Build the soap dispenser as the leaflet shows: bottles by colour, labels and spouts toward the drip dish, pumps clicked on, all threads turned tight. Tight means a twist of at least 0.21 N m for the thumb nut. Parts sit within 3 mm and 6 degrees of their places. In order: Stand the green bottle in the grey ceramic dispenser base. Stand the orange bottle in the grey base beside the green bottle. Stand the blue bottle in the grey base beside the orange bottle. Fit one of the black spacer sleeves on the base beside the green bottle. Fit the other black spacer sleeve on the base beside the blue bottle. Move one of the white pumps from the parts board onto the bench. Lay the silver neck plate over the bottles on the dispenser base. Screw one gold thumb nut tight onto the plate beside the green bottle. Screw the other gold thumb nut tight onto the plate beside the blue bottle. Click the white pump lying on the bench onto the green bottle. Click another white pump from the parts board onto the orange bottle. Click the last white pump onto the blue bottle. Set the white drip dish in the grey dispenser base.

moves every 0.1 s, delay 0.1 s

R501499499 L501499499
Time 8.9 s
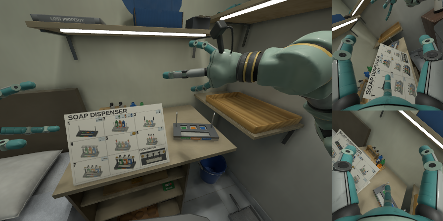C529 R515514343432515572572495569142t500418647i571541647m429541647e613543305 L418537311591507541540512409142t500582647i571459647m429459647e368597260 E494529

R501497499 L501497499
R501493499e499495501 L501493499e500494501
R501486498e499489501 L501486499e500487501
R501479498e500481501 L501479499e500480500
R501473498e499476501 L501472498e500474501
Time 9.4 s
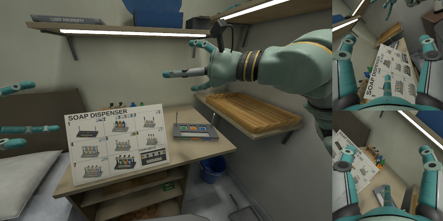C529 R515513343432515572572495569142t500418647i571541647m429541647e613542305 L418537311591507541540512409142t500582647i571459647m429459647e368596260 E494529

R501467498e498471501 L501467498e499469502
R501468499e499471501 L501467498e499469502
R501468499e499472501 L501468499e499470502
R501472499e499474501 L501472499e500473501
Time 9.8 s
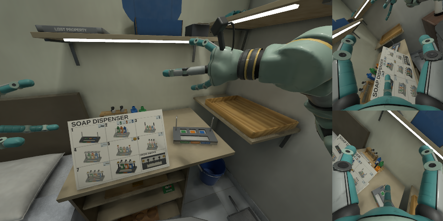C529 R515512343432515572572495569142t500418647i571541647m429541647e613541305 L418536310591507541540512409142t500582647i571459647m429459647e368595260 E494529

R501472499e499475501 L501472499e500474501
R501474499e500476501 L501474499e501475500
R501473499e500475501 L501473499e501474500
R501471499e500473501 L501471499e501472501
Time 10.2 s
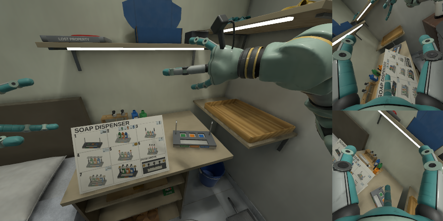C529 R515512343432515572572495569142t500418647i571541647m429541647e613541305 L418535310591507541540512409142t500582647i571459647m429459647e368595260 E494529

R501470498e500472501 L501470499e500471501
R501470498e499473501 L501470499e500472501
R501472498e500474501 L501472499e500473500
R501472499e500474501 L501472498e500473500
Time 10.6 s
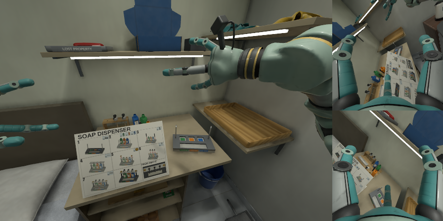C529 R515512343432515572572495569142t500418647i571541647m429541647e613541305 L418535311591507541540512409142t500582647i571459647m429459647e368595260 E494529

R501472499e500474501 L501472498e500473500
R501473499e500475501 L501472498e501473501
R501473498e500475501 L501473499e501474500
R501476498e501477501 L501476499e502476499
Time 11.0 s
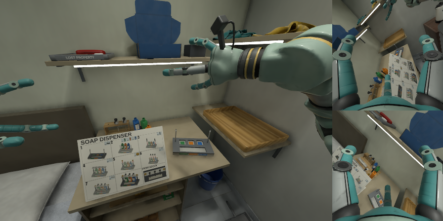C529 R515512343432515572572495569142t500418647i571541647m429541647e613541305 L418536310591507541540512409142t500582647i571459647m429459647e368595260 E494529

R501482499e501482500 L501482499e502482499
R501489499
hold
hold
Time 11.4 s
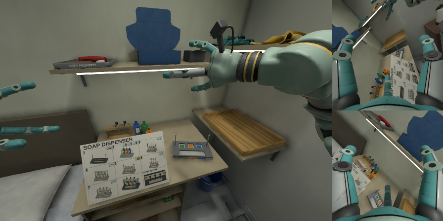C529 R515514343432515572572495569142t500418647i571541647m429541647e614543305 L418538310591507541540512409142t500582647i571459647m429459647e368598260 E494529

hold
hold
hold
L501497498
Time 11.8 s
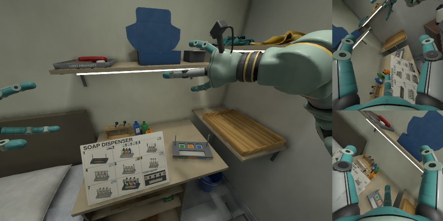C529 R515514343432515572572495569142t500418647i571541647m429541647e614543304 L418537310591507541540512409142t500582647i571459647m429459647e368598260 E494529

B502500505
B505499515
B509499527
R500500501 B513499539
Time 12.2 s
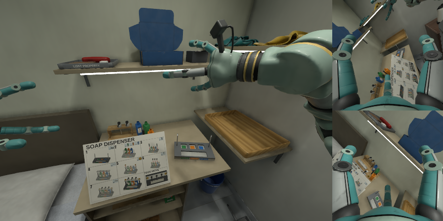C529 R515513343432515572572495569142t500418647i571541647m429541647e613543305 L418537311591507541540512409142t500582647i571459647m429459647e368597261 E494529

B517498549
B519498558
B522498565
B524498572
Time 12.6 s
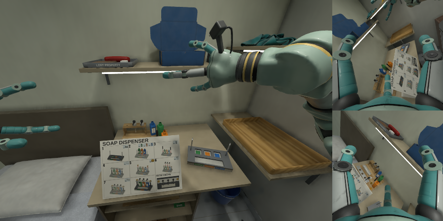C529 R515514343432515572572495569142t500418647i571541647m429541647e613543305 L418537311591507541540512409142t500582647i571459647m429459647e368597260 E494529

B526498576
B526498579
B526498579
B526498578
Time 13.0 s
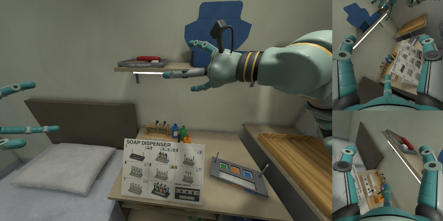C529 R515514343432515572572495569142t500418647i571541647m429541647e613543304 L418537310591507541540512409142t500582647i571459647m429459647e368597259 E494529

B526498575
B524498570
B521498563
B518498555
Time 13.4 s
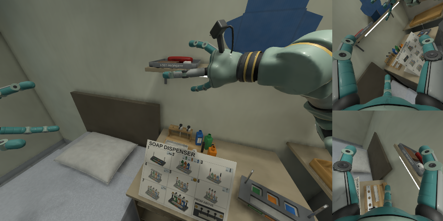C529 R515514343432515572572495569142t500418647i571541647m429541647e613543304 L418537310591507541540512409142t500582647i571459647m429459647e368597259 E494529

B515498546
B512499535
B508499523
B504500511
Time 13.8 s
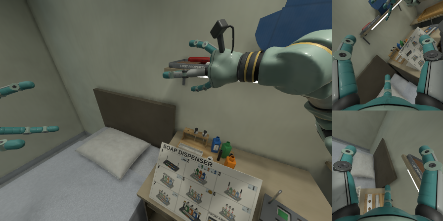C529 R515514343432515572572495569142t500418647i571541647m429541647e614543304 L418537310591507541540512409142t500582647i571459647m429459647e369597259 E494529

hold
hold
hold
hold
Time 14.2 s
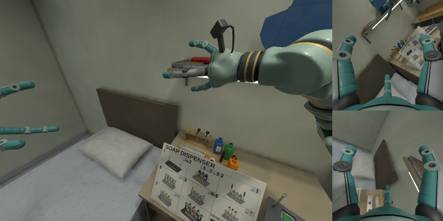C529 R515513343432515572572495569142t500418647i571541647m429541647e614543305 L418537310591507541540512409142t500582647i571459647m429459647e368597260 E494529

hold
hold
hold
hold
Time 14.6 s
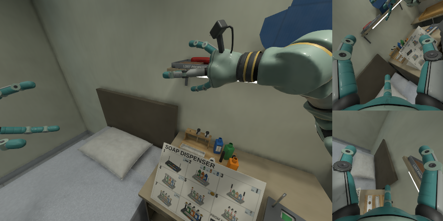C529 R515514343432515572572495569142t500418647i571541647m429541647e613543304 L418537310591507541540512409142t500582647i571459647m429459647e368597260 E494529

hold
E488504
R501499499 E463512
E428524
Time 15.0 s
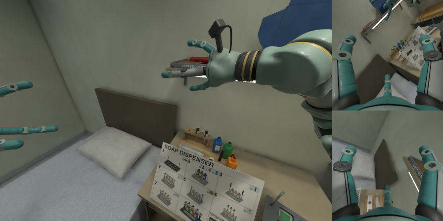C530 R510513344429515569569495572142t500418647i571541647m429541647e610542310 L414537307589507545544512411142t500582647i571459647m429459647e367597254 E492530

E397534
E377541
E373542
E387537
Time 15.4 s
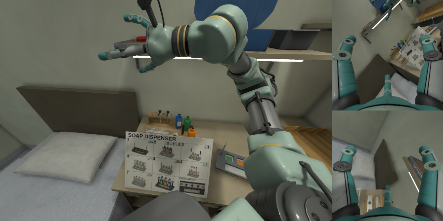C539 R456510338405515529528495596142t500418647i571541647m429541647e561539353 L388534261559507580580512441142t500582647i571459647m429459647e370594192 E465539

E416528
hold
hold
hold
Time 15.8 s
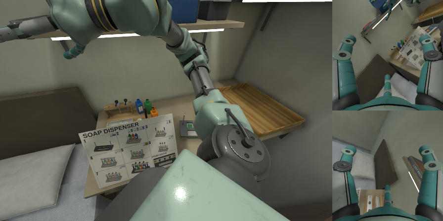C544 R428508322401515501500495600142t500418647i571541647m429541647e524538367 L384532230534507594593512465142t500582647i571459647m429459647e386592159 E448544

hold
hold
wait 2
R504504503499500499500t500507500i494497500m506497500
R506511507498500497500t500512500i490494500m510494500
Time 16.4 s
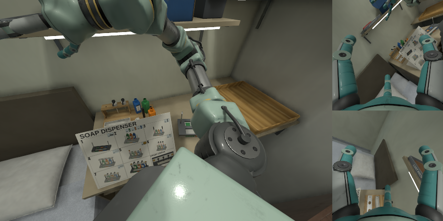C545 R427509322401515500500496600142t500420647i569540647m431540647e523538367 L384532229533507594593512466142t500582647i571459647m429459647e387592158 E448544

R509525514496501494500t500511500i490494500m510494500
R513536521494502491500t500509499i491495499m509495499
R516547527492502488500t500506500i491495500m509495500
R518552530491502486500t500505500i490495500m510495500
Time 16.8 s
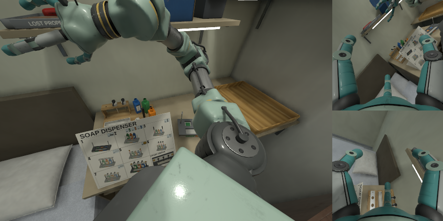C545 R430519328403524501501501600114t500434647i556532647m444532647e531543368 L384532229533507594593512466142t500582647i571459647m429459647e387592158 E448544

R518555531490503485500t500505500i490494500m510494500
R518556531491503485500t500507500i490494500m510494500
R518557531491504485500t500508500i490494500m510494500
R518557531491504485500t500508500i490494500m510494500
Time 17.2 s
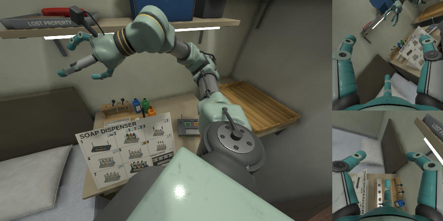C545 R436539338408540500505512599090t500442647i544525647m456525647e543551367 L384532229533507594593512466142t500582647i571459647m429459647e387592158 E448544

R518556531491505486500t500508500i490494500m510494500
R518556531491505486500t500509500i490494500m510494500
R518556532492505485500t500509500i489494500m511494500
R518557532492506485500t500511500i489494500m511494500
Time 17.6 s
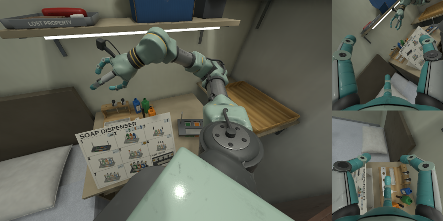C545 R442558349416554500513521597065t500453647i532518647m468518647e553556365 L384532229533507594593512466142t500582647i571459647m429459647e387592158 E448544

R517556532492506485500t500512500i495497500m505497500
R517557532492507485500t500512500i496497500m504497500
R517555533492507485500t500512500
R517554535492508484500t500507498i488493496m511493496
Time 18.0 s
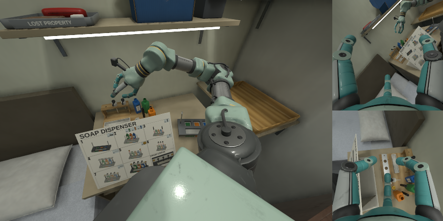C545 R447578360426568500524526593044t500468647i525514647m475514647e558559363 L384532229533507594593512466142t500582647i571459647m429459647e386592158 E448544

R516551538492509482500t500503500i499500500m501500500
R515549541493510481500t500502500
R513545543493510480500
R512541545493511480500
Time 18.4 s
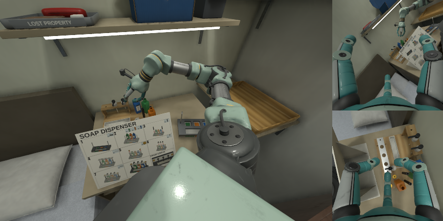C545 R453595373442581500540528587039t500472646i523514647m477514647e555561364 L384532229533507594593512466142t500582647i571459647m429459647e386592158 E448544

R510535546494512480500
R509530547494512480500 L501499499
R508526546495513480500
R507522547496513480500
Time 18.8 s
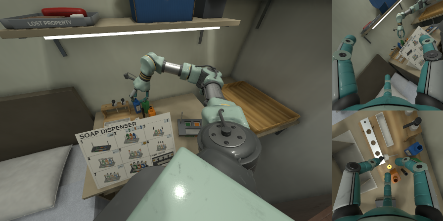C545 R456607389462592499557524579039t500472646i524514647m476514647e545562366 L384532229533507594593512466142t500582647i571459647m429459647e387592158 E448544

R506520547497513480500
R505518547498513480500
R505517546498513481500
R505517543499513482500
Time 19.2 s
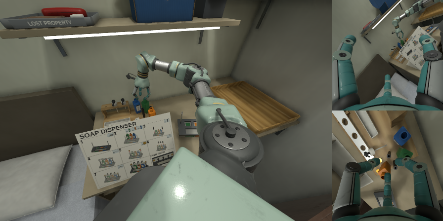C545 R459614405483599499572513569039t500472646i524514647m476514647e529560368 L384532229533507594593512466142t500582647i571459647m429459647e387592158 E448544

R505516536500511485500
R504515527501508488500
R503514517501505492500
R502512509
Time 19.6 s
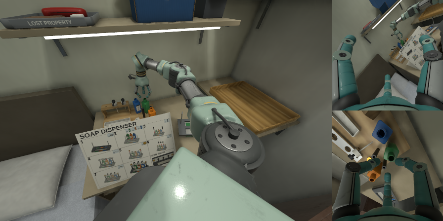C545 R460621416499600499580501560039t500472646i524514647m476514647e513559366 L384532229533507594593512466142t500582647i571459647m429459647e387592158 E448544

R502508503501501498500
hold
hold
hold
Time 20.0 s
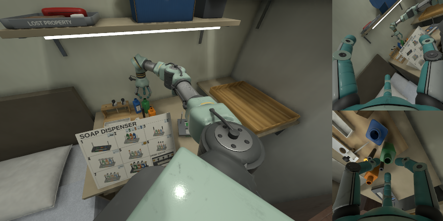C545 R460622416500600500580500560039t500472646i524514647m476514647e510560366 L384532229533507594593512466142t500582647i571459647m429459647e387592158 E448544

hold
hold
hold
R502497498
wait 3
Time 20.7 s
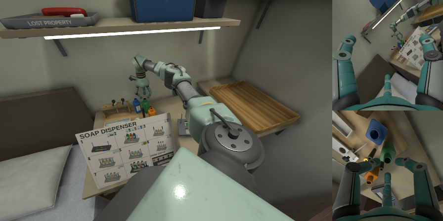C545 R461622416500600500580500560039t500472646i524514647m476514647e511560366 L384532229533507594593512466142t500582647i571459647m429459647e387592158 E448544

R501499498
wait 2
R501505498
R500512499
R500518499
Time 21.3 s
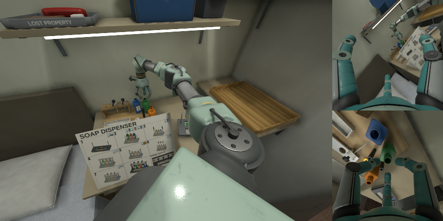C545 R461624416500600500580500560039t500472646i524514647m476514647e511561366 L384532229533507594593512466142t500582647i571459647m429459647e387592158 E448544

R499521499
R500519499
R500515498
R501509498
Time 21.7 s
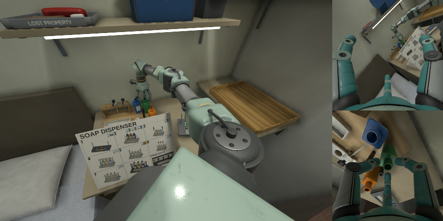C545 R460630416500600500580500560039t500472646i524514647m476514647e509564365 L384532229533507594593512466142t500582647i571459647m429459647e387592158 E448544

hold
hold
Rt500504500i496497500m504497500
Rt500511500i490494500m510494500
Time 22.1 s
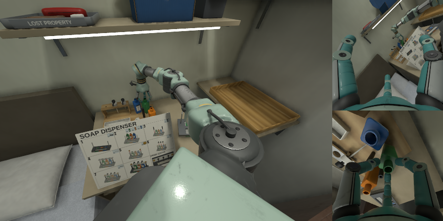C545 R460632416500600500580500560038t500473646i523514647m477514647e509565365 L384532229533507594593512466142t500582647i571459647m429459647e387592158 E448544

Rt500503499i496497498m505497498
Rt500512495i483490492m517490492
Rt500504500i496498500m504498500
Rt500510497i488493495m512493495
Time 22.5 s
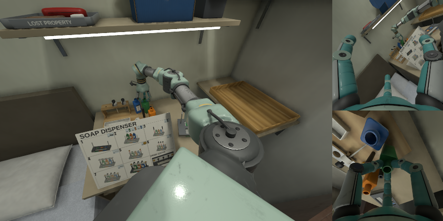C545 R460632416500600500580500560019t500481645i515508645m485508645e509565365 L384532229533507594593512466142t500582647i571459647m429459647e387592158 E448544

Rt500520490i476486484m524486484
Rt500525484i469482474m531482474
R501498499t500522486i472484478m528484478
R501492499500501500500t500520488i474485481m526485481
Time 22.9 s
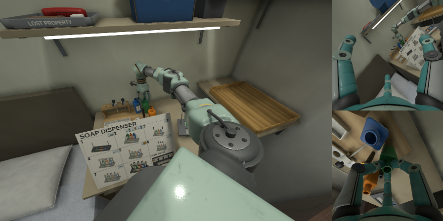C545 R460632416500600500580500560016t500483645i514508645m487508645e509565365 L384532229533507594593512466142t500582647i571459647m429459647e387592158 E448544

R502486499t500520489m525485481
R503484498500503501500t500521488i473485480m527484480
R505486499500504501500i472484479m527484479
R510489499500510500500
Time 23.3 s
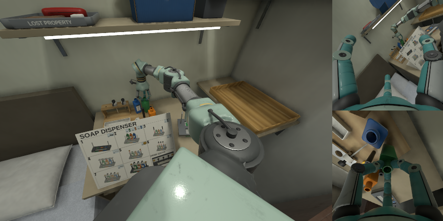C545 R461628416500600500582500558016t500483645i514508645m487508645e510563365 L384532229533507594593512466142t500582647i571459647m429459647e387592158 E448544

R517492500500515500500
R524494501500520500500
R528495501500523500500
R530496502500524500500
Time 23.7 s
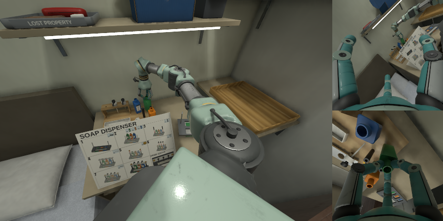C545 R467626417500600500592500540016t500483645i514508645m486508645e517562367 L384532229533507594593512466142t500582647i571459647m429459647e387592158 E448544

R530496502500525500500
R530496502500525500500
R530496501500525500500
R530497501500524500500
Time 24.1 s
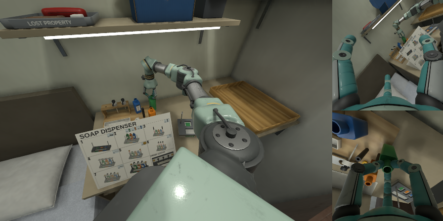C545 R477625418500600500600500509016t500483645i514508645m486508645e527562367 L384532229533507594593512466142t500582647i571459647m429459647e387592158 E448544

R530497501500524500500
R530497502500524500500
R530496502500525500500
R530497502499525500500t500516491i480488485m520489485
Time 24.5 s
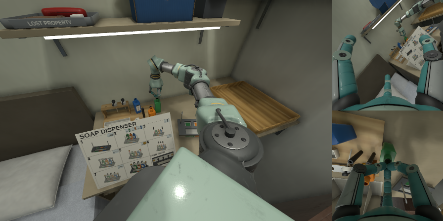C545 R486625418500600500599500485000t500492641i505502640m495501640e535562367 L384532229533507594593512466142t500582647i571459647m429459647e387592158 E448544

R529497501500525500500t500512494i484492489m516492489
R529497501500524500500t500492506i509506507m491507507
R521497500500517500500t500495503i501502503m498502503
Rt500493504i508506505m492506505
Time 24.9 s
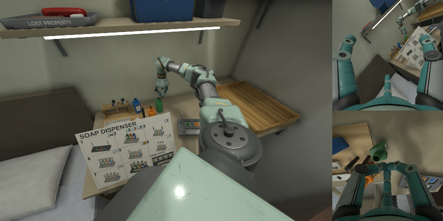C545 R495624419500600500591500459005t500487645i508504644m491504644e542562366 L384532229533507594593512466142t500582647i571459647m429459647e387592158 E448544

R504498499
hold
Rt500498501i504502501m497502501
R497499499500499500500t500490500i509505500m491506500
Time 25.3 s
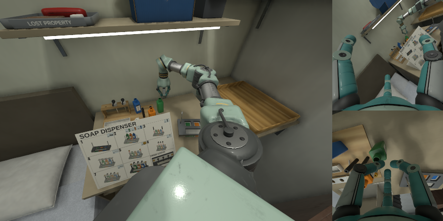C545 R496624419500600500590500457016t500484647i514508646m486508646e543562366 L384532229533507594593512466142t500582647i571459647m429459647e387592158 E448544

R493500499500498500500t500488500i510506500m490506500
R488501499500497500500t500491500
R485501499500496500500
R484501499500496500500
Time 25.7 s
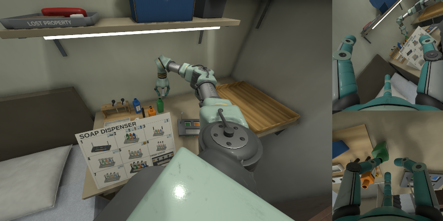C545 R492625419500600500591500459038t500472647i523514646m477514646e540562367 L384532229533507594593512466142t500582647i571459647m429459647e386592158 E448544

R485501499500496500500
R490500499
hold
hold
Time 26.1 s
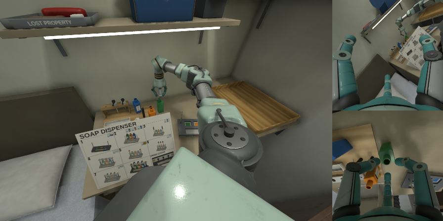C545 R488625419500600499593500462039t500472647i524514647m476514646e536563367 L384532229533507594593512466142t500582647i571459647m429459647e387592158 E448544

hold
R500504499501499500500
R499510499
R498516498501498500500
R498518499
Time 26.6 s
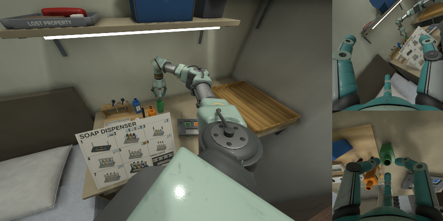C545 R488627419500600500593500463039t500472647i524514647m476514646e535564367 L384532229533507594593512466142t500582647i571459647m429459647e387592158 E448544

R499517499
R500513499
R501508498
hold
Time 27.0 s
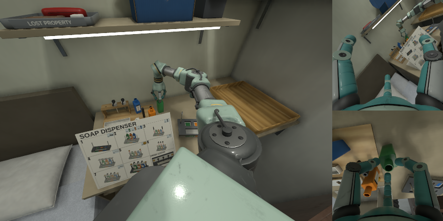C545 R488633419500600500593500464039t500472647i524514647m476514646e535567367 L384532229533507594593512466142t500582647i571459647m429459647e387592158 E448544

hold
R501499499t500505500i497498500m503498500
Rt500512500i490494500m510494500
Rt500504499i496498499m503498499
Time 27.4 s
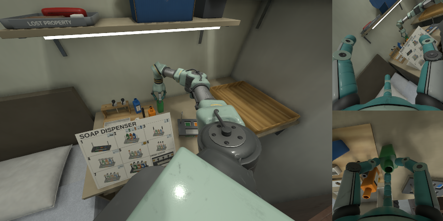C545 R488634419500600501593500464035t500475647i522513647m478513646e535567367 L384532229533507594593512466142t500582647i571459647m429459647e387592158 E448544

Rt500513494i483490492m516491492
Rt500504500i496498500m504498500
Rt500498501i502501501m497501501
Rt500509496i488493493m511493494
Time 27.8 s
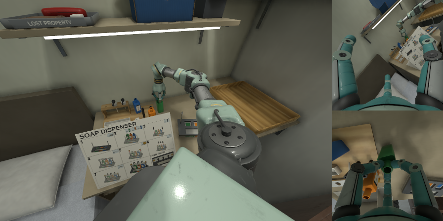C545 R488634419500600501593500464020t500482646i516509646m484509646e535567367 L384532229533507594593512466142t500582647i571459647m429459647e387592158 E448544

Rt500520488i475485481m525485482
R501498499t500524486i471483478m529484479
R500492499t500524485i471484478m529484478
R501487498t500524484i471483477m529484477
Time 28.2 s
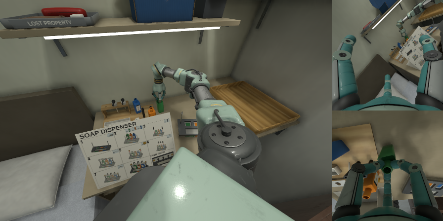C545 R488634419500600500593500464017t500483645i514508644m486508644e535567367 L384532229533507594593512466142t500582647i571459647m429459647e387592158 E448544

R502485497500502501500m530483477
R505487496500504501500t500524485
R513489491500510500500
R521490485500515500500
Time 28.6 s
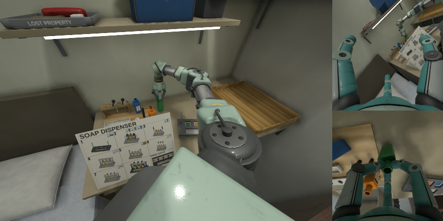C545 R488630419500600501592501462016t500484644i514508644m486508644e538565367 L384532229533507594593512466142t500582647i571459647m429459647e387592158 E448544

R530490480500521500500
R534490476500523500500
R536490475500525500500
R536490474499525500500
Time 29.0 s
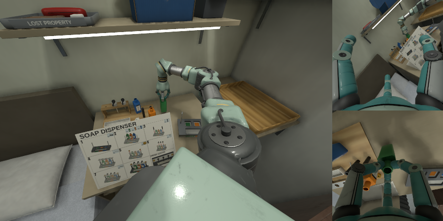C545 R497627412500600501581501442016t500484644i514508644m486508644e552563364 L384532229533507594593512466142t500582647i571459647m429459647e387592158 E448544

R536491474499525500500
R536490474499525501500
R536491474500525500500
R536490475500525500500
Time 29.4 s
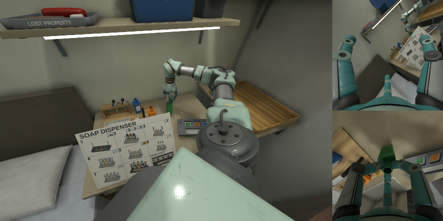C545 R509624404500600501561501421016t500484644i514508644m486508644e567560360 L384532229533507594593512466142t500582647i571459647m429459647e386592158 E448544

R536491475500525500500
R536491475499525500500
R536491475499525500500
R534491476499525501500
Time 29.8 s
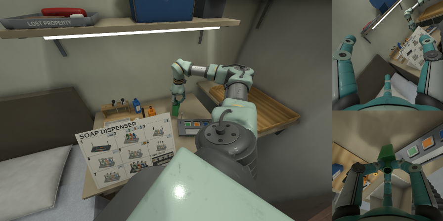C545 R522621395500600501533501405016t500484644i514508644m486508644e579554353 L384532229533507594593512466142t500582647i571459647m429459647e386592158 E448544

R531492478500525500500
R526493480500525500500
R521495482500525500500
R518497485499525500500
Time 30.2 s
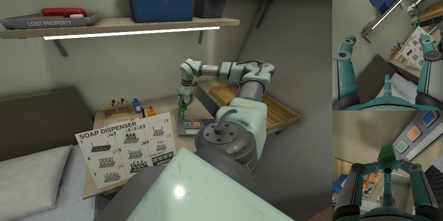C545 R530620390500600501508501400016t500484644i514508644m486508644e587548347 L384532229533507594593512466142t500582647i571459647m429459647e386592158 E448544

R515498487499525500500
R512498489499525500500
R510499490500525500500
R509499490500525500500
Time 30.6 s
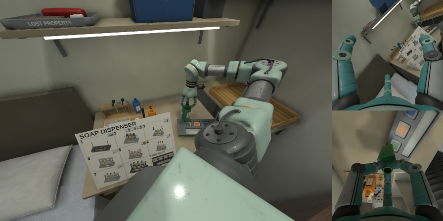C545 R535619386500600500479500402016t500484644i514508644m486508644e591546344 L384532229533507594593512466142t500582647i571459647m429459647e386592158 E448544

R509499490500525500500
R508499490500525500500
R508499491500525500500
R508500491500525500500
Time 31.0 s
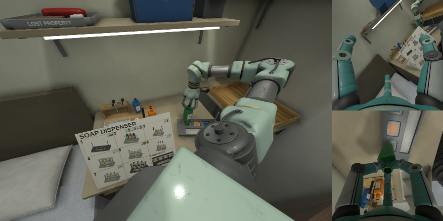C545 R538620383500600500452500412016t500484644i514508644m486508644e593544341 L384532229533507594593512466142t500582647i571459647m429459647e386592158 E448544

R507501492500521501500e505501495
R506502493500517501500t500523486i471483478m530483476e505501495
R504504496500511500500e504503497
R503507497500506500500
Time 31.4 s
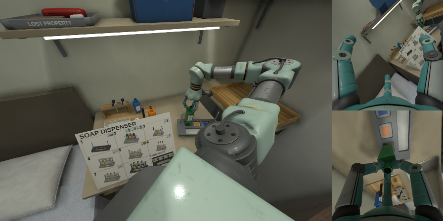C545 R540621380500600500432500427016t500484644i514508644m486509644e595544339 L384532229533507594593512466142t500582647i571459647m429459647e386592158 E448544

R501509498500503500500
R500509499
R500506499
hold
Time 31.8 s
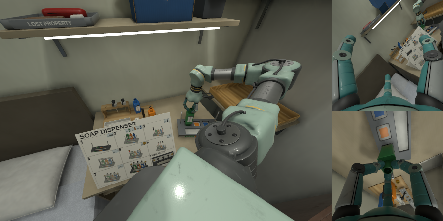C545 R540624380500600500430500429016t500484644i514508644m486509644e595545340 L384532229533507594593512466142t500582647i571459647m429459647e386592158 E448544

hold
hold
hold
R500500499501500500500
R499502498
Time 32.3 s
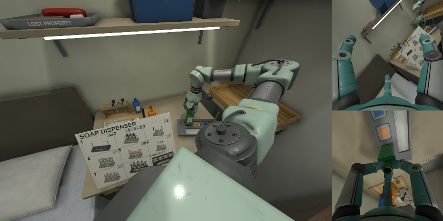C545 R540624380500600500430500429016t500484644i514508644m486509644e595545340 L384532229533507594593512466142t500582647i571459647m429459647e386592158 E448544

R499503497502501499500
hold
R500501498
R500502499500500500500
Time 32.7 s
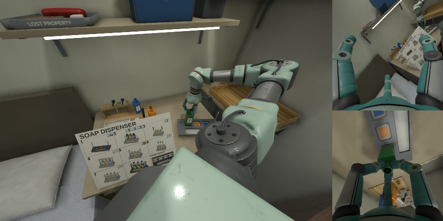C545 R540626380501600502429502429016t500484644i514508644m486509644e595545340 L384532229533507594593512466142t500582647i571459647m429459647e386592158 E448544

R500504499
R501506499
R501506499
R501506499
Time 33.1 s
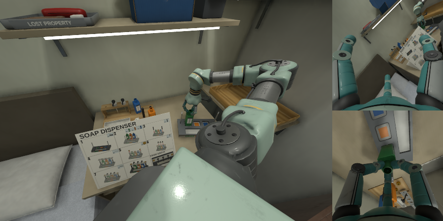C545 R540628380501600501429501429016t500484644i514508644m486509644e594546341 L384532229533507594593512466142t500582647i571459647m429459647e386592158 E448544

R501506499
R500506499
hold
hold
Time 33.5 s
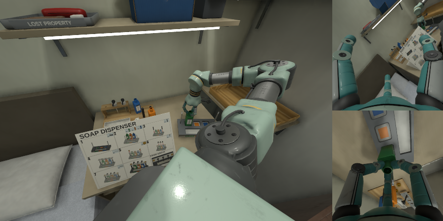C545 R540629380500600502429501429016t500484644i514508644m486509644e594546341 L384532229533507594593512466142t500582647i571459647m429459647e386592158 E448544

R501498499
hold
hold
hold
hold
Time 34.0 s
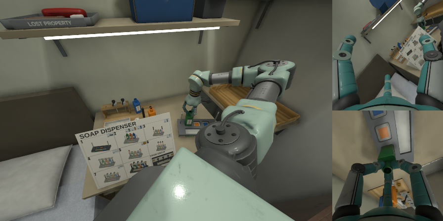C545 R540629380501600501429501429016t500484644i514508644m486509644e594546341 L384532229533507594593512466142t500582647i571459647m429459647e386592158 E448544

Rm530482475
R500499499t500513493i482490489m518489488
Rt500501499i498499499m502499499
Rt500499500i501501500m499501500
Rt500498500i502501500m498501500
Rt500498500i502501500m498501500
Rt500498500
Rm499501500
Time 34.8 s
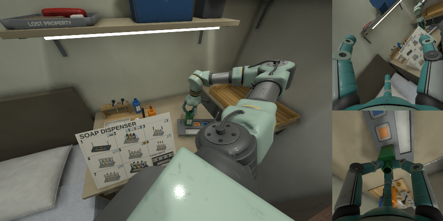C545 R540629380501600501429501429024t500480645i517510645m482510644e594546341 L384532229533507594593512466142t500582647i571459647m429459647e386592158 E448544

Rt500498500i502501500m498501500
R501495498t500497501i504502501m497502501
R501489498t500496502i504502502m497502502
R501482499t500496502m497502502
R500477499500499500500i502501501
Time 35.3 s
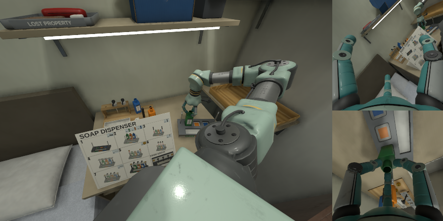C545 R540627380501600502429501429032t500476646i521512646m479512646e594545340 L384532229533507594593512466142t500582647i571459647m429459647e386592158 E448544

R499478499500498500500
R495482500500496500500i501501500m499500500
R486488502500492500500t500497500i503502500m497501500
R472492504500487500500
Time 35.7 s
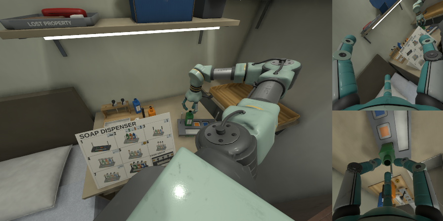C545 R538621380500600502433501426036t500474647i522513646m478513646e594545341 L384532229533507594593512466142t500582647i571459647m429459647e386592158 E448544

R459494506500483500500t500498500
R448496508500480500500
R443496508500478500500
R440497508500477500500
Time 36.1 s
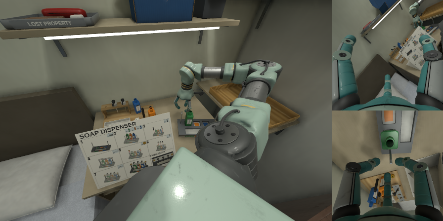C545 R523620383500600501450501414040t500472647i524514646m476514647e584551349 L384532229533507594593512466142t500582647i571459647m429459647e386592158 E448544

R440497508500476500500
R440497508500476500500
R440496509500476500500
R440496509500476500500e442514524
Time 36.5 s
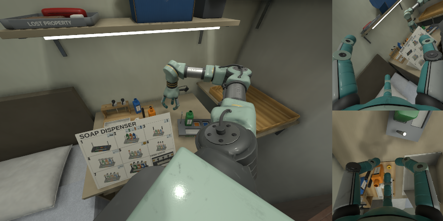C545 R503619386500600501475501403040t500472647i524514646m476514647e568559359 L384532229533507594593512466142t500582647i571459647m429459647e386592158 E448544

R441496509500477500500e443511520
R442497508500477500500e443506517
R448498507500479500500e447506513
R456500506500482500500
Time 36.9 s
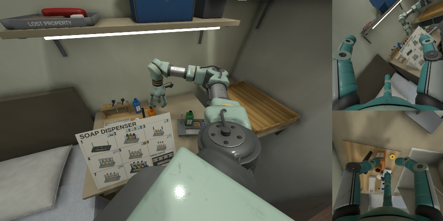C545 R484619389500600500501500400040t500472647i524514646m476514647e550562365 L384532229533507594593512466142t500582647i571459647m429459647e387592158 E448544

R468501504500486500500
R480504503500490501500
R490506501501494501500
R497509500
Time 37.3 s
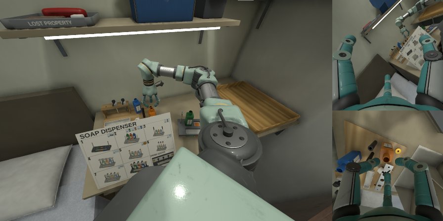C545 R475620391500600500515500401040t500472647i524514646m476514647e542563367 L384532229533507594593512466142t500582647i571459647m429459647e387592158 E448544

R500509499500498500500
R501506499500499500500
hold
hold
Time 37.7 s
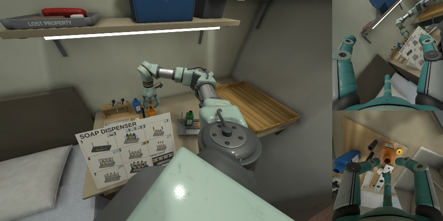C545 R475623391500600500516500401040t500472647i524514646m476514647e541564366 L384532229533507594593512466142t500582647i571459647m429459647e387592158 E448544

hold
hold
R501505500
R501511500
R501518500
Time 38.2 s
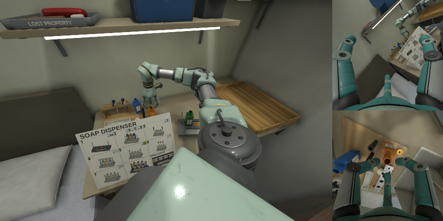C545 R475624391500600500516500401040t500472647i524514646m476514647e541565366 L384532229533507594593512466142t500582647i571459647m429459647e387592158 E448544

R501520500
R501518500
R501514500
R501508499
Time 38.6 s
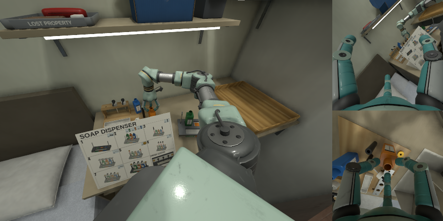C545 R475631391500600500516500401040t500472647i524514646m476514647e541568366 L384532229533507594593512466142t500582647i571459647m429459647e387592158 E448544

hold
hold
Rt500505500i497498500m504498500
Rt500512500i490494500m510494500
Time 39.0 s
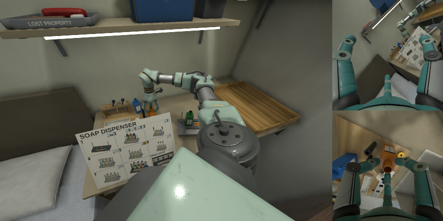C545 R475632391500600500516500401039t500473647i524514646m476513647e541568366 L384532229533507594593512466142t500582647i571459647m429459647e387592158 E448544

Ri490494500
R501499500t500508497i491495496m510495496
Rt500502500i498499500m503499500
Rt500507498i493496497m507496497
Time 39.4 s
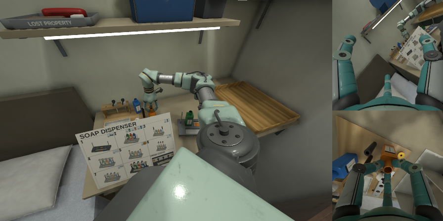C545 R475632391500600500516500401020t500482646i516509646m484509646e541568366 L384532229533507594593512466142t500582647i571459647m429459647e387592158 E448544

Rt500513495i485491493m514492493
Rt500518490i477487486m522487486
R501498499t500515492i481489489m519489489
R501493499t500512494i484490491m516491491
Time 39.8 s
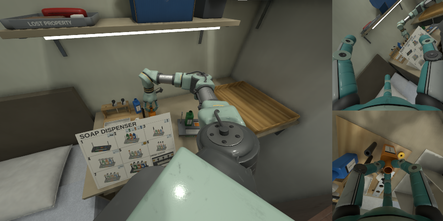C545 R475632391500600500516500401017t500485646i515509646m485509646e541568366 L384532229533507594593512466142t500582647i571459647m429459647e387592158 E448544

R501487499t500511495i486491492m515491492
R502484499500501500500t500510495m514492492
R504486500500503500500t500510495i487492493m513492493
R513488500500508500500t500509495i488492493
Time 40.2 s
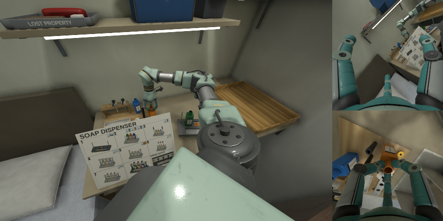C545 R475628391500600500515500401018t500484646i515509646m485508646e541567366 L384532229533507594593512466142t500582647i571459647m429459647e387592158 E448544

R523490502500513500500m512493494
R534492503500518500500i488493494
R542493504500522500500t500511495i486492493m514492493
R545493505500524500500t500512495i485491492m515492492
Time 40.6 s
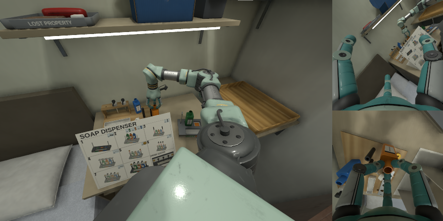C545 R484626392500600500497500400018t500484646i515509646m485508646e550565365 L384532229533507594593512466142t500582647i571459647m429459647e387592158 E448544

R547493505500524500500t500512494m516491491
R547493505500524500500
R547494505500524500500m515492492
R547494505500524500500
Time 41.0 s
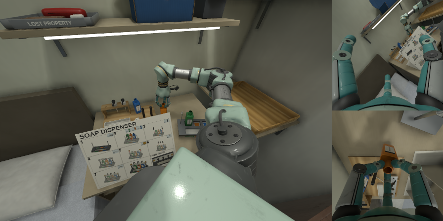C545 R499624394500600500470500405018t500484646i515509646m485508646e562562361 L384532229533507594593512466142t500582647i571459647m429459647e387592158 E448544

R547494505500524500500
R547493505500524500500
R547493504500524500500
R547493505500524500500
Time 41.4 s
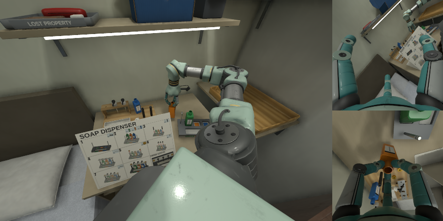C545 R515622396500600500445500417018t500484646i515509646m485508646e573557356 L384532229533507594593512466142t500582647i571459647m429459647e386592158 E448544

R547494504500524500500
R547493505500524500500
R547494504500524500500
R547493505500524500500
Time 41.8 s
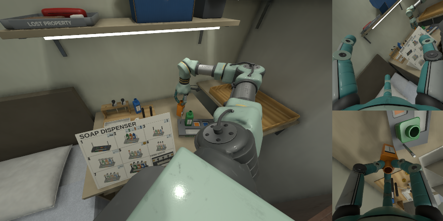C545 R530621398500600500424500435018t500484646i515509646m485508646e582552351 L384532229533507594593512466142t500582647i571459647m429459647e386592158 E448544

R546494504500525500500
R543494501500524500500
R539495497500524500500
R533496492500524500500
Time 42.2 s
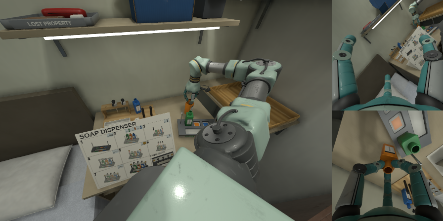C545 R544619399500600500409500458018t500484646i515509646m485508646e589547345 L384532229533507594593512466142t500582647i571459647m429459647e386592158 E448544

R527497487500524500500
R520498481500524500500
R515499475500524500500t500511495i485492492e516493483
R512500472500524500500
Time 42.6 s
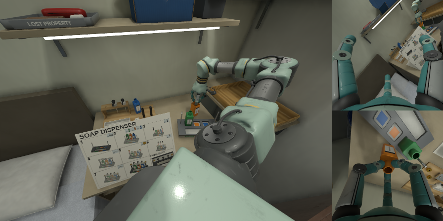C545 R552619394500600500401500485018t500484646i515509646m485508646e594543340 L384532229533507594593512466142t500582647i571459647m429459647e386592158 E448544

R510500470500524500500
R509501470500524500500
R508501471500523500500
R506502476500519500500
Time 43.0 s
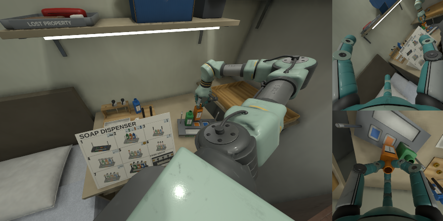C545 R555620384500600500401500512018t500484646i515509646m485508646e600540333 L384532229533507594593512466142t500582647i571459647m429459647e386592158 E448544

R505502482499515500500
R503505489
R502507494
R501509498500502501500
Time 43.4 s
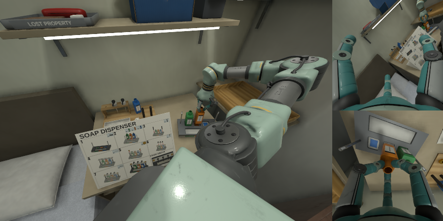C545 R556621380500600500403500525018t500484646i515509646m485508646e601539331 L383532229533507594593512466142t500582647i571459647m429459647e386592158 E448544

R501509499
R500506499
hold
R500500499
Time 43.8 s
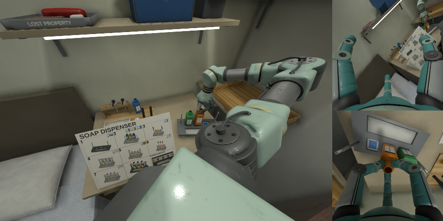C545 R556624380500600500404500526018t500484646i515509646m485508646e601540331 L384532229533507594593512466142t500582647i571459647m429459647e386592158 E448544

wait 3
R501499499
R501501499501499500500
R502502499
R502501499501499501500
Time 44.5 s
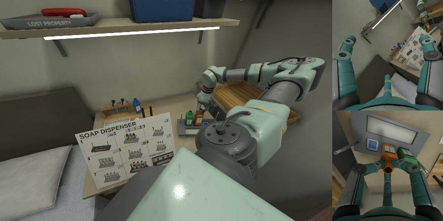C545 R556625380500600500403500526018t500484646i515509646m485508646e601540331 L384532229533507594593512466142t500582647i571459647m429459647e386592158 E448544

R501500499
R501502499
R500504499
R500505499
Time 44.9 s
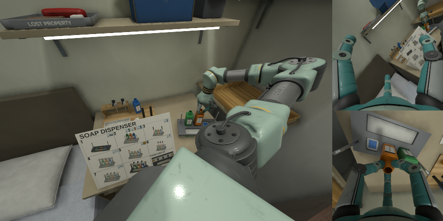C545 R556626380499600501403499525018t500484646i515509646m485508646e601540331 L384532229533507594593512466142t500582647i571459647m429459647e386592158 E448544

R500506499
R501506499t500510495i486491492m514491492
R501506499
R501506498
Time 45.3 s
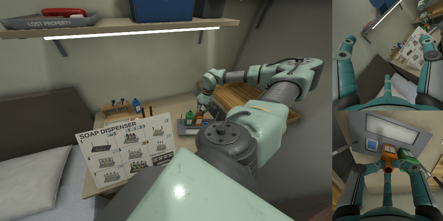C545 R556628380499600501403499525018t500484646i515509646m485508646e601541332 L384532229533507594593512466142t500582647i571459647m429459647e386592158 E448544

hold
hold
R501498499t500512495i485491492m516491491
hold
hold
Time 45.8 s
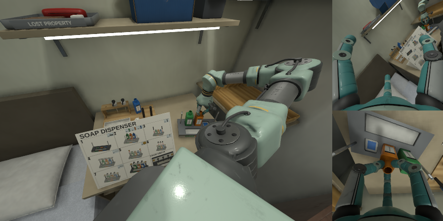C545 R556629380499600501403499525018t500484646i515509646m485508646e601541332 L384532229533507594593512466142t500582647i571459647m429459647e386592158 E448544

hold
R500499499
hold
Rt500507497i491494495m510495495
Rt500501499i498499499m502499499
Rt500499500i501501500m499500500
Rt500498500i502501500m498501500
Rt500497500i503502500m497502500
Rt500493500i505503500m495503500
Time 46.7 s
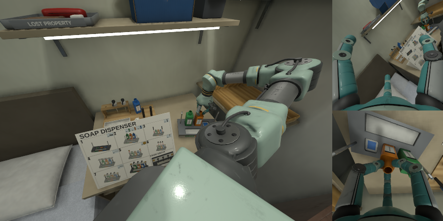C545 R556629380499600501403499525022t500482647i517510646m483509646e601541332 L384532229533507594593512466142t500582647i571459647m429459647e386592158 E448544

Rt500493500i505503500m495503500
Ri503502500
hold
Rm499501500
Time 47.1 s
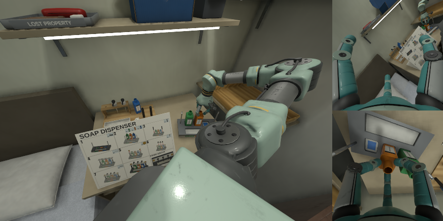C545 R556629380499600501403499525035t500474647i522513646m478512646e601541332 L384532229533507594593512466142t500582647i571459647m429459647e386592158 E448544

R501496499
R501488499
R501481499
R500477499
R497478500
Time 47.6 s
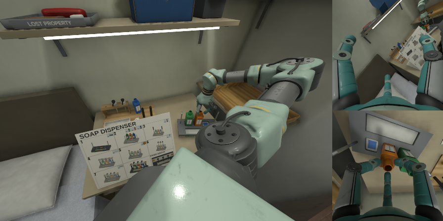C545 R556626380499600501403499525035t500474647i522513646m478513646e601540331 L384532229533507594593512466142t500582647i571459647m429459647e386592158 E448544

R490483502501498500500
R479488505501496500500t500498500i502501500m498501500
R462492511501494500500
R447495515501493500500
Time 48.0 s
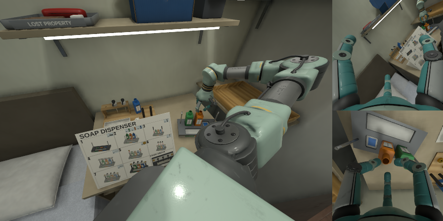C545 R552620381499600502403498523037t500473647i523513646m477513646e599540334 L383532229533507594593512466142t500582647i571459647m429459647e386592158 E448544

R438497519502492500500
R433498520502491500500
R432498520502491500500
R432498520502491500500
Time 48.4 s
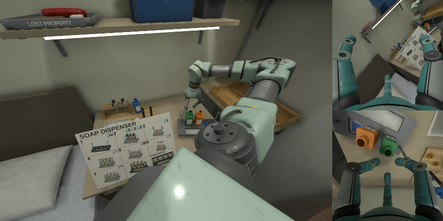C545 R532620388499600503401498513039t500472647i524514646m476514646e587548347 L383532229533507594593512466142t500582647i571459647m429459647e386592158 E448544

R432498519503491501500
R432498519503490501500
R432498520503490500500e440526530
R432498520502491500500
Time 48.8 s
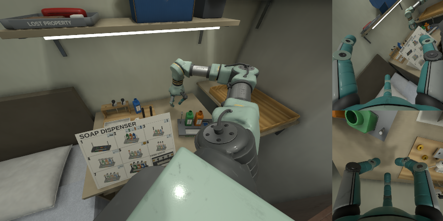C545 R509620395498600505400498502039t500472647i524514646m476514646e570559358 L384532229533507594593512466142t500582647i571459647m429459647e386592158 E448544

R431497520502491500500
R431497520503491500500
R432497519503491500500
R432497519503491500500
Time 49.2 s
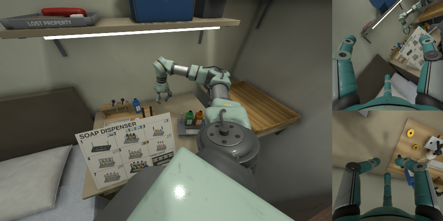C545 R487619402497600507400498492039t500472647i524514646m476514646e548563365 L384532229533507594593512466142t500582647i571459647m429459647e387592158 E448544

R432497520503491500500
R433498520503490500500
R433498520503490500500
R436498519503491499500
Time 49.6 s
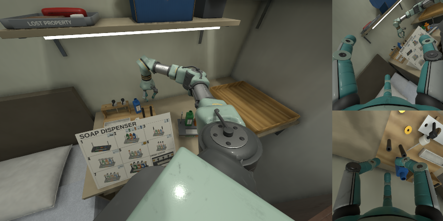C545 R461619410497600509402499480039t500472647i524514646m476514646e523564367 L384532229533507594593512466142t500582647i571459647m429459647e387592158 E448544

R443499516503492500500
R454501512503494500500
R470504508502495500500
R484506504
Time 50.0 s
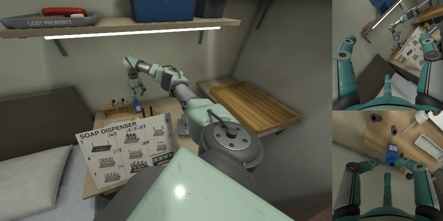C545 R446619415497599511404500472039t500472647i524514646m476514646e501562363 L384532229533507594593512466142t500582647i571459647m429459647e387592158 E448544

R494509502
R499510501
hold
hold
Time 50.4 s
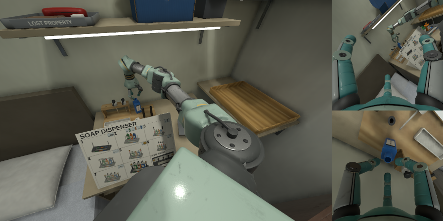C545 R442622416497599511404500471039t500472647i524514646m476514646e497563361 L384532229533507594593512466142t500582647i571459647m429459647e387592158 E448544

hold
hold
R502499498
hold
R502501498
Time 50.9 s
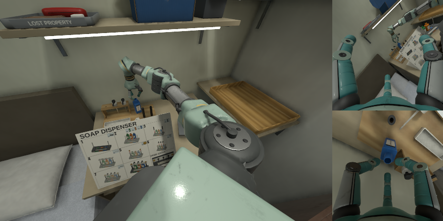C545 R442623416497599511404500471039t500472647i524514646m476514646e497563361 L384532229533507594593512466142t500582647i571459647m429459647e387592158 E448544

R503506498501499500500
R503512498
R503517498
R503518498500499501500
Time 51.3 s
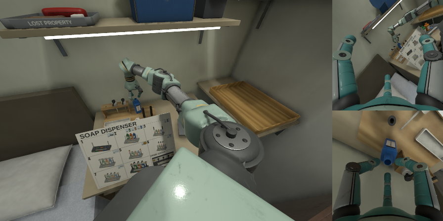C545 R443626416497599512405500470039t500472647i524514646m476514646e498565361 L384532229533507594593512466142t500582647i571459647m429459647e387592158 E448544

R502516498
R502511498
R502506499
hold
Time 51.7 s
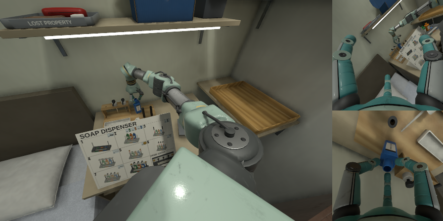C545 R443631416496599512405500469039t500472647i524514646m476514646e498568361 L384532229533507594593512466142t500582647i571459647m429459647e387592158 E448544

hold
Rt500507500i495497500m506497500
Rt500505500i497498500m504498500
Rt500510496i487492494m513493494
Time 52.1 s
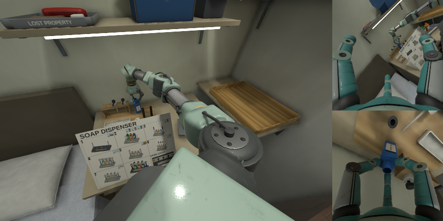C545 R443632416496599512405500469034t500476647i522513646m478512647e498568361 L384532229533507594593512466142t500582647i571459647m429459647e387592158 E448544

Rt500504500i496498500m504498500
Rt500503501i498499501m502499501
Rt500501500i498499500m502499500
Rt500513493i483490490m517490490
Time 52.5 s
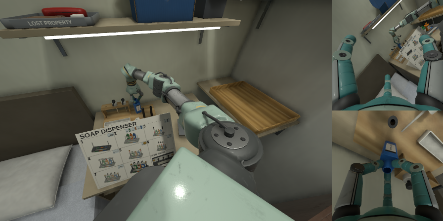C545 R443632416496599512405500469022t500481646i517510646m483510646e498568361 L384532229533507594593512466142t500582647i571459647m429459647e387592158 E448544

Rt500522488i473485482m527485482
R502496498t500517492i479488488m521488488
R502490498m520488488
R502485499i480488488
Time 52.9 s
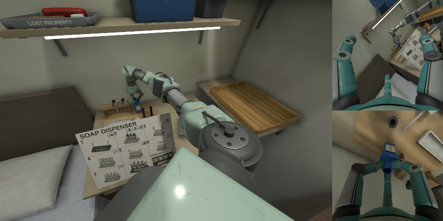C545 R443631416496599512405500469017t500483645i514508645m486508645e498568361 L384532229533507594593512466142t500582647i571459647m429459647e387592158 E448544

R503483499
R509485499500501500500t500515492i481489488m519489488
R523487499500502500500t500515493i481489489m518489489
R538490501500503500500
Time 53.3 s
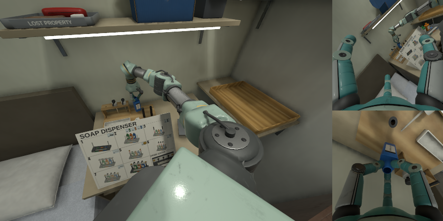C545 R444627416496599512405500470017t500483645i514508645m486508645e502566363 L384532229533507594593512466142t500582647i571459647m429459647e387592158 E448544

R555492503500504500500
R565494503500505500500i482490489m518490490
R570495503499505500500t500514493
R570495503499505500500m517490490
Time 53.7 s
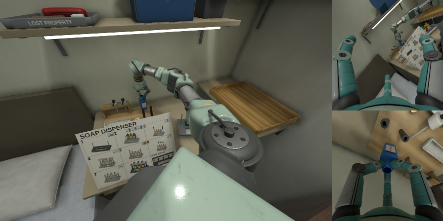C545 R461625417497599513403500474017t500483646i514508645m485508645e523566367 L384532229533507594593512466142t500582647i571459647m429459647e387592158 E448544

R570495503499505500500i483490490
R570494503500506500500
R571495503500506500500
R571494503500505500500
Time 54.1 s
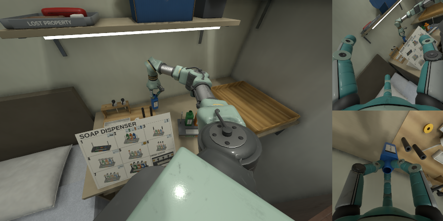C545 R484623418497599513402500480017t500483646i514508645m485508645e544564366 L384532229533507594593512466142t500582647i571459647m429459647e387592158 E448544

R571495503499505500500
R570494503499505500500
R570495503499505500500
R570495503500505500500
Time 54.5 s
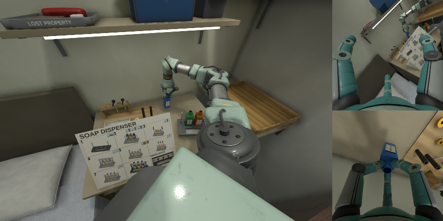C545 R507622419498599512401499486017t500483646i514508645m485508645e561561362 L384532229533507594593512466142t500582647i571459647m429459647e386592158 E448544

R570495503500505500500
R570494503500505500500
R570494503500505500500
R570494502500505500500
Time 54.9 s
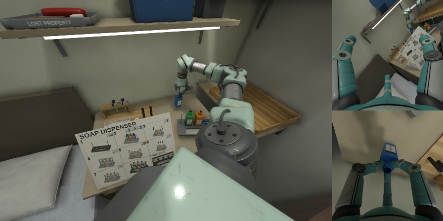C545 R530621421498599512400499492017t500483646i514508645m485508645e574556356 L384532229533507594593512466142t500582647i571459647m429459647e386592158 E448544

R570495500500506499500
R568495494500507499500
R563495482500508500500
R555495467501509500500
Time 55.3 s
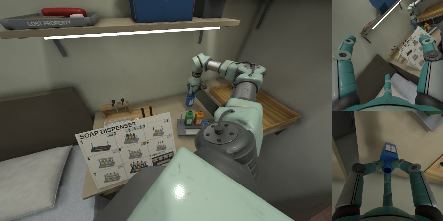C545 R553620421500599512400500499017t500483646i514508645m485508645e585550349 L384532229533507594593512466142t500582647i571459647m429459647e386592158 E448544

R542496451501510500500e541472462
R530498439500511500500
R522499433500512500500
R518500432500512500500
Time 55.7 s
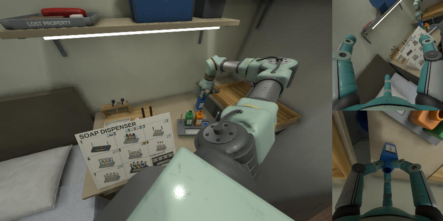C545 R566620405501599513401500510017t500483646i514508645m485508645e598541335 L384532229533507594593512466142t500582647i571459647m429459647e386592158 E448544

R515500437500511501500
R512500445499509501500
R510501457499507501500
R507503470499505500500
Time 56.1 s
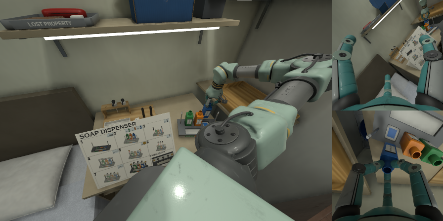C545 R571620386503599513402500522017t500483646i514508645m485508645e606535322 L383532229533507594593512466142t500582647i571459647m429459647e386592158 E448544

R504506483e507502489
R502508492i484489490m517491491e503506497
R501510497e501507501
R501509499e500504502
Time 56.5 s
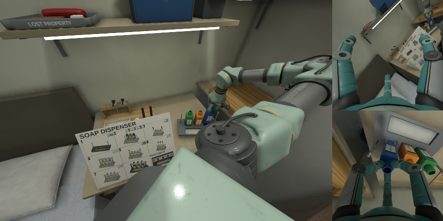C545 R573622380503599512403500525017t500483646i515508645m485508645e608535320 L383532229533507594593512466142t500582647i571459647m429459647e386592158 E448544

Re499502503
hold
hold
hold
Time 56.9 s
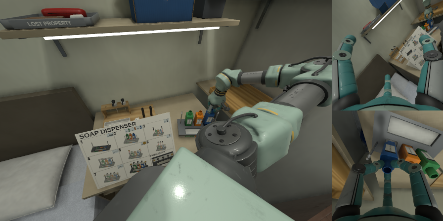C545 R573624380503599512403500525017t500483646i515508645m486508645e608536320 L383532229533507594593512466142t500582647i571459647m429459647e386592158 E448544

Rt500513493i484490490m515490491
hold
hold
R500499499t500514493i483490490m516491491
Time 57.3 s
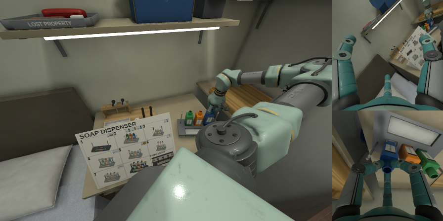C545 R573625380503599512403500525017t500483645i515508645m485508645e608536320 L383532229533507594593512466142t500582647i571459647m429459647e386592158 E448544

R498500498497501500500i483490489m517490490
R497501498495502501500
hold
hold
hold
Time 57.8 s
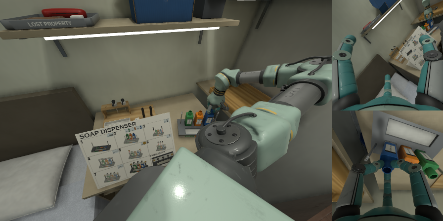C545 R572625380503600508404500527017t500483646i514508645m485508645e607537322 L383532229533507594593512466142t500582647i571459647m429459647e386592158 E448544

R501499499
R501502499
R501504499
R500506499
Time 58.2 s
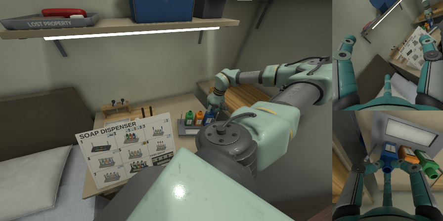C545 R572626380502600508404500527017t500483646i514508645m485508645e606537323 L383532229533507594593512466142t500582647i571459647m429459647e386592158 E448544

R500506499
R500506499
R500506499
R500505499
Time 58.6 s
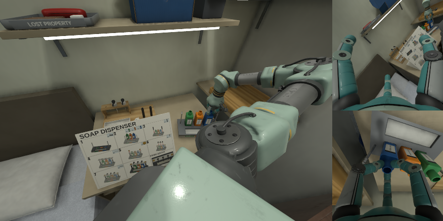C545 R572629380502600508404500527017t500483646i514508645m485508645e606538323 L383532229533507594593512466142t500582647i571459647m429459647e386592158 E448544

hold
R501501499
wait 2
Rt500511495i488492493m513493493
Rt500503498i496498498m504498498
Rt500499500i501500500m499500500
Rt500498500i502501500m498501500
Rt500497500i502501500m497501500
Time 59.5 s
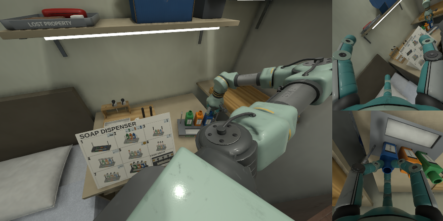C545 R572629380502600508404500527020t500481646i516509645m484509646e606538324 L383532229533507594593512466142t500582647i571459647m429459647e386592158 E448544

Rt500496500i504502500m496502500
R500499499t500495501i505503501m495503501
Rt500496501m496503501
Rt500497501i503502501
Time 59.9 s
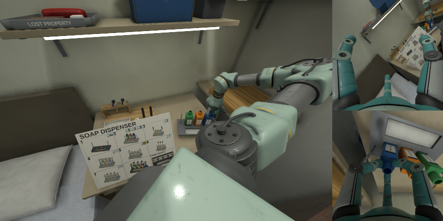C545 R572630380502600508404500527030t500477646i520511646m479511646e606538324 L383532229533507594593512466142t500582647i571459647m429459647e386592158 E448544

hold
R500497499
R501490499
R501482499
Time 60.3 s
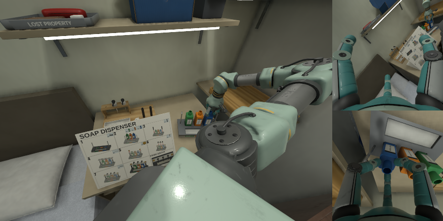C545 R572629380502600508404500527034t500475647i522512646m478512646e606538324 L383532229533507594593512466142t500582647i571459647m429459647e386592158 E448544

R501473499500499500500
R498469499500497499500
R490473500500494499500
R478480502499491499500
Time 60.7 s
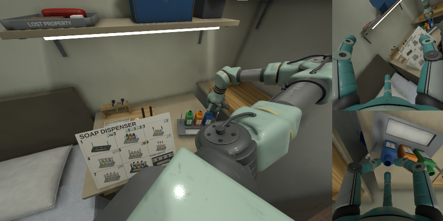C545 R571620380503600508403501524034t500475647i522512646m478512646e606534322 L383532229533507594593512466142t500582647i571459647m429459647e386592158 E448544

R461489506499487500500
R446495509498484499500
R437499511498482499500e474519541
R433501511498482499500
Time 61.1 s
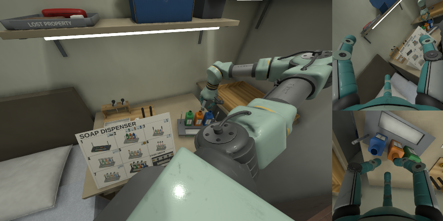C545 R556618383503600506400502508034t500475647i522512646m478512646e601536331 L383532229533507594593512466142t500582647i571459647m429459647e386592158 E448544

R432502511499482500500
R432502511499481500500
R432502511499481500500
R431502511498481500500
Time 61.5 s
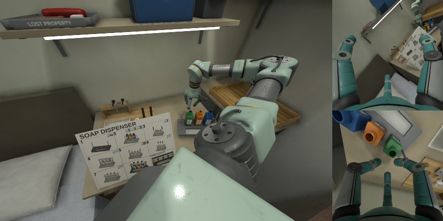C545 R533619387502600505401503486034t500475647i522512646m478512646e589546345 L384532229533507594593512466142t500582647i571459647m429459647e386592158 E448544

R431502511499481500500
R431502511499481500500
R431502511499481500500
R431501511499481500500
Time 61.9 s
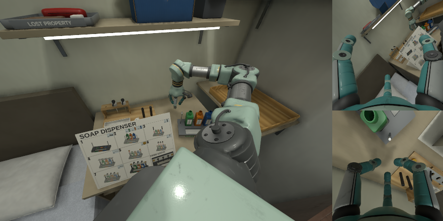C545 R510620391501600503406503465034t500475647i522512646m478512646e573558357 L384532229533507594593512466142t500582647i571459647m429459647e386592158 E448544

R431501510499481500500
R431501510499481500500e433517521
R431502510499481500500
R432501511499481500500
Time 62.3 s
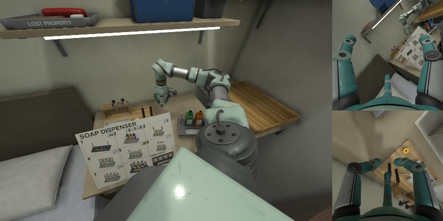C545 R488621395501600501416502446034t500475647i522512646m478512646e551565364 L384532229533507594593512466142t500582647i571459647m429459647e387592158 E448544

R432501511500481500500
R434503511500482500500
R441506509500483500500
R451510508500485501500
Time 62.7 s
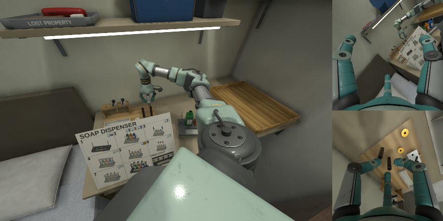C545 R466622399501600500429501429034t500475647i522512646m478512646e528567367 L384532229533507594593512466142t500582647i571459647m429459647e387592158 E448544

R468516505500487501500
R483521502500491501500
R494521500500494500500
R499518500
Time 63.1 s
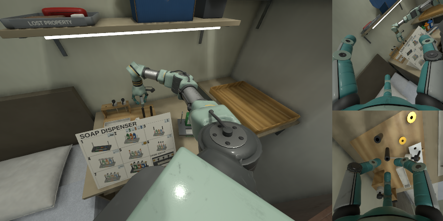C545 R457629400501600500439500421034t500475647i522512646m478512646e519569366 L384532229533507594593512466142t500582647i571459647m429459647e387592158 E448544

R500511500
hold
hold
hold
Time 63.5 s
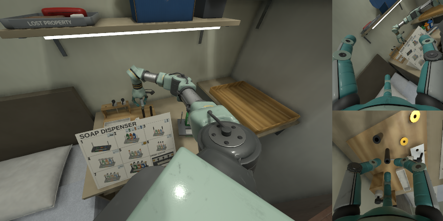C545 R457632400501600500440500420034t500475647i522512646m478512646e518571365 L384532229533507594593512466142t500582647i571459647m429459647e387592158 E448544

hold
hold
hold
R502499500
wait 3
R502504499
R502510499500499501500
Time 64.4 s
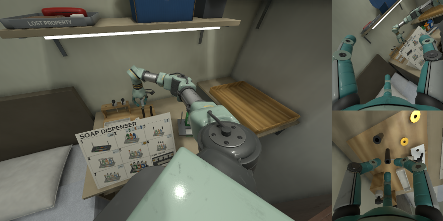C545 R457632401501600500439500420034t500475647i522512646m478512646e518571365 L384532229533507594593512466142t500582647i571459647m429459647e387592158 E448544

R502516499
R502519500
R501517500
R501514499
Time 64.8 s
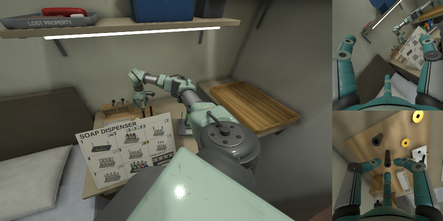C545 R457637401500600500440500420034t500475647i522512646m478512646e518574365 L384532229533507594593512466142t500582647i571459647m429459647e387592158 E448544

hold
R501503499
R501500499
Rt500505500i497499500m503498500
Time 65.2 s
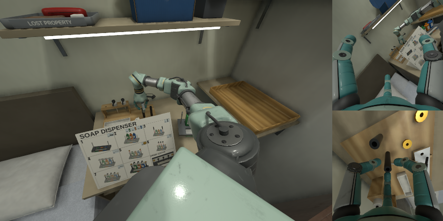C545 R457640401500600500440500420034t500475647i522512646m478512646e518575364 L384532229533507594593512466142t500582647i571459647m429459647e387592158 E448544

Rt500511500i491495500m509495500
Rt500508497i491495496m509495496
Rt500503500i498499500m502499500
Rt500501500i498499500m502499500
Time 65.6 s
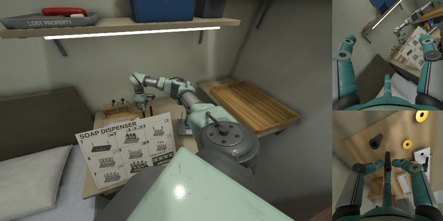C545 R457640401500600500440500420017t500484645i514508645m486508645e518575364 L384532229533507594593512466142t500582647i571459647m429459647e387592158 E448544

Rt500511496i488493494m513493494
Rt500522488i474485482m526485482
Rt500525484i470483476m530483476
R501497499t500521487i474486481m527485480
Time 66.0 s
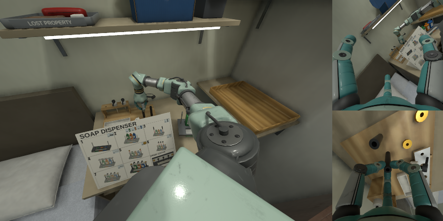C545 R457640401500600500440500420011t500487645i512506644m488507644e518575364 L384532229533507594593512466142t500582647i571459647m429459647e387592158 E448544

R501491499t500519489i477488484m525486482
R501482499t500518490i478489485m524486483
R501471499t500517490i479489486m523487484
R503463499i479490486m522487484
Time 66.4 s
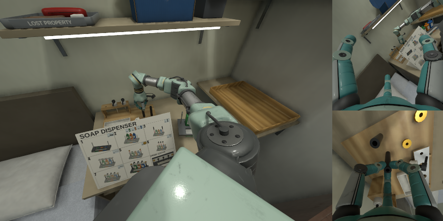C545 R457637401500600500440500420010t500487645i511506644m488507645e519573365 L384532229533507594593512466142t500582647i571459647m429459647e387592158 E448544

R511460497500499500500t500516491i480490487m522487485
R521462494
R538466489500498500500i480491487
R551468485500497500500m521488485
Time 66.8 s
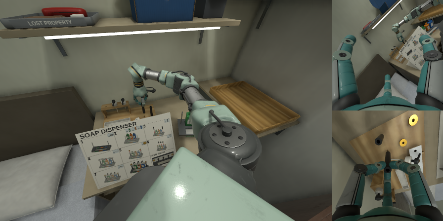C545 R461625400500600500441500419011t500487645i511506644m487507645e526567367 L384532229533507594593512466142t500582647i571459647m429459647e387592158 E448544

R561471482499497500500t500515492i481491488
R565472480499497500500
R566473480499497500500
R565473479499497500500
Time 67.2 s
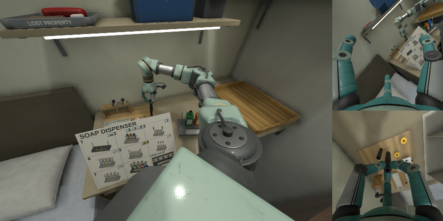C545 R480616394500600500444500417011t500487645i511506644m487507645e548561366 L384532229533507594593512466142t500582647i571459647m429459647e387592158 E448544

R565473480499497500500
R565473480500497499500m521488486
R565474480500497499500i481492489
R564474480500497499500
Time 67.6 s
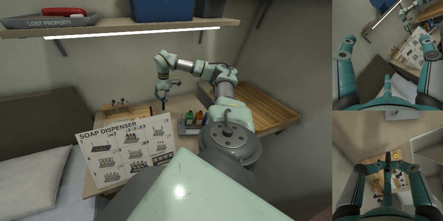C545 R501607388500600500447500415011t500487645i511506644m487507645e569555359 L384532229533507594593512466142t500582647i571459647m429459647e386592158 E448544

R561476481499497500500
R555479483
R543485486499498500500t500514492i482492489m520488487
R530492490
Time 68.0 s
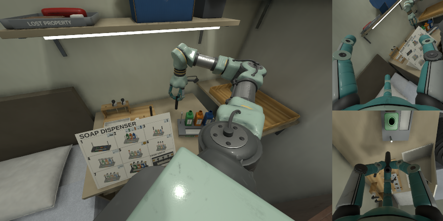C545 R521600382500600500449500414011t500487645i511507644m487507645e584550349 L384532229533507594593512466142t500582647i571459647m429459647e386592158 E448544

R517501494
R508508497m520489487
R503511498
R501511499
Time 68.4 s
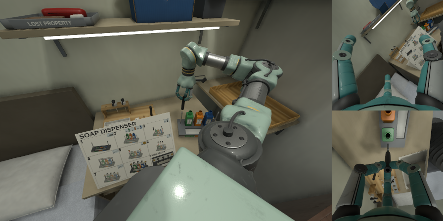C545 R526601380500600500450500413011t500487645i511507644m487507645e588549347 L384532229533507594593512466142t500582647i571459647m429459647e386592158 E448544

R501507499
hold
hold
hold
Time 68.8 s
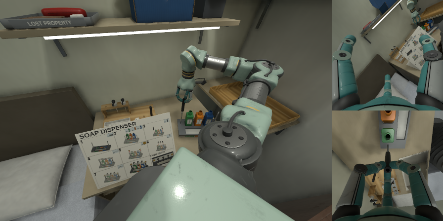C545 R526603380500600500450500413011t500487645i511507644m487507645e588549346 L384532229533507594593512466142t500582647i571459647m429459647e386592158 E448544

hold
hold
hold
R499499499
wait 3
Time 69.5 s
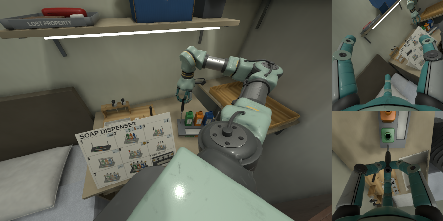C545 R526603380500600500450500413011t500487645i511507644m487507645e588549347 L384532229533507594593512466142t500582647i571459647m429459647e386592158 E448544

Ri482493489
hold
hold
R501500498501500500500
R502501497
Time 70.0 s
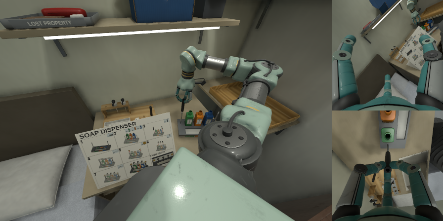C545 R526603380500600500450500413011t500487645i511507644m487507645e588549346 L384532229533507594593512466142t500582647i571459647m429459647e386592158 E448544

R502502497501500501500
R501501498501500501500
R501501499
R501503499
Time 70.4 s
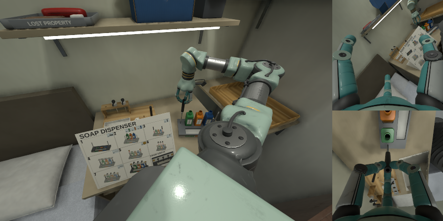C545 R526604380499600501450500413011t500487645i511507644m487507645e589549346 L384532229533507594593512466142t500582647i571459647m429459647e386592158 E448544

R501505499
R500506499
R501506499
R501504499
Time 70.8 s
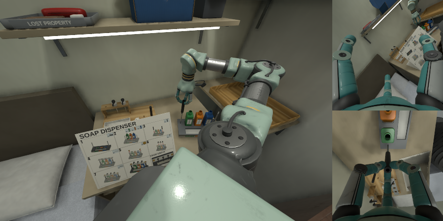C545 R526607380499600501450500413011t500487645i511507644m487507645e589549346 L384532229533507594593512466142t500582647i571459647m429459647e386592158 E448544

Rt499514493i481493489m521488486
hold
hold
R500506499t499513493i482493490m520489487
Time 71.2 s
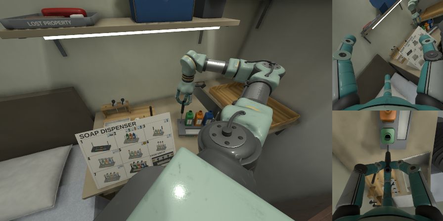C545 R526607380499600501450500413011t500487645i511507644m487507645e589549346 L384532229533507594593512466142t500582647i571459647m429459647e386592158 E448544

R500514499
R500525499t499512493i483494491m519490488
R500532499
R500536499t499512494i484494491
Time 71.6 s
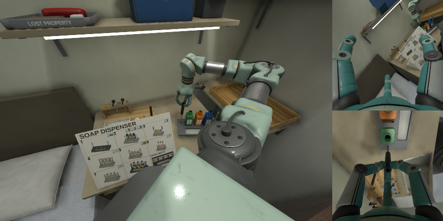C545 R526614380499600501450500413011t500488645i511507645m487507645e589549346 L384532229533507594593512466142t500582647i571459647m429459647e386592158 E448544

R500538499t499511494m518490489
R500538499t499511494m518490488
R500536499t499511494
R501530499
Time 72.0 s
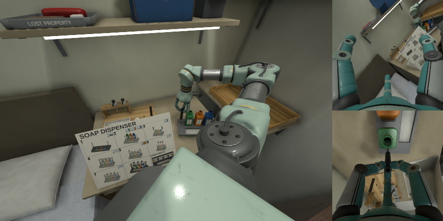C545 R526626380499600501450500413011t500487645i511507645m487507645e587551347 L384532229533507594593512466142t500582647i571459647m429459647e386592158 E448544

R501522499
R501515499
R500511499t499508496i488496494m514492492
Rt500503499i496498498m505497498
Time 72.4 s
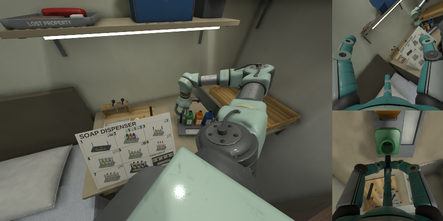C545 R526634380499600501450500413011t500487645i511507645m487507645e586552348 L384532229533507594593512466142t500582647i571459647m429459647e386592158 E448544

Rt500499500i501500500m499500500
Rt500498500i502501500m498501500
Rt500497500i502502500m498502500
Rt500496500i503502500m497502500
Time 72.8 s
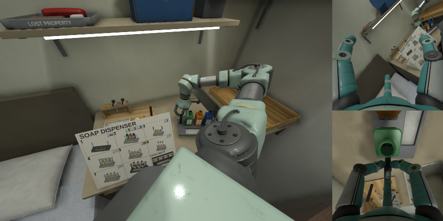C545 R526635380499600501450500413016t500484646i514508645m485508645e586552349 L384532229533507594593512466142t500582647i571459647m429459647e386592158 E448544

hold
Rt500496500i503502500
Rt500496501i503501501m498501501
Ri503501501m498501501
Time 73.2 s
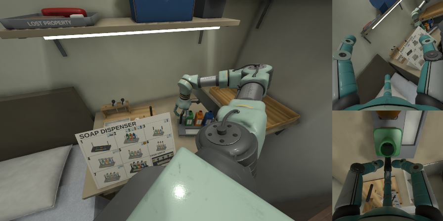C545 R526635380499600501450500413024t500480646i517510645m483510646e586552349 L384532229533507594593512466142t500582647i571459647m429459647e386592158 E448544

R501498499t500498501m498501501
R501492499i502501501
R501484499t500499500
R501473499
R500468499
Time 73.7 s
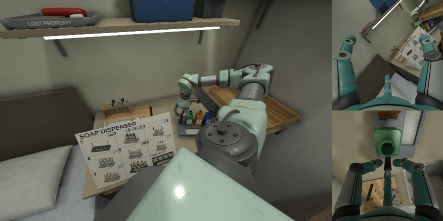C545 R526632380499600501450500413028t500478647i519511646m481511646e587551348 L384532229533507594593512466142t500582647i571459647m429459647e386592158 E448544

R499471499
R497478501
R486487506500501500500
R473493511500502500500t500498500i502501500m497502500
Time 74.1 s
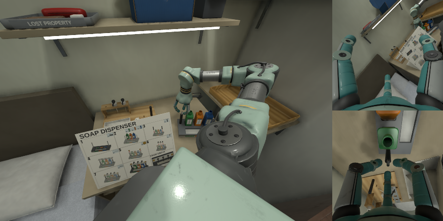C545 R526624380499600501450501413029t500477647i520511646m481511646e587551348 L384532229533507594593512466142t500582647i571459647m429459647e386592158 E448544

R457498518500503500500
R447502522500503499500m498501500
R440504525500504499500e442519533
R438504526500504500500
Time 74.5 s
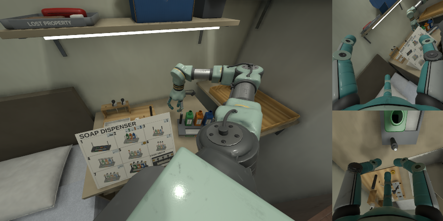C545 R512623386500600501447500415033t500475647i521512646m478512646e573557357 L384532229533507594593512466142t500582647i571459647m429459647e386592158 E448544

R438503526500504500500
R439503526500503500500
R439504525500503500500
R441505525501503500500
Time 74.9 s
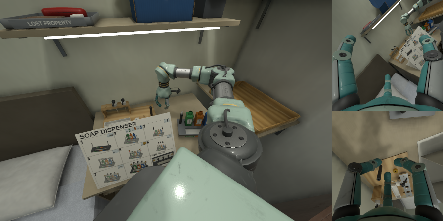C545 R491625395500600500444500417033t500475647i521512646m478512646e552561365 L384532229533507594593512466142t500582647i571459647m429459647e386592158 E448544

R447505522501503500500
R457506518501503500500
R470506512
R483507507
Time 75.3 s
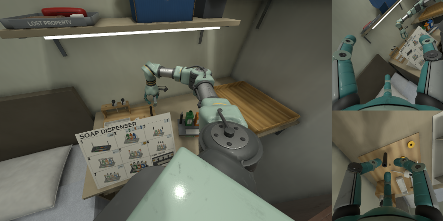C545 R474628403500600500441500419033t500475647i521512646m478512646e534563367 L384532229533507594593512466142t500582647i571459647m429459647e387592158 E448544

R493508503
R498510501
hold
R500504499
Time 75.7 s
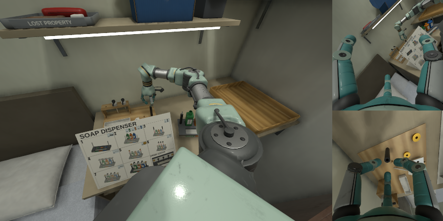C545 R471631404500600500440500420033t500475647i521512646m478512646e531565367 L384532229533507594593512466142t500582647i571459647m429459647e387592158 E448544

R501501499
hold
hold
hold
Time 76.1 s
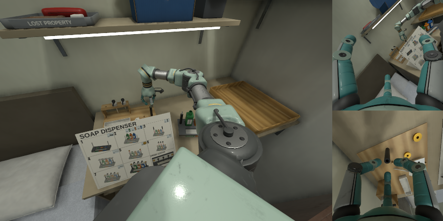C545 R471632404500600501440500420033t500475647i521512646m478512646e531566367 L384532229533507594593512466142t500582647i571459647m429459647e387592158 E448544

hold
R501505500500501500500
R501511500
R502517500499501500500
R502519500
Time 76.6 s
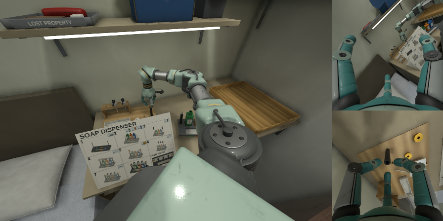C545 R471635405500600500440500420033t500475647i521512646m478512646e531567367 L384532229533507594593512466142t500582647i571459647m429459647e387592158 E448544

R502518500
R501514499
R501508499
hold
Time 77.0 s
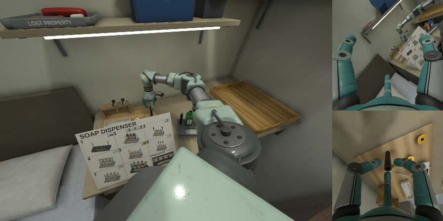C545 R472640405500600500440500420033t500475647i521512646m478512646e530570366 L384532229533507594593512466142t500582647i571459647m429459647e387592158 E448544

hold
Rt500504500i497498500m503498500
Rt500508500i493496500m507496500
Rt500508497i490494496m510495496
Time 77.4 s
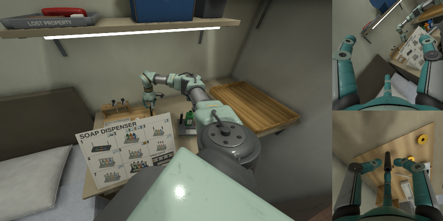C545 R472641405500600500439500420027t500479647i519511647m481511647e530570366 L384532229533507594593512466142t500582647i571459647m429459647e387592158 E448544

Rt500502500i498499500m502499500
Rt500503501i497498501m503498501
Rm501499502
Rt500502500i499499500m502499500
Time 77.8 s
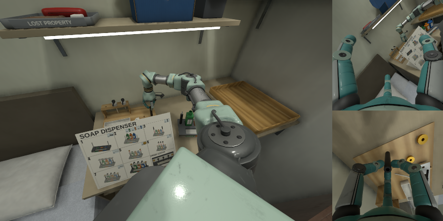C545 R472641405500600500440500420016t500484647i514508647m486508647e530570366 L384532229533507594593512466142t500582647i571459647m429459647e387592158 E448544

Rt500512494i485491491m515491491
R501497499t500520489i476486483m524486483
R501491499t500516491i480489487m520489487
R501483499t500513494i484492491m517490490
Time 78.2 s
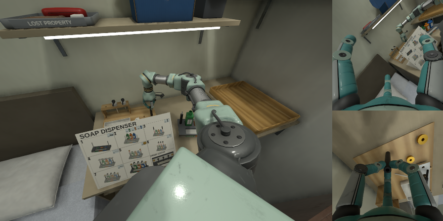C545 R472640405500600500440500420011t500487645i512506645m488507645e530570366 L384532229533507594593512466142t500582647i571459647m429459647e387592158 E448544

R500470499500501500500t500511494i486494492m515491491
R501459499500503500500t500509495i487494493m513492492
R502447499500505500500t500509496i488495494m512492493
R505440498500508500500t500508496i489495494m512493494
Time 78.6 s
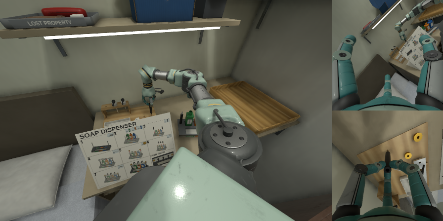C545 R472628405500600500437500422011t500486646i512506645m487507646e532564367 L384532229533507594593512466142t500582647i571459647m429459647e387592158 E448544

R515442496500510500500m511493494
R526449493500512500500i490496495
R543462490500513500500t500508496m511494494
R555474487500513500500
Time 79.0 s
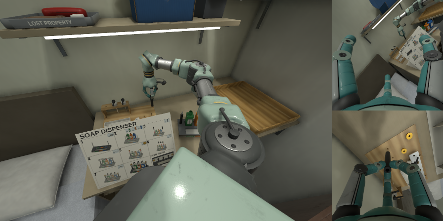C545 R479611403500600500428500430012t500486646i512506645m487507646e540556367 L384532229533507594593512466142t500582647i571459647m429459647e387592158 E448544

R564483486499513500500t500507497i491496496m510494495
R567488485499513500500
R567491485499513500500
R567492484499514500500i491497496
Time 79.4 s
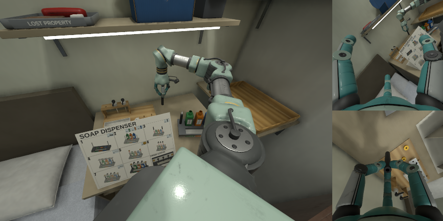C545 R499607399500600500418500442012t500486646i512506646m487507646e560554363 L384532229533507594593512466142t500582647i571459647m429459647e386592158 E448544

R567492484500514500500t500506497m509495495
R567491484500514499500i492497496
R567491484500513499500t500505498m508495496
R567491484499513499500
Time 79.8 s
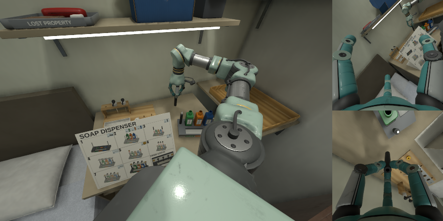C545 R521604394500600500410500456012t500486646i512507646m487507646e579552353 L384532229533507594593512466142t500582647i571459647m429459647e386592158 E448544

R567491484500513500500i493497497
R567491484500513500500i493498497
R567491484500513500500m508496496e541497462
R567491484500513500500i494498497
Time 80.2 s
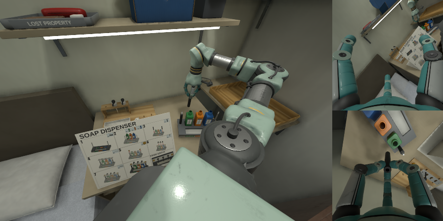C545 R543602389500600500405500470012t500486646i512507646m487507646e594550340 L384532229533507594593512466142t500582647i571459647m429459647e386592158 E448544

R567492484499514500500
R567492484499514500500t500504498m507496497
R567492484500514500500
R565491484500513499500
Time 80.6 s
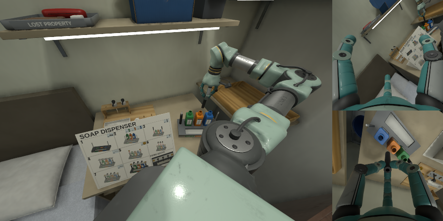C545 R568600383499600500401499487013t500486646i512507646m487507646e605549326 L384532229533507594593512466142t500582647i571459647m429459647e386592158 E448544

R559493486500512499500e519495467
R550495488500510499500e514498474
R536499491500508500500m508496496
R524502493500505500500
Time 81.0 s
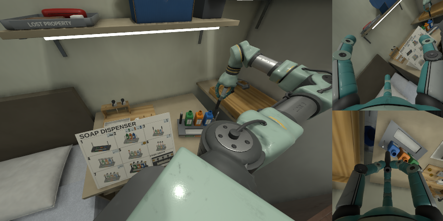C545 R582598380500600500400500498013t500486646i512507646m487507646e611547316 L383532229533507594593512466142t500582647i571459647m429459647e386592158 E448544

R513506496500503500500
R506509498
R502511499
R501510499
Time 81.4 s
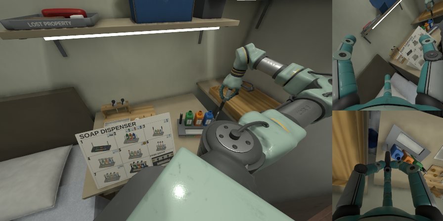C545 R586601379500600500400500500013t500486646i512507646m487508646e612549315 L383532229533507594593512466142t500582647i571459647m429459647e386592158 E448544

R500507499
hold
hold
hold
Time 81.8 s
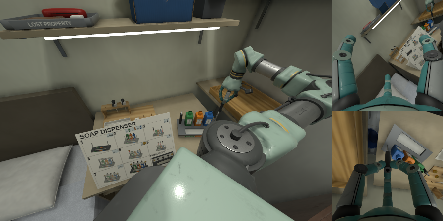C545 R586604379500600500400500500013t500486646i512507646m487508646e612550314 L383532229533507594593512466142t500582647i571459647m429459647e386592158 E448544

Rm509495495
hold
hold
R501500498501501500500t500505497
R501502498502501500500i493497497
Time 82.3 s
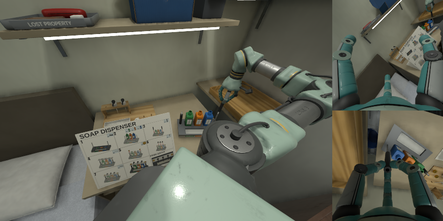C545 R586604379500600500400500500013t500486646i512507646m487507646e612550314 L383532229533507594593512466142t500582647i571459647m429459647e386592158 E448544

Rt500506497m509495495
Rt499507497i491496495m511494494
Rt499508496i489496494m512493493
hold
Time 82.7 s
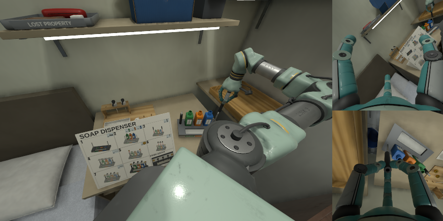C545 R586604379500600501400500501012t500486645i512507646m487507646e612551314 L383532229533507594593512466142t500582647i571459647m429459647e386592158 E448544

Ri489496495m513493493
Rt499508496
Ri488495494m514492492
hold
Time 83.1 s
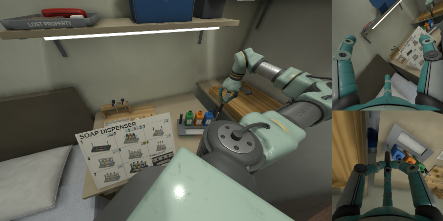C545 R586604379500600501400500501012t500486645i512507646m487507646e613551314 L383532229533507594593512466142t500582647i571459647m429459647e386592158 E448544

R501499499
R501500500501500502500
hold
hold
R500500499
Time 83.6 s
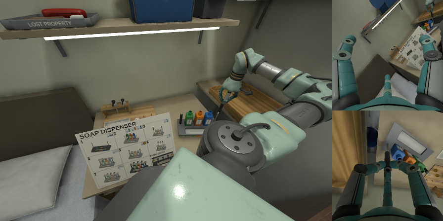C545 R586605380498600502400498501012t500486645i512507646m487507646e613551313 L383532229533507594593512466142t500582647i571459647m429459647e386592158 E448544

R500502499
R500504499
R500506499
R500506499
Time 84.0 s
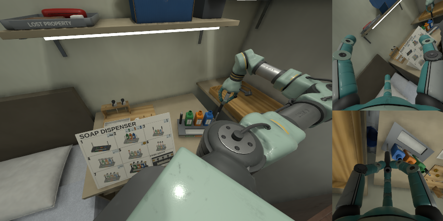C545 R586606380498600502400498501012t500487645i512507645m487507646e613552313 L383532229533507594593512466142t500582647i571459647m429459647e386592158 E448544

R501498499
hold
hold
hold
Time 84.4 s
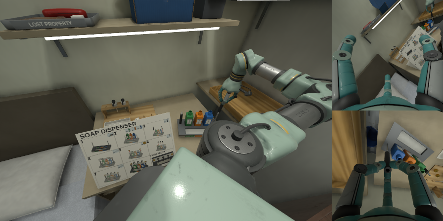C545 R586606380498600502400498501012t500487645i512507646m487507646e613551313 L383532229533507594593512466142t500582647i571459647m429459647e386592158 E448544

hold
hold
R500496498
R500493498t499509496m515492491
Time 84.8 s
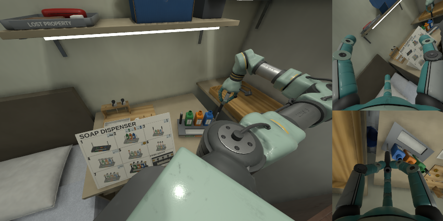C545 R586605380498600502400498501012t500486645i512507646m487507646e613551313 L383532229533507594593512466142t500582647i571459647m429459647e386592158 E448544

R500493498
hold
R501497499
Rt499508496m514492492
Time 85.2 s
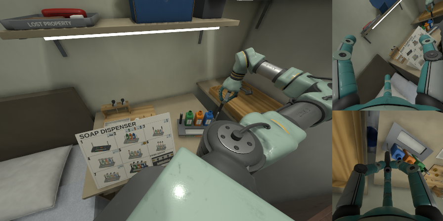C545 R586604380498600502400498501012t500487645i512507646m487507646e613551313 L383532229533507594593512466142t500582647i571459647m429459647e386592158 E448544

hold
hold
Rt499508497i489496495
R500500499499500500500
R500501499498500500500
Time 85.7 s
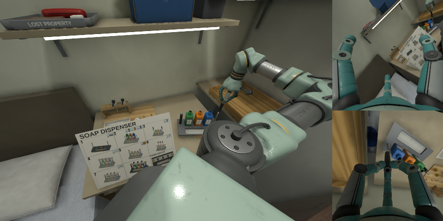C545 R586604380498600502400498501012t500486646i512507646m487507646e613550313 L383532229533507594593512466142t500582647i571459647m429459647e386592158 E448544

Rt499507497i490496495m513493493
R501501500t499506497i491497496m511494494
R501502499t499505497i492498496
R501504499t499505498i493498497m510494495
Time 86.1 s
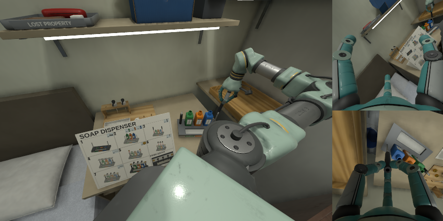C545 R586605380498600500400498501012t500486646i512507646m487507646e612550314 L383532229533507594593512466142t500582647i571459647m429459647e386592158 E448544

R500505499t499504498m509495495
R500506499t499505497i492498496m511494494
R500505499m510494494
R500503499m512493493
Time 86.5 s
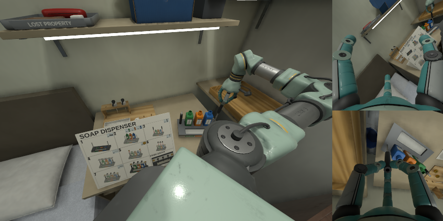C545 R586607380498600500400498501012t500486645i512507646m487507646e612551314 L383532229533507594593512466142t500582647i571459647m429459647e386592158 E448544

Rt499507497i490496495m513493492
Rt499509496i487495494m515492491
Rt499510496i486495493m516491491
Rt499510496
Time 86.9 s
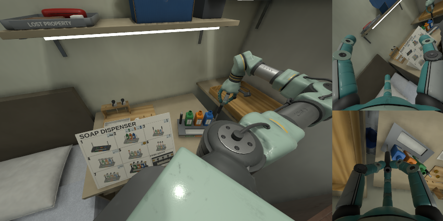C545 R586608380498600500400498501012t500486645i512507646m487507645e612552314 L383532229533507594593512466142t500582647i571459647m429459647e386592158 E448544

Rt499509496i487495494m514492492
R501504499t499507496i489496494
R501511499t499506497i490496495m513493493
R501521498i491497496m512493494
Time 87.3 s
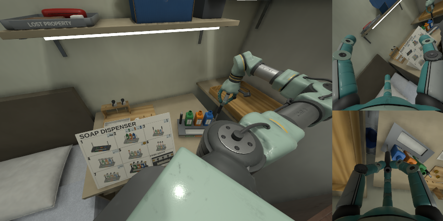C545 R586609380498600500400498501012t500486646i512507646m487507646e612552314 L383532229533507594593512466142t500582647i571459647m429459647e386592158 E448544

R500529498t499506497
R501537498t499506497m512493493e499519501
R500538499t499506498e499521500
R501538499500500500500t499506498i492497496e498519502
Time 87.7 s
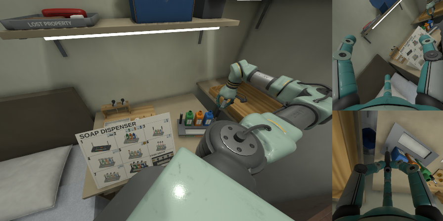C545 R586620380498600500400498501012t500486646i512507646m487507646e612557314 L383532229533507594593512466142t500582647i571459647m429459647e386592158 E448544

R501537499t499506498m511494494e498518501
R500532499t499505497
R500525499t499504498i493498497m509495495
R500517499t499504498i494499497
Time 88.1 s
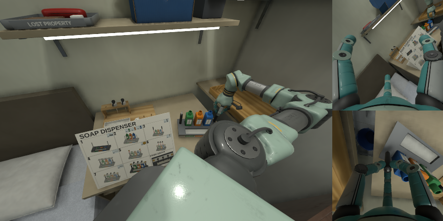C545 R586632380498600500400498501012t500486646i512507646m487507646e612562315 L383532229533507594593512466142t500582647i571459647m429459647e386592158 E448544

R501512499i494499498m508495496
R501507499t500502499i497499499m504498498
Rt500499500i500499500m499500500
Rt500498500i501501500m499501500
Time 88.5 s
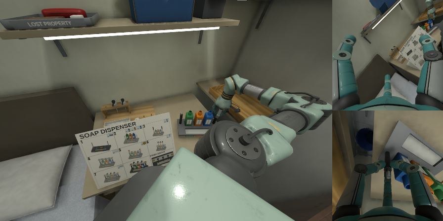C545 R586635380498600500400498501015t500485646i513507646m486508646e611564315 L383532229533507594593512466142t500582647i571459647m429459647e386592158 E448544

Rt500497500i502502500m498501500
Rt500496500i503502500m497502500
Rt500494500i506503500m495503500
Ri505503500
hold
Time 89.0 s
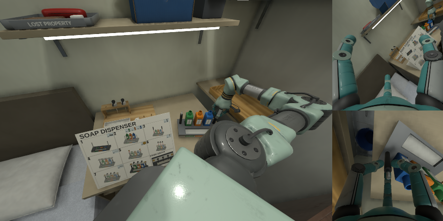C545 R586635380498600500400498501024t500480646i517510646m482510646e611564315 L383532229533507594593512466142t500582647i571459647m429459647e386592158 E448544

Rt500498500
hold
R500493499
R500485499
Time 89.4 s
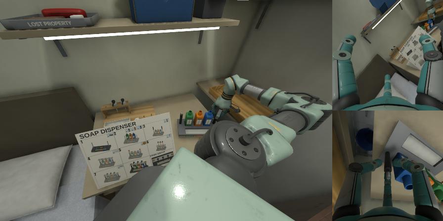C545 R586635380498600500400498501029t500477646i520511646m480511646e611564315 L383532229533507594593512466142t500582647i571459647m429459647e386592158 E448544

R500472499500499500500
R500460498500498500500e503483497
R498457498501495500500e502483499
R494460498501492500500t500498500i503501500m497501500e501486500
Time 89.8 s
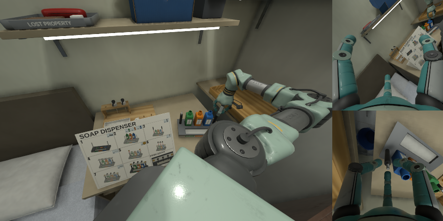C545 R586624380498600500400498499029t500477646i520511646m480511646e612559314 L383532229533507594593512466142t500582647i571459647m429459647e386592158 E448544

R480471498502487500500t500493500i507504500m493504500e499488504
R463481497503483500500e496494509
R447491496504480500500
R437497496504478500500
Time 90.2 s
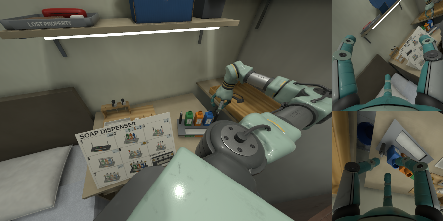C545 R576617379498600503402499482043t500470646i526515646m474515646e611557316 L383532229533507594593512466142t500582647i571459647m429459647e386592158 E448544

R433502495504477500500
R431504495504476500500
R431504494505476499500e478501535
R430503495505476499500e473501539
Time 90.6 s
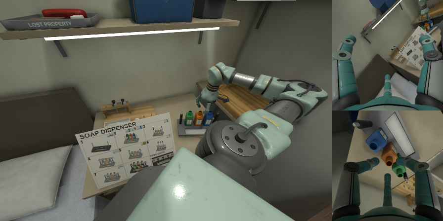C545 R553618378498600507410501456045t500470646i526515646m474515646e606556326 L383532229533507594593512466142t500582647i571459647m429459647e386592158 E448544

R430503495505477499500e468500542
R430503495504477499500e464496544
R430504494504477498500e459494545
R431504494504477498500e453494545
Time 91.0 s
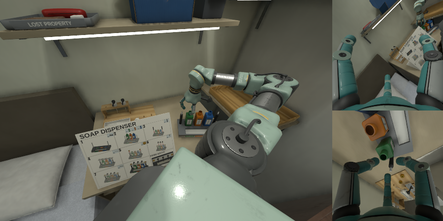C545 R530620377497599512425506434045t500470646i526515646m473515646e595555340 L384532229533507594593512466142t500582647i571459647m429459647e386592158 E448544

R431504494505477498500
R431504495505476498500
R430504495505476497500
R430503495505477497500
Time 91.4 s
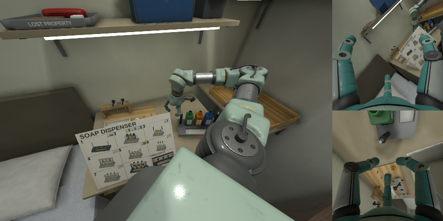C545 R504622376497599517449513415045t500470646i526515646m473515646e578554354 L384532229533507594593512466142t500582647i571459647m429459647e386592158 E448544

R430503494505477497500
R430503494505477497500e429495528 Le500500500
R430503495505477496500
R431503495505477496500
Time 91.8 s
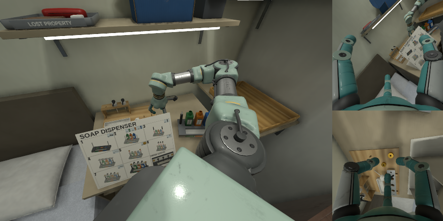C545 R484623375496598521470519406045t500470646i526515646m473515646e555552364 L384532229533507594593512466142t500582647i571459647m429459647e387592158 E448544

R431504495505477495500
R432505495505477495500
R437507495505478495500
R446509495504480496500
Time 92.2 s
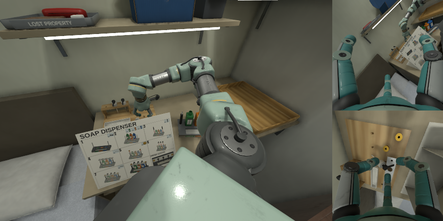C545 R461625374497597525496525403045t500470646i526515646m473515646e531552368 L384532229533507594593512466142t500582647i571459647m429459647e387592158 E448544

R461515496504484497500
R477520498503488498500
R490522500502492499500
R497520501501495499500
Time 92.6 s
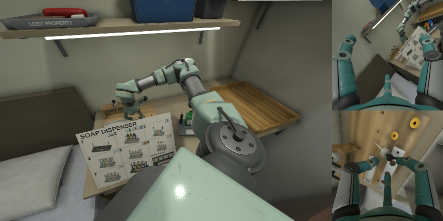C545 R451631373496596528513528405045t500470646i526515646m473515646e520554368 L384532229533507594593512466142t500582647i571459647m429459647e387592158 E448544

R500513501
hold
hold
hold
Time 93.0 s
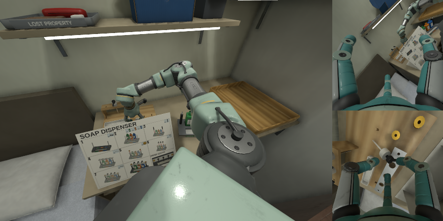C545 R450635374496596528515528405045t500470646i526515646m473515646e519556367 L384532229533507594593512466142t500582647i571459647m429459647e387592158 E448544

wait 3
R502499500
hold
R502499500
hold
hold
R501506503
R501513506e494506499
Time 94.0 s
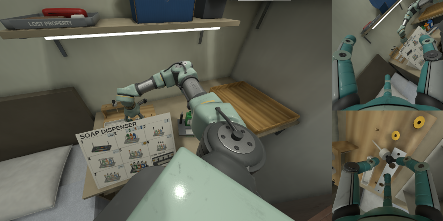C545 R450635374496596528515528405045t500470646i526515646m473515646e519557367 L384532229533507594593512466142t500582647i571459647m429459647e387592158 E448544

R500519508
R500521509
R500519507501499500500
R501516506
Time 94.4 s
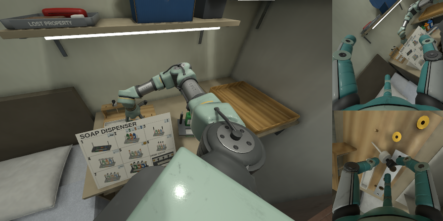C545 R450641376496596528515528405045t500470646i526515646m473515646e518560367 L384532229533507594593512466142t500582647i571459647m429459647e387592158 E448544

hold
R501504501
hold
Rt500503500i497498500m503498500
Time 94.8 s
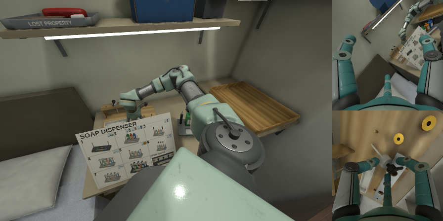C545 R450645378496596529516529406045t500470646i526515646m473515646e518561367 L384532229533507594593512466142t500582647i571459647m429459647e387592158 E448544

Rt500511500i490494500m510494500
hold
Rt500502500i496498499m503498499
Rt500505498i492496497m507496497
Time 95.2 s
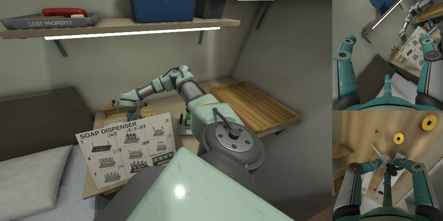C545 R450645378496596529516529406027t500479646i519511647m481511647e518561367 L384532229533507594593512466142t500582647i571459647m429459647e387592158 E448544

Rt500508497i489494495m511494495
R501498500
R501493500
R501487500
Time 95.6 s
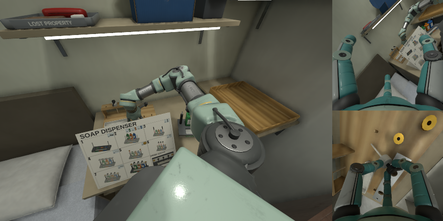C545 R450645378496596529516529406023t500481645i517509646m482510646e518561367 L384532229533507594593512466142t500582647i571459647m429459647e387592158 E448544

R502484500t500505498
R504485501t500504498
R512489508501500501500
R522493517502500501500
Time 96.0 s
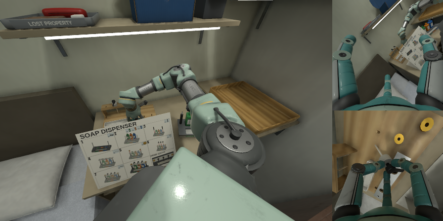C545 R450640378496596529516529406020t500484644i517508646m482508645e520559367 L384532229533507594593512466142t500582647i571459647m429459647e387592158 E448544

R534496528503500501500
R543499536504500501500
R549501541505500501500
R551502542505500501500
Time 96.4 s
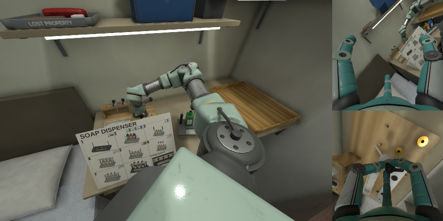C545 R461639387495595532515532407018t500486643i517507646m483507645e533558368 L384532229533507594593512466142t500582647i571459647m429459647e387592158 E448544

R551502542505500501500e540498497
R551502542505500501500
R551502542505500501500
R550502541505500500500
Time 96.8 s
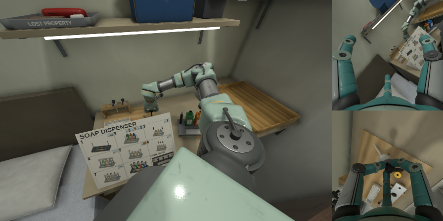C545 R477640401494593537515538409018t500486643i517507646m483507645e547558366 L384532229533507594593512466142t500582647i571459647m429459647e387592158 E448544

R545503537505500500500
R538503531504499500500
R527504522503499501500
R517505514
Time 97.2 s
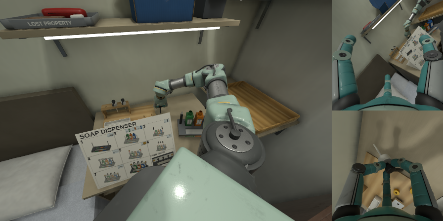C545 R492642413493591541515542411018t500486643i517507646m483507645e555559364 L384532229533507594593512466142t500582647i571459647m429459647e387592158 E448544

R508508506
R504510502501500500500
R501511499
R501510499
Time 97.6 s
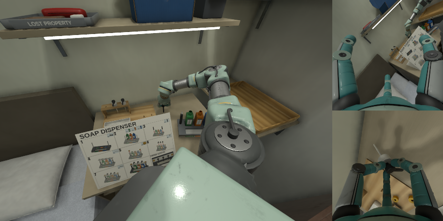C545 R495645416493590542516543411018t500486643i517507646m483507645e556560364 L384532229533507594593512466142t500582647i571459647m429459647e387592158 E448544

hold
R501502499
hold
hold
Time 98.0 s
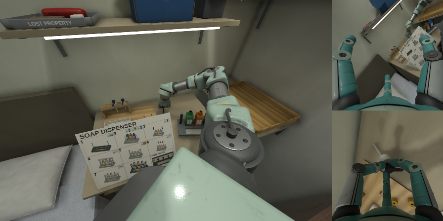C545 R495647416493590543516543411018t500486643i517507646m483507645e555561364 L384532229533507594593512466142t500582647i571459647m429459647e387592158 E448544

hold
hold
hold
R499498499
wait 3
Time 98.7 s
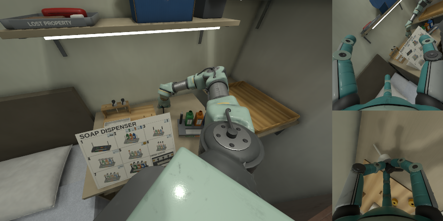C545 R494647416493590543516543411018t500486643i517507646m483507645e555561364 L384532229533507594593512466142t500582647i571459647m429459647e387592158 E448544

R501501498504500499500
R501503498508499499500
R501506497510498498500
R500506497511498499500
R500506497508499499500
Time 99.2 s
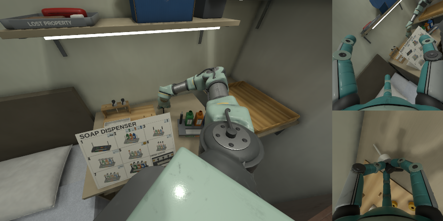C545 R494649416493587550517550415018t500486643i517507646m483507645e555562364 L384532229533507594593512466142t500582647i571459647m429459647e387592158 E448544

R500505498
R500503499
hold
hold
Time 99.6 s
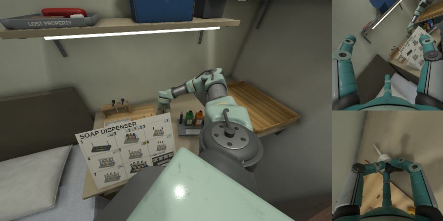C545 R494651416494584554518554418018t500486643i517507646m483507645e554563364 L384532229533507594593512466142t500582647i571459647m429459647e387592158 E448544

hold
R501499499t500501500i488496495m511497495
R501500499t500506497i483493491m517494491
Ri482493490
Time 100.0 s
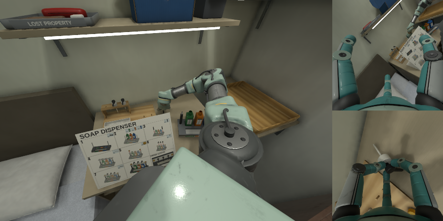C545 R494651416494584554518554418016t500487643i517506645m483506645e554563364 L384532229533507594593512466142t500582647i571459647m429459647e387592158 E448544

R501501500i483494491
Rt500504498i483495492m516495492
Rt500503498i487496494m513496494
Rt500501499i495499498m504499498
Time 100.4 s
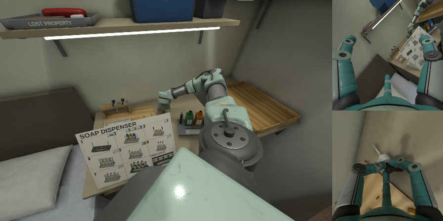C545 R494651416494584554518554418016t500487643i517505645m483505644e554564364 L384532229533507594593512466142t500582647i571459647m429459647e387592158 E448544

Rt500499500i501501500m499501500
Rt500499500i502502500m498502500
Rt500497500i502502500m498502500
Rt500496500i503502500m497503500
Rt500486503i507507501m493507501
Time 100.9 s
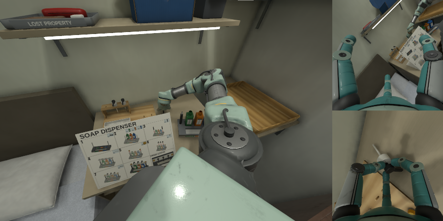C545 R494652416494584554518554418023t500484642i520507645m480507644e554564364 L384532229533507594593512466142t500582647i571459647m429459647e387592158 E448544

Rt500483504i507507501m494507502
R500498499t500483504i505506501m495506502
Rt500494502
R500497498t500501500i501502500
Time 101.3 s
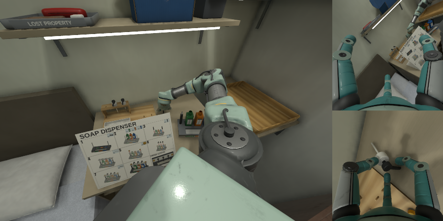C545 R494652416494584554518554418046t500466647i526514646m474514646e554564364 L384532229533507594593512466142t500582647i571459647m429459647e387592158 E448544

R501492495m499501500
R502486491
R503478488m500501500
R502475485e511487498
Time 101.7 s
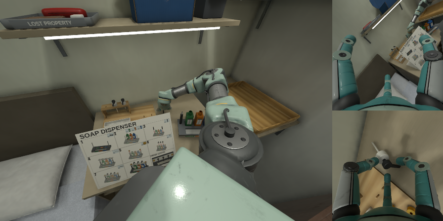C545 R495648414494584554518554418046t500469646i527515646m473515647e556562363 L384532229533507594593512466142t500582647i571459647m429459647e387592158 E448544

R500477487499499500500
R496483489498499500500t500495500i504503500m496503500
R485489486495499499500t500487500i512507500m489507500
R473493480493499498500t500483500i515509500m485509500
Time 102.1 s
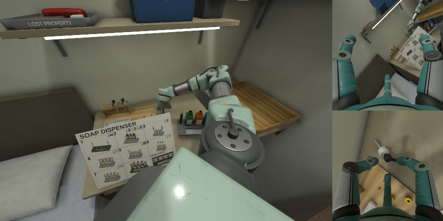C545 R493642410493585553519553417056t500463646i531518646m469518647e558559363 L384532229533507594593512466142t500582647i571459647m429459647e386592158 E448544

R460495470491499498500
R452496464489499498500i506504500
R448497460488499498500
R446498459487499498500m499500500e447498508
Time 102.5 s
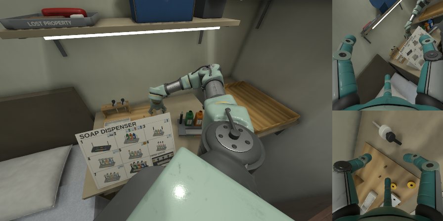C545 R479641399495590542521543412081t500451646i542524646m458525647e546559366 L384532229533507594593512466142t500582647i571459647m429459647e387592158 E448544

R446499458487498498500
R446498459487498498500
R446498459487498498500
R446498459487499498500
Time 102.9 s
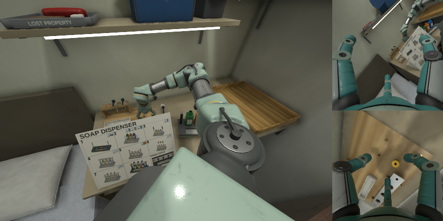C545 R461641386496596529524529407081t500451646i542524646m458524647e529559368 L384532229533507594593512466142t500582647i571459647m429459647e387592158 E448544

R446499459487498498500
R446499459487498498500
R447499459487498498500
R449499461488498499500
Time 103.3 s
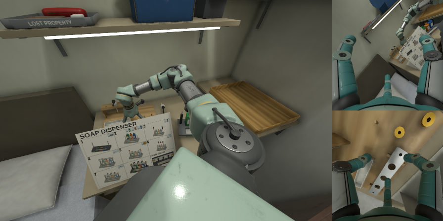C545 R442642372499599514526514404081t500451646i542524646m458524647e511560366 L384532229533507594593512466142t500582647i571459647m429459647e387592158 E448544

R456501465489499499500
R464502472491499499500
R476504481493499499500
R486505489
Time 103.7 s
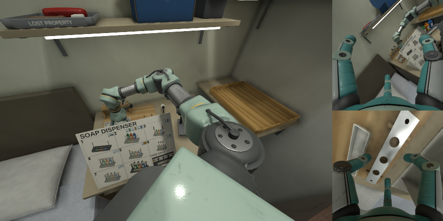C545 R429643362500600503527503404081t500451646i542524646m458524647e497563362 L384532229533507594593512466142t500582647i571459647m429459647e387592158 E448544

R495508495
R499510498499500501500
R501508500
R501504500
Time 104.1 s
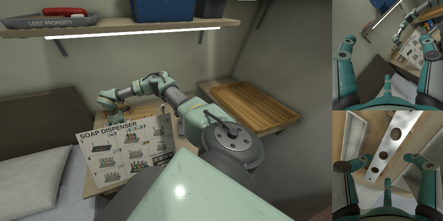C545 R427646360500600501528501404081t500451646i542524646m458524647e495565360 L384532229533507594593512466142t500582647i571459647m429459647e387592158 E448544

hold
hold
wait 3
R503499501
hold
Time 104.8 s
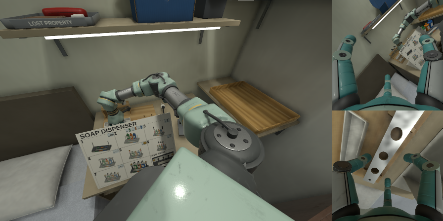C545 R427646360500600501528501404081t500451646i542524646m458524647e495566360 L384532229533507594593512466142t500582647i571459647m429459647e387592158 E448544

hold
hold
hold
R501504500
R501509501
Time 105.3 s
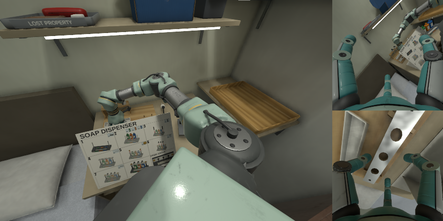C545 R428646361500600501528501404081t500451646i542524646m458524647e496566361 L384532229533507594593512466142t500582647i571459647m429459647e387592158 E448544

R501518501499500499500
R501523501
R501524501
R501520501
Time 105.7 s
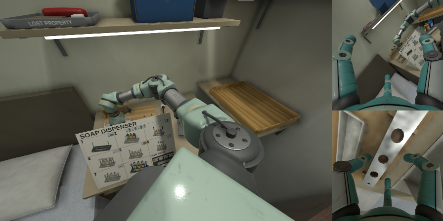C545 R428652361501600500528500404081t500451646i542524646m458524647e494570359 L384532229533507594593512466142t500582647i571459647m429459647e387592158 E448544

R501515500
R501511500
hold
R502503500
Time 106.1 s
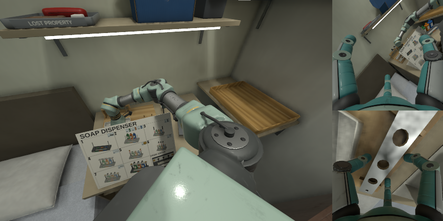C545 R427658361501600500528499404081t500451646i542524646m458524647e493573358 L384532229533507594593512466142t500582647i571459647m429459647e387592158 E448544

hold
Rt500504500i496498500m504498500
Rt500512500i490494500m510494500
Rt500512500i490494500m510494500
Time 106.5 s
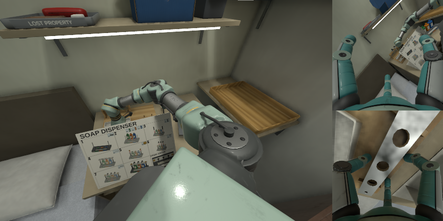C545 R428658361501600500528500404077t500453646i540524646m460523647e493573358 L384532229533507594593512466142t500582647i571459647m429459647e387592158 E448544

Rt500512500i490494500m510494500
Rt500498500i490494500m499500500
Rt500501500i493495500m501499500
Rt500507498i497496498m506495498
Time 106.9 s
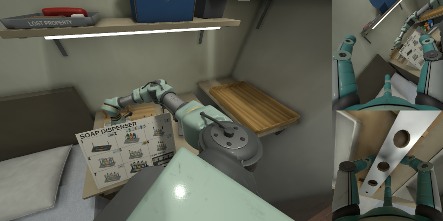C545 R428658361501600500528500404062t500458647i530519647m466520647e493573358 L384532229533507594593512466142t500582647i571459647m429459647e387592158 E448544

Rt500513497i492493496m513492496
R501497500t500516496i488491495m516490495
R501490500i488490495m512491496
R501480500i491490496m506491497
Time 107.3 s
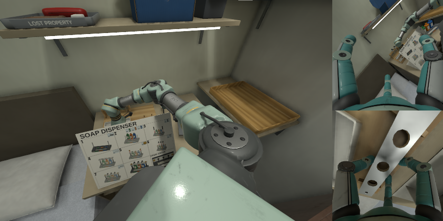C545 R428658361501600500528500404052t500460647i525519645m475518645e493573358 L384532229533507594593512466142t500582647i571459647m429459647e387592158 E448544

R501462500500501500500i494490497m503491498
R502446499500502500500i495490497
R506436500500503500500
R513434501500503500500i496489498m503490498
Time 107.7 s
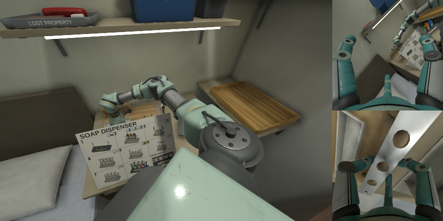C545 R428646361501600500526500404051t500459647i524518645m476518645e496564361 L384532229533507594593512466142t500582647i571459647m429459647e387592158 E448544

R528442503500503500500
R543454505499504500500i497488498m502490498e541469515
R557469507499504500500
R566481508499504500500
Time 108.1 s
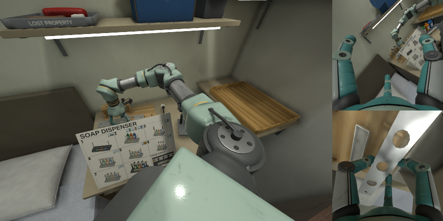C545 R437629362500600500522500403052t500459647i524518645m475517645e509553366 L384532229533507594593512466142t500582647i571459647m429459647e387592158 E448544

R571489508500504500500
R572492509500504500500
R572493508500504500500i497488497m501490498
R571493508
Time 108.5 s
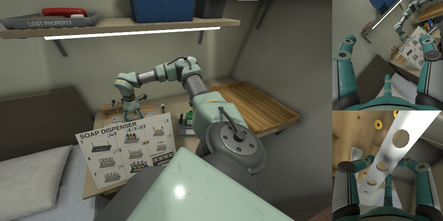C545 R459625365500600500518500402052t500459647i524518645m475517645e532552368 L384532229533507594593512466142t500582647i571459647m429459647e387592158 E448544

R571493508500503499500
R571493508500504499500i498488497m500490498
R572493508500504499500
R572493508500504500500
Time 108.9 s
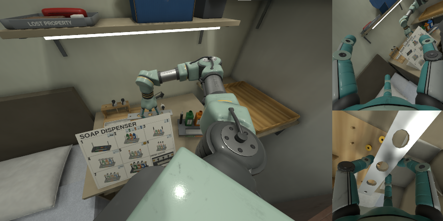C545 R482623368500600500514500401052t500458647i524517645m475517645e555551364 L384532229533507594593512466142t500582647i571459647m429459647e387592158 E448544

R572493508500504500500
R572493508i499488498m499490499
R571492508500503500500
R571492508500504499500
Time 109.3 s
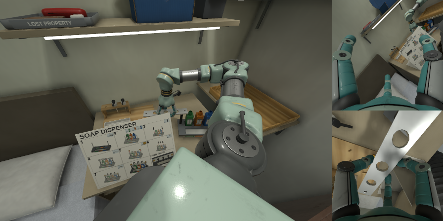C545 R506622371500600500510500400052t500458647i524517645m474516645e577553354 L384532229533507594593512466142t500582647i571459647m429459647e386592158 E448544

R571492507500504499500
R571493507500504499500
R571493507500504500500e544510458
R570493508500504500500
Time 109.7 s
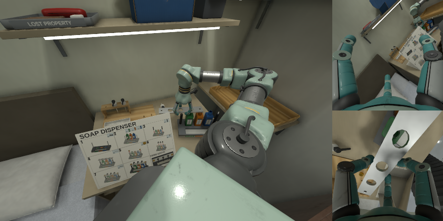C545 R532619374500600499505499400052t500458647i524517645m474516645e594556341 L384532229533507594593512466142t500582647i571459647m429459647e386592158 E448544

R566494507500503500500
R559495506501503499500
R546498504
R531501503500502499500
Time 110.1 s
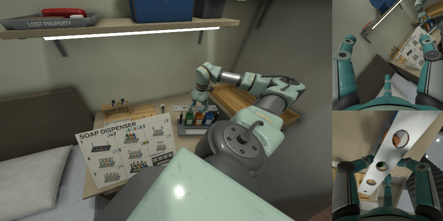C545 R550618376500600499502499400052t500458647i524517645m474516645e604557329 L384532229533507594593512466142t500582647i571459647m429459647e386592158 E448544

R517506501
R508509500500501500500
R503511499
R501510499e500505500
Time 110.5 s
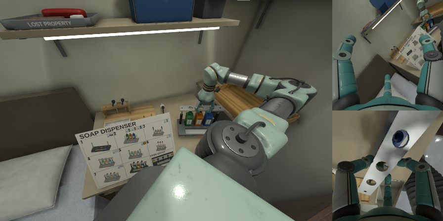C545 R556621377500600499500499400052t500458647i524517645m474516645e605557327 L383532229533507594593512466142t500582647i571459647m429459647e386592158 E448544

Re499505501
hold
hold
hold
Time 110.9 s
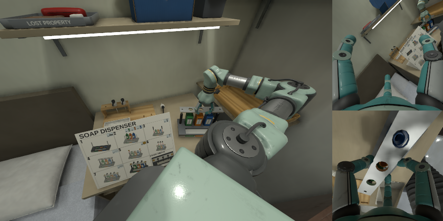C545 R556623377500600499500499400052t500458647i524517645m474516645e605558327 L384531229533507594593512466142t500582647i571459647m429459647e386592158 E448544

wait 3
R500498498
R499498498
R499498497
hold
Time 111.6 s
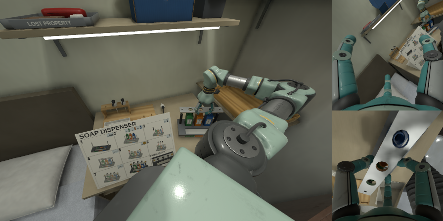C545 R556623377500600499500499400052t500458647i524517645m474516645e605558327 L384532229533507594593512466142t500582647i571459647m429459647e386592158 E448544

hold
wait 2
R501500498501499501500
R501502497502498501500
R501503497502498501500
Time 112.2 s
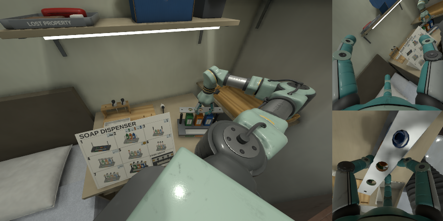C545 R556624377500600500500500400052t500458647i524517645m474516645e605559326 L384532229533507594593512466142t500582647i571459647m429459647e386592158 E448544

R501501497
hold
hold
R500499499
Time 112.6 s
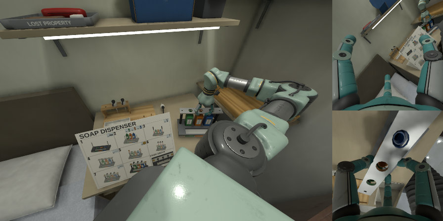C545 R556625376499600501502501400052t500458647i524517645m474516645e606559326 L384532229533507594593512466142t500582647i571459647m429459647e386592158 E448544

R500502499
R501504499
R501505499
R501505499
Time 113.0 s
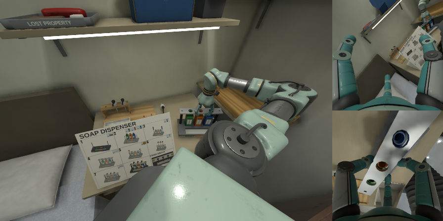C545 R556626376499600501502501400052t500458647i524517645m474516645e606559326 L383532229533507594593512466142t500582647i571459647m429459647e386592158 E448544

R500505499
R500505499
R500505499
R501506499
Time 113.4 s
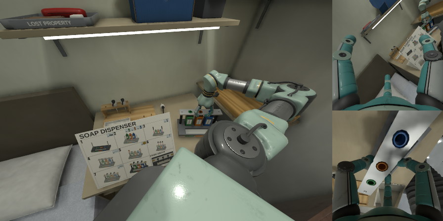C545 R556628376499600501502501400052t500458647i524517645m474516645e606560326 L384532229533507594593512466142t500582647i571459647m429459647e386592158 E448544

R501506499
R500506499
R500505498
R500504499
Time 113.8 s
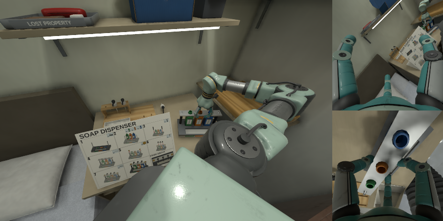C545 R556631376499600501502501400052t500458647i524517645m474516645e605560326 L384532229533507594593512466142t500582647i571459647m429459647e386592158 E448544

hold
R501500499501500500500
hold
hold
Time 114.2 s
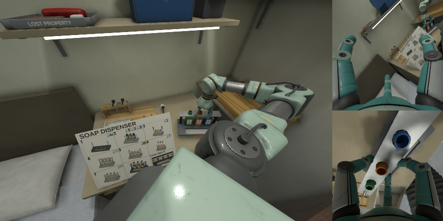C545 R556632377499600501502502400052t500458647i524517645m474516645e605560326 L384532229533507594593512466142t500582647i571459647m429459647e386592158 E448544

hold
R501498499
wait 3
R500499499t500511498i498495499m501496499
Rt500502500i500499500m500499500
Rt500499500i501500500m499500500
Rt500497500i503501500m497501500
Rt500497500i504501500m496501500
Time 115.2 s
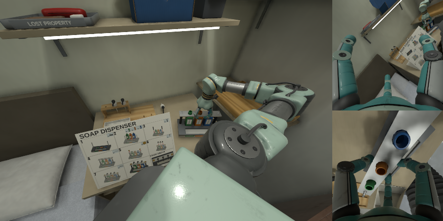C545 R556632376499600502502502400054t500456647i524518645m474517645e606560326 L384532229533507594593512466142t500582647i571459647m429459647e386592158 E448544

Rt500495500i509504501m491504501
Rt500495500i512504501m489505501
Rt500499500
Rt500503500i506502501
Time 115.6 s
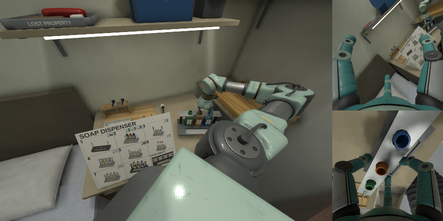C545 R556632376499600502502502400071t500451647i534522646m464521646e605560326 L383532229533507594593512466142t500582647i571459647m429459647e386592158 E448544

Ri503501500
R501496499i502500500
R501489499m499500500
R501481499500499500500
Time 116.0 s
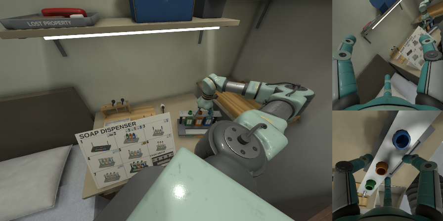C545 R556632376499600502502502400074t500454647i539523646m462523646e606560326 L383532229533507594593512466142t500582647i571459647m429459647e386592158 E448544

R500473499500498500500
R496471499500495500500
R485475500500491500500
R471482502500486500500t500507499i494497500m506497500
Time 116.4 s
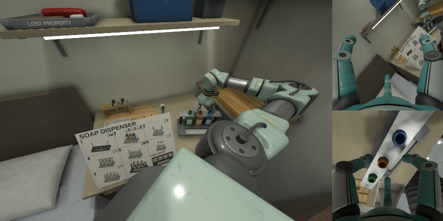C545 R556624376499600502505502400075t500454647i539523646m461522646e606557326 L383532229533507594593512466142t500582647i571459647m429459647e386592158 E448544

R454489503500481500500t500513499i490494500m510494500e475497533
R441494504500478500500t500512499i490494500m510494500e467497541
R434496505500476500500t500505500i496498500m504498500e459497546
R431498505500476500500t500510497i487493496m513493496
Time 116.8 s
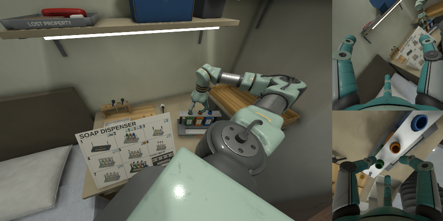C545 R540620378499600501526502404053t500466646i530517646m470517646e596556338 L383532229533507594593512466142t500582647i571459647m429459647e386592158 E448544

R431498505500476500500t500504500i496498500m504498500
R431498504500476500500t500503500i496497499m504497499
R430498504500475500500t500512496i485491494m515491494
R430498504500475500500t500500501i499499500m501499500
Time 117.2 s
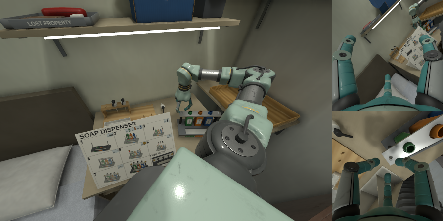C545 R518620380499600501552501415039t500471645i524514645m476514645e580554353 L384532229533507594593512466142t500582647i571459647m429459647e386592158 E448544

R430498504500475500500t500496502i505503503m495503503
R430498504500475500500e434494529
R430499504500475500500i505503502m495503502e433493525 Le500499500
R431499504500476500500
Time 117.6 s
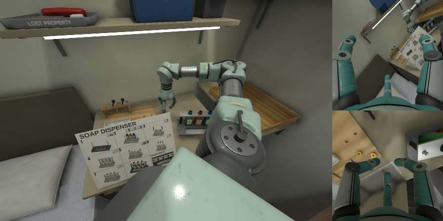C545 R494620382500600500574500433041t500471647i525514647m475514647e559552363 L384532229533507594593512466142t500582647i571459647m429459647e387592158 E448544

R433501505500476500500
R438507504500476501500
R447519504501476501500
R460534502501477501500
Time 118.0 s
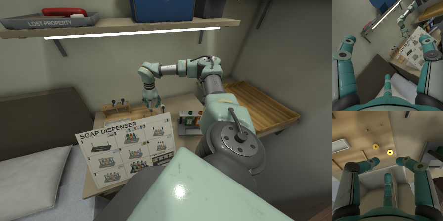C545 R473622384500600500590500456043t500470647i526515647m475515647e538552368 L384532229533507594593512466142t500582647i571459647m429459647e387592158 E448544

R476549501500479500500
R489557500500481500500
R497555500500485501500
R500546500500488501500
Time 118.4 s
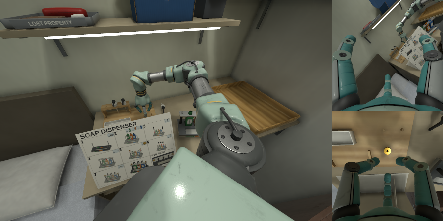C545 R464638384501600499598499479043t500470647i526515647m475515647e529560368 L384532229533507594593512466142t500582647i571459647m429459647e387592158 E448544

R501533499501492501500
R501521499
hold
hold
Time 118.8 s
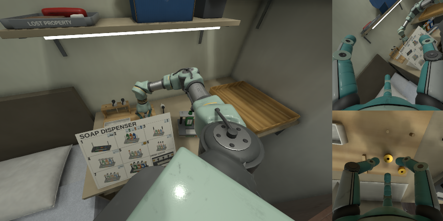C545 R464649384500600500599500488043t500470647i526515647m475515647e528564367 L384532229533507594593512466142t500582647i571459647m429459647e387592157 E448544

hold
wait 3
R502499500
hold
hold
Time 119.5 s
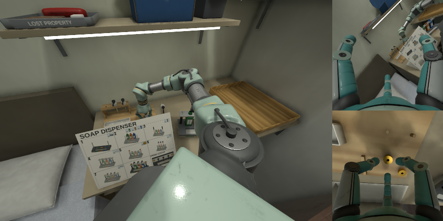C545 R464650384500600500599500488043t500470647i526515647m475515647e528564367 L384532229533507594593512466142t500582647i571459647m429459647e387592158 E448544

hold
R501505500
R501512500499500500500
R501519499
R501522499
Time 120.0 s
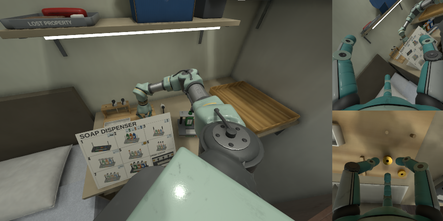C545 R464652385500600500599500488043t500470647i526515647m475515647e527566367 L384532229533507594593512466142t500582647i571459647m429459647e387592158 E448544

R501520499
R501516499
R501509500
hold
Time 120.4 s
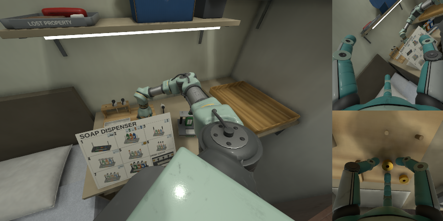C545 R464659385500600499599500488043t500470647i526515647m475515647e526570366 L384532229533507594593512466142t500582647i571459647m429459647e387592158 E448544

hold
Rt500504500i496498500m504498500
Rt500512500i490494500m510495500
Rt500508497i490494496m510494496
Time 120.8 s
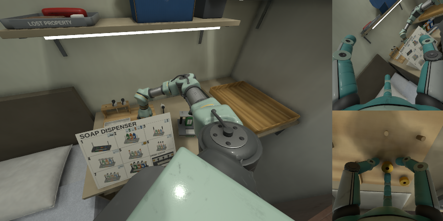C545 R464659385500600499599500488039t500472647i524514647m476514647e526570366 L384532229533507594593512466142t500582647i571459647m429459647e387592158 E448544

Rt500502500i498499500m502499500
Rt500503500i497498499m503498499
Rt500514495i484491492m516491492
Rt500524487i472484481m529483481
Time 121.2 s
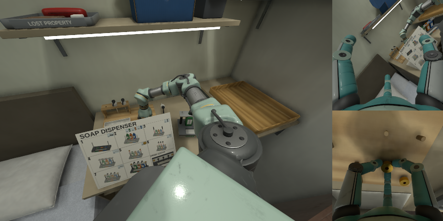C545 R464660385500600499599500488024t500479646i517510646m483510646e526570366 L384532229533507594593512466142t500582647i571459647m429459647e387592158 E448544

Rt500526485i470483478m530482477
R501497499t500523487i474484482m526484481
R501492499t500521489i476485484m524484483
R501486499500499500500t500519489i478486485m523485484
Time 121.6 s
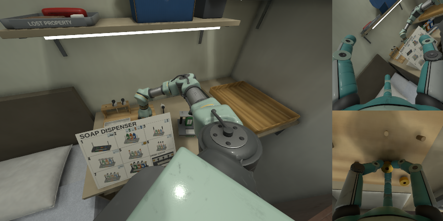C545 R464659385500600499599500488020t500481645i515509645m485510645e526570366 L384532229533507594593512466142t500582647i571459647m429459647e387592158 E448544

R502484499500498500500t500519490i479486486m522485485
R504484499500497500500t500518491i479487487m521486486
R512482499500494500500i480487487
R522478498500490500500m520486487
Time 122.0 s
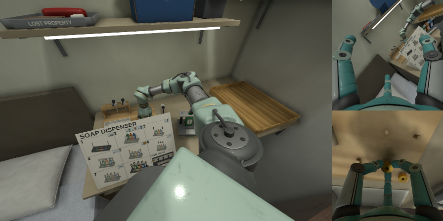C545 R465655385500600499600500490020t500481645i515509645m485509645e528567367 L384532229533507594593512466142t500582647i571459647m429459647e387592158 E448544

R537472497500485500500
R549467496500481500500
R557464495500478500500t500518491i481487488m519487487
R560463495500477500500
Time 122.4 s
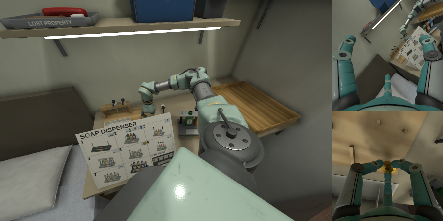C545 R477646384500600500600500507020t500481646i515509645m485509645e544560367 L384532229533507594593512466142t500582647i571459647m429459647e387592157 E448544

R560463495500476500500
R560464495499476499500
R560464494499476499500
R560464495500477499500t500517491i481488488m518486488
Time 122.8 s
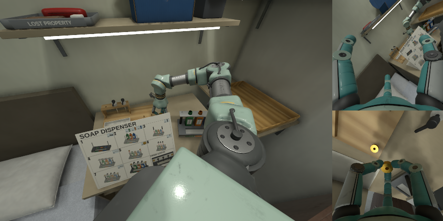C545 R496634382500600500594500534020t500481646i515509645m485509645e564555361 L384532229533507594593512466142t500582647i571459647m429459647e387592158 E448544

R559464495500477500500
R557465495500477500500
R551469495500479500500t500518491m519487488
R543475495500482499500
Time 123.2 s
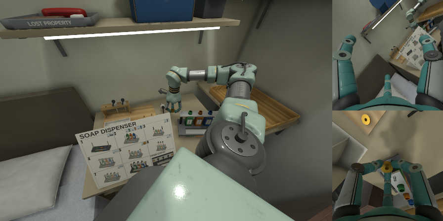C545 R515622381500600500582500557020t500481646i515509645m485509645e581554352 L384532229533507594593512466142t500582647i571459647m429459647e386592158 E448544

R531484497500487499500
R520492498499491499500
R511501499499494499500
R505508499
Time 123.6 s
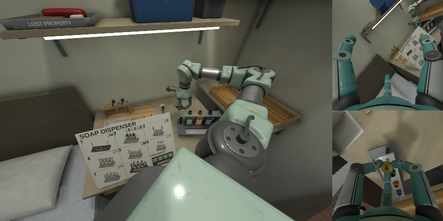C545 R525618380500600500572500569020t500481646i515509645m485509645e587554347 L384532229533507594593512466142t500582647i571459647m429459647e386592158 E448544

R502511499500498500500
R501510498
R501506498i482487488m519486488
R501503498
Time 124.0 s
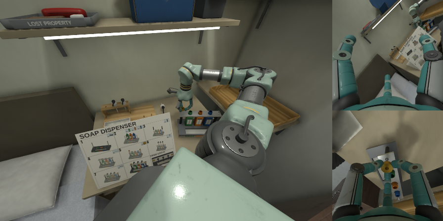C545 R526621380500600499571500571020t500481646i515509645m485509645e588555347 L384532229533507594593512466142t500582647i571459647m429459647e386592158 E448544

hold
hold
hold
hold
hold
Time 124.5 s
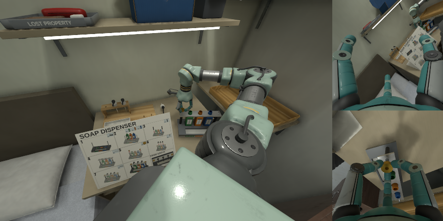C545 R526622380500600499571500571020t500481646i515508645m485509645e588555347 L384532229533507594593512466142t500582647i571459647m429459647e386592158 E448544

R500499499
R501502500498500501500
R501503500
hold
R500501499
R500502499
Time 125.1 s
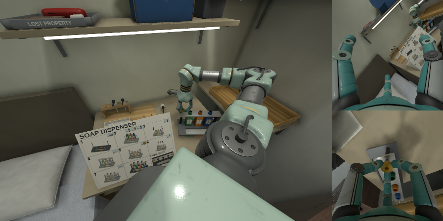C545 R526623380500600497571502571020t500481646i515508645m485509645e587555347 L384532229533507594593512466142t500582647i571459647m429459647e386592158 E448544

R500504499
R501506499
R501506499i483487489m518486488
R501506499
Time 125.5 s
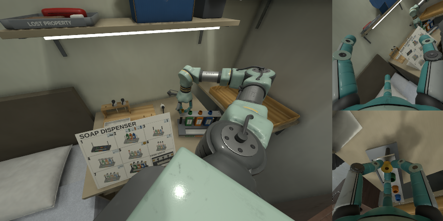C545 R526625380500600497571502571020t500481646i515508645m485509645e587555347 L384532229533507594593512466142t500582647i571459647m429459647e386592158 E448544

R500506499
hold
R500502499
R500500499500500500500
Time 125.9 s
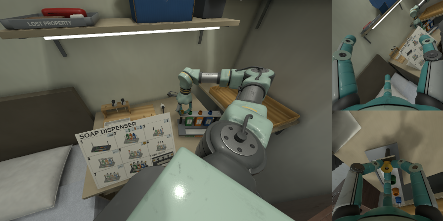C545 R526627380500600497571502571020t500481646i515508645m485509645e587555348 L384532229533507594593512466142t500582647i571459647m429459647e386592158 E448544

hold
hold
R500498499501500500500
R500497498502503499500
R500497498502521499500e500503499
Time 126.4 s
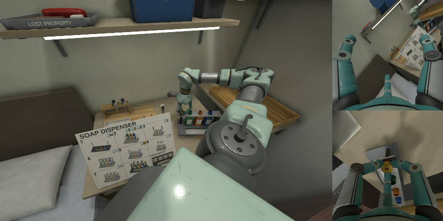C545 R526627380500600498571502571020t500481646i515508645m485509645e587555348 L384532229533507594593512466142t500582647i571459647m429459647e386592158 E448544

R500497498502542499500m518485488
R500497498501559500500
R499497498501566500500
R499497498500568500500
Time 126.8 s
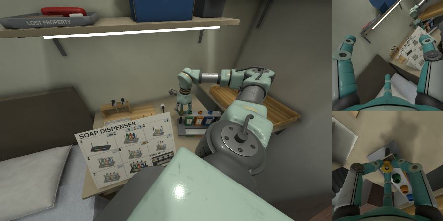C545 R526626380500600499595500531020t500481646i515508645m485509645e587555347 L384531229533507594593512466142t500582647i571459647m429459647e386591158 E448544

R499498499500568500500
R499498499500568500500
R499497499500569499500e498503501 Le501500500
R499497499500569499500
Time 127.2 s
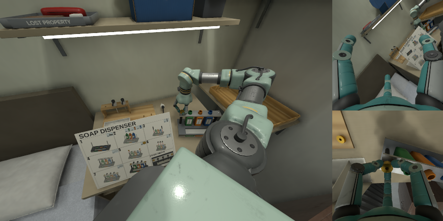C545 R526627380500600499590500456020t500481646i515508645m485509645e587555347 L384531229533507594593512466142t500582647i571459647m429459647e386591158 E448544

R499498500500569499500m517484488
R499498500501569500500
R500498500501569500500
R500498500501569500500
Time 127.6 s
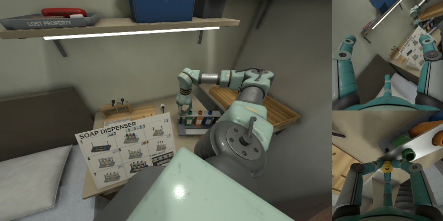C545 R526627379500600499532499405020t500481646i516508645m485509645e587556347 L384532229533507594593512466142t500582647i571459647m429459647e386592158 E448544

R500498500500568500500
R500498501500568500500e498502500
R500498501500569499500
R501498500500569499500
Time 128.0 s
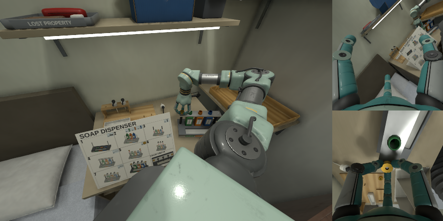C545 R526627380500600499457499410020t500481646i516508645m485509645e587556347 L384532229533507594593512466142t500582647i571459647m429459647e386592158 E448544

R501498500500569499500
R501498500500569500500
R501498500500569500500e499503500
R502498500501569500500t500517491i483487489m516485488
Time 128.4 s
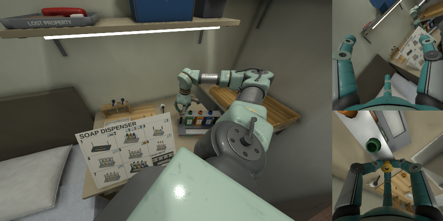C545 R526627380500600499406500467020t500481646i516508645m485509645e587556347 L384532229533507594593512466142t500582647i571459647m429459647e386592158 E448544

R502498500500565500500t500513494i487490493m513489492
R502498499500546500500t500505498i495497498m504496498
R502498499500524500500t500499500i501500500m499500500
R501498499500506500500t500498500i501501500m498500500
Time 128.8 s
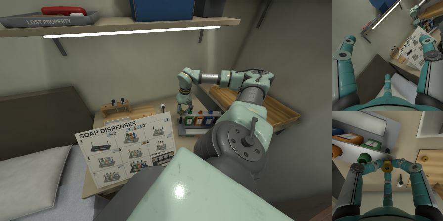C545 R526626380500600499405500532022t500480646i516509646m485510646e588556347 L384531229533507594593512466142t500582647i571459647m429459647e386591158 E448544

R501498499500493500500t500497500i502501500m497501500
R501499499500473500500t500497500
R501499499500453500500t500498500i502501499m498500500
R501499499500438500500
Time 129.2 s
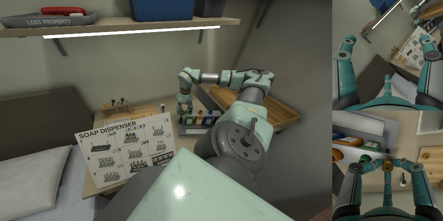C545 R526626380500600499402500519028t500477646i519510646m482511646e587556347 L384531229533507594593512466142t500582647i571459647m429459647e386591158 E448544

R500498499500432500500
R500498499500430500500i501501500m498501500
R500499499500430500500t500499500i502501501m498502500e498501501 Le501500501
R500499499500430500500t500498500i502502501m497502500
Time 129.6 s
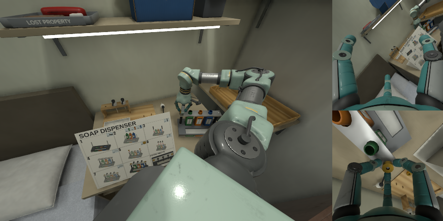C545 R526626380500600499416500446030t500476646i520511645m480511646e587556347 L384531229533507594593512466142t500582647i571459647m429459647e386591158 E448544

R500498499500430501500m498501501
R501499499500429500500t500499501i501501501
R501499499500429501500
R501499499500429500500
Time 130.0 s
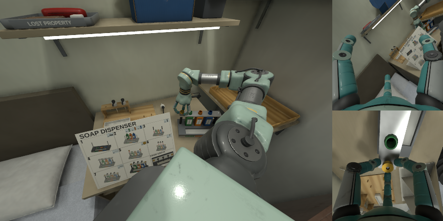C545 R526627380500600499480500402035t500474646i522513646m478513647e587556347 L384532229533507594593512466142t500582647i571459647m429459647e386592158 E448544

R501498499500430500500
R501498499500430500500
R500498499500430501500e499500500
R500499499500430501500
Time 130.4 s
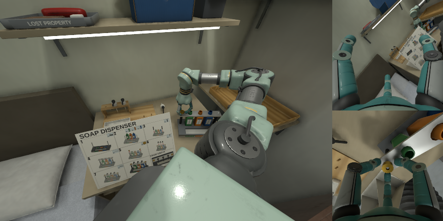C545 R526627380501600500557499418035t500474647i522513647m478513647e587555347 L384532229533507594593512466142t500582647i571459647m429459647e386592158 E448544

R500499499500430500500
R501499499500429500500
R501499499500429500500
R501499499500429500500
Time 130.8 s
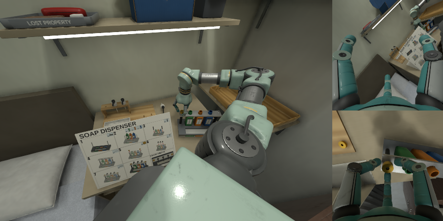C545 R526627380500600500599499484035t500474647i522513647m478513647e587555347 L384531229533507594593512466142t500582647i571459647m429459647e386592158 E448544

R500498499500430501500t500505500i496498500m504498500e498501500
R500498499500430500500t500506500i495497500m505497500
R500498499500433500500t500506500
R501498499500451500500t500503499i497498499m503498499
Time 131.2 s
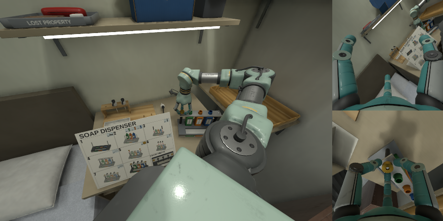C545 R526626380500600500580500560027t500479647i519511647m481511647e587554347 L384531229533507594593512466142t500582647i571459647m429459647e386591158 E448544

R501499499499472500500t500508497i491495496m509495496
Rt500512494i486492492m515492492
R501499500500502500500t500512494i486492492m515493492
R501499499500523500500t500511495i488492493m514494493
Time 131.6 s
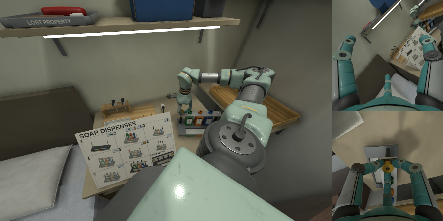C545 R526626380501600499556501583021t500481646i516510646m483508646e587554348 L384531229533507594593512466142t500582647i571459647m429459647e386591158 E448544

R501498499501545500500t500511495i487492493m514494493
R501498499501562500500t500513494i485492492m515492492
R501498500501569500500
R501498500500571500500e499504501 Le501500501
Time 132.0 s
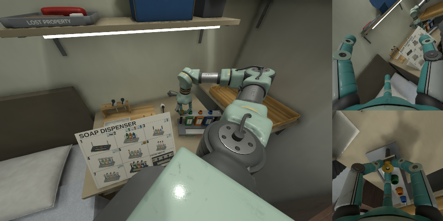C545 R526626380500600500593500537021t500481646i517508645m484510646e587554347 L384531229533507594593512466142t500582647i571459647m429459647e386591158 E448544

R501498499500571500500
R501498499500572500500
R501499499500574500500
R501498499500573499500
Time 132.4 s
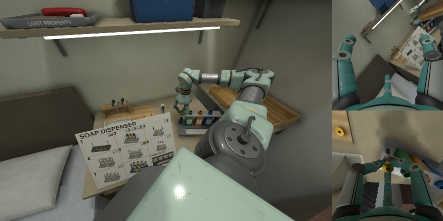C545 R526627380500600499595500468021t500481646i517508645m484510646e587556347 L384532229533507594593512466142t500582647i571459647m429459647e386592158 E448544

R501498499500572499500i484494492m514490492
R501498499500571499500
R501498499500571500500
R501498498500572500500e498503500
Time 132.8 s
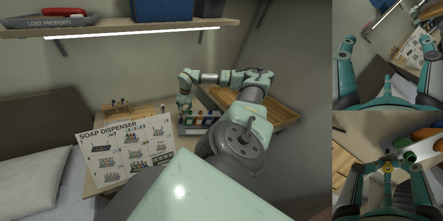C545 R526627380500600499541499409021t500481646i516509645m483509646e587556347 L384532229533507594593512466142t500582647i571459647m429459647e386592158 E448544

R500498498500572500500
R500498498500572499500
R500498499500572499500
R500498499500571499500
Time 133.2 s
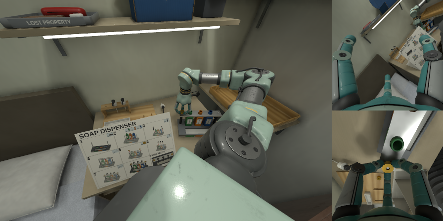C545 R526627380500600499462499408021t500481646i516509645m483509646e587556347 L384531229533507594593512466142t500582647i571459647m429459647e386591158 E448544

R500498499500571500500
R500498499501571500500e499503501 Le501500500
R500498499501572500500
R500498499500572500500
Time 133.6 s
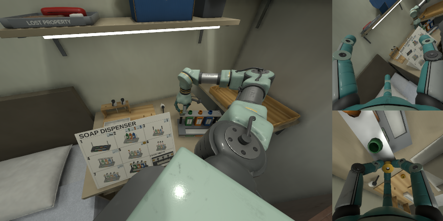C545 R526627380500600499407500464021t500481646i516509645m483509646e587557347 L384531229533507594593512466142t500582647i571459647m429459647e386592158 E448544

R500499499500568500500
R500498499500549500500
R500498499500527500500
hold
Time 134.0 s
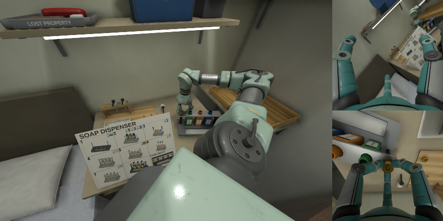C545 R526627380500600499405500532021t500481646i516509645m483509646e587557347 L384532229533507594593512466142t500582647i571459647m429459647e386592158 E448544

hold
hold
hold
R500497499501500500500
Rt500509496i489495495m511494495
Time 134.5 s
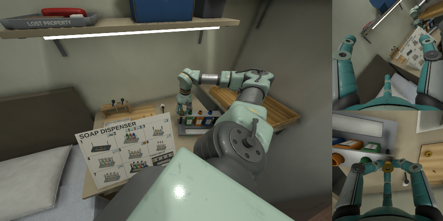C545 R526627380500600499407500537021t500481646i516509645m483509646e587557347 L384532229533507594593512466142t500582647i571459647m429459647e386592158 E448544

R500497499501499500500t500503499i496498499m504498499
R500497499501498500500t500499500i501500500m499500500
R500497499500495500500t500498500i502501500m498501500
R500498499500490500500t500497499i502502499m497502499
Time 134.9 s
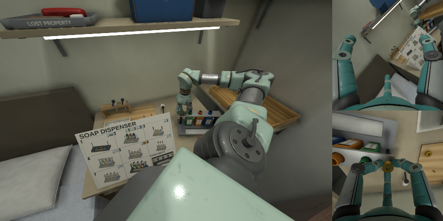C545 R526627380500600500406500535024t500479647i518509646m482509646e587557347 L384532229533507594593512466142t500582647i571459647m429459647e386592158 E448544

R500498499500473500500t500497499i503502499m497502499
R500499499500453500500
R501499499500439500500t500498501i502501501m498501501e497500501
R501499499500432500500t500498501i502501501m499501501
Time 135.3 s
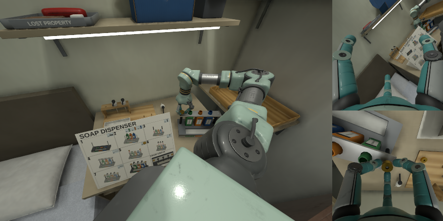C545 R526627380500600500400500502031t500476646i520511645m479511645e587557347 L384532229533507594593512466142t500582647i571459647m429459647e386592158 E448544

R501498499500430500500m499501501
R501498499500430499500i501501500m499501500
R501499499500430499500
R500499499500430500500e498500500
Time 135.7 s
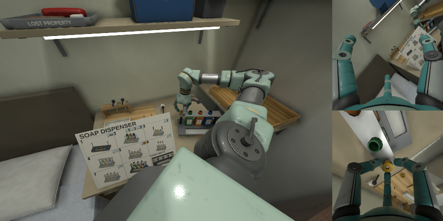C545 R526627380500600500428500430034t500475647i522512646m478512646e587556347 L384532229533507594593512466142t500582647i571459647m429459647e386592158 E448544

R500499499500429500500
R500498499500429500500i500500501
R501499499500430500500
R501499499500430500500
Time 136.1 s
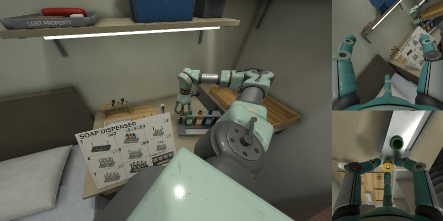C545 R526627380500600500501500400035t500474647i522513647m477512646e587556347 L384532229533507594593512466142t500582647i571459647m429459647e386592158 E448544

R501499499500430500500
R501498499500429500500
R500498499500429500500e499500500
R500498499500430500500
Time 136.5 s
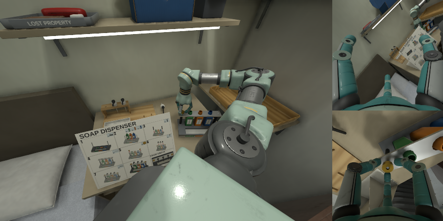C545 R526627380500600500572500431035t500474647i522513647m477512646e587555347 L384532229533507594593512466142t500582647i571459647m429459647e386592158 E448544

R500499499500430500500
R501499499500430500500
R501499499500429500500
R501498499500429500500t500505500i495498500m503499501
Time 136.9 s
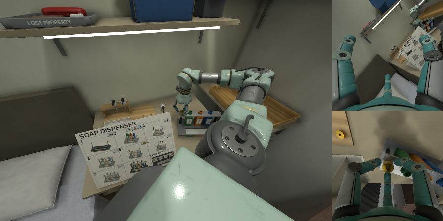C545 R526626380500600500600500504035t500474647i522513647m477512646e587555347 L384531229533507594593512466142t500582647i571459647m429459647e386592158 E448544

R501498499500430500500i495497500
R501499499500433500500t500505500i495497500m504498500e499502501 Le501500500
R500499499500451500500t500504500m505497500
R500499499500472500500t500505498i493496497m507496497
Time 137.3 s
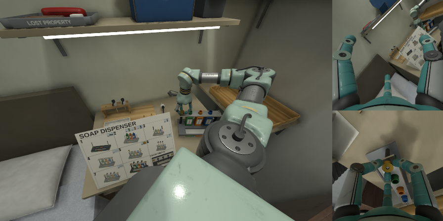C545 R526627380500600500568500573026t500480647i518511647m481511647e587555347 L384531229533507594593512466142t500582647i571459647m429459647e386592158 E448544

Rt500509496i487492493m512493494
R501499499500502500500t500507496i490494494m509495495
R501498499500523500500t500505498i492495496m507497497
R501498499500546500500t500505498
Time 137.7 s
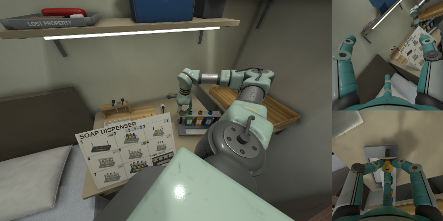C545 R526627380500600500558500582022t500481646i516510646m483510646e587555347 L384532229533507594593512466142t500582647i571459647m429459647e386592158 E448544

R501498498500562500500t500507497i491495495m508495496
R500498498501569500500i490495495
R500498498501570500500t500508497i489495495m508494496
R500498499501571500500t500509496i487494494m510493495
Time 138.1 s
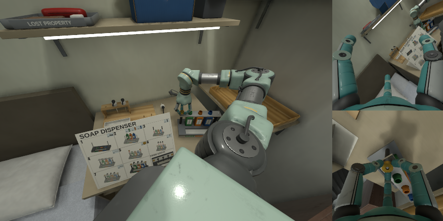C545 R526627380501600500596499528022t500481646i517509646m484510646e587555347 L384532229533507594593512466142t500582647i571459647m429459647e386592158 E448544

R500498499500571501500t500510495i485492492m512492493e499502499
R500498499500572501500t500511495i484492492m512491493
R500498498500572501500
R500498498500572500500m512490493
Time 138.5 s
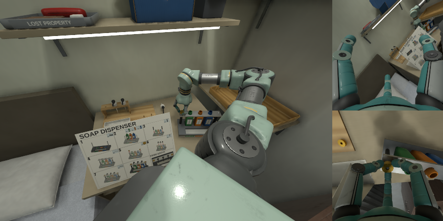C545 R526627380500600500586500449021t500482646i517509646m484510646e587555347 L384532229533507594593512466142t500582647i571459647m429459647e386592158 E448544

R500498498500572500500
R500498499500571500500e498503501
R500498499500571500500
R500498499501571500500
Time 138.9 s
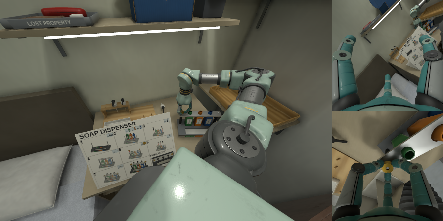C545 R526627380500600500522500402021t500482646i516509646m484510646e587556347 L384531229533507594593512466142t500582647i571459647m429459647e386592158 E448544

R500498499501572500500
R500498499500572500500
R500498499500572500500
R500498499500572500500
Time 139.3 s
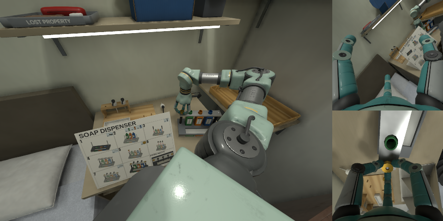C545 R526626380500600500444500417021t500482646i516509646m484510646e587555347 L384531229533507594593512466142t500582647i571459647m429459647e386591158 E448544

R500498499501572500500e499504501 Le501500500
R500498500501571501500
R500498500501571501500
R500498500500568501500
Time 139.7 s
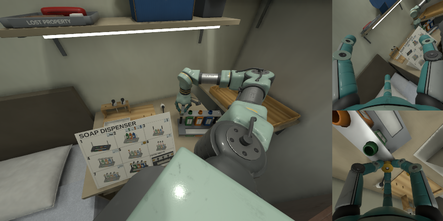C545 R526627380500600500401500484021t500481646i516509646m484510646e588557347 L384531229533507594593512466142t500582647i571459647m429459647e386591158 E448544

R500498500500549500500
R500498500500528500500i485493492m511492493
hold
hold
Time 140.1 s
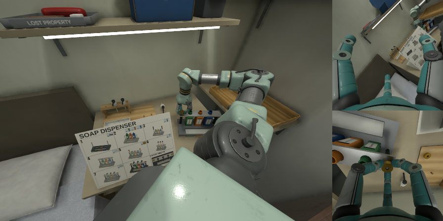C545 R526627380500600500407500536021t500481646i516509646m484509646e587557347 L384531229533507594593512466142t500582647i571459647m429459647e386592158 E448544

hold
Ri484493492m512491494
hold
R501497499
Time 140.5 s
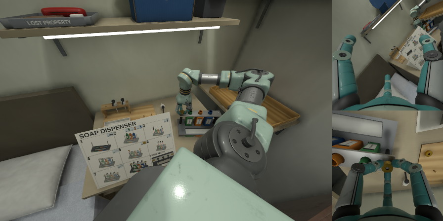C545 R526627380500600500407500537021t500481646i516509646m483509646e587557347 L384531229533507594593512466142t500582647i571459647m429459647e386592158 E448544

Rt500506498i492496497m506495497
R502498500500498501500t500500499i500499500m500500499
R502498500500496500500t500499500i501501500m499501500
R502498499500493500500t500498500i502501500m498501500
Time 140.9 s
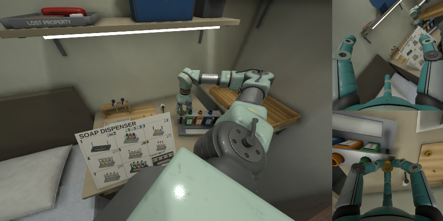C545 R526627380500600500407500536024t500480646i517510647m483510646e588557347 L384531229533507594593512466142t500582647i571459647m429459647e386592158 E448544

R501498499500481500500t500497500i502502499m497502500
R501499499500462500500t500496500i502501499m497502500
R501499499500445500500m498501500
R500499499501435500500t500498500i503501500
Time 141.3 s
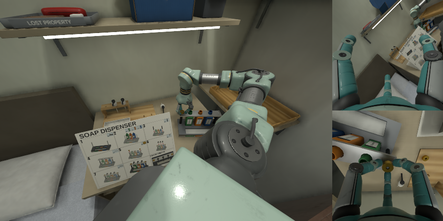C545 R526626380500600500401500510030t500476646i520511646m480512646e588556347 L384531229533507594593512466142t500582647i571459647m429459647e386592158 E448544

R500499499501431500500m499501500e498500500
R500499499500430500500t500499500i502501500m498501500
R501498499500430499500
R501498499500430499500
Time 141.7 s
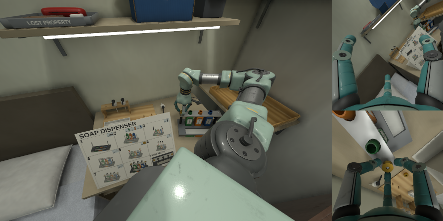C545 R526627380500600500422500438034t500475646i522512646m478513646e588556347 L384531229533507594593512466142t500582647i571459647m429459647e386592158 E448544

R501498499500429500500
R500499499500429500500
R500499499500430500500e499501501 Le500499501
R500499498501430500500
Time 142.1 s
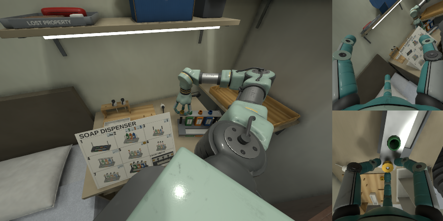C545 R526627380500600500491500400035t500475646i523513646m478513646e587556347 L384531229533507594593512466142t500582647i571459647m429459647e386592158 E448544

R501498499501430500500
R501499499500429500500
R501499499500429500500
R500499499500430500500
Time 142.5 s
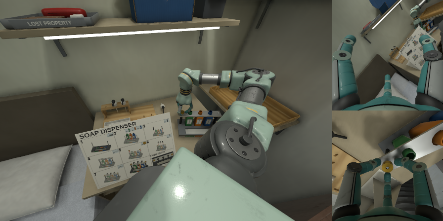C545 R526627380500600500565500424035t500475646i523513646m478513646e587556347 L384532229533507594593512466142t500582647i571459647m429459647e386592158 E448544

R500498499500430500500
R500498499501430500500
R501498499501429500500e499500500
R501499499500429500500
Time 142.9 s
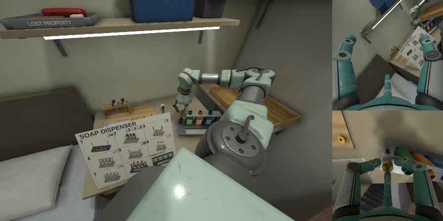C545 R526627380500600500600500494035t500475646i523513646m478513646e588555347 L384532229533507594593512466142t500582647i571459647m429459647e386592158 E448544

R501499499500430500500t500504500i496498500m503498500
R501499499500430499500
R501499499501441500500t500504500
R500498499500461500500t500504500i496498500m503498500
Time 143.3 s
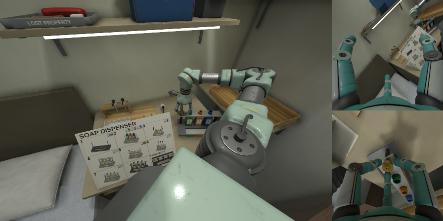C545 R526627380500600500574500567029t500478646i520511646m480511646e587554347 L384531229533507594593512466142t500582647i571459647m429459647e386592158 E448544

Rm503498500
R501498499500495500500m503498500
R501499499500512500500t500506498i493496497m507496497
R501499499500535500500t500513494i485491491m515492492e499504501 Le500499501
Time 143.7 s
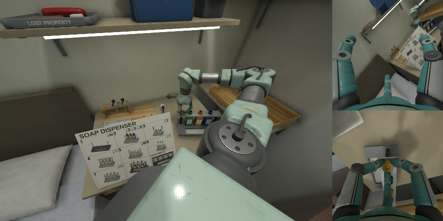C545 R526627380500600500556500583024t500480647i517510647m482510646e588554347 L384531229533507594593512466142t500582647i571459647m429459647e386592158 E448544

R501499499500555500500t500515492i481489488m518490489
R500498500500566500500t500513493i483491490m515491491
R501498500500570500500t500512494i484492491m514492492
R501498499500571500500t500513494i484491491m514492492
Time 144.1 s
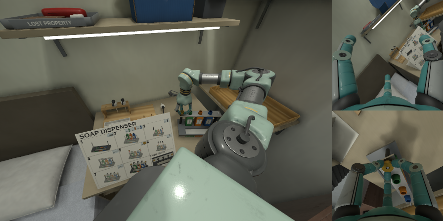C545 R526627380500600500593500538021t500482646i516509645m484509645e587555347 L384532229533507594593512466142t500582647i571459647m429459647e386592158 E448544

R501498499501572500500t500514493i482490490m516491491
R501498499501572500500
R501498500500572500500e499502500
R501498500500571501500
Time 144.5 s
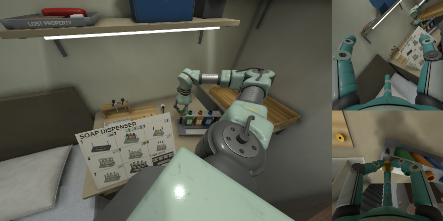C545 R526627379500600500591500458021t500482646i516509645m484509645e588555347 L384532229533507594593512466142t500582647i571459647m429459647e386592158 E448544

R501498499500572501500
R501498499500572500500
R501498499500572500500
R501498499500571500500
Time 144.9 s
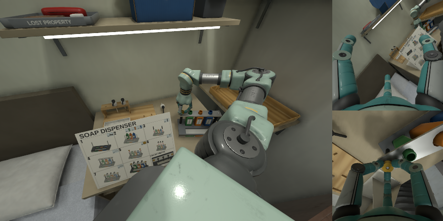C545 R526627380500600500532500405021t500482646i516509645m484509645e588555347 L384531229533507594593512466142t500582647i571459647m429459647e386592158 E448544

R501498499500571500500e499504501 Le500500502
R501498499500572500500
R501498499500572501500
R501498499500572501500
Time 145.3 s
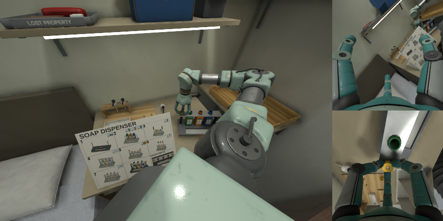C545 R526627380500600500444500417021t500482646i516509645m484509645e588557347 L384532229533507594593512466142t500582647i571459647m429459647e386592158 E448544

R501498498500571501500
R501498498500571500500
R501498498500572500500
R501498499500572500500e498502500
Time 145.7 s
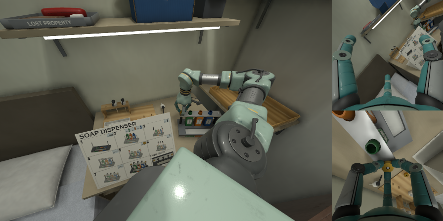C545 R526627380500600501404500474021t500482646i516509645m484509645e588557347 L384532229533507594593512466142t500582647i571459647m429459647e386592158 E448544

R501498499500560501500
R501498499500538501500
hold
hold
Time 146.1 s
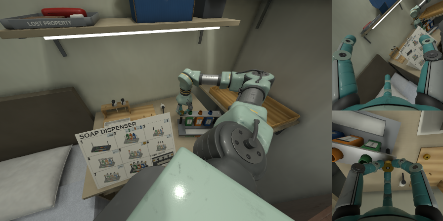C545 R526627380500600501406500534021t500482645i517509646m484509645e588558346 L384532229533507594593512466142t500582647i571459647m429459647e386592158 E448544

hold
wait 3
R500498498t500514493i481489489m516490491
hold
hold
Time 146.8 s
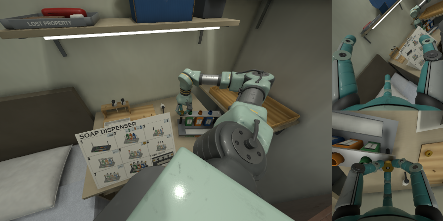C545 R526627380500600500407500537021t500482646i516509646m484509645e588558346 L384532229533507594593512466142t500582647i571459647m429459647e386592158 E448544

R500497498
R500497497499500499500t500511495i486492492m513492493
R500497497499499499500t500504499i495497498m504497498
R500497497500498499500t500499500i501500500m499500500
R500498497500495500500t500498500i502501500m499501500
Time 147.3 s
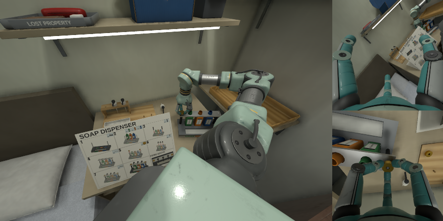C545 R526627379500600500407500536022t500481646i517509646m483509646e587557347 L384532229533507594593512466142t500582647i571459647m429459647e386592158 E448544

R500498497500490500500t500497500i503501500m498501500
R500498498500473500500t500497500i503502500m498501500
R500498499500453500500m499501499
R500499499500439500500t500499499m500501499
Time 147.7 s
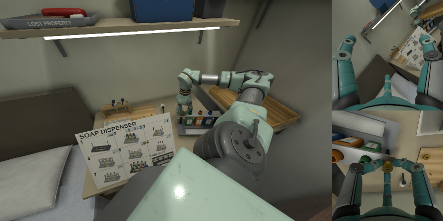C545 R526627379501600500402501518030t500478646i520511646m479511646e587557347 L384532229533507594593512466142t500582647i571459647m429459647e386592159 E448544

R501499500500432500500t500499500i501501500m500501500
R501499500500431500500t500498500i502501500m499501501e498501500
R501498500500430500500m499501501
R501498499500430500500t500498501i501501501m499501501
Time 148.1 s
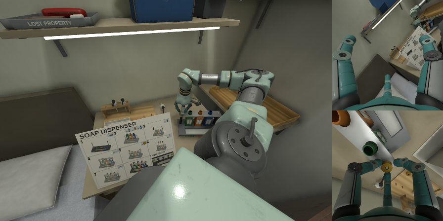C545 R526627379501600500416500446033t500476646i521512646m479512646e587557347 L384532229533507594593512466142t500582647i571459647m429459647e386592159 E448544

R501499499500429500500
R501499498500429500500
R500499499500429500500
R500498499500430500500
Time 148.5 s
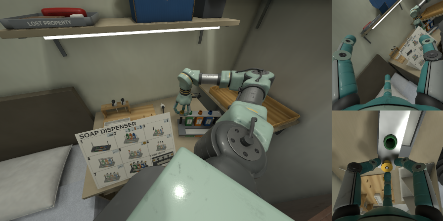C545 R526627379500600500481500402035t500474647i522513647m478513647e587556347 L384532229533507594593512466142t500582647i571459647m429459647e386592159 E448544

R500498499500430500500
R501498499500430500500
R501499499500430500500e499501500
R501499499500430500500
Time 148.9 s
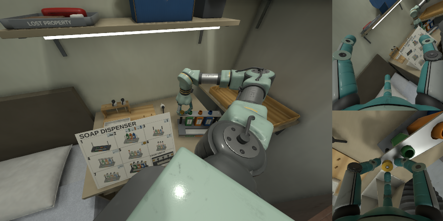C545 R526627379500600500557500418035t500474647i522513647m478513647e587555347 L384532229533507594593512466142t500582647i571459647m429459647e386592159 E448544

R500499499500430500500
R500498499500429500500
R500499499500429500500
R501498499500429500500
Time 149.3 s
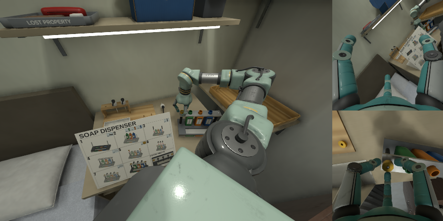C545 R526626379500600500599500484035t500474647i522513647m478513647e587555347 L384531229533507594593512466142t500582647i571459647m429459647e386592159 E448544

R501499499500430500500t500505500i496497500m504498500
R501499499500430500500t500506500i495497500
R501499499500433500500t500506500i495497500m505497500e498502501 Le501500501
R500498499500451500500t500505500i499499500m505497500
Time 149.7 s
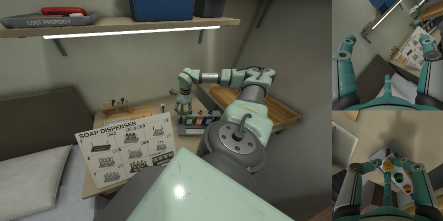C545 R526626379500600500580500560027t500479647i519512647m481511647e587554347 L384531229533507594593512466142t500582647i571459647m429459647e386592159 E448544

R500498499500472500500t500503499i496496498m503498499
Rt500508495i488492493m510494494
R501499499500501500500t500510494i486492492m513493492
R501499499500519500500t500508496i488493494m512495494
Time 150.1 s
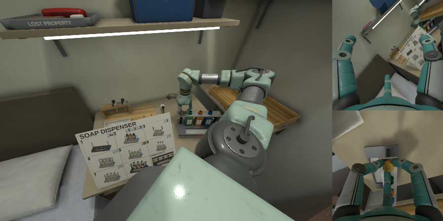C545 R526627379500600500556500583022t500482646i517510646m483509646e587555347 L384532229533507594593512466142t500582647i571459647m429459647e386592159 E448544

R501498499500537500500t500510496i485492493m514494493
R501498499500550500500t500511495i484492492m515493492
R501498499500556500500t500512495i483493492m515492492
R501498499500558500500t500513494i482492491m515491491
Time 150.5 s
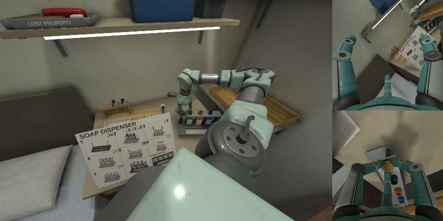C545 R526627379500600500584500555021t500482646i518509646m484509646e587555347 L384532229533507594593512466142t500582647i571459647m429459647e386592159 E448544

R501498499500555500500t500515493i479491489m517490490
R501498499500540500500t500516491i477490487m520488487
Rt500517491i476490486m521488487
hold
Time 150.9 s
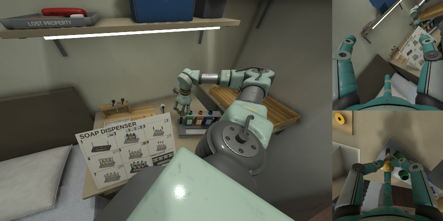C545 R526627379500600500600500502020t500482646i517508646m484509645e587555347 L384532229533507594593512466142t500582647i571459647m429459647e386592158 E448544

hold
hold
hold
R501498498500508500500
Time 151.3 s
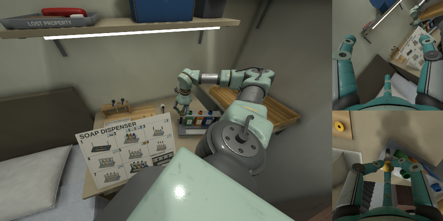C545 R526627379500600500600500498020t500482646i517508646m484509645e587555347 L384532229533507594593512466142t500582647i571459647m429459647e386592158 E448544

R501498498500517500500t500518491i475490486m522487486
R501498498500523500500
R502498498500526500500
R502498498500526500500e499503499
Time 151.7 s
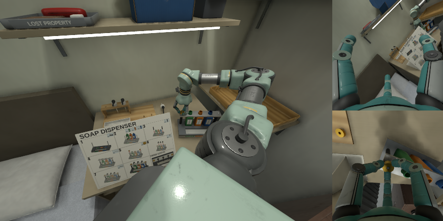C545 R526627379500600500598500480020t500482646i517509646m484508645e587555347 L384532229533507594593512466142t500582647i571459647m429459647e386592158 E448544

R502498498500527500500
R501498497500526500500
R501498497500526500500i476491486m522488486
R501498497500526500500
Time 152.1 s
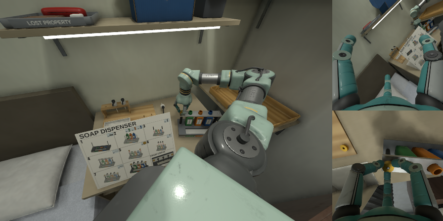C545 R526627379500600500587500451020t500482646i517509646m484508645e588555347 L384531229533507594593512466142t500582647i571459647m429459647e386592158 E448544

R501498497500527500500
R501498497500527500500
R501497497500527500500
R501497497500526500500
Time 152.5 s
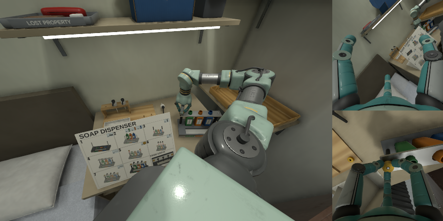C545 R526627379500600500569500427020t500482646i517509646m484508645e588555347 L384531229533507594593512466142t500582647i571459647m429459647e386592158 E448544

R501498497500526500500
R501498497499526500500
R501498497499527500500
R501497497499527500500i475493487m521487486
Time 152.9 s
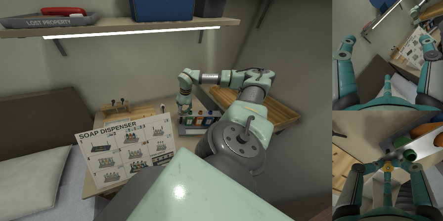C545 R526627379500600500544500410020t500482646i517508646m484509645e587555347 L384531229533507594593512466142t500582647i571459647m429459647e386592158 E448544

R501497497500527500500
R501497497500527500500
R501498497500526500500e498503500
R501497496500526500500 Le501499497
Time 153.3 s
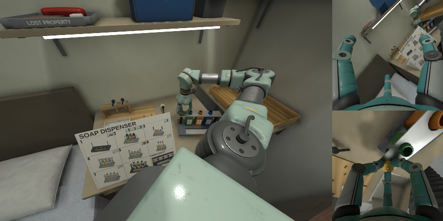C545 R526627379500600500515500401020t500483646i517508646m485510645e588555347 L384531229533507594593512466142t500582647i571459647m429459647e386592158 E448544

R501497496500527500500t500517491i475495487m520485486
R501497496500527500500
R500498497500527500500i474498487m519484486
R500498497499527500500
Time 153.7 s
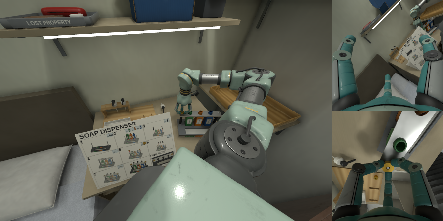C545 R526627379500600500485500401020t500483646i518506646m485510645e588556346 L384531229533507594593512466142t500582647i571459647m429459647e386592157 E448544

R500497497499526500500
R500497497499521500500i473499487m518482486e498503501
R500497496500516500500
R500498498500495500500
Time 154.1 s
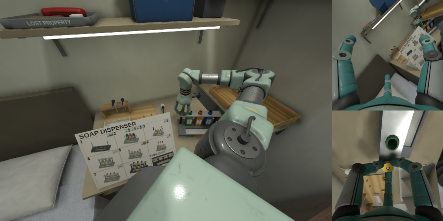C545 R526627380500600500459500409020t500483645i518506646m485511645e587556347 L384531229533507594593512466142t500582647i571459647m429459647e386592158 E448544

Rt500516492i473501488m517480486
hold
hold
Ri473501488
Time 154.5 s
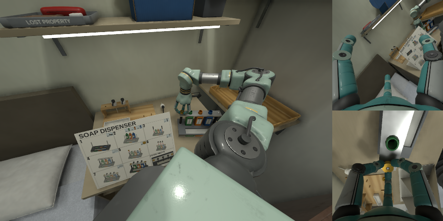C545 R526627380500600500465500406020t500483645i517507646m484510646e587556347 L384531229533507594593512466142t500582647i571459647m429459647e386591158 E448544

R499498499500501500500
R499498499500505500500
R499498498500509500500i473502488m518480486
R499498498500511500500
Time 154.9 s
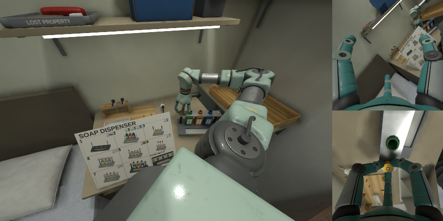C545 R526627380500600500463500407020t500483645i517507646m484511646e587556347 L384531229533507594593512466142t500582647i571459647m429459647e386591158 E448544

R499498498500511500500
hold
Rt500515492i474503488m517479486
hold
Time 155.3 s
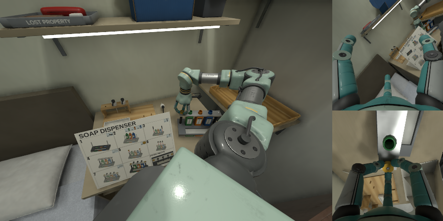C545 R526627380500600500454500411020t500483645i517507646m484511646e587556347 L384531229533507594593512466142t500582647i571459647m429459647e386591158 E448544

hold
Rt500512494i478501490m515484489
Rt500505498i492499497m506493497
Rt500499500i500501500m499500500
Rt500498500i501502500m498500500
Rt500497500i502503500m497501500
Rt500497500i502504500m496502500
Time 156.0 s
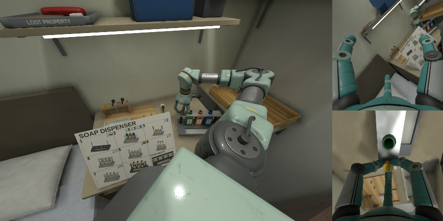C545 R526626380500600500453500412025t500480646i520507646m483512646e587556347 L384531229533507594593512466142t500582647i571459647m429459647e386591158 E448544

Rt500494500i504505500m495502500
Ri503505500
hold
Rm498500500
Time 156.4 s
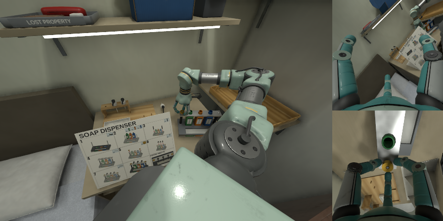C545 R526626380500600500453500412036t500474646i523513646m478514646e587556347 L384531229533507594593512466142t500582647i571459647m429459647e386591158 E448544

R501498499t500499501m499500501
R501492499
R501484499
R501475499501497500500
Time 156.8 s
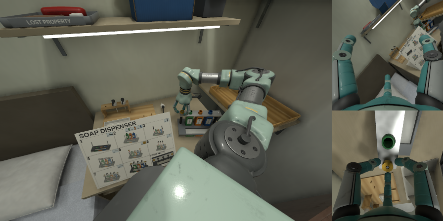C545 R526625380500600500453500412038t500473647i524513646m477514647e587555347 L384531229533507594593512466142t500582647i571459647m429459647e386591158 E448544

R500471499501494500500
R494476499500489500500
R486486498500485500500t500497500i502501501m497501500
R476500498500481500500
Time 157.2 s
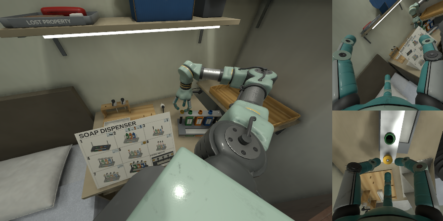C545 R524617380500600500462500407039t500473647i524514646m477514647e587555348 L384531229533507594593512466142t500582647i571459647m429459647e386591158 E448544

R470511498500478500500i502501500
R465518498500476500500
R463521497500476500500
R462522497500476500500
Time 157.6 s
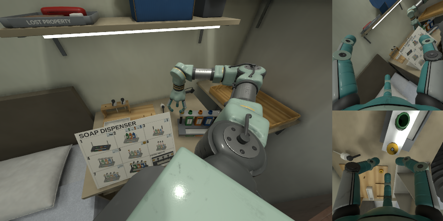C545 R513622379500600500487500401043t500470647i526515647m474515647e578554354 L384531229533507594593512466142t500582647i571459647m429459647e386591158 E448544

R462523496500476500500e464497521
R462524497501475501500e461498520
R462524497501475501500e460498519
R462524497500475501500
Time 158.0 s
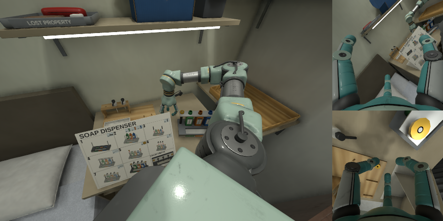C545 R501631379500600500516500401043t500470647i526515647m474515647e566554360 L384532229533507594593512466142t500582647i571459647m429459647e386592158 E448544

R462523497500476500500
R462523497500476500500
R463523497501476501500
R467522497501478501500
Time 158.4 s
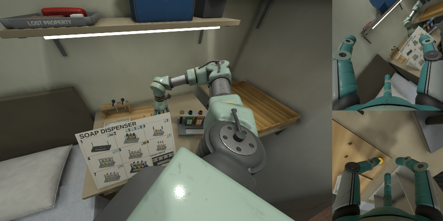C545 R486640378500600500546500411043t500470647i526515647m474515647e553555365 L384532229533507594593512466142t500582647i571459647m429459647e387592158 E448544

R473520497500481501500
R481516498500486500500
R489512499500491500500
R496511499501494500500
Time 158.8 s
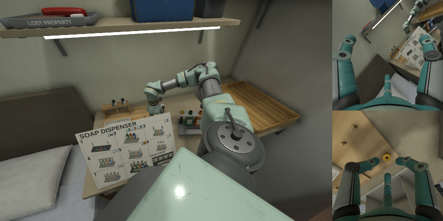C545 R480645378500600500558500419043t500470647i526515647m474515647e544557367 L384531229533507594593512466142t500582647i571459647m429459647e387592158 E448544

R499511500
R501508500
R501504499
hold
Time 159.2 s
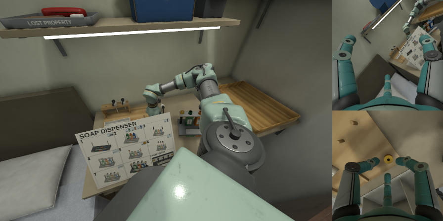C545 R480649378500600501561501420043t500470647i526515647m474515647e543559367 L384531229533507594593512466142t500582647i571459647m429459647e387592158 E448544

hold
hold
R501506499499499500500
R501513499
R502521499
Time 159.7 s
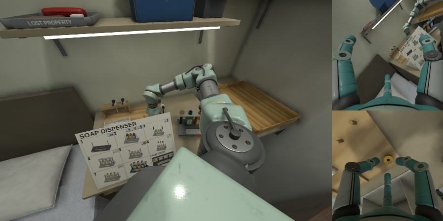C545 R480651378500600500561500421043t500470647i526515647m474515647e542560367 L384531229533507594593512466142t500582647i571459647m429459647e387592158 E448544

R502523499499499501500
R502521499
R501517499
hold
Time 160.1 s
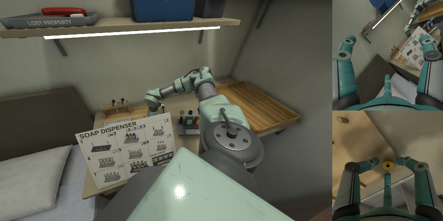C545 R480658377500600499562500421043t500470647i526515647m474515647e541564367 L384531229533507594593512466142t500582647i571459647m429459647e387592158 E448544

hold
R501500499
Rt500505500i496498500m504498500
Rt500511500i490495500m510494500
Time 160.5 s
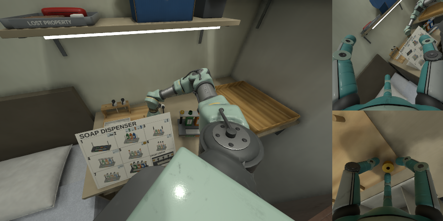C545 R480659377499600499562500421039t500473647i525514647m476514647e541564367 L384531229533507594593512466142t500582647i571459647m429459647e387592158 E448544

Rt500508497i490495496m510494496
Rt500518492i476487488m523487488
Rt500527485i468481477m532482477
Rt500527485i470482478m530483478
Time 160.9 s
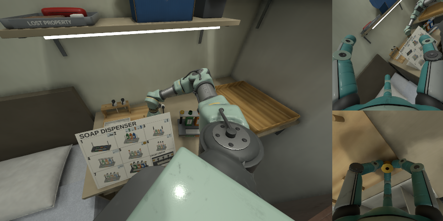C545 R480659377499600499562500421020t500481645i515509644m485509644e541564367 L384531229533507594593512466142t500582647i571459647m429459647e387592158 E448544

R501497500t500527484i470482478m530482477
R501491500m529482478
R501481500500499500500t500526485i471482479m528482479
R500464499500495500500
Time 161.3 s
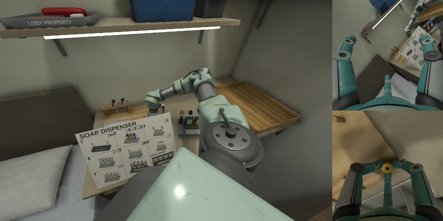C545 R480657377499600499562500421019t500481645i515510644m486509644e541563367 L384531229533507594593512466142t500582647i571459647m429459647e387592158 E448544

R500448499500492500500
R501436499500489500500t500525486i473482480m527483480
R503431499500488500500e512468499 Le500500500
R507431500500487500500
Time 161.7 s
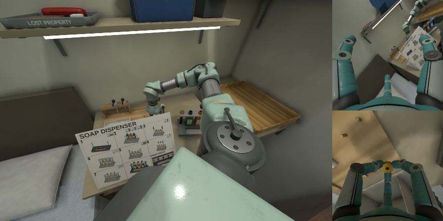C545 R480636377499600500571500430019t500481645i515510644m486509644e546555366 L384531229533507594593512466142t500582647i571459647m429459647e387592158 E448544

R515435500500486500500t500524487i474482481m526483481
R530447500500484499500
R545461500500483499500
R558477501500482499500t500524487i475483482m525484482
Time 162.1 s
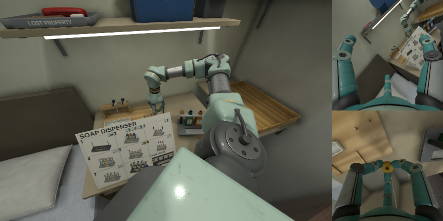C545 R488620378499600500581500442019t500481645i515509644m486508644e557548364 L384532229533507594593512466142t500582647i571459647m429459647e387592158 E448544

R567489501500482500500m525484483
R571495501500482500500m524484483
R572498501500482500500t500523487i475484483
R571498501500482500500i476484483m524484483
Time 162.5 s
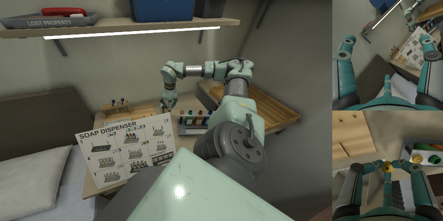C545 R510618378499600500591501460020t500481645i515509644m485508644e577552355 L384531229533507594593512466142t500582647i571459647m429459647e386592158 E448544

R571498501500482499500
R571498501500482499500
R572497500500482499500e543518459
R572497501500482500500i477483484m523484484e539517458
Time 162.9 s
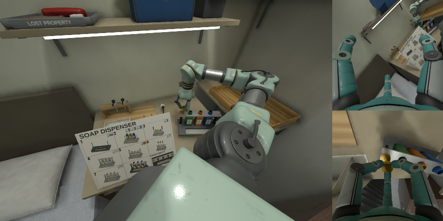C545 R533617379499600500598501479020t500481645i515509644m485508644e593559341 L384531229533507594593512466142t500582647i571459647m429459647e386592158 E448544

R572497501500482500500
R572498501500482499500
R572498500500482499500
R572498501501482499500e525495463
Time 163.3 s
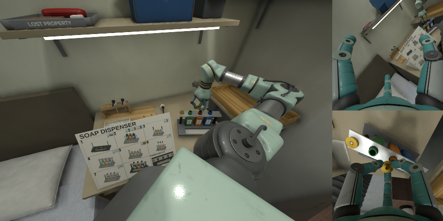C545 R557618380499600499600501499020t500481645i515509644m486508644e604562328 L384532229533507594593512466142t500582647i571459647m429459647e386592158 E448544

R570497501501482500500e521493467
R564498500501483499500e516493473
R556499500500485499500e512494478
R541501500500489499500
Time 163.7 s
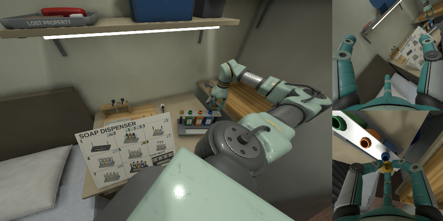C545 R578617380499600500598501519020t500481645i515509644m486508644e610559317 L383531229533507594593512466142t500582647i571459647m429459647e386592158 E448544

R528503500500492500500t500523488m522484485
R515507499
R507510499500497500500
R502512499
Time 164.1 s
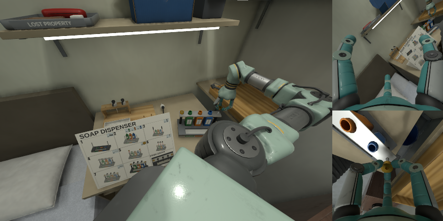C545 R586620380499600499597501526020t500481645i515509644m485508645e612559315 L383532229533507594593512466142t500582647i571459647m429459647e386592158 E448544

R500511499t500522488i478484485m521484485
R500507499i479484485
Ri479484486m521485486
hold
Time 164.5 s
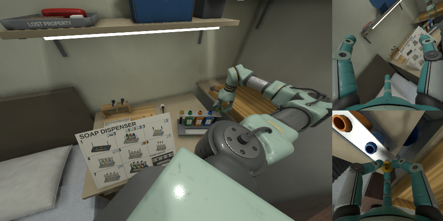C545 R586623380499600499596501526020t500480645i515509644m485508645e611561315 L383532229533507594593512466142t500582647i571459647m429459647e386592158 E448544

hold
hold
R501499498501500501500t500521489i480484486m520485487
R502499498501500502500
R502499497500500502500
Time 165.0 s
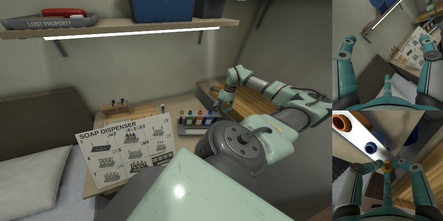C545 R586623380499600500596501526020t500480645i515508645m485508645e612561314 L383532229533507594593512466142t500582647i571459647m429459647e386592158 E448544

Ri481485487m519486487
Rt500520489
hold
hold
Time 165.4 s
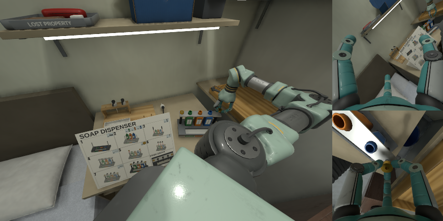C545 R586623380498600499596503526020t500480645i515508645m485508645e612561314 L383532229533507594593512466142t500582647i571459647m429459647e386592158 E448544

hold
R501499499500500501500
R501500499
R501503499
R500505499
R500506499
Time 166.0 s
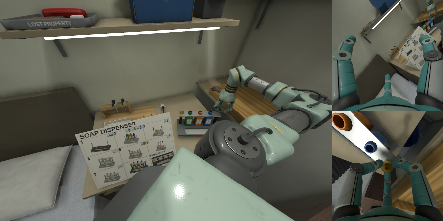C545 R586624380497600499596503526020t500480645i515508645m485508645e612562314 L383532229533507594593512466142t500582647i571459647m429459647e386592158 E448544

R500506499
R500506499
R500505499
R500504498
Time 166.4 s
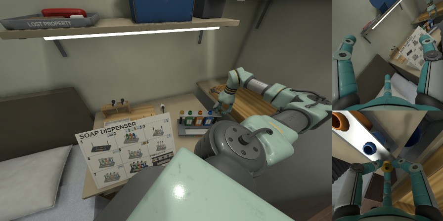C545 R586627380497600499596503526020t500480645i515508645m485508645e612562314 L383532229533507594593512466142t500582647i571459647m429459647e386592158 E448544

hold
R500500499
hold
R500499499
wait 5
R500498499t500521489i482484487m518486488
R499497498500500499500
R498496498500504497500t500520490i483485488m517486489
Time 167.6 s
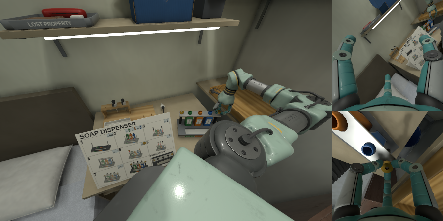C545 R586627380497600499596503526020t500480645i516508645m485508645e612562314 L383532229533507594593512466142t500582647i571459647m429459647e386592158 E448544

R498496498500523497500
R498496498500545498500e499511499
R498496498500562499500e498517499
R499496498500570500500e497522499
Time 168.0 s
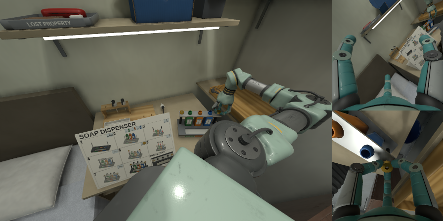C545 R586627379500600499600500497020t500480645i516508645m485508645e611565314 L383532229533507594593512466142t500582647i571459647m429459647e386592158 E448544

R499496499500572500500m516486489e496520501
R499497499500573500500e496521500
R499497499500574499500
R499497499500574499500e497511501
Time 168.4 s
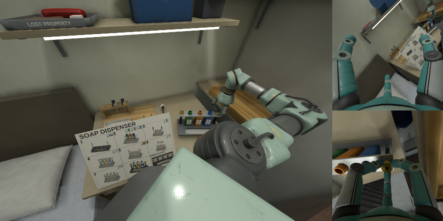C545 R586627379499600499567500426020t500480646i516508645m485508645e610572314 L383532229533507594593512466142t500582647i571459647m429459647e386592158 E448544

R500497500500574499500e498504502
R500497500500573500500e500499500
R501497500500573500500e500498501
R501497499500573499500e501496500
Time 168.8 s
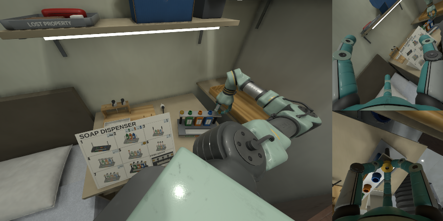C545 R585627379499600499489499401020t500480646i516508645m485508645e610573314 L383532229533507594593512466142t500582647i571459647m429459647e386592158 E448544

R501497499500573499500
R501497499500573499500t500519490i483486488m515485489e500499501
R501497499500573500500e500498501
R502497499500573500500e500497501
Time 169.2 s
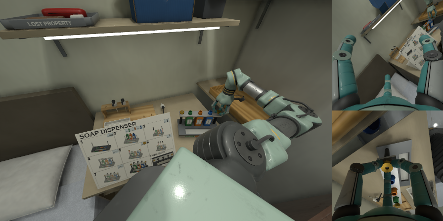C545 R585627379500600500419499441020t500480646i516508645m485508645e610573314 L383532229533507594593512466142t500582647i571459647m429459647e386592158 E448544

R502497498500573500500e500498501
R502497498499573500500
R502497498499573500500t500520489e500499501
R502497497499573500500e500498501
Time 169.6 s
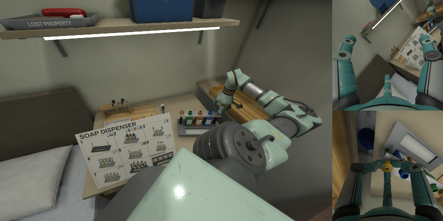C545 R585627380499600500402499519020t500480645i516508645m485508645e610573313 L384532229533507594593512466142t500582647i571459647m429459647e386592157 E448544

R501497497499573499500
R501497497499569499500t500515493i487489492m512490493
R501497497500549500500t500505498i495496498m504496498
R501497496500525500500t500499500i501500500m499500500
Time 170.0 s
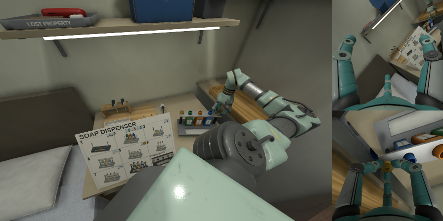C545 R585627380500600499446500584021t500481645i516509645m485509645e609575314 L384532229533507594593512466142t500582647i571459647m429459647e386592157 E448544

R500497496500506500500t500498500i502501500m498500500
R500498497500493500500t500497500i502501500m497500500
R501498498500473500500t500497500i502500499
R501499498500454500500t500499500m499499499
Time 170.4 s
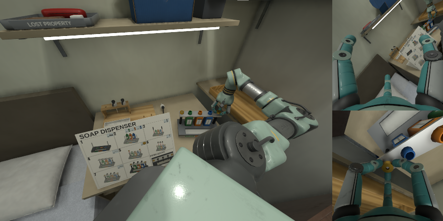C545 R585627380500600500453500588027t500478646i519510646m481511646e610574314 L383532229533507594593512466142t500582647i571459647m429459647e386592158 E448544

R501499499500439500500e504481501
R500499499500433500500
R500498499500431501500e503482501
R500498499500431501500
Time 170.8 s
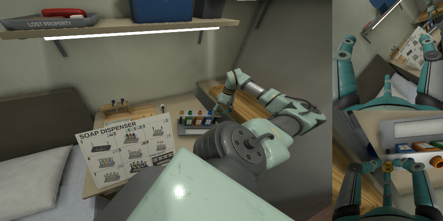C545 R586627380500600500408500540028t500477646i520510645m480510645e611567314 L383532229533507594593512466142t500582647i571459647m429459647e386592158 E448544

R500498498500431501500
R500499499501431500500t500499500i501501500m499501500e501482503
R500499499501431500500t500498501i502502501m498502501
R500499499501431500500e500486503
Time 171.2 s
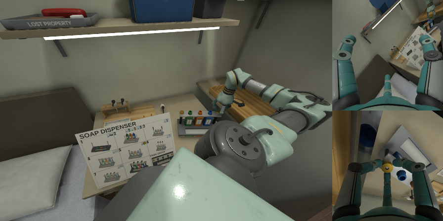C545 R586627380500600499407499463030t500477646i520511645m480510645e612561315 L383532229533507594593512466142t500582647i571459647m429459647e386592158 E448544

R501498499500431500500
R501498499500431500500t500499500m499501500
R501498499500431500500t500499500m499501500e499483504
R500499499500431501500i501501500
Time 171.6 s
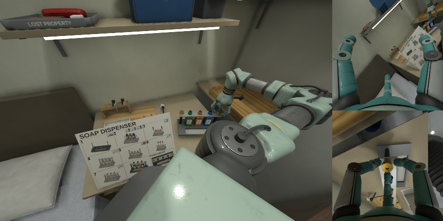C545 R586627380500600499461499408033t500475646i521512646m478512646e612555316 L383532229533507594593512466142t500582647i571459647m429459647e386592158 E448544

R500499499500431501500e499488502
R501499499501431501500
R501498499501431501500e499489502
R500499499501430500500
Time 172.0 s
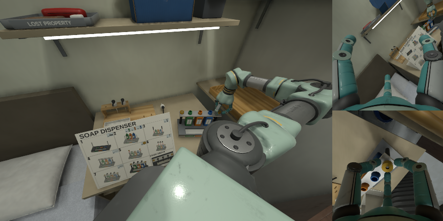C545 R586627380500600499538500407035t500475646i522513646m478513646e611551316 L383532229533507594593512466142t500582647i571459647m429459647e386592158 E448544

R500498499501430500500e498488503
R500499498500430500500t500504500i498499500m503498500
R501499499500431500500t500505500i497498500m504498500e498489502
R500498499500434500500t500505500
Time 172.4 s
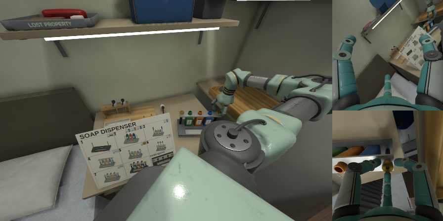C545 R585627379500600499593500462032t500477646i522512646m479512646e610547317 L383532229533507594593512466142t500582647i571459647m429459647e386592158 E448544

R500498499500452501500t500504500i497498500m504498500
R500499499500472501500i497498500
R501499498500490500500t500499500i497498501
R501499499500502500500t500504498i496498498m504498498
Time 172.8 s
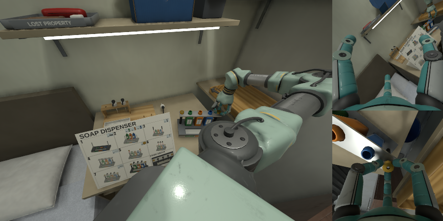C545 R585627379500600499599501514025t500480647i518510647m483510647e610544318 L383532229533507594593512466142t500582647i571459647m429459647e386592158 E448544

R501499499500523500500t500511495i489494494m512493494e501505499
R501499499500545500500i488493493m513493493
R501499499500561500500i488494494m511493494e503512496
R501498499500568500500i489495495
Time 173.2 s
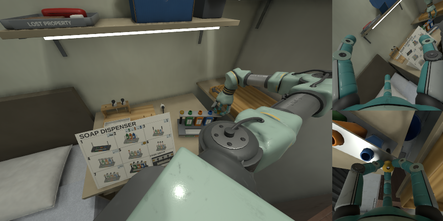C545 R585627379499600499599500484021t500482646i518509646m484509646e610546318 L383532229533507594593512466142t500582647i571459647m429459647e386592158 E448544

R501498499500570499500t500510496i487495494m511493494e502514498
R501498499500570499500t500512495i486494493m514493493
R501498498500571499500t500513494i484492492m515492492e502515498
R501498498500571500500t500514493i484492491m516492491
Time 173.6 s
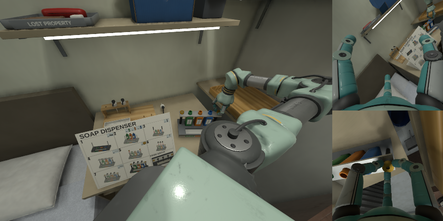C545 R585627380500600500558500419021t500482646i517509646m484509645e611551316 L383532229533507594593512466142t500582647i571459647m429459647e386592158 E448544

R501498498500571500500t500513494
R501498498499570500500i484492492e500515499
R501498497499570500500
R501498497499571500500
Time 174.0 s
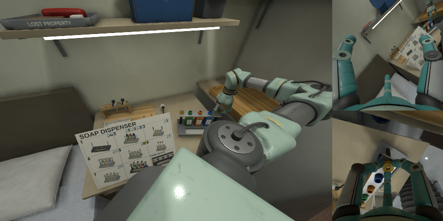C545 R585627380500600500482500402021t500482646i517509645m484508645e612556315 L384532229533507594593512466142t500582647i571459647m429459647e386592157 E448544

R501498497500571500500e500517498
R501498497500571500500
R500498497499571500500e499520498
R500498497499571500500i485493492m516493492
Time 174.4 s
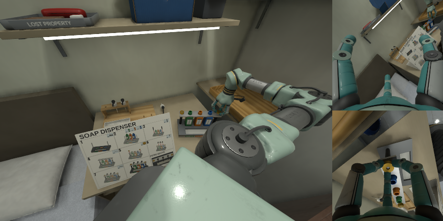C545 R586627380500600500416500445021t500482646i517509646m484509645e612561314 L384532229533507594593512466142t500582647i571459647m429459647e386592157 E448544

R500499497499570500500e498519499
R500498497499570500500
R499498497499570500500e497521499
R499498497499571500500
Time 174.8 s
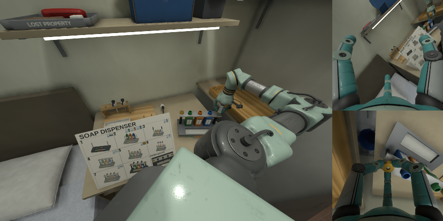C545 R586627380500600500402500522021t500482646i517510646m484509646e611567314 L383532229533507594593512466142t500582647i571459647m429459647e386592158 E448544

R499499498500571500500t500512495i486492493m515492492
R499499498500567500500e495521500
R499498498500548500500
Rt500511495i486493493m514493493
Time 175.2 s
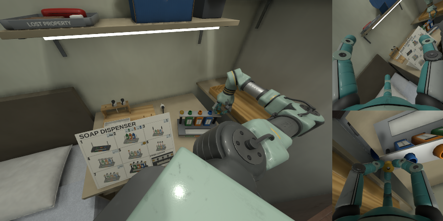C545 R586627380500600500447500585021t500482646i517510646m484509646e610574314 L383532229533507594593512466142t500582647i571459647m429459647e386592158 E448544

R499499499500510500500t500510495i487494494
Ri488494494m513494493
hold
hold
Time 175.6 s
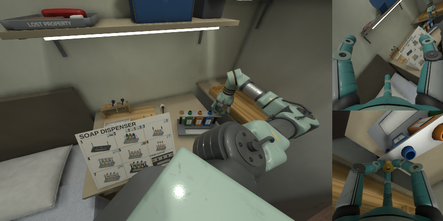C545 R586627380500600500460500592021t500482646i517510646m484509646e609575314 L383532229533507594593512466142t500582647i571459647m429459647e386592158 E448544

R499498499i487493494m514493493
Rt500508496i490495495m511495495
R498498499500498500500t500503499i496498499m504498499
R498498499500497500500t500499500i501500500m499500500
R499498499500494500500t500498500i502501500m498501500
R499498499500489500500t500497500i503502500m498502500
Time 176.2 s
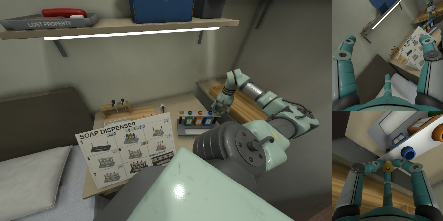C545 R585627380500600500458500591025t500480646i518510646m482510646e609574314 L383532229533507594593512466142t500582647i571459647m429459647e386592158 E448544

R500498499500472500500t500497500i504502500m498503500
R500498499500453500500i502501500e503486501
R500499499500439501500
R500499499500433501500t500498500m499500500e503483501
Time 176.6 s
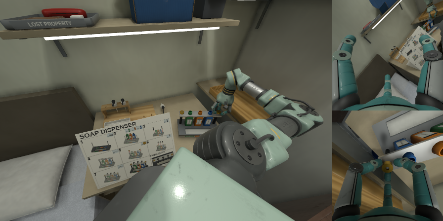C545 R585627379500600499424500565031t500477646i521512646m480512646e611570314 L383532229533507594593512466142t500582647i571459647m429459647e386592158 E448544

R501499499500432501500t500498500i501501500m498500500
R501498499501431500500t500498500
R500498499501431500500e502481502
R500498499501431500500t500499500m499501500
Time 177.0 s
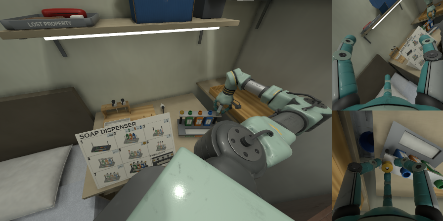C545 R585627380500600500402500482034t500475646i522513646m478512646e611563314 L383532229533507594593512466142t500582647i571459647m429459647e386592158 E448544

R500499499500431500500e500483504
R500499499500431500500
R501499499500431500500e500485502
R501498499500431500500
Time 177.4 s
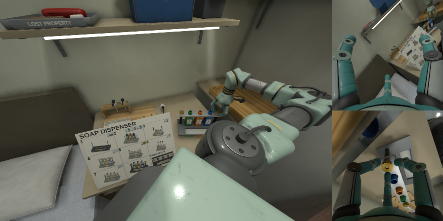C545 R585627380500600499435500424035t500474646i522513646m478513646e612557315 L383532229533507594593512466142t500582647i571459647m429459647e386592158 E448544

R501498499500431501500
R500499499500431501500e499486503
R500499499500431501500
R500499499501431500500e499489502
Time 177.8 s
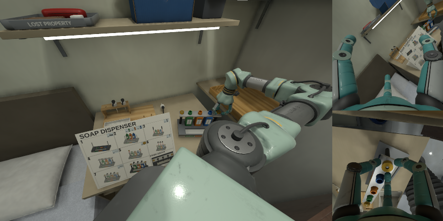C545 R585627380500600499509499400035t500474646i522513646m478513646e611553316 L383532229533507594593512466142t500582647i571459647m429459647e386592158 E448544

R501498499501430500500
R500498499501430500500e499488501
R500499499500430500500
R500499499500431500500t500504500i498498500m503498500e498491503
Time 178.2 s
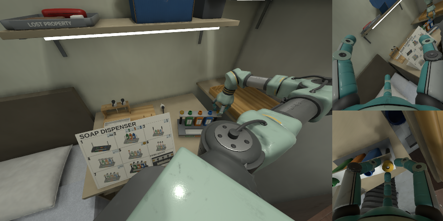C545 R585627380500600500577500437035t500474646i522513646m478513646e611548317 L383532229533507594593512466142t500582647i571459647m429459647e386592158 E448544

R501499499500431500500i497498500m504498500
R501498499500435501500t500504500m504498500
R501499499500452501500t500504500i497498500m504498500
R500498499500472500500i497498500m503498500
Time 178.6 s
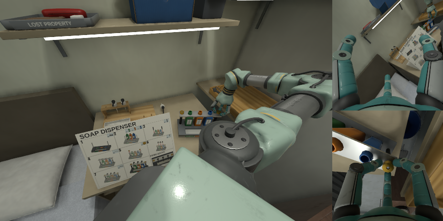C545 R585627380500600499600500508026t500480646i519511646m482511646e610545318 L383532229533507594593512466142t500582647i571459647m429459647e386592158 E448544

R500499499500489500500t500499500i500500501m500499500
R500499498500501500500t500504498i494497497m506497497
R501499498500523500500t500508496i489493494m511494494e502506497
R501499498500545500500t500509496i488493494m512493494
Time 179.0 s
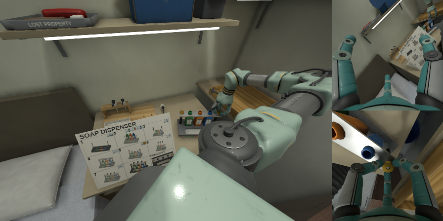C545 R585627380500600499600500507023t500482645i518510646m483510646e610545318 L383532229533507594593512466142t500582647i571459647m429459647e386592158 E448544

R500498499500561500500t500510495i485492492m514491492e503513496
R500498499500568500500t500511495i483493492m514490492
R500498499500570500500t500512494i482492490m515490491
R500498498500571500500t500514493i480491489m518488489e502513498
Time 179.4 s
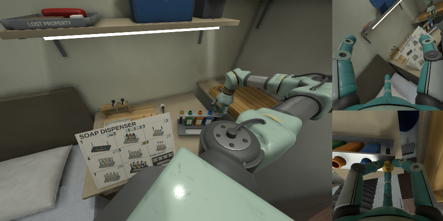C545 R585627380500600499579500439021t500482645i518509646m484510645e611548317 L383532229533507594593512466142t500582647i571459647m429459647e386592158 E448544

R500498498500571500500t500516492i478489487m520487487
R500498498500571500500e502514498
R500498498500570499500
R500498498500570499500e500516499
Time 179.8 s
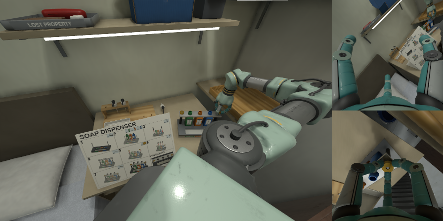C545 R585628380500600500511500401021t500482645i517509645m485509645e611553316 L383532229533507594593512466142t500582647i571459647m429459647e386592158 E448544

R500498498500570500500
R500498498500571500500e500517499
R500498498500571500500
R500498498500571500500e499517500
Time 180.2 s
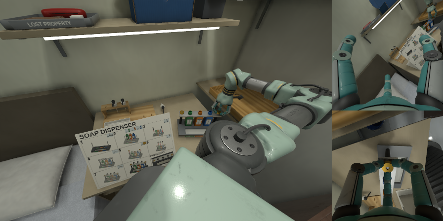C545 R585627380500600500436500423021t500482645i517509645m484509645e612558315 L383532229533507594593512466142t500582647i571459647m429459647e386592158 E448544

R500498498500570500500
R500498498500570500500e498519500
R500498498500570500500
R500498498500571500500i479491488e497521500
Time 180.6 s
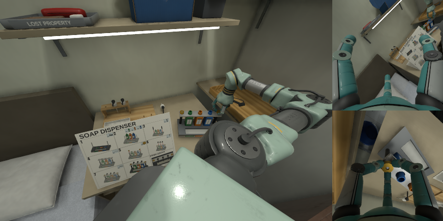C545 R585627379500600500400500492021t500482645i517509645m484509645e611564314 L383532229533507594593512466142t500582647i571459647m429459647e386592158 E448544

R500498498500571500500
R500498498500571500500
R500498498500570500500e496521499
R500498498500567500500
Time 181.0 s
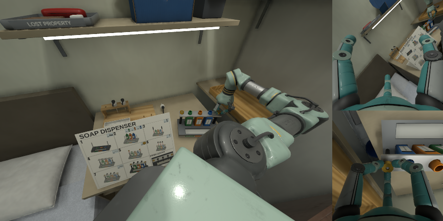C545 R585627379500600500425501567021t500482645i516510645m484509645e610570314 L383532229533507594593512466142t500582647i571459647m429459647e386592158 E448544

R499498498500548501500
R499498498500527501500
Rt500514493i482491490m518488489
Rt500516492i480489488m520487487
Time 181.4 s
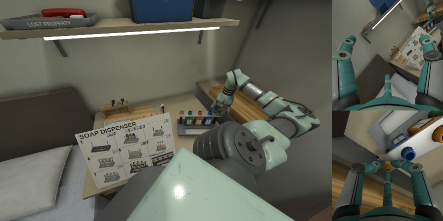C545 R585628379500600500460500592021t500482645i516510645m483509645e610574314 L383532229533507594593512466142t500582647i571459647m429459647e386592158 E448544

Rm521487487
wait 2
R500497498500499499500
Rt500508496i490494495m511493494
R500497498501497499500t500499500i499500500m500499500
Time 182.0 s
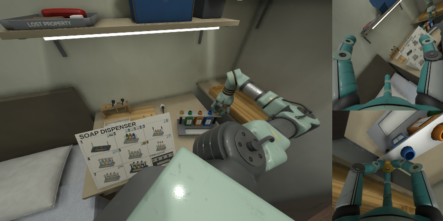C545 R585627379500600500461500592021t500483645i516510645m483509645e610574314 L383532229533507594593512466142t500582647i571459647m429459647e386592158 E448544

R500497498501496500500t500498500i501501500m499501500
R501498498500494500500t500498500i502501500m498501500
R501498499500482500500t500497500i503501500m498501500
R501498499500463500500i502501500e502490501
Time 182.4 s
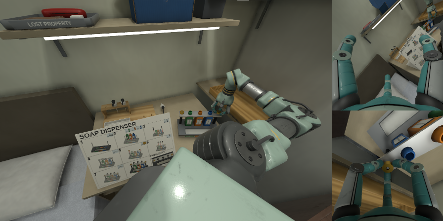C545 R586627379500600500456500590026t500480645i518511646m480510646e610573314 L383532229533507594593512466142t500582647i571459647m429459647e386592158 E448544

R500498500500445500500
R500499499500435500500t500498500i501501500m499501500e503484501
R500499499500432500500t500497500i502501500m499502500
R501499499500431500500t500497501i502501501
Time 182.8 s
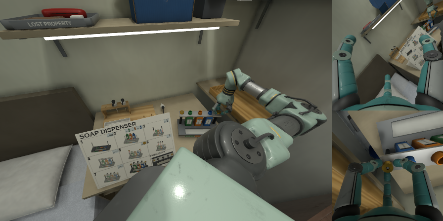C545 R585627379501600500413501549031t500477645i520512646m479511646e611568314 L383532229533507594593512466142t500582647i571459647m429459647e386592158 E448544

R501498499500431500500m499502501e502480502
R501498499500431500500
R500498499500431500500i501500500e501482502
R500499499500431500500
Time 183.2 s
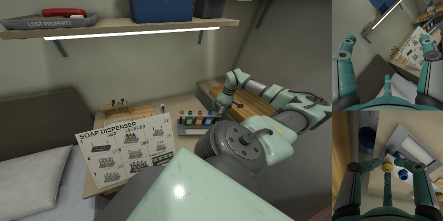C545 R586627379500600500404500473035t500474646i522513647m478513647e612561315 L383532229533507594593512466142t500582647i571459647m429459647e386592158 E448544

R500499499500431500500e500486502
R500499499500431500500
R500498499500431500500
R501499499500431500500e499485504
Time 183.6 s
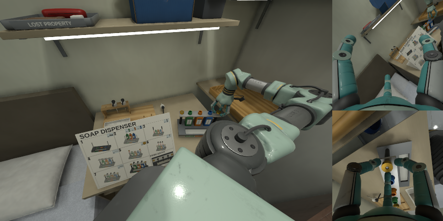C545 R585628379500600500452500413036t500474646i522513647m478513647e612556315 L383532229533507594593512466142t500582647i571459647m429459647e386592158 E448544

R501499499500431500500
R501499499500430500500e498489504
R500498499500430500500
R500498499500431500500
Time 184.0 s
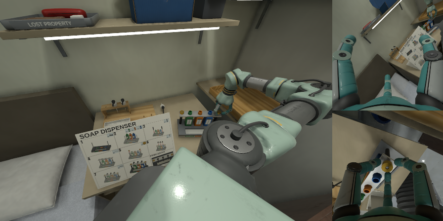C545 R586627379500600500528500404036t500474646i522513647m478513647e611551316 L383532229533507594593512466142t500582647i571459647m429459647e386592158 E448544

R500498499500431500500e498488503
R500499499500431500500
R500499499500431500500t500505500i496497500m505497499
R501499499500431500500e498489502
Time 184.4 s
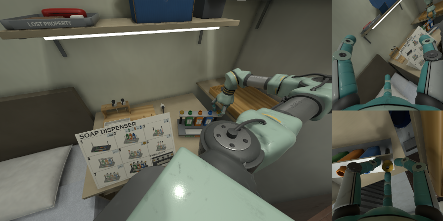C545 R585627379500600500592500461034t500475646i522513647m479513647e610546317 L383532229533507594593512466142t500582647i571459647m429459647e386592158 E448544

R501499499500442500500t500505500i496498500m505497500
R501499499500462500500t500501500i499500500m500499500
Rt500505498i493496497m506496497
Rt500511495i486492492m514492492
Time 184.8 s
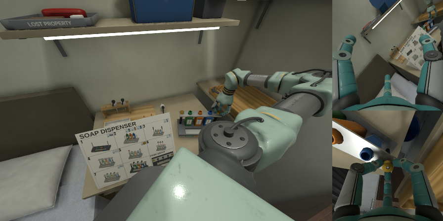C545 R586627380500600500599500511026t500480646i519511647m482510647e610544318 L383532229533507594593512466142t500582647i571459647m429459647e386592158 E448544

R500498499500512500500t500509496i488493494m512494494
R500498499500534500500t500510496i487492494m514493494e501506499
R500498499500554500500t500511495i485491492m515492492
R501498499501565500500i484491492m515492492e503511496
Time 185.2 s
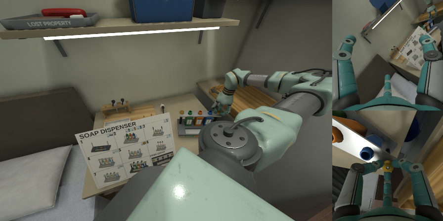C545 R585627379500600500600500492021t500482646i517509646m484509646e610545318 L383532229533507594593512466142t500582647i571459647m429459647e386592158 E448544

R501498499501569500500t500511495
R501498499501570500500t500512494i482491490m516491491e503513496
R501498499500571500500t500514493i481491489m518490490
R501498499500571500500i481490489m518490489e502516498
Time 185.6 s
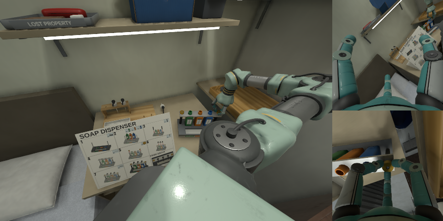C545 R585627379500600500558500418021t500482645i517509646m484508645e611549316 L383532229533507594593512466142t500582647i571459647m429459647e386592158 E448544

R501498499500571500500m518491490
R501498498500570500500
R501498498500570500500e501515497
R501498498500571500500
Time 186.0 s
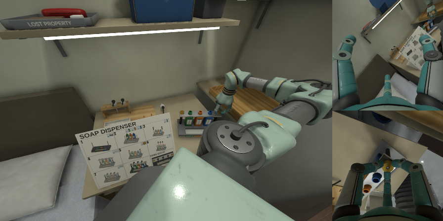C545 R585627379500600500482500402021t500482645i517509646m484508645e612554316 L383532229533507594593512466142t500582647i571459647m429459647e386592158 E448544

R501498498500571500500e501519496
R501498497500571500500
R501498497500571500500
R501498497500571500500i482491490m517491490e499516499
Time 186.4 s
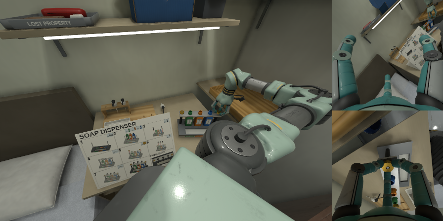C545 R586627380500600500422500437021t500482645i517509645m484508645e612559315 L384532229533507594593512466142t500582647i571459647m429459647e386592157 E448544

R501498497500570500500
R500498497500570500500e498522498
R500498497500570500500
R500498497500571500500
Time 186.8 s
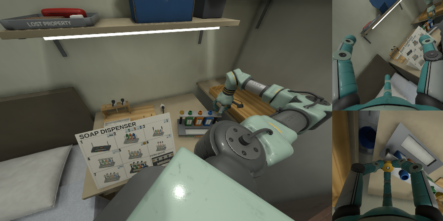C545 R586628380500600500401500512021t500482645i516510646m484508645e611566314 L384532229533507594593512466142t500582647i571459647m429459647e386592157 E448544

R500498497500571500500i482489490m519491490e496521500
R500498497500571500500
R499498497500558500500
R499498498500537500500
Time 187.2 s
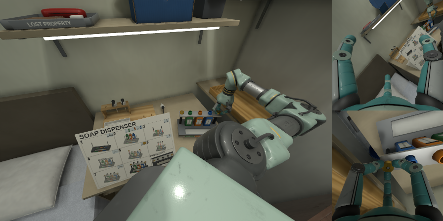C545 R586628379500600500440500580021t500482645i517510646m484509646e610572313 L383532229533507594593512466142t500582647i571459647m429459647e386592158 E448544

hold
hold
Rt500512494i481490489m517490490
hold
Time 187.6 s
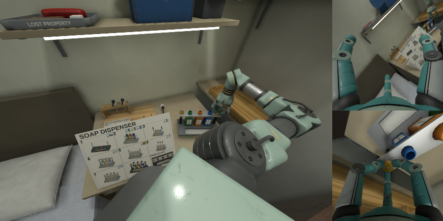C545 R586628380501600500460500592021t500482645i517510646m484509646e610573314 L383532229533507594593512466142t500582647i571459647m429459647e386592158 E448544

hold
R499498497
R499498497500499501500t500509496i486492493m514493493
Rt500503499i495497498m505498498
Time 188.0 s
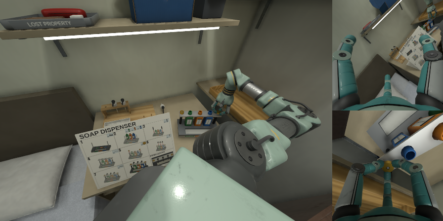C545 R586628379500600500460500592021t500482645i516510646m484509646e610573314 L383532229533507594593512466142t500582647i571459647m429459647e386592158 E448544

R499498497500497501500t500499500i501500500m499500500
R499498497500495500500t500498500i502501500m499501500
R499498498500489500500t500497500i503501500m498501500
R499498498500472500500t500496500i503501500m498501500e501494501
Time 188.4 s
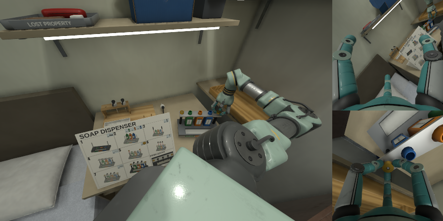C545 R585627379500600500456500590026t500480646i518511646m480510646e610573314 L383532229533507594593512466142t500582647i571459647m429459647e386592158 E448544

R500499499500453500500t500497500m499501499
R500499499500439500500
R500499499500433500500e503480502
R500498499501432500500t500499500m499501500
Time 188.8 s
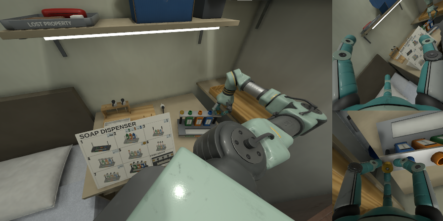C545 R585627379500600500413500549031t500477646i521512646m479511646e611568314 L383532229533507594593512466142t500582647i571459647m429459647e386592158 E448544

R501498499501431500500t500498500i501501500
R501498499500431500500t500498501m499501501e502482501
R501499499500431500500m499501501
R500499499500431500500i501500501
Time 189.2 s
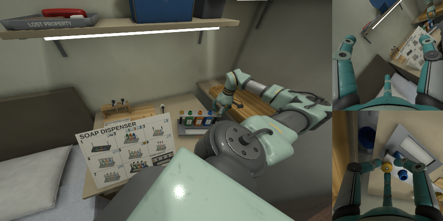C545 R585627379500600500404500473034t500475646i521513646m478512646e612562314 L383532229533507594593512466142t500582647i571459647m429459647e386592158 E448544

R500499499500431500500t500499500e500483503
R500498499500431500500i501500500
R500498499500431500500e499485504
R501498499501431500500
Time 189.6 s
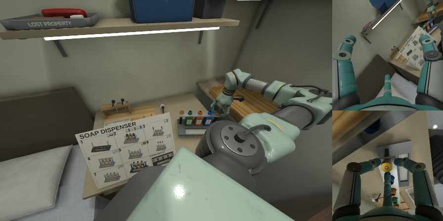C545 R585627379500600500451500413035t500474646i522513646m478513647e612556315 L383532229533507594593512466142t500582647i571459647m429459647e386592158 E448544

R501499499501430500500e499487502
R501499499500430500500
R500499499500431500500e498487504
R500499499500431500500
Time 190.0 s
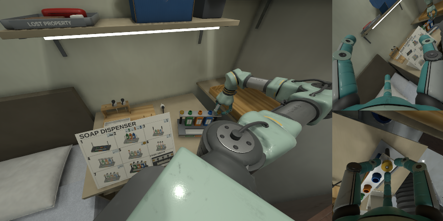C545 R585627379500600500528500404036t500474646i522513646m478513647e611551316 L383532229533507594593512466142t500582647i571459647m429459647e386592158 E448544

R500498499500431500500e498489503
R500498499500431500500
R501499499500431500500t500504500i497498500m504498500
R500499499500431500500i496498500e498489502
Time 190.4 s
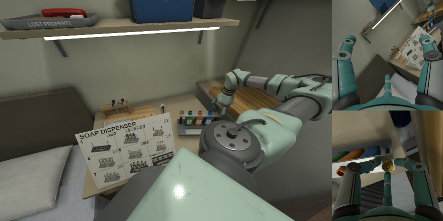C545 R585627379500600500588500452034t500475646i522513646m478512647e611547317 L383532229533507594593512466142t500582647i571459647m429459647e386592158 E448544

R501499499500434500500t500504500m504498500
R500498499500451500500t500504500i496498500m504498500
R500498499500472501500t500504500i501500500m504498500
Rt500501500i499499500m501499500
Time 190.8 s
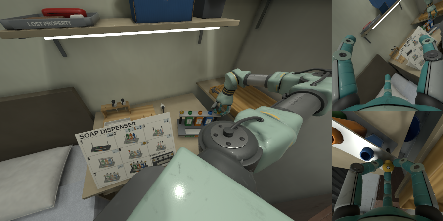C545 R585627379500600500599500511025t500480647i519512647m483510647e610544318 L383532229533507594593512466142t500582647i571459647m429459647e386592158 E448544

R501499499500501500500t500504498i492495496m507496496
R501499499500518500500t500507496i488493494m511494494e501505499
R501499499500535500500
R500498499500547500500t500508496i487494494m512493494
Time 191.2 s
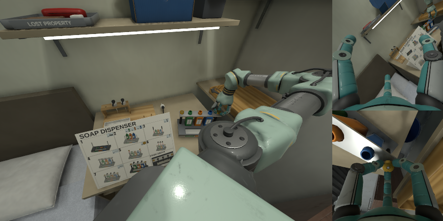C545 R585627379500600500600500490022t500481645i518510646m485509646e610545318 L383532229533507594593512466142t500582647i571459647m429459647e386592158 E448544

R501498498500553500500t500510496i485492493m514492493e502510498
R501498498500554500500t500511495i483492492m515491492
R501498498500552500500t500512495
R500498498500537500500m515491491
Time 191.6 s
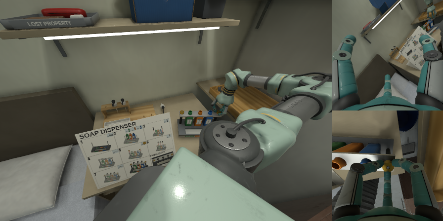C545 R585627379500600500581500441021t500481646i518509646m485508646e611547317 L383532229533507594593512466142t500582647i571459647m429459647e386592158 E448544

Rt500513493i481492490m516491490
R501498498500508500500t500515492i479491488m519490488
Rt500517491i477490487m521488487
hold
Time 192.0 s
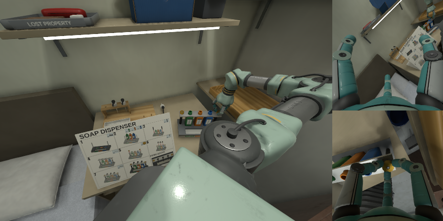C545 R585628379500600500569500427021t500481645i518509646m485508645e611548317 L383532229533507594593512466142t500582647i571459647m429459647e386592157 E448544

hold
R501498498500508500500t500522488i472486482m526486482
R501498498500516500500t500523487i471486480m527485480e501506499
R501498498500523500500
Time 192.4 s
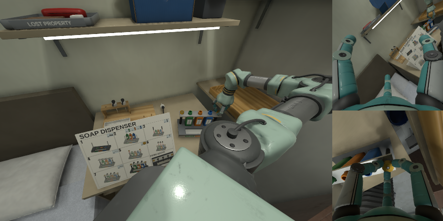C545 R585628379500600500563500423020t500481645i517509645m485507645e611549317 L384532229533507594593512466142t500582647i571459647m429459647e386592157 E448544

R500498498500525500500i472486481
R501498498500526500500
R501498497500527500500
R501498497500527500500
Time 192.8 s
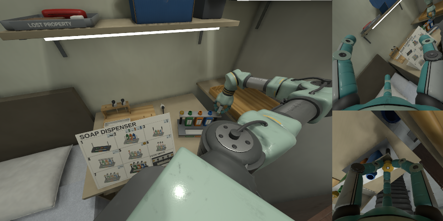C545 R585628379499600500538500408020t500482645i517509645m485507645e611551316 L384532229533507594593512466142t500582647i571459647m429459647e386592157 E448544

R501498497500527500500e501505498
R501498497500527500500
R501498497500526500500i471485480m528486480
R501497497500526500500e501506500
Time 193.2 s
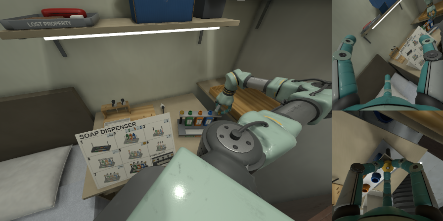C545 R585628379499600500505500400020t500481645i517508645m485508645e612552315 L384532229533507594593512466142t500582647i571459647m429459647e386592157 E448544

R500498497500527500500
R500498497500527500500
R501497497499527500500i470489481m527484480
R501497497499527500500e499507501
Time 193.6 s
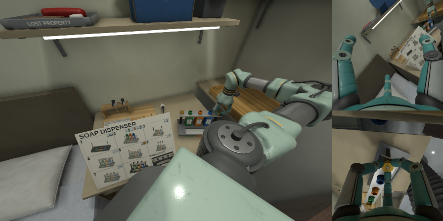C545 R585627379500600500478500402020t500482645i518506645m486509645e612553315 L384532229533507594593512466142t500582647i571459647m429459647e386592157 E448544

R501498497499527500500
R500498497500527500500i470490481m526482480
R500498497500527500500
R500497497500527500500i469491481
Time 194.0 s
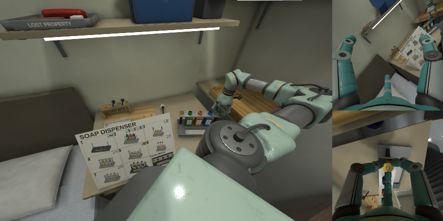C545 R585628379500600500450500413020t500482645i518506645m486509645e612556315 L383532229533507594593512466142t500582647i571459647m429459647e386592157 E448544

R500497497500527500500e500507499
R500497497500527500500
R500497497500526500500i468493481m525480480
R500498497500521500500
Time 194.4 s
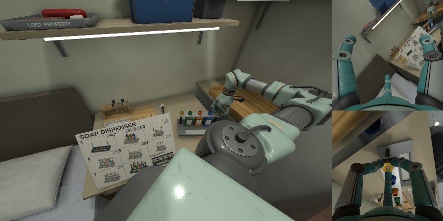C545 R585628379500600500427500432020t500482645i518506645m486510645e612558314 L383532229533507594593512466142t500582647i571459647m429459647e386592157 E448544

R500497497500516500500
R500497497500512500500i468495481m524478480
R500498498500498500500
hold
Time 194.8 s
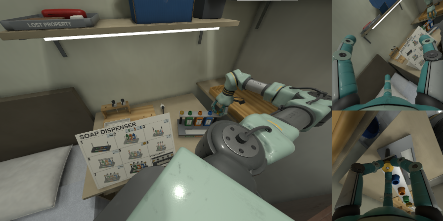C545 R585628379500600501418500442020t500482645i518505645m486511645e612559314 L383532229533507594593512466142t500582647i571459647m429459647e386592157 E448544

Ri467497482m523476480
hold
hold
R500498499500503500500
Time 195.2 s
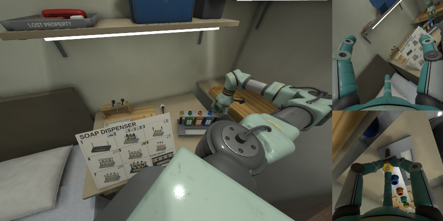C545 R585628380500600501422500438020t500482645i517506645m485510646e612559315 L383532229533507594593512466142t500582647i571459647m429459647e386592158 E448544

R500498499500506500500t500521488i468498482
R500498499500509500500
R500498498500509500500i467499482m523476479
R500498499500507500500
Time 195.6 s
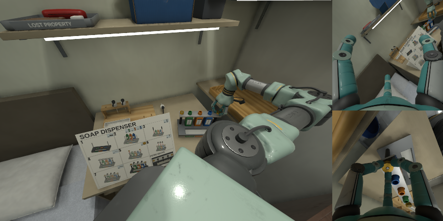C545 R585628380500600500417500444020t500482645i517506645m485510646e612559315 L383532229533507594593512466142t500582647i571459647m429459647e386592158 E448544

hold
Ri467499482m523475479
hold
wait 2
Rt500516492i474495486m521482484
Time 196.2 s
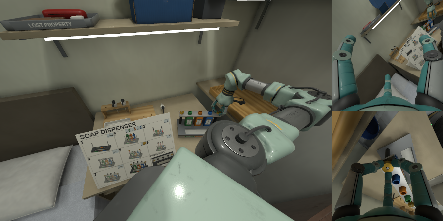C545 R585628380500600500416500446021t500482645i518507646m485511646e612559315 L383532229533507594593512466142t500582647i571459647m429459647e386592158 E448544

Rt500506498i491499497m507493496
Rt500499500i500501500m499500500
Rt500498500i501502500m498500500
R500499498t500497500i501503500m497501500
Rt500496500i502503500m496501500
hold
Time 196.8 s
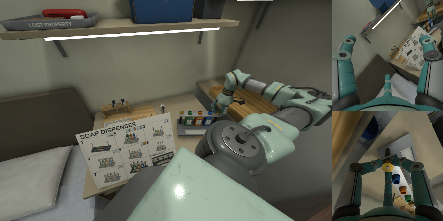C545 R585628380500600500415500447028t500478646i520509646m482512646e612559315 L383532229533507594593512466142t500582647i571459647m429459647e386592158 E448544

Ri502502500m496502500
Rt500498500i502502500m497501500
Rt500498501i502503501m497501501
R500497499t500498501
R500491499t500498501
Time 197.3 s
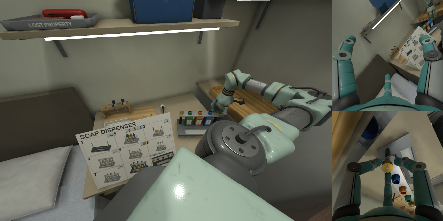C545 R585628380500600500415500447036t500474646i523513647m478514647e612559315 L383532229533507594593512466142t500582647i571459647m429459647e386592158 E448544

R500484499m499500500
R500480499e501496498
R500479499501499500500e501494499
R494483501502496500500e500498500
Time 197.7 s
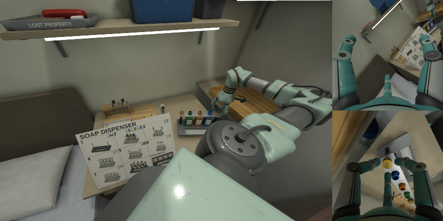C545 R585623380500600501416500447037t500473647i523513647m477514647e612557314 L383533229533507594593512466142t500582647i571459647m429459647e386593158 E448544

R486488504503493500500t500497500i503502500m497501500e497497507
R470492511504489500500e493501514
R456496516505485500500
R444499520507482500500t500499500m499501500
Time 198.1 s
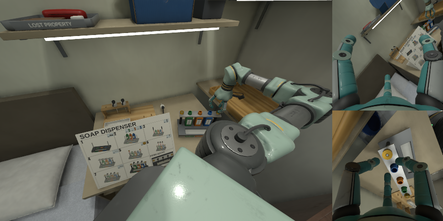C545 R577620383500600505422503438043t500471647i526515647m474514647e610557318 L383533229533507594593512466142t500582647i571459647m429459647e386593158 E448544

R438500522508480500500
R435501523508480500500
R435500523508480499500e473500539
R435500523509479499500e469501540
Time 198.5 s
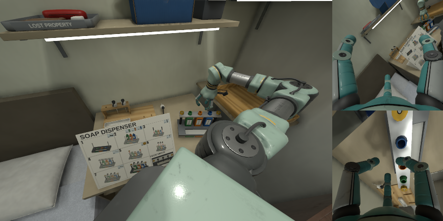C545 R554621392498599514440510420044t500470647i526515647m474515647e603557330 L383533229533507594593512466142t500582647i571459647m429459647e387593158 E448544

R435500523509479498500
R435500523509479498500
R434500523509480497500
R435501523509480497500
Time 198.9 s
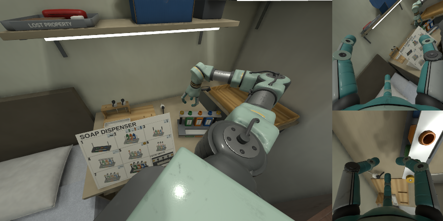C545 R535621399497598522458519411044t500470647i526515647m474515647e592556343 L384533229533507594593512466142t500582647i571459647m429459647e387593158 E448544

R434501523509480496500
R435501523509480496500
R435501523509480496500
R437504522509480495500
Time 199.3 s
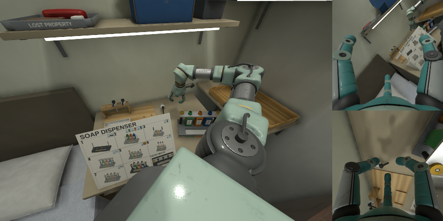C545 R511622409496595532484531406044t500470647i526515647m474515647e576554355 L384533229533507594593512466142t500582647i571459647m429459647e387593157 E448544

R441510521509480495500
R454522515509482494500e455502520
R468533510508484495500e465505514
R484539505507487496500
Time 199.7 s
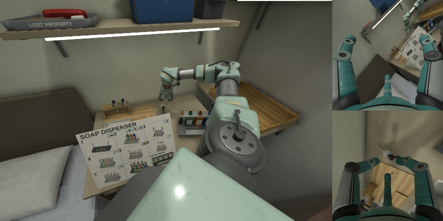C545 R497629414495592538503539408044t500470647i526515647m474515647e561554362 L384533229533507594593512466142t500582647i571459647m429459647e387593157 E448544

R494540502505490497500
R499532501504493498500
R500523501
R500513501
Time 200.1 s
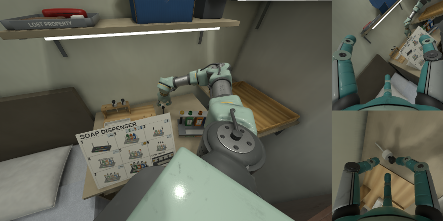C545 R495640415494590542513543411044t500470647i526515647m474515647e557557364 L384532229533507594593512466142t500582647i571459647m429459647e387592157 E448544

hold
hold
hold
hold
R501504501500499500500
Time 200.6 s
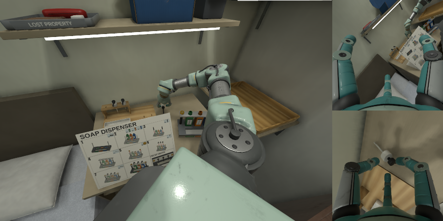C545 R495642416494590543513543411044t500470647i526515647m474515647e556558364 L384532229533507594593512466142t500582647i571459647m429459647e387592157 E448544

R500511503
R499518505
R498520506
R499518506500499500500
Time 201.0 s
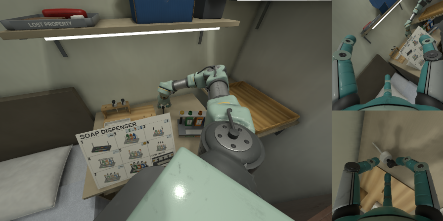C545 R494647417493590542514543411044t500470647i526515647m474515647e554560364 L384532229533507594593512466142t500582647i571459647m429459647e387592157 E448544

R499514505
R501508503
hold
hold
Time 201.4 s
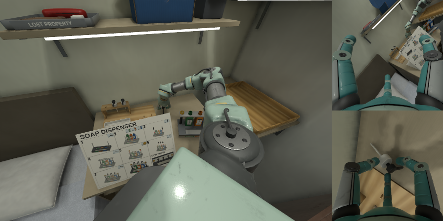C545 R494651419493590542515543411044t500470647i526515647m474515647e552562365 L384532229533507594593512466142t500582647i571459647m429459647e387592157 E448544

Rt500504500i496498500m504497500
Rt500509500i492496500m508496500
Rt500504499i494497498m505497498
Rt500502500i497498500m503498500
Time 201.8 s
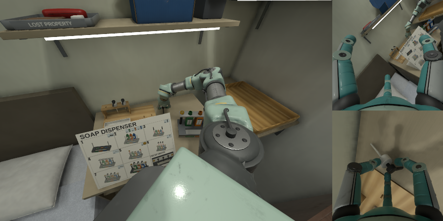C545 R494651419493590542515543411030t500476646i520512646m480512646e552562365 L384532229533507594593512466142t500582647i571459647m429459647e387592157 E448544

Rt500501500i499499500m501499500
Rt500505499i495497499m505497499
Rt500503500i497499500m502499500
Ri498499499m502499499
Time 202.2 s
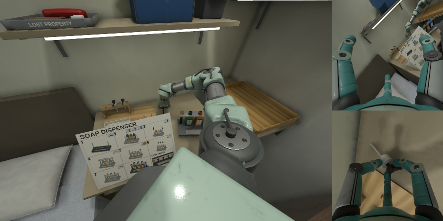C545 R494651419493590542515543411027t500479647i519511647m481511646e552562365 L384532229533507594593512466142t500582647i571459647m429459647e387592157 E448544

Rt500503498i494497497m506497497
Rt500507497i490494495m510494495
R500497499t500507497i490494495m510494495
R500491499m510495496
R500484499i490496496m510496496
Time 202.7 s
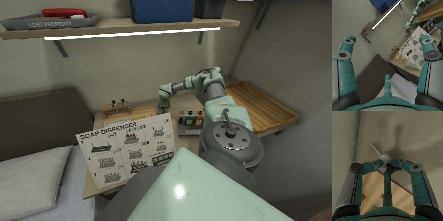C545 R494650419493590542515543411023t500480645i518509646m483509645e552562365 L384532229533507594593512466142t500582647i571459647m429459647e387592157 E448544

R501476499500502501500
R502472498499504502500i490496496
R506472496498508505500
R509474492497511509500
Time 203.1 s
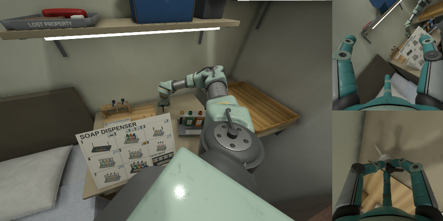C545 R494644419493590542512543410020t500484644i518508646m483508645e556559364 L384532229533507594593512466142t500582647i571459647m429459647e387592157 E448544

R514477488496515511500
R518478486495517513500
R520478484494518514500
R520479484493519514500
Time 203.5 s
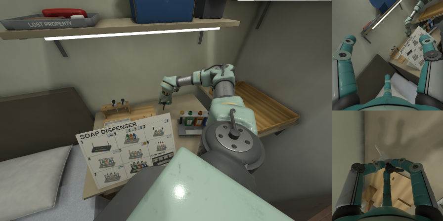C545 R498636415488591540491539408020t500484644i518508646m483508645e565557360 L384532229533507594593512466142t500582647i571459647m429459647e387592157 E448544

R520478484493519513500
R520479483493519513500
R520478483493519513500i490498495
R520479483493519513500
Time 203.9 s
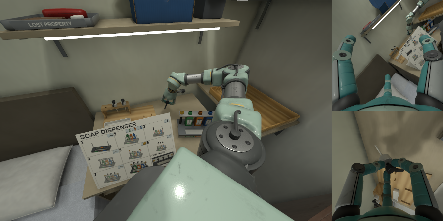C545 R505630410482592536466529410020t500484644i518508646m483508645e576555355 L384532229533507594593512466142t500582647i571459647m429459647e387592157 E448544

R520478484492518513500
R521479484492518512500i490498496
R520478483492518512500m510498496
R520479483491519512500
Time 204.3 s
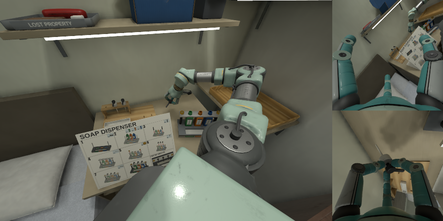C545 R511623405476592533445515418020t500484644i517508645m483507645e585554349 L384532229533507594593512466142t500582647i571459647m429459647e387592157 E448544

R520479483491519512500
R520479484490519512500e523503480 Le500501501
R520479483490518511500
R520479483490518511500
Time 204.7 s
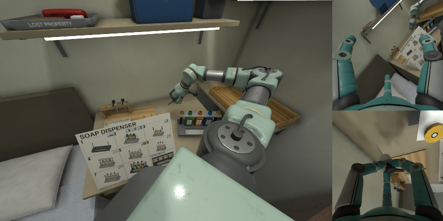C545 R517616400470591529427498432020t500484644i517508645m483507645e593554342 L384532229533507594593512466142t500582647i571459647m429459647e387592158 E448544

R520479483490518511500
R521478484490519511500t500501500
R521479483489519511500m511499496
R520478484489518511500
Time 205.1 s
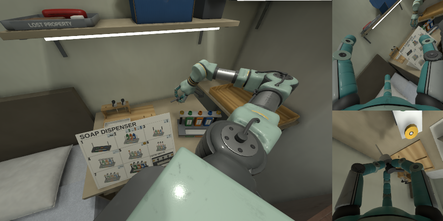C545 R523610394465590526416481450020t500484644i518508645m483507645e600555334 L384532229533507594593512466142t500582647i571459647m429459647e387592158 E448544

R520479483488518510500t500501499
R520479484488518510500i489498496e514507480
R520479483488518510500e514508479
R520479483488518510500e513508479
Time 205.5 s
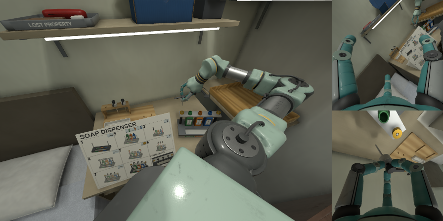C545 R530602388458588521410464475020t500484644i518508645m483508645e605557327 L384532229533507594593512466142t500582647i571459647m429459647e387593158 E448544

R521479483487518509500i489498496
R520479483487518509500
R520480484487517509500
R519482485487517509500
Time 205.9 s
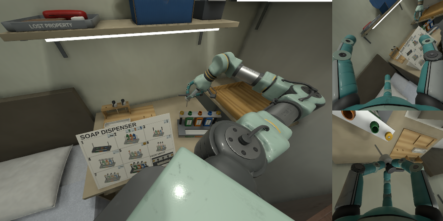C545 R536597384454587518411454497020t500485644i518508646m483508645e609560320 L383533229533507594593512466142t500582647i571459647m429459647e387593158 E448544

R516487487488515508500
R512493490490512506500
R507501494493508504500
R504508497495505503500i488498495
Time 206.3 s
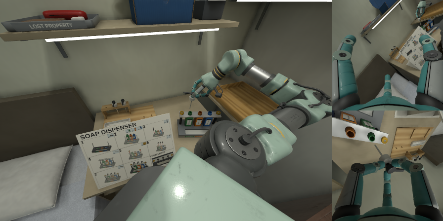C545 R541593380449585515417447517020t500485644i518508646m483508645e611560316 L383533229533507594593512466142t500582647i571459647m429459647e387593158 E448544

R502511498
R501511499
R501506499500501500500
hold
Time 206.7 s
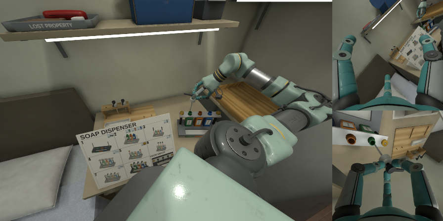C545 R541597379448584514419446522020t500485644i518509646m483508645e612562315 L383533229533507594593512466142t500582647i571459647m429459647e387593158 E448544

hold
R500499499t500500501
Rm511498495
hold
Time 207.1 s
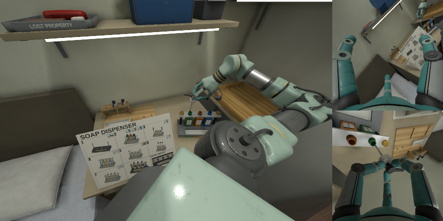C545 R541598379448584515419446522020t500484644i518509646m483508645e612562315 L383533229533507594593512466142t500582647i571459647m429459647e387593158 E448544

hold
R501500499500497499500t500500499e499501503
R501501499499495498500e497499507
R500502499499494497500
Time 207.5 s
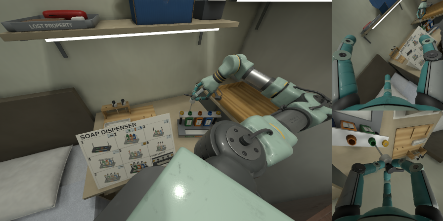C545 R541598379448585514418447521020t500484644i518509646m483508645e611562315 L383533229533507594593512466142t500582647i571459647m429459647e387593158 E448544

R500504499499495497500
R501510499
R501516499500498499500
R501525499
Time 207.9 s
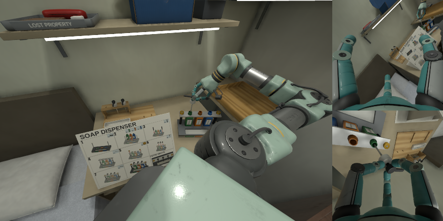C545 R541600379450586510416449517020t500484644i518509646m483508645e611561317 L383533229533507594593512466142t500582647i571459647m429459647e387593158 E448544

R501533499
R501538499e500514497
R501537499
R501530499
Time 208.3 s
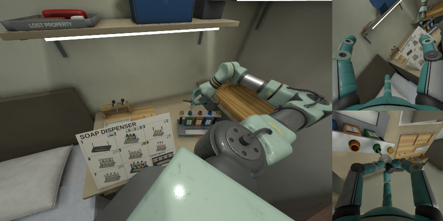C545 R541611379450586510415449517020t500484644i518509646m483508645e611564316 L383533229533507594593512466142t500582647i571459647m429459647e386593158 E448544

R500521499
R500511498m511499496
hold
hold
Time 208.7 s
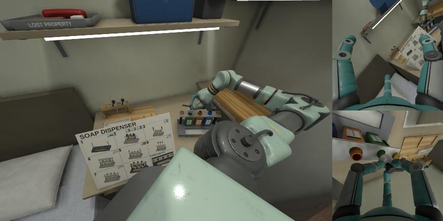C545 R541618379450586510415449517020t500484644i518509646m483508645e611566316 L383532229533507594593512466142t500582647i571459647m429459647e386592158 E448544

R501499499
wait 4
R500499499
R500500499500501501500
R500502499
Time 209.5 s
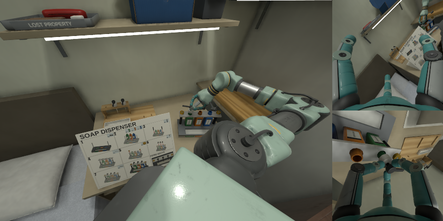C545 R541618379450586510415449517020t500484644i518509646m483508645e611566316 L383532229533507594593512466142t500582647i571459647m429459647e386592158 E448544

R500504499
R500506499500500500500
R501506499t500500501
R501506499
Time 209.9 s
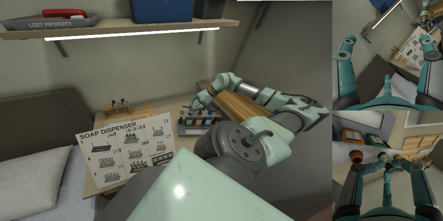C545 R541620379450586510416449517020t500484644i518509646m483508645e611566315 L383532229533507594593512466142t500582647i571459647m429459647e386592158 E448544

R501506499
Rt500502499i490496496m509497496
hold
hold
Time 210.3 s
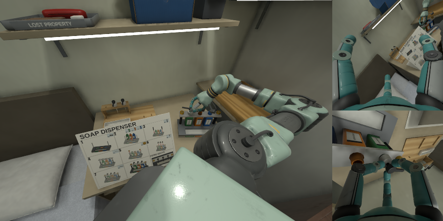C545 R541622379450586510416449517020t500484644i518508646m483508645e611567315 L383532229533507594593512466142t500582647i571459647m429459647e386592158 E448544

R500499499
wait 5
R500500500i490497496
hold
hold
R501500499m510498496
hold
Rm510499496
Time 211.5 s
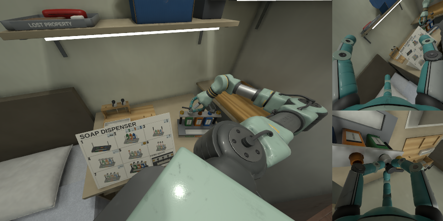C545 R541622380450586510416449517021t500484644i518508646m482508645e610567316 L383532229533507594593512466142t500582647i571459647m429459647e386592158 E448544

Rt500501500i495499498m505499498
Rt500499500i500499500m500499500
Rt500498500i501501500m499500500
Rt500497500i502501500m498501500
Rt500496500i503502500m497502500
Rt500491501i507505500m493505500
Rt500491502m494506501
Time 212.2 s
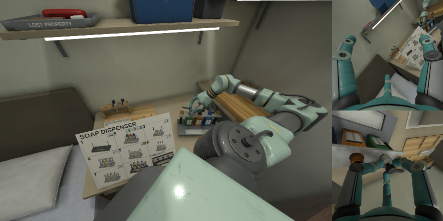C545 R541622379450586510416449517033t500477645i523512646m477511645e610567316 L383532229533507594593512466142t500582647i571459647m429459647e386592158 E448544

Rt500492502i504504501
Rm498503501
Rt500497501
R502495499i500501500
R506489498
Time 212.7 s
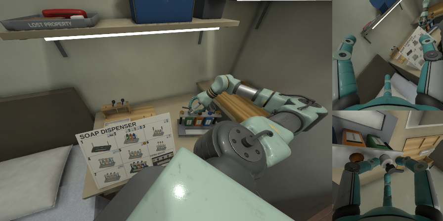C545 R541622379450586510416449517043t500471647i526515647m474514646e611567316 L383532229533507594593512466142t500582647i571459647m429459647e386592158 E448544

R511480497
R516472496500500499500e505492492
R515469496499500496500e503488497
R509471497498501492500
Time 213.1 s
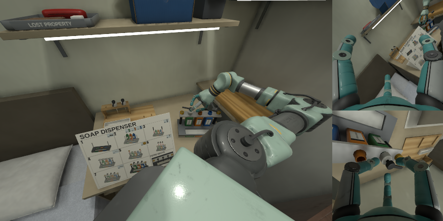C545 R545615379451587510415450518043t500470647i526515647m474514646e612564313 L383532229533507594593512466142t500582647i571459647m429459647e386592158 E448544

R500477499496502487500
R491483501496502483500
R487488502496502482500
R488492501497501484500
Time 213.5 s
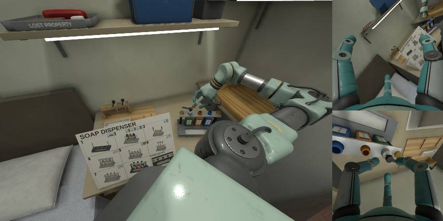C545 R545609379464593507409463521043t500470647i526515647m474514646e609556321 L383533229533507594593512466142t500582647i571459647m429459647e386593158 E448544

R489494501497501486500
R488494501496502485500
R488496501496502483500
R489501501496502481500
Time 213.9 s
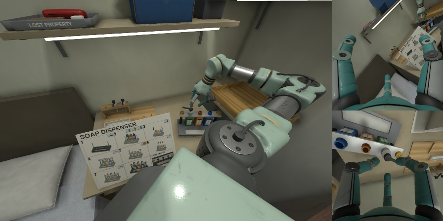C545 R542608379481598504405481524043t500470647i526515647m474514646e603551330 L384533229533507594593512466142t500582647i571459647m429459647e386593158 E448544

R491506501497502483500
R495509500498501488500
R498508499499501493500
R501505499
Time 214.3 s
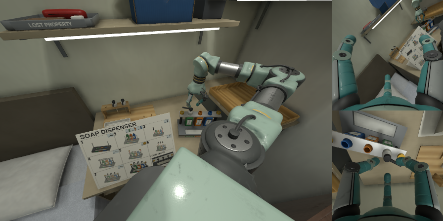C545 R539610380499600500403499526043t500470647i526515647m474514646e597550338 L384533229533507594593512466142t500582647i571459647m429459647e387593158 E448544

hold
hold
hold
R500499499
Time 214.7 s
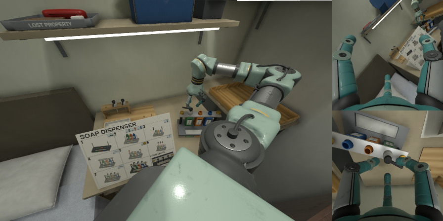C545 R539611380500600500403500526043t500470647i526515647m474514646e596550338 L384533229533507594593512466142t500582647i571459647m429459647e387593158 E448544

hold
hold
R501505499500501500500t500503500i498498500m502499500
R501512499t500505498i494497498m506497498
R500519499500502500500t500502500i498499500m502499500
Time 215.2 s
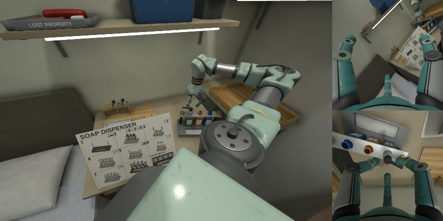C545 R540613380500600500404500527038t500473646i524514646m476513646e596550339 L384533229533507594593512466142t500582647i571459647m429459647e387593158 E448544

R500521499500502501500t500505499i494497498m506497498
R500519499500502501500t500498501i501501501m499501501
R501515499t500499501
R501509498i503501501
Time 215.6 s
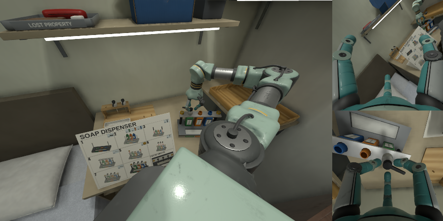C545 R539619380500600500404500529035t500474646i522513646m478513646e596550339 L384533229533507594593512466142t500582647i571459647m429459647e387593158 E448544

hold
hold
Rt500505500i497498500m503498500
Rt500513500i490494500m510494500
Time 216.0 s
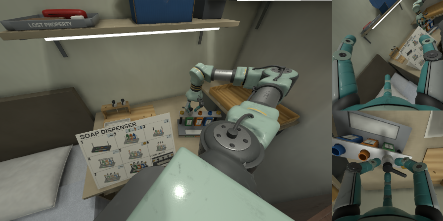C545 R539621380500600500404500529036t500474647i523513646m477513646e596551339 L384533229533507594593512466142t500582647i571459647m429459647e387593158 E448544

Ri490494500m510494500
Rt500506500i495498500m504497500
Rt500502499m501499499
Rt500510495i490494494m511493494
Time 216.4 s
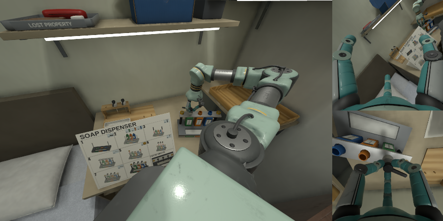C545 R539621379500600500404500529020t500484647i516510647m483510647e596551339 L384533229533507594593512466142t500582647i571459647m429459647e387593158 E448544

R500499499500497500500t500516492i482489489m520489489
R500499500500483500500t500518491i479487487m522487487
R500499499500466500500t500518491i479488487m522487486e499502502
R500498499500454500500t500512494i485492492m516490491
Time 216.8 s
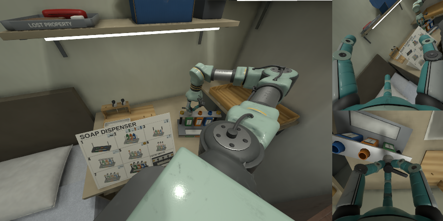C545 R539621380500600500401500513017t500485647i515508646m485510646e596550339 L384533229533507594593512466142t500582647i571459647m429459647e387593158 E448544

R500498499500448500500t500513494i484491492m516489491
R501499499500446500500t500514493i482490490m518488489
R501499499500446500500t500516492i480489489m520487488
R501499499501446500500t500516491i480489488m521487487
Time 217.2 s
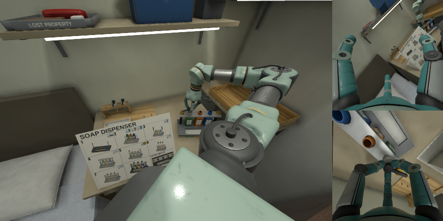C545 R539621380500600499411500455017t500485647i515508646m485509646e596550339 L384532229533507594593512466142t500582647i571459647m429459647e387593158 E448544

R500498499501446500500
R500498499500446500500t500516492m520488488e500500501
R500498499500446500500
R501499499500446500500t500516492i480489488m521487487
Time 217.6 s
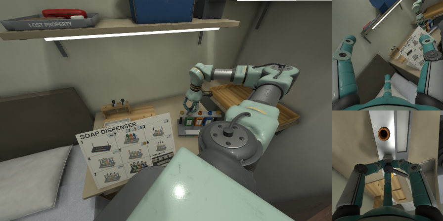C545 R539621380500600500453500412017t500485646i515508646m485510646e596549339 L384533229533507594593512466142t500582647i571459647m429459647e387593158 E448544

R501499499500448500500
R501499499500463500500
hold
hold
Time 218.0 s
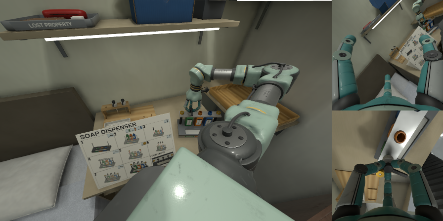C545 R539621380500600499498499400017t500485646i515508646m485510646e595548339 L384533229533507594593512466142t500582647i571459647m429459647e387593158 E448544

R500498499500498501500t500511495i486493493m515490492
hold
hold
hold
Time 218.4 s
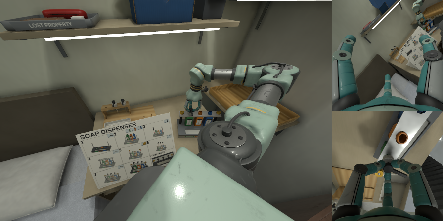C545 R539621380500600499500499400018t500485647i515509646m484509647e596548339 L384533229533507594593512466142t500582647i571459647m429459647e387593158 E448544

R501499499
R501500499501500499500
R501501499
R501502498
R500503498
R501504498t500513493i484492491m517489490
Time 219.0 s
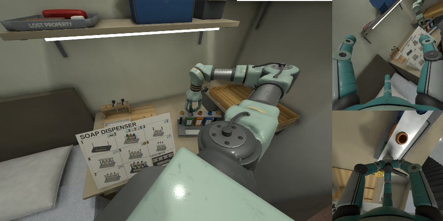C545 R539621380500600500500500400018t500485647i515509646m484509647e596548339 L384533229533507594593512466142t500582647i571459647m429459647e387593158 E448544

R501506499t500514493i482491490m519488489
R501507499t500515492i481490489m520488488
R501508499t500517491i480489488m522487486
Ri479489488
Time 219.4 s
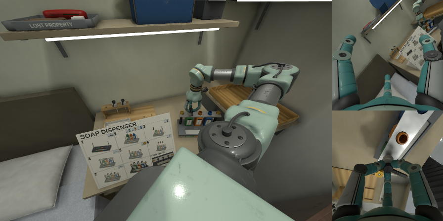C545 R539622380500600501500501400017t500485646i515508646m484509646e595548340 L384533229533507594593512466142t500582647i571459647m429459647e387593158 E448544

R502508499t500518491i478489487m523486486
Rt500519490i477488486m524486485
R501500499500500500500t500520489i477487485
hold
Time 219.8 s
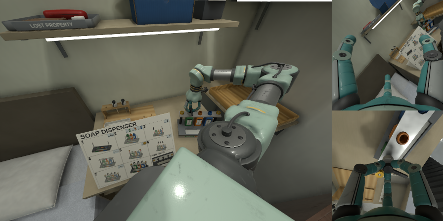C545 R539622380500600501500501400017t500485646i515508646m485509646e595548340 L383533229533507594593512466142t500582647i571459647m429459647e387593158 E448544

hold
Rm524486484
hold
hold
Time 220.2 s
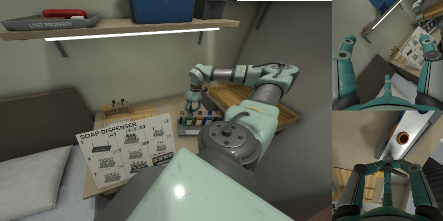C545 R539622380500600501500501400017t500485646i515508646m485509646e595548339 L384533229533507594593512466142t500582647i571459647m429459647e387593158 E448544

R501499499
hold
hold
hold
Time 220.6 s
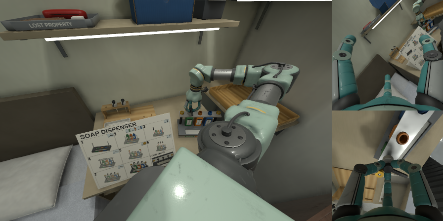C545 R539622380500600501500501400017t500485646i515508646m485509646e595548339 L384533229533507594593512466142t500582647i571459647m429459647e387593158 E448544

Rt500514493i483491490m517490490
Rt500504498i495497498m505497498
Rt500499500i501500500m499500500
R500499499t500498500i502501500m498501500
Rt500497500i502502500m498502500
Rt500495500i503502500m497502500
Rt500492500i506504500m494503500
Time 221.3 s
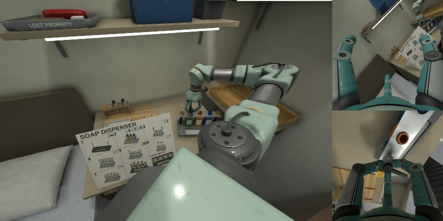C545 R539622380500600501500501400025t500481647i518510646m482511646e595548339 L384533229533507594593512466142t500582647i571459647m429459647e387593158 E448544

Rt500494500i504503500m496502500
Rm498501500
hold
R501498499
R501494498
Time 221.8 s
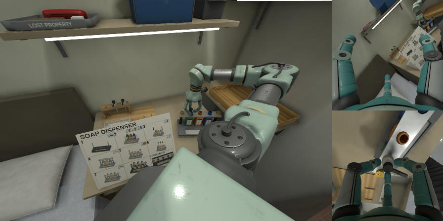C545 R539622380500600501500501400035t500475647i522513646m478513646e595548339 L384533229533507594593512466142t500582647i571459647m429459647e387593158 E448544

R502489498
R501481498
R501476498
R500477498
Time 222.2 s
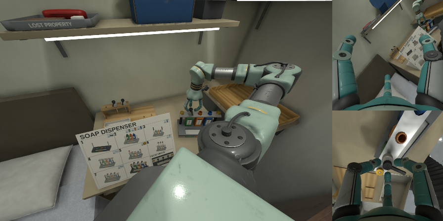C545 R539617380500600501500501400035t500475647i522513646m478513646e596547339 L384533229533507594593512466142t500582647i571459647m429459647e387593158 E448544

R501482499
hold
hold
R501498499499500500500
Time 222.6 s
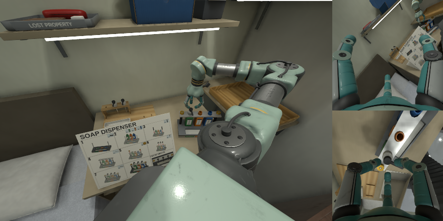C545 R539613380500600501500501400035t500475647i522513646m478513646e596546338 L384533229533507594593512466142t500582647i571459647m429459647e387593158 E448544

hold
hold
hold
B504502506
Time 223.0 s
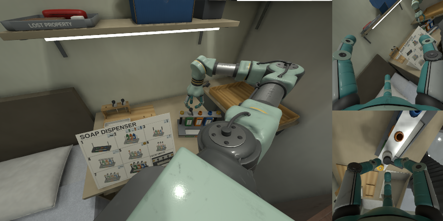C545 R540613380500600500500500400035t500475647i522513646m478513646e596546338 L384533229533507594593512466142t500582647i571459647m429459647e387593158 E448544

B512508521
B522515539
B529519550
B530520551
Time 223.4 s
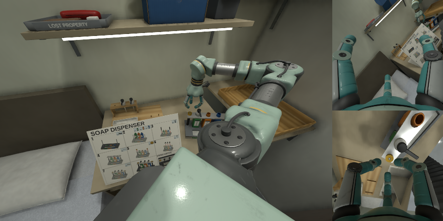C545 R538613379500600500500500400035t500475647i522513646m478513646e594546339 L383532229533507594593512466142t500582647i571459647m429459647e384593157 E448544

B525516541
B514509524
hold
hold
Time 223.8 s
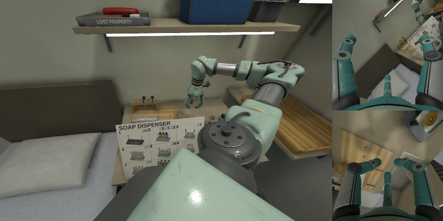C545 R542612379501600500500500400035t500475647i522513646m478513646e600546337 L385533228533507594593512466142t500582647i571459647m429459647e390593157 E448544

hold
hold
hold
hold
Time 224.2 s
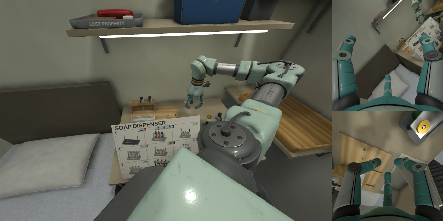C545 R539613380500600500500500400035t500475647i522513646m478513646e595546339 L383532229533507594593512466142t500582647i571459647m429459647e385593158 E448544

hold
hold
hold
hold
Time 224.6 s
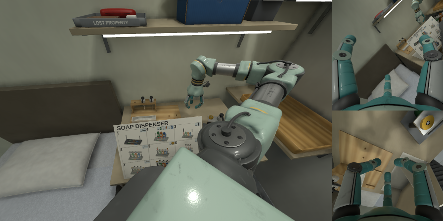C545 R540612379500600500500500400035t500475647i522513646m478513646e597546338 L384533229533507594593512466142t500582647i571459647m429459647e387593158 E448544

hold
hold
R499498499t500499500i501500500m499500500
R500494499t500497500i502501500m498501500
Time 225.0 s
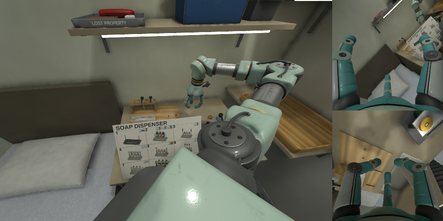C545 R539613380500600500500500400036t500474647i522513646m478513647e596546338 L383533229533507594593512466142t500582647i571459647m429459647e387593158 E448544

R500489499
R497488502
R490490506501499500500
R474495515
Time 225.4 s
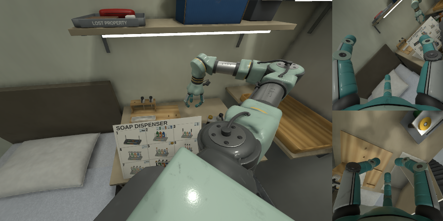C545 R538610381500600500500500400039t500472647i524514646m476514647e595546339 L384533229533507594593512466142t500582647i571459647m429459647e387593158 E448544

R460499524502498500500
R448503531503498501500
R443505535503498501500
R441505536503498501500
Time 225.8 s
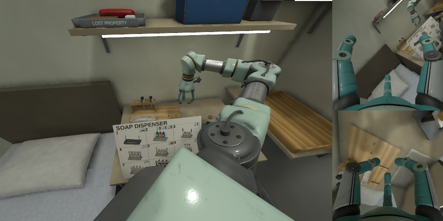C545 R523610390500600503502503400039t500472647i524514646m476514647e583551350 L383533229533507594593512466142t500582647i571459647m429459647e387593158 E448544

R440505536503498500500
R440505535503498500500
R440506535504498500500e436516527
R440506536504497501500e434512523 L501499498
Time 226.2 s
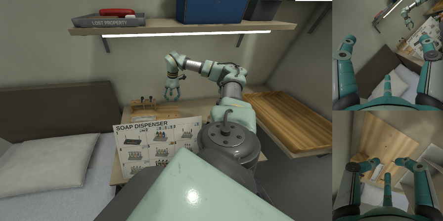C545 R504613402499600505504505400040t500472647i524514646m476514647e563558361 L384533229533507594593512466142t500582647i571459647m429459647e387593157 E448544

R440505536e431509519
R440505536504497501500e427507516
R442505535
R448506532504498500500
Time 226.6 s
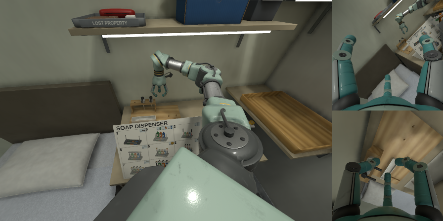C545 R484615415498600508507508401040t500472647i524514646m476514647e541561367 L384533229533507594593512466142t500582647i571459647m429459647e387593157 E448544

R456506527503498500500
R469507519
R481507511502499500500
R492509505
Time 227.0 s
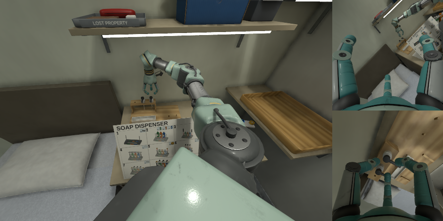C545 R472618423499599510509510401040t500472647i524514646m476514647e524561367 L384533229533507594593512466142t500582647i571459647m429459647e388593157 E448544

R498511501
hold
R501505499
hold
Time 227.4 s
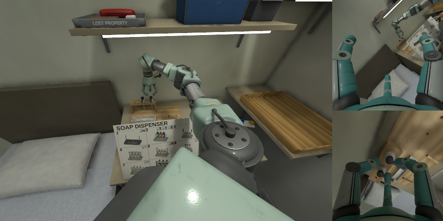C545 R471621423499599511509511401040t500472647i524514646m476514647e522563367 L384533229533507594593512466142t500582647i571459647m429459647e387593157 E448544

hold
hold
R501498499
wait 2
R501505498
R501512498501500501500
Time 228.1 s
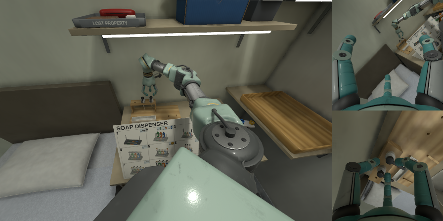C545 R471621423499599511509511401040t500472647i524514646m476514647e522563367 L384533229533507594593512466142t500582647i571459647m429459647e387593157 E448544

R502519497
R502521498
R502519498
R502515499
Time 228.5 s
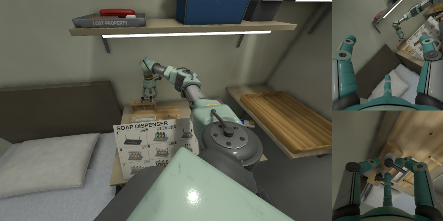C545 R471628423498599512509512401040t500472647i524514646m476514647e523567367 L384533229533507594593512466142t500582647i571459647m429459647e387593157 E448544

R501509499
hold
hold
Rt500504500i497498500m504498500
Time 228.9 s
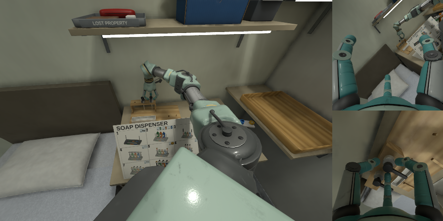C545 R471631423498599512509512401040t500472647i524514646m476514647e523568366 L384533229533507594593512466142t500582647i571459647m429459647e387593157 E448544

Rt500512500i490494500m510494500
Rt500512500m510494500
Rt500504498i495497498m506497498
Rt500513494i484491491m517490491
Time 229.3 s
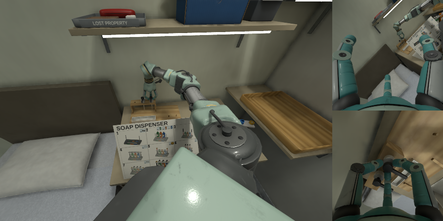C545 R471631423498599512509512401021t500482647i516509647m484509647e523568366 L384533229533507594593512466142t500582647i571459647m429459647e387593157 E448544

Rt500515492i481489489m519489488
R501497499t500520489i475486484m525486483
R501490499t500522487i472484480m528484479
R501482499m528484480
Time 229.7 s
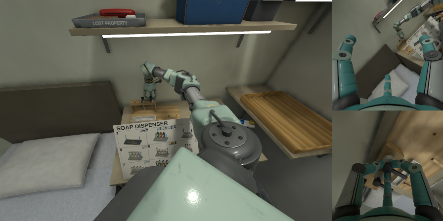C545 R471631423498599512509512401017t500484645i515508645m486508645e523568366 L384533229533507594593512466142t500582647i571459647m429459647e387593157 E448544

R501471499
R502463498m528484479
R501456499
R501455498
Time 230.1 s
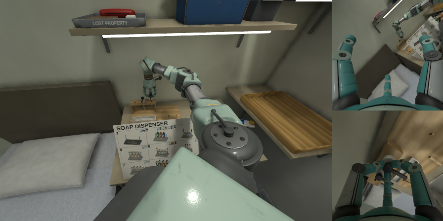C545 R471622423498599512509512401017t500484645i515508645m486508645e524563367 L384533229533507594593512466142t500582647i571459647m429459647e387593157 E448544

R501461499
R502468498
R508479497500501500500
R516487494
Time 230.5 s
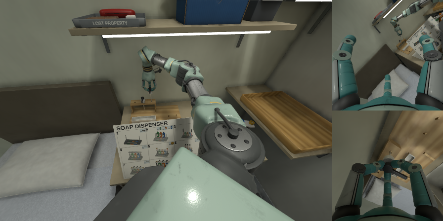C545 R471610423498599512509512401017t500484645i515508645m486508645e525557368 L384533229533507594593512466142t500582647i571459647m429459647e387593157 E448544

R532492490500503500500
R546495485500503500500
R559496481500504500500
R565497478500504500500
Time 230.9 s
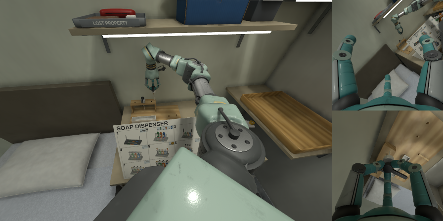C545 R482607420498599512506512401017t500484645i515508645m486508645e541556367 L384533229533507594593512466142t500582647i571459647m429459647e388593157 E448544

R568497477500505500500
R568498477499505500500
R567497477499505500500
R567497477499505500500
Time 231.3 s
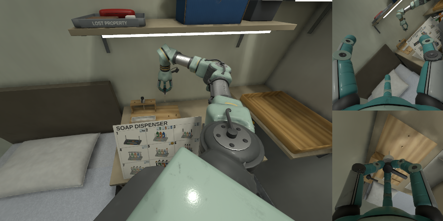C545 R503607413499599513501513401017t500484645i515508645m486508645e563555361 L384533229533507594593512466142t500582647i571459647m429459647e387593157 E448544

R568497477500504500500
R568497477500504500500
R568497477500505500500
R568497477499505500500
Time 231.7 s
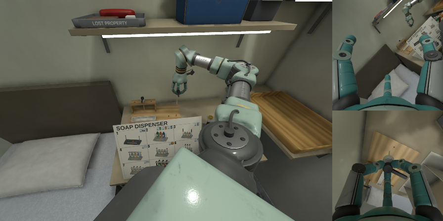C545 R526606405499599513496513401017t500484645i515508645m486508645e582551351 L384533229533507594593512466142t500582647i571459647m429459647e387593157 E448544

R568497477499505499500
R567497477500505499500e543489459
R567497476500504500500
R566496475500504500500
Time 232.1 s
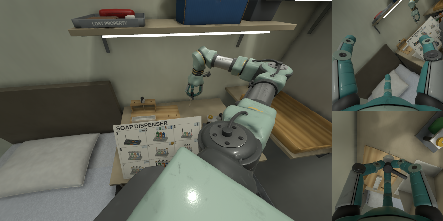C545 R548606398501599513490513401017t500484645i515508645m486508645e597547337 L384533229533507594593512466142t500582647i571459647m429459647e387593158 E448544

R565493472499504500500
R563489469500504500500e532490451
R560485464500503500500e530490448
R556482460500503500500e527489446
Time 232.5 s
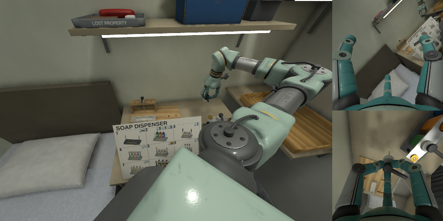C545 R569604389501599513486513402017t500484645i515508645m486508645e609543321 L384533229533507594593512466142t500582647i571459647m429459647e387593158 E448544

R554479457e524486443
R551478456e520488444
R549478457500501500500
R545480460
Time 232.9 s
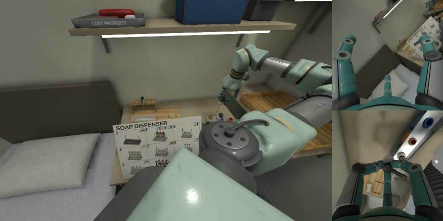C545 R586597376501599513484513402017t500484645i515508645m486508645e616539302 L383533229533507594593512466142t500582647i571459647m429459647e386593158 E448544

R537484467500502500500
R527489475
R516497485
R508504493
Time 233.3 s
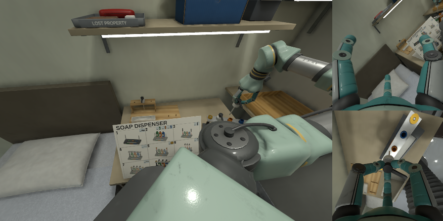C545 R598593365501599513482513403017t500484645i515508645m486508645e618536290 L383533229533507594593512466142t500582647i571459647m429459647e386593158 E448544

R503509498
R501510499
R501507499
hold
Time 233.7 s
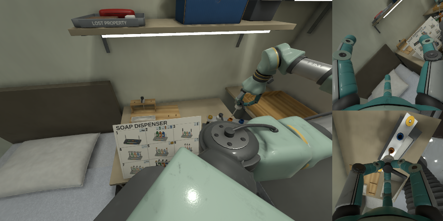C545 R599595364501599513482513402017t500484645i515508645m486508645e618538289 L383533229533507594593512466142t500582647i571459647m429459647e386593158 E448544

Rt500521488i472483479m529485479
hold
hold
R500500500497500500500
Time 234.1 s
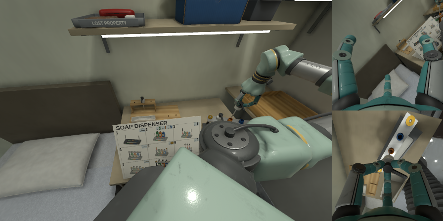C545 R599596364501599513482513402017t500484645i515508645m486508645e618538290 L383533229533507594593512466142t500582647i571459647m429459647e386593158 E448544

R500502500495500500500
R500507500495500501500
R500513500496500501500
R500523499e502516504
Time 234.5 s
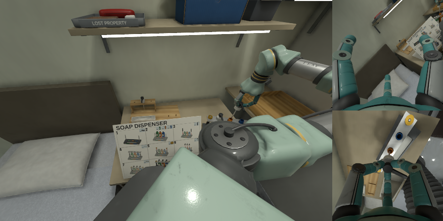C545 R599598365501600508482508402017t500484645i515508645m486508645e618537292 L383533229533507594593512466142t500582647i571459647m429459647e386593158 E448544

R500531499
R500539499
R501542499
R501536499
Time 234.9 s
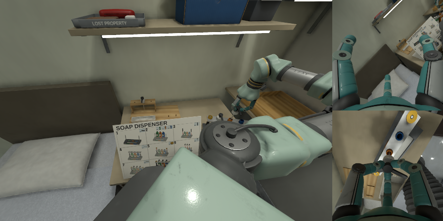C545 R599609365500600507482507402017t500484645i515508645m486508645e618545294 L383533229533507594593512466142t500582647i571459647m429459647e386593158 E448544

R500526499
R500514499
hold
hold
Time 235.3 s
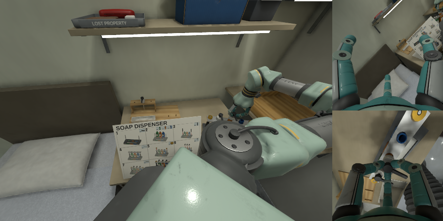C545 R599617365500600507482507402017t500484645i515508645m486508645e618548294 L383533229533507594593512466142t500582647i571459647m429459647e386593158 E448544

hold
hold
R501500499t500525486i468482475m532482475
R501502499t500525485i467482473m532481473
R501504499501500500500
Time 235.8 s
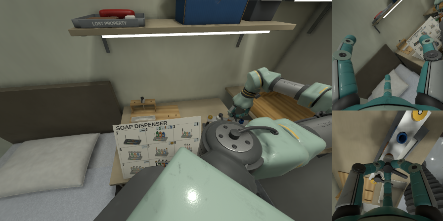C545 R599618364501600507482507402016t500484645i515508645m486508645e619548294 L383533229533507594593512466142t500582647i571459647m429459647e386593158 E448544

R501506499m533481473
R501506498
R501506498
R501506499
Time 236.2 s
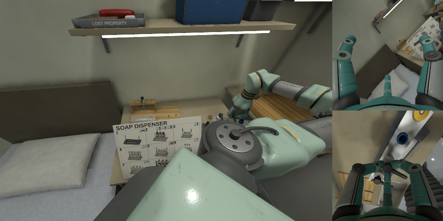C545 R599620364501600508482508402016t500484645i515508645m486508645e619549294 L383533229533507594593512466142t500582647i571459647m429459647e386593158 E448544

R500505499
R500505500e500506501
R500504499e500507501
R501504499
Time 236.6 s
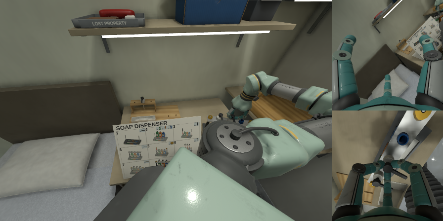C545 R599622365501600508482508402016t500484645i515508645m486508645e619551294 L383533229533507594593512466142t500582647i571459647m429459647e386593158 E448544

R501505499
R501506499
R501507499
R502508499
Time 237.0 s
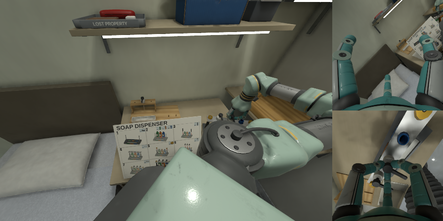C545 R599622365501600508482508402016t500484645i515508645m486508645e619552294 L383533229533507594593512466142t500582647i571459647m429459647e387593159 E448544

R502509499499500500500
hold
Rt500527483i467482474
R502500500500500500500
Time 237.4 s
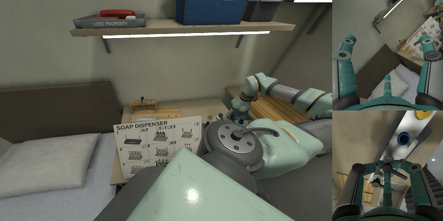C544 R599623365501600508482508402016t500484645i515508644m486507645e619552295 L383533229533507594593512466142t500582647i571459647m429459647e387593159 E448544

hold
R502501500
hold
hold
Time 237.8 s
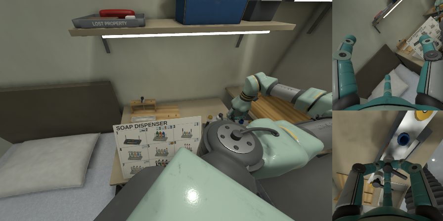C545 R599622365501600508482508402016t500484645i514508645m486508645e619552294 L383533229533507594593512466142t500582647i571459647m429459647e387593158 E448544

hold
R501499500
hold
hold
hold
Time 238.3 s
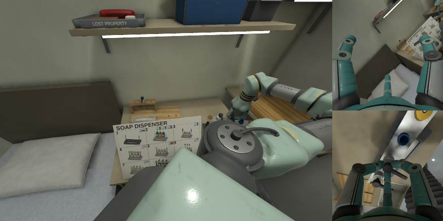C545 R599622365501600508482508402016t500484645i514509645m486508645e619551294 L383533229533507594593512466142t500582647i571459647m429459647e386593158 E448544

hold
Rt500520489i474485482m526485482
Rt500507497i490494495m510494495
Rt500499500i501500500m499500500
Rt500498500i501501500m499501500
Rt500497500i502501500m498501500
Rt500497500i503502500m497502500
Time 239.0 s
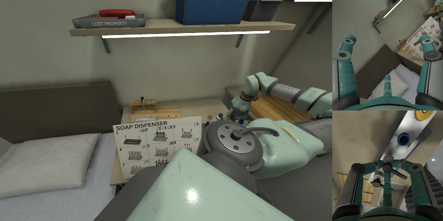C545 R599622365501600508482508402021t500481646i517510645m484509646e619551294 L383533229533507594593512466142t500582647i571459647m429459647e387593158 E448544

Rt500497500
Rm497502500
Rt500498500i502501500m497502500
Rt500497501i502501501
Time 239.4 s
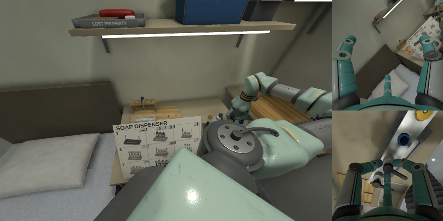C545 R599622365501600508482508402028t500478646i519511645m481510646e619551294 L383533229533507594593512466142t500582647i571459647m429459647e386593158 E448544

R500498499i502501501m498502501
R500492498499500500500t500498501i502501501
R501485498
R501480498t500499500
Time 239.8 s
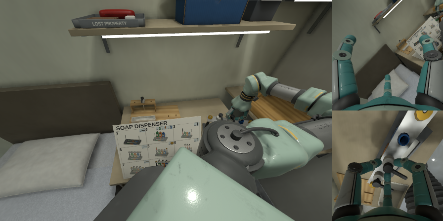C545 R599621365501600508482508402034t500475647i521512646m478513647e619550294 L383533229533507594593512466142t500582647i571459647m429459647e386593158 E448544

R500479499
R493482501500499500500
R483487505t500497500i503501500m497501500
R467492512500498500500e495500522
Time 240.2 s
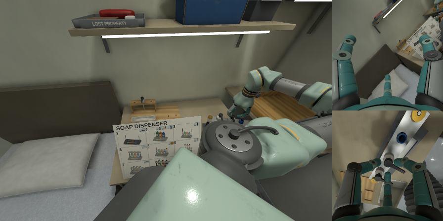C545 R598615365501600507482507402034t500475647i522513646m478513647e618546295 L383533229533507594593512466142t500582647i571459647m429459647e386593158 E448544

R452496519501497500500i502501500m498501500e492504533
R441499523501496500500e488508543
R435500525e484506549
R434501525500497501500e479508554
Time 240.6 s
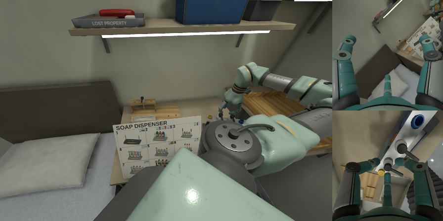C545 R582614371501600508486508401040t500472647i524514647m476514647e615548308 L383533229533507594593512466142t500582647i571459647m429459647e386593158 E448544

R434501524500496501500e474507556
R434500524501496501500e471507555
R434501524501496500500e467506555
R433500525501497500500e463506555
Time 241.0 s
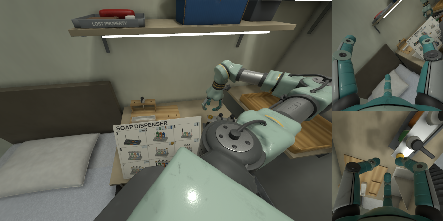C545 R560615380500600508490508401040t500472647i524514647m476514647e606550325 L383533229533507594593512466142t500582647i571459647m429459647e387593158 E448544

R433500525501497500500e458505554
R433500525501496501500e455505551
R434500524501496501500
R434500524501496501500
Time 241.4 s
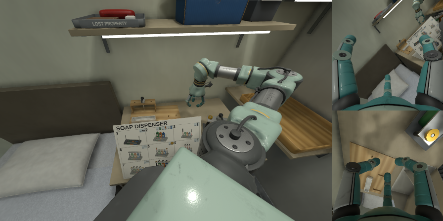C545 R538616388500600509494509401040t500472647i524514647m476514647e592552343 L384533229533507594593512466142t500582647i571459647m429459647e387593158 E448544

R434500524501496500500
R433501524
R433501525501497500500
R433501525501496500500
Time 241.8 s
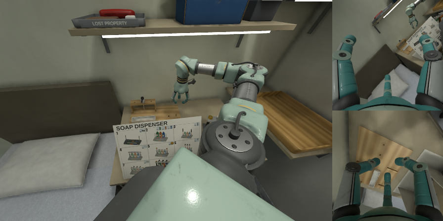C545 R516616397500600509498509400040t500472647i524514647m476514647e574554356 L384533229533507594593512466142t500582647i571459647m429459647e387593157 E448544

R434500524501496501500
R434500524501496501500e433502525
R434500524501497501500
R433500525501496500500
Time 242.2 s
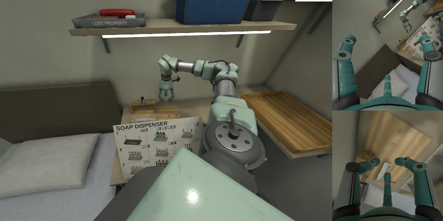C545 R494617406499600509502509400040t500472647i524514647m476514647e553555365 L384533229533507594593512466142t500582647i571459647m429459647e387593157 E448544

R433500525501496500500
R434500524501496500500
R436500524502497500500
R442501521502497500500
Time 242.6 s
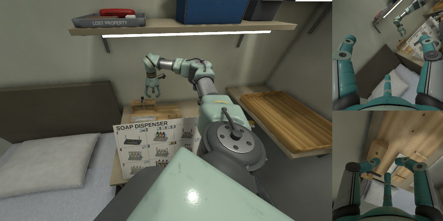C545 R472617414499600509506509401040t500472647i524514647m476514647e527555368 L384533229533507594593512466142t500582647i571459647m429459647e387593157 E448544

R451502518
R465503512501498501500
R479505507
R491509503
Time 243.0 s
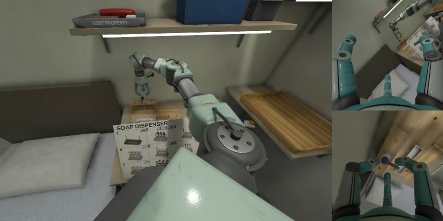C545 R457618421498599510509510401040t500472647i524514647m476514647e508556365 L384533229533507594593512466142t500582647i571459647m429459647e388593157 E448544

R498511501501499500500
R501509500
hold
hold
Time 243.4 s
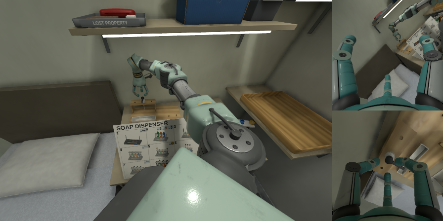C545 R455622421498599510510511401040t500472647i524514647m476514647e505558364 L384533229533507594593512466142t500582647i571459647m429459647e387593157 E448544

hold
hold
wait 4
R502498498
hold
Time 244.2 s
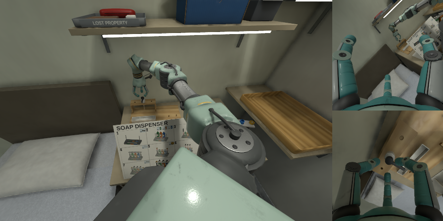C545 R455622421498599511510511401040t500472647i524514647m476514647e505558365 L384533229533507594593512466142t500582647i571459647m429459647e388593157 E448544

hold
R502498498
hold
hold
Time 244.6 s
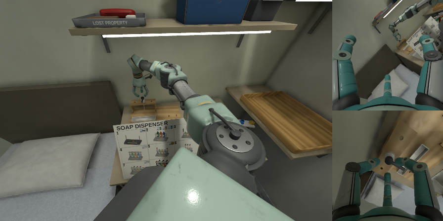C545 R455622421498599511510511401040t500472647i524514647m476514647e506558365 L384533229533507594593512466142t500582647i571459647m429459647e388593157 E448544

hold
R502505499
R502511498501500500500
R502517498
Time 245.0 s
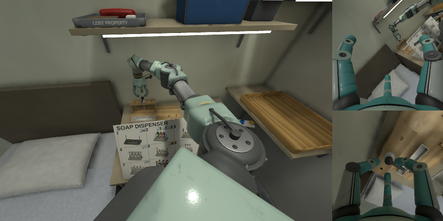C545 R455623421498599511510511401040t500472647i524514647m476514647e506559365 L384533229533507594593512466142t500582647i571459647m429459647e388593157 E448544

R502519498
R502518499
R501514499
R501509498
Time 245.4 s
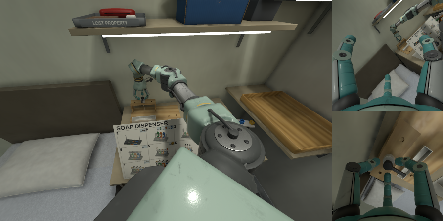C545 R455630421499599511510511401040t500472647i524514647m476514647e506562364 L384533229533507594593512466142t500582647i571459647m429459647e388593157 E448544

hold
hold
Rt500504500i496498500m504498500
Rt500512500i490494500m511494500
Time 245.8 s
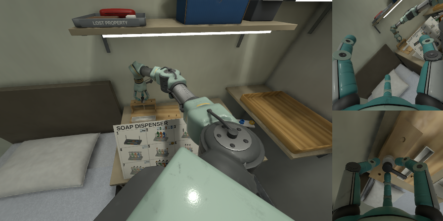C545 R455631421498599511510512401038t500473647i524513647m476513647e506563364 L384533229533507594593512466142t500582647i571459647m429459647e388593157 E448544

Rt500510500i492496500m508496500
Rt500508497i489494496m511494496
Rt500501500i497499500m503498500
Rt500506498i493496497m508495497
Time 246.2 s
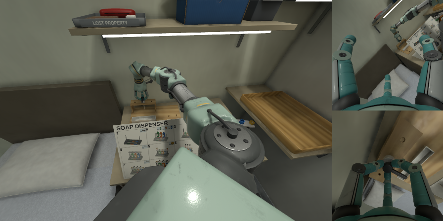C545 R455631421498599511510512401020t500482646i516509646m484509646e506563364 L384533229533507594593512466142t500582647i571459647m429459647e388593157 E448544

Rt500514494i484491491m517490490
Rt500522488i474486482m526485481
R502497499t500519489i476487484m524486483
R502491499t500517491i478488486m522487486
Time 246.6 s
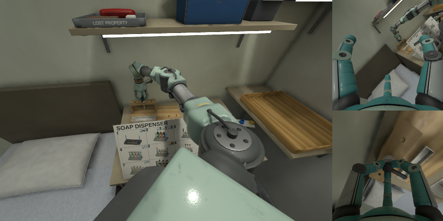C545 R455631421498599511510512401017t500484646i515508646m486508646e506563364 L384533229533507594593512466142t500582647i571459647m429459647e388593157 E448544

R502482499
R501471498
R501463498
R501458498
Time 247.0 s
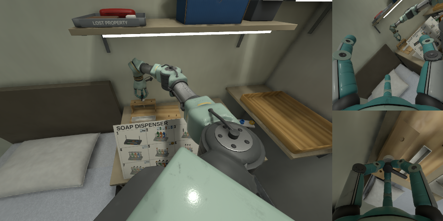C545 R455624421498599512510512401017t500484645i515508646m486508646e507559365 L384533229533507594593512466142t500582647i571459647m429459647e388593157 E448544

R502457498
R502460499
R503467499
R506477498500501500500
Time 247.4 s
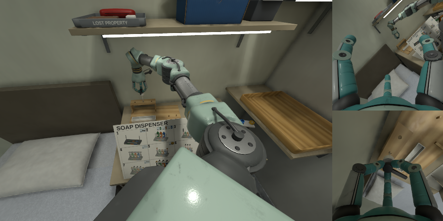C545 R455610421498599512510512401017t500484646i515508646m486508646e508552365 L384533229533507594593512466142t500582647i571459647m429459647e388593157 E448544

R514486495
R529492491500502500500
R545495487500503500500
R558496484500503500500
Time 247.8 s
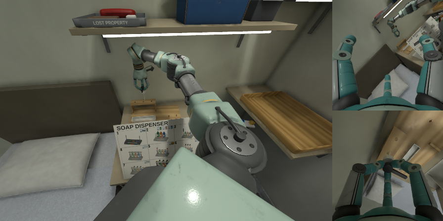C545 R463607419499599512508512401017t500484646i515508646m486508646e519550367 L384533229533507594593512466142t500582647i571459647m429459647e388593157 E448544

R565496482500503500500
R568497481500503500500
R568497481499504500500
R568497481499504500500
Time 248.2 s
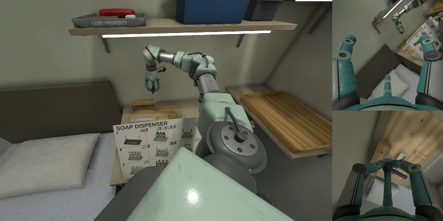C545 R484607413499599512504513401017t500484646i515508646m486508646e543550367 L384533229533507594593512466142t500582647i571459647m429459647e387593157 E448544

R567497481499504500500
R567497481500503500500
R568497481500503500500
R568496481500503500500
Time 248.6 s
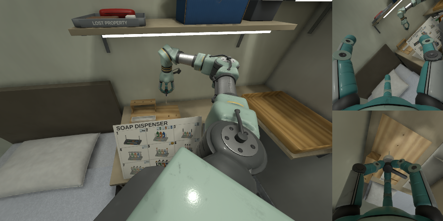C545 R506606407499599512500512401017t500484646i515508646m486508646e565551361 L384533229533507594593512466142t500582647i571459647m429459647e387593157 E448544

R568496481499504500500
R567497481499504500500
R567497481499504500500
R567497481500503500500t500516492i479487487
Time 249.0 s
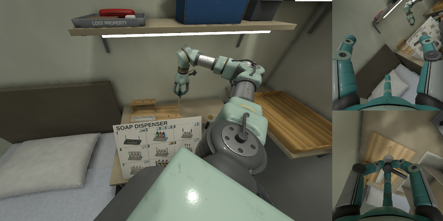C545 R531605401500599512495512401017t500484646i515508646m486508646e583552350 L384533229533507594593512466142t500582647i571459647m429459647e387593157 E448544

R568497481500503500500
R568497480500503499500e540505460
R568497480500504499500e538505460
R567497480500504500500e535506458
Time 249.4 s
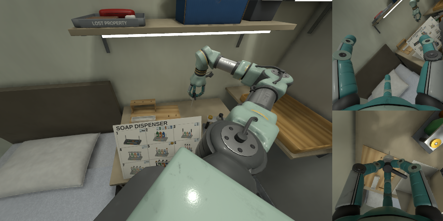C545 R550605395500599512492512401017t500484646i515508646m486508646e598554337 L384533229533507594593512466142t500582647i571459647m429459647e387593158 E448544

R567497481500504500500
R567496481500503500500
R567496480500503499500
R566494477500503499500e524499457
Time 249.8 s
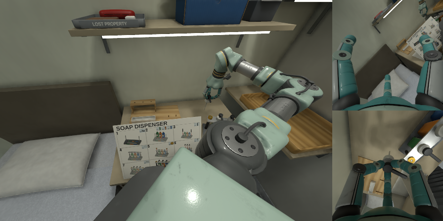C545 R572605389500599512488512401017t500484646i515508646m486508646e608555322 L384533229533507594593512466142t500582647i571459647m429459647e387593158 E448544

R565491474500503499500
R562487469500503500500
R558484464500503500500i479488487m521488486
R555481460e516488452
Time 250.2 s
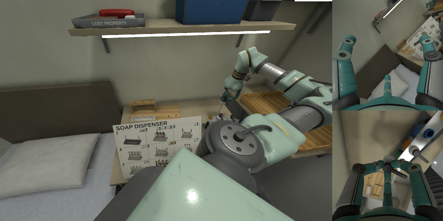C545 R593601380501599512485512402017t500484646i515508646m486508646e615553307 L383533229533507594593512466142t500582647i571459647m429459647e386593158 E448544

R552479457500502500500e514489450
R548479458e510488455
R543480461500502500500e508488457
R534485469
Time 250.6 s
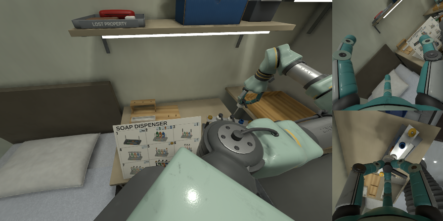C545 R609594367501599512483512402017t500484646i515508646m486509646e619549292 L383533229533507594593512466142t500582647i571459647m429459647e386593158 E448544

R525489477
R515499486
R508505493
R503509497
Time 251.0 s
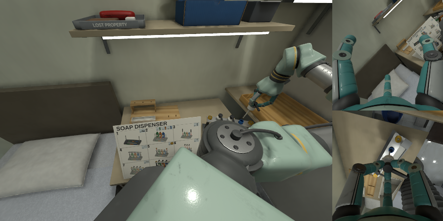C545 R615594361501599512482512402017t500484646i515508646m486509646e620548285 L383534229533507594593512466142t500582647i571459647m429459647e387594158 E448544

R501509499
R500507499
hold
hold
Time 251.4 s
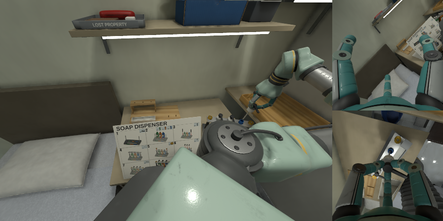C545 R615597361501599512482512402017t500484646i515508646m486509646e620550285 L383534229533507594593512466142t500582647i571459647m429459647e387594158 E448544

hold
R501499499
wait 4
R500499499
hold
hold
R499501501498501500500
R498504502496501500500
R498509502496501500500
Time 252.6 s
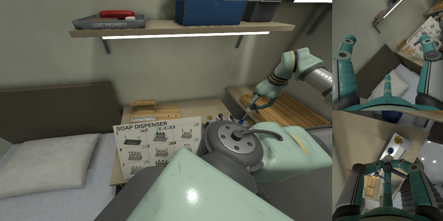C545 R615597361501599511482511402017t500484646i515508646m486509646e620549286 L383534229533507594593512466142t500582647i571459647m429459647e387594158 E448544

R499514501i479489487m521487486
R500523500e500518502
R501532499499500500500
R500539499
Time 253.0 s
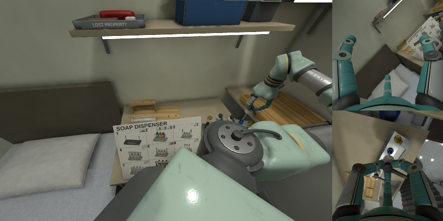C545 R615602362502600508481508402017t500484646i515508646m486508646e620553287 L383533229533507594593512466142t500582647i571459647m429459647e386593158 E448544

R500540499
R500534499
R501525499
R501514499
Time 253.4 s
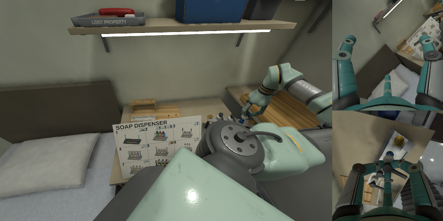C545 R615614362502600507481507402017t500484646i515508646m486508646e619558288 L383532229533507594593512466142t500582647i571459647m429459647e386592158 E448544

hold
hold
hold
hold
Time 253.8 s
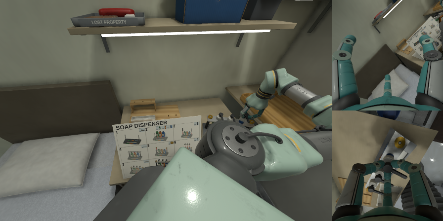C545 R615617362502600507481508402017t500484646i515508646m486508646e619560287 L383532229533507594593512466142t500582647i571459647m429459647e386592158 E448544

R501500498t500522487i472484479m528483478
R501502498501500501500t500524486i470483477m530482476
R501505498
R501506499t500525485i469483476
R501506499e499510501
R501506499e499509501
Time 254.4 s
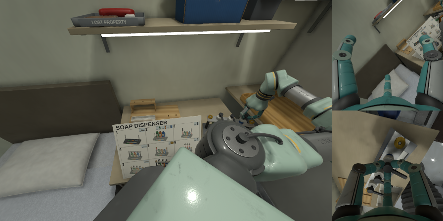C545 R615618362501600508481508402017t500484645i514508645m486508646e619561287 L383532229533507594593512466142t500582647i571459647m429459647e386592158 E448544

R500506499m531482476e499508501
R500506499e500503499
R500505499e500502499
R500504499e500502499
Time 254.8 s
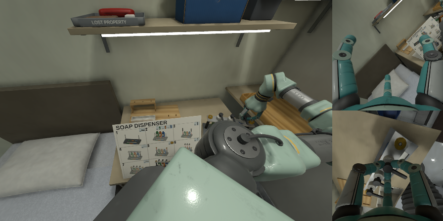C545 R615621362501600508481508402016t500484645i514508645m486508646e619563287 L383532229533507594593512466142t500582647i571459647m429459647e386592158 E448544

R501504499e499505501
R501506499e499506501
R502507500e499505501
R502509499i469482476m531481475
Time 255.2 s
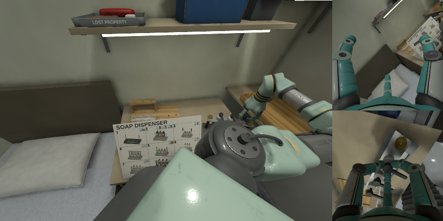C545 R615621362501600509481509402016t500484645i514508645m486508646e619564287 L383532229533507594593512466142t500582647i571459647m429459647e386592159 E448544

R502509499
R502510499t500525485m532481474
Rt500526484i468482475m532482474
R502501501500500500500
R502500500
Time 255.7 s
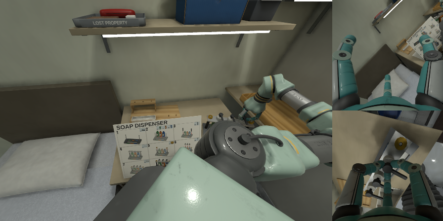C544 R615622362501600509481509402016t500484645i515508645m486508645e619565287 L383533229533507594593512466142t500582647i571459647m429459647e387592159 E448544

R502501500499500501500
hold
hold
R500501499500500500500
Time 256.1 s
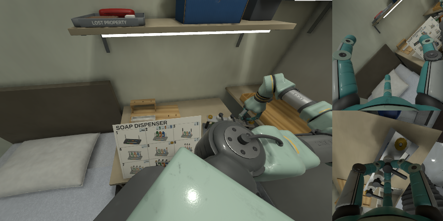C545 R615621362501600508481508402016t500484645i514508645m486508645e619564287 L383532229533507594593512466142t500582647i571459647m429459647e386592158 E448544

R501499499
hold
hold
hold
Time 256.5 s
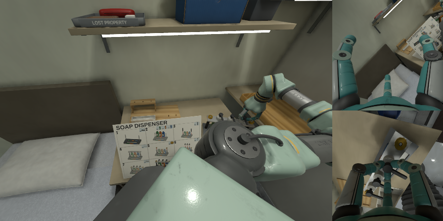C545 R615621362501600509481509402016t500484645i515508645m486508645e619564287 L383532229533507594593512466142t500582647i571459647m429459647e386592158 E448544

hold
Rt500522487i473484480m527484480
Rt500509496i489493494m511493494
Rt500499500i501500500m499500500
Rt500498500i501501500m499501500
Rt500497500i502501500m498501500
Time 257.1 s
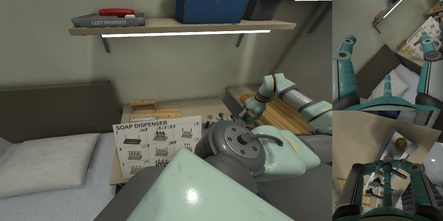C545 R615621362501600508481508402021t500482646i516509646m484509646e619564287 L383532229533507594593512466142t500582647i571459647m429459647e386592158 E448544

Rt500497500i503502500m497502500
Rt500494500i505503500m495503500
Ri504503501
Ri503502501
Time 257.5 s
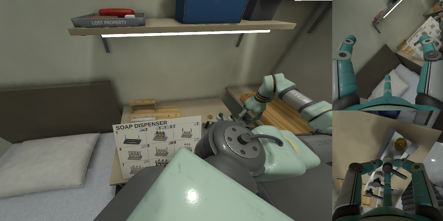C545 R615621362501600508481508402031t500476646i520511646m480511646e619564287 L383532229533507594593512466142t500582647i571459647m429459647e386592158 E448544

Rt500499501m498501501
hold
R500493499
R500485499
R500475499
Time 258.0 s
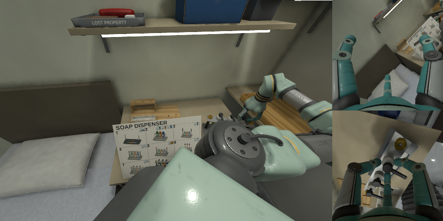C545 R615619362501600509481509402034t500475647i522512646m478512647e619563287 L383532229533507594593512466142t500582647i571459647m429459647e386592158 E448544

R498469499
R489471501500499500500
R476479504500498500500t500504500i497499500m504498500e499493510
R459490507500497500500t500505498i495497498m506497498
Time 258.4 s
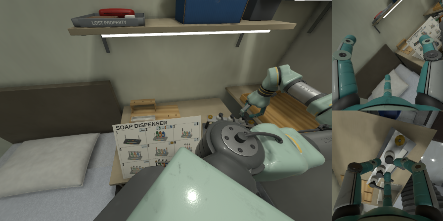C545 R612611362501600508482508402033t500476647i521512647m478512647e619557288 L383532229533507594593512466142t500582647i571459647m429459647e386592158 E448544

R445498509500497500500t500503500i498499500m503499500
R436504511500497501500t500505498i494497498m506497497
R432507511500496501500t500499501i500500501m499500501e493511532
R430508511m499501501e490513538
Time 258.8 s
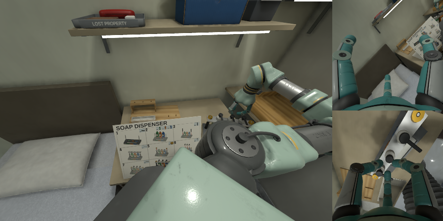C545 R592612366500600509485509401022t500481646i516510645m484509645e618560296 L383533229533507594593512466142t500582647i571459647m429459647e386593158 E448544

R430508511501496500500e487513542
R431507511501496500500e483510547
R431508511e480509549
R431508510500497500500
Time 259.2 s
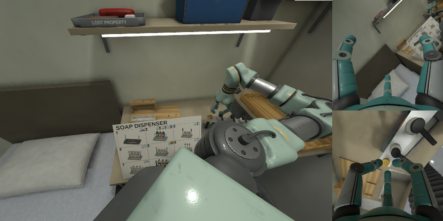C545 R569615370500600509490509401026t500478647i518510646m482511647e613563311 L383532229533507594593512466142t500582647i571459647m429459647e386592158 E448544

R430508511501497500500
R431508511501496500500
R430508511501496501500e465497554
R431507511500496501500e459494555
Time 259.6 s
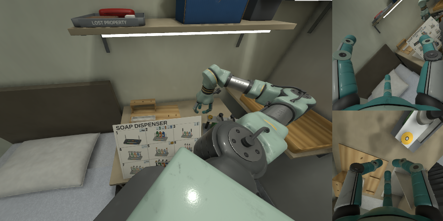C545 R546618374501600510494510401026t500478647i518510646m482511647e604563329 L383532229533507594593512466142t500582647i571459647m429459647e386592158 E448544

R431507510500496501500
R431507511
R431508510501497500500
R431507511501497500500
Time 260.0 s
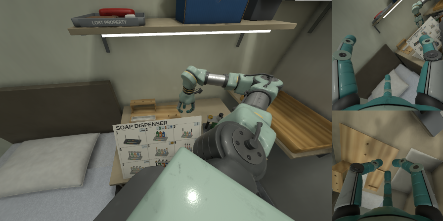C545 R523621378500600510497510401026t500478647i518510646m482511647e588558346 L384532229533507594593512466142t500582647i571459647m429459647e387592158 E448544

R431508510501496501500
R430508510501496501500
R430508510501496501500
R430508510501497501500e426484529
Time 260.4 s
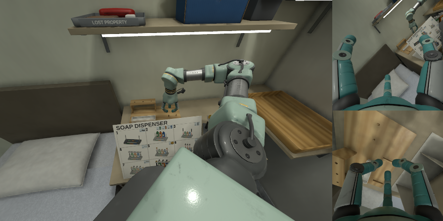C545 R500624382500599511502511401026t500478647i518510646m482511647e567550360 L384532229533507594593512466142t500582647i571459647m429459647e387592158 E448544

R431508511501497501500e427487523
R432510511501496501500
R435515510501496500500
R445524508
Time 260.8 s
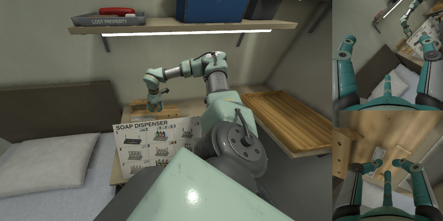C545 R477627386500599511506511401026t500478647i518510646m482511647e544546367 L384532229533507594593512466142t500582647i571459647m429459647e387592157 E448544

R459534505501497500500
R477542503
R490544501500497501500
R498536500
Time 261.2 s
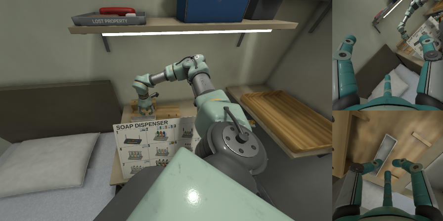C545 R467640388500599512509512401026t500478647i518510646m482511647e530552368 L384532229533507594593512466142t500582647i571459647m429459647e387592157 E448544

R501526500
R501514499
hold
hold
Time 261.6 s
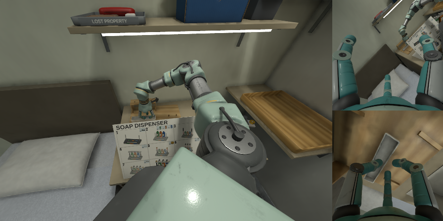C545 R466647388499599511509511401026t500478647i518510646m482511647e529556368 L384532229533507594593512466142t500582647i571459647m429459647e387592157 E448544

hold
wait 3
R501505500
R501512500501500500500
R501519500
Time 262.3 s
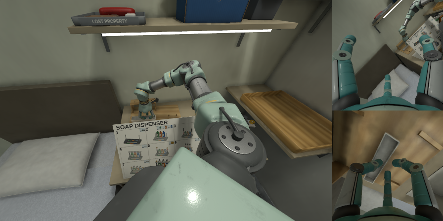C545 R466648388499599511509511401026t500478647i518510646m482511647e528557368 L384532229533507594593512466142t500582647i571459647m429459647e387592157 E448544

R501521500
R502519500
R502515499
hold
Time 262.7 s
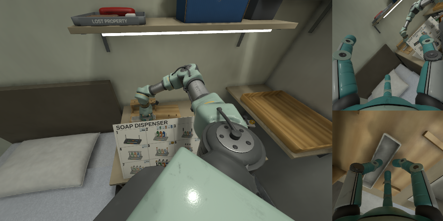C545 R467655388499599512510512401026t500478647i518510646m482511647e527561368 L384532229533507594593512466142t500582647i571459647m429459647e387592157 E448544

R501503499
hold
Rt500505500i497498500m504498500
Ri496498500m504497500
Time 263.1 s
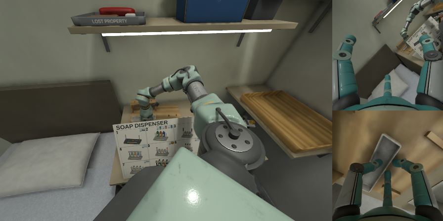C545 R466657388499599512510512401026t500478647i518510646m482511647e527562368 L384532229533507594593512466142t500582647i571459647m429459647e387592157 E448544

Rt500506500i496498500m505497500
Rt500505500i496497500m505497500
Rt500505500i496497500m505497500
Rt500505500i496497500m505497500
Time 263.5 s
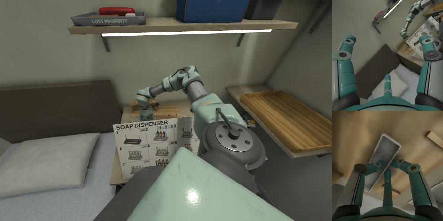C545 R466657388499599512510512401013t500486647i513508647m487507647e527562368 L384532229533507594593512466142t500582647i571459647m429459647e387592157 E448544

Rt500505500i495498500m505497500
Rt500506500i495498500m505497500
Rt500500499i495497499m506496499
Ri495496500
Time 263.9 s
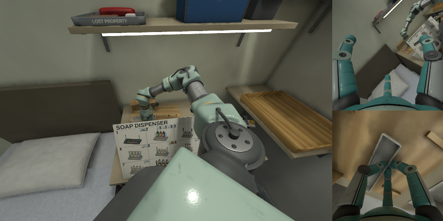C545 R466656388499599512510512401004t500489648i508506647m492506648e527562368 L384532229533507594593512466142t500582647i571459647m429459647e387592158 E448544

Rt500506498i496497498m505496497
Rt500513495i491494494m510494493
Rt500517492i486492489m516491489
Rt500516491i484490488m517489487
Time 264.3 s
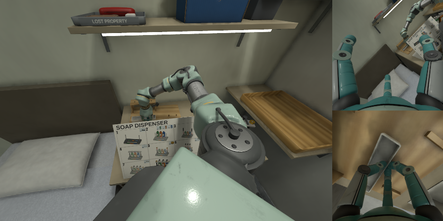C545 R467657388499599512510512401001t500490647i506505647m494505647e527562368 L384532229533507594593512466142t500582647i571459647m429459647e387592157 E448544

hold
R500499499m516489488e499506499
Re503513498
Re507520497
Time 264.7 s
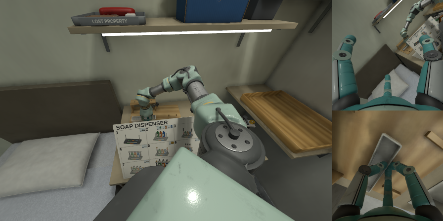C545 R466657388499599512510512401000t500491647i506505646m495505647e527563367 L384532229533507594593512466142t500582647i571459647m429459647e387592157 E448544

Re507521497
R502499500e508523496
Re506522496
Re506524495
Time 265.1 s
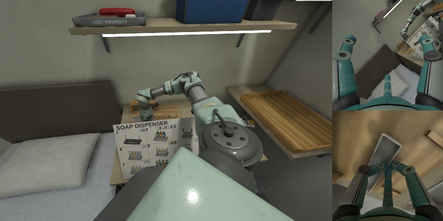C545 R466657388499599512510512401000t500491647i506505646m495505647e531571366 L384532229533507594593512466142t500582647i571459647m429459647e387592157 E448544

Re505524494
Re503524494
Re503524493
Re502524493
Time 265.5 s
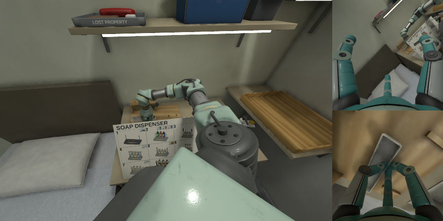C545 R466657388499599512510512401000t500491647i506505646m495505647e533578364 L384532229533507594593512466142t500582647i571459647m429459647e387592157 E448544

Re501524492
Re500524492
Re500523491
R502493499
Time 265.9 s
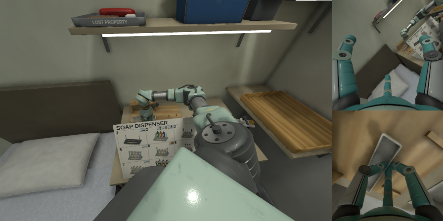C545 R466657388499599512510512401000t500491647i506505646m495505647e534586362 L384532229533507594593512466142t500582647i571459647m429459647e387592157 E448544

R503486499
R511478497
R523474494
R538471490
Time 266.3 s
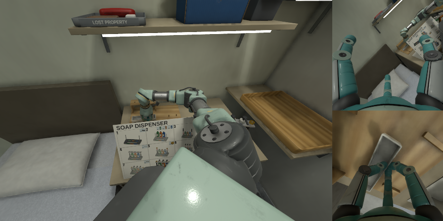C545 R468653388499599512510512401000t500491647i506505646m495505647e538585362 L384532229533507594593512466142t500582647i571459647m429459647e387592157 E448544

R550470487
R557469485500501500500
R560469484500502500500
R561469484499503500500
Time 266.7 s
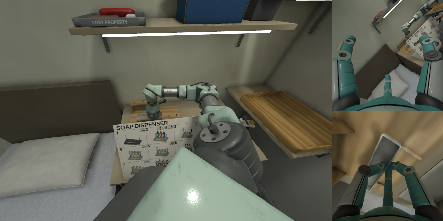C545 R484644384499599513509513401000t500491647i506505646m495505647e556576361 L384532229533507594593512466142t500582647i571459647m429459647e387592157 E448544

R562469484499504500500
R562469484499506500500
R562469485500507500500
R562469485500507500500
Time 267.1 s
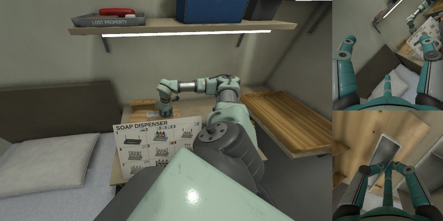C545 R504634379499599512504513401000t500491647i506505646m495505647e575561356 L384532229533507594593512466142t500582647i571459647m429459647e387592157 E448544

R562469485500507499500
R562469485499507499500
R561469484499508500500
R561470484499508500500
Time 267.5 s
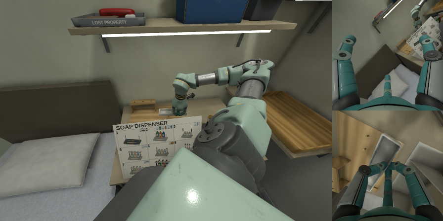C545 R524624374501599513496513401000t500491647i506505646m495505647e589541345 L384532229533507594593512466142t500582647i571459647m429459647e387592158 E448544

R561470483500508500500
R562472481500507500500
R562474477500506500500e530461442
R561479472500505500500
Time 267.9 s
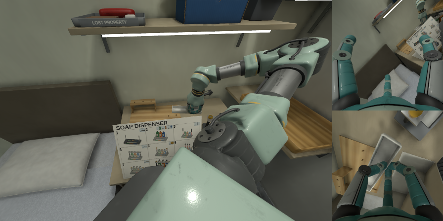C545 R544615368502599512487512402000t500491647i506505646m495505647e599524327 L384532229533507594593512466142t500582647i571459647m429459647e387592158 E448544

R560483468500504500500
R558487463
R556491459
R554494455
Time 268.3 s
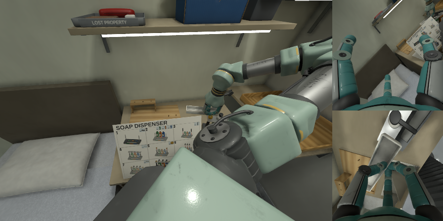C545 R564610358502599512483513402000t500491647i506505646m495505647e607515306 L384532229533507594593512466142t500582647i571459647m429459647e386592158 E448544

R552496454
R541497463
R527499475e498487470
R516500486e493485489
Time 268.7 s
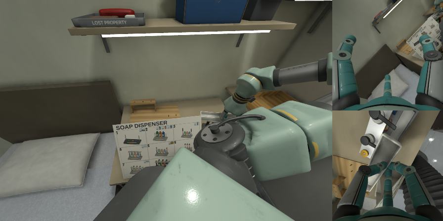C545 R579608345502599513483513402000t500491647i506505646m495505647e609510288 L383532229533507594593512466142t500582647i571459647m429459647e386592158 E448544

R509502491498499500500e479466509
R506502491498499501500e458447529
R508501492499500500500e438435547
R511499493501501500500e439446547
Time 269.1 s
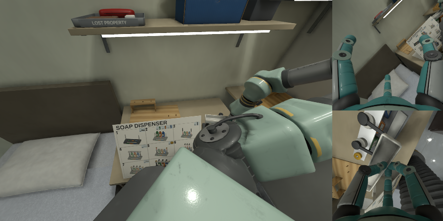C545 R582609341501599511484511402000t500491647i506505646m495505647e598495294 L383532229533507594593512466142t500582647i571459647m429459647e386592158 E448544

R511498494e456466534
R511498494e474483519
R511499493e486491510
R511500493e491495506
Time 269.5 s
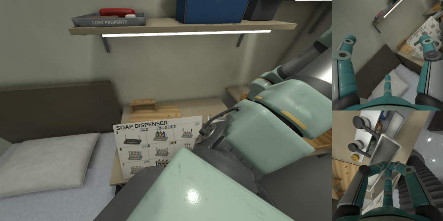C545 R586609339502599512483512402000t500491647i506505646m495505647e587487303 L384532229533507594593512466142t500582647i571459647m429459647e387592158 E448544

R510500493e493496505
R513507491e495501511
R521520488e500511523
R527537487e501525545
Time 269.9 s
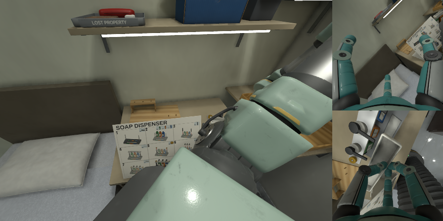C545 R589611337502599512483512402000t500491647i506505646m495505647e585487307 L383532229533507594593512466142t500582647i571459647m429459647e386592158 E448544

R528552491e498541569
R524561495500500500500e497555577
R521565497500501500500e501565570
R519558500e506561550
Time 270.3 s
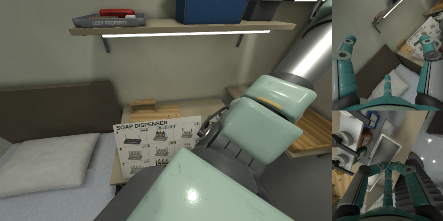C545 R597628334501599512483512402000t500491647i506505646m495505647e586503328 L383532229533507594593512466142t500582647i571459647m429459647e386592158 E448544

R515547500e508551532
R511534501e506539521
R507523503
R505515506
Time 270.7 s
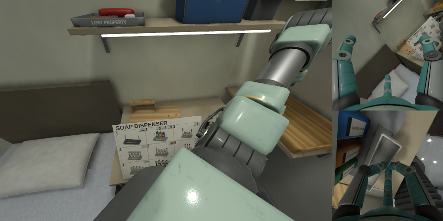C545 R601643334502599512482512402000t500491647i506505646m495505647e588517336 L384532229533507594593512466142t500582647i571459647m429459647e386592158 E448544

R503511508
R502509510
R503508511
R503507510
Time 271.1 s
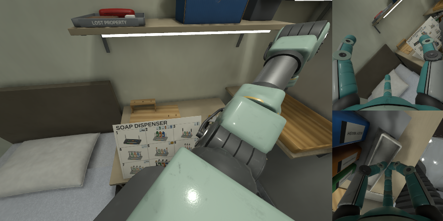C545 R603648338503599512482512402000t500491647i506505646m495505647e589521338 L383532229533507594593512466142t500582647i571459647m429459647e386592158 E448544

R503506509
R502505507
hold
hold
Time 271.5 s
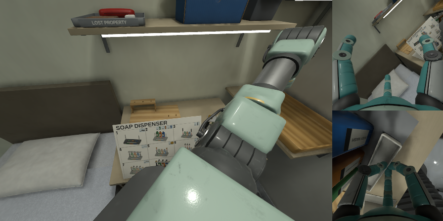C545 R603650340503599512482512402000t500491647i506505646m495505647e589523338 L383532229533507594593512466142t500582647i571459647m429459647e386592158 E448544

hold
hold
hold
R500498500500500502500
R501498500500499504500
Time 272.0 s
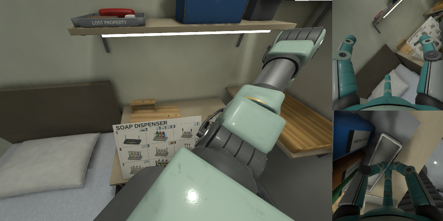C545 R603650341502599512482512402000t500491647i506505646m495505647e590523338 L383532229533507594593512466142t500582647i571459647m429459647e386592158 E448544

R502498499501499505500
hold
R502500498
R501502499500500501500
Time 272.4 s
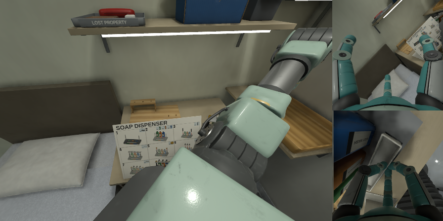C545 R603650341498599513483512402000t500491647i506505646m495505647e594522334 L383532229533507594593512466142t500582647i571459647m429459647e386592158 E448544

R500504500
R500506499
R500506499
R501507499
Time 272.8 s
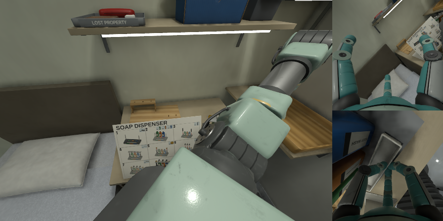C545 R603652341497599513482512402000t500491647i506505646m495505647e594524334 L383532229533507594593512466142t500582647i571459647m429459647e386592158 E448544

R501506499
R501505499
hold
hold
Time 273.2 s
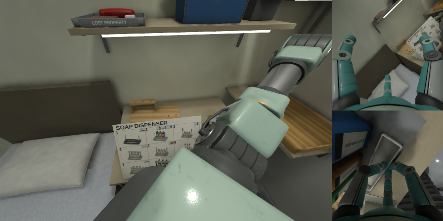C545 R603654341497599513482512402000t500491647i506505646m495505647e594526335 L383532229533507594593512466142t500582647i571459647m429459647e386592158 E448544

R501499499
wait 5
Rt500512494i488492492m513491491
R500499499t500505498i495497497m505496497
Rt500499500i501500500m499500500
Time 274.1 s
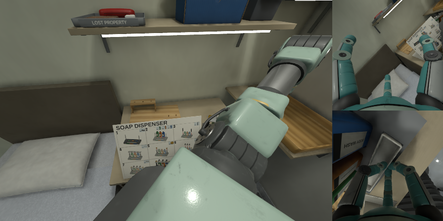C545 R604654341497599513482512402000t500491647i506505646m495505647e594526335 L383532229533507594593512466142t500582647i571459647m429459647e386592158 E448544

Rt500498500i502501500m498501500
Rt500497499i503501500m497502500
Rt500497499i503502500m496502500
Rt500490499i509505500m489505500
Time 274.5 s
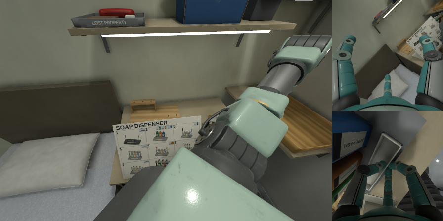C545 R603654341497599513482512402006t500487647i508506646m492506647e594526335 L383532229533507594593512466142t500582647i571459647m429459647e386592158 E448544

Rt500493500i511505500
Ri511505500m493503500
Ri508503501
hold
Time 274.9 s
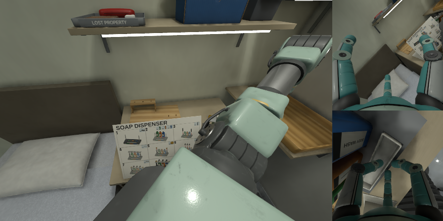C545 R603654341497599513482512402025t500480647i518511646m483511647e594526335 L383532229533507594593512466142t500582647i571459647m429459647e386592158 E448544

R501494499m500499500
R501488498t500496500i506503501m497501500
R501483492t500488500i511506500m489506500
R502481483t500488500i507505500
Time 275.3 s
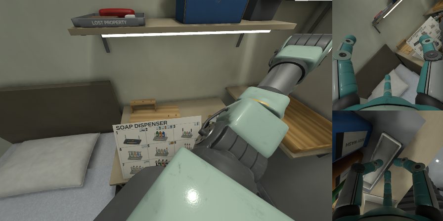C545 R603652340497599513482512402031t500477647i523513647m481511647e594523334 L383532229533507594593512466142t500582647i571459647m429459647e386592158 E448544

R503482468i504503500
R503484455
R503485446
R504486443
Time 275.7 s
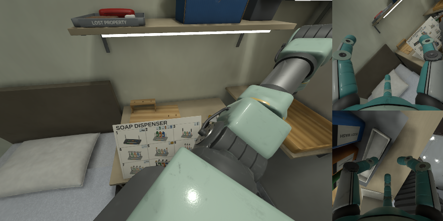C545 R604647330497599513482512402050t500467647i529517647m472516647e594519332 L383532229533507594593512466142t500582647i571459647m429459647e386592158 E448544

R504487447
R503489454
R502491465
R502493476
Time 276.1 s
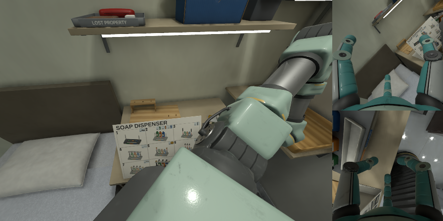C545 R605643313497599513482512402050t500467647i529517647m471516647e596519329 L383532229533507594593512466142t500582647i571459647m429459647e386592158 E448544

R501496486
hold
hold
hold
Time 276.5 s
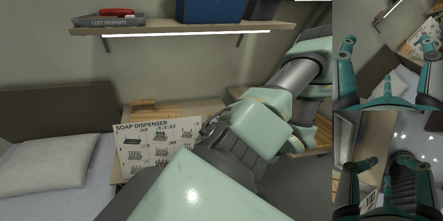C545 R605641309497599513482512402050t500467647i529517647m471516647e597519328 L383532229533507594593512466142t500582647i571459647m429459647e386592158 E448544

hold
hold
hold
hold
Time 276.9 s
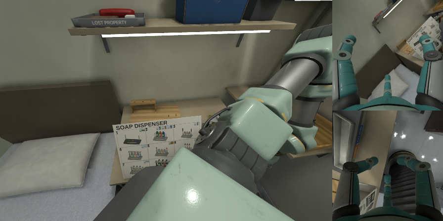C545 R605641309497599513482512402050t500467647i529517647m471516647e597519328 L383532229533507594593512466142t500582647i571459647m429459647e386592158 E448544

hold
hold
hold
hold
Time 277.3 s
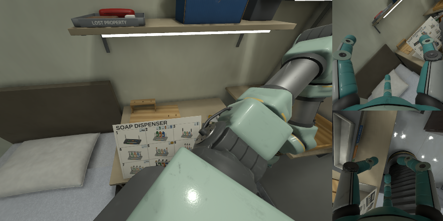C545 R605641309497599513482512402050t500467647i529517647m471516647e597519328 L383532229533507594593512466142t500582647i571459647m429459647e386592158 E448544

done
